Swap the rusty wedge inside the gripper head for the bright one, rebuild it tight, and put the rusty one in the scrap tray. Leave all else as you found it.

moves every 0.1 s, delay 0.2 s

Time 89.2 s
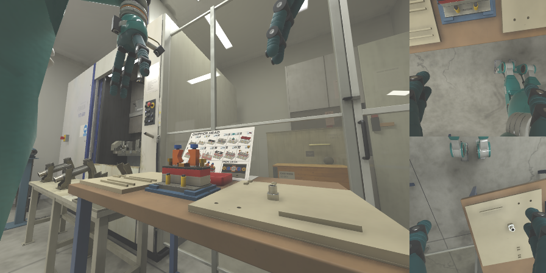C493 R540463288500600501428500569126t500425646i512574647m488574647e590439244 L459460331500600501573501432126t500575645i512426647m488426647e399429294 E543493

hold
B501501504
B504505513
B508509526
B512514539
B514518550
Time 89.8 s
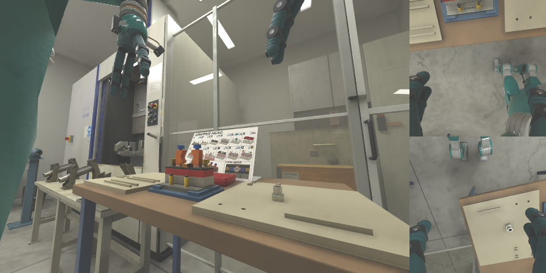C493 R540463288500600501428500569126t500425646i512574647m488574647e590440243 L459460331500600501573501432126t500575645i512426647m488426647e399429294 E543493

B517521559
B519524566
B520526572
B520526574
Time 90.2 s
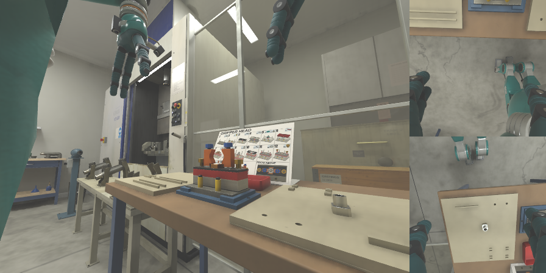C493 R540463288500600501428500569126t500425646i512574647m488574647e591440240 L459460331500600501573501432126t500575645i512426647m488426647e401429294 E543493

B520526574
B520526571
B519524566
B517521560
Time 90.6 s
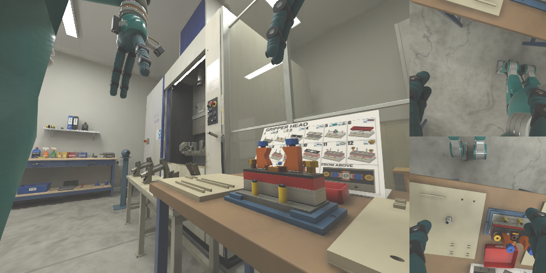C493 R540463288500600500428500569126t500425646i512574647m488574647e591439240 L459460331500600501573500432126t500575645i512426647m488426647e401429294 E543493

B514518551
B511514540
B508509527
B504505514
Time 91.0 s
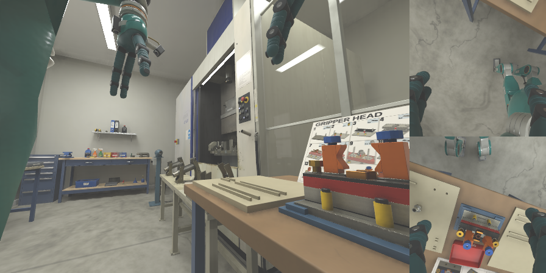C493 R540463288501600500428500569126t500425646i512574647m488574647e590439242 L459460331500600501573500432126t500575645i512426647m488426647e400429294 E543493

hold
hold
hold
hold
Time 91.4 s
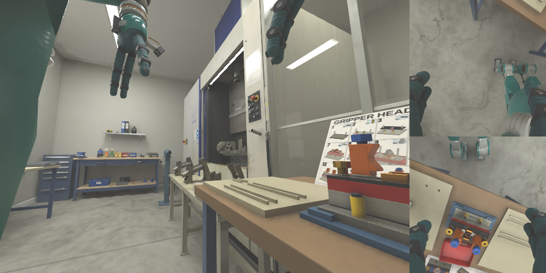C493 R540463288501600500428500569126t500425646i512574647m488574647e590439244 L459460331500600501573500432126t500575645i512426647m488426647e399429294 E543493

hold
hold
hold
E498500
E483504
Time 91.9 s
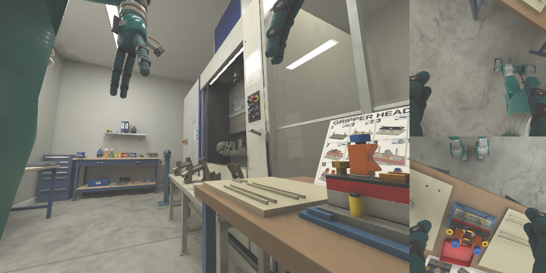C493 R540463288500600501428500569126t500425646i512574647m488574647e590439244 L459460331500600501573501432126t500575645i512426647m488426647e399429294 E543493

E454509
E420516
E391522
E374526
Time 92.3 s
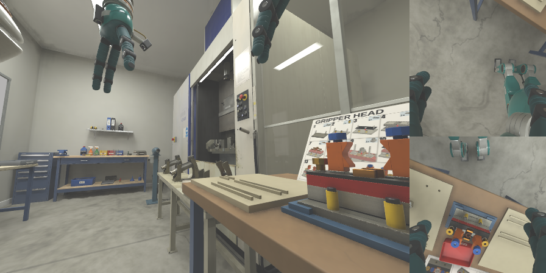C494 R534463292500600501421500561126t500425646i512574647m488574647e588439254 L448460325500600501580501440126t500575645i512426647m488426647e392428282 E537494

E372526
E387523
E416517
E451510
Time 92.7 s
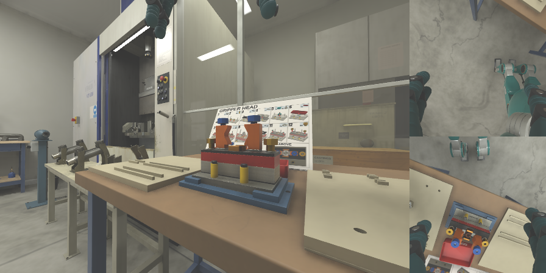C500 R498461299500600501401500512126t500425646i512574647m488574647e563437294 L406457285499600501599501489126t500575645i512426647m488426647e381426219 E506500

hold
hold
hold
hold
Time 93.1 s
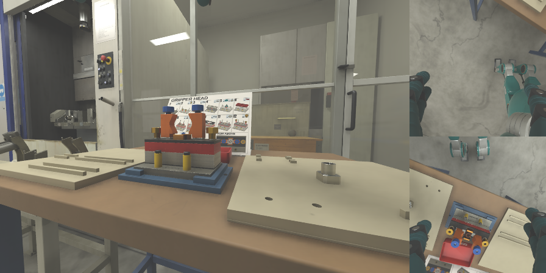C503 R482460297500600501401500490126t500425646i512574647m488574647e547436306 L396456262499600501599501511126t500575645i512426647m488426647e386425193 E494503

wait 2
R504500509500508500500t500506500i500494500m500494500e508496499
R508501518500516500500t500512500i500488500m500488500e516490497
R510504521500518500500t500511500i500489500m500489500e520486495
R509508522500519500500t500509499i500490499m500490499e520486494
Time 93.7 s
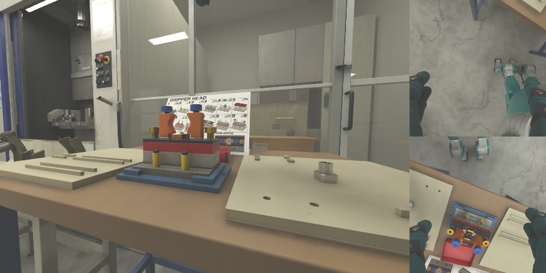C503 R482460297500600501400500490126t500425646i512573647m488573647e548435306 L396456261499600501599501512126t500575645i512426647m488426647e386425192 E493503

R509511523500520500500t500507500i500489500m500489500e518490495
R509512522500519500500t500506500i500489500m500489500e514498499
R510513522500519500500t500506500i500488500m500488500e512503502
R509514522500519500500t500507500i500489500m500489500
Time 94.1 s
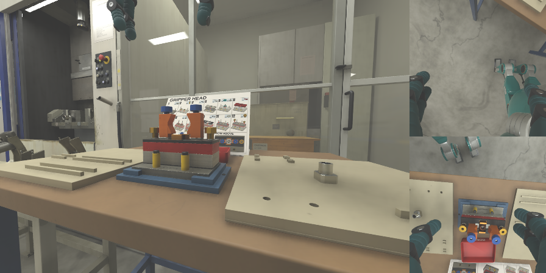C503 R486463308500600500403500523099t500440646i512557647m488557647e556430304 L396456261499600501599501512126t500575645i512426647m488426647e386425192 E493503

R509514521500519500500t500507500i500489500m500489500
R509514520500519500500t500508500i500488500m500488500
R509515520500519500500t500509500i500488500m500488500
R509515520500519500500t500509500i500488500m500488500
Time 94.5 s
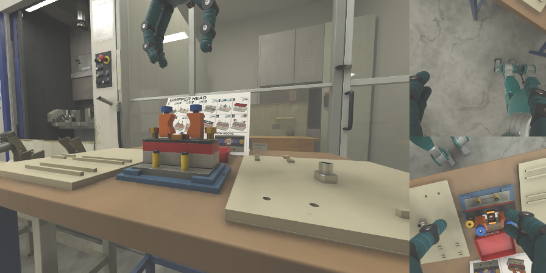C503 R490469317500600500413500550078t500448646i512543647m488543647e560432305 L396456261499600501599501512126t500575645i512426647m488426647e386425192 E493503

R508516520500519500500t500509500i500488500m500488500
R508517519500519500500t500511500i500494500m500494500
R507517516501518500500t500512500i500495500m500495500
R505517512501516500500t500512500
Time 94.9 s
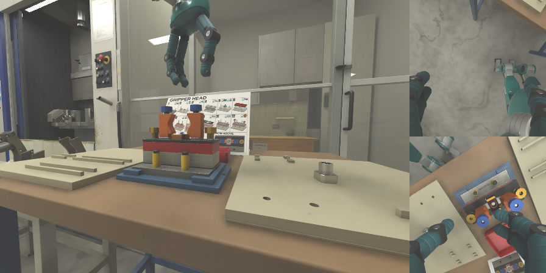C503 R494476326500600500432500573053t500459646i512529647m488529647e564436307 L396456261499600501599501512126t500575645i512426647m488426647e386425192 E493503

R503510506500509500500t500504499i500494499m500494499
Rt500516495i500486496m500486496
R500500500t500506499i500497499m500497499
Rt500501501i500504501m500504501
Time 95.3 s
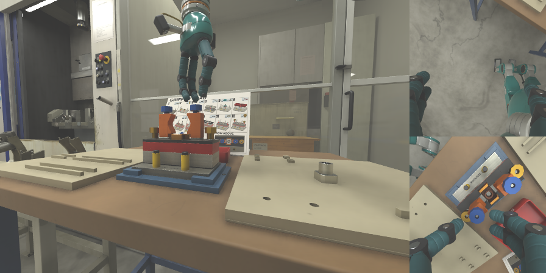C503 R497482331500600500449500586035t500472646i512523647m488523647e566438308 L396456261499600501599501512126t500575645i512426647m488426647e386425192 E493503

R500501500t500497502i500506502m500506502
R500507498501500500500e501498499
R500513496502500499500
R500514497
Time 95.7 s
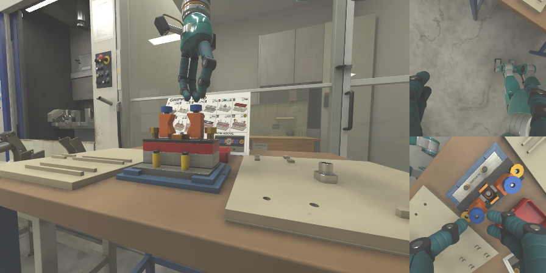C503 R497482331500600500449500586027t500477645i512521646m488521646e566439308 L396456261499600501599501512126t500575645i512426647m488426647e386425192 E493503

R499512499
R500507500
hold
R500500500
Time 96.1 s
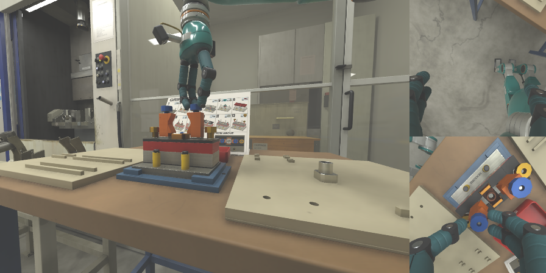C503 R497488330501600502449499586028t500477645i512522647m488522647e567439308 L396456261499600501599501512126t500575645i512426647m488426647e386425192 E493503

hold
Rt500504500i500496500m500496500
Ri500495500m500495500
Rt500504500i500495500m500495500
Rt500504500i500495500m500495500
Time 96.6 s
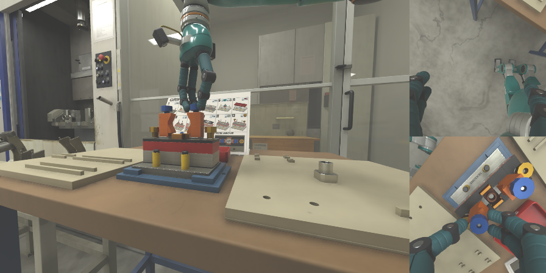C503 R497488330501600502449499586024t500479645i512520647m488520647e567440308 L396456261499600501599501512126t500575645i512426647m488426647e386425192 E493503

Rt500499500i500495500m500500499
Rt500502499i500498499m500497499
Rt500507498i500496498m500494498
Rt500509497i500496498
R500500500500496500500i500495498
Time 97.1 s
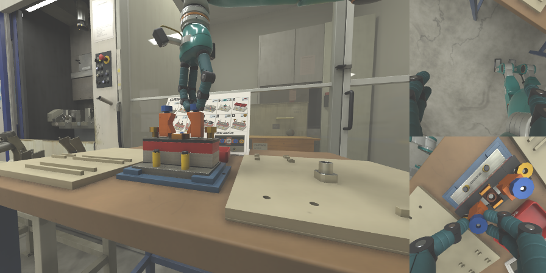C503 R497488330501600502449499586020t500480645i512516647m488518647e567440308 L396456261499600501599501512126t500575645i512426647m488426647e386425192 E493503

R500500500500478500500m500494498
R500500500499459500500
R501500501499450500500e499506503
R500499501500448500500
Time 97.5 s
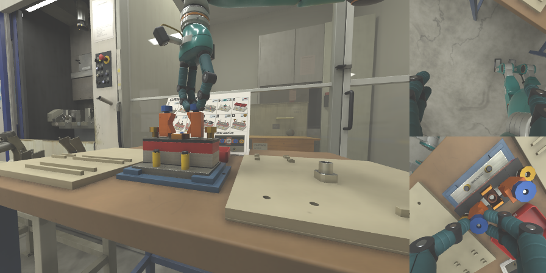C503 R497488330501600502438499578018t500482645i512516646m488517647e567441309 L396456261499600501599501512126t500575645i512426647m488426647e386425192 E493503

R500499501500448500500
R500500500500449499500t500509497i500494498m500492498
R500500501500449499500t500510497i500493498e498505502
R500500501500448500500t500510496m500491497
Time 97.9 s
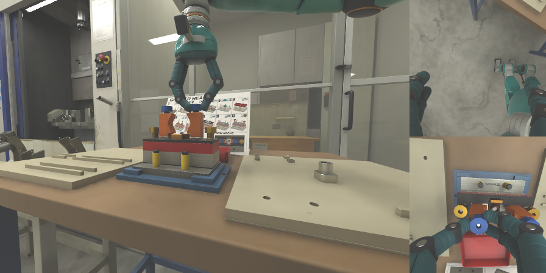C503 R497488330500600501402500522018t500482645i512516646m488517646e567444310 L396456261499600501599501512126t500575645i512426647m488426647e386425192 E493503

R500500500500448500500
R499500500500448499500e498506502
R499499500500448499500
R499499500499448500500e499496499
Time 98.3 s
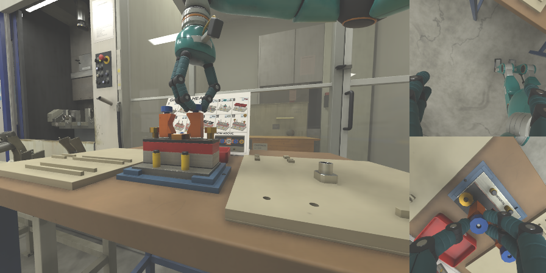C503 R497488331500600501421501439017t500482645i512515646m488517647e567448312 L396456261499600501599501512126t500575645i512426647m488426647e386425192 E493503

R499500500499448500500
R499500500500448500500e499500500
R499500500500448500500
R499500500500448500500e500494498
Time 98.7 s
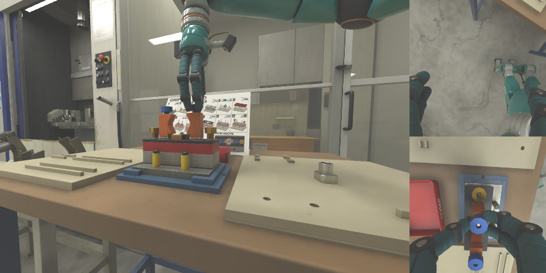C503 R497488331500600501478501402017t500482645i512515646m488517646e566448312 L396456261499600501599501512126t500575645i512426647m488426647e386425192 E493503

R499500499500449500500
R500499499500452500500
R500500500500469500500
hold
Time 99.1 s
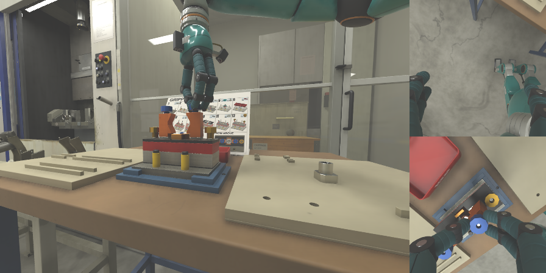C503 R496488331501600501561500421017t500482645i512515646m488517646e566447311 L396456261499600500599501512126t500575645i512426647m488426647e386425192 E493503

hold
hold
Rt500505499i500496499m500496499
Rt500499500i500499500m500499500
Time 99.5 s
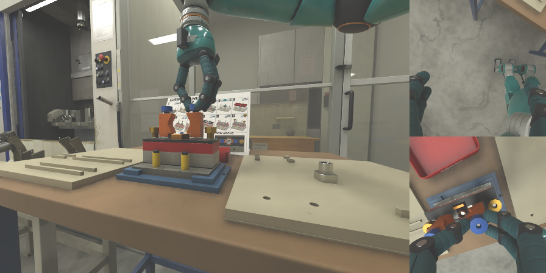C503 R496488331501600501580500440018t500482645i512516647m488517647e565449312 L396456261499600501599501512126t500575645i512426647m488426647e386425192 E493503

Rt500499500i500502500m500501500
Rt500498500i500503500m500503500
Rt500498500i500503500m500503500
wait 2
Ri500502500m500501500
R500500500500512500500i500502500e501494498
R500500500500534500500t500499500i500502500
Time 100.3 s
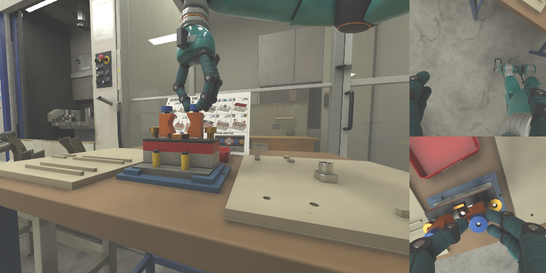C503 R496488331501600501580500440025t500478645i512519647m488520647e565449312 L396456261499600501599501512126t500575645i512426647m488426647e386425192 E493503

R501499500501548500500
R501500501500553500500
R501500501500554500500e501492497
R501500500500554500500
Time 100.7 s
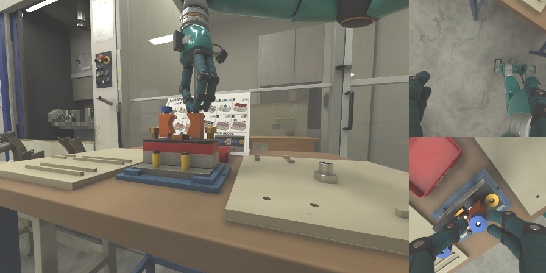C503 R497488331501600501548501412027t500478645i512521647m488521647e566447311 L396456261499600501599501512126t500575645i512426647m488426647e386425192 E493503

R500499499501554500500e503491496
R500500499501553500500
R501500500500553501500e503491496
R501501500500554501500
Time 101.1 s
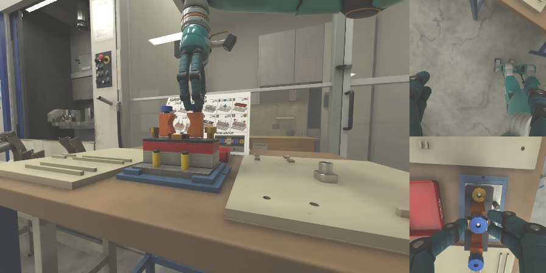C503 R497488331501600501468501405027t500477645i512521647m488521647e567443310 L396456261499600501599501512126t500575645i512426647m488426647e386425192 E493503

R500499500500554500500
R500500499500554500500e500491496
R500500499501554500500
R500499499501554501500e501489495
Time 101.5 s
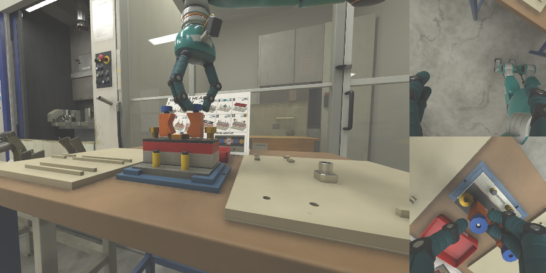C503 R497488331501600501409501458027t500477645i512521647m488521647e567440309 L396456261499600500599501512126t500575645i512426647m488426647e386425192 E493503

R500500500500554501500
R500500500500553501500e499490495
R499500499500553500500
R499500499500554500500
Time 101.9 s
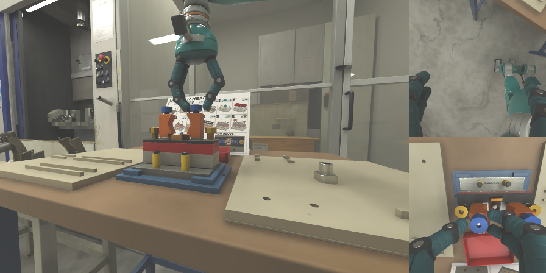C503 R497488330501600502408500538027t500477645i512521647m488521647e567436307 L396457261499600501599501512126t500575645i512426647m488426647e386425192 E493503

R499500500501554501500e498489494
R500500501501554501500
R500499500500554500500
R499500500500554500500e496489494
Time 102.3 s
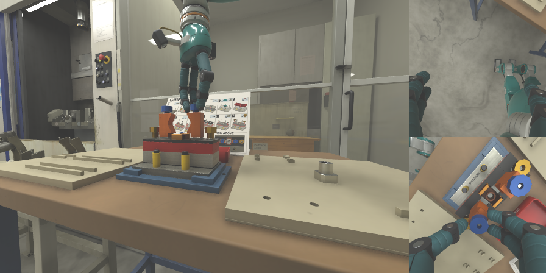C503 R497488330501600502464499593027t500477645i512521647m488521647e566431304 L396456261499600500599501512126t500575645i512426647m488426647e386425192 E493503

R499500501500553501500
R499500500501553501500e496487492
R500501501501554500500
R500499501500554500500e498497498
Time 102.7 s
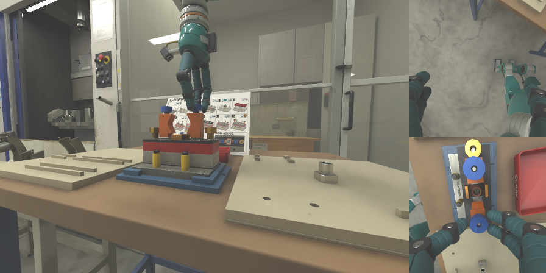C503 R496488330501600501543499590027t500477645i512521647m488521647e565427302 L396456261499600501599501512126t500575645i512426647m488426647e386425192 E493503

R500500501500554501500
R500501501500554501500
R500500500500541500500
R500499500500520500500
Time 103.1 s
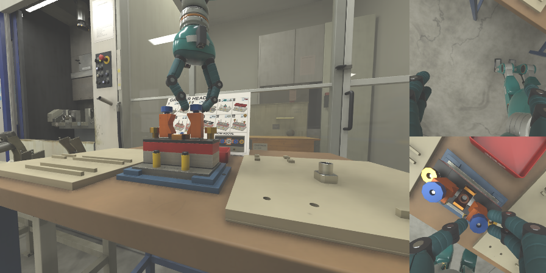C503 R496488331501600501596499529027t500477645i512521647m488521647e564424300 L396456261499600500599501512126t500575645i512426647m488426647e386425192 E493503

hold
hold
hold
Rt500505500i500494500m500494500
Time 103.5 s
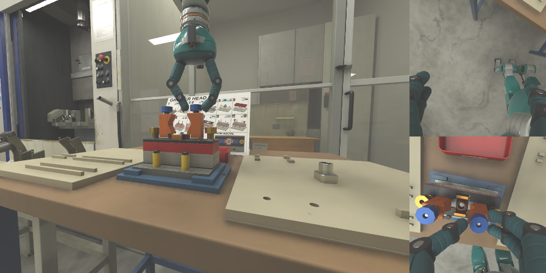C503 R496488331501600501600499492027t500477645i512521647m488521647e563422299 L396456261499600501599501512126t500575645i512426647m488426647e386425192 E493503

hold
Rt500505500i500494500m500494500
Rt500501500i500494500m500499500
Rt500503499i500497499m500497499
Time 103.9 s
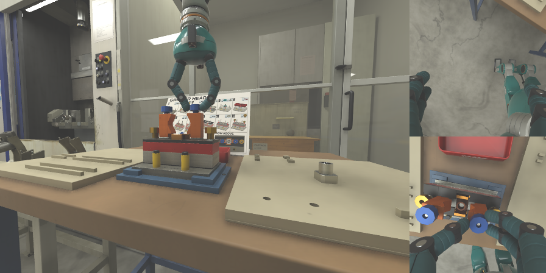C503 R496488331501600501600499492020t500481646i512517647m488518647e563422299 L396456261499600501599501512126t500575645i512426647m488426647e386425192 E493503

Rt500507497i500495497m500494497
Rt500509497i500495497m500493497
hold
R500500500500488500500i500494498
R500500499500466499500e502505503
R500500499500451499500
R500500499500446500500e504509506
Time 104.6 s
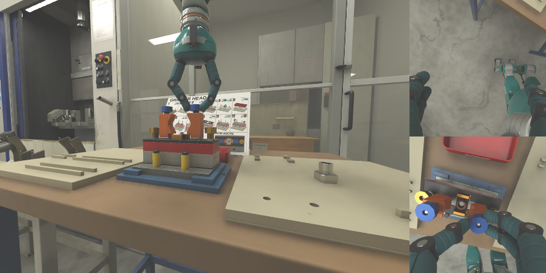C503 R496488331501600501600499506017t500482645i512516646m488516647e563423299 L396456261499600501599501512126t500575645i512426647m488426647e386425192 E493503

R501500499500446500500
R501500499500446500500t500509497i500493498m500492498
R501500500500446500500t500510496i500492497m500491497e504510506
R501500500500447499500t500511496
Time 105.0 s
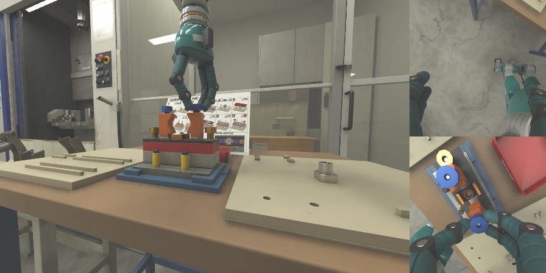C503 R496488330501600502572498570017t500482645i512516646m488516647e565427302 L396456261499600501599501512126t500575645i512426647m488426647e386425192 E493503

R501500500500446499500
R501500500500446500500e503509505
R501500500500447500500
R501500500500446499500
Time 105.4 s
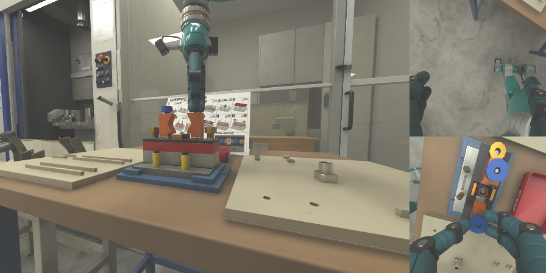C503 R497488330500600502488498599017t500482645i512516646m488516647e567432305 L396456261499600501599501512126t500575645i512426647m488426647e386425192 E493503

R501500501500446499500e501510505
R500500501500446500500
R500500501500446500500e502509504
R501500501500446499500
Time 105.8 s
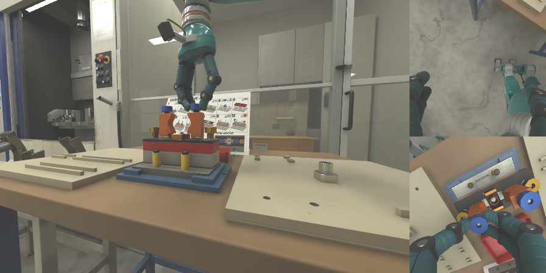C503 R497488331500600502420499559017t500482645i512516646m488516647e568436307 L396456261499600501599501512126t500575645i512426647m488426647e386425192 E493503

R500500500500446499500e500507503
R500501500500446500500
R500500501500446500500
R500500501500446499500e498507503
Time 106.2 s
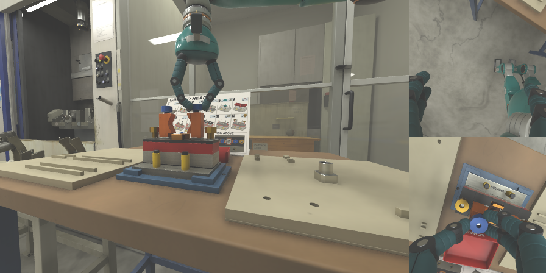C503 R497488331499600502402500482017t500482645i512516646m488516647e568440308 L396456261499600501599501512126t500575645i512426647m488426647e386425192 E493503

R500500501500446499500
R499500500500446499500
R499500500500447500500e498507503
R500500500500447500500
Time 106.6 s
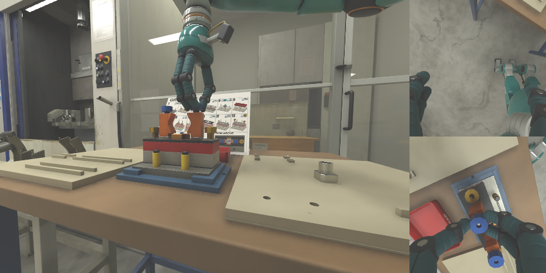C503 R497488331500600501446501416017t500482645i512516646m488516647e568444310 L396456261499600501599501512126t500575645i512426647m488426647e386425192 E493503

R500500500500446499500
R499501500500446499500e497506502
R499501500500446500500
R500500499500446500500
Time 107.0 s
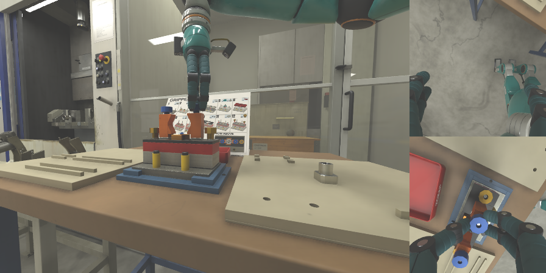C503 R497488331500600500525500403017t500482645i512516646m488516647e566448311 L396457261499600501599501512126t500575645i512426647m488426647e386425192 E493503

R500500499500458500500e500504501
R500501500500480500500
hold
Rt500507497i500495498m500494498
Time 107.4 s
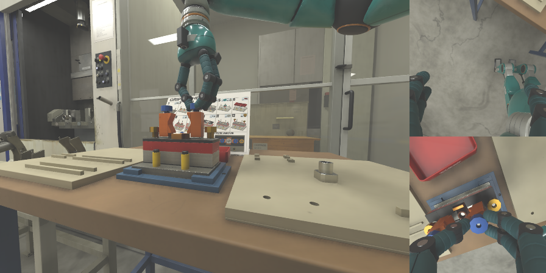C503 R497488331500600501580500440017t500482645i512516646m488516647e566449312 L396456261499600500599501512126t500575645i512426647m488426647e386425192 E493503

hold
Rt500504498i500497499m500497499
Rt500501500i500500501m500499500
Rt500499500i500502500m500502500
Rt500498500i500503500m500503500
Rt500497500i500504500m500504500
Ri500503500
Ri500502500m500503500
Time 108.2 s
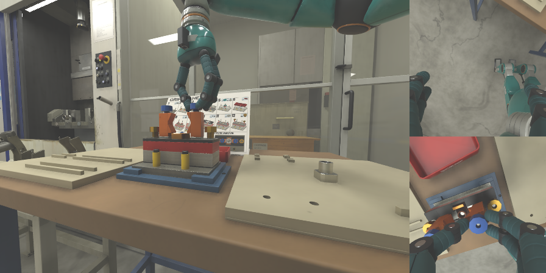C503 R497488331500600500580500441022t500479645i512518646m488518647e566449312 L396456261499600501599501512126t500575645i512426647m488426647e386425192 E493503

hold
R500499500500512500500i500501500m500501500
R500499500500534500500
R501500500500549500500i500501500
R501500500500553500500e504492497
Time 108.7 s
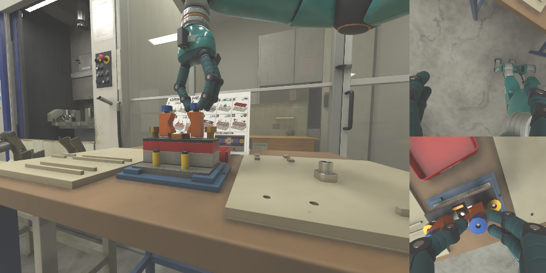C503 R497488331500600500576500435026t500478645i512521647m488522647e566449312 L396456261499600501599501512126t500575645i512426647m488426647e386425192 E493503

R501500500500553500500
R500500500500554500500
R501501500500554500500e503493497
R501500500500553501500
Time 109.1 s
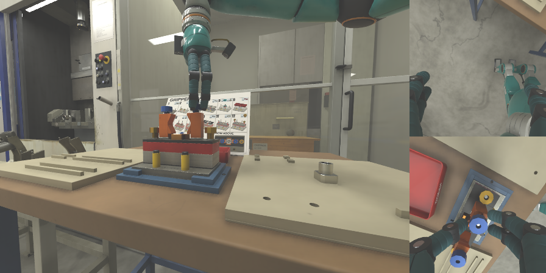C503 R497488331500600501509501400027t500478645i512521647m488522647e567447311 L396456261499600501599501512126t500575645i512426647m488426647e386425192 E493503

R501499500500554501500e503490496
R501499500500554500500
R500500499500554500500
R500501499500554500500e501493497
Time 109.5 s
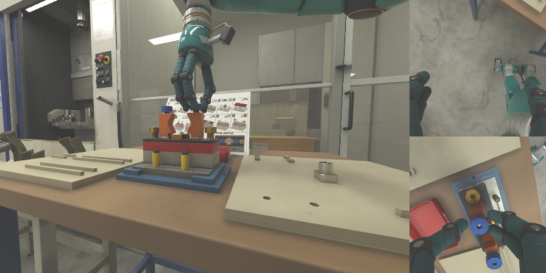C503 R497488331499600501434500425027t500478645i512521647m488522647e568443310 L396456261499600500599501512126t500575645i512426647m488426647e386425192 E493503

R500500499500554501500
R500499499500554501500e501489495
R500500499500554500500
R500499499500553500500
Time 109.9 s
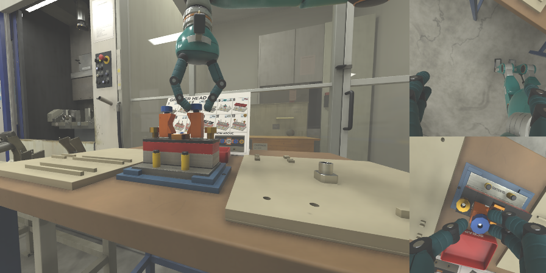C503 R498488331500600502400500497027t500478645i512521647m488522647e568440308 L396456261499600501599501512126t500575645i512426647m488426647e386425192 E493503

R499500499500554501500e499489495
R500500500500554501500
R500500500500554500500
R499501500500554500500e497490495
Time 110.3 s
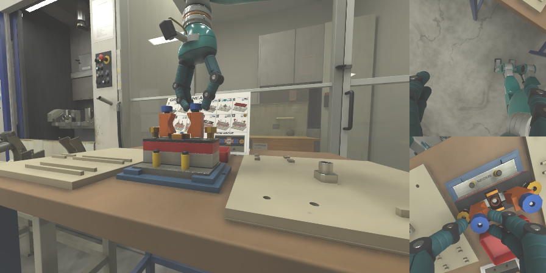C503 R497488330500600502430499571027t500478645i512521647m488522647e568436306 L396456261499600501599501512126t500575645i512426647m488426647e386425192 E493503

R498500500500553501500
R499499500500553501500
R499500500500554500500e496489494
R499500500500554500500
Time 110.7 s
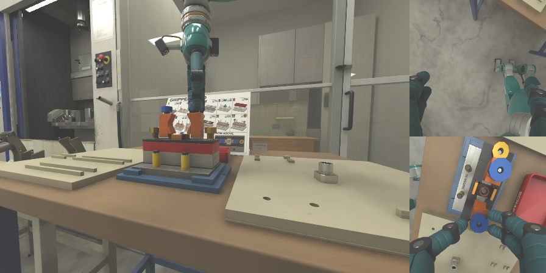C503 R497488330500600502504498600027t500478645i512521647m488522647e567431304 L396456261499600501599501512126t500575645i512426647m488426647e386425192 E493503

R499500500500554500500
R500500501500554500500e496489492
R500500501501554501500
R500499501501554501500
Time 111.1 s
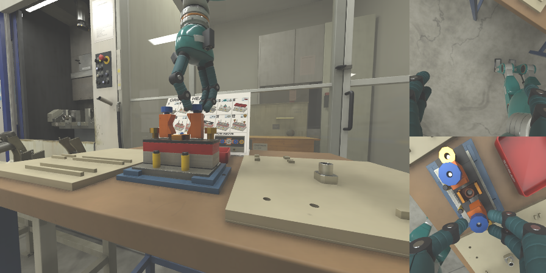C503 R497489330501600501569498573027t500478645i512521647m488522647e565428302 L396457261499600501599501512126t500575645i512426647m488426647e386425192 E493503

R500499501500541500500e497490493
R500500501500520500500
hold
hold
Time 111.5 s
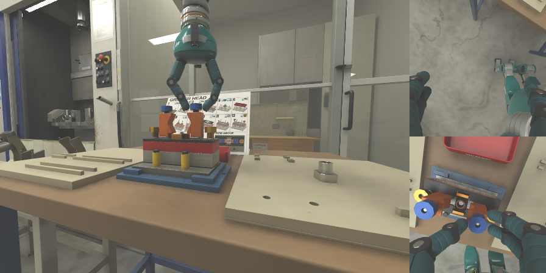C503 R497488331501600501600499502027t500478645i512521647m488522647e563422299 L396456261499600501599501512126t500575645i512426647m488426647e386425192 E493503

hold
Rt500505500i500495500m500495500
hold
Rt500505500i500495500m500495500
Rt500499500i500495500m500495500
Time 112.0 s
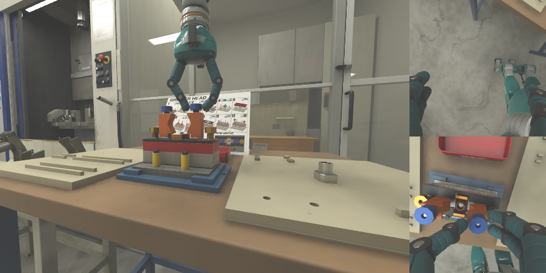C503 R497488331501600501600499492025t500479645i512521647m488521647e563422298 L396456261499600501599501512126t500575645i512426647m488426647e386425192 E493503

Ri500495500m500499500
Rt500505498i500498499m500498499
Rt500510497i500497498m500496498
Rt500514495i500494497m500493497
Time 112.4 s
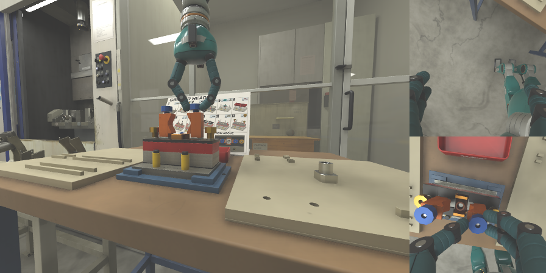C503 R497488331501600501600499492019t500479646i512515647m488516647e563422298 L396456261499600501599501512126t500575645i512426647m488426647e386425192 E493503

R500500499500488500500t500512496i500493497m500492497
R500500499500466500500
R500500499499451499500i500492497e504510507
R501500499500447499500
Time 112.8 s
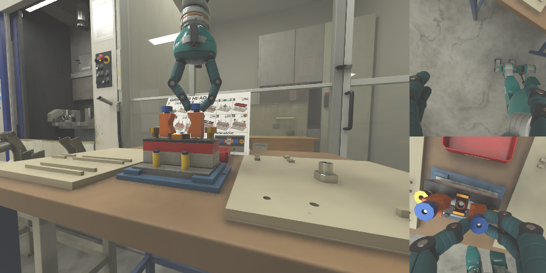C503 R497488330501600502600499506016t500483645i512516646m488516646e563423299 L396456261499600501599501512126t500575645i512426647m488426647e386425192 E493503

R500500499500446500500
R501500499500446500500e504510506
R501500500500446499500
R501500499500446499500
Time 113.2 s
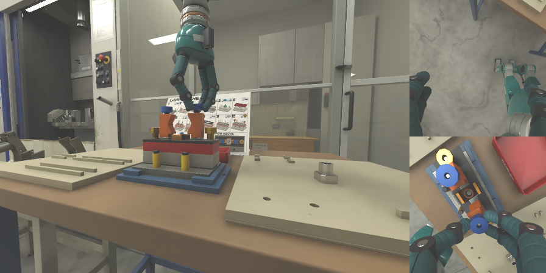C503 R497488330501600502572498570016t500483645i512516646m488516646e566428302 L396457261499600501599501512126t500575645i512426647m488426647e386425192 E493503

R501500500499446500500e504508504
R501500500499446500500
R501499500500446500500
R501500500500446499500
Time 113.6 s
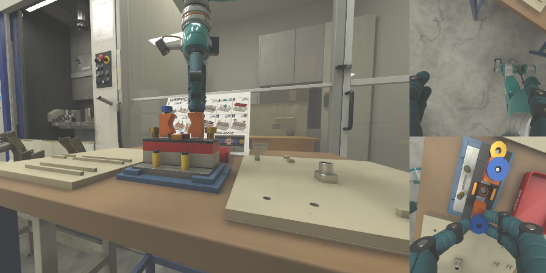C503 R497488330500600502488498599016t500483645i512516646m488516646e567432304 L396456261499600501599501512126t500575645i512426647m488426647e386425192 E493503

R501500500500446499500e501508504
R501500501500447500500
R501500501500446500500
R501499501500446499500e500507503
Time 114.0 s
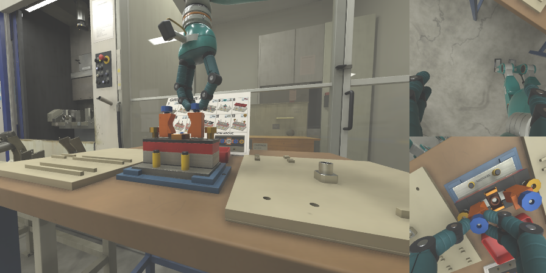C503 R497488330500600502419499559016t500483645i512516646m488516646e568436307 L396456261499600501599501512126t500575645i512426647m488426647e386425192 E493503

R500500501500446499500
R500500501500446500500
R500500501500446500500e499509504
R500499501500446499500
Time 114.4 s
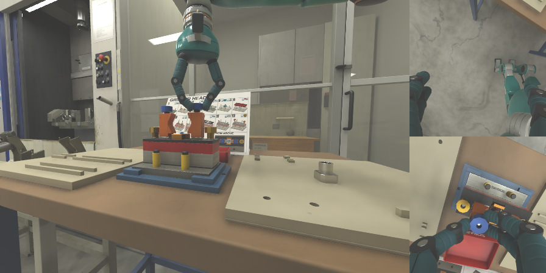C503 R498488331500600501402500481016t500483645i512516646m488516646e568440308 L396456261499600501599501512126t500575645i512426647m488426647e386425192 E493503

R499499501500446499500e497507503
R499500500500446500500
R499500500500446500500e498505502
R499499500500446500500
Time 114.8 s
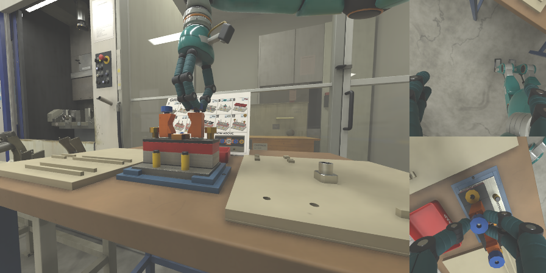C503 R498488331500600501438500422016t500483645i512516646m488516646e568444310 L396456261499600501599501512126t500575645i512426647m488426647e386425192 E493503

R499499500500446499500
R499499500501446500500e498505502
R499500499500447500500
R499499499500447500500
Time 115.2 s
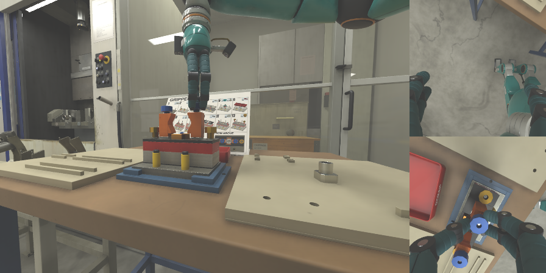C503 R497488331500600500525500403016t500483645i512516646m488516646e566447311 L396456261499600500599501512126t500575645i512426647m488426647e386425192 E493503

R499499499500458500500
R500500500500479500500
hold
hold
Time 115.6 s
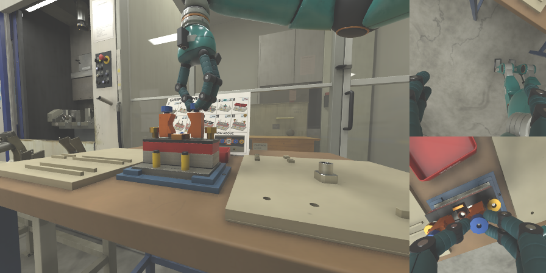C503 R497488331500600500580500440016t500483645i512516646m488516646e565450312 L396456261499600500599501512126t500575645i512426647m488426647e386425192 E493503

Rt500508497i500494498m500494498
Rt500503499i500498499m500498499
Rt500499500i500501500m500501500
Rt500498500i500502500m500502500
Rt500497500i500503500m500503500
Rt500497500i500503500m500503500
hold
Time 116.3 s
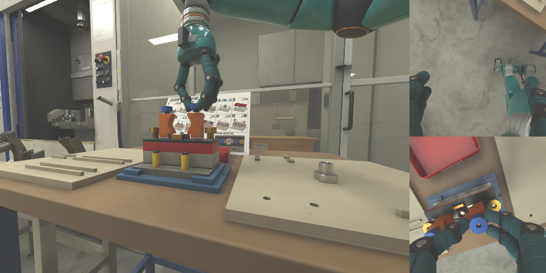C503 R497488331500600500581500441021t500480646i512518646m488518647e565451313 L396456261499600501599501512126t500575645i512426647m488426647e386425192 E493503

Ri500502500m500502500
R500500500500504500500
R500500500500523500500e501493498
R501500501500543500500i500501500
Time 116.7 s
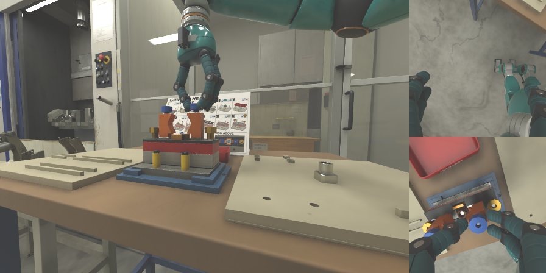C503 R497488331500600500580500440026t500478646i512520646m488521647e565451313 L396456261499600501599501512126t500575645i512426647m488426647e386425192 E493503

R501499501501552500500
R501500500500553500500
R501500500500554500500e503492497
R501500500500554500500
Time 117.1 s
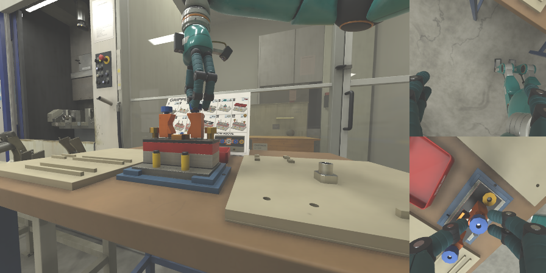C503 R497488331500600501529501404027t500478646i512521646m488521647e566448312 L396456261499600501599501512126t500575645i512426647m488426647e386425192 E493503

R501499500500553501500
R501500500500554501500e502492497
R501500499500554500500
R500500499500554500500e502491496
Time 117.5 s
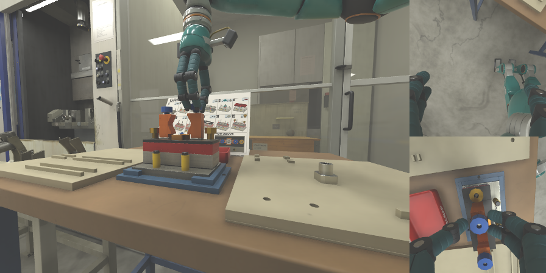C503 R497488331500600501450500413027t500478646i512522646m488521647e567446311 L396457261499600500599501512126t500575645i512426647m488426647e386425192 E493503

R500500499500554501500
R501500499500554501500e502490496
R500500499500553500500
R500499499500554500500
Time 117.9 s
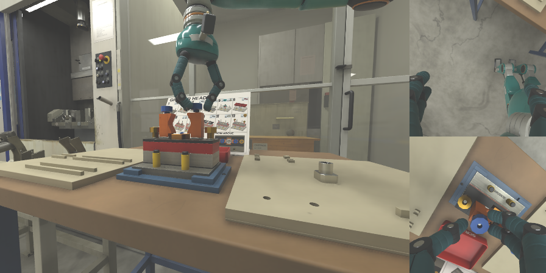C503 R498488331499600501403500477027t500478646i512522646m488521647e568442309 L396456261499600501599501512126t500575645i512426647m488426647e386425192 E493503

R500500499500554500500e500490495
R500500499500553501500
R499500500500553501500
R499500500500554500500e498490495
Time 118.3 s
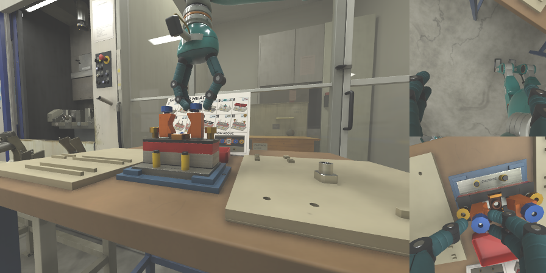C503 R498488330500600502412499547027t500478646i512522646m488521647e568437307 L396456261499600500599501512126t500575645i512426647m488426647e386425192 E493503

R499500500500554500500
R499500499500554501500e498490495
R499500500500554501500
R499500500500554500500e496489494
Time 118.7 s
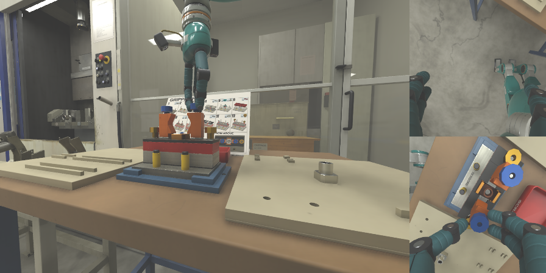C503 R497488330501600502483498599027t500478646i512522646m488521647e567433305 L396456261499600501599501512126t500575645i512426647m488426647e386425192 E493503

R499500500500554500500
R499499501500553500500e496488493
R499500501500553500500
R499500501501554500500
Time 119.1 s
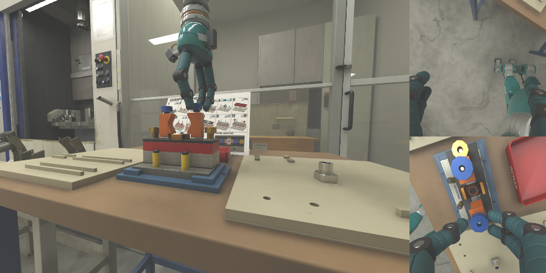C503 R497488330501600501561498579027t500478646i512522646m488521647e566429303 L396456261499600501599501512126t500575645i512426647m488426647e386425192 E493503

R500500501501554501500e496488492
R500500501500550501500
R500500500500531500500
R500500500500511500500
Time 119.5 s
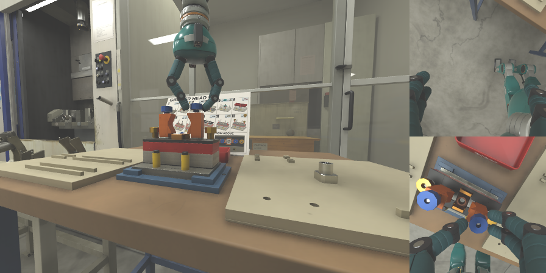C503 R497488330501600501599499511027t500478646i512522646m488521647e564424300 L396456261499600500599501512126t500575645i512426647m488426647e386425192 E493503

hold
hold
Rt500504500i500496500m500496500
Rt500505500i500495500m500495500
Rt500505500m500495500
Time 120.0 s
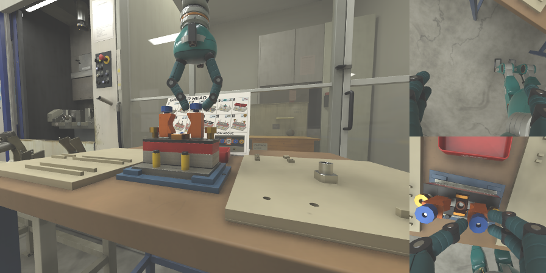C503 R497488331501600501600499492027t500478646i512522646m488521647e563422299 L396456261499600501599501512126t500575645i512426647m488426647e386425192 E493503

Rt500501500i500495500m500495500
Rt500499500i500495500m500495500
Rt500504498i500499499m500498499
Rt500509497i500497498m500496498
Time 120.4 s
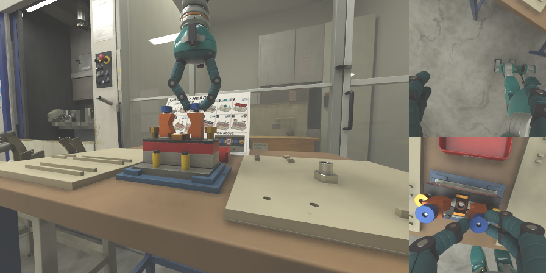C503 R497488331501600501600499493019t500481646i512517647m488516647e563422299 L396456261499600501599501512126t500575645i512426647m488426647e386425192 E493503

Rt500513495i500494497m500494497
R500500500500496500500i500493497m500493497
R500500500500477500500t500511496m500492497
R500499499500457500500e504508505
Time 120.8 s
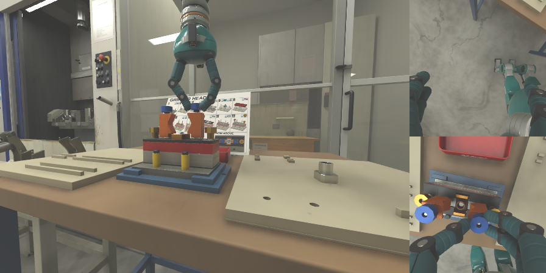C503 R497488331501600501600499493017t500483645i512516646m488516646e563423299 L396456261499600501599501512126t500575645i512426647m488426647e386425192 E493503

R501499499500448499500
R501499499500447499500
R501499499500447500500e505509506
R501499499500446500500
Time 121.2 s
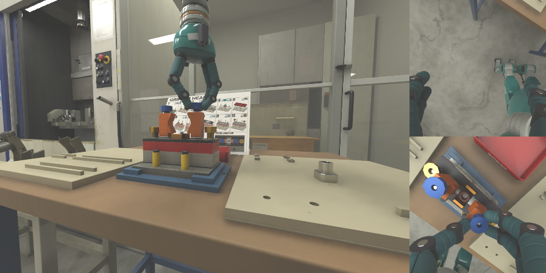C503 R497488330501600501584498554016t500483645i512516646m488516646e565426301 L396456261499600500599501512126t500575645i512426647m488426647e386425192 E493503

R501500499500446500500
R501500500500446500500e503509505
R501499500500446499500
R501499500500446499500
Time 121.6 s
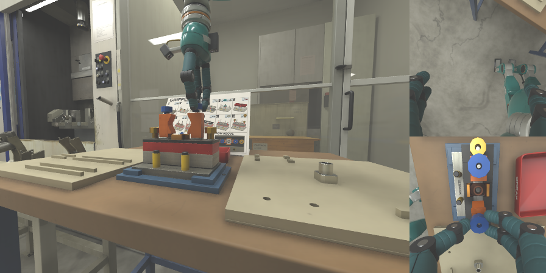C503 R497488330500600502519498598016t500483645i512517646m488516646e567431304 L396456261499600501599501512126t500575645i512426647m488426647e386425192 E493503

R501499500500447500500e501509505
R501499500500446500500
R501500500500446499500
R501499501500446499500e500508504
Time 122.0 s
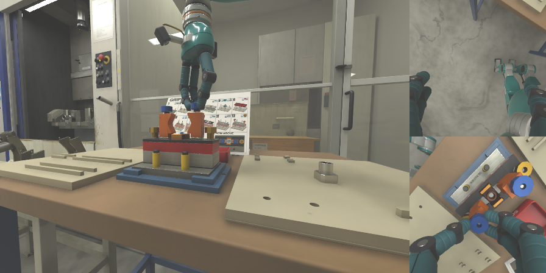C503 R497488330500600502441498581016t500483645i512517646m488516646e568435306 L396456261499600500599501512126t500575645i512426647m488426647e386425192 E493503

R501499501500446499500
R500500501500446500500
R500500501500446500500e498508504
R500499501500446499500
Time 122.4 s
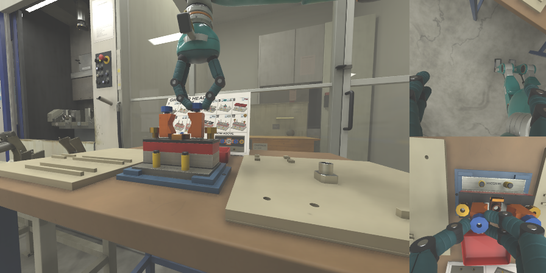C503 R498488330500600502401499512016t500483645i512517646m488516646e569439308 L396456261499600501599501512126t500575645i512426647m488426647e386425192 E493503

R500499501500447499500e497506503
R499499501500446499500
R499500500500446500500
R499499500500446500500e497507503
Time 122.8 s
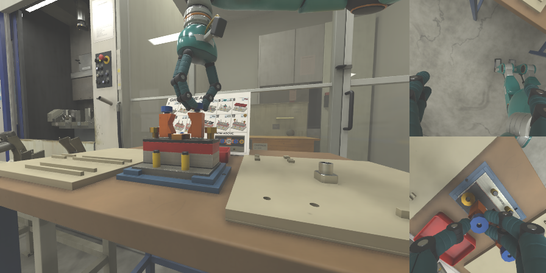C503 R498488331500600501423500436016t500483645i512517646m488516646e568443309 L396456261499600501599501512126t500575645i512426647m488426647e386425192 E493503

R499499501500446499500
R499499500500446499500e496505502
R499499499500446500500
R499499499500446500500
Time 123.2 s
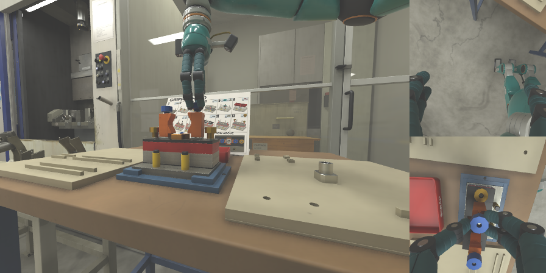C503 R497488331500600500494500400016t500483645i512517646m488516646e567446311 L396456261499600500599501512126t500575645i512426647m488426647e386425192 E493503

R499499500500446500500e497505502
R499500500500450500500
R500500499500469500500
R500499499
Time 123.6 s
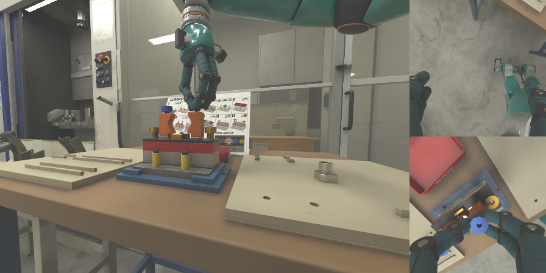C503 R497488331501600500569500427016t500483645i512517646m488516646e566449312 L396456261499600501599501512126t500575645i512426647m488426647e386425192 E493503

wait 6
Rt500505498i500496499m500496498
Rt500500499i500499500m500499500
Rt500498500i500502500m500501500
Rt500498500i500503500m500503500
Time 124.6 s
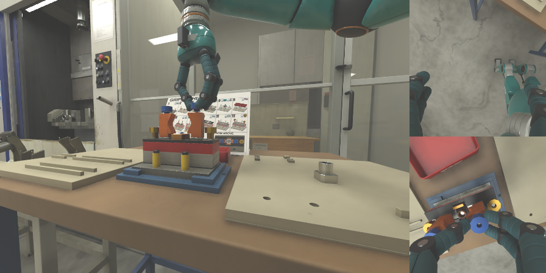C503 R497488331501600500580500440017t500483645i512517646m488516646e565450312 L396456261499600500599501512126t500575645i512426647m488426647e386425192 E493503

R500499500t500498500i500504500m500504500
Rt500498500i500502500m500503500
hold
Rt500499500m500501500
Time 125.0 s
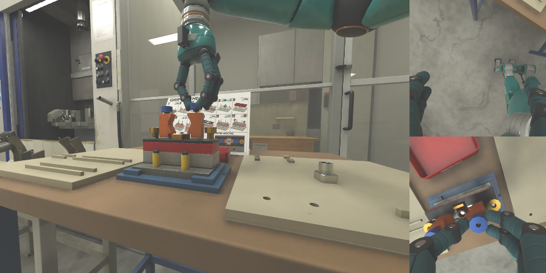C503 R497487331501600500580500440023t500480645i512519646m488519647e565450312 L396456261499600501599501512126t500575645i512426647m488426647e386425192 E493503

R500500500500512500500t500499500i500501500m500501500e502494498
R501500500500533500500e504485495
R501500501501548500500e505484494
R501500501500553500500
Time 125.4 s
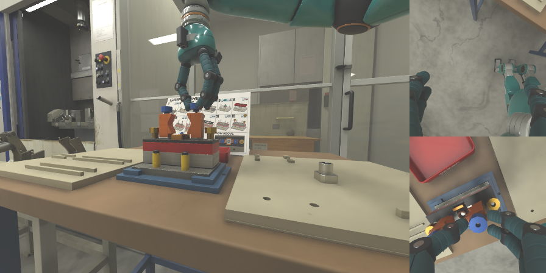C503 R497488331501600500571500429026t500478645i512521646m488521647e565449312 L396456261499600501599501512126t500575645i512426647m488426647e386425192 E493503

R501500500500554501500e503490496
R501500500500554501500
R501499500500554500500
R501500500500554500500
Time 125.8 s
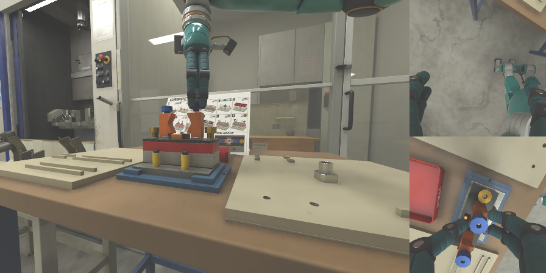C503 R497487331500600501498501400026t500478645i512521646m488521647e567443310 L396456261499600500599501512126t500575645i512426647m488426647e386425192 E493503

R501500499500553500500e504490495
R501500499500553501500
R501500499500554501500
R501500499500554500500e501490495
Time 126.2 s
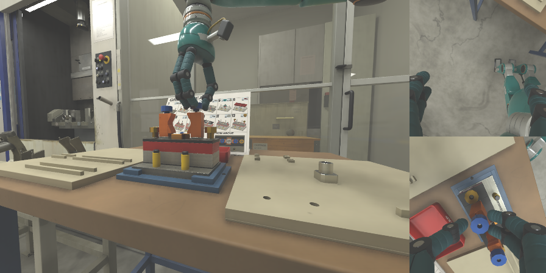C503 R498487331500600501426501432027t500478645i512521646m488521647e568440308 L396456261499600501599501512126t500575645i512426647m488426647e386425192 E493503

R500500499500554500500
R500499499500554501500
R500500499500554501500
R500500499500554500500
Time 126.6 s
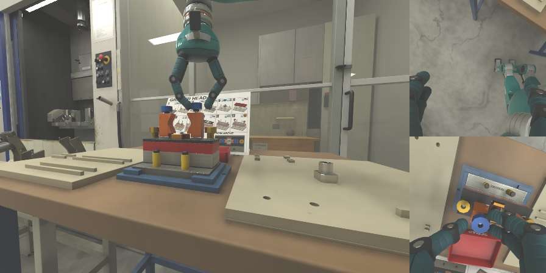C503 R498487330500600502400500508027t500478645i512521646m488522647e568436307 L396456261499600500599501512126t500575645i512426647m488426647e386425192 E493503

R499500499500554500500
R499500500500554501500e498490495
R499500500500553501500
R499500500500553501500e497489494
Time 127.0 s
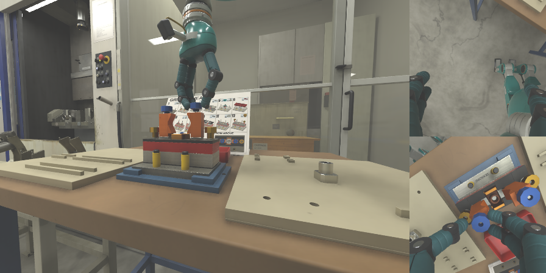C503 R498487330500600502438499578027t500478645i512521646m488522647e568433305 L396456261499600500599501512126t500575645i512426647m488426647e386425192 E493503

R499500499500554500500
R499499500500554500500e496488493
R499500501500554501500
R499500500500554501500
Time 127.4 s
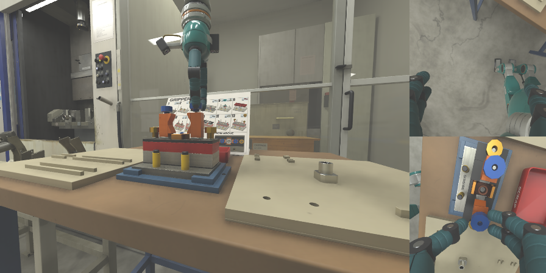C503 R497487330501600502514498599027t500478645i512521646m488522647e566429303 L396456261499600500599501512126t500575645i512426647m488426647e386425192 E493503

R499500501500554500500
R499500501500554500500
R499500501500554500500
R500500501500553501500e495489492
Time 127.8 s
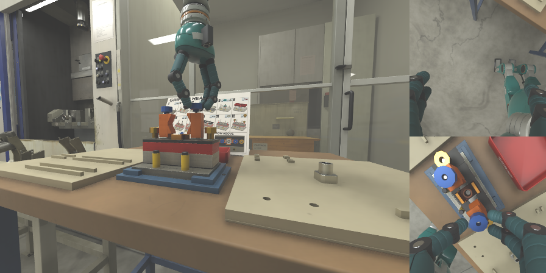C503 R497488330501600501582498557027t500478645i512521646m488522647e565425300 L396456261499600500599501512126t500575645i512426647m488426647e386425192 E493503

R500500501501541500500
R500500500501520500500
R500500500500505500500
hold
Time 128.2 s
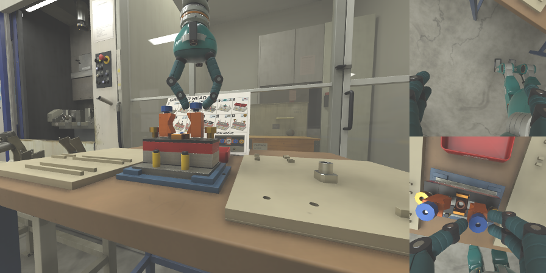C503 R497487331501600501600499493027t500478645i512521646m488522647e562421297 L396456261499600500599501512126t500575645i512426647m488426647e386425192 E493503

hold
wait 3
R500501500
hold
hold
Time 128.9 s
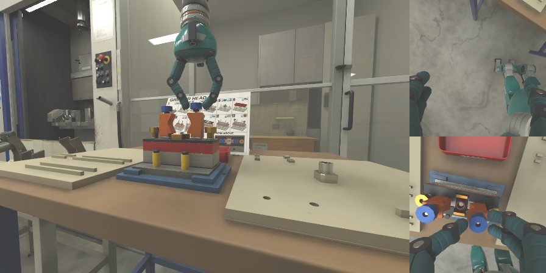C503 R497487331501600501600499492027t500478645i512521646m488522647e562420297 L396456261499600501599501512126t500575645i512426647m488426647e386425192 E493503

hold
Rt500505500i500496500m500495500
hold
Rt500505500i500496500m500495500
Rt500499500i500496500m500495500
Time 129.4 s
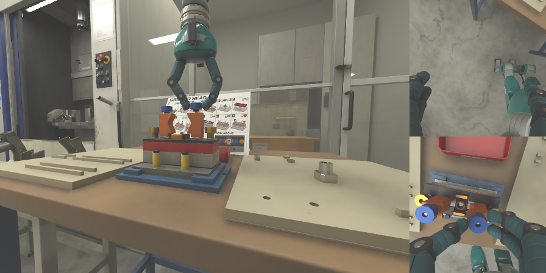C503 R497488331501600501600499492023t500480645i512520646m488519647e562420297 L396456261499600501599501512126t500575645i512426647m488426647e386425192 E493503

Ri500496500m500499500
Ri500495500
Rt500505499i500499500m500497499
Rt500509497i500497498m500494498
Ri500498498
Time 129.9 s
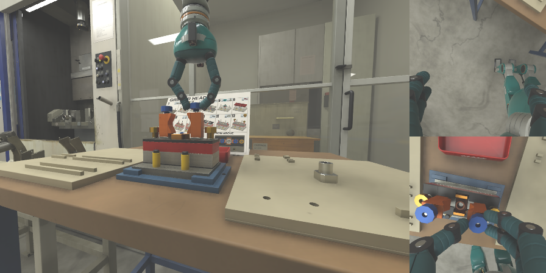C503 R497488331501600501600499492018t500481646i512516647m488516647e562420297 L396456261499600501599501512126t500575645i512426647m488426647e386425192 E493503

Ri500496498m500494498
R500500500500488500500t500508498
R500500499500466500500t500507498i500495499
R500500499500451500500e505509506
R501500499500447500500
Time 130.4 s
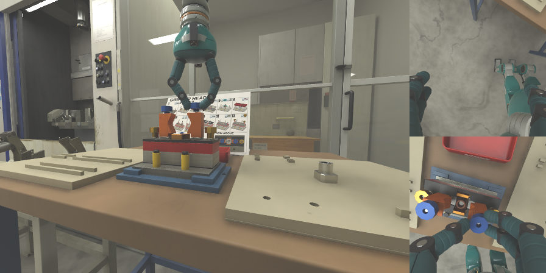C503 R497488331501600501600499507017t500482645i512516646m488516647e563421298 L396456261499600501599501512126t500575645i512426647m488426647e386425192 E493503

R501500498500447499500t500508497i500494498m500493497
R501500499500446499500t500509496i500493497m500492497e504510507
R501500499500446499500t500510496i500492497m500491497
R501500499500446500500e505510506
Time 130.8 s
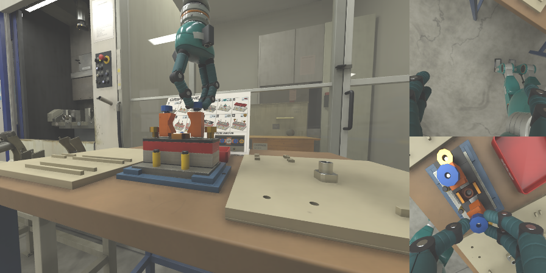C503 R497487330501600502565498576017t500482645i512516646m488515646e565426301 L396456261499600501599501512126t500575645i512426647m488426647e386425192 E493503

R501500500499446500500i500493498
R502500500499446499500e503509505
R502500500500446499500
R501500500500446500500
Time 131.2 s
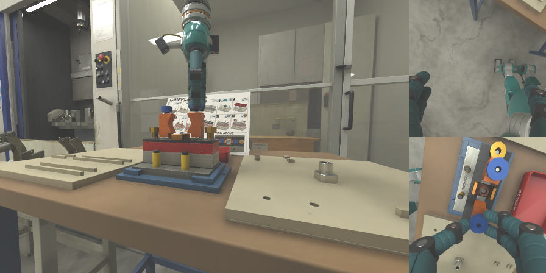C503 R497488330500600502488498599016t500482645i512516646m488515646e567430304 L396456261499600501599501512126t500575645i512426647m488426647e386425192 E493503

R501500500500446500500e503510505
R501500500500446499500
R501500501500446499500
R501500501499446499500e500509504
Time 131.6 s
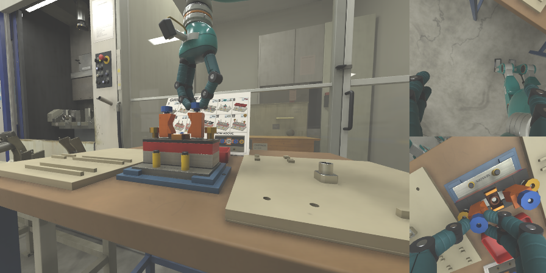C503 R498488330499600502419498559016t500482645i512516646m488515647e568435306 L396456261499600501599501512126t500575645i512426647m488426647e386425192 E493503

R501500501500447499500
R500500501500447500500e500507503
R500500501500446500500
R500500501500446499500
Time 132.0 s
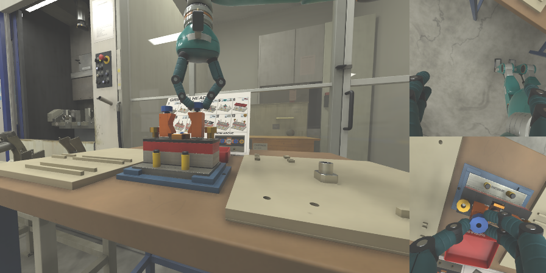C503 R498487331499600501402500482016t500483645i512516646m488515647e569439308 L396456261499600500599501512126t500575645i512426647m488426647e386425192 E493503

R500500501500446499500e496508504
R499500501500446499500
R499500501500446500500e497507503
R499500500500446500500
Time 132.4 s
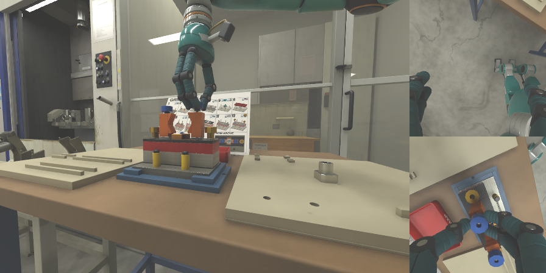C503 R498487331500600500446500416016t500483645i512516646m488515647e568443310 L396456261499600501599501512126t500575645i512426647m488426647e386425192 E493503

R499500500501446500500
R499500500501446500500e498505502
R499501499500446499500
R499500499500446499500
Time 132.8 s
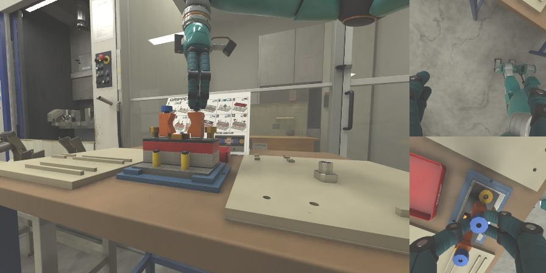C503 R497487331500600501525501403016t500482645i512516646m488515647e567447311 L396456261499600501599501512126t500575645i512426647m488426647e386425192 E493503

R499500500500459500500e497504502
R500499500500481500500
R500498500500495500500t500508498i500494498m500492498
R500498500t500506498i500495498m500494498
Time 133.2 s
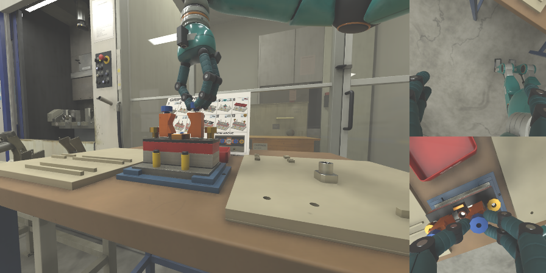C503 R497487331501600501580500440016t500482645i512516646m488515647e565449312 L396456261499600501599501512126t500575645i512426647m488426647e386425192 E493503

R500497500
hold
hold
hold
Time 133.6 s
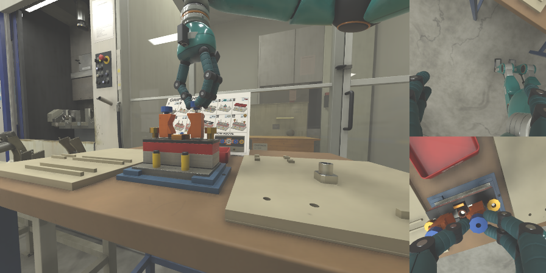C503 R497487331501600501581500441017t500482645i512516646m488515647e565449312 L396457261499600500599501512126t500575645i512426647m488426647e386425192 E493503

R500493500
R503488500500501500500
R519493501500505500500
R536502503500509500500
R545512504500512500500e543505493
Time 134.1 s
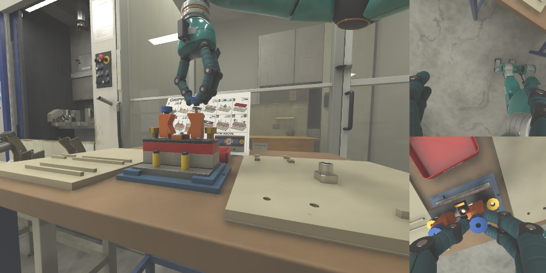C503 R497484331501600501580500440017t500482645i512515646m488515647e565447311 L396457261499600501599501512126t500575645i512426647m488426647e386425192 E493503

R547520504500513500500
R546523503500512500500
R544525503500512500500
R544526504500513500500
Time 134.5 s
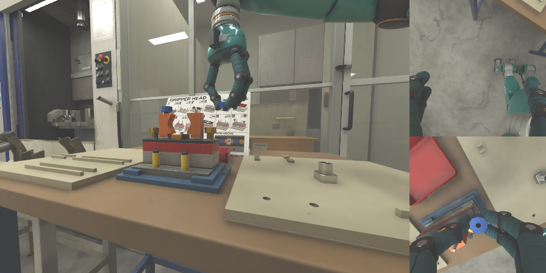C503 R515488332500600501569500428017t500482645i512515646m488515647e583450309 L396456261499600501599500512126t500575645i512426647m488426647e386425192 E493503

R544527503500513500500e537510482
R542528503500512500500e536507479
R540530503500512500500
R535531503500512500500
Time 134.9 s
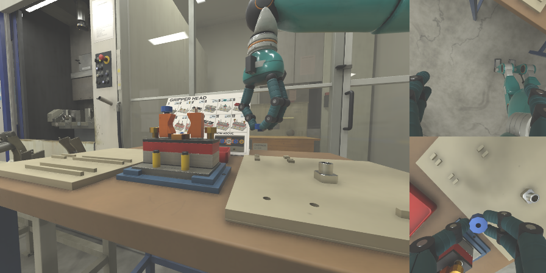C503 R535500333500600501554501416017t500482645i512515646m488515647e601456302 L396456261499600501599500512126t500575645i512426647m488426647e386425192 E493503

R528532503500510500500
R516526502500506500500
R505518500
R500509500
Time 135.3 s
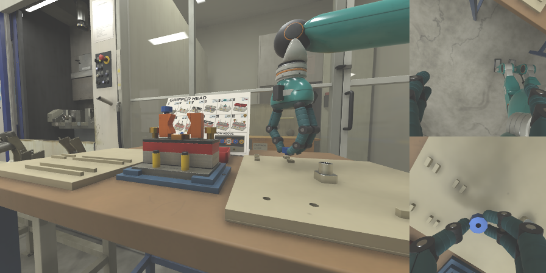C503 R549512334500600501540501408017t500482645i512515646m488515647e612460294 L396456261499600501599501512126t500575645i512426647m488426647e386425192 E493503

hold
hold
hold
Rt500504499i500498499m500497499
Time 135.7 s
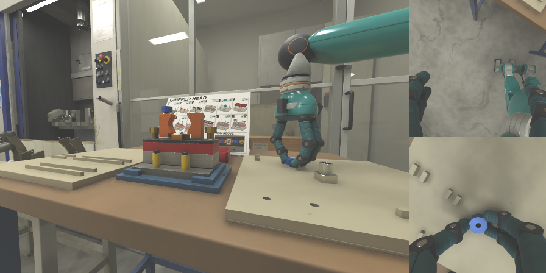C503 R552519335500600501537501407017t500482645i512515646m488515647e614462293 L396456261499600501599501512126t500575645i512426647m488426647e386425192 E493503

Rt500501500i500499500m500499500
Rt500498500i500501500m500501500
Rt500497500i500503500m500503500
Rt500496500i500504500m500504500
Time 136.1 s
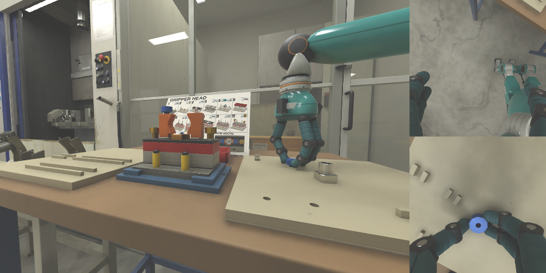C503 R552519335500600501537501407018t500481646i512516646m488516647e614462293 L396456261499600501599501512126t500575645i512426647m488426647e386425192 E493503

Rt500493500i500508500m500509500
Rt500495500
hold
hold
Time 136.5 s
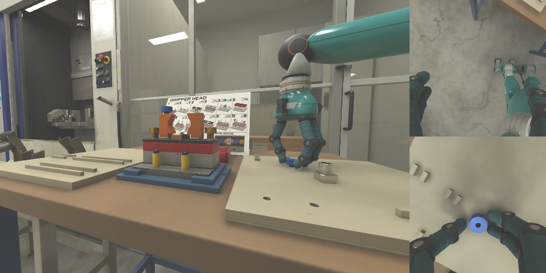C503 R552519335500600501537501407030t500475646i512522646m488522647e614462293 L396456261499600501599501512126t500575645i512426647m488426647e386425192 E493503

hold
R500494500
R500484499
R493474499500504500500
R481469499500509500500
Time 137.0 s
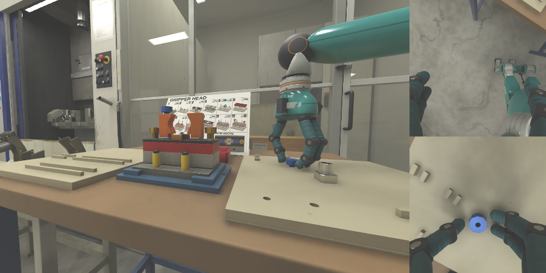C503 R552518335500600501537501407035t500473646i512525646m488526647e613461293 L396456261499600501599501512126t500575645i512426647m488426647e386425192 E493503

R469469498500513500500e477487516
R462471497500515500500e472486518
R459473496500516500500e467486519
R457475496499516500500
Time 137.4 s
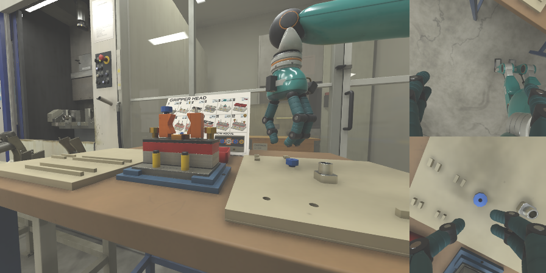C503 R544505334500600501526501403035t500473646i512525646m488526647e608457297 L396456261499600501599501512126t500575645i512426647m488426647e386425192 E493503

R457476497500515500500
R456478497500515500500
R456479496500515500500
R455480496500515500500e458485509
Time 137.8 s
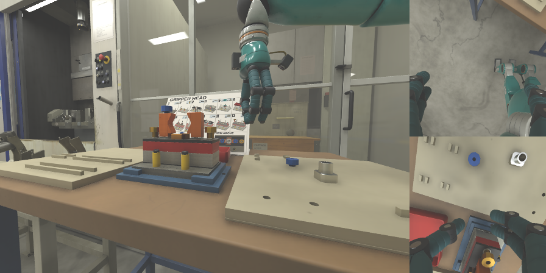C503 R525493333500600501502501400035t500473646i512525646m488526647e592451305 L396456261499600500599501512126t500575645i512426647m488426647e386425192 E493503

R456485496500515500500e458485506
R457493496500515501500e461491505
R468504497500511501500e473499504
R485515499e490505503
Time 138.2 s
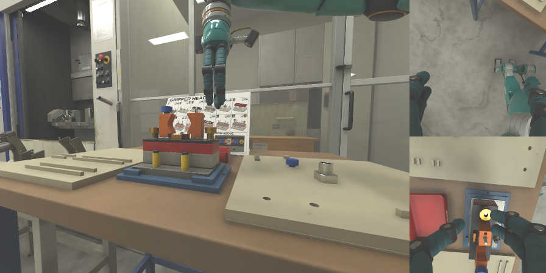C503 R505485331501600501479501402035t500473646i512525646m488526647e574445309 L396456261499600500599501512126t500575645i512426647m488426647e386425192 E493503

R498521500500501500500
R501518500
R501511500
R500505500
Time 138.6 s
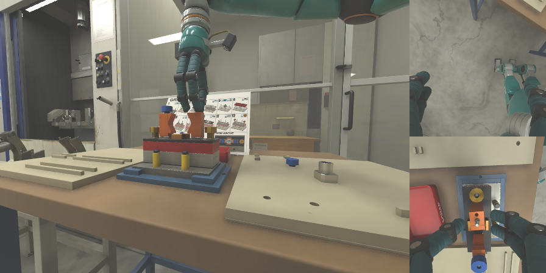C503 R497490331501600501469501405035t500473646i512525646m488526647e567446311 L396456261499600500599501512126t500575645i512426647m488426647e386425192 E493503

hold
hold
Rt500505500i500497501m500495500
Rt500506500i500496501m500494500
Rt500506500i500495500m500494500
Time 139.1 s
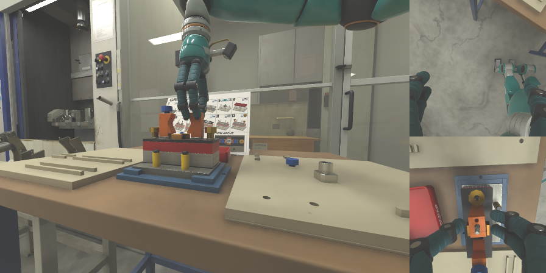C503 R497493331500600501469501405035t500473646i512525646m488526647e567448312 L396456261499600501599501512126t500575645i512426647m488426647e386425192 E493503

Rt500506500i500494500m500494500
Rt500506500i500494500m500494500
Rt500506500i500494500m500494500
Rt500502499i500499499m500498499
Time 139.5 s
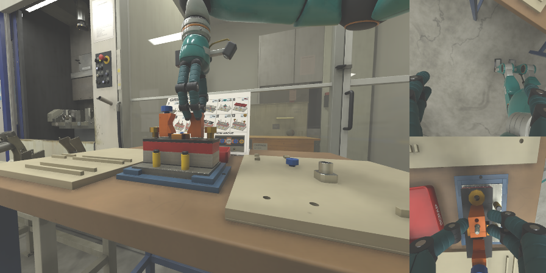C503 R497493331500600501469501405024t500480646i512521647m488520647e567448312 L396456261499600501599501512126t500575645i512426647m488426647e386425192 E493503

Rt500506497i500496498m500495498
Rt500510496i500493497m500492497
Rt500513495i500491497m500490496
R500498500
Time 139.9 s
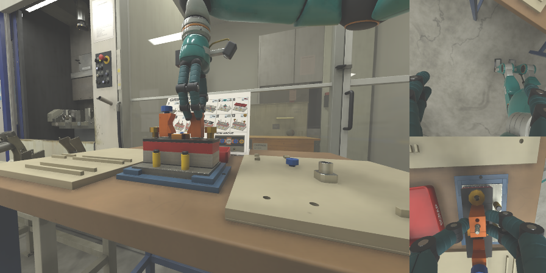C503 R497493331500600501469501405019t500481646i512518647m488518647e567448312 L396456261499600501599501512126t500575645i512426647m488426647e386425192 E493503

R500490500
R500479500m500491497
R500472500
R500470500e495483494
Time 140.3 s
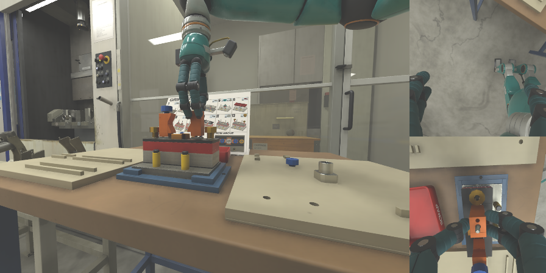C503 R497491331500600501469501405017t500483646i512517647m488517647e567447311 L396456261499600500599501512126t500575645i512426647m488426647e386425192 E493503

R500470500e495479492
R501473499500502500500e497478491
R508484497501508500500e507486493
R516496495501515500500e516493495
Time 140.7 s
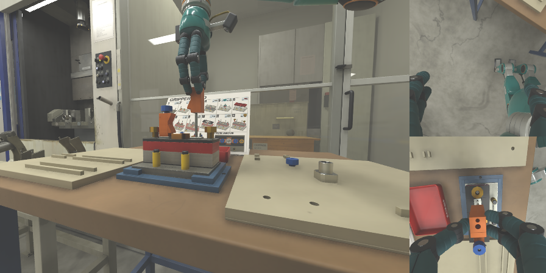C503 R497478331500600501469501405017t500483646i512517647m488517647e565440309 L396456261499600500599501512126t500575645i512426647m488426647e386425192 E493503

R520505493500519500500e521498496
R519508493500520500500e522500496
R519510493499519500500e522502496
R518511493499519500500e521503496
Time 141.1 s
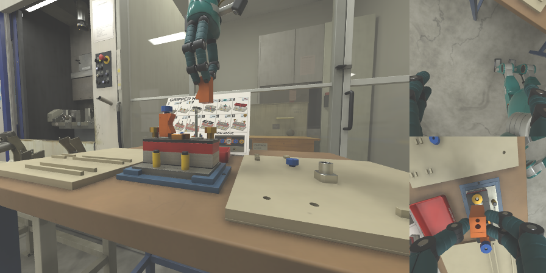C503 R502475329500600502454502411017t500483646i512517647m488517647e571436306 L396456261499600500599501512126t500575645i512426647m488426647e386425192 E493503

R518513494500519500500e522503495
R518513494500519500500
R517514494500519500500
R516515494500519500500
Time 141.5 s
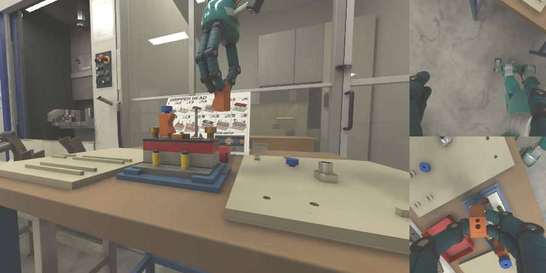C503 R511481325500600501428501431017t500483646i512517647m488517647e580437304 L396456261499600501599500512126t500575645i512426647m488426647e386425192 E493503

R515515495500518500500
R515515495499518500500
R514517495499519500500
R514518495500519500500
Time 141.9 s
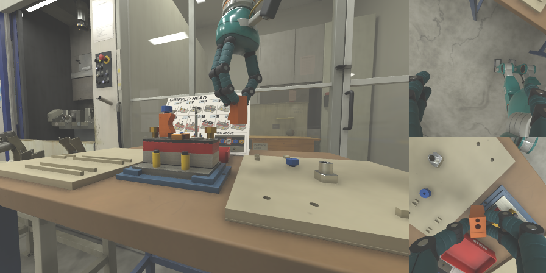C503 R518487323501600502411501454017t500483646i512517647m488517647e589439302 L396456261499600501599500512126t500575645i512426647m488426647e386425192 E493503

R512518496500519500500
R510519496500519500500
R507521497500519500500
R505522498500517500500
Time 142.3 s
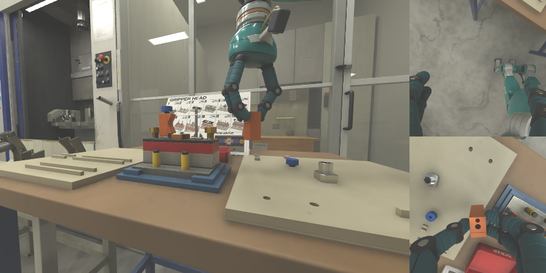C503 R524495321501600501402501482017t500483646i512517647m488517647e595442300 L396456261499600501599501512126t500575645i512426647m488426647e386425192 E493503

R502522499500511501500
R500521500
R500516500
R500511500
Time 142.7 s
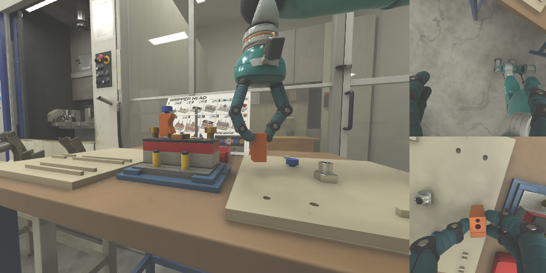C503 R526505320500600501400500506017t500483646i512517647m488517647e598445300 L396456261499600501599501512126t500575645i512426647m488426647e386425192 E493503

R500506500
hold
hold
Rt500509497i500494498m500493498
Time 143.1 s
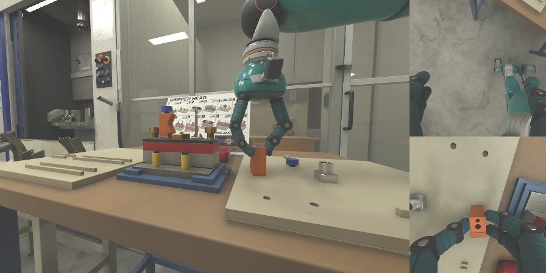C503 R526510320500600501400500506017t500483646i512517647m488517647e598448301 L396456261499600501599501512126t500575645i512426647m488426647e386425192 E493503

Rt500503499i500498499m500498499
R500500500t500499500i500501500m500501500
Rt500498500i500502500m500502500
Rt500497500i500503500m500503500
Rt500496500i500504500m500504500
Rt500496500
hold
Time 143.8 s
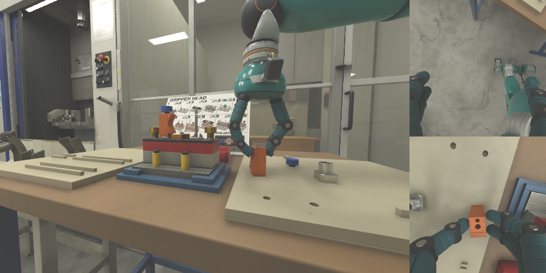C503 R526510320500600501400500506024t500480646i512520647m488520647e598448301 L396456261499600501599501512126t500575645i512426647m488426647e386425192 E493503

hold
hold
R500498500
R500488500
R499476500500501500500
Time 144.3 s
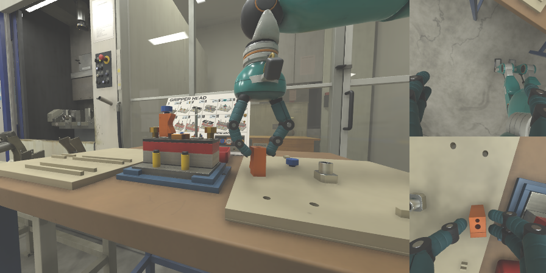C503 R526510320500600501400500506029t500476646i512523647m488523647e598448301 L396456261499600501599501512126t500575645i512426647m488426647e386425192 E493503

R495469502500508500500e494484497
R489467504500515499500
R481470506500518499500
R474475508500518500500
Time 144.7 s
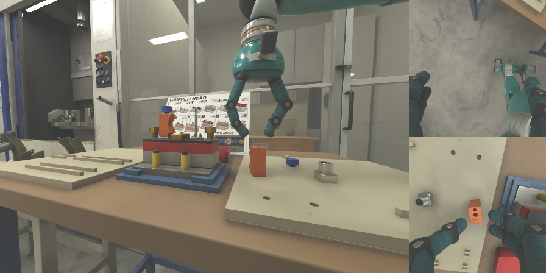C503 R525499321500600502401500515030t500476646i512523647m488523647e597444300 L396456261499600501599501512126t500575645i512426647m488426647e386425192 E493503

R470479510500518500500
R469482511500518500500
R468484511500518500500e466488505
R466487511501518501500e465489504
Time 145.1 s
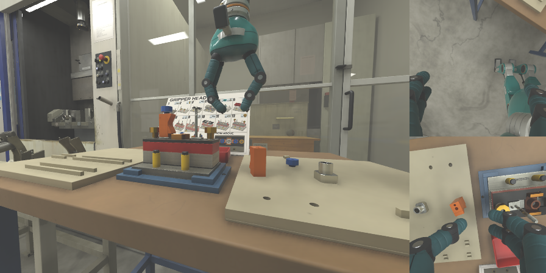C503 R513489324501600501409500541030t500476646i512523647m488523647e586438303 L396456261499600500599501512126t500575645i512426647m488426647e386425192 E493503

R465489511501518501500e464492504
R465491512500518500500e463495503
R465494512500518500500e461496502
R465497512501518500500e461498500
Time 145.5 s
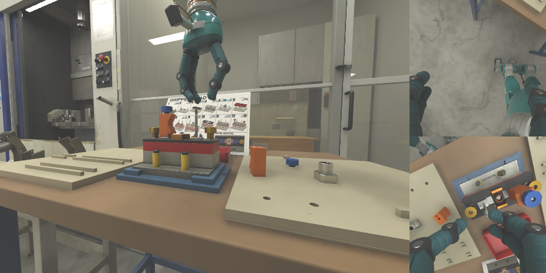C503 R498483329500600501424500565030t500476646i512523647m488523647e570434305 L396456261499600501599501512126t500575645i512426647m488426647e386425192 E493503

R466503511501518501500e463501500
R470509510501517501500
R482515506501510501500
R494519502500503500500
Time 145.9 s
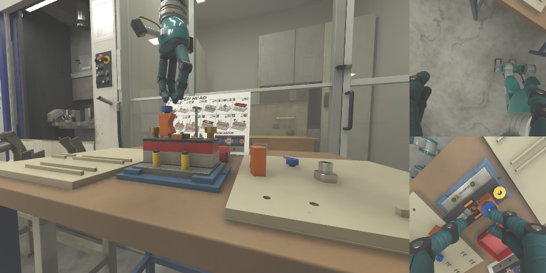C503 R483483335501600501445500583030t500476646i512523647m488523647e553433305 L396456261499600500599501512126t500575645i512426647m488426647e386425192 E493503

R500513501
R501504500
hold
hold
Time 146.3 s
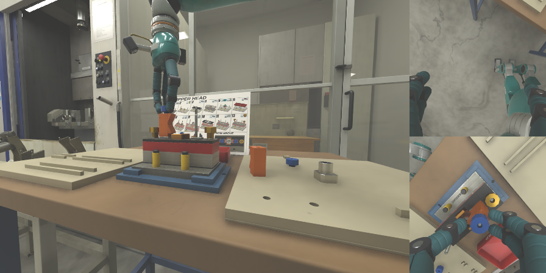C503 R480489336501600501449500586030t500476646i512523647m488523647e548436307 L396456261499600500599501512126t500575645i512426647m488426647e386425192 E493503

R500500500t500505500i500495500m500495500
Rt500506500m500494500
Rt500506500i500495500m500494500
Rt500506500i500494500m500493500
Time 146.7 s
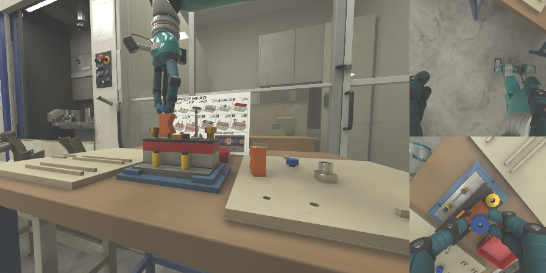C503 R480488336501600501449499586025t500479646i512520647m488520647e548436307 L396456261499600501599501512126t500575645i512426647m488426647e386425192 E493503

Rt500502499i500498499m500498499
Rt500506497i500496498m500495497
Rt500510496i500493497m500493497
Rt500512496i500491497m500491497
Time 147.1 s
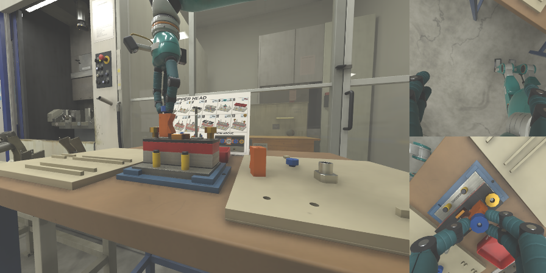C503 R480488336500600501449499586019t500482646i512518647m488517647e548436307 L396456261499600501599501512126t500575645i512426647m488426647e386425192 E493503

R500499500500496500500t500511496
R500499500500478500500
R500500500500459500500i500491497e501504502
R501500501500450500500
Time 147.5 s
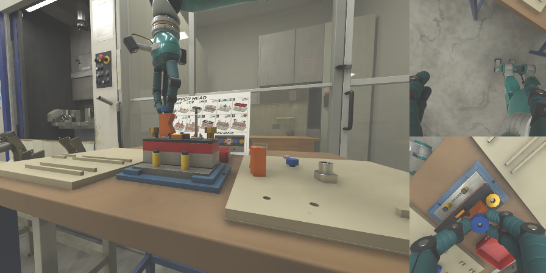C503 R480489336501600501444499583017t500483645i512518646m488517647e548436307 L396456261499600501599501512126t500575645i512426647m488426647e386425192 E493503

R501499501500448500500
R500499501500448499500e500508503
R500500500500448499500
R500500500500449500500e501505502
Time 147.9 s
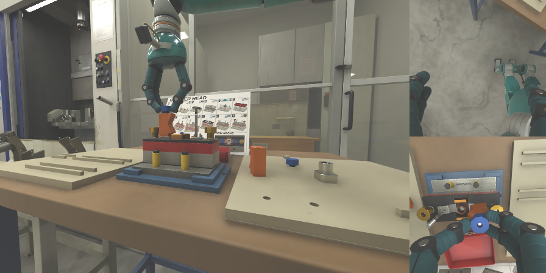C503 R481489336500600501402500522017t500483645i512518646m488517647e549439308 L396456261499600501599501512126t500575645i512426647m488426647e386425192 E493503

R500500501500449500500
R500499501500448499500
R499499500500448499500e497506502
R499500500500448500500
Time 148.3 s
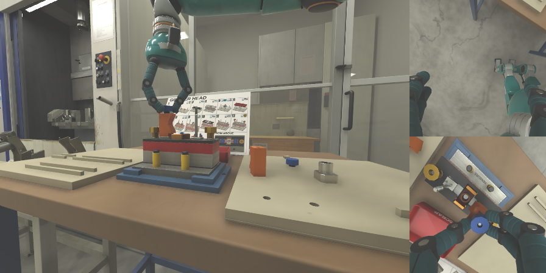C503 R480488337500600501415501447017t500483645i512518646m488517647e549442309 L396456261499600501599501512126t500575645i512426647m488426647e386425192 E493503

R500500500500448500500e501503501
R500500500500448500500
R500500500500448500500
R499500500500448499500e498505501
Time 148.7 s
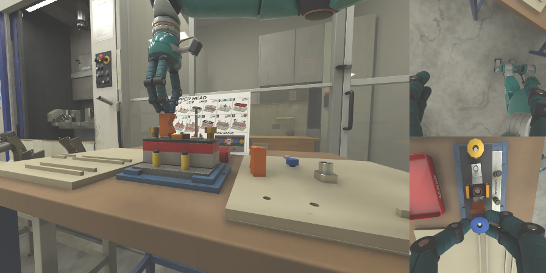C503 R480488337500600501478501402017t500483645i512518646m488517647e548445310 L396456261499600501599501512126t500575645i512426647m488426647e386425192 E493503

R499500500500448499500
R499499499500448500500
R500499499500452500500e500504501
R500500500501470500500
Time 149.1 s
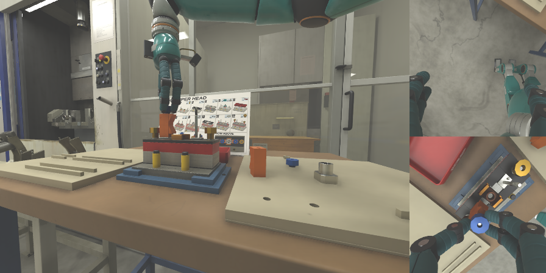C503 R480489337500600501554501416017t500483645i512518646m488517647e547447311 L396457261499600501599501512126t500575645i512426647m488426647e386425192 E493503

Rt500509497i500493498m500493498
Rt500507497i500494498m500494498
hold
Rt500505498i500495499m500495499
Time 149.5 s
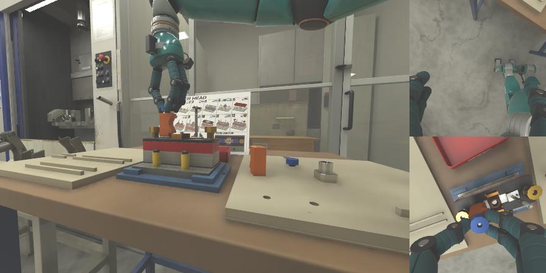C503 R480488337500600502580501440017t500483645i512518647m488517647e547448311 L396456261499600501599501512126t500575645i512426647m488426647e386425192 E493503

Rt500502500i500498500m500498500
Rt500499500i500501500m500501500
Rt500498500i500502500m500502500
Rt500497500i500504500m500504500
Ri500504500m500504500
Ri500502500
Rt500498500
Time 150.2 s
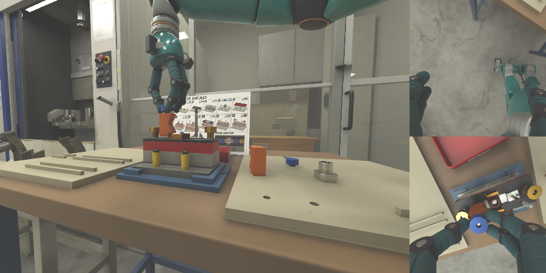C503 R480488337500600502580501440023t500480646i512520647m488519647e547448311 L396456261499600501599501512126t500575645i512426647m488426647e386425192 E493503

hold
hold
R500500500500503500500
R500500500500522500500
R501500500500543500500e501493498
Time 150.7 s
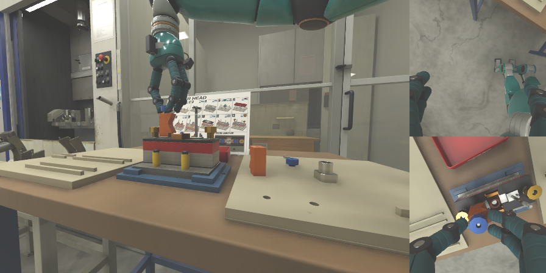C503 R480488337500600502580501440028t500477646i512522647m488522647e547448311 L396456261499600501599501512126t500575645i512426647m488426647e386425192 E493503

R501500500500552500500
R501499500500553501500
R500500500500554501500
R501500500500554500500e501494498
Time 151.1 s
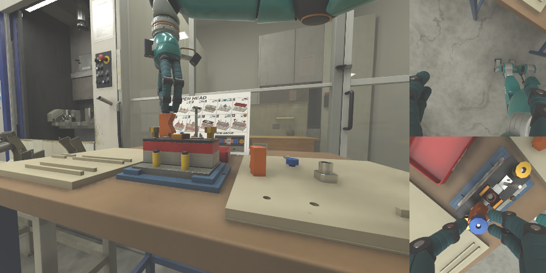C503 R480488337501600502538501408028t500477646i512522647m488522647e548446311 L396456261499600501599501512126t500575645i512426647m488426647e386425192 E493503

R501500500500554500500
R501499500500554501500e500492498
R500500500500554501500
R500500499500554501500
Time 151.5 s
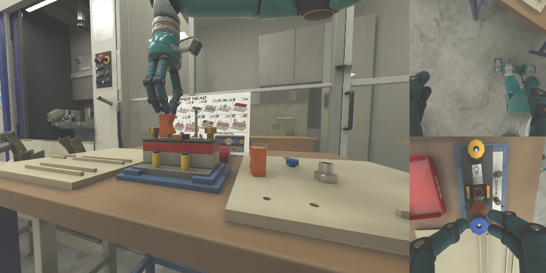C503 R480488337501600502459502409028t500477646i512522647m488522647e548445310 L396456261499600501599501512126t500575645i512426647m488426647e386425192 E493503

R501500499500554500500e500492497
R501500499500553500500
R500500499500553501500
R500500499500554501500e500492497
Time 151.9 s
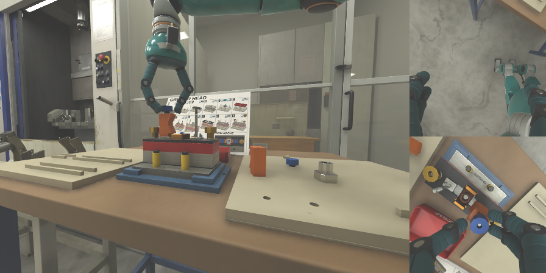C503 R481488336501600502405501468028t500477646i512522647m488522647e549441309 L396456261499600500599501512126t500575645i512426647m488426647e386425192 E493503

R499499500500554501500
R499500500500554500500e499491495
R500501499500554500500
R499499499500554501500
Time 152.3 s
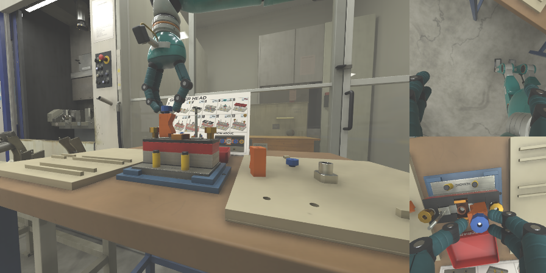C503 R480488336500600502412499547028t500477646i512522647m488522647e549438308 L396456261499600501599501512126t500575645i512426647m488426647e386425192 E493503

R499500500500553501500e499492496
R499500500500553501500
R499500500500554500500
R500500500500554500500e497491494
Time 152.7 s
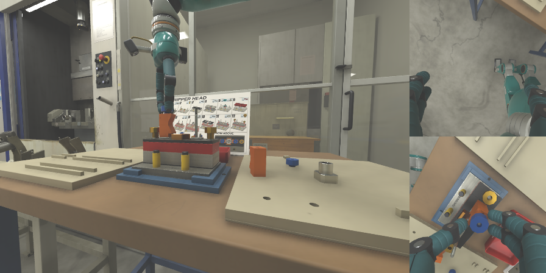C503 R480488336500600501474499597028t500477646i512522647m488522647e548435306 L396456261499600501599501512126t500575645i512426647m488426647e386425192 E493503

R499500500500554501500
R500500501500554501500e497490494
R500499501500554500500
R499499501500554500500
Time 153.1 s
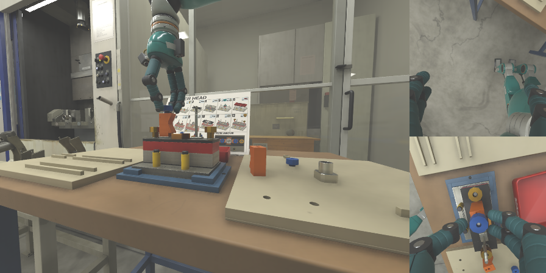C503 R480488336500600501553499585028t500477646i512522647m488522647e547431304 L396456261499600500599501512126t500575645i512426647m488426647e386425192 E493503

R499500501500553501500e496490493
R500500501500549501500
R500500500500531500500
R500501500500511500500
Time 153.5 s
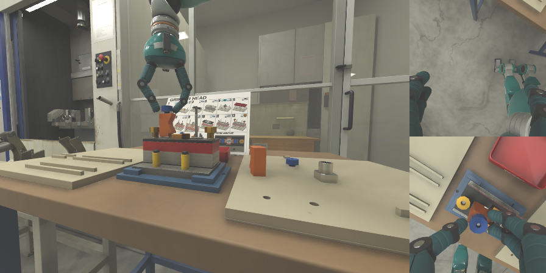C503 R480488336500600501598500520028t500477646i512522647m488522647e545427301 L396456261499600500599501512126t500575645i512426647m488426647e386425192 E493503

R500500500
hold
Rt500506500i500495500m500495500
Ri500494500m500494500
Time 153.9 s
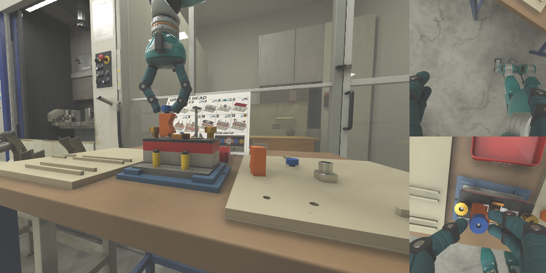C503 R480488336500600501600500492028t500477646i512522647m488522647e545426300 L396456261499600500599501512126t500575645i512426647m488426647e386425192 E493503

Rt500506500i500494500m500494500
Rt500501499i500494499m500494499
Rt500503499i500498499m500498499
Rt500508497i500496498m500495498
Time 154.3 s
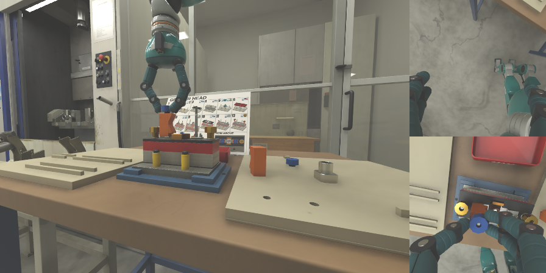C503 R480488336500600501600500492019t500481646i512516647m488516647e545426300 L396456261499600501599501512126t500575645i512426647m488426647e386425192 E493503

Rt500512496i500494498m500493498
Rt500514495i500492497m500491497
R500500500500497500500
R500500500500478499500t500512495i500491497
R500500499500457499500e503507505
R501500499500448500500
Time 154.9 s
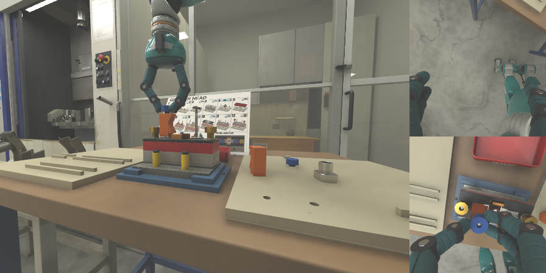C503 R480488336500600501600500499016t500483646i512516647m488516647e545426300 L396456261499600501599501512126t500575645i512426647m488426647e386425192 E493503

R501500499500446500500e505508506
R501500499500446500500
R501500500500446500500
R501500500500446499500e502508505
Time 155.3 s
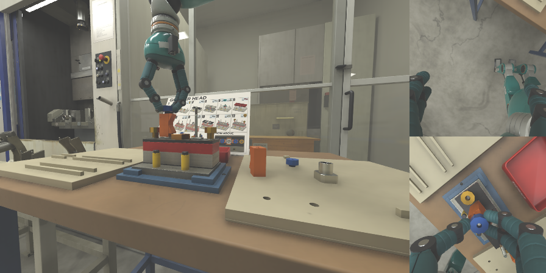C503 R480488336500600501572499569016t500483646i512516647m488516647e546429303 L396456261499600501599501512126t500575645i512426647m488426647e386425192 E493503

R501500500500446499500
R501500500500446500500e502507504
R501500500500446500500
R501500500500446499500
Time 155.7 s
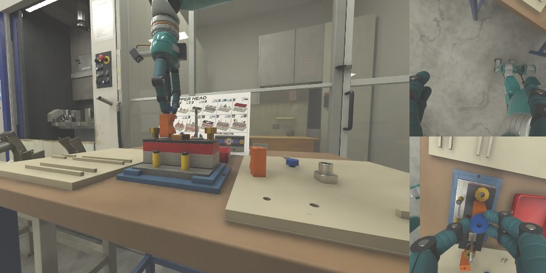C503 R480488336501600501509499600016t500483646i512516647m488516647e548434305 L396456261499600501599501512126t500575645i512426647m488426647e386425192 E493503

R501500500500447499500e501507504
R500500500500446500500
R501500501500446500500
R501499501500446499500e498506503
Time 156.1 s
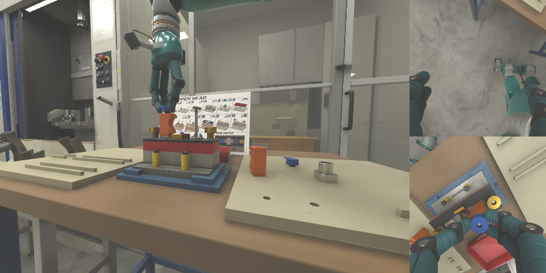C503 R480488336500600502426499567016t500483646i512516647m488516647e549437307 L396456261499600501599501512126t500575645i512426647m488426647e386425192 E493503

R500499501500446499500
R500500501500446499500
R500500500500446500500e499506503
R500499500500446500500
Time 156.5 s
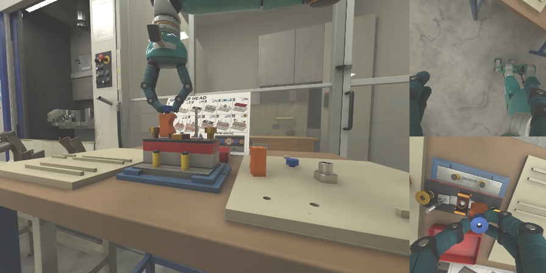C503 R481488336500600502400500502016t500483646i512516647m488516647e549441309 L396456261499600501599501512126t500575645i512426647m488426647e386425192 E493503

R500499501500446499500e499504501
R499500501500446499500
R499500500500446499500
R499499500500446500500e500504501
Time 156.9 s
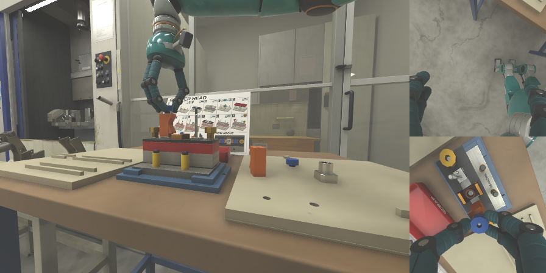C503 R480488337500600501438501422016t500483646i512516647m488516647e549443310 L396456261499600501599501512126t500575645i512426647m488426647e386425192 E493503

R499499500500446500500
R499499500500446500500
R499500500500446500500e499504501
R499500499501447500500
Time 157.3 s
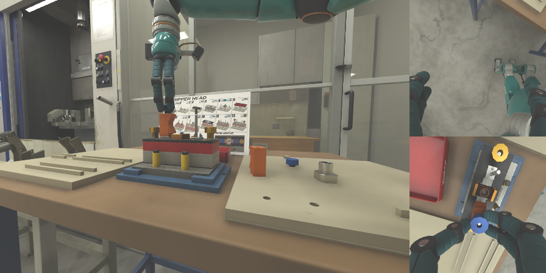C503 R480488337500600501515501401016t500483646i512516647m488516647e548446311 L396456261499600501599501512126t500575645i512426647m488426647e386425192 E493503

R500499499501450499500
R500499499500469499500
R500500500500489500500t500511496m500490496
hold
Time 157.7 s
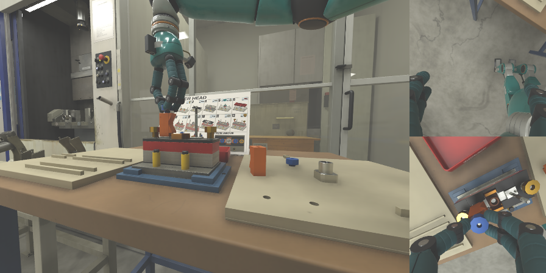C503 R480488337501600501578500438016t500483646i512516647m488516647e547448311 L396456261499600501599501512126t500575645i512426647m488426647e386425192 E493503

hold
Rt500508497i500493498m500493498
Rt500503499i500498499m500498499
Rt500499500i500501500m500501500
Rt500498500i500502500m500502500
Rt500497500i500503500m500503500
Rt500497500i500504500m500504500
hold
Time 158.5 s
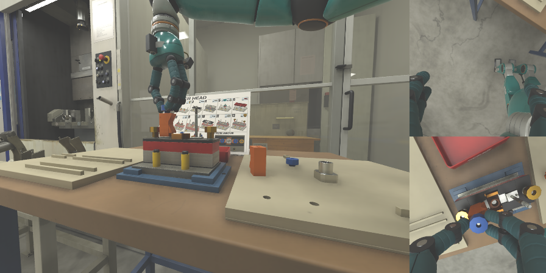C503 R480488337500600501581501441021t500480646i512518647m488518647e547448311 L396456261499600501599501512126t500575645i512426647m488426647e386425192 E493503

hold
hold
hold
R500500500500504500500
R500500500500523500500e500496499
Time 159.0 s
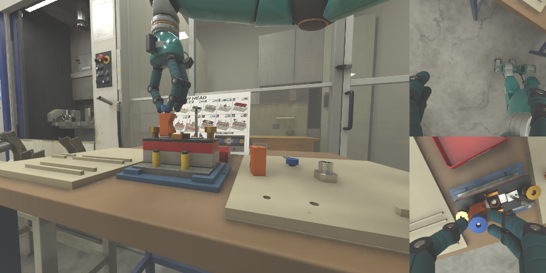C503 R480488337500600501581501441027t500478646i512521647m488521647e547448311 L396456261499600501599501512126t500575645i512426647m488426647e386425192 E493503

R500500501500543500500
R501500501500552501500e501494499
R501500500500553501500
R501499500500554500500
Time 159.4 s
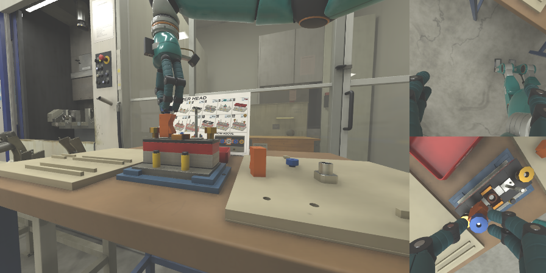C503 R480488337500600501548501412027t500478646i512521647m488521647e547447311 L396456261499600501599501512126t500575645i512426647m488426647e386425192 E493503

R500500500500554500500e502493497
R500500500500554500500
R501500499500553501500
R501500499500554501500e503494498
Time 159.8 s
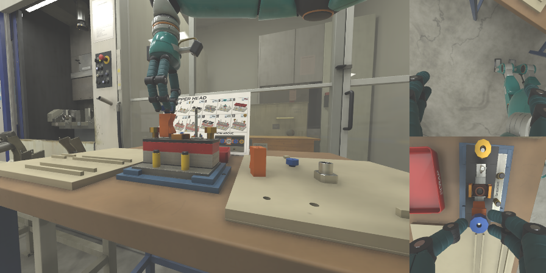C503 R480488337500600502469502405027t500478646i512521647m488521647e548445310 L396456261499600501599501512126t500575645i512426647m488426647e386425192 E493503

R501500500500554500500
R500500500500554500500
R500500499500554501500e501492497
R500500499500554501500
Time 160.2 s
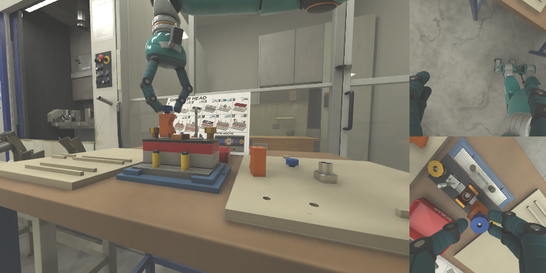C503 R480488337501600502409501458027t500478646i512521647m488521647e549442310 L396456261499600501599501512126t500575645i512426647m488426647e386425192 E493503

R500500499500554500500
R500500499500553500500e500492496
R500500500500553501500
R500499500500554501500
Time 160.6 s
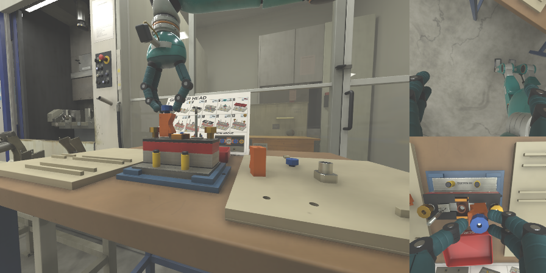C503 R480488336501600501407500538027t500478646i512521647m488521647e549440308 L396456261499600500599501512126t500575645i512426647m488426647e386425192 E493503

R499500499500554501500e498491496
R499500499500554500500
R499500500500554500500
R499500500500554501500e498491495
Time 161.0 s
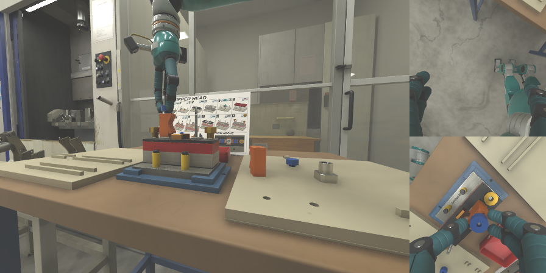C503 R480488336500600501455499589027t500478646i512521647m488521647e548436307 L396456261499600501599501512126t500575645i512426647m488426647e386425192 E493503

R499500500500554501500
R500499501500553501500
R500500501500553500500e497490494
R499500501500554500500
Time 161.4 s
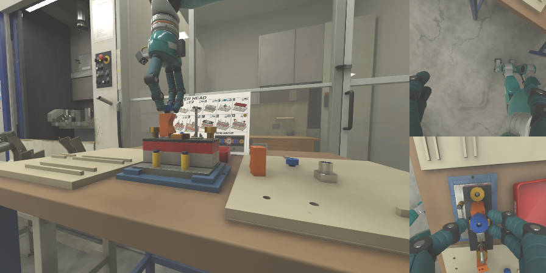C503 R480488336500600501543499590027t500478646i512521647m488521647e547432305 L396456261499600500599501512126t500575645i512426647m488426647e386425192 E493503

R499500500500554500500
R500501501500554501500e497491493
R500500501501550501500
R500499500500531500500
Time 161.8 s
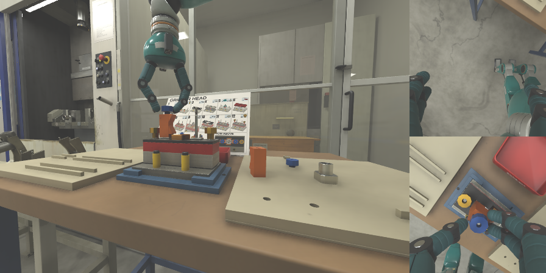C503 R480488336500600501592499540027t500478646i512521647m488521647e546429302 L396457261499600501599501512126t500575645i512426647m488426647e386425192 E493503

hold
hold
R500501500500500500500
hold
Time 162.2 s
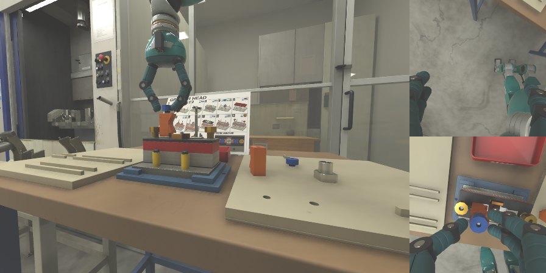C503 R480488337500600501600500492027t500478646i512521647m488521647e545426300 L396456261499600501599501512126t500575645i512426647m488426647e386425192 E493503

hold
Rt500506500i500495500m500495500
Rm500494500
Rt500507500i500495500m500494500
Rt500501499i500494499m500494499
Rt500503499i500499500m500498499
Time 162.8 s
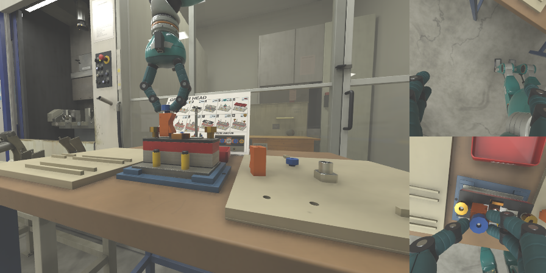C503 R480488336500600501600500492020t500481646i512518647m488518647e545426300 L396456261499600501599501512126t500575645i512426647m488426647e386425192 E493503

Rt500508497i500496499m500495498
Rt500512496i500494498m500493498
Rt500514495i500492497m500491497
R500500500500496500500m500490497
R500500500500477500500i500491497m500490496
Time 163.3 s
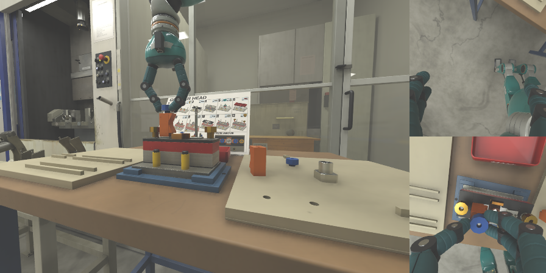C503 R480488336500600501600500492017t500483646i512517647m488517647e545426300 L396456261499600501599501512126t500575645i512426647m488426647e386425192 E493503

R500500499500457500500e504506505
R501499499500448500500
R501500499500447499500
R501500500500447499500e502508505
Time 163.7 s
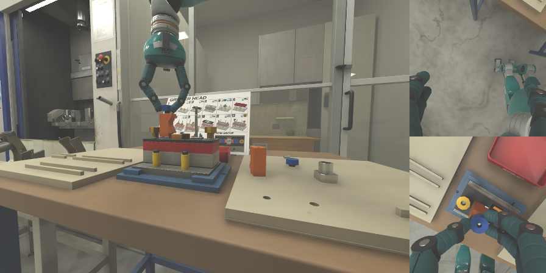C503 R480488336500600501593500536016t500483646i512516647m488516647e546428302 L396456261499600501599501512126t500575645i512426647m488426647e386425192 E493503

R500499500500446500500
R501499500500446500500
R501500500500446500500e503507504
R501500500500446500500
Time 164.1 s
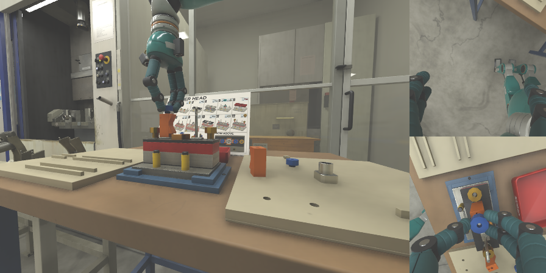C503 R480488336500600501538499592016t500483646i512516647m488516647e547432304 L396456261499600501599501512126t500575645i512426647m488426647e386425192 E493503

R501499500500446500500
R501499500500446499500e501508504
R500500500500446499500
R500500500500447500500e501506503
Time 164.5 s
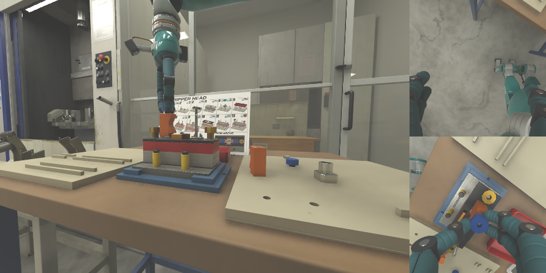C503 R480488336500600501459499591016t500483646i512516647m488516647e549436307 L396456261499600501599501512126t500575645i512426647m488426647e386425192 E493503

R501499501500447500500
R500499501500446500500
R500500500500446499500e499505502
R500499500501446499500
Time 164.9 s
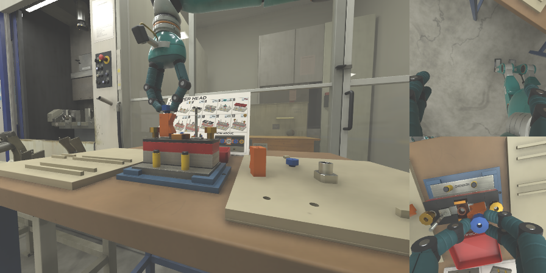C503 R481488336500600501405500532016t500483646i512516647m488516647e549439308 L396456261499600501599501512126t500575645i512426647m488426647e386425192 E493503

R500499501500446500500
R500499501500446500500e498506503
R499499501500446500500
R499499500500446499500
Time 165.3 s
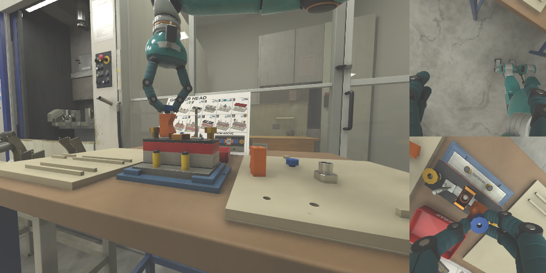C503 R481488337500600501412501453016t500483646i512516647m488516647e549442310 L396456261499600501599501512126t500575645i512426647m488426647e386425192 E493503

R500500500500446499500e499504501
R499499500500446500500
R499499500500446500500
R499499500500446500500e499504501
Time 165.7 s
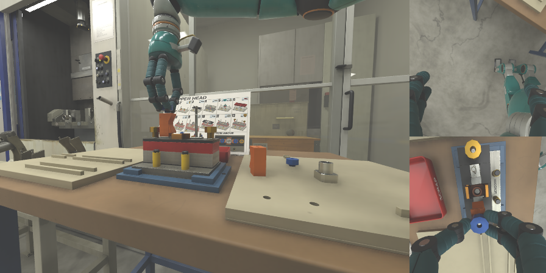C503 R480488337500600501474501403016t500483646i512516647m488516647e548445310 L396456261499600500599501512126t500575645i512426647m488426647e386425192 E493503

R499499500500446500500
R499499499501446500500
R500500499501450500500e501502501
R500500500500469500500
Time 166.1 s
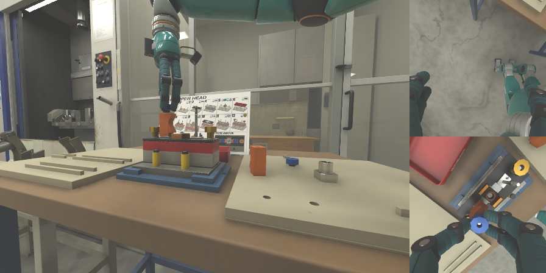C503 R480487337500600501553501415016t500483646i512516647m488516647e547447311 L396456261499600501599501512126t500575645i512426647m488426647e386425192 E493503

R500499500
hold
R500499500500500500500
hold
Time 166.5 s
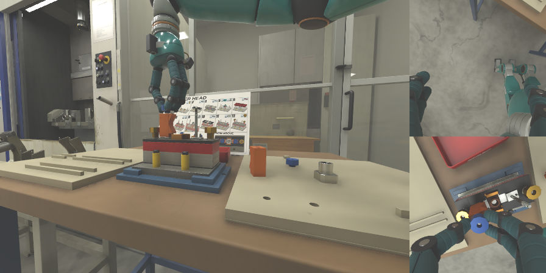C503 R480488337500600501580501441017t500483646i512517647m488517647e547448311 L396456261499600500599501512126t500575645i512426647m488426647e386425192 E493503

Rt500509497i500493498m500493498
Rt500503499i500498499m500498499
Rt500499500i500501500m500501500
Rt500498500i500502500m500502500
Rt500497500i500503500m500503500
Rt500496500i500504500m500504500
Rt500496500
Rt500498499
hold
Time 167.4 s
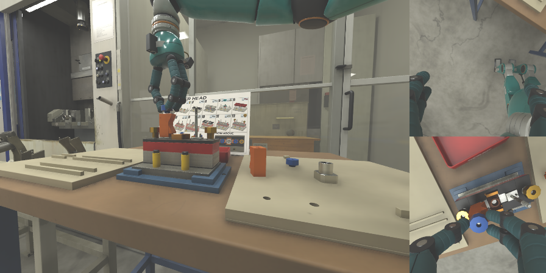C503 R480487337500600501580501441024t500479646i512520647m488520647e547448311 L396456261499600501599501512126t500575645i512426647m488426647e386425192 E493503

hold
R500501500500504500500
R500501500500522500500
R501500500500543500500
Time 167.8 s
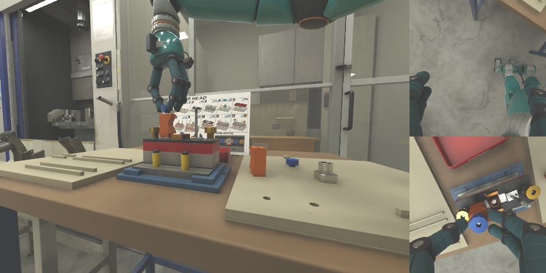C503 R480488337500600501580501440028t500477645i512522647m488522647e547448311 L396456261499600501599501512126t500575645i512426647m488426647e386425192 E493503

R501499500500552500500e502494498
R501500500500554500500
R501500500500554500500
R500500500500554500500e501495498
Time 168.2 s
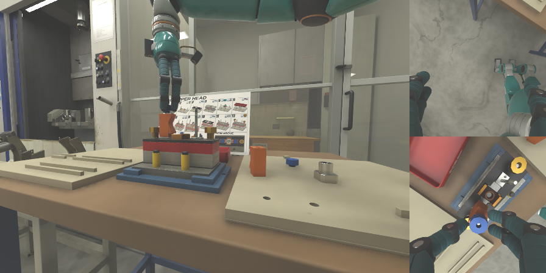C503 R480488337500600501529501404028t500477645i512522647m488522647e548447311 L396456261499600501599501512126t500575645i512426647m488426647e386425192 E493503

R500499500500553501500
R501500500500554501500e502493498
R501500499500554500500
R500499499500554500500
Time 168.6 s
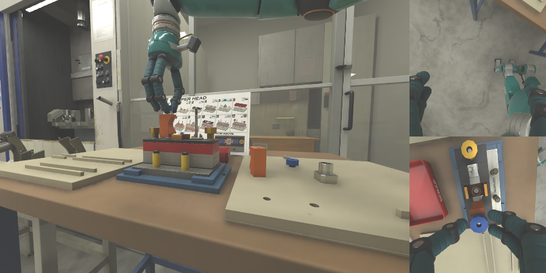C503 R480488337500600501450501413028t500477645i512522647m488522647e548445310 L396457261499600501599501512126t500575645i512426647m488426647e386425192 E493503

R500500499500553501500e500493498
R501500500500553501500
R501499500500554500500e500493497
R500501499500554500500
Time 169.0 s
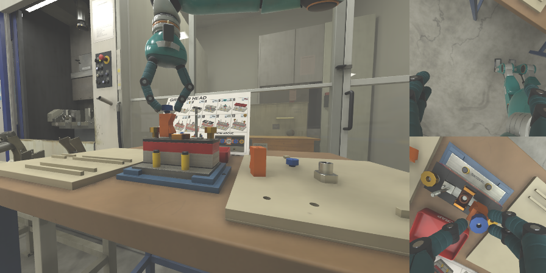C503 R480488336500600502403501477028t500477645i512522647m488522647e549442309 L396456261499600500599501512126t500575645i512426647m488426647e386425192 E493503

R499500499500554501500e500491496
R499500499500554501500
R500500499500554501500
R499500500500553501500e499492496
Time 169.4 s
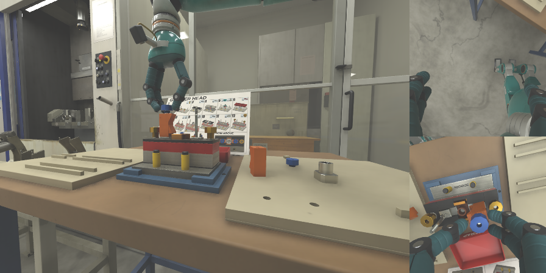C503 R480487336500600502417499556028t500477645i512522647m488522647e549438308 L396456261499600500599501512126t500575645i512426647m488426647e386425192 E493503

R499500500500554500500
R499500499500554500500
R499500500500554501500e498490495
R500500501500553501500
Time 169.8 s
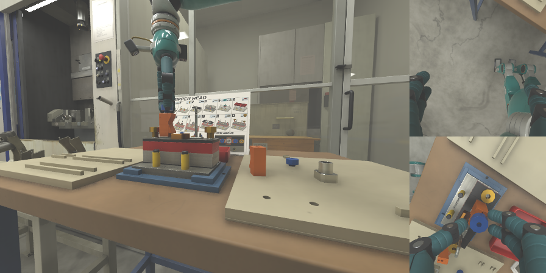C503 R480487336501600501484499599028t500477645i512522647m488522647e548435306 L396456261499600500599501512126t500575645i512426647m488426647e386425192 E493503

R499499501500553501500
R499500501500554500500e497492494
R499500500500554500500
R500500500500554501500e497490494
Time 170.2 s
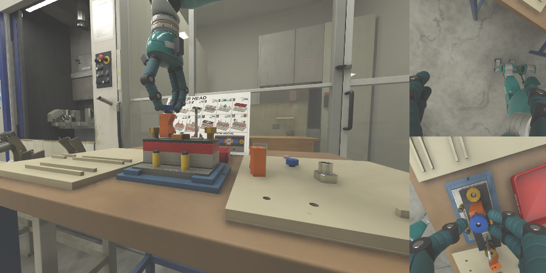C503 R480488336500600501561499580028t500477645i512522647m488522647e547432304 L396456261499600500599501512126t500575645i512426647m488426647e386425192 E493503

R500500501500554501500
R500499501500550500500
R500500501500531500500
R500500500500511500500
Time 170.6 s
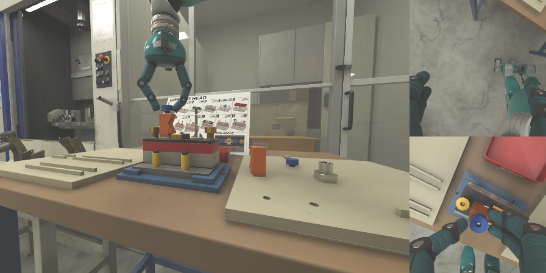C503 R480488336500600501599500511028t500477645i512522647m488522647e546428302 L396456261499600501599501512126t500575645i512426647m488426647e386425192 E493503

hold
hold
Rt500504500i500495499m500494499
Rt500505500i500494499
Rt500505500i500494500m500494500
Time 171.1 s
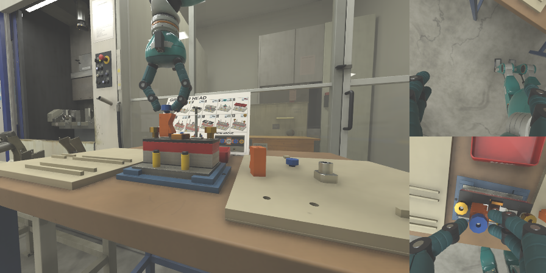C503 R480488336500600501600500492028t500477645i512522647m488522647e545427301 L396456261499600501599501512126t500575645i512426647m488426647e386425192 E493503

Rt500502500i500495500m500495500
Rt500499500i500495500m500500499
Rt500505499i500498499m500497499
Rt500509497i500496498m500495498
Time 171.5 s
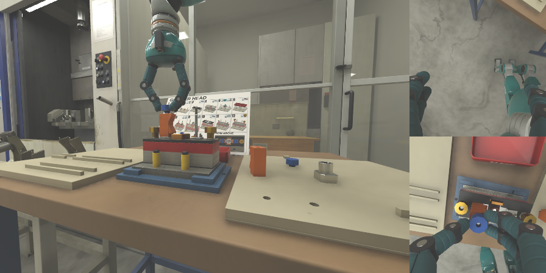C503 R480487336500600501600500492019t500480646i512516647m488516647e545427301 L396456261499600501599501512126t500575645i512426647m488426647e386425192 E493503

Rt500511496i500495497m500493498
R500500500500496500500i500494497
R500500500500477500500i500493498m500492498e501501501
R500500499500457500500t500510497
R500500499500448500500
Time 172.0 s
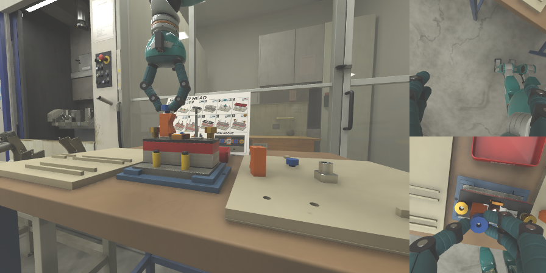C503 R480488336500600501600500495017t500482645i512516646m488516646e545427301 L396456261499600501599501512126t500575645i512426647m488426647e386425192 E493503

R501500499500446500500t500510496i500492497m500492497e503508506
R501500499500446499500t500511496
R501500499500446499500
R501500500500447500500e503508505
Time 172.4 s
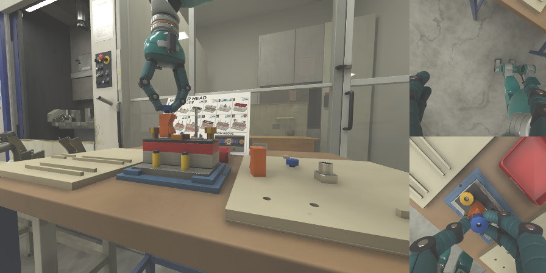C503 R480488336500600501578499562016t500483645i512516646m488516647e547430303 L396456261499600500599501512126t500575645i512426647m488426647e386425192 E493503

R501500500500447500500
R501500500500446500500
R501500500500446500500e502506504
R501501500500446499500
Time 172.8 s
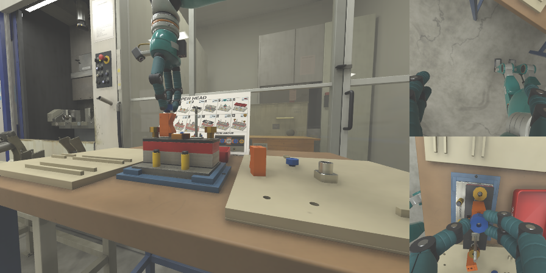C503 R480487336500600501509499600016t500483645i512516646m488516647e548434305 L396456261499600500599501512126t500575645i512426647m488426647e386425192 E493503

R500501500500446499500
R500500501500446499500e500509504
R501500501500446500500
R501500501500446500500e501506503
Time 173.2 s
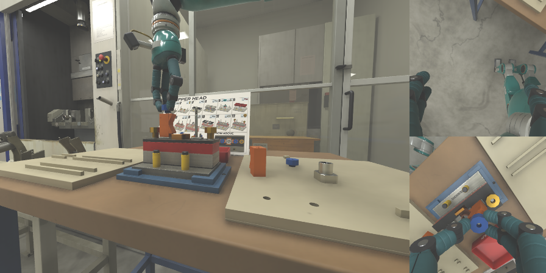C503 R480488336500600502433499574016t500483645i512516646m488516647e548437307 L396456261499600501599501512126t500575645i512426647m488426647e386425192 E493503

R501501501500446499500
R500500500500446499500
R500500501500446499500e500506502
R500501501500446500500
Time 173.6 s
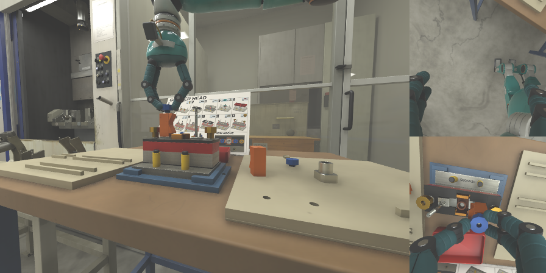C503 R481487336500600502401500512016t500483645i512516646m488516647e549441309 L396456261499600500599501512126t500575645i512426647m488426647e386425192 E493503

R500500500500447499500
R500500501500447499500e499504501
R499501501500446500500
R499500500500446500500
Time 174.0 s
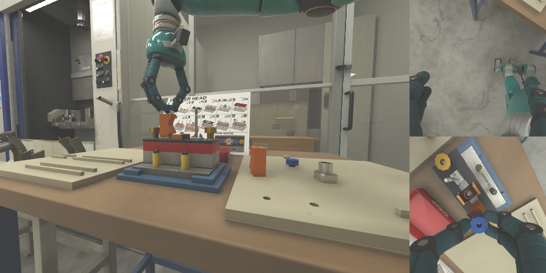C503 R480487337500600502430501429016t500483645i512516646m488516647e548444310 L396456261499600501599501512126t500575645i512426647m488426647e386425192 E493503

R499500500500446499500e498505501
R499501500500446499500
R499501500500446500500
R499500500500446500500e499504501
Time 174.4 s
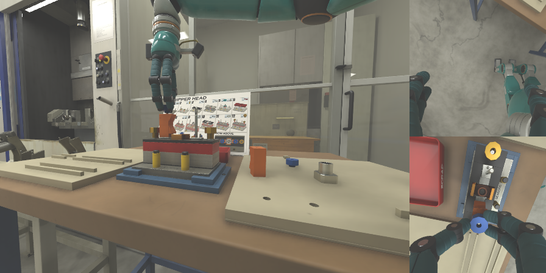C503 R480488337500600501504501400016t500483645i512516646m488516646e548446311 L396456261499600501599501512126t500575645i512426647m488426647e386425192 E493503

R500501499500450500500
R500501499501469500500
R500501500500489500500
R500501500500498500500
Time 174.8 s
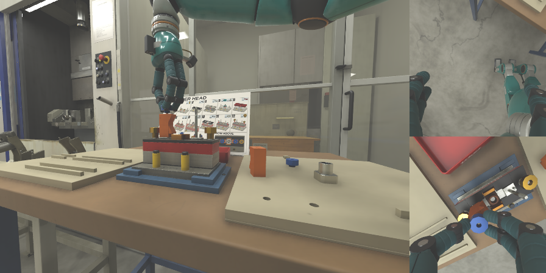C503 R480488337500600501574501433016t500483645i512516646m488516646e547448311 L396457261499600500599501512126t500575645i512426647m488426647e386425192 E493503

hold
Rt500508497i500494498m500494498
Rt500503499i500498499m500498499
Rt500499500i500501500m500501500
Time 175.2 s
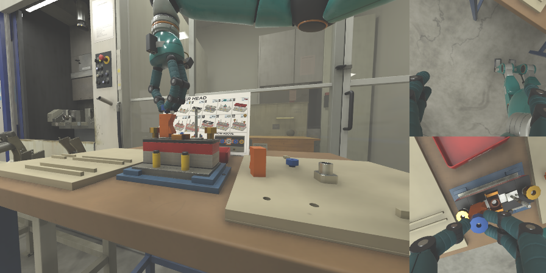C503 R480488337500600501581501441017t500482646i512516646m488516646e547449312 L396456261499600501599501512126t500575645i512426647m488426647e386425192 E493503

Rt500498500i500502500m500502500
Rt500497500i500503500m500503500
R500500500t500497500i500504500m500504500
Ri500503500m500503500
hold
R500499500500504500500t500499500i500501500m500501500
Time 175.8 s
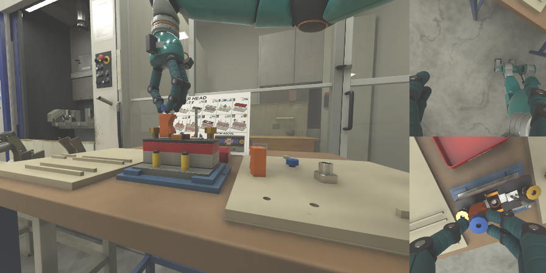C503 R480488337500600501581501441024t500479646i512520646m488520646e547449312 L396456261499600501599501512126t500575645i512426647m488426647e386425192 E493503

R500500500500523500500e499495499
R501500500500543500500
R501500501500552500500
R501500501500553501500e501495499
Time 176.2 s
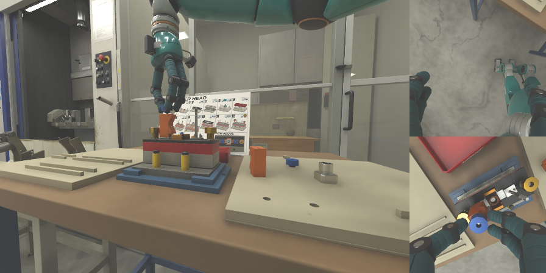C503 R480488337500600501571501430027t500478646i512521646m488521646e547448311 L396456261499600501599501512126t500575645i512426647m488426647e386425192 E493503

R500500500500554501500
R501500499500554500500
R501500500500553500500e501494498
R500500500500553501500
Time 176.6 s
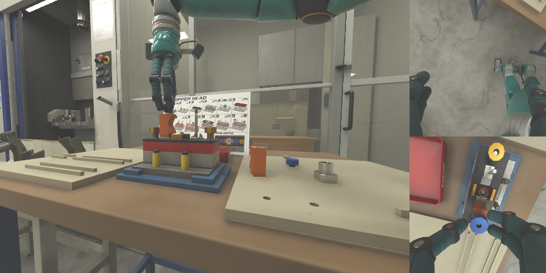C503 R480488337500600501488501401027t500477646i512521646m488521647e548446311 L396456261499600500599501512126t500575645i512426647m488426647e386425192 E493503

R500500499500554501500e501491497
R501500499500554500500
R501499499500554500500
R500500500500554501500
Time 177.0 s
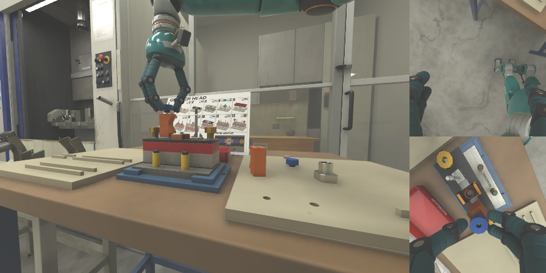C503 R480488337500600502420501440027t500477646i512521646m488521647e549443310 L396456261499600500599501512126t500575645i512426647m488426647e386425192 E493503

R500500500500554501500e501492497
R500500499499554501500
R500500499500553500500
R499501499500553500500e499492496
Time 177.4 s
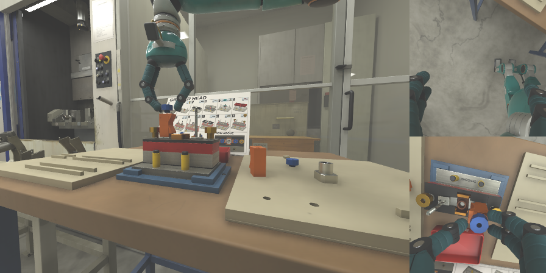C503 R480488336500600502402500518027t500477646i512521646m488521647e549441309 L396456261499600501599501512126t500575645i512426647m488426647e386425192 E493503

R499500499500554501500
R500499500500554501500
R499500500500554500500e498490494
R499500500500554500500
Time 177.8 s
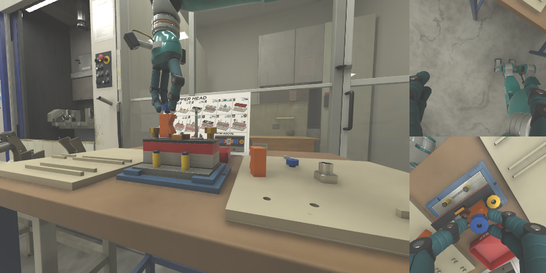C503 R480488336500600501437499578027t500477646i512521646m488521647e549437307 L396457261499600500599501512126t500575645i512426647m488426647e386425192 E493503

R499499500500554501500
R500500500500554501500
R500500501500553500500e497490494
R499500500500553500500
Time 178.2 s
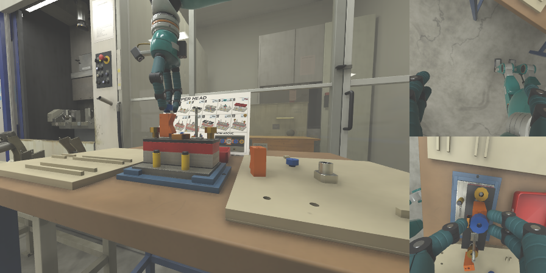C503 R480488336500600501524499597027t500477646i512521646m488521647e548434305 L396456261499600501599501512126t500575645i512426647m488426647e386425192 E493503

R499500500500554500500
R499501501500554501500e497491494
R500499502500554501500
R500499501500550500500
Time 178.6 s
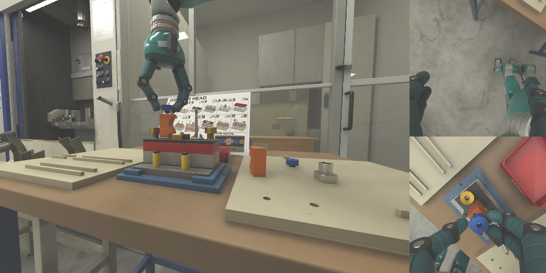C503 R480488336500600501587499549027t500477646i512521646m488521647e546430303 L396456261499600501599501512126t500575645i512426647m488426647e386425192 E493503

R500500500500531500500
hold
hold
R500500500500500500500
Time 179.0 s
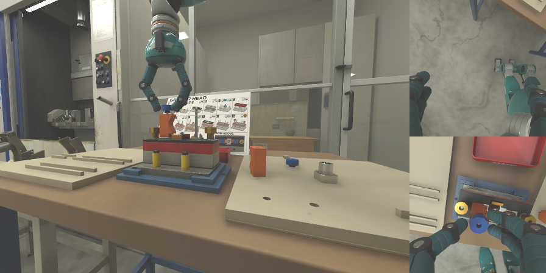C503 R480488336500600501600500493027t500477646i512521646m488521647e545427301 L396456261499600501599501512126t500575645i512426647m488426647e386425192 E493503

hold
Rt500505500i500496500m500496500
Rm500495500
Rt500506500i500496500m500495500
Rt500501500i500496500m500495500
Ri500495500m500500499
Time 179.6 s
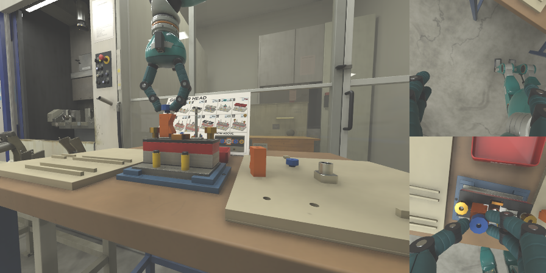C503 R480488336500600501600500492020t500481646i512518646m488518647e545427301 L396456261499600501599501512126t500575645i512426647m488426647e386425192 E493503

Rt500503499i500499500m500499500
Rt500508498i500498499m500496499
Rt500511496i500496498m500493498
R500500500500496500500t500509497i500495498
R500500499500477500500t500509497i500494498m500493498e501502501
R500500499500457500500
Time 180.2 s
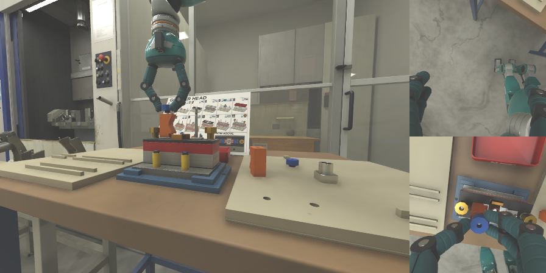C503 R480488336500600501600500493017t500483646i512517647m488517647e545427301 L396456261499600501599501512126t500575645i512426647m488426647e386425192 E493503

R500500499500448499500t500508497
R501500499500447499500t500509497m500492498e503508506
R501500499500447500500i500493498
R501500500500446500500t500510496i500492497m500491497e504508505
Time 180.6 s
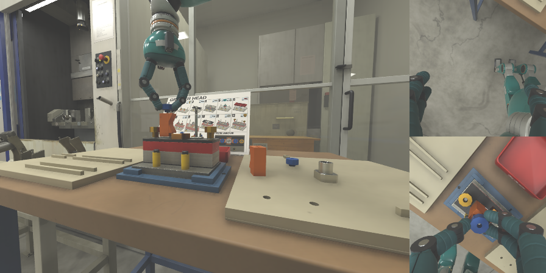C503 R480487336501600501584499554017t500483646i512516646m488517647e546430303 L396456261499600501599501512126t500575645i512426647m488426647e386425192 E493503

R501500500500446500500t500511496
R501500500500446500500i500492497e502508505
R501500500500446500500
R501500500500446499500m500491497
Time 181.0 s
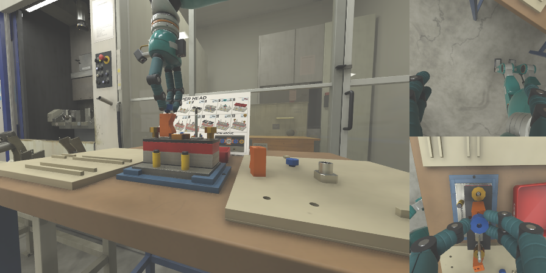C503 R480488336500600501519499598016t500483646i512516646m488517647e548433305 L396456261499600500599501512126t500575645i512426647m488426647e386425192 E493503

R501500500500446499500e500506503
R500500501500446500500
R501500501500447500500
R501500501500447499500e500507503
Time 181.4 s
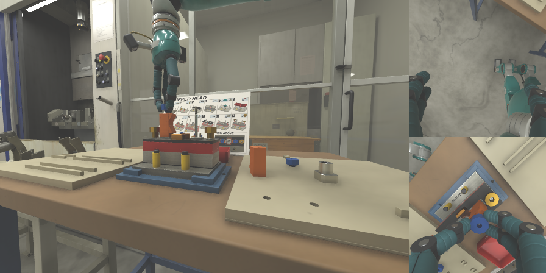C503 R480487336500600501441499581016t500483646i512516646m488517647e548437307 L396456261499600501599501512126t500575645i512426647m488426647e386425192 E493503

R500500501500446499500
R500501500500446500500e500506503
R500500500500446500500
R500500501500446499500
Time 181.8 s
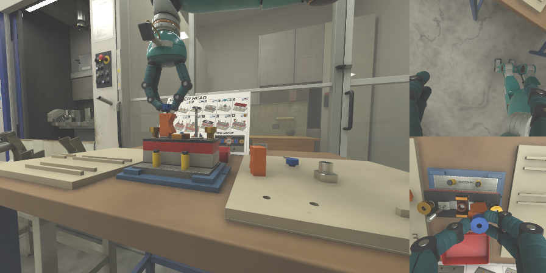C503 R480487336501600501403500522016t500483646i512516646m488516647e549440309 L396456261499600501599501512126t500575645i512426647m488426647e386425192 E493503

R499500501500446499500e498506502
R499500501500447500500
R499501501500446500500e499505502
R499501500500446499500
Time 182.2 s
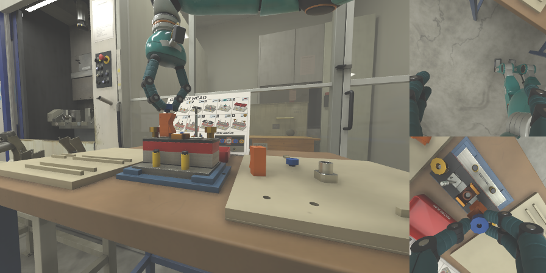C503 R480487337500600502423501436016t500483646i512516646m488517647e548443310 L396456261499600501599501512126t500575645i512426647m488426647e386425192 E493503

R499500500500446499500
R499500500500446500500e500503501
R499501500500446500500
R499500499500446500500
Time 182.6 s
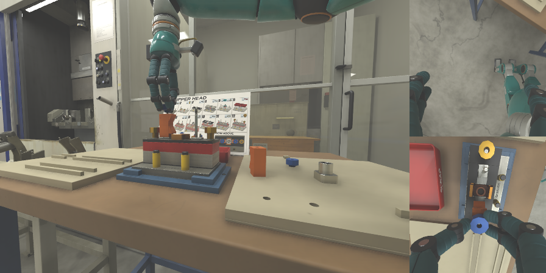C503 R480488337500600501494501400016t500483646i512516646m488516647e548446311 L396456261499600501599501512126t500575645i512426647m488426647e386425192 E493503

R499500499500446499500
R500501500500450499500e500503500
R500500500500469500500
R500498500
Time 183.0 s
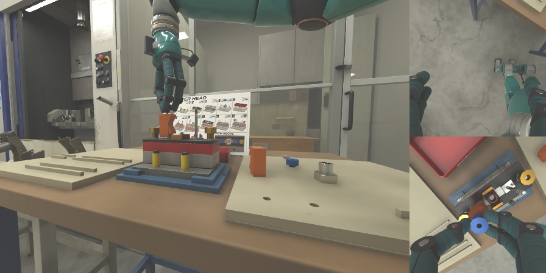C503 R480488337500600501561501421016t500483646i512516646m488516647e547448311 L396457261499600500599501512126t500575645i512426647m488426647e386425192 E493503

R500497500
R500497500500500500500
hold
hold
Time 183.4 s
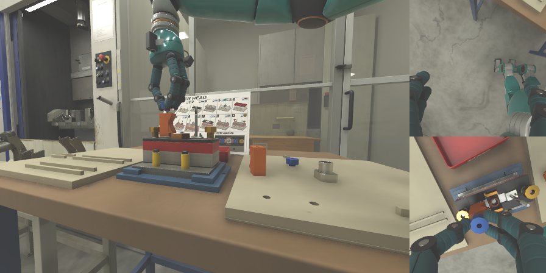C503 R480486337500600501580500441016t500483646i512516646m488516647e547448311 L396456261499600501599501512126t500575645i512426647m488426647e386425192 E493503

hold
R500493500
R503487499
R518487497500503500500
R535492495500506500500
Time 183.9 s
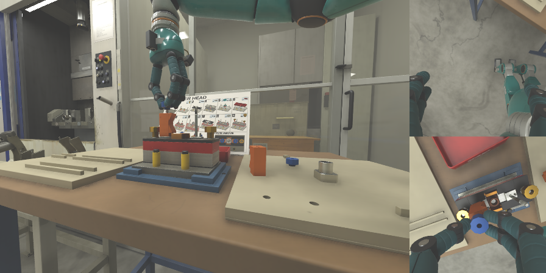C503 R480485337500600501580500441016t500483646i512516646m488516647e547447311 L396456261499600500599501512126t500575645i512426647m488426647e386425192 E493503

R545500493500508500500e547500502
R547507492500509500500e552503499
R548512492500509500500e550506497
R547514492499508500500e549509494
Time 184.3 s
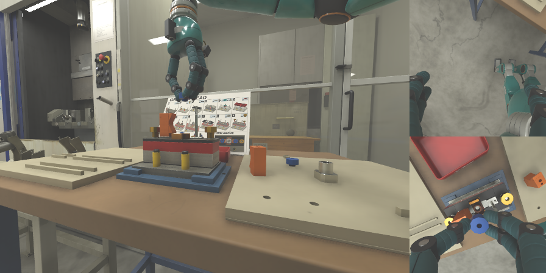C503 R493482334500600502576501435016t500483646i512516646m488516647e560446311 L396456261499600501599500512126t500575645i512426647m488426647e386425192 E493503

R547514493499508500500e547509491
R547515493499508499500e547508487
R546517493500508499500
R545517493500508500500
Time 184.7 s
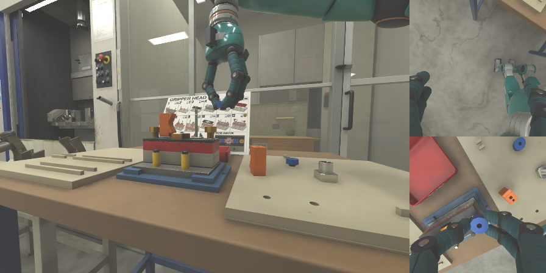C503 R514488331500600502566502425016t500483646i512516646m488516647e582449309 L396456261500600501599500512126t500575645i512426647m488426647e386425192 E493503

R546518493499508500500
R546519493499508500500
R545520493500508500500
R544520493500508500500e537502468
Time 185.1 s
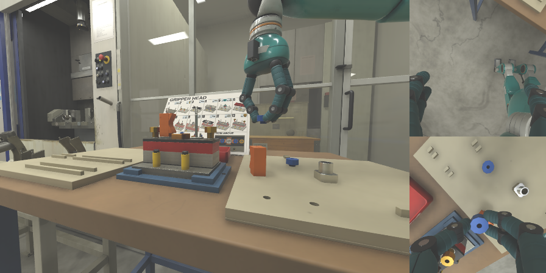C503 R534495327500600502557501418016t500483646i512516646m488516647e602453300 L396456261500600501599500512126t500575645i512426647m488426647e386425192 E493503

R544522493500509499500
R542524493500509499500
R536527494499508500500
R529527496500506500500
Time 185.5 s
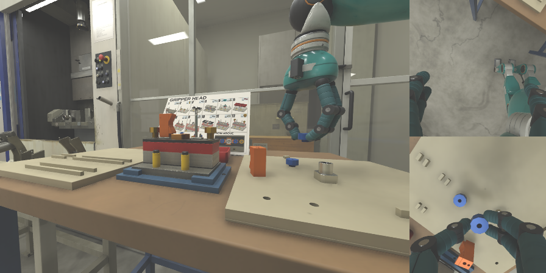C503 R554505324500600502546502411016t500483646i512516646m488516647e618455287 L396456261499600501599500512126t500575645i512426647m488426647e386425192 E493503

R516523498500504500500m500490496
R505517499
R500510500
hold
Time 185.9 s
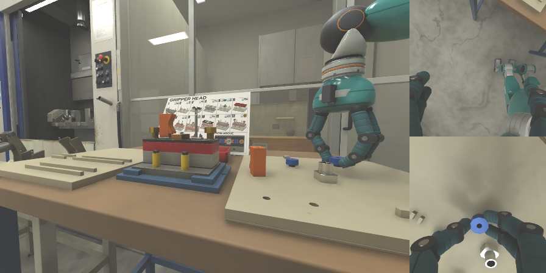C503 R566516322500600501537501407016t500483646i512516646m488516647e626457277 L396456261499600501599501512126t500575645i512426647m488426647e386425192 E493503

hold
Rt500508497i500494498m500493497
Rt500503499i500498499m500497499
Rt500499500i500501500m500501500
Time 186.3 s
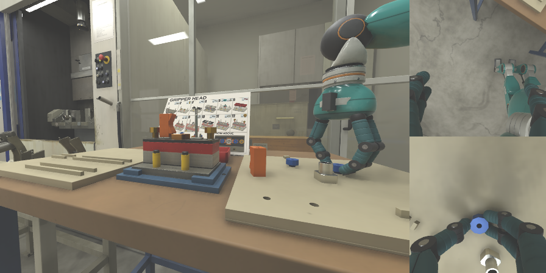C503 R566519322500600501537501407016t500483646i512516646m488516646e626458277 L396456261499600501599501512126t500575645i512426647m488426647e386425192 E493503

Rt500498500i500502500m500502500
Rt500497500i500503500m500503500
Rt500496500i500504500m500504500
Rt500492500i500508500m500507500
Ri500506500
Rt500496499
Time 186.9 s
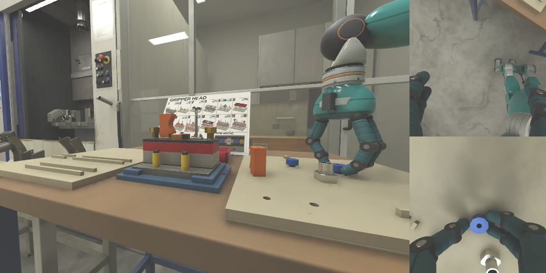C503 R566519322500600501537501407023t500479646i512519646m488520647e626458277 L396456261499600500599501512126t500575645i512426647m488426647e386425192 E493503

hold
R500498500
R500489500
R497478500
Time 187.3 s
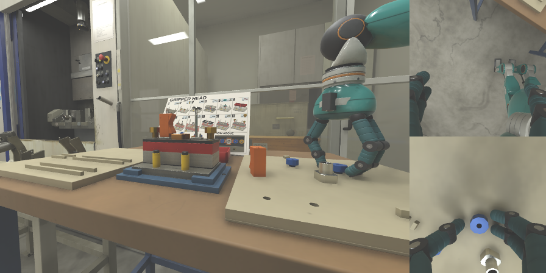C503 R566519322501600501537501407035t500473645i512525646m488526647e626458277 L396456261499600501599501512126t500575645i512426647m488426647e386425192 E493503

R484471502500504500500
R470468505500509500500
R459470507500511500500e472493533
R453475508499512500500e466492536
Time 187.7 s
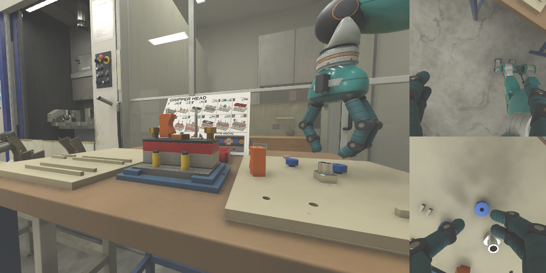C503 R561509323500600502532501405036t500473645i512525646m488526647e624456279 L396456261499600501599501512126t500575645i512426647m488426647e386425192 E493503

R451478508499512500500e461493536
R450479507500511500500e458493533
R449481507500511500500e456491529
R449482508500511500500e453488525
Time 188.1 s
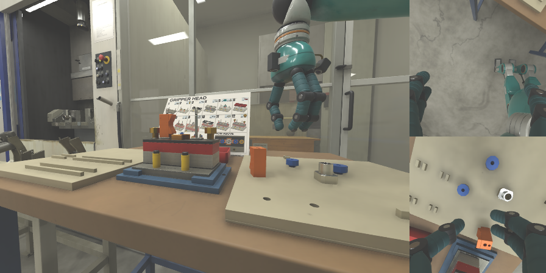C503 R541497326500600501515501401036t500473645i512525646m488526647e610454294 L396456261499600500599501512126t500575645i512426647m488426647e386425192 E493503

R449483508501511500500
R449484508501512500500
R449485508500512500500
R448486508500511501500
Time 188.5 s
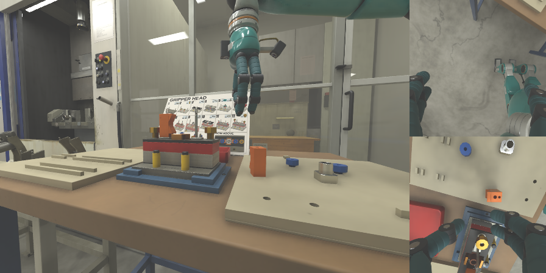C503 R518489330501600501498501400036t500473645i512525646m488526647e589449306 L396456261499600500599501512126t500575645i512426647m488426647e386425192 E493503

R447488508501511501500e448489505
R448491508501511500500e447490501
R450498507500511500500e449496499
R456507507500510501500e456500498
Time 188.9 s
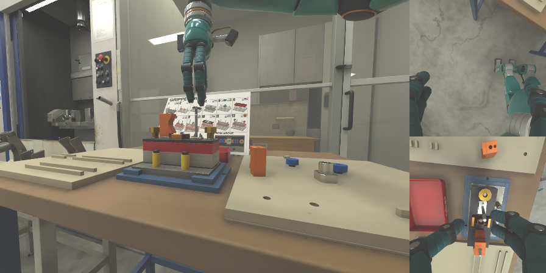C503 R495483334501600501480501402036t500473645i512525646m488526647e566445311 L396456261499600500599501512126t500575645i512426647m488426647e386425192 E493503

R474517505501506501500e478506500
R492521501e496511504
R501520500e506510504
R501515500e506508503
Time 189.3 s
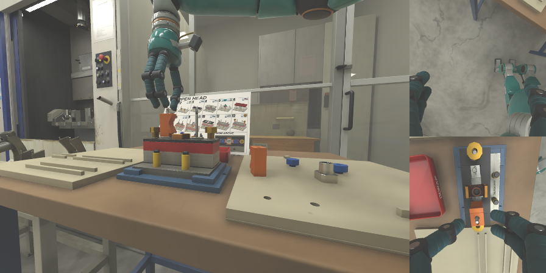C503 R480488336501600501469501405036t500473645i512525646m488526647e548444310 L396456261499600500599501512126t500575645i512426647m488426647e386425192 E493503

R500508500
hold
hold
hold
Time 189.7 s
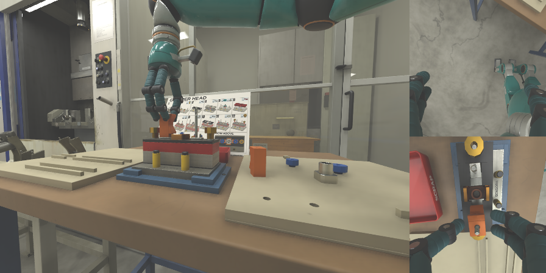C503 R480493336500600501469501405036t500473645i512525646m488526647e549448312 L396456261499600501599501512126t500575645i512426647m488426647e386425192 E493503

Rt500504500i500496500m500495500
hold
Rt500504500i500496500m500495500
Rt500504500i500496500m500495500
Rt500504500i500496500m500495500
Rt500504500i500496500m500495500
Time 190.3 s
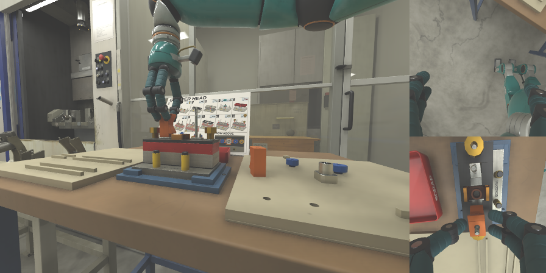C503 R480493336500600501469501405028t500477645i512522646m488521647e549448312 L396456261499600501599501512126t500575645i512426647m488426647e386425192 E493503

Rt500504500i500496500m500495500
Rt500499500i500496500m500500499
Ri500499500m500500499
Rt500504499i500498499m500496499
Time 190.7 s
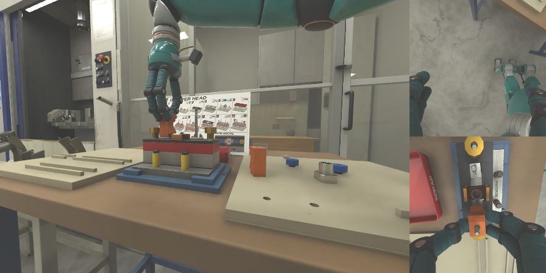C503 R480493336500600501469501405020t500480645i512517646m488517647e549448312 L396456261499600501599501512126t500575645i512426647m488426647e386425192 E493503

Rt500510497i500496498m500492498
Rt500512496i500494498m500491498
R500495500i500493498m500491497
R500485500
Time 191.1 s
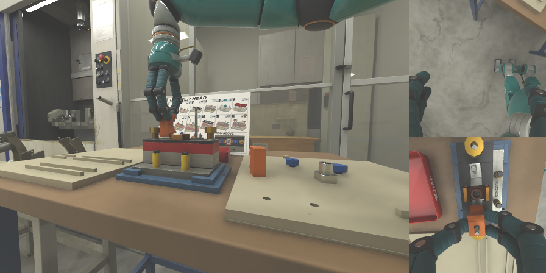C503 R480493336500600501469501405019t500480645i512516646m488517646e549448312 L396456261499600501599501512126t500575645i512426647m488426647e386425192 E493503

R500476500
R500472500
R500470500
R500470500
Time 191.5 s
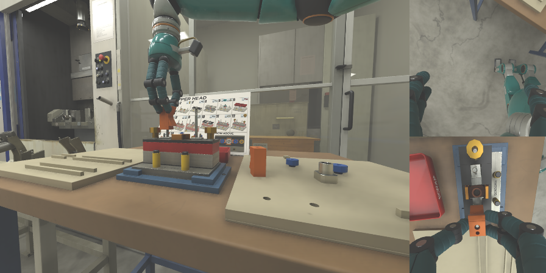C503 R480488336500600501469501405018t500482645i512516646m488516647e548446311 L396456261499600501599501512126t500575645i512426647m488426647e386425192 E493503

R508475494500503500500e504481493
R522484485500509500500e526479494
R534494478500512500500e541486497
R538504475500513500500e547494498
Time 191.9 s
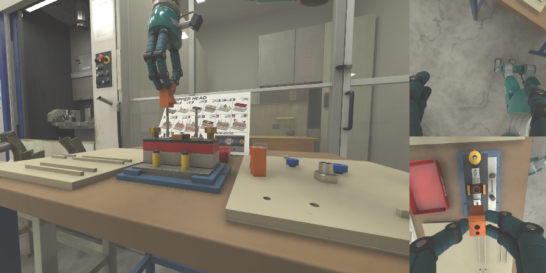C503 R482475335500600501467501406018t500482645i512516646m488516647e547439308 L396456261499600500599501512126t500575645i512426647m488426647e386425192 E493503

R539511474500514500500e547499497
R538514474499514500500e546502495
R537517475499513500500
R537520476499513500500
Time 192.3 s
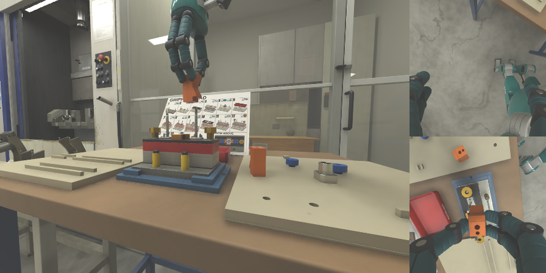C503 R497476325500600502449502414018t500482645i512516646m488516647e567435306 L396456261499600501599500512126t500575645i512426647m488426647e386425192 E493503

R536523476499514500500
R534525477499514499500
R531529479499513499500
R528533481499513500500
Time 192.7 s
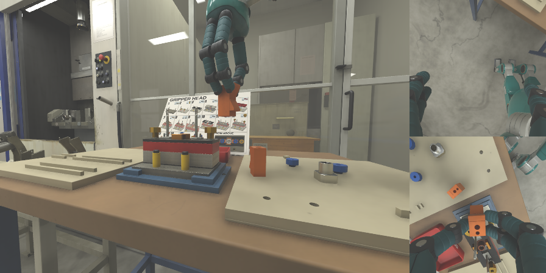C503 R513485313500600502433501426018t500482645i512516646m488516647e586438303 L396456261500600501599500512126t500575645i512426647m488426647e386425192 E493503

R522536485500513500500
R514538491500512500500
R507533495499509500500
R503524498
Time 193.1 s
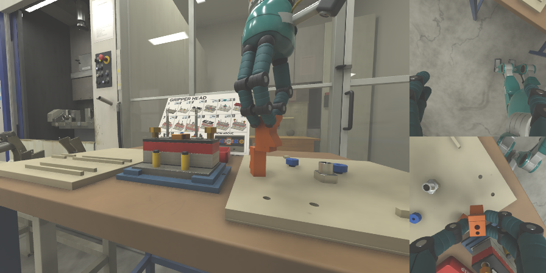C503 R525499305501600502419501441018t500482645i512516646m488516647e599443298 L396456261499600501599500512126t500575645i512426647m488426647e386425192 E493503

R501514500
hold
hold
hold
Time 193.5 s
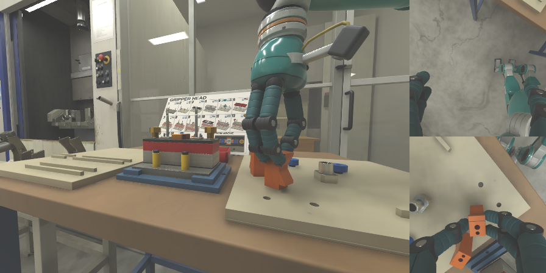C503 R527510304501600501415501448018t500482645i512516646m488516647e601448299 L396456261499600501599501512126t500575645i512426647m488426647e386425192 E493503

Rt500507498i500495499m500493498
Rt500502499i500498499m500498499
Rt500499500i500501500m500501500
R500501500t500498500i500502500m500502500
Rt500497500i500504500m500503500
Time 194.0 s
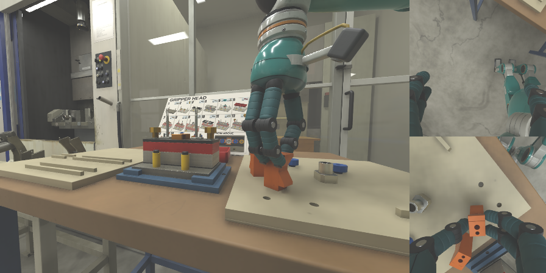C503 R527510304501600501415501448018t500481645i512516646m488516646e601448299 L396456261499600501599501512126t500575645i512426647m488426647e386425192 E493503

Rt500497500i500504500m500504500
Ri500504500m500504500
Ri500503500m500504500
R500498500
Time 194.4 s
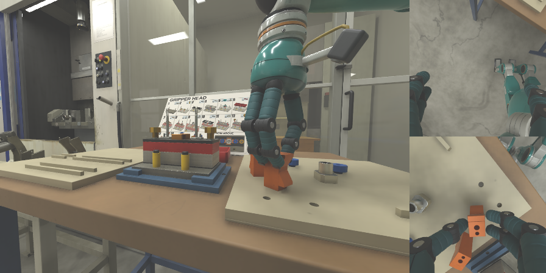C503 R527511304501600501415501448025t500478645i512520646m488519647e601448299 L396456261499600500599501512126t500575645i512426647m488426647e386425192 E493503

R500487500
R498476502t500499500
R489471508500502500500
R479471514500505500500e479485507
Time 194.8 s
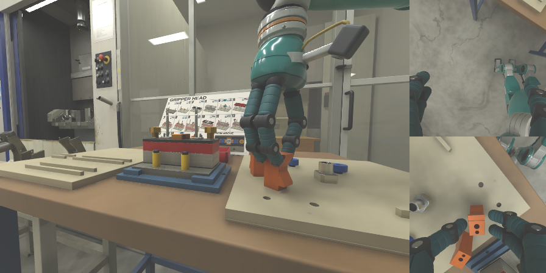C503 R527510304501600501415501448029t500477645i512522646m488523647e601448299 L396456261499600500599501512126t500575645i512426647m488426647e386425192 E493503

R472473520500506500500
R468476523500506500500
R466479524500506500500
R465480525501506500500
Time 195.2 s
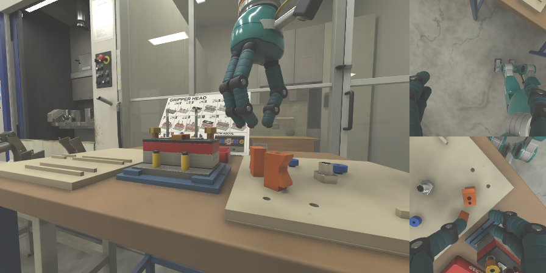C503 R520496310500600501412501453030t500476645i512523646m488523647e593442301 L396456261499600501599501512126t500575645i512426647m488426647e386425192 E493503

R465482525501506500500
R465484525501506500500e461493506
R465488525501506500500e461492503
R468491523501505501500
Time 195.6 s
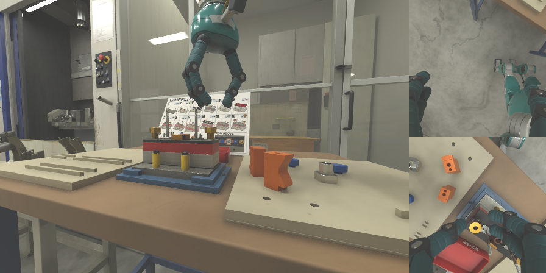C503 R506488319501600501408501460030t500476645i512523646m488523647e576439306 L396456261499600500599501512126t500575645i512426647m488426647e386425192 E493503

R475497518501504501500
R484504512500503500500
R492504506
R498502502
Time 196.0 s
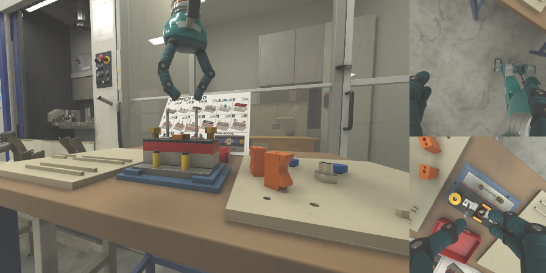C503 R491483330501600501405501469030t500476645i512523646m488523647e560437308 L396456261499600500599501512126t500575645i512426647m488426647e386425192 E493503

hold
hold
Rt500506500i500506500m500496500
Ri500508501
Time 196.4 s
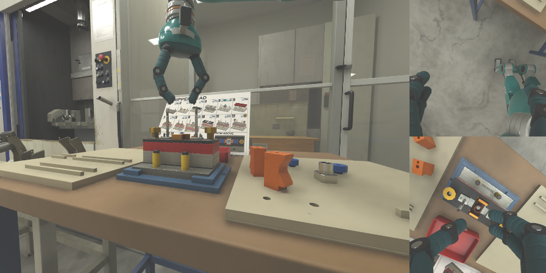C503 R489484332501600501405501470030t500476645i512523646m488523647e558438308 L396456261499600501599501512126t500575645i512426647m488426647e386425192 E493503

Rt500506500i500508501m500496500
Ri500508501m500496500
Rt500501500i500508501
Ri500508501
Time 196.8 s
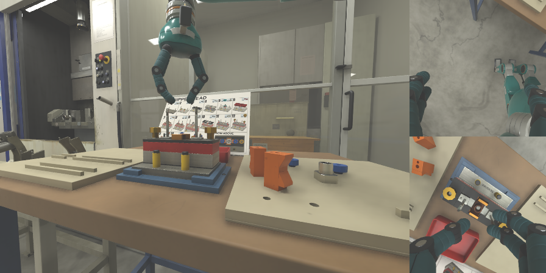C503 R489484332501600501405501470026t500481645i512529647m488520647e558438308 L396456261499600501599501512126t500575645i512426647m488426647e386425192 E493503

Ri500508500
Ri500509500
Ri500508500
Ri500508500
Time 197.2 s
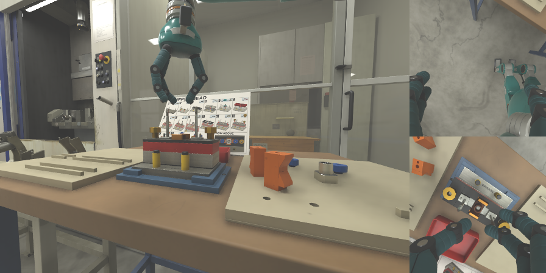C503 R489484332501600501405501470028t500483645i512539648m488517647e558438308 L396456261499600501599501512126t500575645i512426647m488426647e386425192 E493503

Ri500507499
Ri500506499
R500502500i500506499
R499512499i500504499
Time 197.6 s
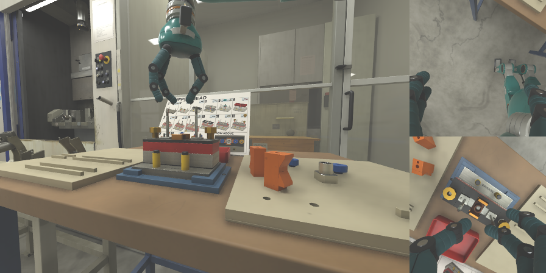C503 R489484332501600501405501470033t500483645i512548648m488517647e558438308 L396456261499600501599501512126t500575645i512426647m488426647e386425192 E493503

R498523499
R499529499
R500529500
R500525500e504509503
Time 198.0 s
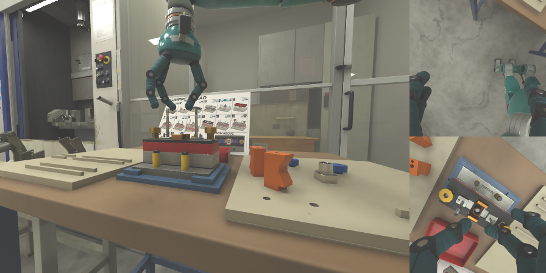C503 R489489332501600501405501470036t500483645i512554647m488517647e558441309 L396456261499600501599501512126t500575645i512426647m488426647e386425192 E493503

R500520500
R500514500500502500500
R500509500500504500500
R500506500500505500500
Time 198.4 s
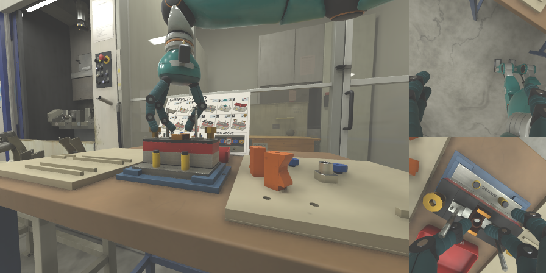C503 R488500332501600501405501470036t500483645i512554647m488517647e559445311 L396456261499600501599501512126t500575645i512426647m488426647e386425192 E493503

R500505500500505500500
hold
Rt500501501
hold
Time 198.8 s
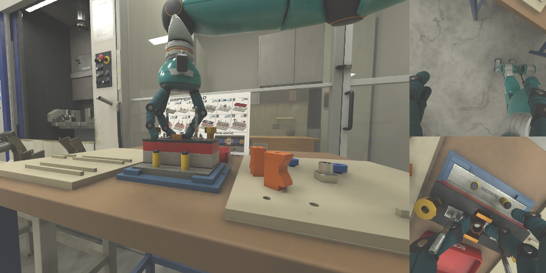C503 R488503332501600501403501476036t500482645i512554647m488517646e560446312 L396456261499600501599501512126t500575645i512426647m488426647e386425192 E493503

hold
Rt500506500m500496501
Rt500507499m500496500
Rt500509498
Rt500509496
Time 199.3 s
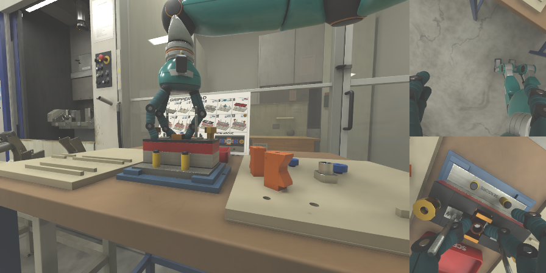C503 R488503332501600501403501477034t500484646i512554647m488516647e560446312 L396456261499600501599501512126t500575645i512426647m488426647e386425192 E493503

hold
Rt500505496
R499501499t500504497
Rt500502497
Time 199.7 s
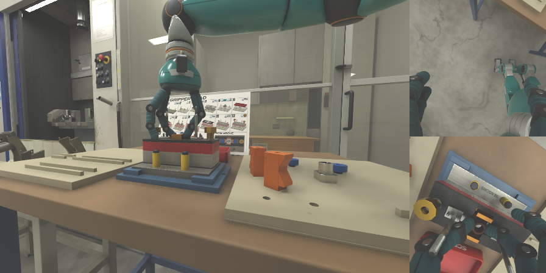C503 R489503332501600501403501477031t500487646i512554647m488516647e560446312 L396456261499600500599501512126t500575645i512426647m488426647e386425192 E493503

Rt500502499
hold
hold
R500499500500498500500
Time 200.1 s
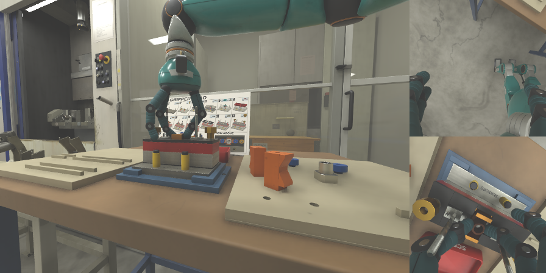C503 R488503332501600501403501477032t500486644i512554647m488515647e560446312 L396456261499600500599501512126t500575645i512426647m488426647e386425192 E493503

R500498500500497500500
R500495500500497500500
R500493500500497500500t500501501
R500491500t500502501
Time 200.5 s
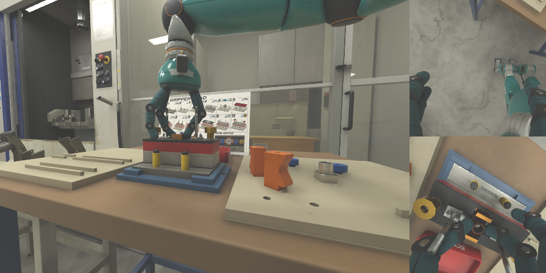C503 R488503332501600501403501475033t500485645i512554647m488515647e560447312 L396456261499600500599501512126t500575645i512426647m488426647e386425192 E493503

R500490500t500503501
R500487500t500504500
R500485500t500505499
R500481500t500505498
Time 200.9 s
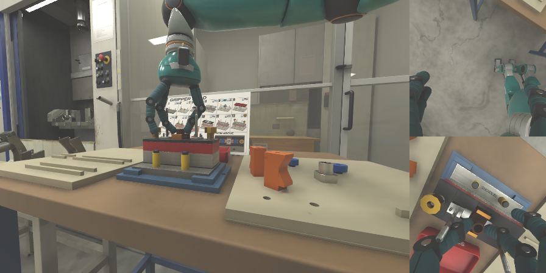C503 R488500332500600501404501472033t500485647i512554647m488516647e559445311 L396456261499600501599501512126t500575645i512426647m488426647e386425192 E493503

R500476500e499486494
R500472500
R502471500
R515473501500499500500
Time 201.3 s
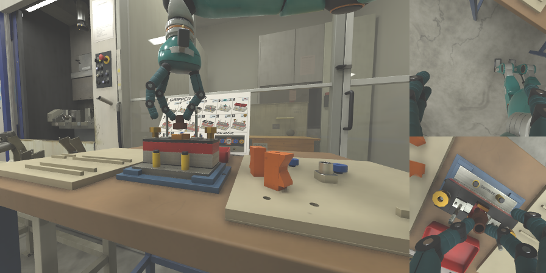C503 R488493332500600501404501472032t500487646i512554647m488517648e559441310 L396456261499600500599501512126t500575645i512426647m488426647e386425192 E493503

R531477502500498500500
R545491503500498500500e539497495
R551503504500498500500e547503494
R553511504500498500500e548508493
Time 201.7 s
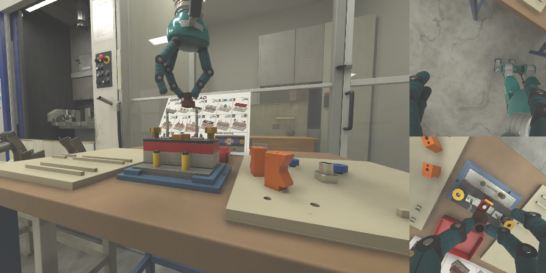C503 R495480332500600501404501471031t500487646i512554647m488517648e564437307 L396456261499600500599500512126t500575645i512426647m488426647e386425192 E493503

R552515504500498500500e547510490
R551518504e545512488
R551518504500498499500e542512486
R550519504e540512483
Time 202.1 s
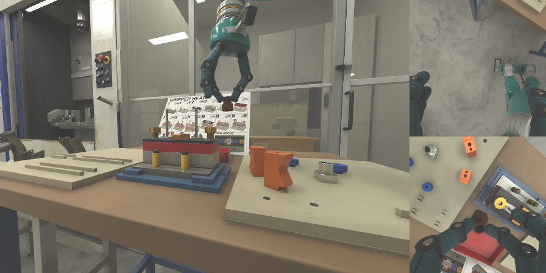C503 R518483334500600501405500468031t500487646i512554647m488517648e585439304 L396456261500600501599500512126t500575645i512426647m488426647e386425192 E493503

R549522504500498500500e538513481
R549523504500498500500e536512479
R548523504500498500500
R548525503
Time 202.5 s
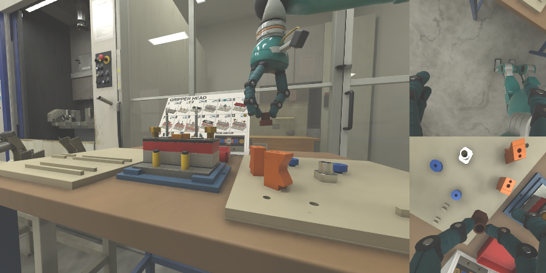C503 R540492335500600501406500465031t500487646i512554647m488517648e603445296 L396456261499600501599500512126t500575645i512426647m488426647e386425192 E493503

R546526503500498499500
R541528503
R533529503500499500500
R519524502
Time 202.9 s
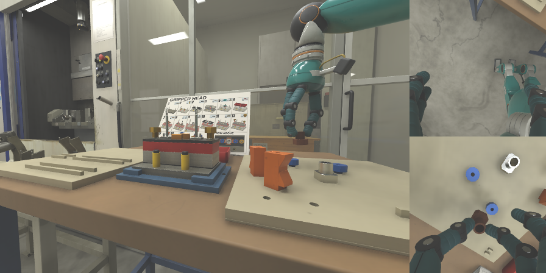C503 R559502336500600501407500463031t500487646i512554647m488517648e617450286 L396456261499600501599500512126t500575645i512426647m488426647e386425192 E493503

R506517501
R500509500
hold
hold
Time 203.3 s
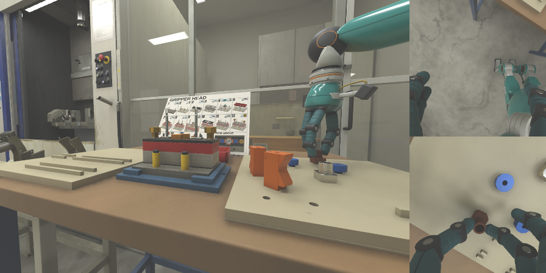C503 R571514337500600501408500462031t500487646i512554647m488517648e621454282 L396456261499600501599501512126t500575645i512426647m488426647e386425192 E493503

Rt500496499m500504500
hold
Rt500496499
Rt500495500m500503500
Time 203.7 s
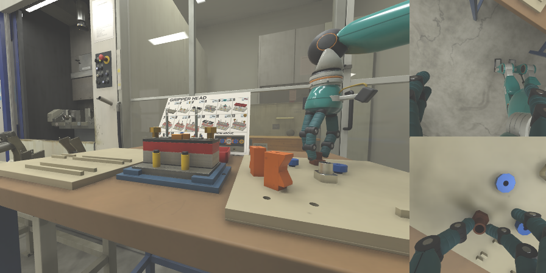C503 R571515337500600501408501462032t500487646i512554647m488517648e621454282 L396456261499600501599501512126t500575645i512426647m488426647e386425192 E493503

Rt500493500m500501499
hold
Rt500497500
hold
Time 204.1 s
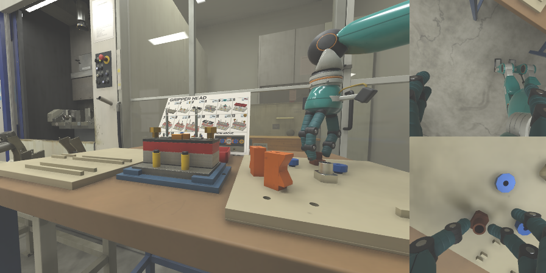C503 R571515337500600501408501462041t500480645i512554647m488521647e621454282 L396456261499600500599501512126t500575645i512426647m488426647e386425192 E493503

hold
R500490500t500501500
R499481498
R491478486
R482480473e501490494
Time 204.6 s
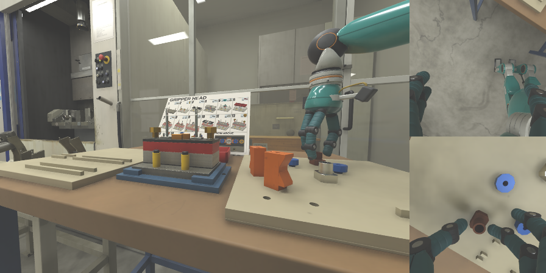C503 R571513337500600501408501462043t500477645i512554647m488521647e621454282 L396456261499600500599501512126t500575645i512426647m488426647e386425192 E493503

R477484465e501490494
R476490462e500493496
R476496462e499495498
R477499465
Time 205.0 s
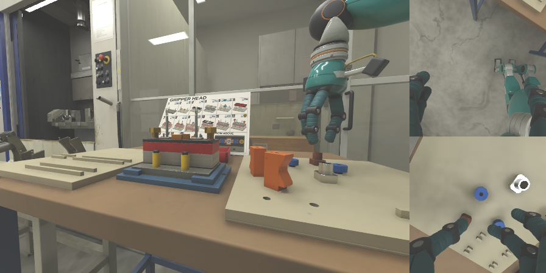C503 R564505327500600502408501462043t500478645i512554647m488521647e622450280 L396456261499600501599501512126t500575645i512426647m488426647e386425192 E493503

R482503473
R488506483
R494505492
hold
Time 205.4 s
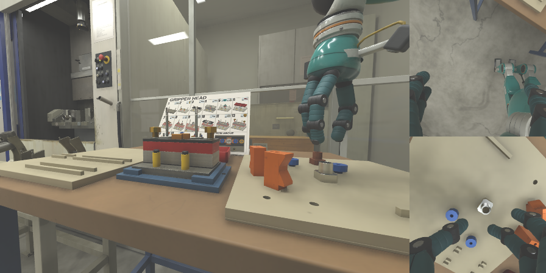C503 R554504313500600502408501462043t500478645i512554647m488521647e621448280 L396456261499600500599501512126t500575645i512426647m488426647e386425192 E493503

hold
hold
R500511499500499500500
R499521499
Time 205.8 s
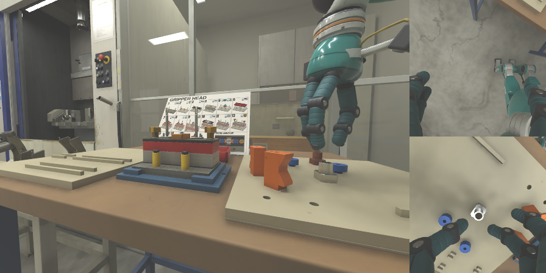C503 R552505310500600502408501462043t500478645i512554647m488521647e621448280 L396456261499600501599501512126t500575645i512426647m488426647e386425192 E493503

R499522499
R499518500
R500511500
hold
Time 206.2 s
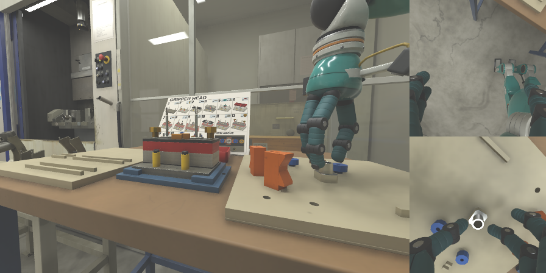C503 R552513310500600501408501461043t500478645i512554647m488521647e621450281 L396456261499600501599501512126t500575645i512426647m488426647e386425192 E493503

R500500500
hold
Rt500505501m500497501
Rm500495500
Rt500505500m500495500
Rm500494499
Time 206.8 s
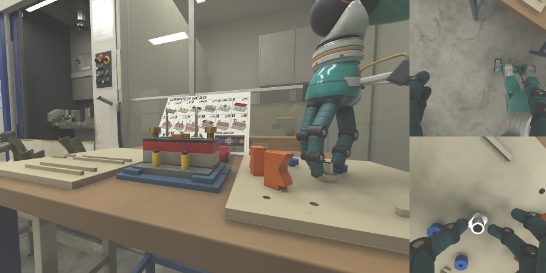C503 R552514310500600502408501461041t500479645i512554647m488521647e621451281 L396456261499600501599501512126t500575645i512426647m488426647e386425192 E493503

Rm500494499
Rm500494499
Rt500502500m500493498
Rt500503499
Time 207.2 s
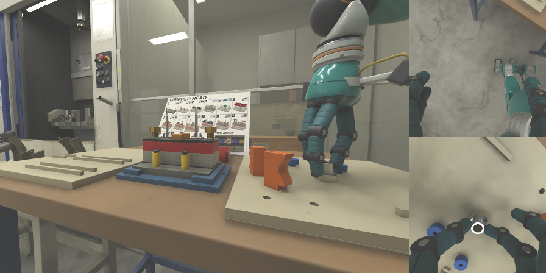C503 R552514310500600502408501461034t500483646i512554647m488515647e621451281 L396456261499600501599501512126t500575645i512426647m488426647e386425192 E493503

Rt500505499
Rt500506498
Rt500507498
hold
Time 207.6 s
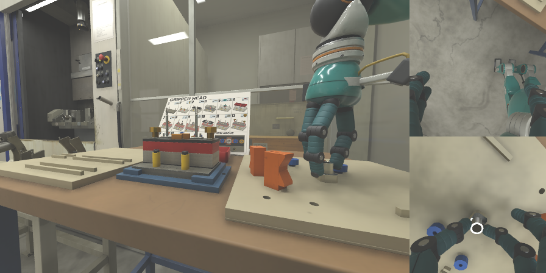C503 R552514310500600502408501461034t500483646i512554647m488513647e621451281 L396456261499600501599501512126t500575645i512426647m488426647e386425192 E493503

hold
R500492500
R498482501
R486473504
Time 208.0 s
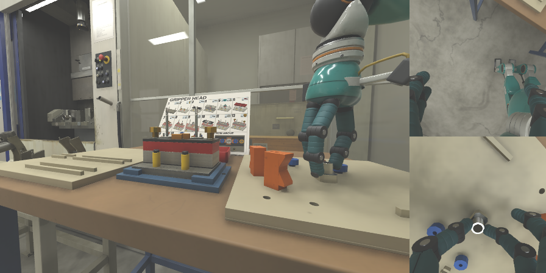C503 R552514310500600502408501461032t500485646i512554647m488514647e621451281 L396456261499600501599501512126t500575645i512426647m488426647e386425192 E493503

R472468509e476486522
R463468512500501499500
R459470513500502500500
R458473514500502500500
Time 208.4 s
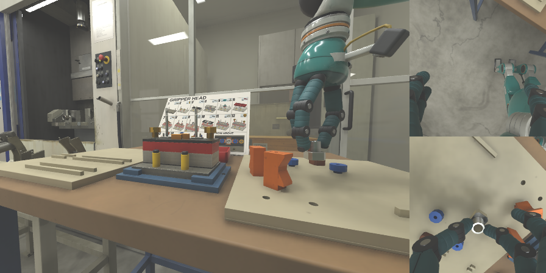C503 R546504312500600502408500461032t500485646i512554647m488514647e616448286 L396456261499600501599501512126t500575645i512426647m488426647e386425192 E493503

R457474515500502500500
R455476515e456486521
R454477515500501500500e455486517
R454479515500502500500e454488514
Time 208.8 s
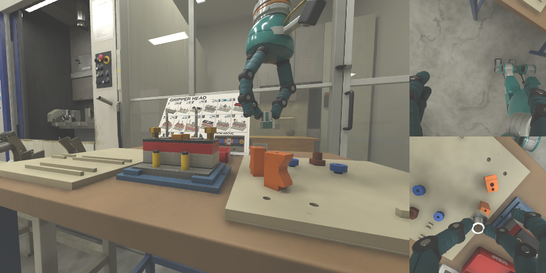C503 R528492319500600501407501464032t500485646i512554647m488514647e598442298 L396456261499600500599501512126t500575645i512426647m488426647e386425192 E493503

R454482515e452491512
R453485516501501501500e451492509
R453491516501501501500
R460505513501502500500
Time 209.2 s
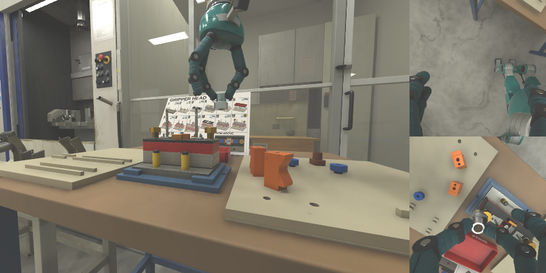C503 R507482325501600500406501466032t500485646i512554647m488514647e577437305 L396456261499600500599501512126t500575645i512426647m488426647e386425192 E493503

R470519510
R484526506
R495527502
R500523500
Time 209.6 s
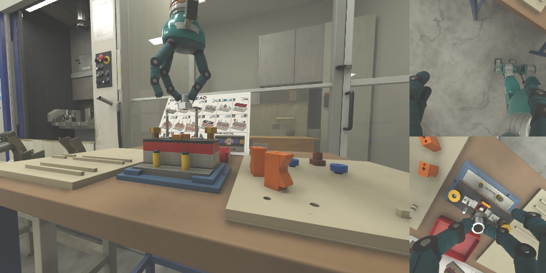C503 R491482331501600501405501468032t500485646i512554647m488514647e559438308 L396456261499600500599501512126t500575645i512426647m488426647e386425192 E493503

R501518500e504505502
R501510500
hold
R500500500
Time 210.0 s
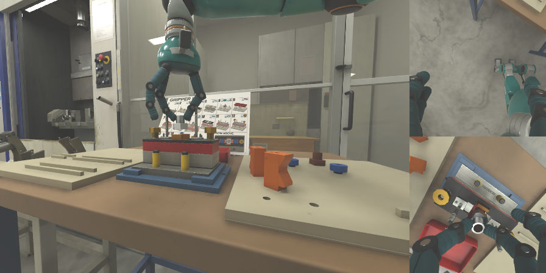C503 R489494332501600501405501468032t500485646i512554647m488514647e559443310 L396456261499600501599501512126t500575645i512426647m488426647e386425192 E493503

hold
hold
R500500500500498500500
R501501500500497500500
hold
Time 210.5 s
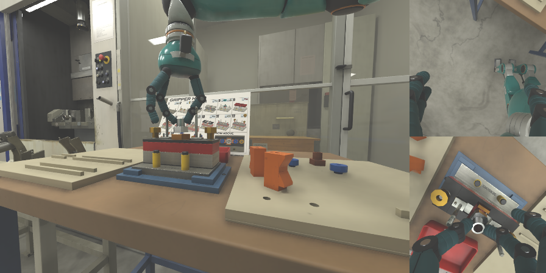C503 R489495332500600501405501468032t500485646i512554647m488514647e559443310 L396456261499600501599501512126t500575645i512426647m488426647e386425192 E493503

R500500500
hold
hold
R500500500
hold
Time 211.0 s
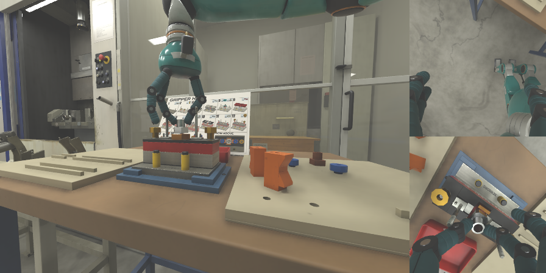C503 R489495332500600501406501465032t500485646i512554647m488514647e559443310 L396456261499600501599501512126t500575645i512426647m488426647e386425192 E493503

hold
R500500500500499500500
hold
R500501500500499500500
R500503500
R500504500
R500504500
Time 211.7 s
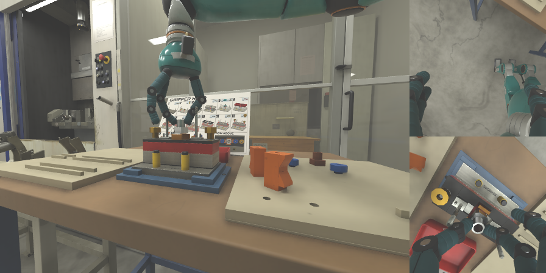C503 R489496332500600501407501464032t500485646i512554647m488514647e559443310 L396456261499600501599501512126t500575645i512426647m488426647e386425192 E493503

R500506500
R500509500
R500510500
R500510500
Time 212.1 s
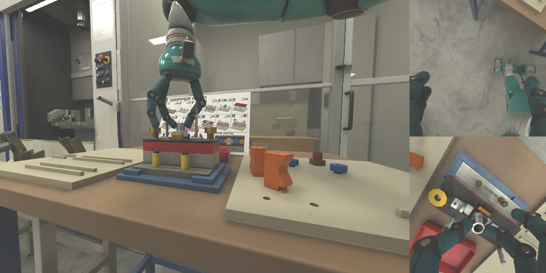C503 R489498332501600501407501464032t500485646i512554647m488514647e560444311 L396456261499600501599501512126t500575645i512426647m488426647e386425192 E493503

R500509500
R500507500
hold
hold
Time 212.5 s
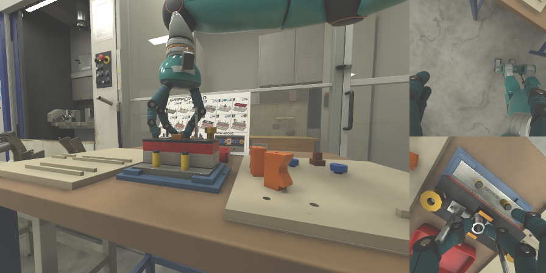C503 R489502332501600501407501464032t500485646i512554647m488514647e560447312 L396456261499600501599501512126t500575645i512426647m488426647e386425192 E493503

R500500500
hold
Rt500495499m500504500
Rt500496499
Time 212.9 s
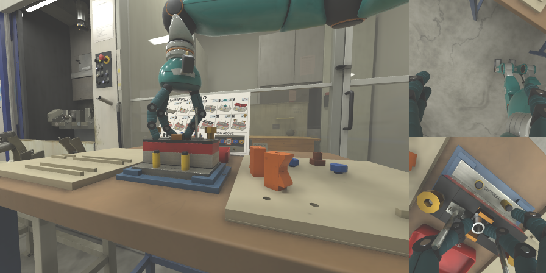C503 R489503332501600501407501464032t500485646i512554647m488514647e560447312 L396456261499600501599501512126t500575645i512426647m488426647e386425192 E493503

Rt500496498
Rt500495499m500504499
Rt500493501
Rt500495502m500505500
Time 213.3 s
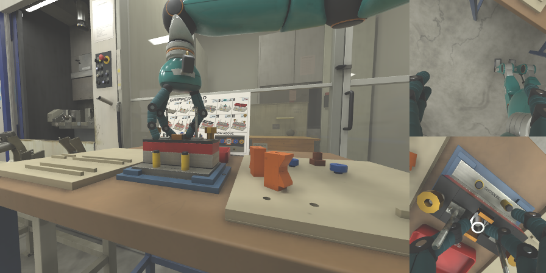C503 R489503332500600501407501464037t500482644i512554647m488517647e560447312 L396456261499600501599501512126t500575645i512426647m488426647e386425192 E493503

hold
Rt500496502m500501501
hold
Rt500495501m500499501
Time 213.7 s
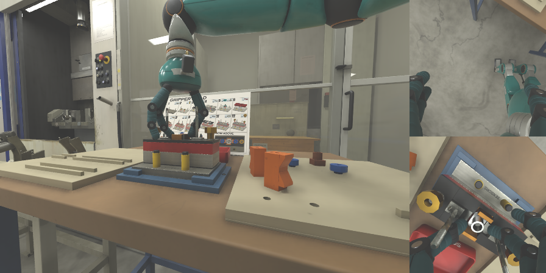C503 R489503332500600502407501464044t500477645i512554647m488521647e560447312 L396456261499600501599501512126t500575645i512426647m488426647e386425192 E493503

Rt500495501m500500501
Rt500495501
Rt500495500m500502501
hold
R501496501m500503500
R502484501t500496500m500504500
R501472500t500500501e499486495
R500466499t500503500m500500499e497482493
R499466499t500504500e496483493
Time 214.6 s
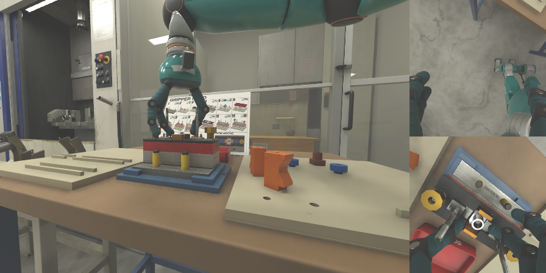C503 R489500332500600501407501464050t500472645i512554647m488523647e560446311 L396456261499600500599501512126t500575645i512426647m488426647e386425192 E493503

R499471500
R500480500
R500491500
hold
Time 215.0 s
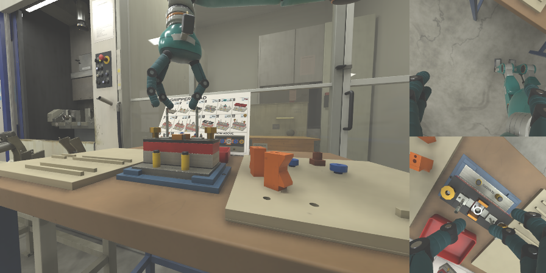C503 R489486332500600502407501464046t500475646i512554647m488522647e558439309 L396456261499600501599501512126t500575645i512426647m488426647e386425192 E493503

hold
R510496494500499500500t500497500i500498500m500504500
R521493486500497500500i500489500
R531496478500496500500t500498500i500488500m500503500
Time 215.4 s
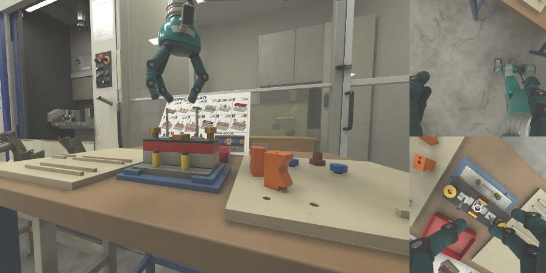C503 R489483332500600501407501464046t500476646i512554647m488522647e558438308 L396456261499600500599501512126t500575645i512426647m488426647e386425192 E493503

R538504473499496500500i500488500e543498493
R540510471499495500500i500488500
R540513471499495500500i500488500
R539516472499495499500i500488500
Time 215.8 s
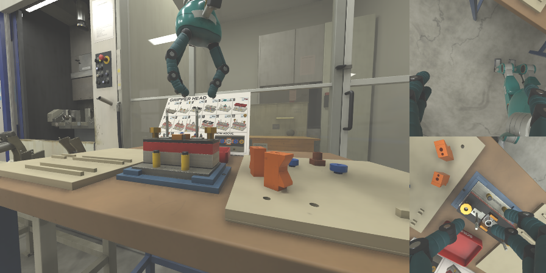C503 R501482323500600502409501459045t500473646i512543647m488526647e572437306 L396456261499600501599500512126t500575645i512426647m488426647e386425192 E493503

R537519473499495499500t500502500i500500499m500498500
R534524476500495500500t500506498i500500499m500496499
R530526479500496500500t500501500i500499500m500499500e532509486
R520524486499497500500t500498500i500494500m500501500e521507490
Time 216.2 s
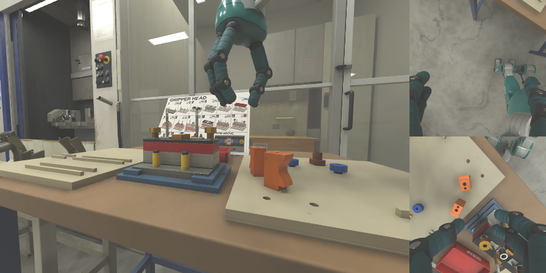C503 R518489310500600501412501452038t500473646i512531647m488526647e591440301 L396456261500600501599500512126t500575645i512426647m488426647e386425192 E493503

R510520493499497500500
R503512497i500496500m500502500
hold
R500500500
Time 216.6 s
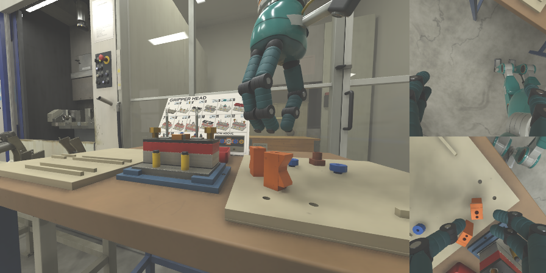C503 R527500304500600501415501447036t500474645i512528646m488525646e601444297 L396456261499600501599500512126t500575645i512426647m488426647e386425192 E493503

hold
R500502500
R500511501
R500520501500501500500
R500521501
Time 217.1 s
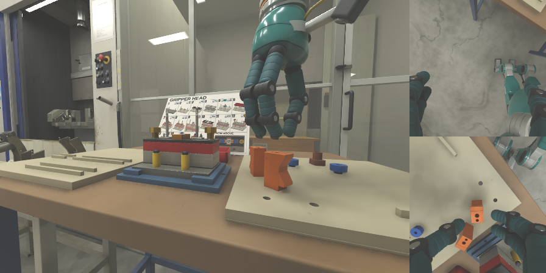C503 R527501304500600501415501447036t500473645i512526646m488526646e602444297 L396456261499600501599501512126t500575645i512426647m488426647e386425192 E493503

R501518500
R500510499
R500503500
hold
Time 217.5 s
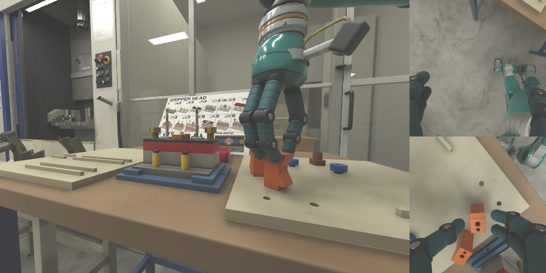C503 R528508304500600501415501448036t500473645i512526646m488526646e602448298 L396456261499600500599501512126t500575645i512426647m488426647e386425192 E493503

hold
Rt500504500i500497500m500496500
Ri500496500
Rt500504500i500496500m500496500
Rt500504500i500496500m500496500
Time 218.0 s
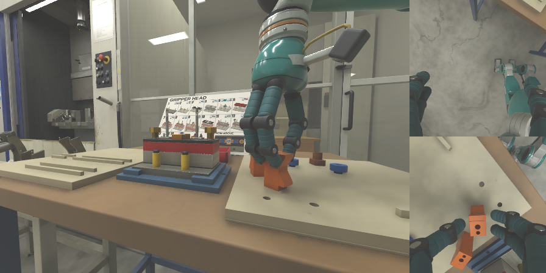C503 R528510304500600501415501448033t500475645i512525646m488524646e602449299 L396456261499600501599501512126t500575645i512426647m488426647e386425192 E493503

Rt500504500i500496500m500496500
Rt500504500i500496500m500496500
Rt500504500i500496500m500496500
Rt500504500i500496500m500496500
Rt500499500i500496500m500501500
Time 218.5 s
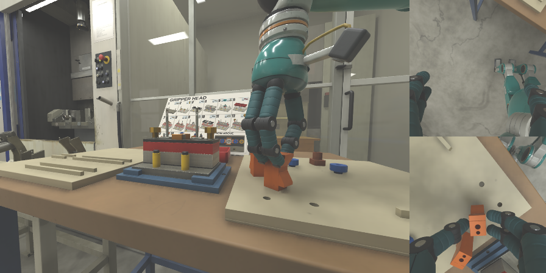C503 R528510304500600501415501448022t500481645i512519646m488519646e602449299 L396456261499600501599501512126t500575645i512426647m488426647e386425192 E493503

Rt500503498i500498499m500498499
Rt500508497i500496498m500495498
Rt500512496i500494498m500492498
R500499500i500493498m500492498
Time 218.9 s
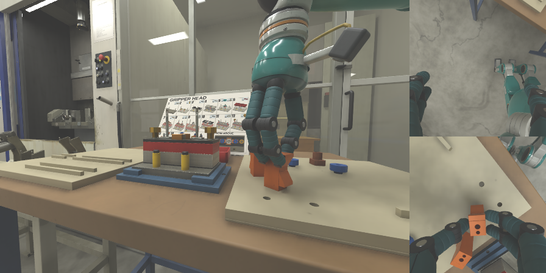C503 R528510304500600501415501448020t500481645i512517647m488518646e602449299 L396456261499600501599501512126t500575645i512426647m488426647e386425192 E493503

R500491500
R499481500500499500500t500509497i500492497m500491497
R494468503500494500500
R488459508500489499500e487483502
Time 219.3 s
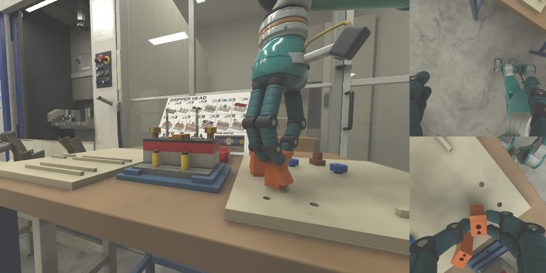C503 R528510304500600501415501448018t500483645i512518646m488518647e602448298 L396456261499600500599501512126t500575645i512426647m488426647e386425192 E493503

R480459513500486499500e477482506
R473463518500485500500e471486510
R468468522500486500500e464490513
R464472524500486500500e459490513
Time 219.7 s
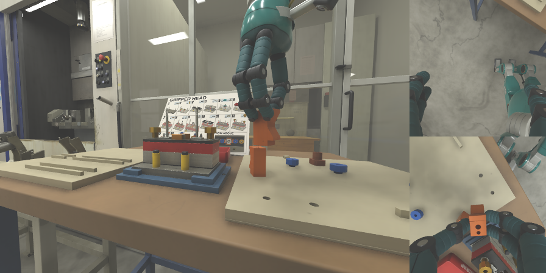C503 R523493307500600501423501436018t500483645i512517646m488517646e596441299 L396456261499600500599501512126t500575645i512426647m488426647e386425192 E493503

R462477525500485500500
R461480526501485500500
R460484527501486500500
R459486527501486500500
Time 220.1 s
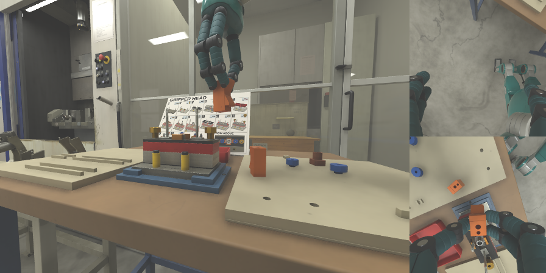C503 R507480318500600500439500420018t500483645i512517646m488517646e579438305 L396456261499600501599501512126t500575645i512426647m488426647e386425192 E493503

R459490527501486500500
R461495526501487500500e452499498
R470502520501490500500
R481506513501493501500
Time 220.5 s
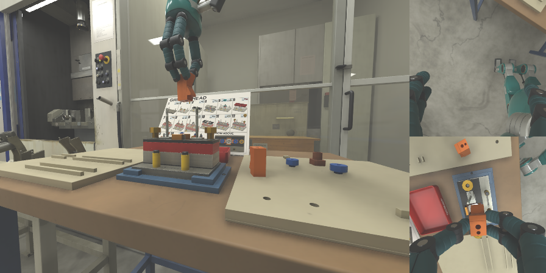C503 R490474330501600500458501409018t500483645i512517646m488517646e557437308 L396456261499600500599501512126t500575645i512426647m488426647e386425192 E493503

R492505507
R498502502501499500500
hold
hold
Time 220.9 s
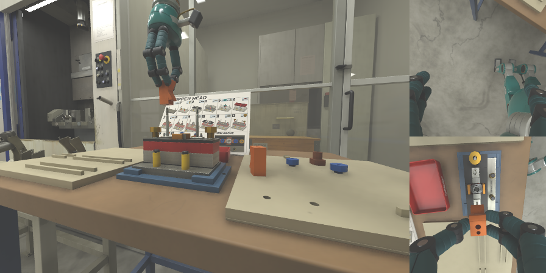C503 R480475336501600501469501405018t500483645i512517646m488517646e545438307 L396456261499600500599501512126t500575645i512426647m488426647e386425192 E493503

R500502501
R499504501500501501500
R499505500
R500507500500501500500
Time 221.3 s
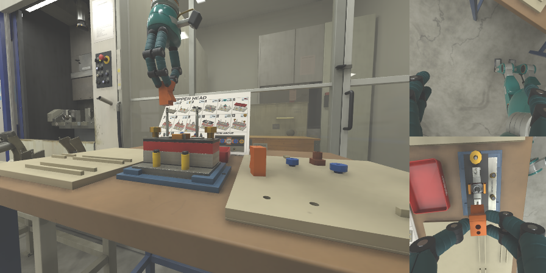C503 R480475336501600501469502405018t500483645i512517646m488517646e545438307 L396456261499600501599501512126t500575645i512426647m488426647e386425192 E493503

R500512500
R500517500
R501521500
R500523500
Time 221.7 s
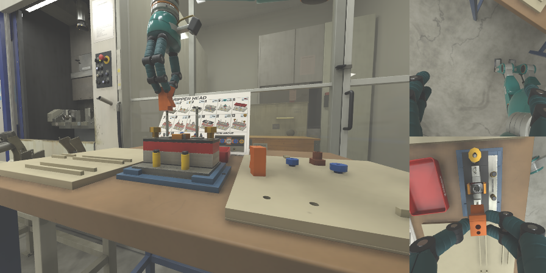C503 R480479336500600501468501405018t500483645i512517646m488517646e546440308 L396456261499600501599501512126t500575645i512426647m488426647e386425192 E493503

R500520500
R500515500e503504502
R500507500
R500502499
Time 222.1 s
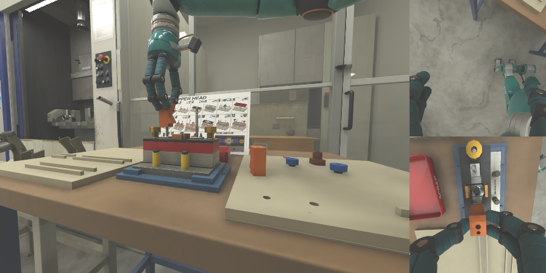C503 R480488336501600501468501405018t500483645i512517646m488517646e548445311 L396456261499600501599501512126t500575645i512426647m488426647e386425192 E493503

hold
hold
R500500500500499500500
R499500500
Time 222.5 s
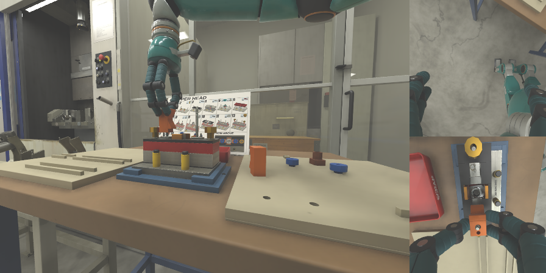C503 R480491336500600501468501405018t500483645i512517646m488517646e549445311 L396456261499600501599501512126t500575645i512426647m488426647e386425192 E493503

R499501500
R500502500
R500504500
R500504500
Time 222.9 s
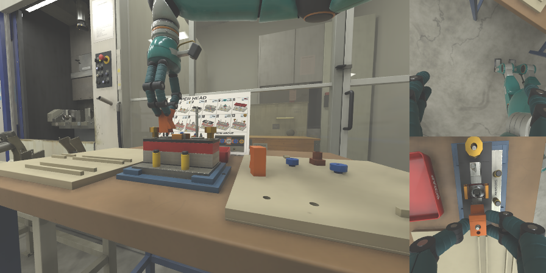C503 R480491336500600501469501405018t500483645i512517646m488517646e548445311 L396456261499600501599501512126t500575645i512426647m488426647e386425192 E493503

R500504500
R500503500
R500502500
hold
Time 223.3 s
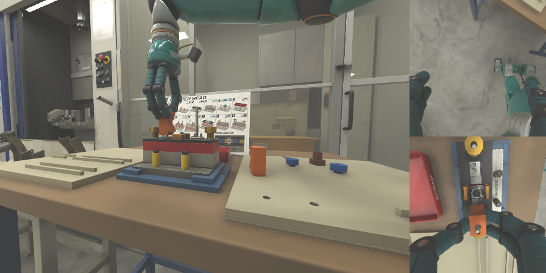C503 R480492336500600501469501405018t500483645i512517646m488517646e549446311 L396456261499600500599501512126t500575645i512426647m488426647e386425192 E493503

hold
Rt500505498i500497499m500496499
Rt500501500i500500501m500500501
Rt500499500i500502500m500502500
Rt500497500i500503500m500503500
Rt500496499i500504499m500504499
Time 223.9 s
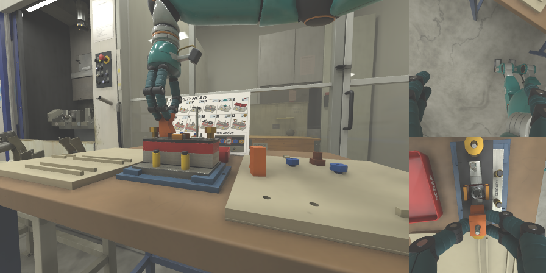C503 R480493336500600501469501405019t500482645i512518646m488518647e549447311 L396456261499600501599501512126t500575645i512426647m488426647e386425192 E493503

Rt500494500i500504500m500505500
Ri500504500
hold
R500490500
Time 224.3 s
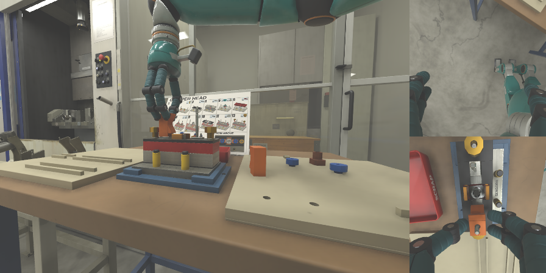C503 R480493336500600501469501405027t500478645i512522646m488522646e549447311 L396456261499600501599501512126t500575645i512426647m488426647e386425192 E493503

R500473500
R510469498500498500500
R528481495500493500500
R543495494500490500500e543496501
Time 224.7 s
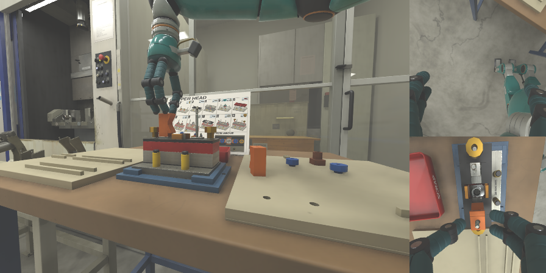C503 R480487336500600501469501405032t500475645i512524646m488524647e548444310 L396456261499600500599501512126t500575645i512426647m488426647e386425192 E493503

R550504493500490499500e551500499
R550507492500490499500e551505497
R549510492499489500500e550509495
R549511493499489500500e549508491
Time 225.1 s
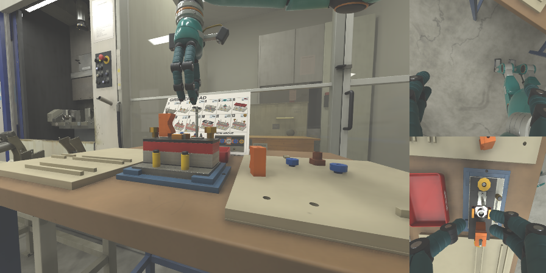C503 R496484333500600502481502402032t500475645i512524646m488524647e565442310 L396456261499600501599500512126t500575645i512426647m488426647e386425192 E493503

R549512493499489500500
R549513492499489499500
R548513492500489499500
R548514492500489500500
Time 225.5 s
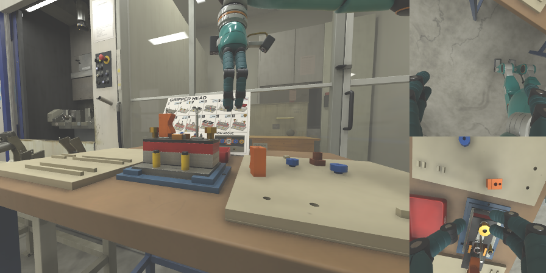C503 R518488330500600502497502400032t500475645i512524646m488524647e587446306 L396456261499600501599500512126t500575645i512426647m488426647e386425192 E493503

R548515493499489500500e542507474
R548517493499490500500
R547518493500490500500
R546519493500489499500
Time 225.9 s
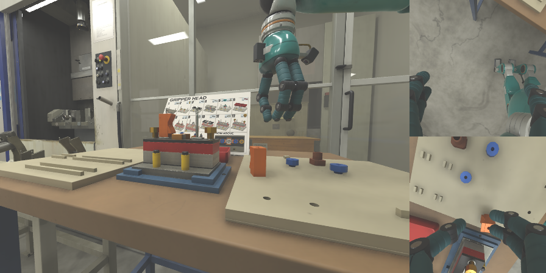C503 R540495326500600502515502401032t500475645i512524646m488524647e606451296 L396456261500600501599500512126t500575645i512426647m488426647e386425192 E493503

R543520493500490499500
R535521494500491500500
R523519496500493500500
R512513499500496500500
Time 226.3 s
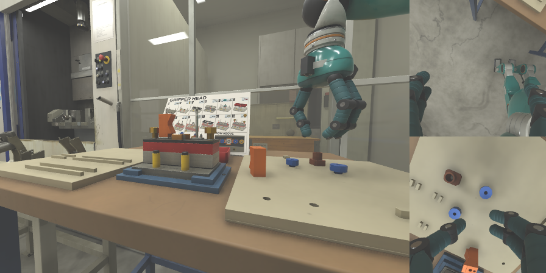C503 R560503323500600501530501405032t500475645i512524646m488524647e621454282 L396456261499600501599500512126t500575645i512426647m488426647e386425192 E493503

R504506500
hold
hold
R500511500
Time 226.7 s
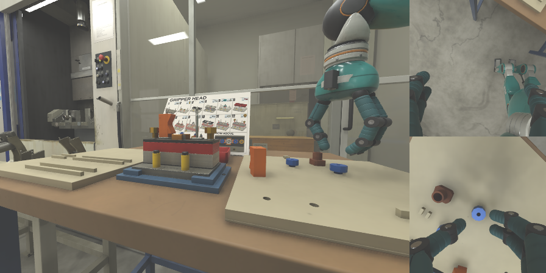C503 R566509322500600501537501407032t500475645i512524646m488524647e626455276 L396456261499600501599501512126t500575645i512426647m488426647e386425192 E493503

R499521500
R499522500
R500518500
R500510500
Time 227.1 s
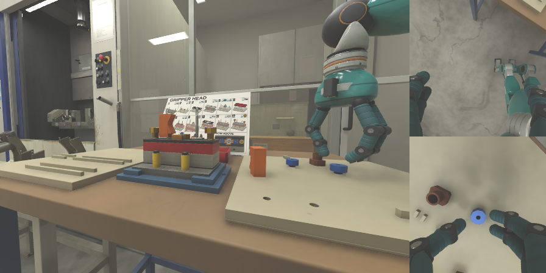C503 R566514322500600501537501407032t500475645i512524646m488524647e626456276 L396456261499600501599501512126t500575645i512426647m488426647e386425192 E493503

hold
hold
Rt500504500i500497500m500496500
Rt500505500i500496500m500495500
Rt500505500m500495500
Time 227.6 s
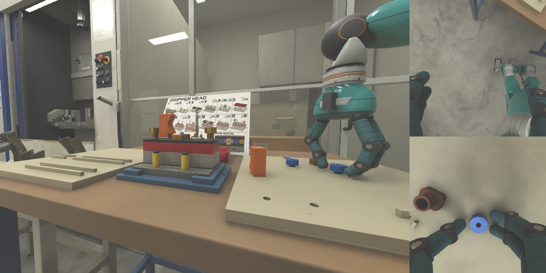C503 R566519322500600501536501407032t500475645i512524646m488524647e626457277 L396456261499600501599501512126t500575645i512426647m488426647e386425192 E493503

Rt500505500i500496500m500495500
Rt500505500i500496500m500495500
Rt500505500i500496500m500495500
Rt500499500i500496501m500499500
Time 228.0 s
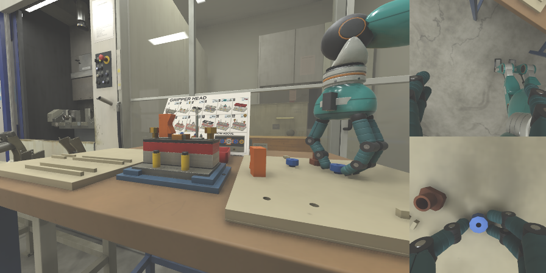C503 R566519322500600501536501407023t500480645i512521646m488519647e626457277 L396456261499600501599501512126t500575645i512426647m488426647e386425192 E493503

Rt500503499i500499500m500497499
Rt500507497i500497498m500494498
Rt500512495i500494497m500492497
R500499500m500491497
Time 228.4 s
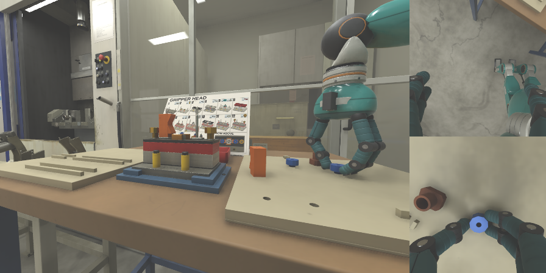C503 R566518322500600501536501407019t500481646i512518647m488517647e626457277 L396456261499600501599501512126t500575645i512426647m488426647e386425192 E493503

R500492500i500493498
R497483501t500510497
R484476503500497500500e490493512
R470472505500493499500
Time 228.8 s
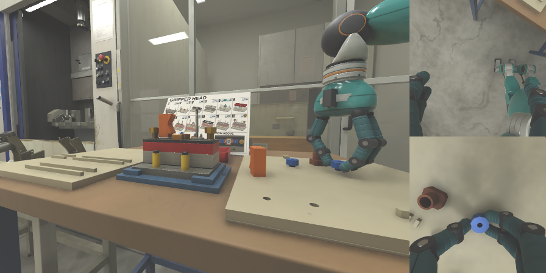C503 R566516322500600502536501407016t500484645i512518646m488516647e626457276 L396456261499600501599501512126t500575645i512426647m488426647e386425192 E493503

R460472506500491499500
R455474507500491500500
R453476508500491500500
R453478508500491500500e460492532
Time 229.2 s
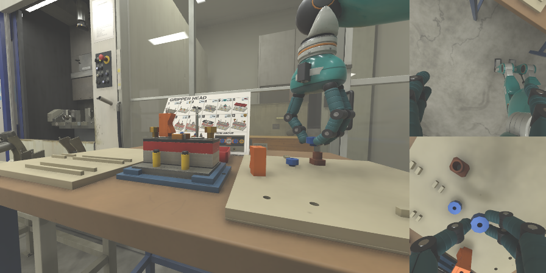C503 R552504324500600502546501411016t500484645i512518646m488516647e618454286 L396456261499600500599501512126t500575645i512426647m488426647e386425192 E493503

R452479507500491500500e458489528
R452480507500491500500
R452482508500492500500
R451482508500492500500
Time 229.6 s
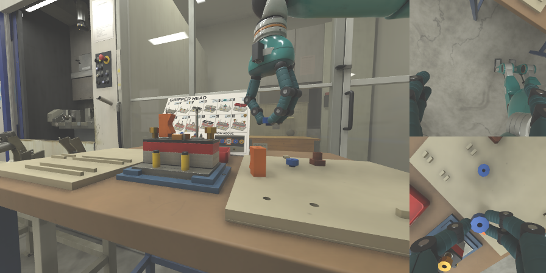C503 R531494328501600501558501418016t500484645i512518646m488516647e601451300 L396456261499600500599501512126t500575645i512426647m488426647e386425192 E493503

R451482508500491500500
R451484508500491500500e451488510
R450485508501491500500
R450487508501491501500
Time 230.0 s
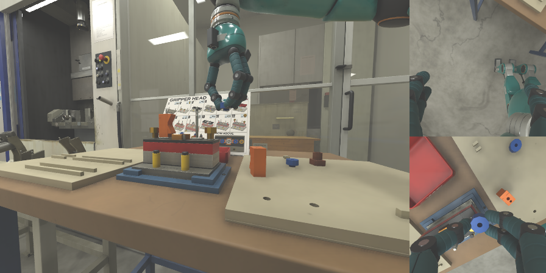C503 R510486331501600501568500427016t500484645i512518646m488516647e580448309 L396456261499600500599501512126t500575645i512426647m488426647e386425192 E493503

R451491508500492501500
R454496508501493500500
R466504505501494500500
R479509503501495500500
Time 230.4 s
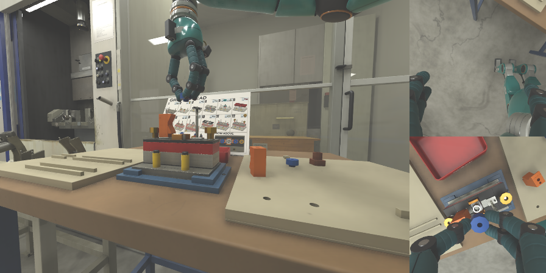C503 R490482335501600501576500435016t500484645i512518646m488516647e557445311 L396456261499600500599501512126t500575645i512426647m488426647e386425192 E493503

R491507502
R498503501
R500501500500500501500
hold
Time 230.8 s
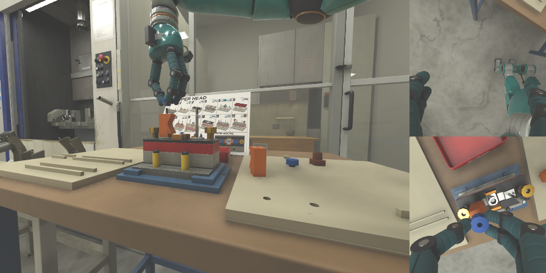C503 R480484337501600501580500440016t500484645i512518646m488516647e546446310 L396456261499600500599501512126t500575645i512426647m488426647e386425192 E493503

hold
R499500500
R498501500
R498503500
R500506500e502499500
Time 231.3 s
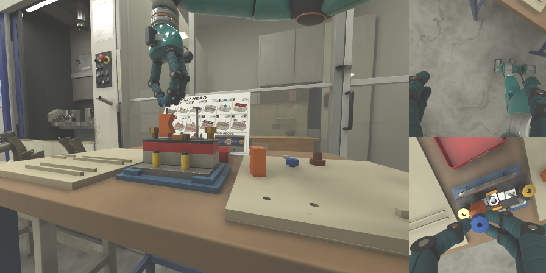C503 R479484337500600501580500440016t500484645i512518646m488516647e546447311 L396456261499600501599501512126t500575645i512426647m488426647e386425192 E493503

R500508500
R500507500
R500505500
hold
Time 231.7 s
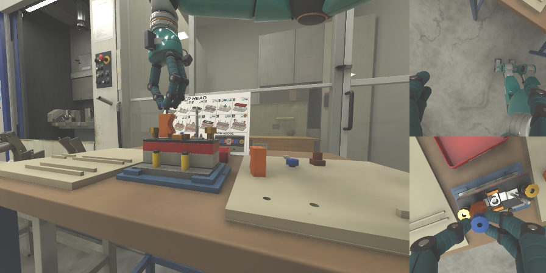C503 R479486337500600501580500440016t500484645i512518646m488516647e546447311 L396456261499600501599501512126t500575645i512426647m488426647e386425192 E493503

hold
R500500500500523500500
R501500500500545500500
R501500500500553500500e503495498
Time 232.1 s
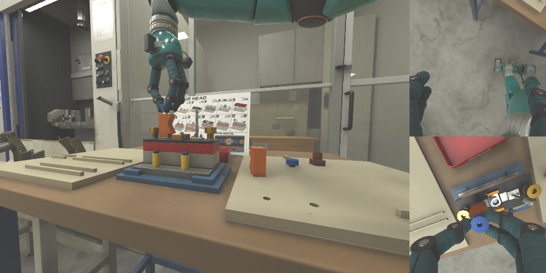C503 R479488337500600501580500440016t500484645i512518646m488516647e546447311 L396456261499600501599501512126t500575645i512426647m488426647e386425192 E493503

R501500500500554500500
R501501500500554500500
R501501500500554501500e501494499
R501501500500554501500
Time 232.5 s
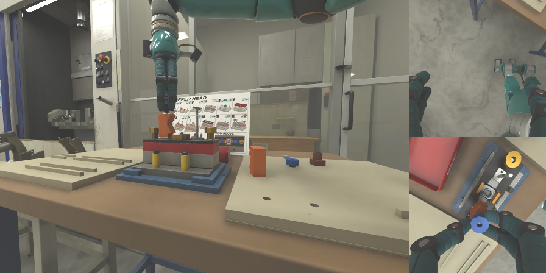C503 R479488337501600501519501402016t500484645i512517646m488516647e547446310 L396456261499600501599501512126t500575645i512426647m488426647e386425192 E493503

R501500500500554500500
R500501499500553500500e502493497
R500501499500554500500
R500501499500554500500
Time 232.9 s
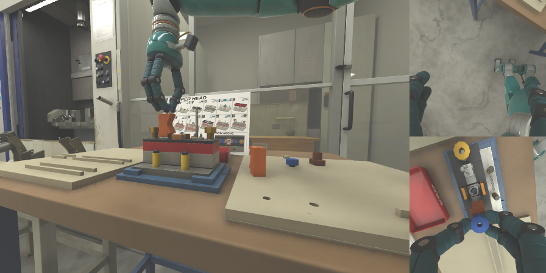C503 R480487337500600501441501419016t500484645i512517646m488516647e548444310 L396456261499600500599501512126t500575645i512426647m488426647e386425192 E493503

R500501499500554501500e502492497
R500501499500554501500
R500501499500554501500
R499501500500554500500e499492496
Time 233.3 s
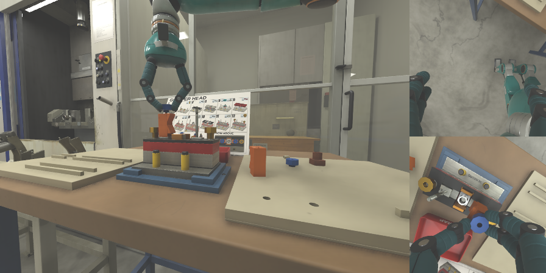C503 R480488336500600501401500488016t500484645i512517646m488516647e548440309 L396456261499600500599501512126t500575645i512426647m488426647e386425192 E493503

R499501499499554500500
R499501499500554501500
R499501500500554501500e500492496
R499501500500553500500
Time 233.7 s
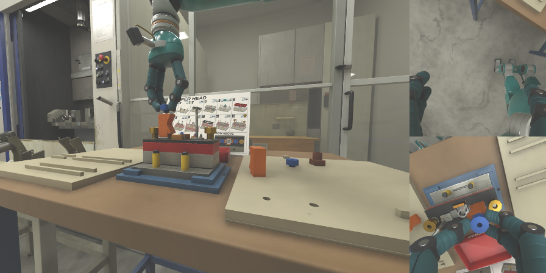C503 R480488336500600501423500564016t500484645i512517646m488516647e548437307 L396456261499600501599501512126t500575645i512426647m488426647e386425192 E493503

R498501500500553500500
R499501500500554501500e498490494
R499501500500554501500
R499501500500554500500
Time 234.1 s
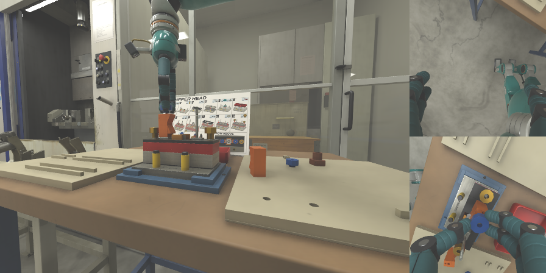C503 R480488336500600501484499599016t500484645i512517646m488516647e547434305 L396456261499600501599501512126t500575645i512426647m488426647e386425192 E493503

R499501501500554500500e496491494
R499501501500554501500
R499501501500554501500
R500500501500554500500e495490493
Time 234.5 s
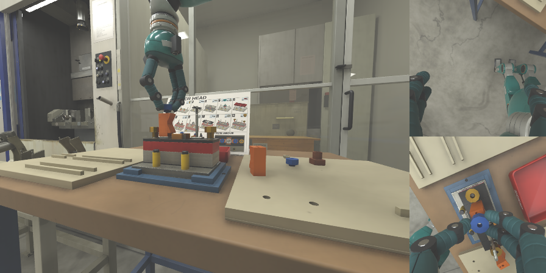C503 R479488336501600501561499579016t500484645i512517646m488516647e546429303 L396456261499600501599501512126t500575645i512426647m488426647e386425192 E493503

R500501501500550500500
R500501500500531500500
R500500500500511500500
hold
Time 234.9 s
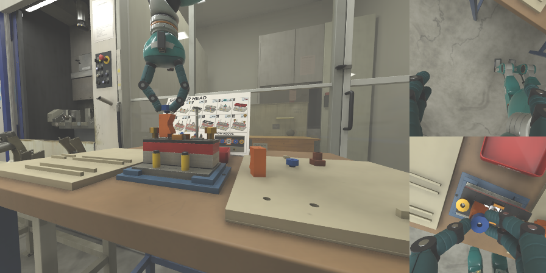C503 R479488336500600501600500501016t500484645i512517646m488516647e544426300 L396457261499600501599501512126t500575645i512426647m488426647e386425192 E493503

hold
Rt500507497i500494498m500493497
Rt500502499i500498499m500498499
Rt500499500i500501500m500501500
Rt500498500i500502500m500502500
Rt500497500i500503500m500503500
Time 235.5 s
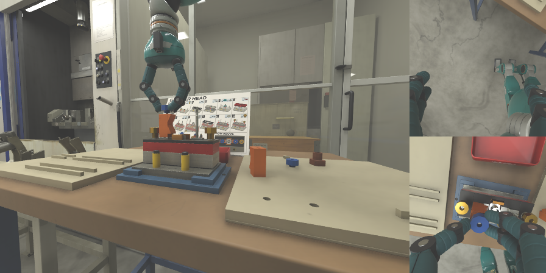C503 R479488336501600501600500492018t500482645i512518646m488517647e544426300 L396457261499600501599501512126t500575645i512426647m488426647e386425192 E493503

Rt500497500i500504500m500504500
Rm500503500
Rt500498500i500501500m500502500
R500500500500496500500i500499500
R500500500500477500500i500499500
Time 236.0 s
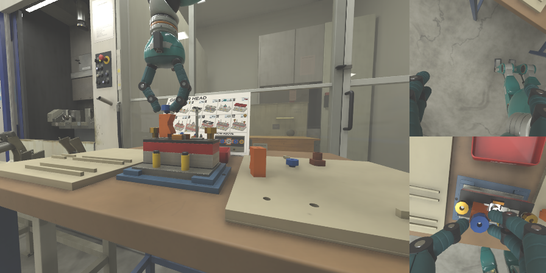C503 R479488336501600501600500492026t500479646i512522646m488521647e544426300 L396456261499600501599501512126t500575645i512426647m488426647e386425192 E493503

R500501499500457500500t500499500e504506504
R501501499500449500500
R501499499500447499500
R501500500500446499500e504509506
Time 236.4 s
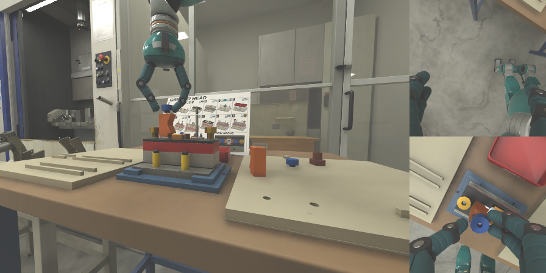C503 R479488336500600501594499535027t500478646i512521646m488521647e545427301 L396456261499600500599501512126t500575645i512426647m488426647e386425192 E493503

R501501500500446500500
R501500500500446500500e504507505
R501500500500446500500
R500500500500446500500
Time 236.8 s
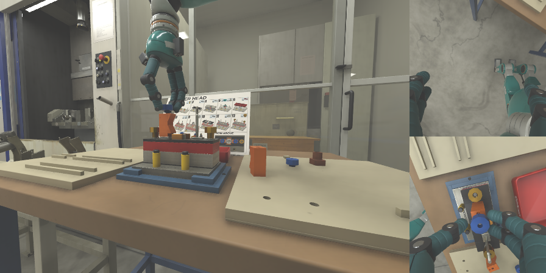C503 R480488336500600501539499592027t500477646i512521646m488521647e547431304 L396456261499600501599501512126t500575645i512426647m488426647e386425192 E493503

R501500500500446499500e501508504
R501500501500446499500
R500500500500447500500
R500501501500447500500e501507504
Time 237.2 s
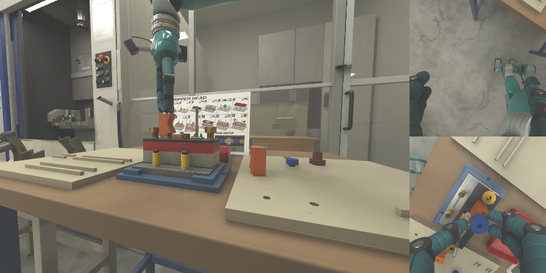C503 R480488336500600501459499591027t500477646i512521646m488521647e548435306 L396456261499600500599501512126t500575645i512426647m488426647e386425192 E493503

R501500501500446499500
R500500500500446499500
R500501501500446500500e500507503
R500500501500446500500
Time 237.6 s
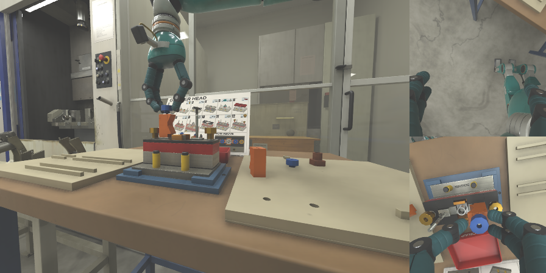C503 R480488336500600501405500532027t500477646i512521646m488521647e549439308 L396457261499600501599501512126t500575645i512426647m488426647e386425192 E493503

R500499501500446500500
R500500501500446499500e498506502
R500501501500447499500
R499500500500447500500
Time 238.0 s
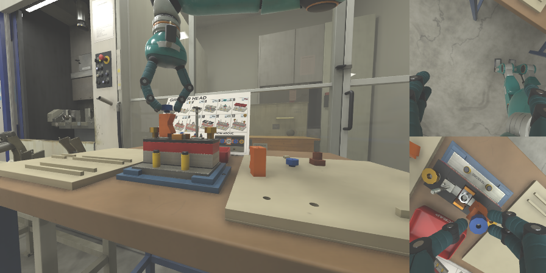C503 R480488337500600501412500453027t500477646i512521646m488521647e548442309 L396456261499600501599501512126t500575645i512426647m488426647e386425192 E493503

R499500500500446500500e499503501
R499500500500446500500
R499500500500446500500
R499501500500446499500
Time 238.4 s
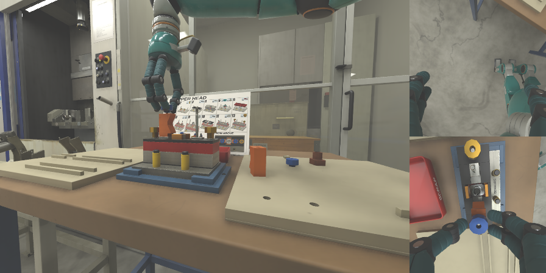C503 R480488337500600501464501407027t500477646i512521646m488521647e548444310 L396456261499600501599501512126t500575645i512426647m488426647e386425192 E493503

R499500500501446500500e499502501
R500500500501446500500
R500499500500450500500
R500500500500469499500
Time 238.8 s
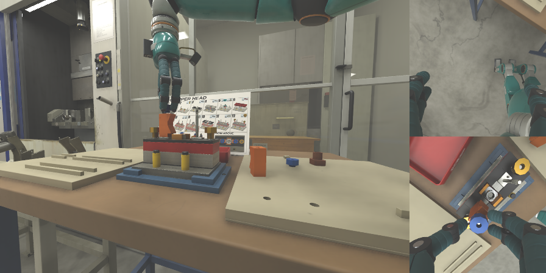C503 R480488337500600501553501415027t500477646i512521646m488521647e547447311 L396456261499600501599501512126t500575645i512426647m488426647e386425192 E493503

hold
R500501499500498500500
hold
R500500500
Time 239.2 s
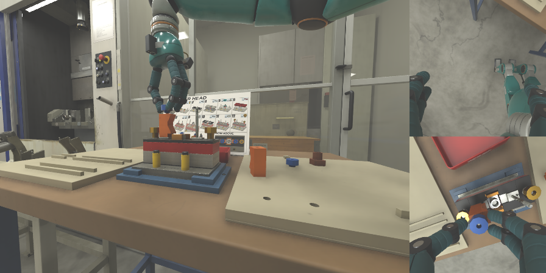C503 R480488337501600502580500440027t500477646i512521646m488521647e547448311 L396456261499600500599501512126t500575645i512426647m488426647e386425192 E493503

Rt500504500i500497500m500496500
Rt500505500i500496500m500495500
Rt500505500i500496500m500495500
Rt500505500i500496500m500495500
Rt500500499i500496501m500494500
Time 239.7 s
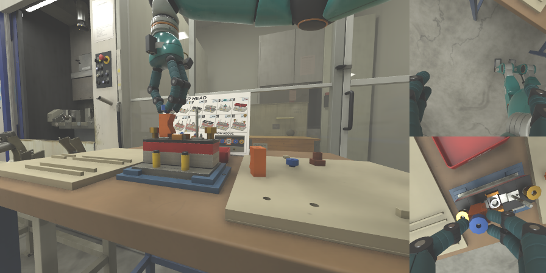C503 R480488337501600502581500441022t500480646i512519646m488519647e547448311 L396456261499600501599501512126t500575645i512426647m488426647e386425192 E493503

Rt500502499i500499500m500499499
Rt500506498i500497499m500496498
Rt500511496i500495497m500494497
R500500500500504500500t500513496i500493497m500492497
R500500500500523500500m500492497e500497499
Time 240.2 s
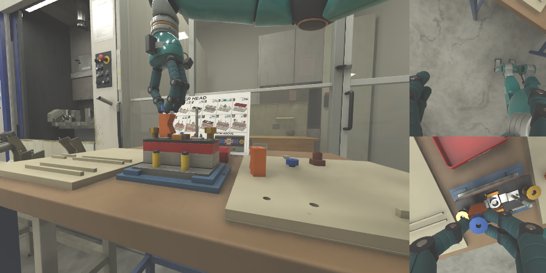C503 R480488337501600502581500441018t500482646i512517647m488516647e547448311 L396456261499600501599501512126t500575645i512426647m488426647e386425192 E493503

R501499501500543500500t500511496
R501500501500552501500m500491497e503493498
R501500500500554501500
R501499500500554500500
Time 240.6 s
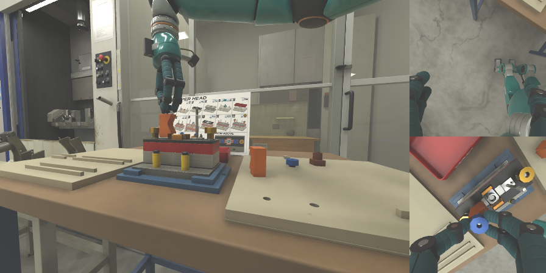C503 R480488337501600501548501412016t500483645i512516646m488516647e547447311 L396456261499600501599501512126t500575645i512426647m488426647e386425192 E493503

R501500500500554500500
R501500499500554500500e500493498
R501499499500554500500
R500499499500554501500
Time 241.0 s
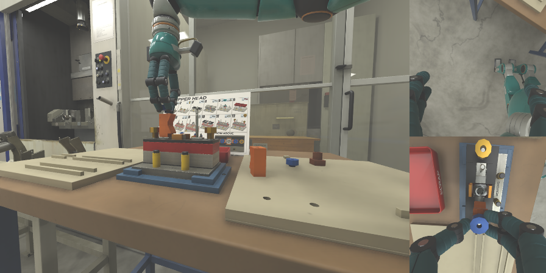C503 R480488337501600501468501405016t500483645i512516646m488516647e548445310 L396456261499600500599501512126t500575645i512426647m488426647e386425192 E493503

R500500499500554501500e502494498
R501500500500554500500
R500499500500554500500e501491496
R500499499500554501500
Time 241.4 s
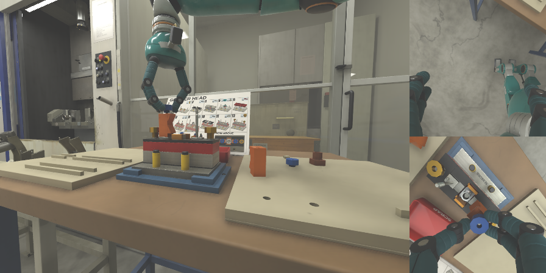C503 R480488337500600501409501458016t500483645i512516646m488516647e548443309 L396456261499600501599501512126t500575645i512426647m488426647e386425192 E493503

R500499499500554501500
R500499499500553501500e499492497
R499499499500554500500
R499499499500554500500e499491495
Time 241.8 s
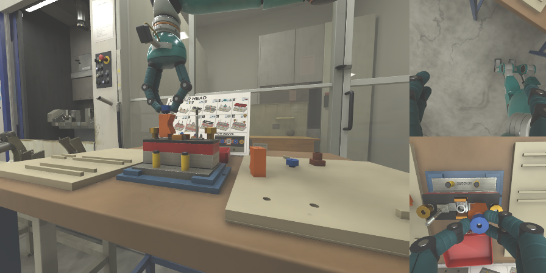C503 R480488336500600501407500538016t500483645i512516646m488516647e549440308 L396457261499600500599501512126t500575645i512426647m488426647e386425192 E493503

R499499500500554501500
R500499500500554501500e500490495
R499499500500554500500
R499500500500553500500
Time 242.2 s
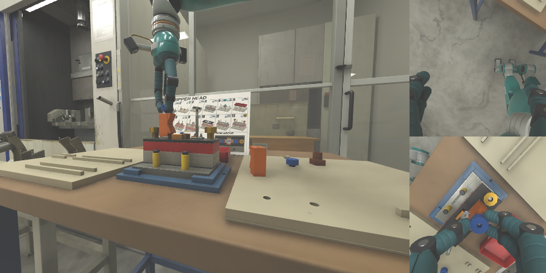C503 R480488336500600501465499594016t500483645i512516646m488516647e548436307 L396456261499600500599501512126t500575645i512426647m488426647e386425192 E493503

R499500500500554501500e498491495
R500499500500554501500
R500499501500554500500
R499499501500554500500e495490493
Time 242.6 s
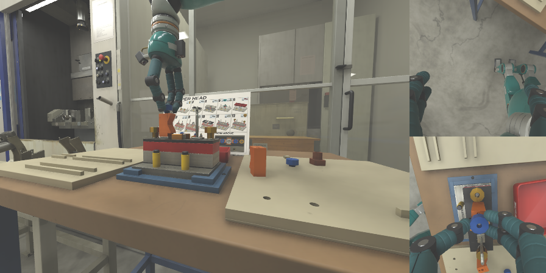C503 R480488336500600501544499590016t500483645i512516646m488516647e547432304 L396456261499600500599501512126t500575645i512426647m488426647e386425192 E493503

R499499501501554500500
R500499500501554500500
R500499500500550501500e496490493
R500499500500531501500
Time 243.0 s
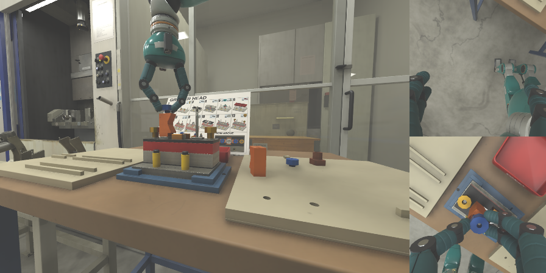C503 R479488337501600502596499529016t500483645i512516646m488516647e545428302 L396456261499600501599501512126t500575645i512426647m488426647e386425192 E493503

R500499500500511500500
hold
hold
hold
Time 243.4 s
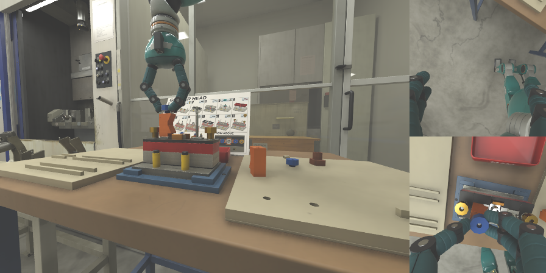C503 R479488336500600501600500491016t500483645i512516646m488516647e544425300 L396456261499600500599501512126t500575645i512426647m488426647e386425192 E493503

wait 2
R500498500
hold
R500499500t500510496i500492497
hold
Rt500508497i500494498m500493498
Rt500503499i500498499m500498499
Rt500499500i500501500m500501500
Rt500498500i500502500m500502500
Rt500497500i500503500m500503500
Rt500497500i500504500m500503500
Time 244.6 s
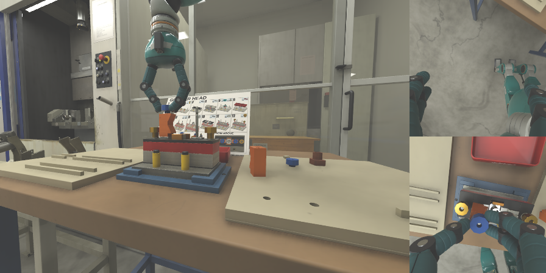C503 R479488337500600501600500492019t500482646i512518646m488518647e544425300 L396456261499600501599501512126t500575645i512426647m488426647e386425192 E493503

Ri500502500m500503500
Rt500498500i500501500
R500500500500496500500
R500500500500477500500
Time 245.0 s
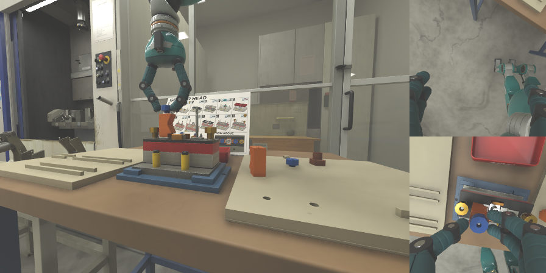C503 R480488337500600501600500492026t500478646i512521646m488521647e544425300 L396456261499600501599501512126t500575645i512426647m488426647e386425192 E493503

R500500499500457500500
R501501499500448499500e504508506
R501500499500447499500i500501500
R500500499500447500500
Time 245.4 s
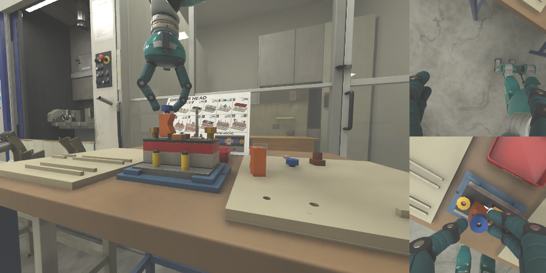C503 R480488336500600502594499535027t500478646i512521646m488521647e546428301 L396456261499600501599501512126t500575645i512426647m488426647e386425192 E493503

R500500500500446500500e503508505
R501500500500446499500
R501500500500446499500
R501500500500446500500e503508505
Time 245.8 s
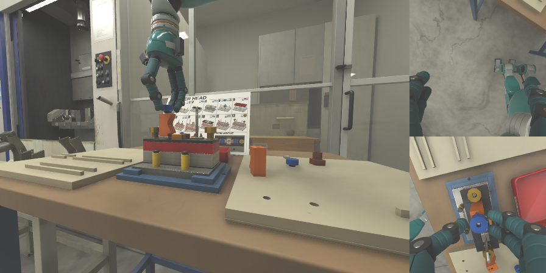C503 R480487336500600502539498592027t500478646i512522647m488522647e547431304 L396456261499600500599501512126t500575645i512426647m488426647e386425192 E493503

R501500500500446500500
R501500500500447499500
R500501500500447499500e500507504
R500501500500446500500
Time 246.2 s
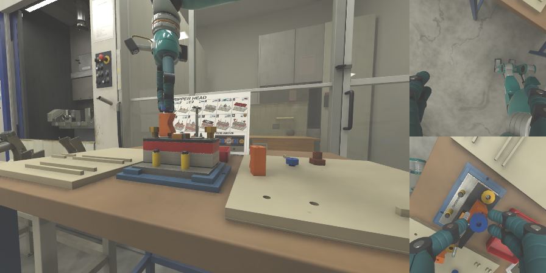C503 R480487336500600502459499591027t500478646i512522647m488522647e548435306 L396456261499600501599501512126t500575645i512426647m488426647e386425192 E493503

R500500500500446500500
R501500501500446499500e499507503
R500500501500446499500
R500500501500447499500
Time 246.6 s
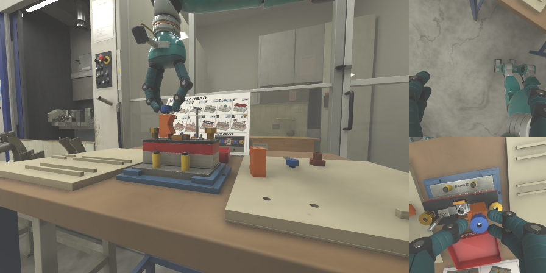C503 R480488336500600501405499532027t500478646i512522647m488522647e549439308 L396457261499600500599501512126t500575645i512426647m488426647e386425192 E493503

R500500501500447500500e500505502
R500500501500446500500
R499500500500446499500
R499500500500446499500e497506502
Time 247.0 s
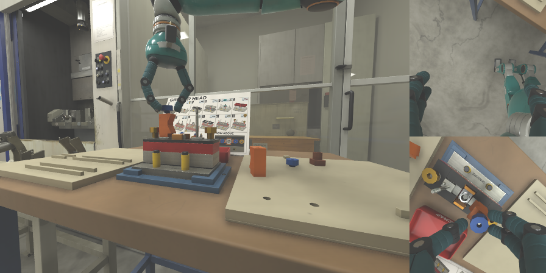C503 R480488337500600501411500453027t500478646i512522647m488522647e549442309 L396456261499600500599501512126t500575645i512426647m488426647e386425192 E493503

R499500501500446500500
R499500500500446500500e500504501
R499501500500446499500
R499500500500446499500
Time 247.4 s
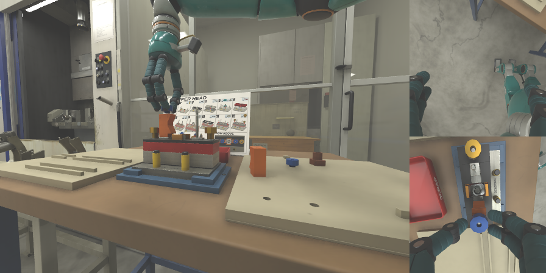C503 R480488337500600501464501407027t500478646i512522647m488522647e548445310 L396456261499600501599501512126t500575645i512426647m488426647e386425192 E493503

R499500500500446500500e500504501
R500500500500447500500
R500499499500451500500
R500500499500469500500
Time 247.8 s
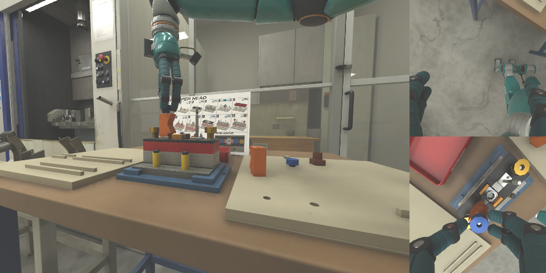C503 R480488337500600501553501415027t500478646i512522647m488522647e547447311 L396456261499600500599501512126t500575645i512426647m488426647e386425192 E493503

hold
R500500500500498500500
hold
hold
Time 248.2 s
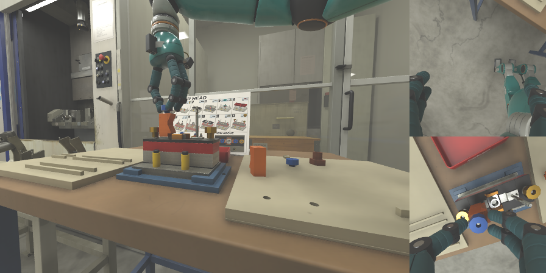C503 R480488337500600501580500440027t500478646i512522647m488522647e547448311 L396456261499600501599501512126t500575645i512426647m488426647e386425192 E493503

Rt500505500i500496500m500495500
Rt500506500i500495500m500494500
Rt500506500i500495500m500494500
Rt500501500i500495500m500494500
Rt500500499i500495500m500499499
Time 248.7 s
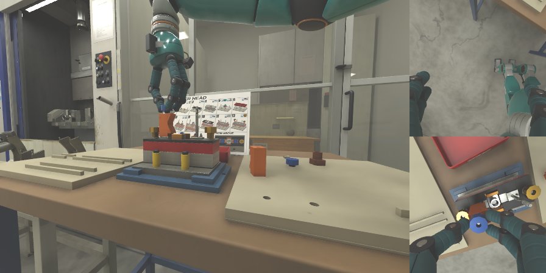C503 R480488337500600501580500440021t500481646i512519647m488518647e547448311 L396456261499600501599501512126t500575645i512426647m488426647e386425192 E493503

Rt500505498i500499499m500497498
Rt500510497i500497499m500494498
Rt500513496i500495498m500492498
R500500500500504500500t500511496i500493497
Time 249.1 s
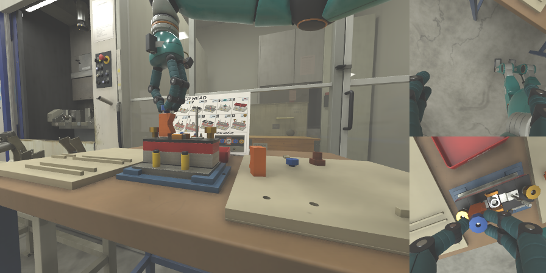C503 R480488337500600501580500440018t500481646i512516647m488516647e547448311 L396456261499600501599501512126t500575645i512426647m488426647e386425192 E493503

R500500500500523500500m500491497e502495498
R500500500500543500500
R501500501500552500500
R501500500500553500500t500511496i500493498e503495498
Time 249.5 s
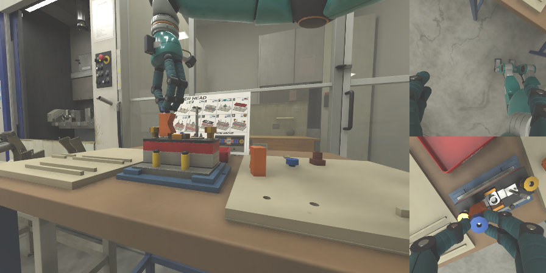C503 R480488337501600501564501423016t500483646i512516646m488516647e547447311 L396456261499600500599501512126t500575645i512426647m488426647e386425192 E493503

R501500500500554500500m500490497
R501500500500554500500
R501500500500554501500i500492497e503493498
R501500500500554500500
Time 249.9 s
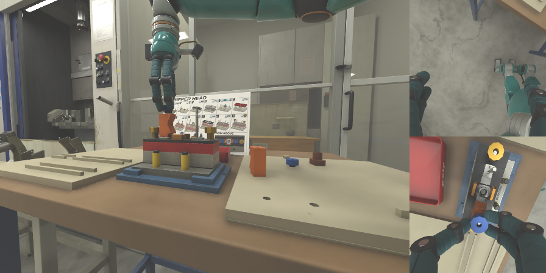C503 R480488337501600501488501401016t500483646i512516646m488516647e547446311 L396456261499600501599501512126t500575645i512426647m488426647e386425192 E493503

R501500499500554500500
R500500499500554500500e501495498
R500500499500554500500
R500500499500554500500e501493497
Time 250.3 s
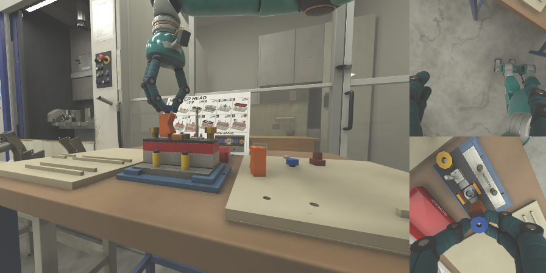C503 R480488337500600501419501441016t500483646i512516646m488516647e548443310 L396456261499600500599501512126t500575645i512426647m488426647e386425192 E493503

R500500499500554501500
R500500500500554501500e501492497
R500500500500553500500
R499500499500553500500
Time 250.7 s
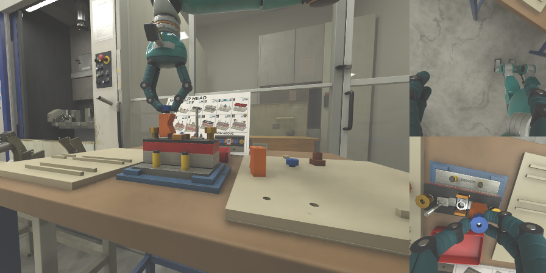C503 R480488336500600501400500509016t500483646i512516646m488516647e549441309 L396456261499600501599501512126t500575645i512426647m488426647e386425192 E493503

R499500499500554500500e500491495
R499500500500554501500
R499500500500554501500
R499500500500554500500e498491495
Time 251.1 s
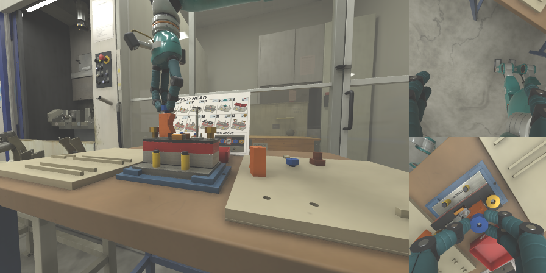C503 R480488336500600501446499584016t500483646i512516646m488516647e548437307 L396456261499600500599501512126t500575645i512426647m488426647e386425192 E493503

R499500500500554500500
R499500500500554500500
R499500501500554501500e498490494
R500500501501554501500
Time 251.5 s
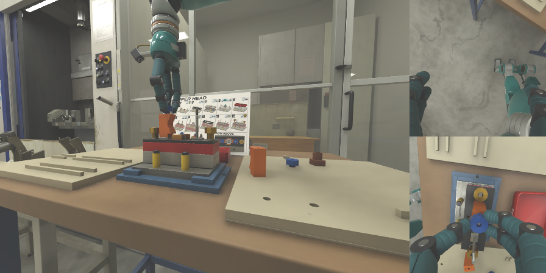C503 R480488336500600501525499597016t500483646i512516646m488516647e547433305 L396456261499600501599501512126t500575645i512426647m488426647e386425192 E493503

R500500500501554500500
R499500501500554500500e495491493
R500501502500553501500
R500500501500550501500
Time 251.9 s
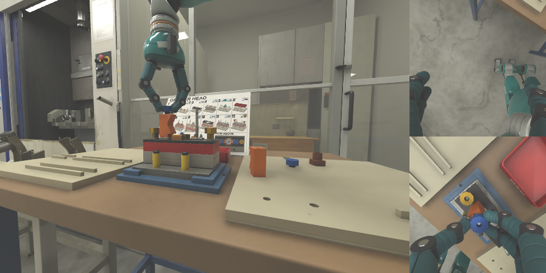C503 R480488336501600502588499548016t500483646i512516646m488516647e546430303 L396457261499600500599501512126t500575645i512426647m488426647e386425192 E493503

R500500500500531500500
R500500500500511500500
hold
hold
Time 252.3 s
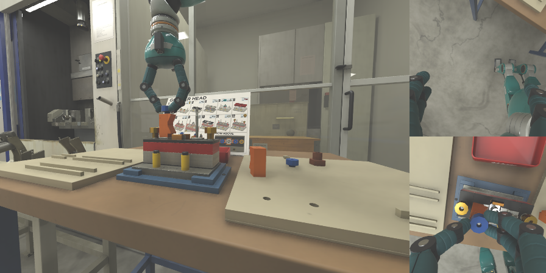C503 R479488336500600501600500492016t500483646i512516646m488516647e545427301 L396456261499600500599501512126t500575645i512426647m488426647e386425192 E493503

hold
hold
R500501500
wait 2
Rt500506498i500496499m500495498
Rt500501500i500499500m500499500
Rt500498500i500502500m500501500
R500501501t500497500i500503500m500503500
Rt500497500i500504500m500504500
Rt500497500i500504500m500504500
Ri500501500
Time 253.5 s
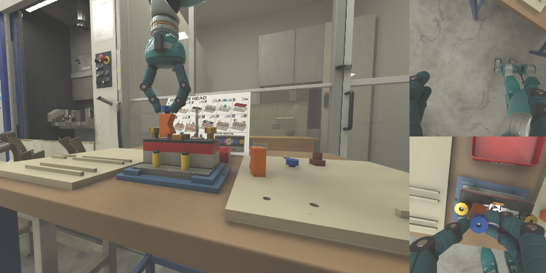C503 R480488337500600501600500492020t500481646i512518646m488518647e545427301 L396456261499600501599501512126t500575645i512426647m488426647e386425192 E493503

Ri500501500m500502500
hold
Rm500500499
R500500499500488500500e500499499
R500500499500466499500
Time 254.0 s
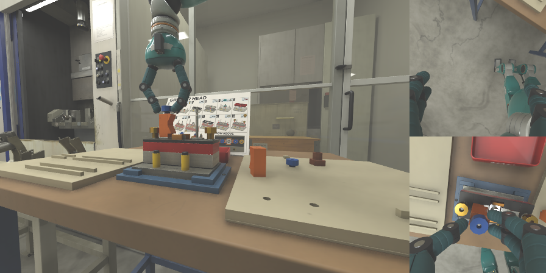C503 R480488337500600501600500492027t500478646i512521646m488522647e545427301 L396456261499600501599501512126t500575645i512426647m488426647e386425192 E493503

R500500499500451499500
R501500500500447500500e505508506
R501500500500446500500
R501500499500446500500
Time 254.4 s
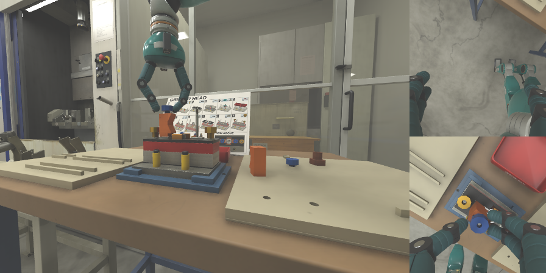C503 R479488336501600502594499535027t500478646i512521646m488521646e546429302 L396456261499600501599501512126t500575645i512426647m488426647e386425192 E493503

R501501500500447499500e503509506
R501500500500446499500
R500500500500446500500e502507504
R501501500500446500500
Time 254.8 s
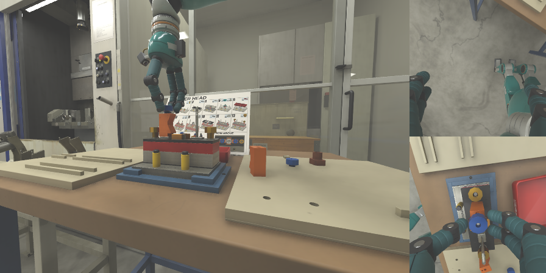C503 R480488336500600502529498596027t500478646i512521646m488521646e548432305 L396456261499600501599501512126t500575645i512426647m488426647e386425192 E493503

R500500500500446499500
R500500500500447499500e499507504
R500500500500446500500
R501499500500446500500
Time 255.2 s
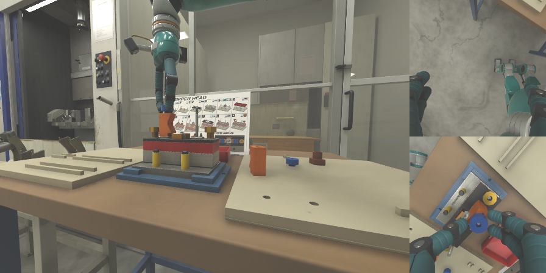C503 R480488336500600501450499587027t500478646i512521646m488521646e548436307 L396456261499600501599501512126t500575645i512426647m488426647e386425192 E493503

R501501501500446499500e500507503
R500501501500446499500
R500500500500447499500
R500500501500447500500e498506503
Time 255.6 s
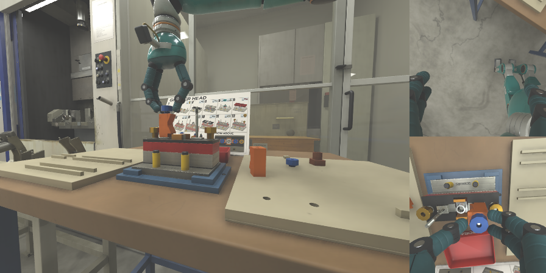C503 R480488337500600501403500523027t500478646i512521646m488521646e549440308 L396456261499600501599501512126t500575645i512426647m488426647e386425192 E493503

R500500501500446500500
R500500501500446499500
R499500501500446499500e497504501
R499500500500446500500
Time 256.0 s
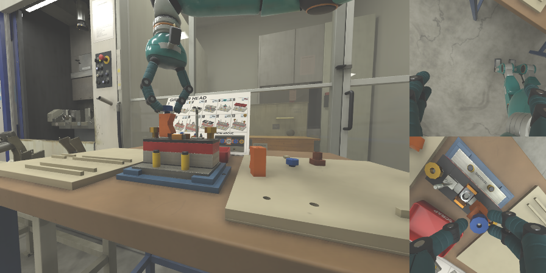C503 R480488337500600501417501445027t500478646i512521646m488521646e549443310 L396456261499600500599501512126t500575645i512426647m488426647e386425192 E493503

R499499499500446500500
R499501500500446499500e498505501
R499501500500446499500
R499500500500446500500
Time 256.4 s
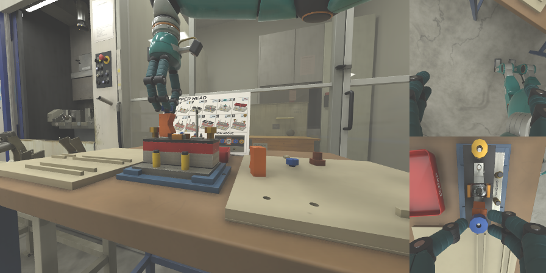C503 R480488337500600501484501401027t500478646i512521646m488521646e548445311 L396456261499600501599501512126t500575645i512426647m488426647e386425192 E493503

R500500500500447500500e501504501
R500500500500446500500
R499499500500458500500
R499500500500480500500
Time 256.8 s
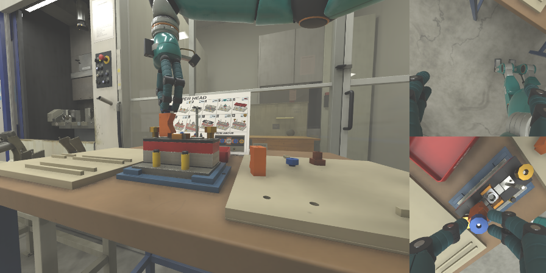C503 R480488337501600501561501421027t500478646i512521646m488521646e547447311 L396456261499600500599501512126t500575645i512426647m488426647e386425192 E493503

hold
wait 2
Rt500506499i500495500m500496500
hold
Rt500506500i500495500m500496500
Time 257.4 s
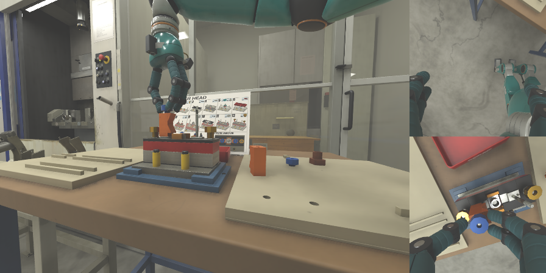C503 R480488337500600501580500441027t500478646i512521646m488521646e547449312 L396456261499600501599501512126t500575645i512426647m488426647e386425192 E493503

Rt500500501i500495500m500495500
Rt500502499i500498499m500499499
Rt500506497i500496498m500497498
Rt500511495i500493497m500494497
Rt500511495i500492497m500493498
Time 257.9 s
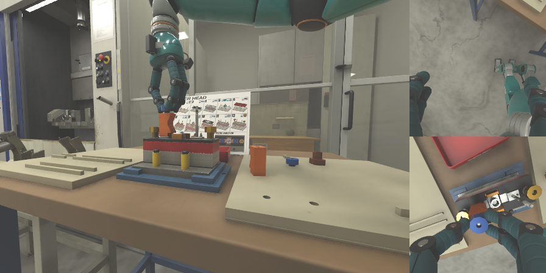C503 R480488337500600501580500440019t500481646i512517647m488517647e547448312 L396456261499600501599501512126t500575645i512426647m488426647e386425192 E493503

R501500500500512500500t500510496
R501499500500534500500e502493498
R501499500500549500500
R500500500500553500500
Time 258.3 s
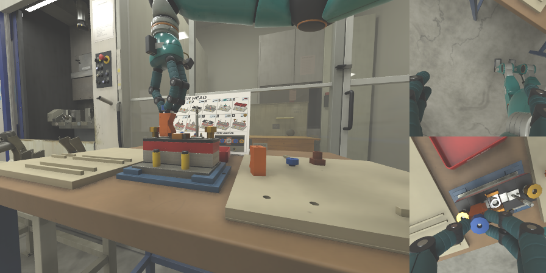C503 R480488337500600501576500435017t500483645i512517646m488517646e547449312 L396456261499600501599501512126t500575645i512426647m488426647e386425192 E493503

R501500500500554500500
R501500500500554500500e502494498
R501500500500554500500
R500500500501554500500
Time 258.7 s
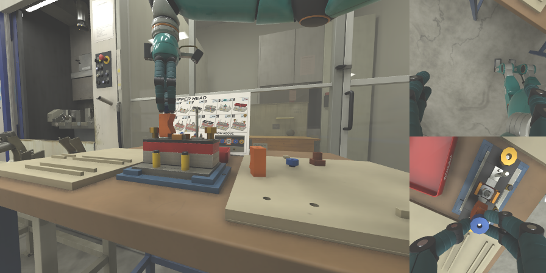C503 R480489337501600501519501402017t500483645i512517646m488517646e547447311 L396456261499600501599501512126t500575645i512426647m488426647e386425192 E493503

R500499500500554500500e502493497
R501500499500554501500
R500500499500554501500
R500500499500554500500e501491496
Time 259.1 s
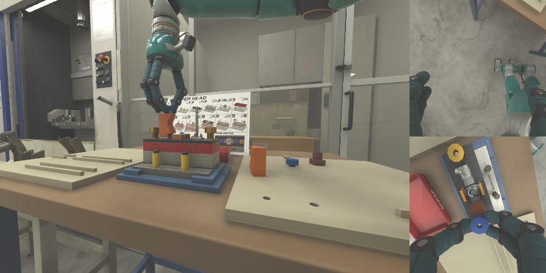C503 R480489337501600501441501419016t500483645i512517646m488517646e548444310 L396456261499600500599501512126t500575645i512426647m488426647e386425192 E493503

R500500500500554500500
R500499500500554500500
R500500499500554501500
R500500499500554501500e501492497
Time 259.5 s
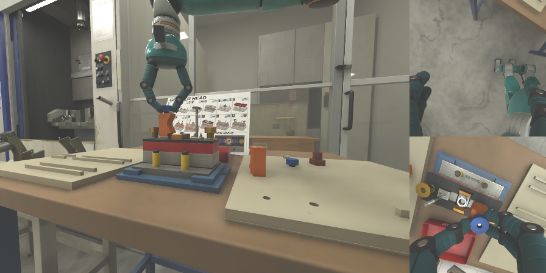C503 R480488337500600501400500498016t500483645i512517646m488517646e549441309 L396456261499600500599501512126t500575645i512426647m488426647e386425192 E493503

R500500499500554500500
R499500500500554500500
R499500500500554500500e498491495
R499500500500554500500
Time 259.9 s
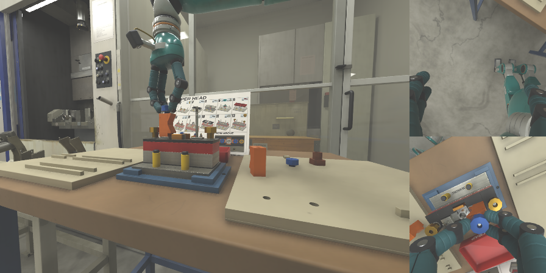C503 R480488336500600501423499564016t500483645i512517646m488517646e549438308 L396456261499600501599501512126t500575645i512426647m488426647e386425192 E493503

R499500500500553501500
R499500500500554501500e499490495
R500500501500554500500
R499500501500554500500
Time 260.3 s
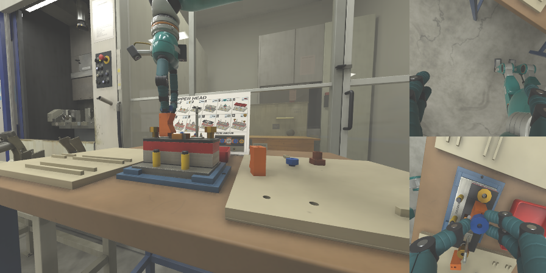C503 R480488336500600501494499600016t500483645i512517646m488517646e548435306 L396456261499600501599501512126t500575645i512426647m488426647e386425192 E493503

R499500501500554501500e497491494
R500500501500554501500
R500500500500554500500
R500500500500554500500e495490493
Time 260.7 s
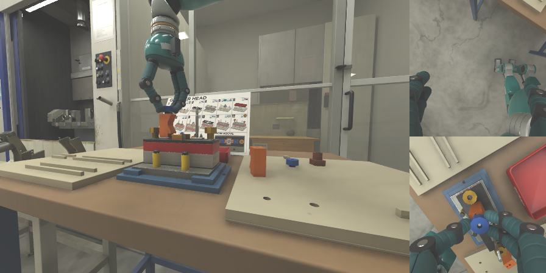C503 R480489336500600501576499565016t500483645i512517646m488517646e547430303 L396456261499600500599501512126t500575645i512426647m488426647e386425192 E493503

R500500501500541500500
R500500501500520500500
hold
hold
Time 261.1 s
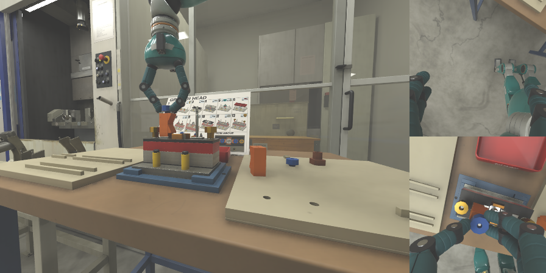C503 R480489337500600501600500496016t500483645i512517646m488517646e545427301 L396456261499600501599501512126t500575645i512426647m488426647e386425192 E493503

Rt500507497i500494498m500495498
Rt500502499i500498499m500498499
Rt500499500i500501500m500501500
Rt500498500i500502500m500502500
Rt500497500i500503500m500503500
Rt500498500
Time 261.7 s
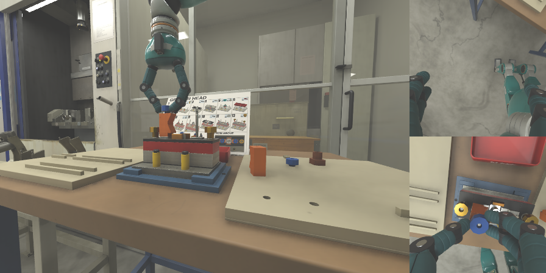C503 R480488337500600501600500491020t500481645i512518646m488518646e545427301 L396456261499600501599501512126t500575645i512426647m488426647e386425192 E493503

Rm500502500
Rt500499500i500501500
R500500500500496500500t500499500i500501500
R500500499500477500500t500498500i500501500
R500500499500457500500e504506505
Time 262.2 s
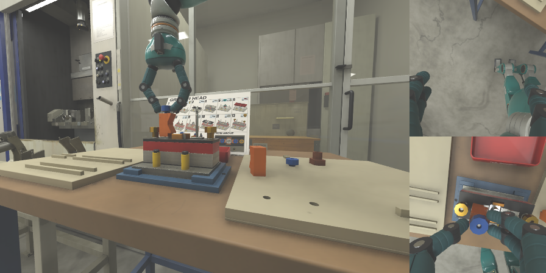C503 R480488337500600501600500492024t500479645i512520646m488521646e545427301 L396456261499600501599501512126t500575645i512426647m488426647e386425192 E493503

R500500499500448500500
R500500499500447500500
R501501500500447499500e503508505
R501500500500446499500
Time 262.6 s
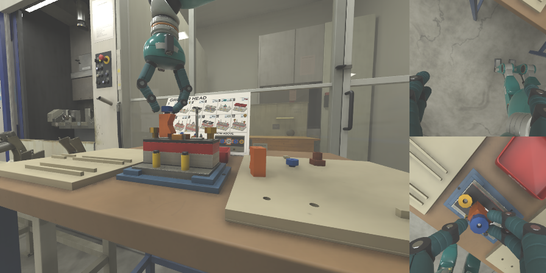C503 R479489336500600501585499553027t500477645i512521646m488521646e546429303 L396456261499600501599501512126t500575645i512426647m488426647e386425192 E493503

R501500499500446500500
R501500500500446500500e503508505
R501500500500446499500
R500500500500447500500
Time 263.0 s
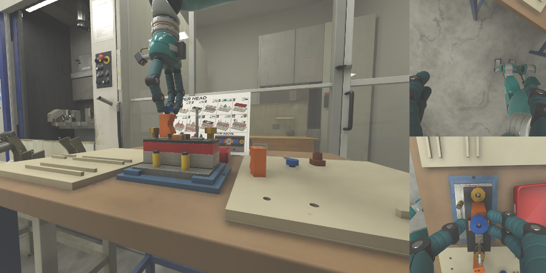C503 R480489336500600501529499596027t500477645i512521646m488521646e548434305 L396457261499600501599501512126t500575645i512426647m488426647e386425192 E493503

R500501500500447500500e502508504
R501500500500446499500
R501500500500446499500e499506503
R500500501500446500500
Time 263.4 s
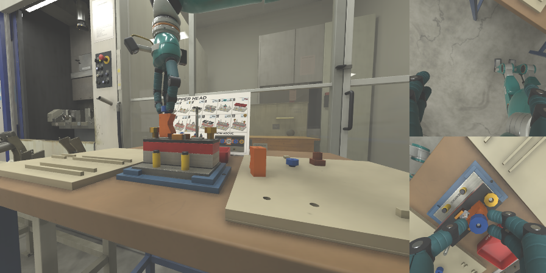C503 R480489336500600501442499581027t500477645i512521646m488521646e549437307 L396456261499600500599501512126t500575645i512426647m488426647e386425192 E493503

R500500501500446500500
R500500501500446499500e499506502
R500500501500446499500
R500500500500447499500
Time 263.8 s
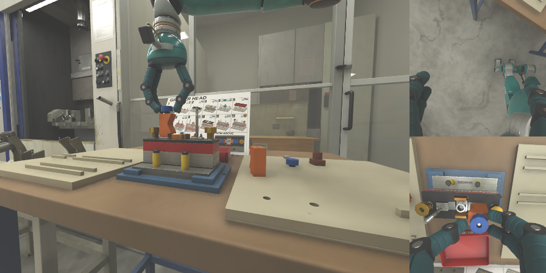C503 R480489337500600501401500513027t500477645i512521646m488521646e549441309 L396456261499600501599501512126t500575645i512426647m488426647e386425192 E493503

R500500501500447500500e500505502
R499500501500446500500
R500500501500446499500
R500501500500446499500e497505502
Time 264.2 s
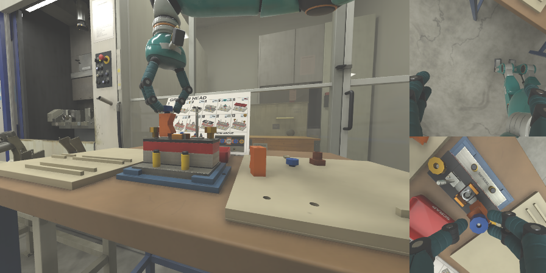C503 R480488337500600501423501437027t500477645i512521646m488521646e548443310 L396456261499600501599501512126t500575645i512426647m488426647e386425192 E493503

R499500500500446500500
R499500499500447500500
R499500500500447500500e499503501
R499500500500446500500
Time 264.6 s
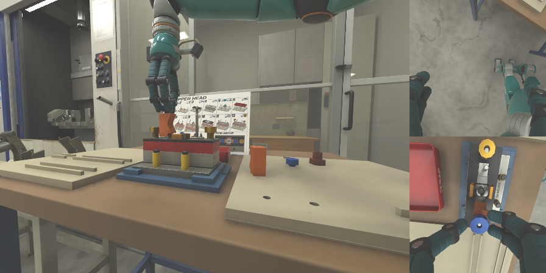C503 R480488337500600501493501400027t500477645i512521646m488521646e548446311 L396456261499600501599501512126t500575645i512426647m488426647e386425192 E493503

R499500499500446499500
R500501499500450499500
R500500500500469500500
R500500500500489500500e501497499
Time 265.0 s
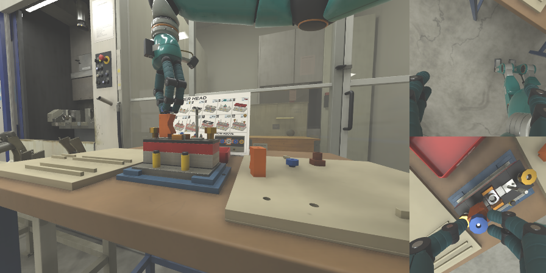C503 R480489337501600501568500426027t500477645i512521646m488521646e547448311 L396457261499600501599501512126t500575645i512426647m488426647e386425192 E493503

hold
hold
Rt500503500i500497500m500497500
Rt500504500i500496500
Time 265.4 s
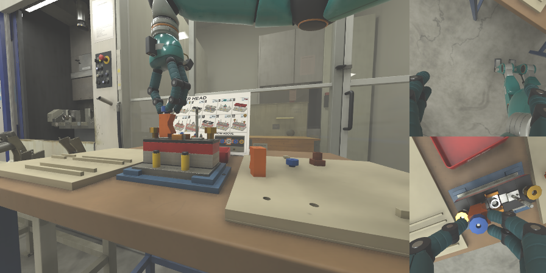C503 R480489337501600501580500440027t500477645i512521646m488521646e547448311 L396456261499600501599501512126t500575645i512426647m488426647e386425192 E493503

Ri500496500m500496500
Rt500504500i500496500m500496500
Rt500499500i500496500
Rt500500501i500500501m500501500
Rt500508497i500495498m500495498
Rt500517493i500489495m500489496
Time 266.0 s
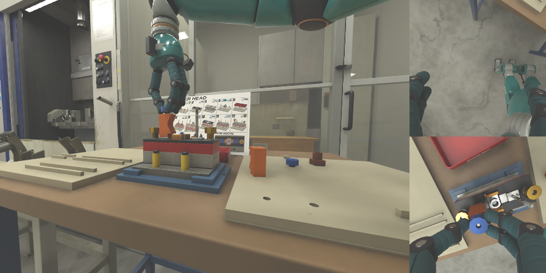C503 R480489337501600501580500440020t500480645i512516647m488517646e547448311 L396456261499600501599501512126t500575645i512426647m488426647e386425192 E493503

R500500500500503500500t500521490i500484493m500485494
R500499500500522500500t500519491
R500499500500541501500t500519492m500485495
R500499500501550501500
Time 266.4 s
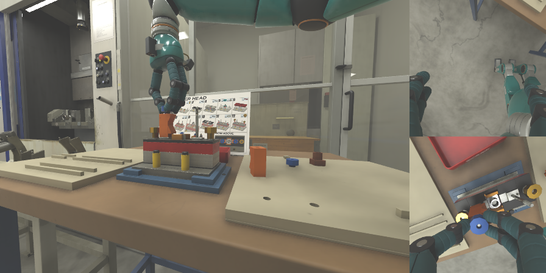C503 R480489337501600501576500435015t500483644i512515646m488516646e547448311 L396456261499600500599501512126t500575645i512426647m488426647e386425192 E493503

R501499501500552500500e500493498
R501499501500552500500m500485494
R501499500500552500500
R500499500500552501500e503494498
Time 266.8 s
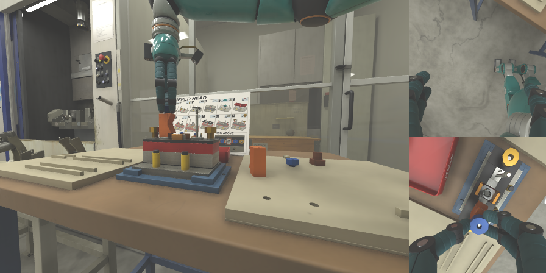C503 R480489337501600501511501401015t500483645i512515646m488516646e547447311 L396456261499600500599501512126t500575645i512426647m488426647e386425192 E493503

R500499500500552501500
R501499499500552500500
R501500499500552500500e500493498
R500499499500552500500
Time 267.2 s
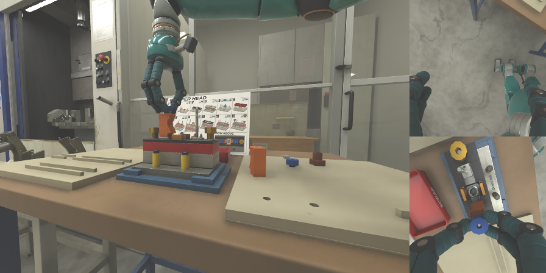C503 R480489337500600501437501422015t500483645i512515646m488516646e548445310 L396456261499600501599501512126t500575645i512426647m488426647e386425192 E493503

R501499499500552500500
R500499500500552501500e501494498
R500499500500552501500
R500499499500552500500e500491496
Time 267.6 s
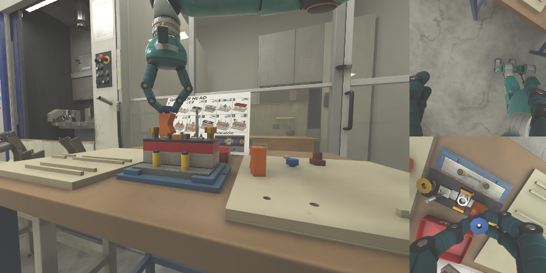C503 R480489337500600501401500490015t500483645i512515646m488516646e549442310 L396456261499600500599501512126t500575645i512426647m488426647e386425192 E493503

R500500499500552500500
R500499499500552500500
R500499499500552501500e500491496
R499499500500552501500
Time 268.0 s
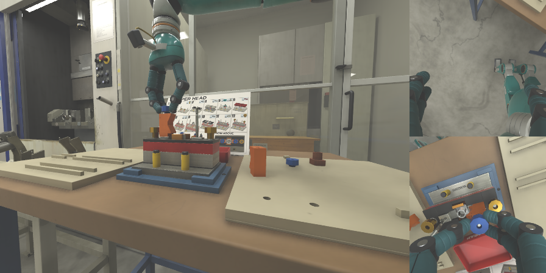C503 R480489336500600501423499564015t500483645i512515646m488516646e549439308 L396456261499600501599501512126t500575645i512426647m488426647e386425192 E493503

R499499500500549500500
R499499500500531500500
R500499500
hold
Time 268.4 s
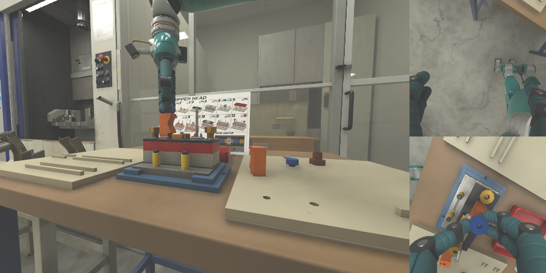C503 R480489336500600501484499599015t500483645i512514646m488516646e548436307 L396456261499600501599501512126t500575645i512426647m488426647e386425192 E493503

hold
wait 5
Rt500510496i500493497m500492497
Rt500501500i500499500m500499500
Rt500499500i500501500m500501500
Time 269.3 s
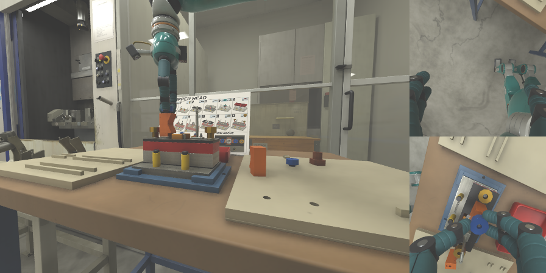C503 R480489336500600501487499599015t500483645i512514646m488516646e548436307 L396456261499600501599501512126t500575645i512426647m488426647e386425192 E493503

R500499500t500498500i500503500m500502500
Rt500497500i500504500m500503500
Rt500493500i500509500m500507500
Rt500492500i500508500
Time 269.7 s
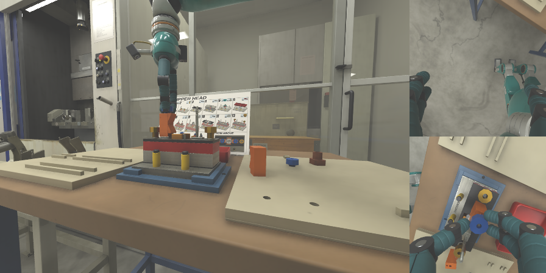C503 R480488336500600501488499599021t500480645i512517646m488519646e548436307 L396456261499600501599501512126t500575645i512426647m488426647e386425192 E493503

Rt500495500
hold
Rm500501500
R500494500
R500483500e498490494
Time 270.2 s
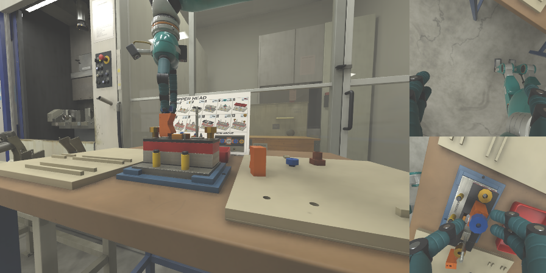C503 R480488336500600501488499599035t500473645i512525646m488525647e548436307 L396456261499600501599501512126t500575645i512426647m488426647e386425192 E493503

R505479498500496500500
R514484495500489500500
R521492494500483500500
R524497493500482500500
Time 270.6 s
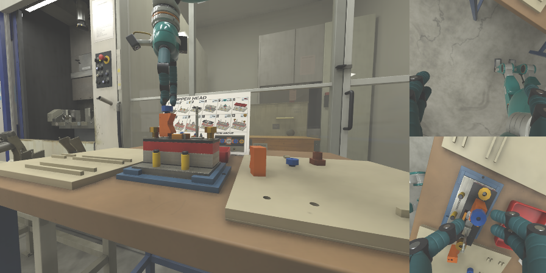C503 R481483336500600501486499599036t500473645i512525646m488526647e548433305 L396456261499600501599501512126t500575645i512426647m488426647e386425192 E493503

R525501492500482499500
R524503492500482499500
R524505492499482500500
R525506492499481500500e527503499
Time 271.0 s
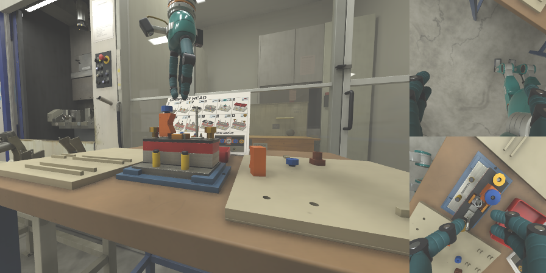C503 R491481333500600502460498592036t500473645i512525646m488526647e559432305 L396456261499600501599501512126t500575645i512426647m488426647e386425192 E493503

R525507492499481499500e526502497
R524506492500482499500
R523507493500482500500
R523509493499482500500
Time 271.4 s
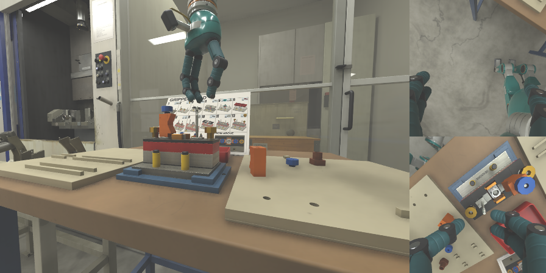C503 R501483329500600501436499577036t500473645i512525646m488526647e571434305 L396456261499600501599500512126t500575645i512426647m488426647e386425192 E493503

R523510492499482499500
R523510492500482499500
R522511493500482500500
R521513493500482500500
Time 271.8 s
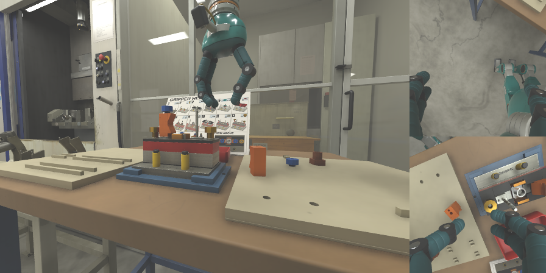C503 R512487325500600501417500556036t500473645i512525646m488526647e582437304 L396456261499600501599500512126t500575645i512426647m488426647e386425192 E493503

R520515494500482500500e520507494
R519516494499482499500e519507494
R516517495499483499500e515509496
R511519497500484500500e511510498
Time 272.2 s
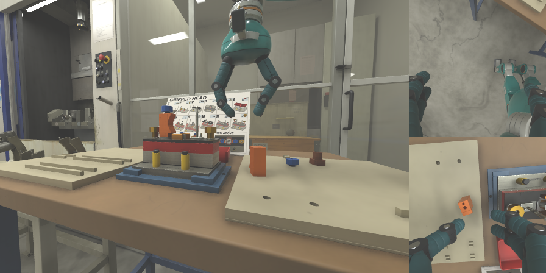C503 R521493322500600502405499531036t500473645i512525646m488526647e592441301 L396456261499600501599501512126t500575645i512426647m488426647e386425192 E493503

R506515498500489500500
R502507499500495500500
hold
hold
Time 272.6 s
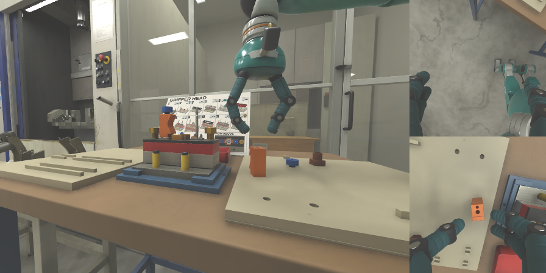C503 R526500321500600501400500510036t500473645i512525646m488526647e598445300 L396456261499600501599501512126t500575645i512426647m488426647e386425192 E493503

hold
R499511500500499500500
R499522500500498500500
R500524500
R500520500
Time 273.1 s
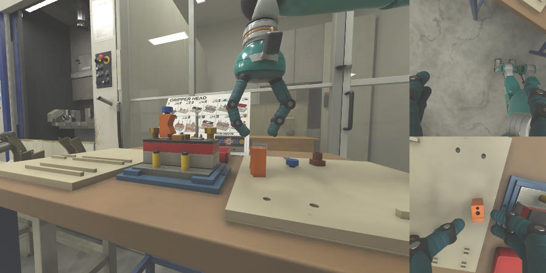C503 R526503321500600501400500507036t500473645i512525646m488526647e598446300 L396457261499600501599501512126t500575645i512426647m488426647e386425192 E493503

R500511500
hold
R499500500
hold
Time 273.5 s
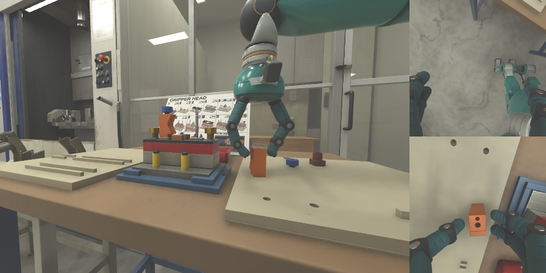C503 R526511321500600501400500505036t500473645i512525646m488526647e598450302 L396457261499600500599501512126t500575645i512426647m488426647e386425192 E493503

hold
hold
hold
R500501500
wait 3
Rt500505500i500496500m500495500
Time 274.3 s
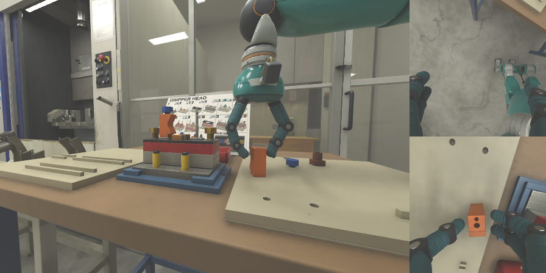C503 R526511321500600501400500505036t500473645i512525646m488526647e598450302 L396457261499600501599501512126t500575645i512426647m488426647e386425192 E493503

hold
Rt500505500i500496500m500495500
Rt500505500i500496500m500495500
Rt500505500i500496500m500495500
Rt500505500i500496500m500495500
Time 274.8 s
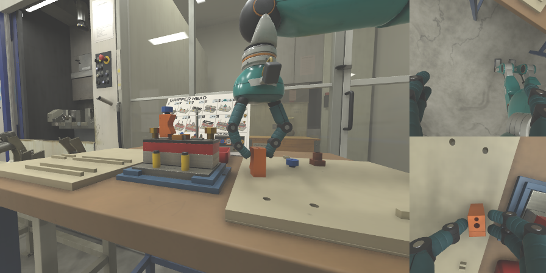C503 R526511321500600501400500505026t500478645i512521646m488521647e598450302 L396457261499600501599501512126t500575645i512426647m488426647e386425192 E493503

Rt500500501i500496500m500495500
Rt500499500i500496501m500500499
Rt500505498i500499500m500497499
Rt500510496i500497498m500495498
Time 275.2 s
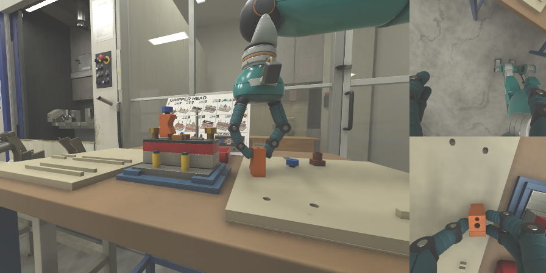C503 R526511321500600501400500505020t500480646i512518646m488517647e598450302 L396457261499600501599501512126t500575645i512426647m488426647e386425192 E493503

Rt500513495i500494497m500492497
Ri500493497m500491497
R500495500
R500488500
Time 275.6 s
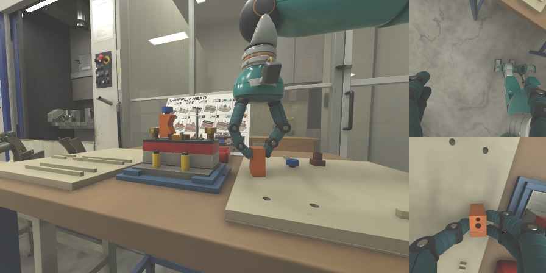C503 R526511321500600501400500505018t500483645i512518646m488517646e598450302 L396457261499600501599501512126t500575645i512426647m488426647e386425192 E493503

R500482500
R500479500e500489496
R498478500500496500500e497489497
R495478502500488500500e493491500
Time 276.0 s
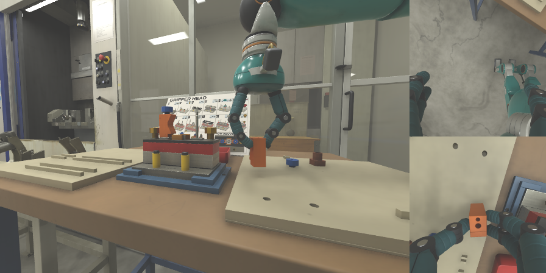C503 R526506321500600501400500505018t500483645i512518646m488517646e598448301 L396457261499600500599501512126t500575645i512426647m488426647e386425192 E493503

R492479503500482499500
R489480504500481499500
R487482504500481500500
R486482504500481500500
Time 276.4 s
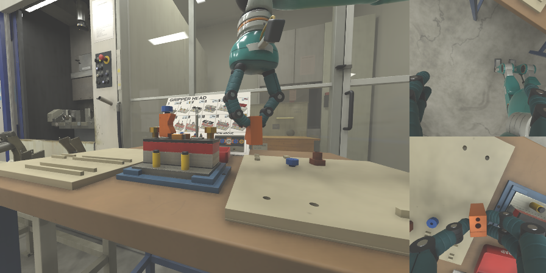C503 R523496322501600501401501486018t500483645i512518646m488517646e595444301 L396456261499600501599501512126t500575645i512426647m488426647e386425192 E493503

R486483505500481500500
R485483505500481500500
R485484505500481500500
R484484505500481500500e481493504
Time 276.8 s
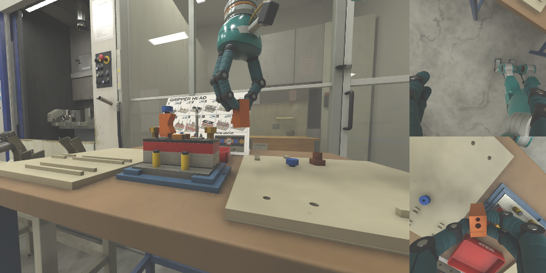C503 R517488324500600501409501458018t500483645i512518646m488517646e589442303 L396456261499600500599501512126t500575645i512426647m488426647e386425192 E493503

R484484505500481500500e481492503
R484485505500481500500
R484485506501481500500
R483486506501481500500
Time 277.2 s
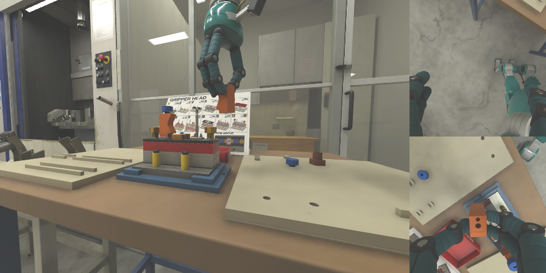C503 R510481326500600501425501433018t500483645i512518646m488517646e581440305 L396456261499600500599501512126t500575645i512426647m488426647e386425192 E493503

R482488506500481500500
R481490506500481500500e477490500
R482494506500482500500e481488497
R485502505501483500500e486496500
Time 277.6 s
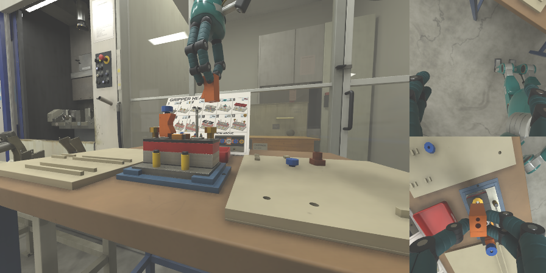C503 R503475329500600501448501415018t500483645i512517646m488517646e572439307 L396456261499600500599501512126t500575645i512426647m488426647e386425192 E493503

R490507503501487500500
R496504502500494500500
hold
hold
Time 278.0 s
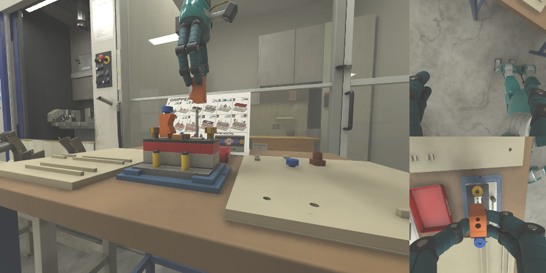C503 R497476331501600501468502405018t500483645i512518646m488517646e565437307 L396456261499600500599501512126t500575645i512426647m488426647e386425192 E493503

hold
R498502499500499500500
R497505499500498500500
R498506499
R500507499
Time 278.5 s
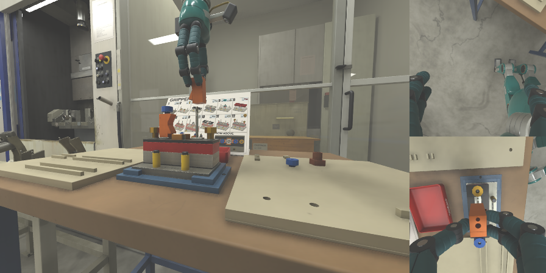C503 R497476331500600501468501405018t500483645i512517646m488517646e565437307 L396456261499600501599501512126t500575645i512426647m488426647e386425192 E493503

R500512500
R500517500
R500522500
R500524500
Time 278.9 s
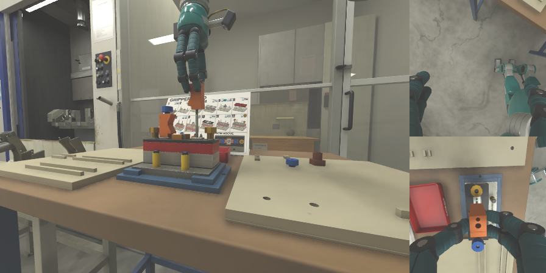C503 R496480330500600501470501405018t500483645i512518646m488517646e565439308 L396456261499600501599501512126t500575645i512426647m488426647e386425192 E493503

R500520500
R501514500
R501507500
R500502500
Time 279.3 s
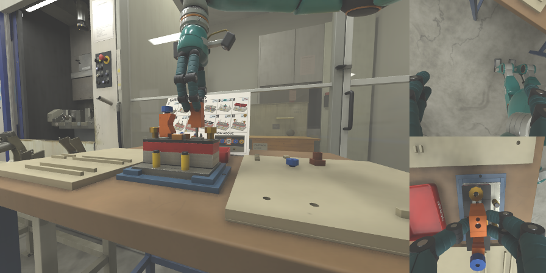C503 R496490330501600501470501405018t500483645i512517646m488517646e566444310 L396456261499600501599501512126t500575645i512426647m488426647e386425192 E493503

Rt500510497i500492497
hold
hold
R500501500500499500500
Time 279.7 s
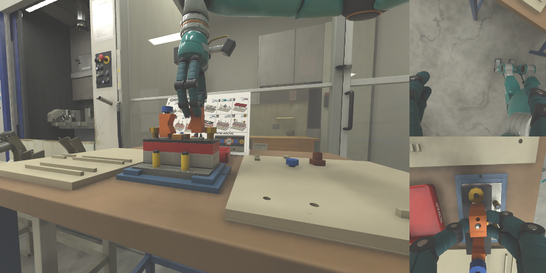C503 R496492330500600501470501405018t500483645i512517646m488517646e567445310 L396456261499600501599501512126t500575645i512426647m488426647e386425192 E493503

hold
R500502500
R500502500
R500504500e501498499
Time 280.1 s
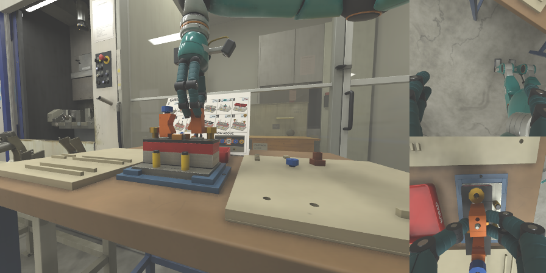C503 R496492330500600501470501404018t500483645i512517646m488517646e567445311 L396456261499600501599501512126t500575645i512426647m488426647e386425192 E493503

R500504500
R500503499
R500503500
R500502500
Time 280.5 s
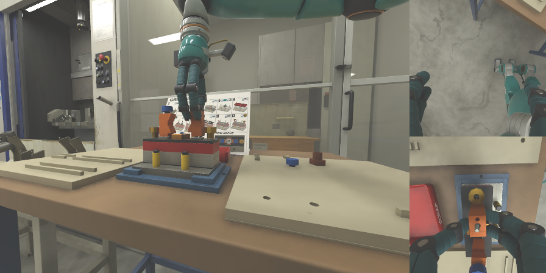C503 R496493330501600501471501404018t500483645i512517646m488517646e567445310 L396456261499600500599501512126t500575645i512426647m488426647e386425192 E493503

R500501500
hold
hold
Rt500505498i500496499m500496499
Rt500499500i500500501m500499500
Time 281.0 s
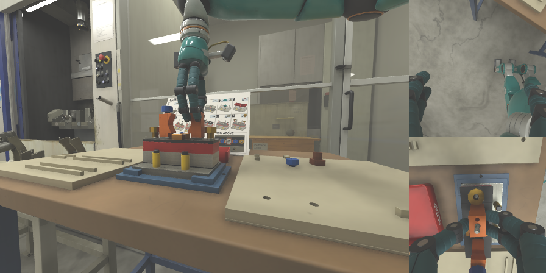C503 R496494330500600501471501404017t500482645i512517646m488517646e567445311 L396456261499600501599501512126t500575645i512426647m488426647e386425192 E493503

Rt500499500i500502500m500502500
Rt500498500i500503500m500503500
Rt500497500i500504500m500504500
Rt500494500i500505500m500506500
hold
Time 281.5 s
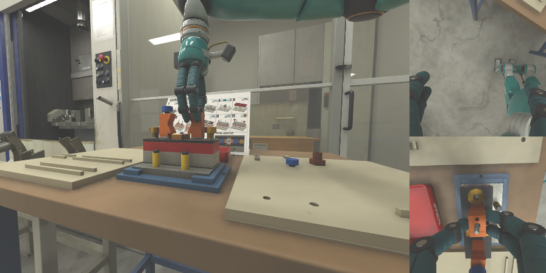C503 R496494330500600501471501404022t500480646i512519646m488518647e567445311 L396456261499600501599501512126t500575645i512426647m488426647e386425192 E493503

hold
hold
Ri500501500
R500495500
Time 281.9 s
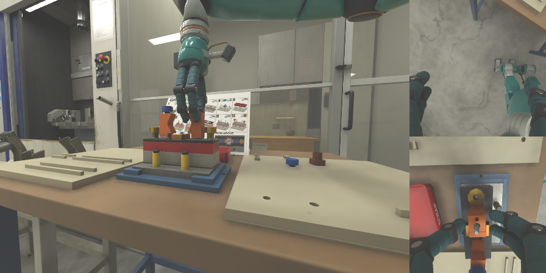C503 R496494330500600501471501404032t500475646i512524646m488524647e567445311 L396456261499600501599501512126t500575645i512426647m488426647e386425192 E493503

R500487500
R500479500
R500475499
R511480501500496500500
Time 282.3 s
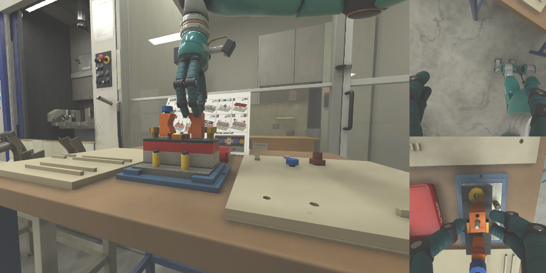C503 R496492330500600501470501404033t500474646i512524646m488524647e567444310 L396456261499600500599501512126t500575645i512426647m488426647e386425192 E493503

R530491503500490500500
R544503504500486500500e540504494
R550513504500484500500e546507491
R550518504500484500500
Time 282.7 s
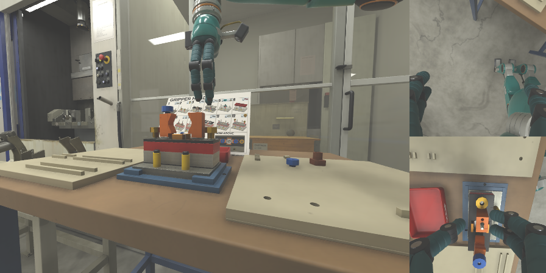C503 R505484331500600502480502402033t500474646i512524646m488524647e572442309 L396456261499600501599500512126t500575645i512426647m488426647e386425192 E493503

R549521504500484500500
R548523505500484499500
R547524504500484499500
R546526504500484500500e535512481
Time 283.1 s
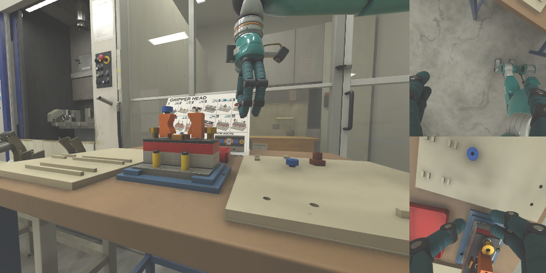C503 R527492333500600502505502400033t500474646i512524646m488524647e592447304 L396456261499600501599500512126t500575645i512426647m488426647e386425192 E493503

R543527504500484500500e533510479
R536526503500486499500
R524522502500489500500
R513515501500493500500
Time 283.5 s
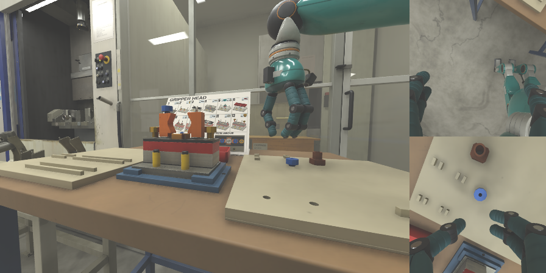C503 R544502334500600502526502403033t500474646i512524646m488524647e608453296 L396456261499600501599500512126t500575645i512426647m488426647e386425192 E493503

R505507500
hold
hold
hold
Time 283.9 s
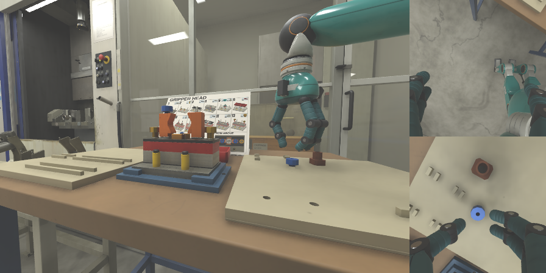C503 R552509334500600502537501407033t500474646i512524646m488524647e613456292 L396456261499600501599501512126t500575645i512426647m488426647e386425192 E493503

R499510501
R499520502
R500522501
R500519500
R500511500
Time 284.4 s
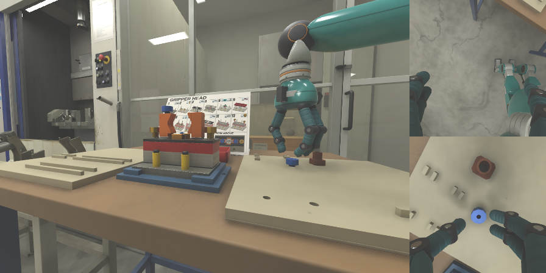C503 R551514335500600502537501407033t500474646i512524646m488524647e613457293 L396456261499600501599501512126t500575645i512426647m488426647e386425192 E493503

R500503500
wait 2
Rt500506500i500496500m500495500
hold
Rt500506500i500496500m500495500
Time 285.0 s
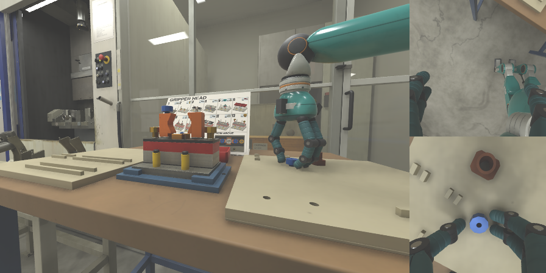C503 R551519335500600502537501407033t500474646i512524646m488524647e613459293 L396456261499600501599501512126t500575645i512426647m488426647e386425192 E493503

Rt500506500i500496500m500495500
Rt500506500i500496500m500495500
Rt500506500i500496500m500495500
Rt500503499i500499500m500498500
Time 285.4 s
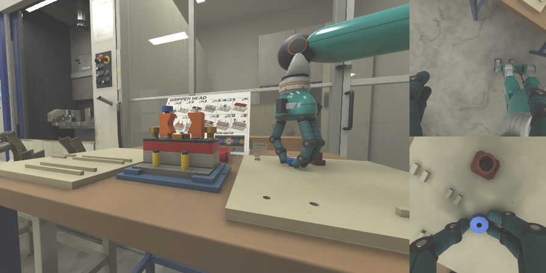C503 R551519335500600502537501407021t500482646i512520646m488519647e613459293 L396456261499600501599501512126t500575645i512426647m488426647e386425192 E493503

Rt500506497i500496499m500495498
Rt500510495i500493497m500492496
Rt500511495i500492497m500491496
R500496500t500511496i500491497
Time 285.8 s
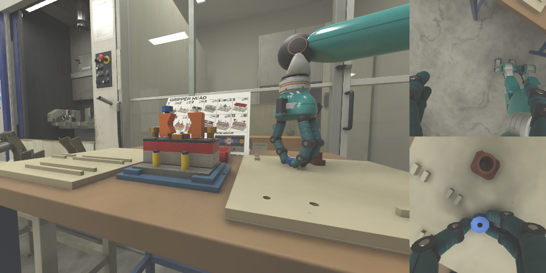C503 R551518335500600502537501407018t500483646i512519647m488517647e613459293 L396456261499600501599501512126t500575645i512426647m488426647e386425192 E493503

R500487500
R492477499500497500500
R478469498500492500500e483487511
R465465498500488500500
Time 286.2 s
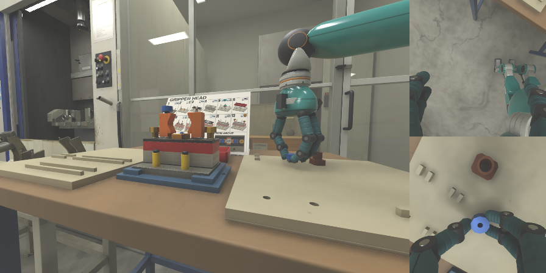C503 R551515335500600502537502407016t500484645i512518646m488517646e613459293 L396456261499600501599501512126t500575645i512426647m488426647e386425192 E493503

R458466497500487500500
R455470496499486499500
R454472496499486499500
R452473496500487500500e459487517
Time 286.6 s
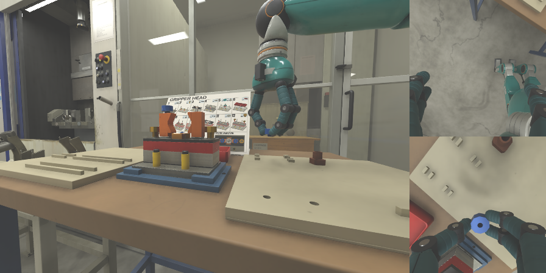C503 R535500334500600502553501415016t500484645i512518646m488517646e603453299 L396456261499600500599501512126t500575645i512426647m488426647e386425192 E493503

R452474496500487500500e458484513
R452477495500487500500e456486511
R451480496500487500500e454489509
R457486497500488500500
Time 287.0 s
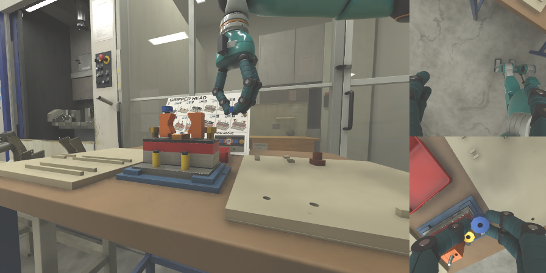C503 R514488332501600501569500428016t500484645i512518646m488517646e585448307 L396456261499600500599501512126t500575645i512426647m488426647e386425192 E493503

R468495497500491501500
R481501498501495501500
hold
R499500500
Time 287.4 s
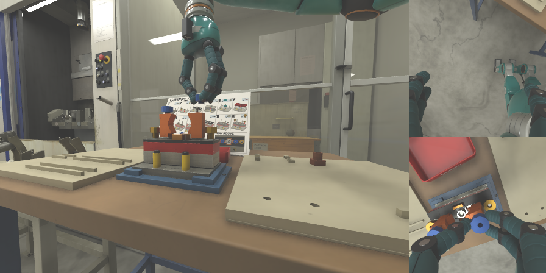C503 R498484331500600501580500440016t500484645i512518646m488517646e567445310 L396457261499600500599501512126t500575645i512426647m488426647e386425192 E493503

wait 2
R499501500
R498503500
R499505500
R500506500
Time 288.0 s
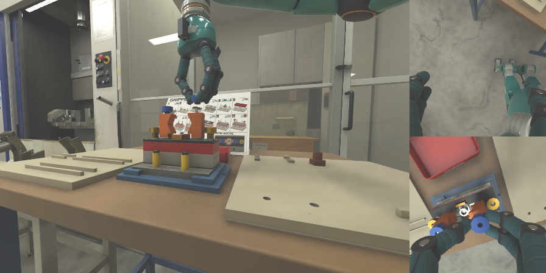C503 R497484331500600502580501440016t500484645i512518646m488517646e566445311 L396456261499600501599501512126t500575645i512426647m488426647e386425192 E493503

R500507501
R500508501
R500505500
hold
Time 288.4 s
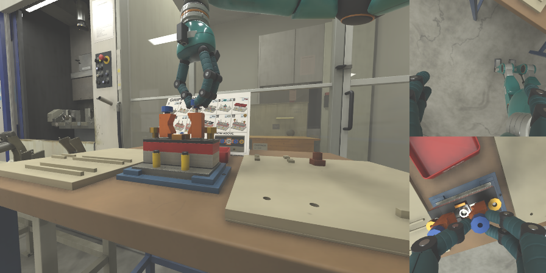C503 R496487331500600501580501440016t500484645i512518646m488517646e566446311 L396456261499600501599501512126t500575645i512426647m488426647e386425192 E493503

hold
R501501501500522500500e502495498
R501501501500545500500
R501500500500553500500
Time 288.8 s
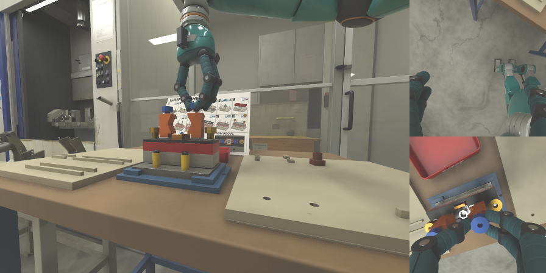C503 R496488331500600502580501440016t500484645i512518646m488517646e566447311 L396456261499600501599501512126t500575645i512426647m488426647e386425192 E493503

R501501500500554501500e502492497
R501501500500554501500
R501500500500554501500
R501501499499554500500e501491496
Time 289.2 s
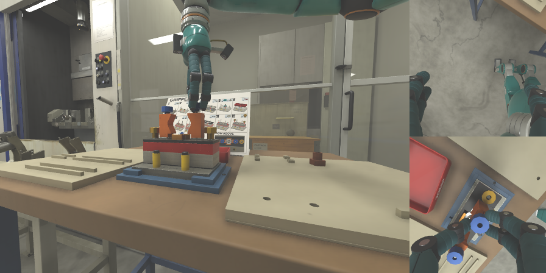C503 R497488331500600502519502402016t500484645i512518646m488517646e567444310 L396457261499600500599501512126t500575645i512426647m488426647e386425192 E493503

R500501499499554500500
R500500499500554500500
R500501500500553501500e501491496
R500501499500553501500
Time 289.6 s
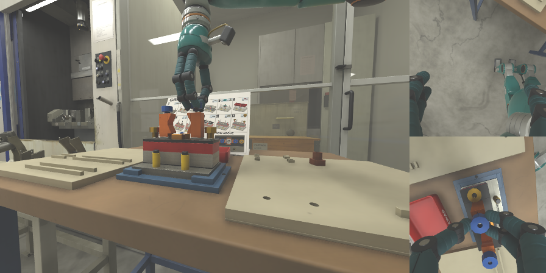C503 R497488331500600501441501419016t500484645i512518646m488517646e567440309 L396456261499600500599501512126t500575645i512426647m488426647e386425192 E493503

R500501499500554500500
R499501499500554500500e499490495
R499501499500554501500
R499501499500554501500
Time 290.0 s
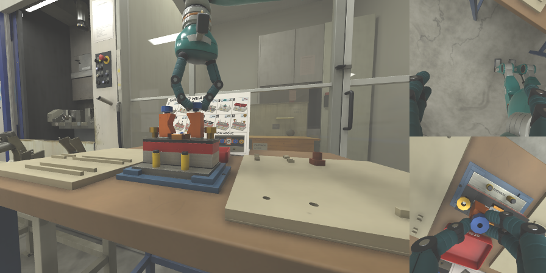C503 R497488331500600501403500477016t500484645i512518646m488517646e567437307 L396456261499600501599501512126t500575645i512426647m488426647e386425192 E493503

R499501500500554500500e498489494
R499501500500554500500
R499501500500554501500
R499501500500554501500e497489494
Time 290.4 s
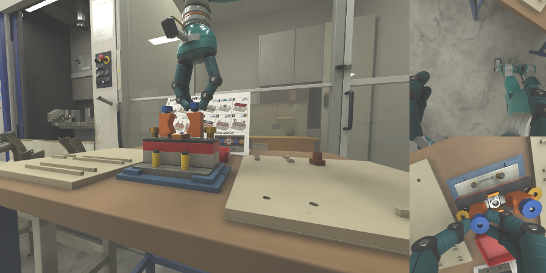C503 R497488330500600501423500564016t500484645i512518646m488517646e567432305 L396456261499600500599501512126t500575645i512426647m488426647e386425192 E493503

R499501500500554500500
R499501501500554500500
R499501501500554500500e496488492
R499501501501554501500e497492495
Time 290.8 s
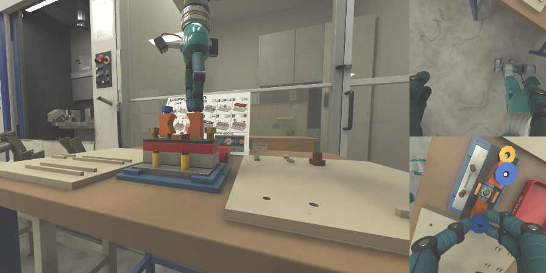C503 R497488330500600501494499600016t500484645i512518646m488517646e565427302 L396456261499600501599501512126t500575645i512426647m488426647e386425192 E493503

R499501501501554500500
R500501502500554500500e500500500
R500501502500553501500
R501501502500554501500
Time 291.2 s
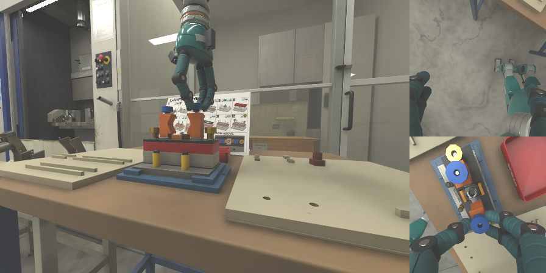C503 R496488330500600501569499572016t500484645i512518646m488517646e564424300 L396456261499600501599501512126t500575645i512426647m488426647e386425192 E493503

R501501501500550500500
R500501501500531500500
R501501501500511500500
R501501500
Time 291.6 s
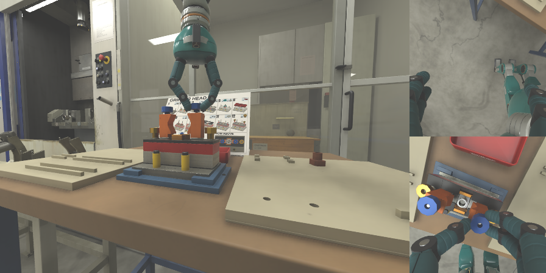C503 R496488331500600501600500502016t500484645i512518646m488516646e563422299 L396457261499600501599501512126t500575645i512426647m488426647e386425192 E493503

hold
Rt500508497i500494498m500494499
Rt500503499i500498499m500498499
Rt500499500i500501500m500501500
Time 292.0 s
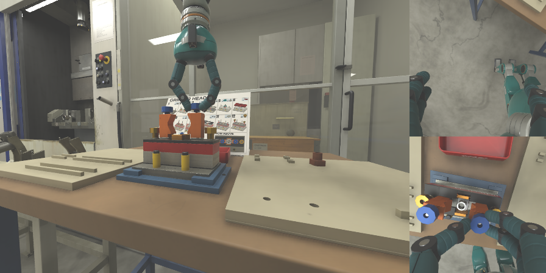C503 R496488331500600501600500491016t500484645i512518646m488516646e563422298 L396457261499600501599501512126t500575645i512426647m488426647e386425192 E493503

Rt500498500i500502500m500502500
Rt500497500i500503500m500503500
Rt500497500i500504500m500504500
Ri500501500m500502500
hold
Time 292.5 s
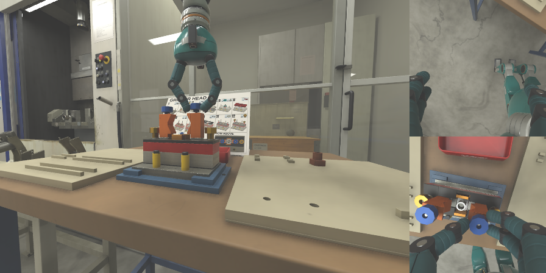C503 R497489331500600501600500492023t500480646i512520646m488519646e563422298 L396457261499600501599501512126t500575645i512426647m488426647e386425192 E493503

R500500500500496500500t500498499
R500500500500477500500
R500500499500457499500t500499500m500501500
R500500499500448499500i500501500e503510506
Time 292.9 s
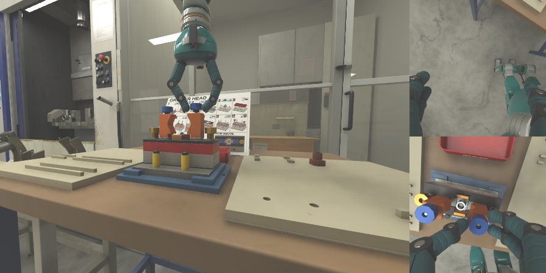C503 R497489331500600501600500499026t500478645i512521646m488521646e563422298 L396457261499600501599501512126t500575645i512426647m488426647e386425192 E493503

R500500500500447500500
R501500500500447500500
R501500499500446499500e503509506
R500500499500446499500
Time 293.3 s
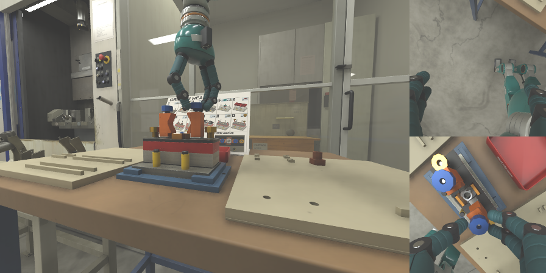C503 R497488330500600501572499569027t500478646i512522646m488521646e565426301 L396456261499600501599501512126t500575645i512426647m488426647e386425192 E493503

R500500499500446500500
R501501500499446500500e503510505
R501500501500447499500
R500499500500446499500
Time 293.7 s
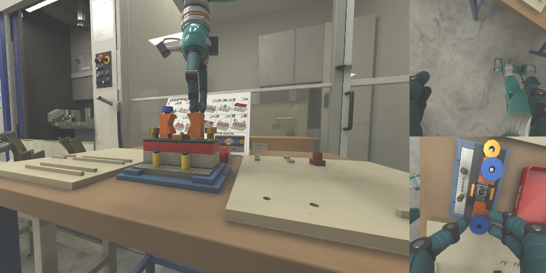C503 R497489330500600501499499600027t500478646i512522646m488522646e567432304 L396456261499600501599501512126t500575645i512426647m488426647e386425192 E493503

R501500500500446500500e502509505
R501501501500447500500
R501500501500446499500
R500500500500446499500e499509504
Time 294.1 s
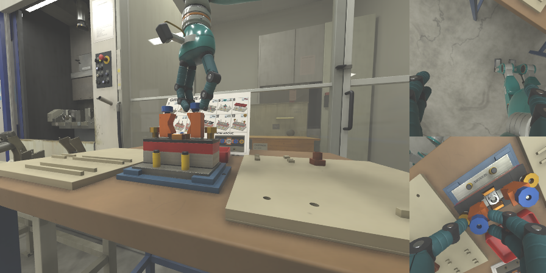C503 R497488330500600501433499574027t500478646i512522646m488522646e568435306 L396456261499600501599501512126t500575645i512426647m488426647e386425192 E493503

R500500501500446500500
R500500500500446500500e500508504
R500500501500447499500
R499501501500447499500e498507503
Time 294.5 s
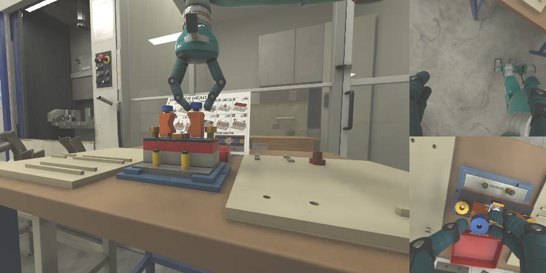C503 R498488331500600501400500492027t500478646i512522646m488522646e568440308 L396456261499600501599501512126t500575645i512426647m488426647e386425192 E493503

R499501501500446499500
R499499500500446500500
R500500500500446500500e499507503
R500501501500446500500
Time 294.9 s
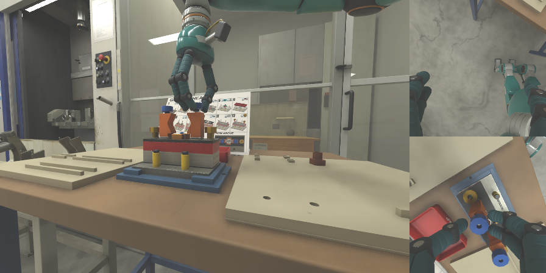C503 R497488331500600502430501429027t500478646i512522646m488522646e567443310 L396456261499600500599501512126t500575645i512426647m488426647e386425192 E493503

R499500500500446499500
R499500500500447499500e498506502
R499500500500446500500
R499500499500446500500e498506502
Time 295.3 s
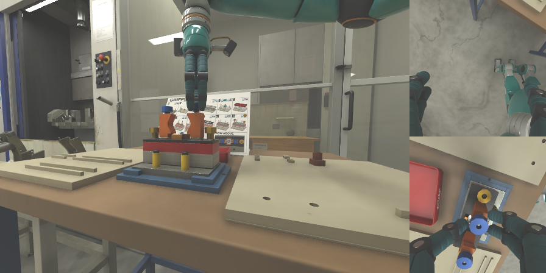C503 R497488331500600501514501401027t500478646i512522646m488522646e567447311 L396456261499600501599501512126t500575645i512426647m488426647e386425192 E493503

R500501499500450500500
R500500500500469500500
R500500500500489500500
hold
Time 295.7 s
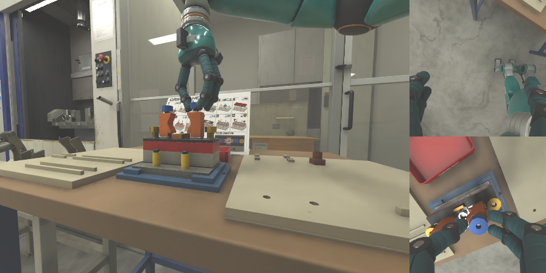C503 R497488331500600501578501437027t500478646i512522646m488522646e566450312 L396456261499600500599501512126t500575645i512426647m488426647e386425192 E493503

hold
Rt500504500i500497500m500496500
Rt500505500i500496500
Rt500505500m500496500
Rt500501500i500496500m500496500
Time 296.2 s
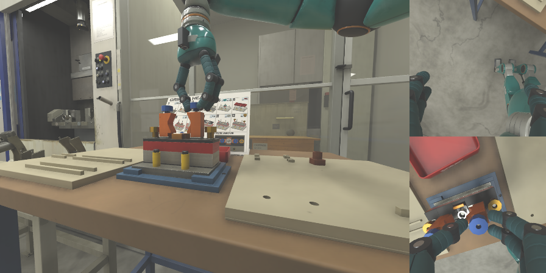C503 R497488331500600501580501441026t500478646i512521646m488521646e566450312 L396456261499600501599501512126t500575645i512426647m488426647e386425192 E493503

Ri500496500m500496500
Rm500501500
Rt500503499i500500499m500499500
Rt500508497i500498499m500496498
Rt500510497i500496499m500494498
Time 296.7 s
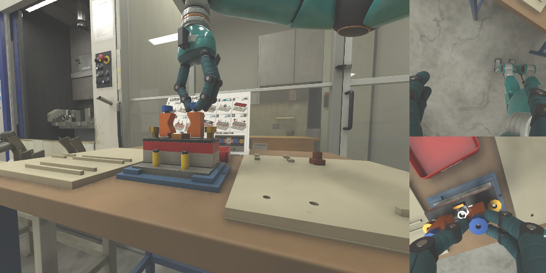C503 R497488331500600501580501440020t500481646i512517646m488517647e566450312 L396456261499600501599501512126t500575645i512426647m488426647e386425192 E493503

Rt500507498
R500499500500504500500t500507497i500494498m500494498
R500499500500523500500e502494498
R501500500500543500500
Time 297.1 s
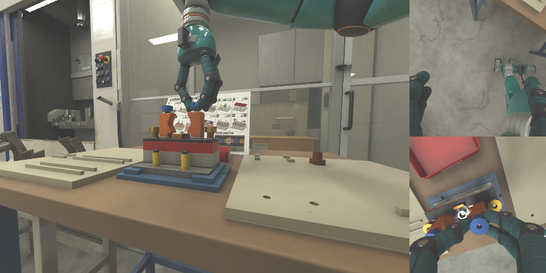C503 R497488331500600501580501440017t500483645i512517646m488517646e566450312 L396456261499600501599501512126t500575645i512426647m488426647e386425192 E493503

R501500500500552500500
R500499500500553500500e502492497
R501499500500554500500t500509497i500494498m500493498
R501499500500554500500t500510497i500493498m500492498
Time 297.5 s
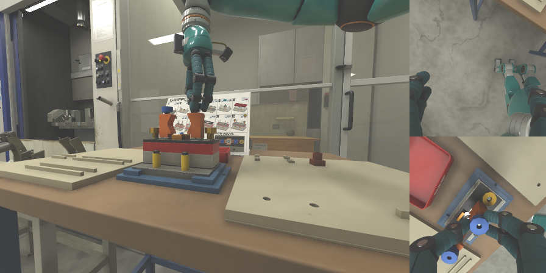C503 R497489331500600501538501408017t500483645i512516646m488516646e566449312 L396457261499600501599501512126t500575645i512426647m488426647e386425192 E493503

R500499500500554500500e500492497
R500499500500554500500
R501499500500554500500t500510496m500492497e502491496
R501499499500554501500
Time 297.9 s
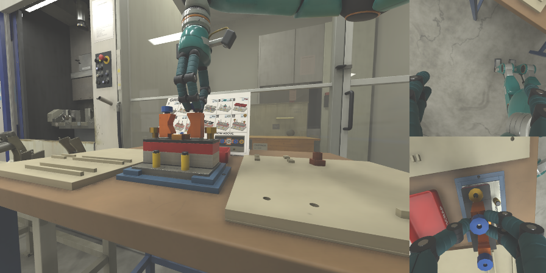C503 R497488331501600501450501414016t500483645i512516646m488516647e567445310 L396456261499600500599501512126t500575645i512426647m488426647e386425192 E493503

R501499499501554501500
R500499499500554500500e500490496
R500499499500554500500
R500499499500554500500
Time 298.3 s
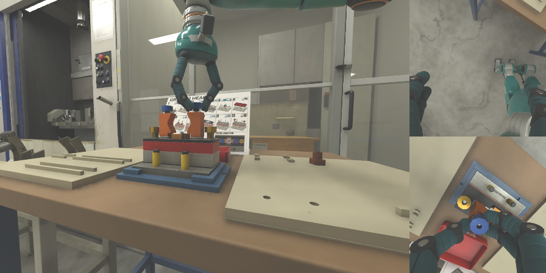C503 R497488331500600502403500478016t500483645i512516646m488516646e568442309 L396456261499600501599501512126t500575645i512426647m488426647e386425192 E493503

R500499499500554501500e500489495
R500499499500554501500
R499499499500553500500
R499499500500553500500e498490495
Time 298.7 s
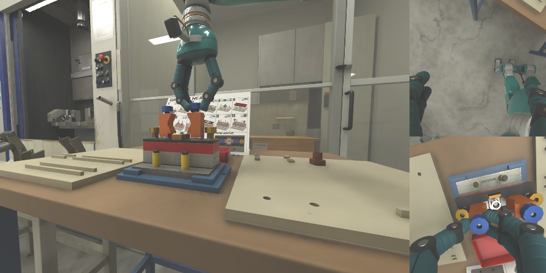C503 R497489330500600501412500547016t500483645i512516646m488516646e568437307 L396456261499600500599501512126t500575645i512426647m488426647e386425192 E493503

R499499500500554501500
R500499500500554501500
R500499500500554500500e496488494
R499499500500554500500
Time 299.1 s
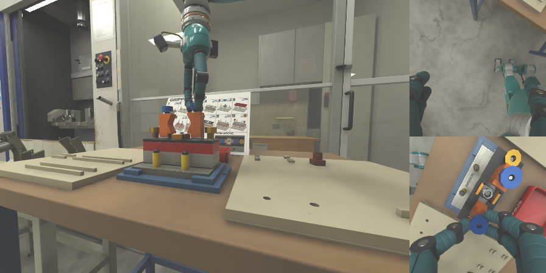C503 R497488330500600501484499599016t500483645i512516646m488516646e567433305 L396456261499600500599501512126t500575645i512426647m488426647e386425192 E493503

R498498500501554500500
R499499500500554501500e497488493
R500499501500554501500
R500498501500554500500
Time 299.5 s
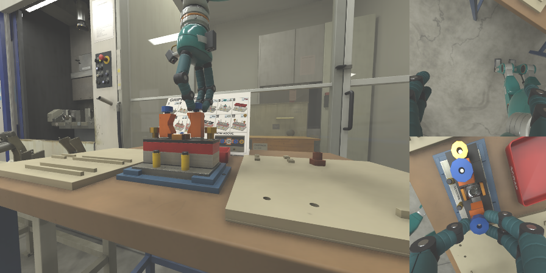C503 R497489330501600501561499579016t500483645i512517646m488516646e566429303 L396456261499600500599501512126t500575645i512426647m488426647e386425192 E493503

R500498501500554500500e495488492
R500499501501550500500
R500499500501531500500
R500498499500511501500
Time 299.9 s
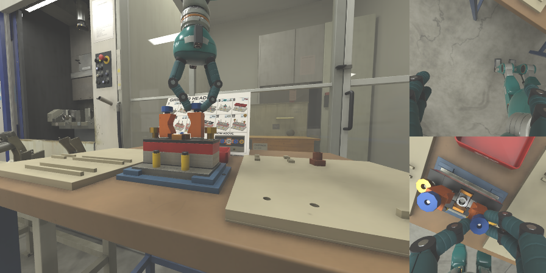C503 R497489331500600501600499510016t500483645i512516646m488516646e564424300 L396457261499600500599501512126t500575645i512426647m488426647e386425192 E493503

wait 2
Rt500507498i500494498m500494498
Rt500502499i500498499m500498499
Rt500499500i500501500m500501500
Rt500498500i500502500m500502500
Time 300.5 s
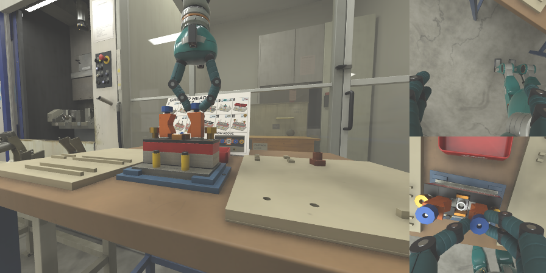C503 R497488330500600501600500492017t500483646i512516646m488516646e564422299 L396456261499600500599501512126t500575645i512426647m488426647e386425192 E493503

Rt500497500i500503500m500503500
Ri500504500m500503500
Rt500498500i500502500m500503500
Rt500498500i500501500
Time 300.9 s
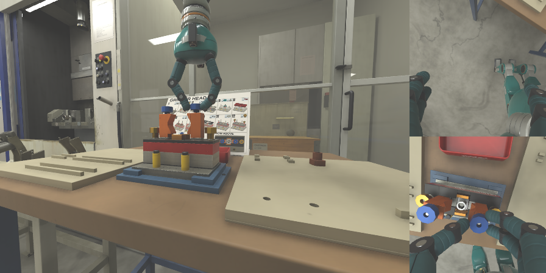C503 R497488331500600501600500492022t500480646i512519646m488519647e564422298 L396456261499600501599501512126t500575645i512426647m488426647e386425192 E493503

R500501500500496499500
R500501500500477499500i500501500
R500500500500457500500e503508505
R500500499500448500500
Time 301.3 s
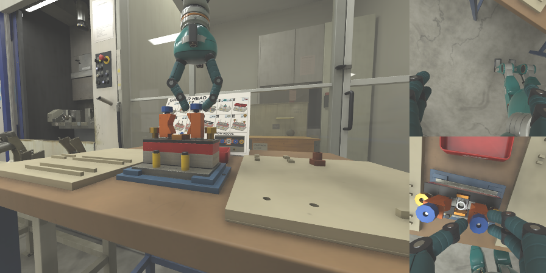C503 R497488331501600501600499499027t500478646i512521646m488521647e563422299 L396456261499600501599501512126t500575645i512426647m488426647e386425192 E493503

R500500499500447499500
R500500499500446500500e504510507
R501500500500446500500
R501500500500446499500
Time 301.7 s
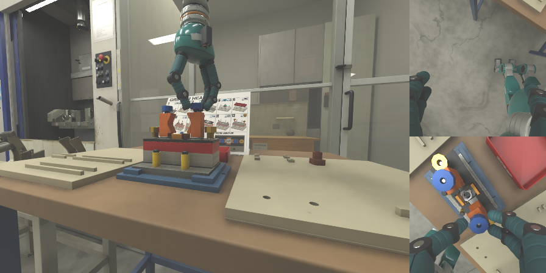C503 R497488330501600501572499569027t500477646i512522646m488521647e565427302 L396456261499600501599501512126t500575645i512426647m488426647e386425192 E493503

R501501500500447499500e502510505
R500500500500447500500
R501500499500446500500
R501500500500446499500e501509505
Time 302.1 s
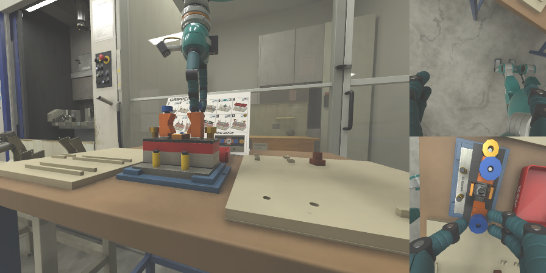C503 R497488330500600502499498600027t500477646i512522647m488521647e567431304 L396456261499600500599501512126t500575645i512426647m488426647e386425192 E493503

R501500501500447499500
R500500500499446499500e500508504
R500501500500446499500
R500500501500446500500
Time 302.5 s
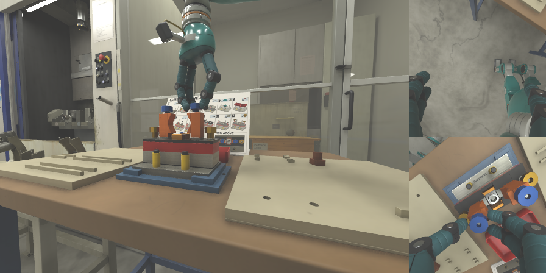C503 R497488330500600502426499568027t500477646i512522646m488521647e568436306 L396456261499600501599501512126t500575645i512426647m488426647e386425192 E493503

R500500501500446500500e500508504
R500500501500446499500
R500500500500446499500
R500501500500447500500e499507503
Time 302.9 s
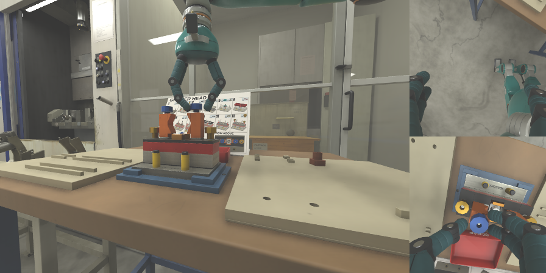C503 R497488331500600502400500492027t500477646i512522646m488521647e568440308 L396456261499600501599501512126t500575645i512426647m488426647e386425192 E493503

R499500501500447500500
R499499501500446499500
R499500500500446499500e498507503
R500500500500447500500
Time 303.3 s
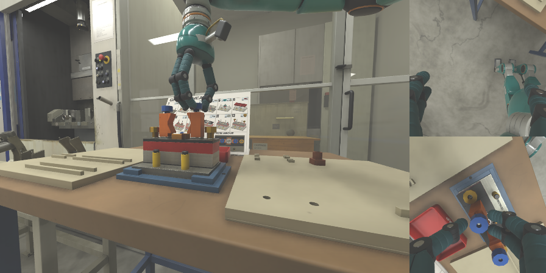C503 R497488331500600501437501422027t500477646i512522646m488521647e567443310 L396456261499600500599501512126t500575645i512426647m488426647e386425192 E493503

R500500500500446500500
R499501500500446500500e499506502
R499500500500446499500
R499499499500446499500
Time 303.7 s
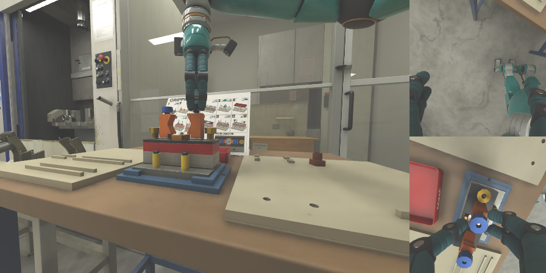C503 R497488331500600501514501401027t500477646i512522646m488521647e567448311 L396457261499600501599501512126t500575645i512426647m488426647e386425192 E493503

R499500499500450500500e499507502
R500501500500469500500
hold
hold
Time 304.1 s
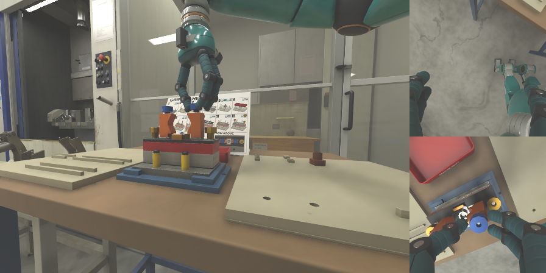C503 R497488331500600501578500437027t500477646i512522646m488521647e566450312 L396456261499600500599501512126t500575645i512426647m488426647e386425192 E493503

R500500500500500500500
hold
Rt500505500i500496500m500496500
Rt500506500i500495500m500495500
Rt500506500i500495500m500495500
Rt500501500i500495500m500495500
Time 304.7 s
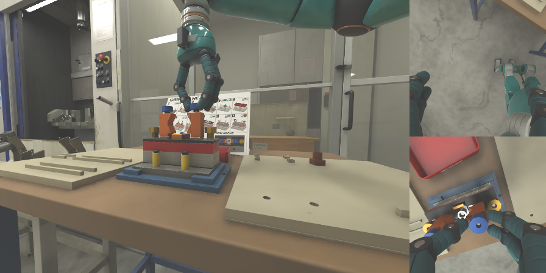C503 R497488331500600501580500440023t500480646i512520647m488520647e566450312 L396456261499600501599501512126t500575645i512426647m488426647e386425192 E493503

Rt500502499i500499500m500499500
Rt500506498i500497499m500497499
Rt500511496i500495498m500494498
Rt500513495i500492497m500492497
R500499500500504500500
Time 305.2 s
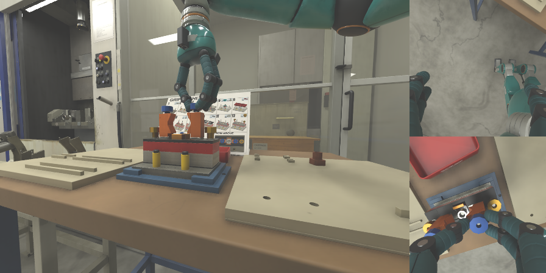C503 R497488331500600501580500440018t500482646i512517647m488517647e566450312 L396456261499600501599501512126t500575645i512426647m488426647e386425192 E493503

R500499500500522500500i500491497m500491497
R500500500500542500500e501494498
R501499501501552501500
R501499500501554501500e503491497
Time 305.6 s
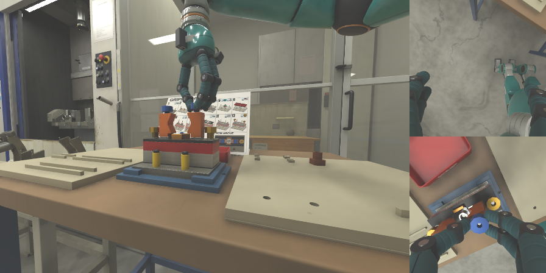C503 R497488331500600501564500423016t500483645i512517647m488516647e566450312 L396456261499600500599501512126t500575645i512426647m488426647e386425192 E493503

R501499500500554500500
R501499500499554500500
R500500500500554501500e502492497
R500499500500554501500
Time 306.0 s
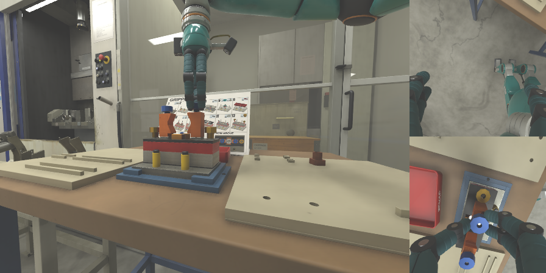C503 R497488331501600501488501401016t500483645i512517647m488516647e567446311 L396456261499600501599501512126t500575645i512426647m488426647e386425192 E493503

R501499499500554500500
R501499499500554500500e501490496
R501499499500554500500
R500499500500554500500
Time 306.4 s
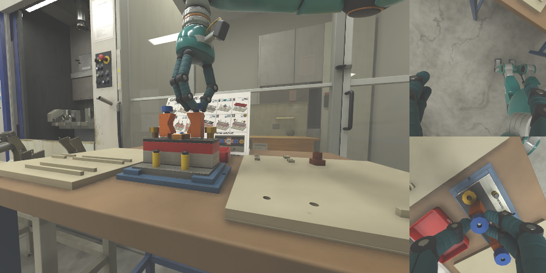C503 R497488331500600501419501441016t500483645i512517647m488516647e567444310 L396456261499600500599501512126t500575645i512426647m488426647e386425192 E493503

R500499499500554500500e499490496
R500499499500554501500
R500499499501554501500
R500500499500554500500e499490495
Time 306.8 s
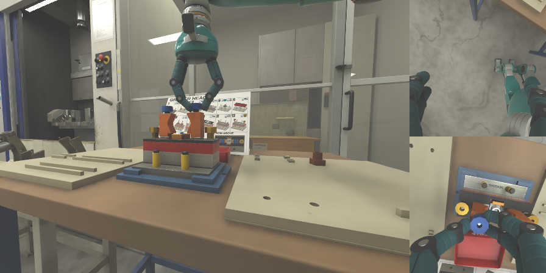C503 R497488330501600501402500518016t500483645i512517647m488516647e567439308 L396456261499600501599501512126t500575645i512426647m488426647e386425192 E493503

R499499500500553500500
R499499500500553501500
R499499500500554501500e499489495
R500499500500554500500
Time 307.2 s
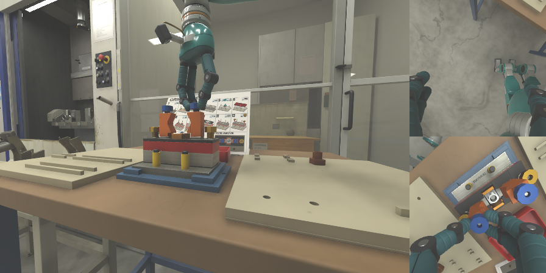C503 R497488330501600501446499584016t500483645i512517647m488516647e567435306 L396456261499600500599501512126t500575645i512426647m488426647e386425192 E493503

R499499500500554500500
R499499500500554501500e498490494
R499499500500554501500
R500499500500554500500e497488493
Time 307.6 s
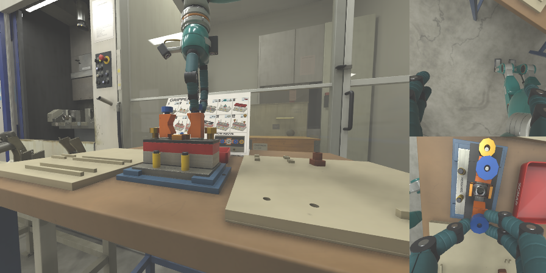C503 R497488330501600501515499599016t500483645i512517647m488516647e566432304 L396457261499600501599501512126t500575645i512426647m488426647e386425192 E493503

R500499500500554500500
R499499500500554500500
R500499501500554500500e495488492
R500499501501550500500
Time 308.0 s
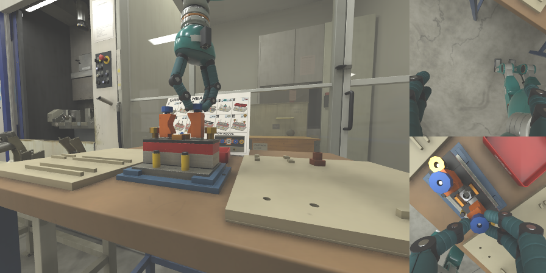C503 R497488330500600501588499548016t500483645i512517647m488516647e565427302 L396456261499600501599501512126t500575645i512426647m488426647e386425192 E493503

R500499500501531500500
hold
hold
R500499500500500500500
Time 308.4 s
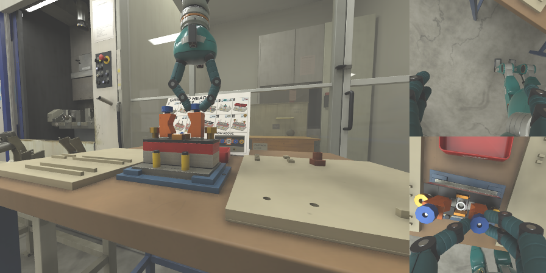C503 R497488331501600501600499492016t500483645i512517647m488516647e563423299 L396456261499600500599501512126t500575645i512426647m488426647e386425192 E493503

Rt500508497i500493497m500493497
Rt500503499i500498499m500498499
Rt500499500i500501500m500501500
Rt500498500i500502500m500502500
Rt500497500i500503500m500503500
Rt500497500i500504500m500504500
Ri500503500
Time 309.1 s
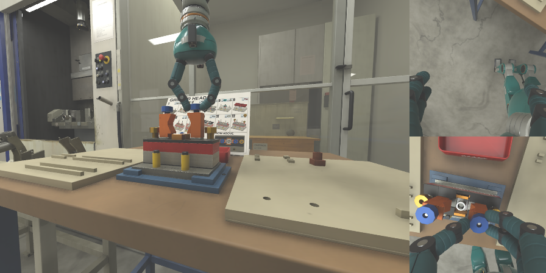C503 R497488331501600501600500492020t500481646i512518647m488518647e563423299 L396456261499600501599501512126t500575645i512426647m488426647e386425192 E493503

Rt500498500
R500500500500496500500
R500500500500477500500
R500501499500457500500e504508505
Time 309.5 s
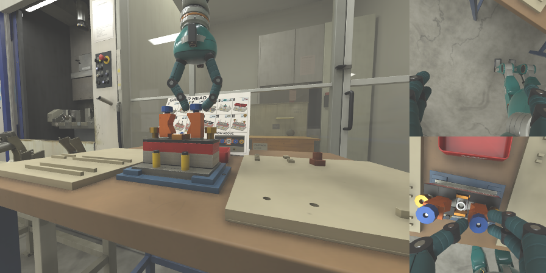C503 R497488331501600501600499492026t500478646i512521647m488521647e563423299 L396456261499600501599501512126t500575645i512426647m488426647e386425192 E493503

R501501499500448500500
R501500499500447500500
R500499500500447499500e502509506
R500500500500446499500
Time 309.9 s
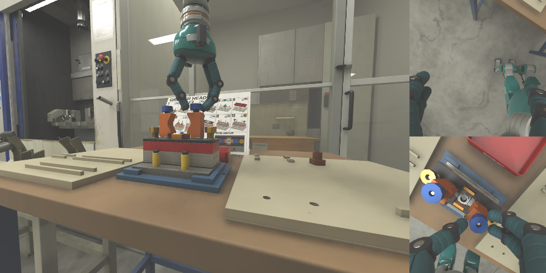C503 R497488330500600501589499545027t500477646i512522647m488522647e565426301 L396456261499600500599501512126t500575645i512426647m488426647e386425192 E493503

R500500499500446499500
R501501500500446500500e503509505
R501500500499446500500
R501500500500446499500
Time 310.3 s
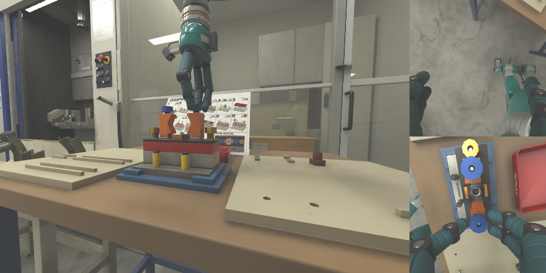C503 R497488330501600502529498596027t500477646i512522647m488522647e566431304 L396456261499600501599501512126t500575645i512426647m488426647e386425192 E493503

R501500500500446499500e501510505
R500500501500447500500
R500500501500446500500e501508504
R501500501500446499500
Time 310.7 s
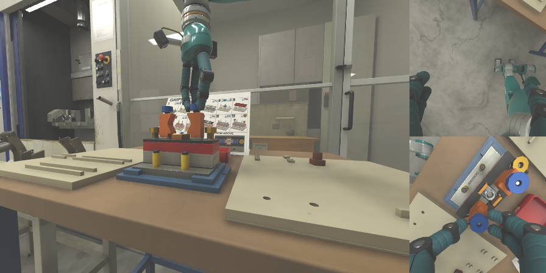C503 R497488330501600501450499586027t500477646i512522647m488522647e567435306 L396456261499600500599501512126t500575645i512426647m488426647e386425192 E493503

R501500500500446499500
R500500501500446500500e500509504
R500500501500447500500
R499500500500447499500e499507503
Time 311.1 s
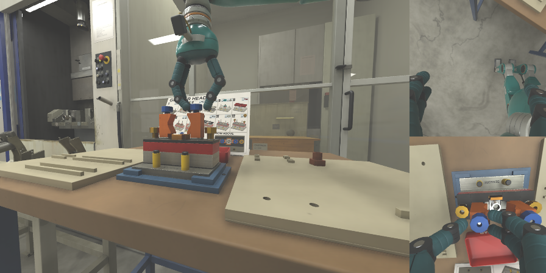C503 R497488331500600502403500522027t500477646i512522647m488522647e568439308 L396456261499600501599501512126t500575645i512426647m488426647e386425192 E493503

R499501500500446499500
R499500501500446500500
R500501501500446500500e498507503
R500500500500446499500
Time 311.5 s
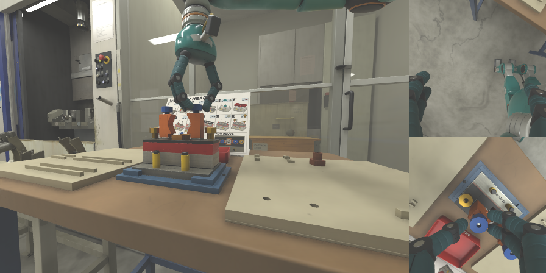C503 R497488331500600502417501444027t500477646i512522647m488522647e567443310 L396457261499600501599501512126t500575645i512426647m488426647e386425192 E493503

R499499500500446499500
R499500500500446500500e500506502
R499501500500446500500
R500500500500447500500
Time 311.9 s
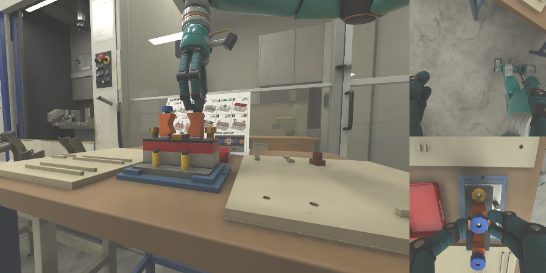C503 R497488331500600501484501401027t500477646i512522647m488522647e566447311 L396456261499600501599501512126t500575645i512426647m488426647e386425192 E493503

R499500500500447500500e498506502
R499500500500450500500
R500500499501468499500
hold
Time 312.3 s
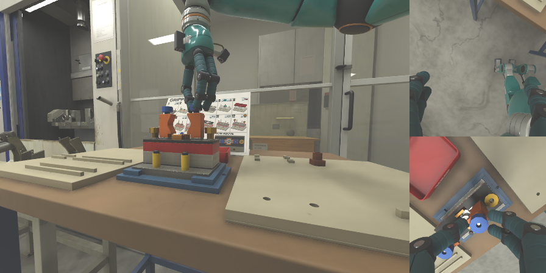C503 R497488331500600501552501415027t500477646i512522647m488522647e566450312 L396457261499600501599501512126t500575645i512426647m488426647e386425192 E493503

hold
hold
Rt500506500i500495500m500494500
hold
Rt500506500i500495500m500494500
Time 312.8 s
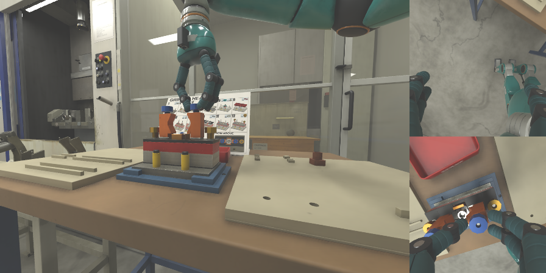C503 R497488331501600502580500440027t500477646i512522647m488522647e566450312 L396456261499600501599501512126t500575645i512426647m488426647e386425192 E493503

Rt500500499i500495500m500494500
Rt500502499i500499500m500498499
Rt500507498i500497499m500496498
Rt500512496i500495498m500494497
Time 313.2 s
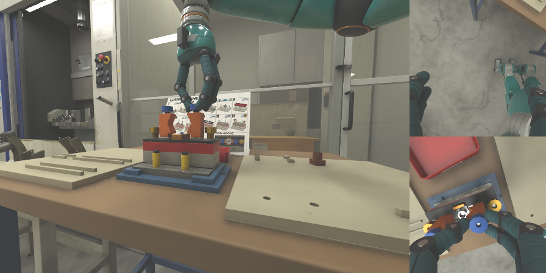C503 R497488331501600502580500440019t500481646i512517647m488516648e566450312 L396456261499600501599501512126t500575645i512426647m488426647e386425192 E493503

Rt500514495i500492497m500491497
R500500500500512501500
R500500500500533501500e502494498
R501500501500548500500i500492497
R501499501500554500500
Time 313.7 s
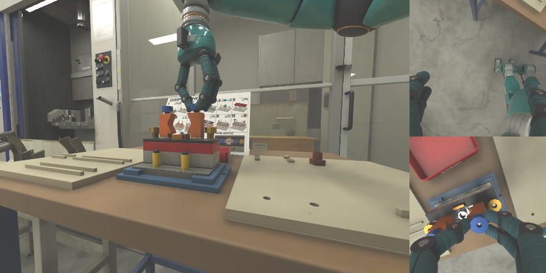C503 R497488331500600502576501435016t500483646i512516647m488516647e566450312 L396456261499600501599501512126t500575645i512426647m488426647e386425192 E493503

R501499500500554501500e501493498
R501500500500554501500
R501500500500554500500e502492497
R501500500500554500500
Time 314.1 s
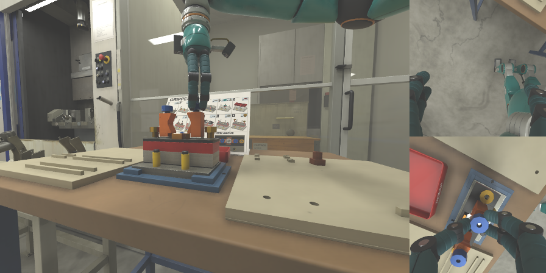C503 R497488331500600502509502400016t500483646i512516647m488516647e567447311 L396456261499600501599501512126t500575645i512426647m488426647e386425192 E493503

R501500499500554501500
R501500499500554501500e502490496
R500500499500554500500
R500499499500554500500
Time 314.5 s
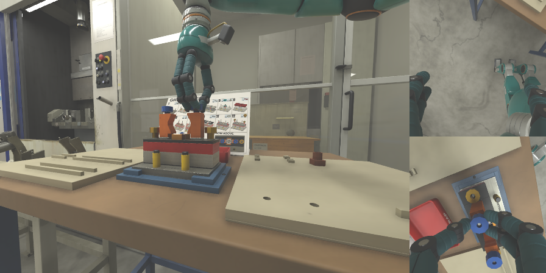C503 R497488331500600502433501426016t500483646i512516647m488516647e567445310 L396456261499600501599501512126t500575645i512426647m488426647e386425192 E493503

R500500499500554501500e502491496
R500500499500554501500
R500500499500554500500
R499500499500554500500e499491496
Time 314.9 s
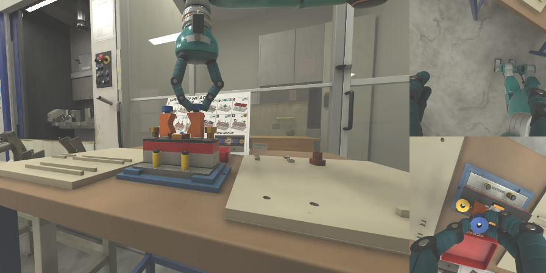C503 R497488331500600502400500498016t500483646i512516646m488516647e568440308 L396456261499600500599501512126t500575645i512426647m488426647e386425192 E493503

R499500500500553501500
R499500500500554501500e499490495
R500500500500554500500
R499500500500554500500
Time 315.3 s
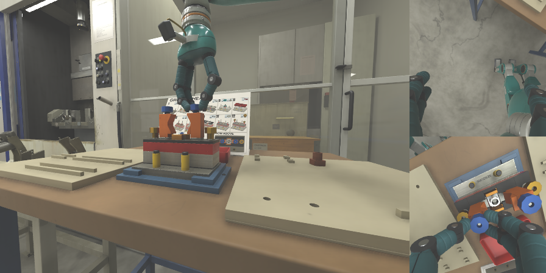C503 R497489330500600502430499571016t500483646i512516646m488516647e567437307 L396457261499600501599501512126t500575645i512426647m488426647e386425192 E493503

R499500500500554501500e498488494
R499500500500554501500
R500500500500554500500
R499500501500553500500
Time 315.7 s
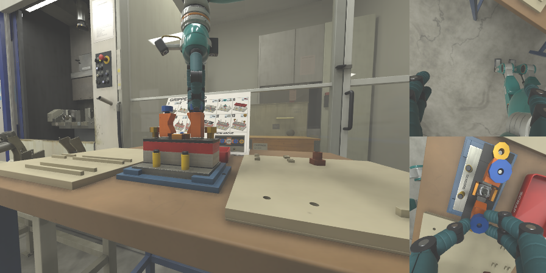C503 R497488330500600501505499600016t500483646i512516646m488516647e567432305 L396456261499600501599501512126t500575645i512426647m488426647e386425192 E493503

R499500501500553500500e497489493
R500500501501554501500
R500500501501554500500
R500500501500554500500e495488492
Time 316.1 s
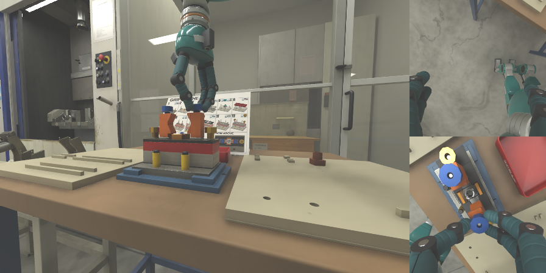C503 R497488330500600501576499565016t500483646i512516646m488516647e565428302 L396456261499600500599501512126t500575645i512426647m488426647e386425192 E493503

R500500501500542501500
R500500500500520501500
R500500500500505500500
hold
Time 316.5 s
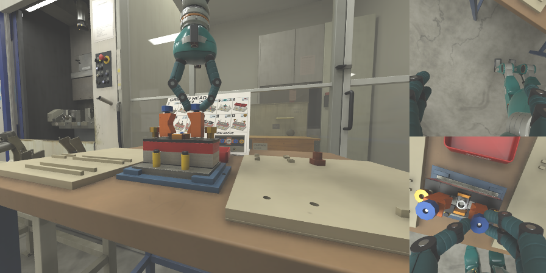C503 R496488331500600501600499502016t500483646i512516646m488516647e564423299 L396456261499600500599501512126t500575645i512426647m488426647e386425192 E493503

hold
Rt500506498i500496498m500495498
Rt500499500i500499500m500499500
Rt500498500i500501500m500501500
Rt500498500i500503500m500503500
Rt500497500i500504500m500504500
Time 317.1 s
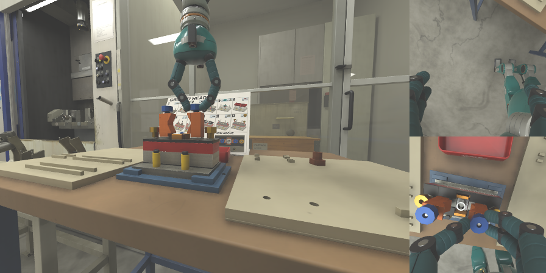C503 R496488331500600501600500492018t500482646i512517646m488517647e564423299 L396456261499600501599501512126t500575645i512426647m488426647e386425192 E493503

Rt500497500i500504500m500504500
Ri500502500
hold
hold
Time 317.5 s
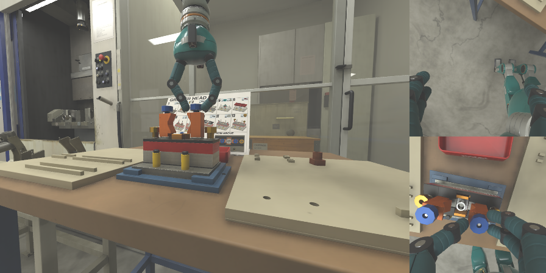C503 R496488331500600501600500492026t500478646i512521647m488521647e564423299 L396456261499600501599501512126t500575645i512426647m488426647e386425192 E493503

hold
R500500500500488500500
R500500499500466500500
R501500499500451500500e504509506
R501500500500447499500
R500499500500446499500
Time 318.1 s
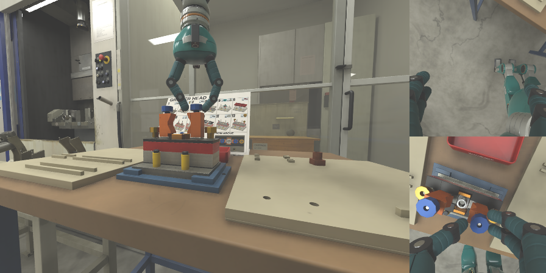C503 R496488331500600501600500506027t500478646i512521647m488522647e564425300 L396456261499600501599501512126t500575645i512426647m488426647e386425192 E493503

R500500499500446499500e503510506
R501501499500447500500
R501500500500446500500e503509505
R501500500499446499500
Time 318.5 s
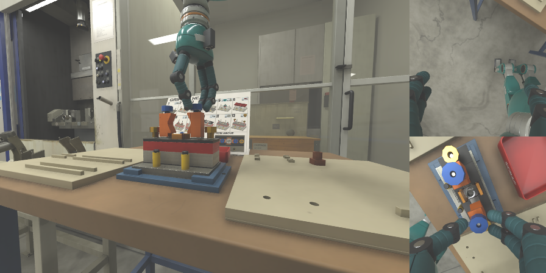C503 R497488330501600501557498582027t500478646i512521647m488522647e566429303 L396456261499600501599501512126t500575645i512426647m488426647e386425192 E493503

R501500500500446499500
R501501500500446500500e502509505
R501500501500447500500
R500499500500446499500
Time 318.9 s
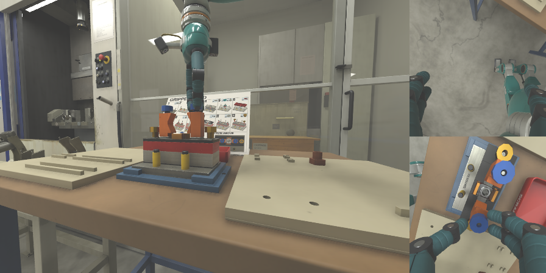C503 R497488330501600501478499598027t500478646i512521647m488522647e567434306 L396456261499600501599501512126t500575645i512426647m488426647e386425192 E493503

R500501500500446499500e501509504
R500501501500446500500
R500500501500446500500
R500500501500447499500e499507503
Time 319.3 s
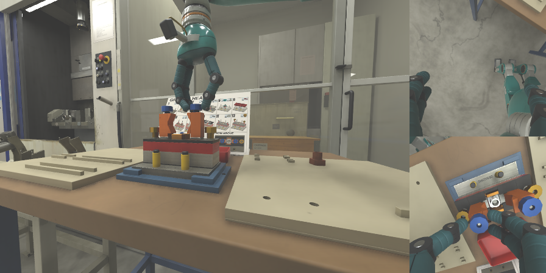C503 R497488330500600502414500551027t500478646i512521647m488522647e568438308 L396456261499600501599501512126t500575645i512426647m488426647e386425192 E493503

R500500501500446499500
R500500500500446499500
R500500500500447499500e499507503
R499500501500447500500
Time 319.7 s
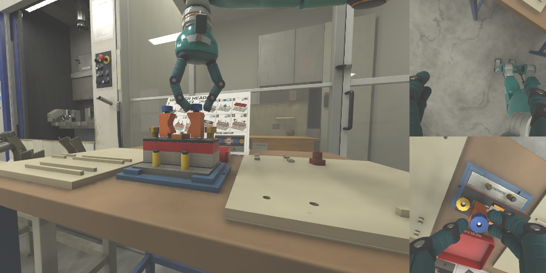C503 R497488331500600502404501472027t500478646i512521647m488522647e568442309 L396456261499600501599501512126t500575645i512426647m488426647e386425192 E493503

R499500501500446500500e499505502
R500501500500446499500
R499499500500446499500
R499500500500446500500
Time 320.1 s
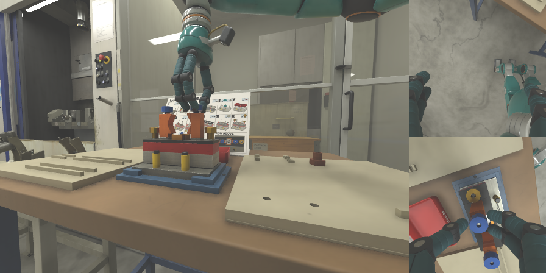C503 R497489331500600501454501411027t500478646i512521647m488522647e567445311 L396456261499600500599501512126t500575645i512426647m488426647e386425192 E493503

R499501500500446500500e499506502
R499500499500446499500
R499500499500446500500
R500500500500459500500e500504501
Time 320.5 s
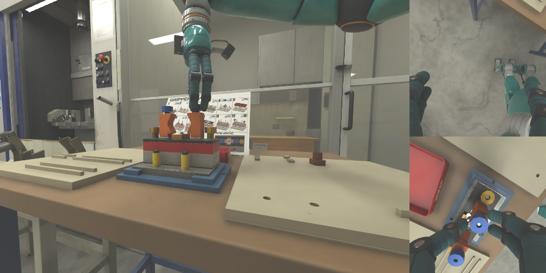C503 R497489331500600501534501406027t500478646i512521647m488522647e566449312 L396456261499600501599501512126t500575645i512426647m488426647e386425192 E493503

R500500500500480500500
hold
hold
hold
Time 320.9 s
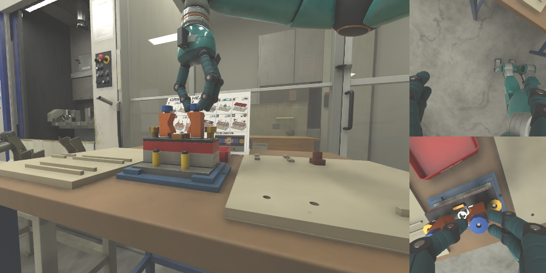C503 R497488331500600501580500440027t500478646i512521647m488522647e566450312 L396456261499600500599501512126t500575645i512426647m488426647e386425192 E493503

Rt500506500i500495500m500494500
hold
Rt500506500i500495500m500494500
Rt500501499i500499500m500494499
Rt500506497i500496498m500495498
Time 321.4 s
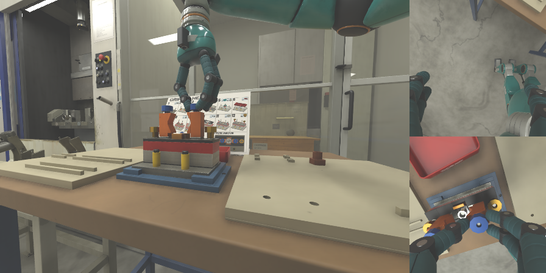C503 R497488331500600501580501440020t500481646i512518647m488518647e566450312 L396456261499600501599501512126t500575645i512426647m488426647e386425192 E493503

Rt500514494i500490496m500490496
Rt500518493i500488496m500488495
hold
R501499500500512500500
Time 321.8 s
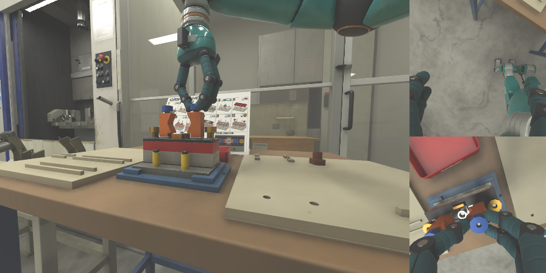C503 R497488331500600501580501440016t500483645i512517646m488516647e566450312 L396456261499600500599501512126t500575645i512426647m488426647e386425192 E493503

R501499501500533500500t500515494
R500500501500547500500i500488496
R500500500500551500500e502491497
R501499500500552500500t500516493m500487495
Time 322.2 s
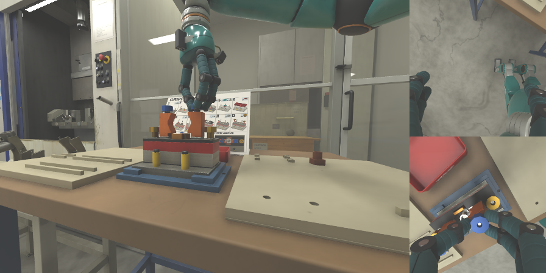C503 R497488331500600501557501418016t500484645i512517646m488516647e566450312 L396456261499600501599501512126t500575645i512426647m488426647e386425192 E493503

R501499500500552500500i500487495
R501500500500552500500t500518492m500486494
R501500500500552501500t500520491i500485494m500485494e502491497
R501499499500552501500t500521490i500484493m500484493
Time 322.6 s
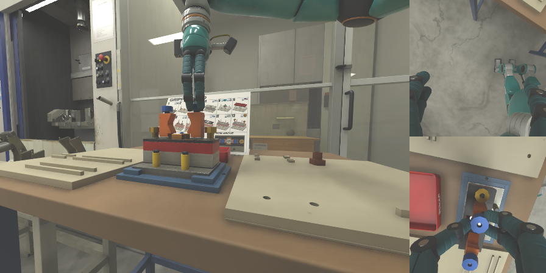C503 R497488331500600501482501402016t500484645i512517646m488516647e566447311 L396456261499600500599501512126t500575645i512426647m488426647e386425192 E493503

R501499499500552500500
R500499499500552500500e500492497
R500499499500553500500i500484494
R500499499500553500500e500490496
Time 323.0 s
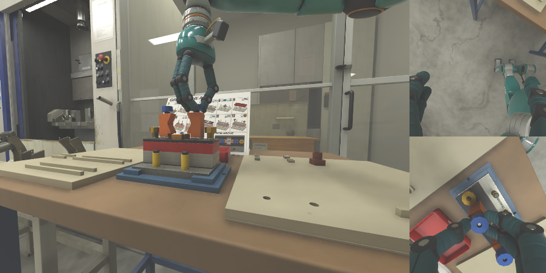C503 R497489331500600501417501444015t500484645i512516646m488515646e567444310 L396456261499600500599501512126t500575645i512426647m488426647e386425192 E493503

R500499499500552500500
R500499499500552501500
R500499500500552501500e501491496
R500499500500552500500
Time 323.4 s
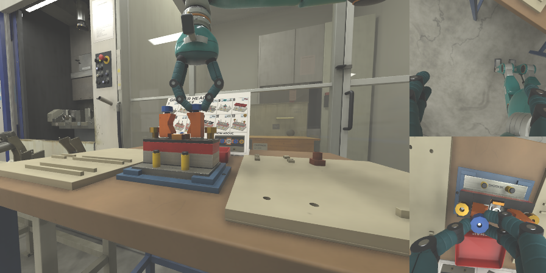C503 R497489330501600501402500520015t500484645i512516646m488515646e567440309 L396456261499600501599501512126t500575645i512426647m488426647e386425192 E493503

R499499499500552500500
R499499499500552500500e499490495
R499499500500552500500
R499499500501540500500
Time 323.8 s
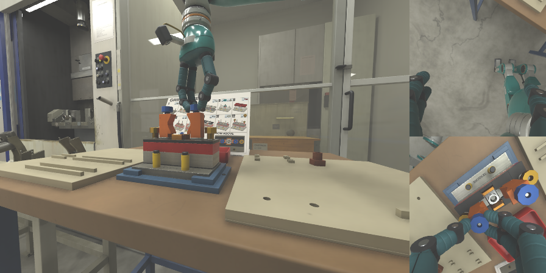C503 R497489330500600501445499583015t500484645i512516646m488515646e567437307 L396457261499600500599501512126t500575645i512426647m488426647e386425192 E493503

R500499500501520500500
hold
hold
hold
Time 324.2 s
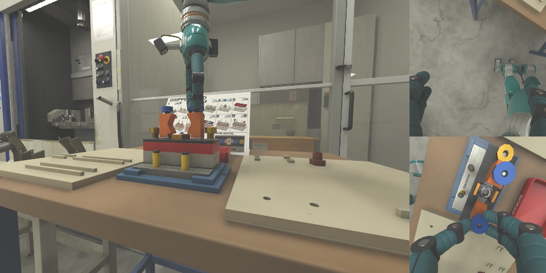C503 R497489330501600502488499599015t500484645i512515646m488516647e567434306 L396456261499600500599501512126t500575645i512426647m488426647e386425192 E493503

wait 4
Rt500511496i500493497m500491497
Rt500499500i500499500m500499500
Rt500498500i500501500m500501500
R500499500t500498500i500503500m500502500
Rt500498500i500504500m500504500
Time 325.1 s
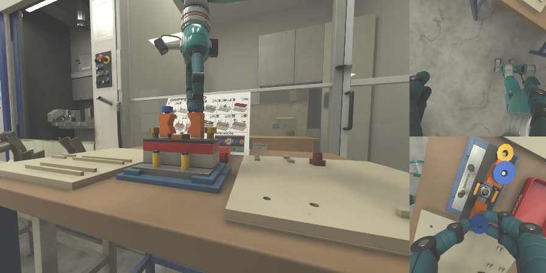C503 R497489330501600502488499599017t500483646i512516646m488517647e567434306 L396456261499600501599501512126t500575645i512426647m488426647e386425192 E493503

Rt500496500i500506500m500505500
Rt500495499
hold
Rt500499500
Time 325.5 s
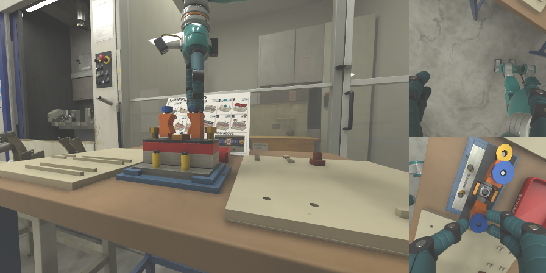C503 R497488330501600502488498599025t500479646i512520646m488521647e567434306 L396456261499600501599501512126t500575645i512426647m488426647e386425192 E493503

hold
R500494500
R500483500e499491495
R506480501500496500500e504491494
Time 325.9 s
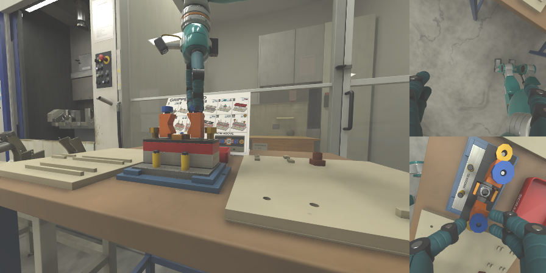C503 R497488330501600502488499599030t500476645i512523646m488523647e567434306 L396456261499600500599501512126t500575645i512426647m488426647e386425192 E493503

R518487502500488500500e515497496
R527495503499483500500
R530501504499482500500
R530504504500482500500
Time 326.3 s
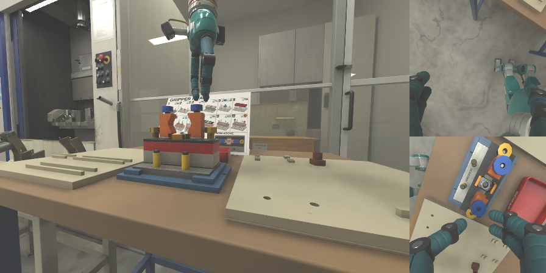C503 R502481331500600502477498597030t500476645i512523646m488523647e570431304 L396456261499600501599500512126t500575645i512426647m488426647e386425192 E493503

R530506503500482500500
R529506503500481500500
R529507504500481499500e524506494
R530508504500482499500
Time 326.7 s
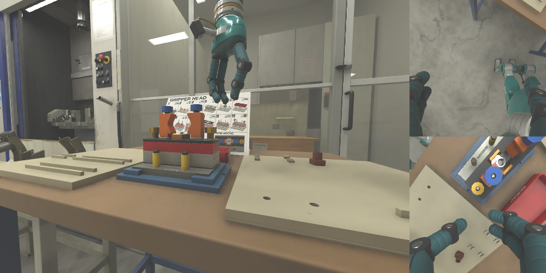C503 R515483332500600501451499587030t500476645i512523646m488523647e582435303 L396456261499600501599500512126t500575645i512426647m488426647e386425192 E493503

R529508504500482500500
R529508504500482500500
R529509504500482500500
R529509504500482499500
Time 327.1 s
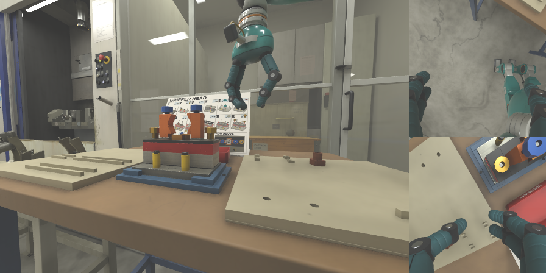C503 R528487334500600501428499570030t500476645i512523646m488523647e592438300 L396457261499600501599501512126t500575645i512426647m488426647e386425192 E493503

R529509503500482499500
R529510503500482500500e520506488
R528510504500482500500
R528510504500481500500
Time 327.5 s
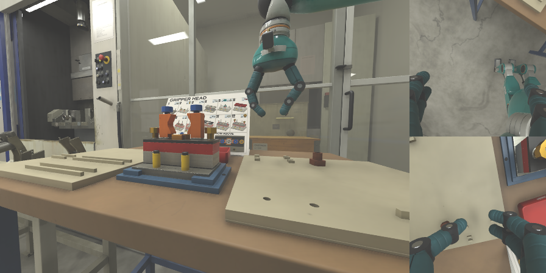C503 R541491335500600502412499548030t500476645i512523646m488523647e602443296 L396457261499600501599500512126t500575645i512426647m488426647e386425192 E493503

R528510504500481499500
R528511504500482499500
R528512503500482500500
R528513503500482500500
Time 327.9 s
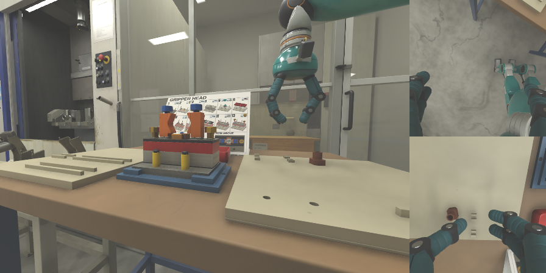C503 R554495337500600501402500521030t500476645i512523646m488523647e610446291 L396456261499600501599501512126t500575645i512426647m488426647e386425192 E493503

R527514504500482500500
R523514503500483500500
R519515502500485499500
R513512502500489499500
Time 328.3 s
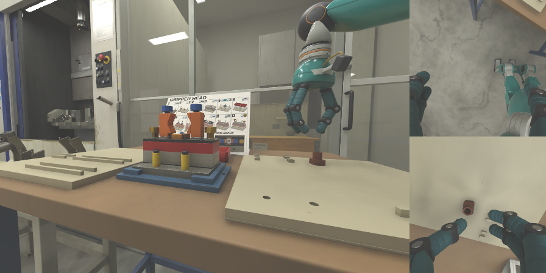C503 R566501338500600501400500494030t500476645i512523646m488523647e617450285 L396456261499600501599501512126t500575645i512426647m488426647e386425192 E493503

R505506501500495500500
hold
hold
hold
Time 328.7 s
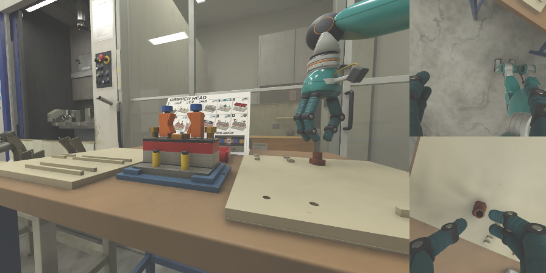C503 R570505339500600501402500481030t500476645i512523646m488523647e620451283 L396456261499600501599501512126t500575645i512426647m488426647e386425192 E493503

R500500500
hold
R500501500
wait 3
R500510500e501500499
R499521500e501500499
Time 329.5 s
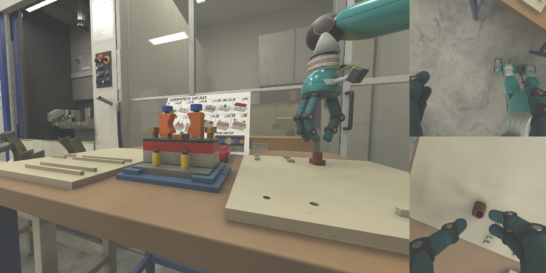C503 R570505339500600501402500481030t500476645i512523646m488523647e620452283 L396456261499600500599501512126t500575645i512426647m488426647e386425192 E493503

R500522500e501503500
R500517501
R500510500
hold
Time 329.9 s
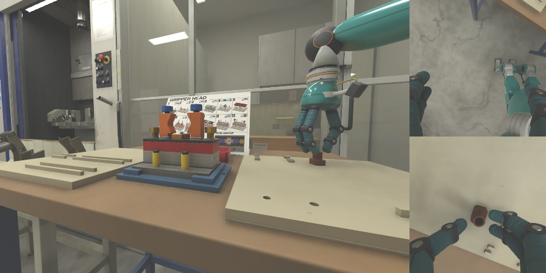C503 R570513339500600501402500481030t500476645i512523646m488523647e620452283 L396456261499600500599501512126t500575645i512426647m488426647e386425192 E493503

hold
R500500500
Rt500504500i500496500m500494499
Rt500505500i500495500
Rt500505500m500494500
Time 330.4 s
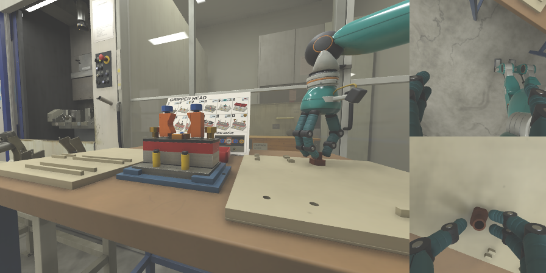C503 R570515339500600501402500481030t500476645i512523646m488523647e620453283 L396456261499600501599501512126t500575645i512426647m488426647e386425192 E493503

Rt500505500i500495500m500495500
Rt500505500i500495500m500495500
Rt500505500i500495500m500495500
Rt500505500i500495500m500495500
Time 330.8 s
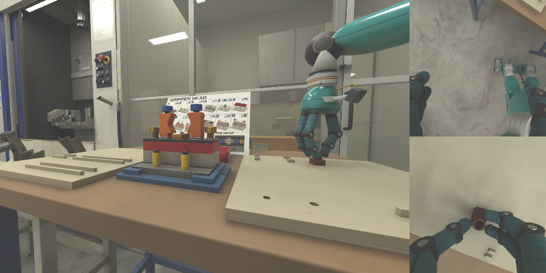C503 R570515339500600501402500481017t500483645i512517646m488516647e620453283 L396456261499600501599501512126t500575645i512426647m488426647e386425192 E493503

Rt500500499i500495500m500499500
Rt500501499i500499500m500498499
Rt500506498i500498499m500495498
Rt500511497i500496498m500493498
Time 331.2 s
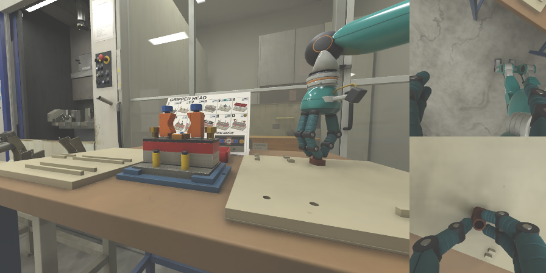C503 R570515339500600501402500481012t500484646i512513647m488514647e620453283 L396456261499600501599501512126t500575645i512426647m488426647e386425192 E493503

Rt500510497i500495498
R500499500t500508497
R500492500m500493497
R497483501m500492497
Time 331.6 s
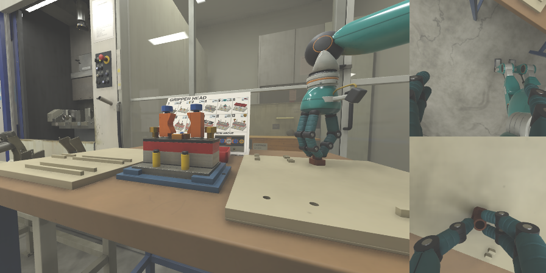C503 R570515339500600501402500481009t500487646i512513647m488513647e620453283 L396456261499600501599501512126t500575645i512426647m488426647e386425192 E493503

R483479507500504500500
R467479514500508500500
R457484517500510500500t500509496i500493497
R452488518500511500500t500510496i500492497m500491496
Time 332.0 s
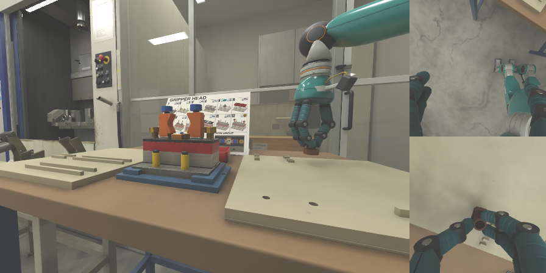C503 R565508341500600501401500485009t500487646i512513647m488513647e618452285 L396456261499600501599501512126t500575645i512426647m488426647e386425192 E493503

R452492519500511500500m500490496e461495529
R451493519501511500500e458495527
R451495519501511500500e455496525
R451497519500510500500e454497521
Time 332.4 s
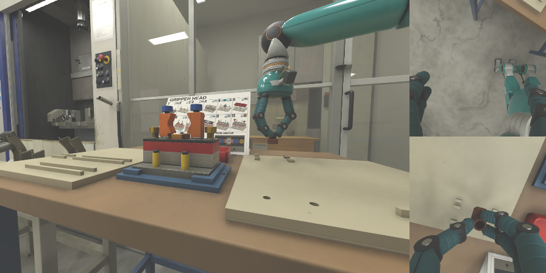C503 R545503349500600501400500501009t500487645i512512646m488513647e603450299 L396456261499600500599501512126t500575645i512426647m488426647e386425192 E493503

R452498519500510500500
R452499519501511500500
R453502519501511500500
R455504518501510501500
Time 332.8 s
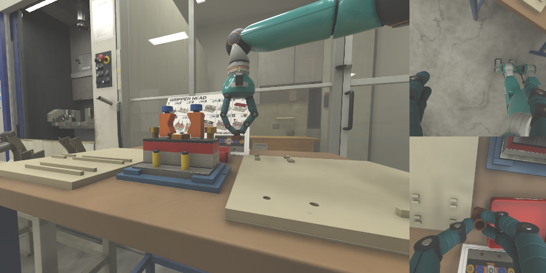C503 R526501357501600500401501515009t500487645i512512646m488513647e582449309 L396456261499600500599501512126t500575645i512426647m488426647e386425192 E493503

R465507513501507501500
R478509508501505500500
R490507505
hold
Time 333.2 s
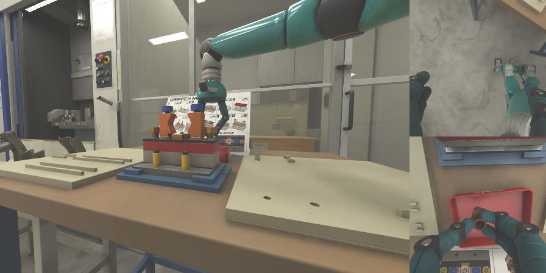C503 R506504365501600501405500530009t500487645i512512646m488513647e561452313 L396456261499600500599501512126t500575645i512426647m488426647e386425192 E493503

hold
hold
R500514500e502504501
R500528500e504509502
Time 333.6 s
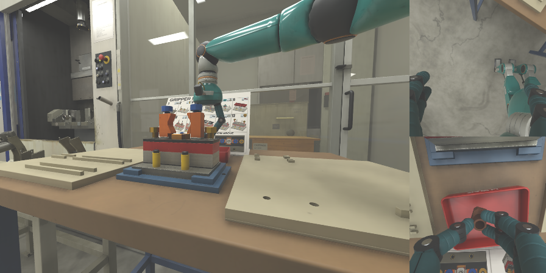C503 R504505366501600501405500532009t500487645i512512646m488513647e557453313 L396456261499600501599501512126t500575645i512426647m488426647e386425192 E493503

R500530500
R500522500500501501500
R500514499
hold
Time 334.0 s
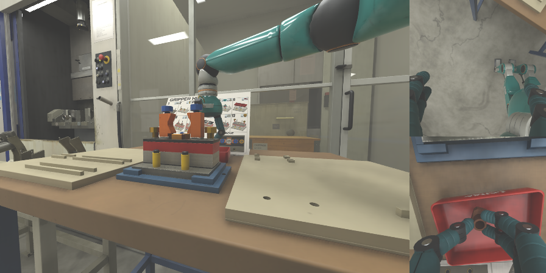C503 R504516366501600501405500532009t500487645i512512646m488513647e558456314 L396456261499600501599501512126t500575645i512426647m488426647e386425192 E493503

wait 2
Rt500505498i500496498m500495498
R500501500t500500501i500499500m500499500
Rt500499500i500502500m500502500
Rt500498500i500503500m500503500
Rt500497499i500504500m500504500
Rt500492499i500508500m500508500
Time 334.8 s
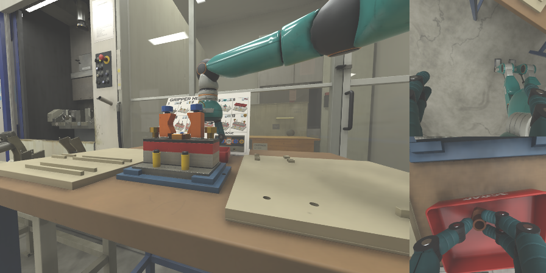C503 R504517365500600501405500532012t500485646i512513646m488514647e559458315 L396456261499600501599501512126t500575645i512426647m488426647e386425192 E493503

Rt500489500i500511500m500511500
Rt500491500m500508500
hold
hold
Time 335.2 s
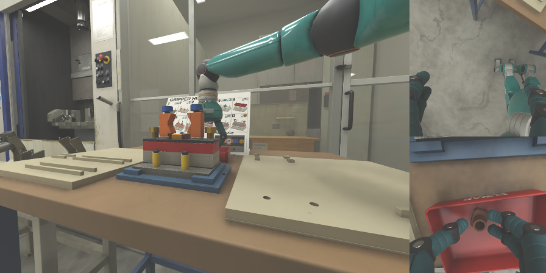C503 R504518365500600501405500532030t500476646i512523646m488523647e559458315 L396456261499600501599501512126t500575645i512426647m488426647e386425192 E493503

R500493500
R500482500
R504471497
R509464491
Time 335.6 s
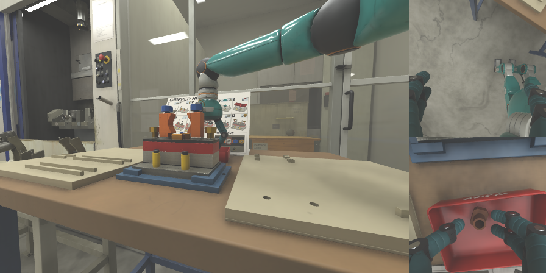C503 R504515365500600501405500532036t500473645i512526646m488526647e559458314 L396456261499600500599501512126t500575645i512426647m488426647e386425192 E493503

R514461485e519477493
R517460482e521474491
R518461480
R518462480
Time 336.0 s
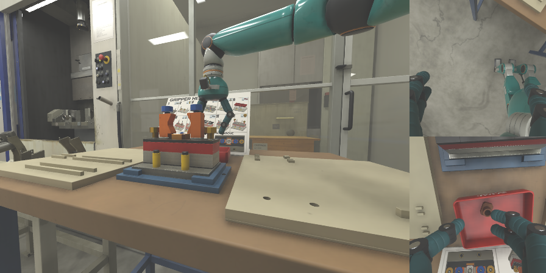C503 R509500361500600502405499532036t500473645i512526646m488526647e564450312 L396456261499600501599501512126t500575645i512426647m488426647e386425192 E493503

R519462480
R519464480
R516470482
R513481486
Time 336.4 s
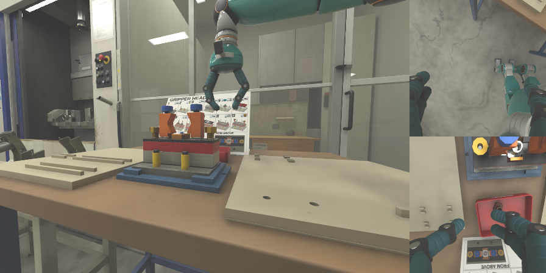C503 R517483352500600502405499532036t500473645i512526646m488526647e574441308 L396456261499600500599500512126t500575645i512426647m488426647e386425192 E493503

R508490491
hold
hold
hold
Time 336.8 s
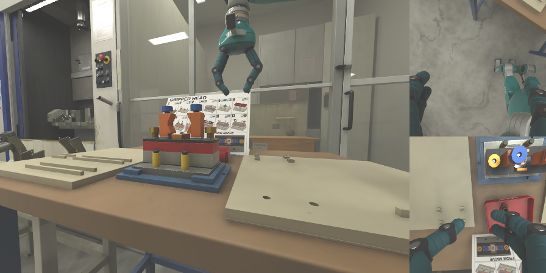C503 R522475346500600502405499533036t500473645i512526646m488526647e580437304 L396456261499600501599501512126t500575645i512426647m488426647e386425192 E493503

R500500500
hold
hold
hold
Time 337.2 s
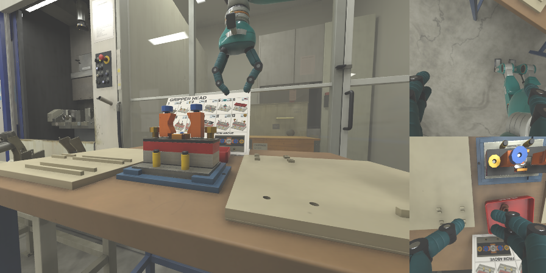C503 R522475346500600501405500533036t500473645i512526646m488526647e580437304 L396456261499600501599501512126t500575645i512426647m488426647e386425192 E493503

hold
hold
hold
hold
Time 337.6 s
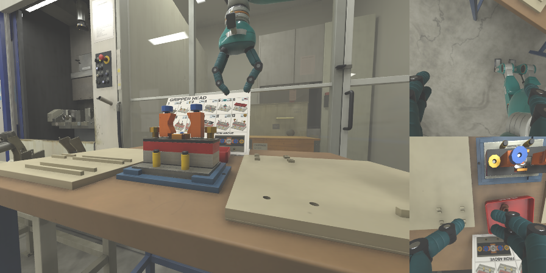C503 R522475346500600501405500533036t500473645i512526646m488526647e580437304 L396456261499600501599501512126t500575645i512426647m488426647e386425192 E493503

done
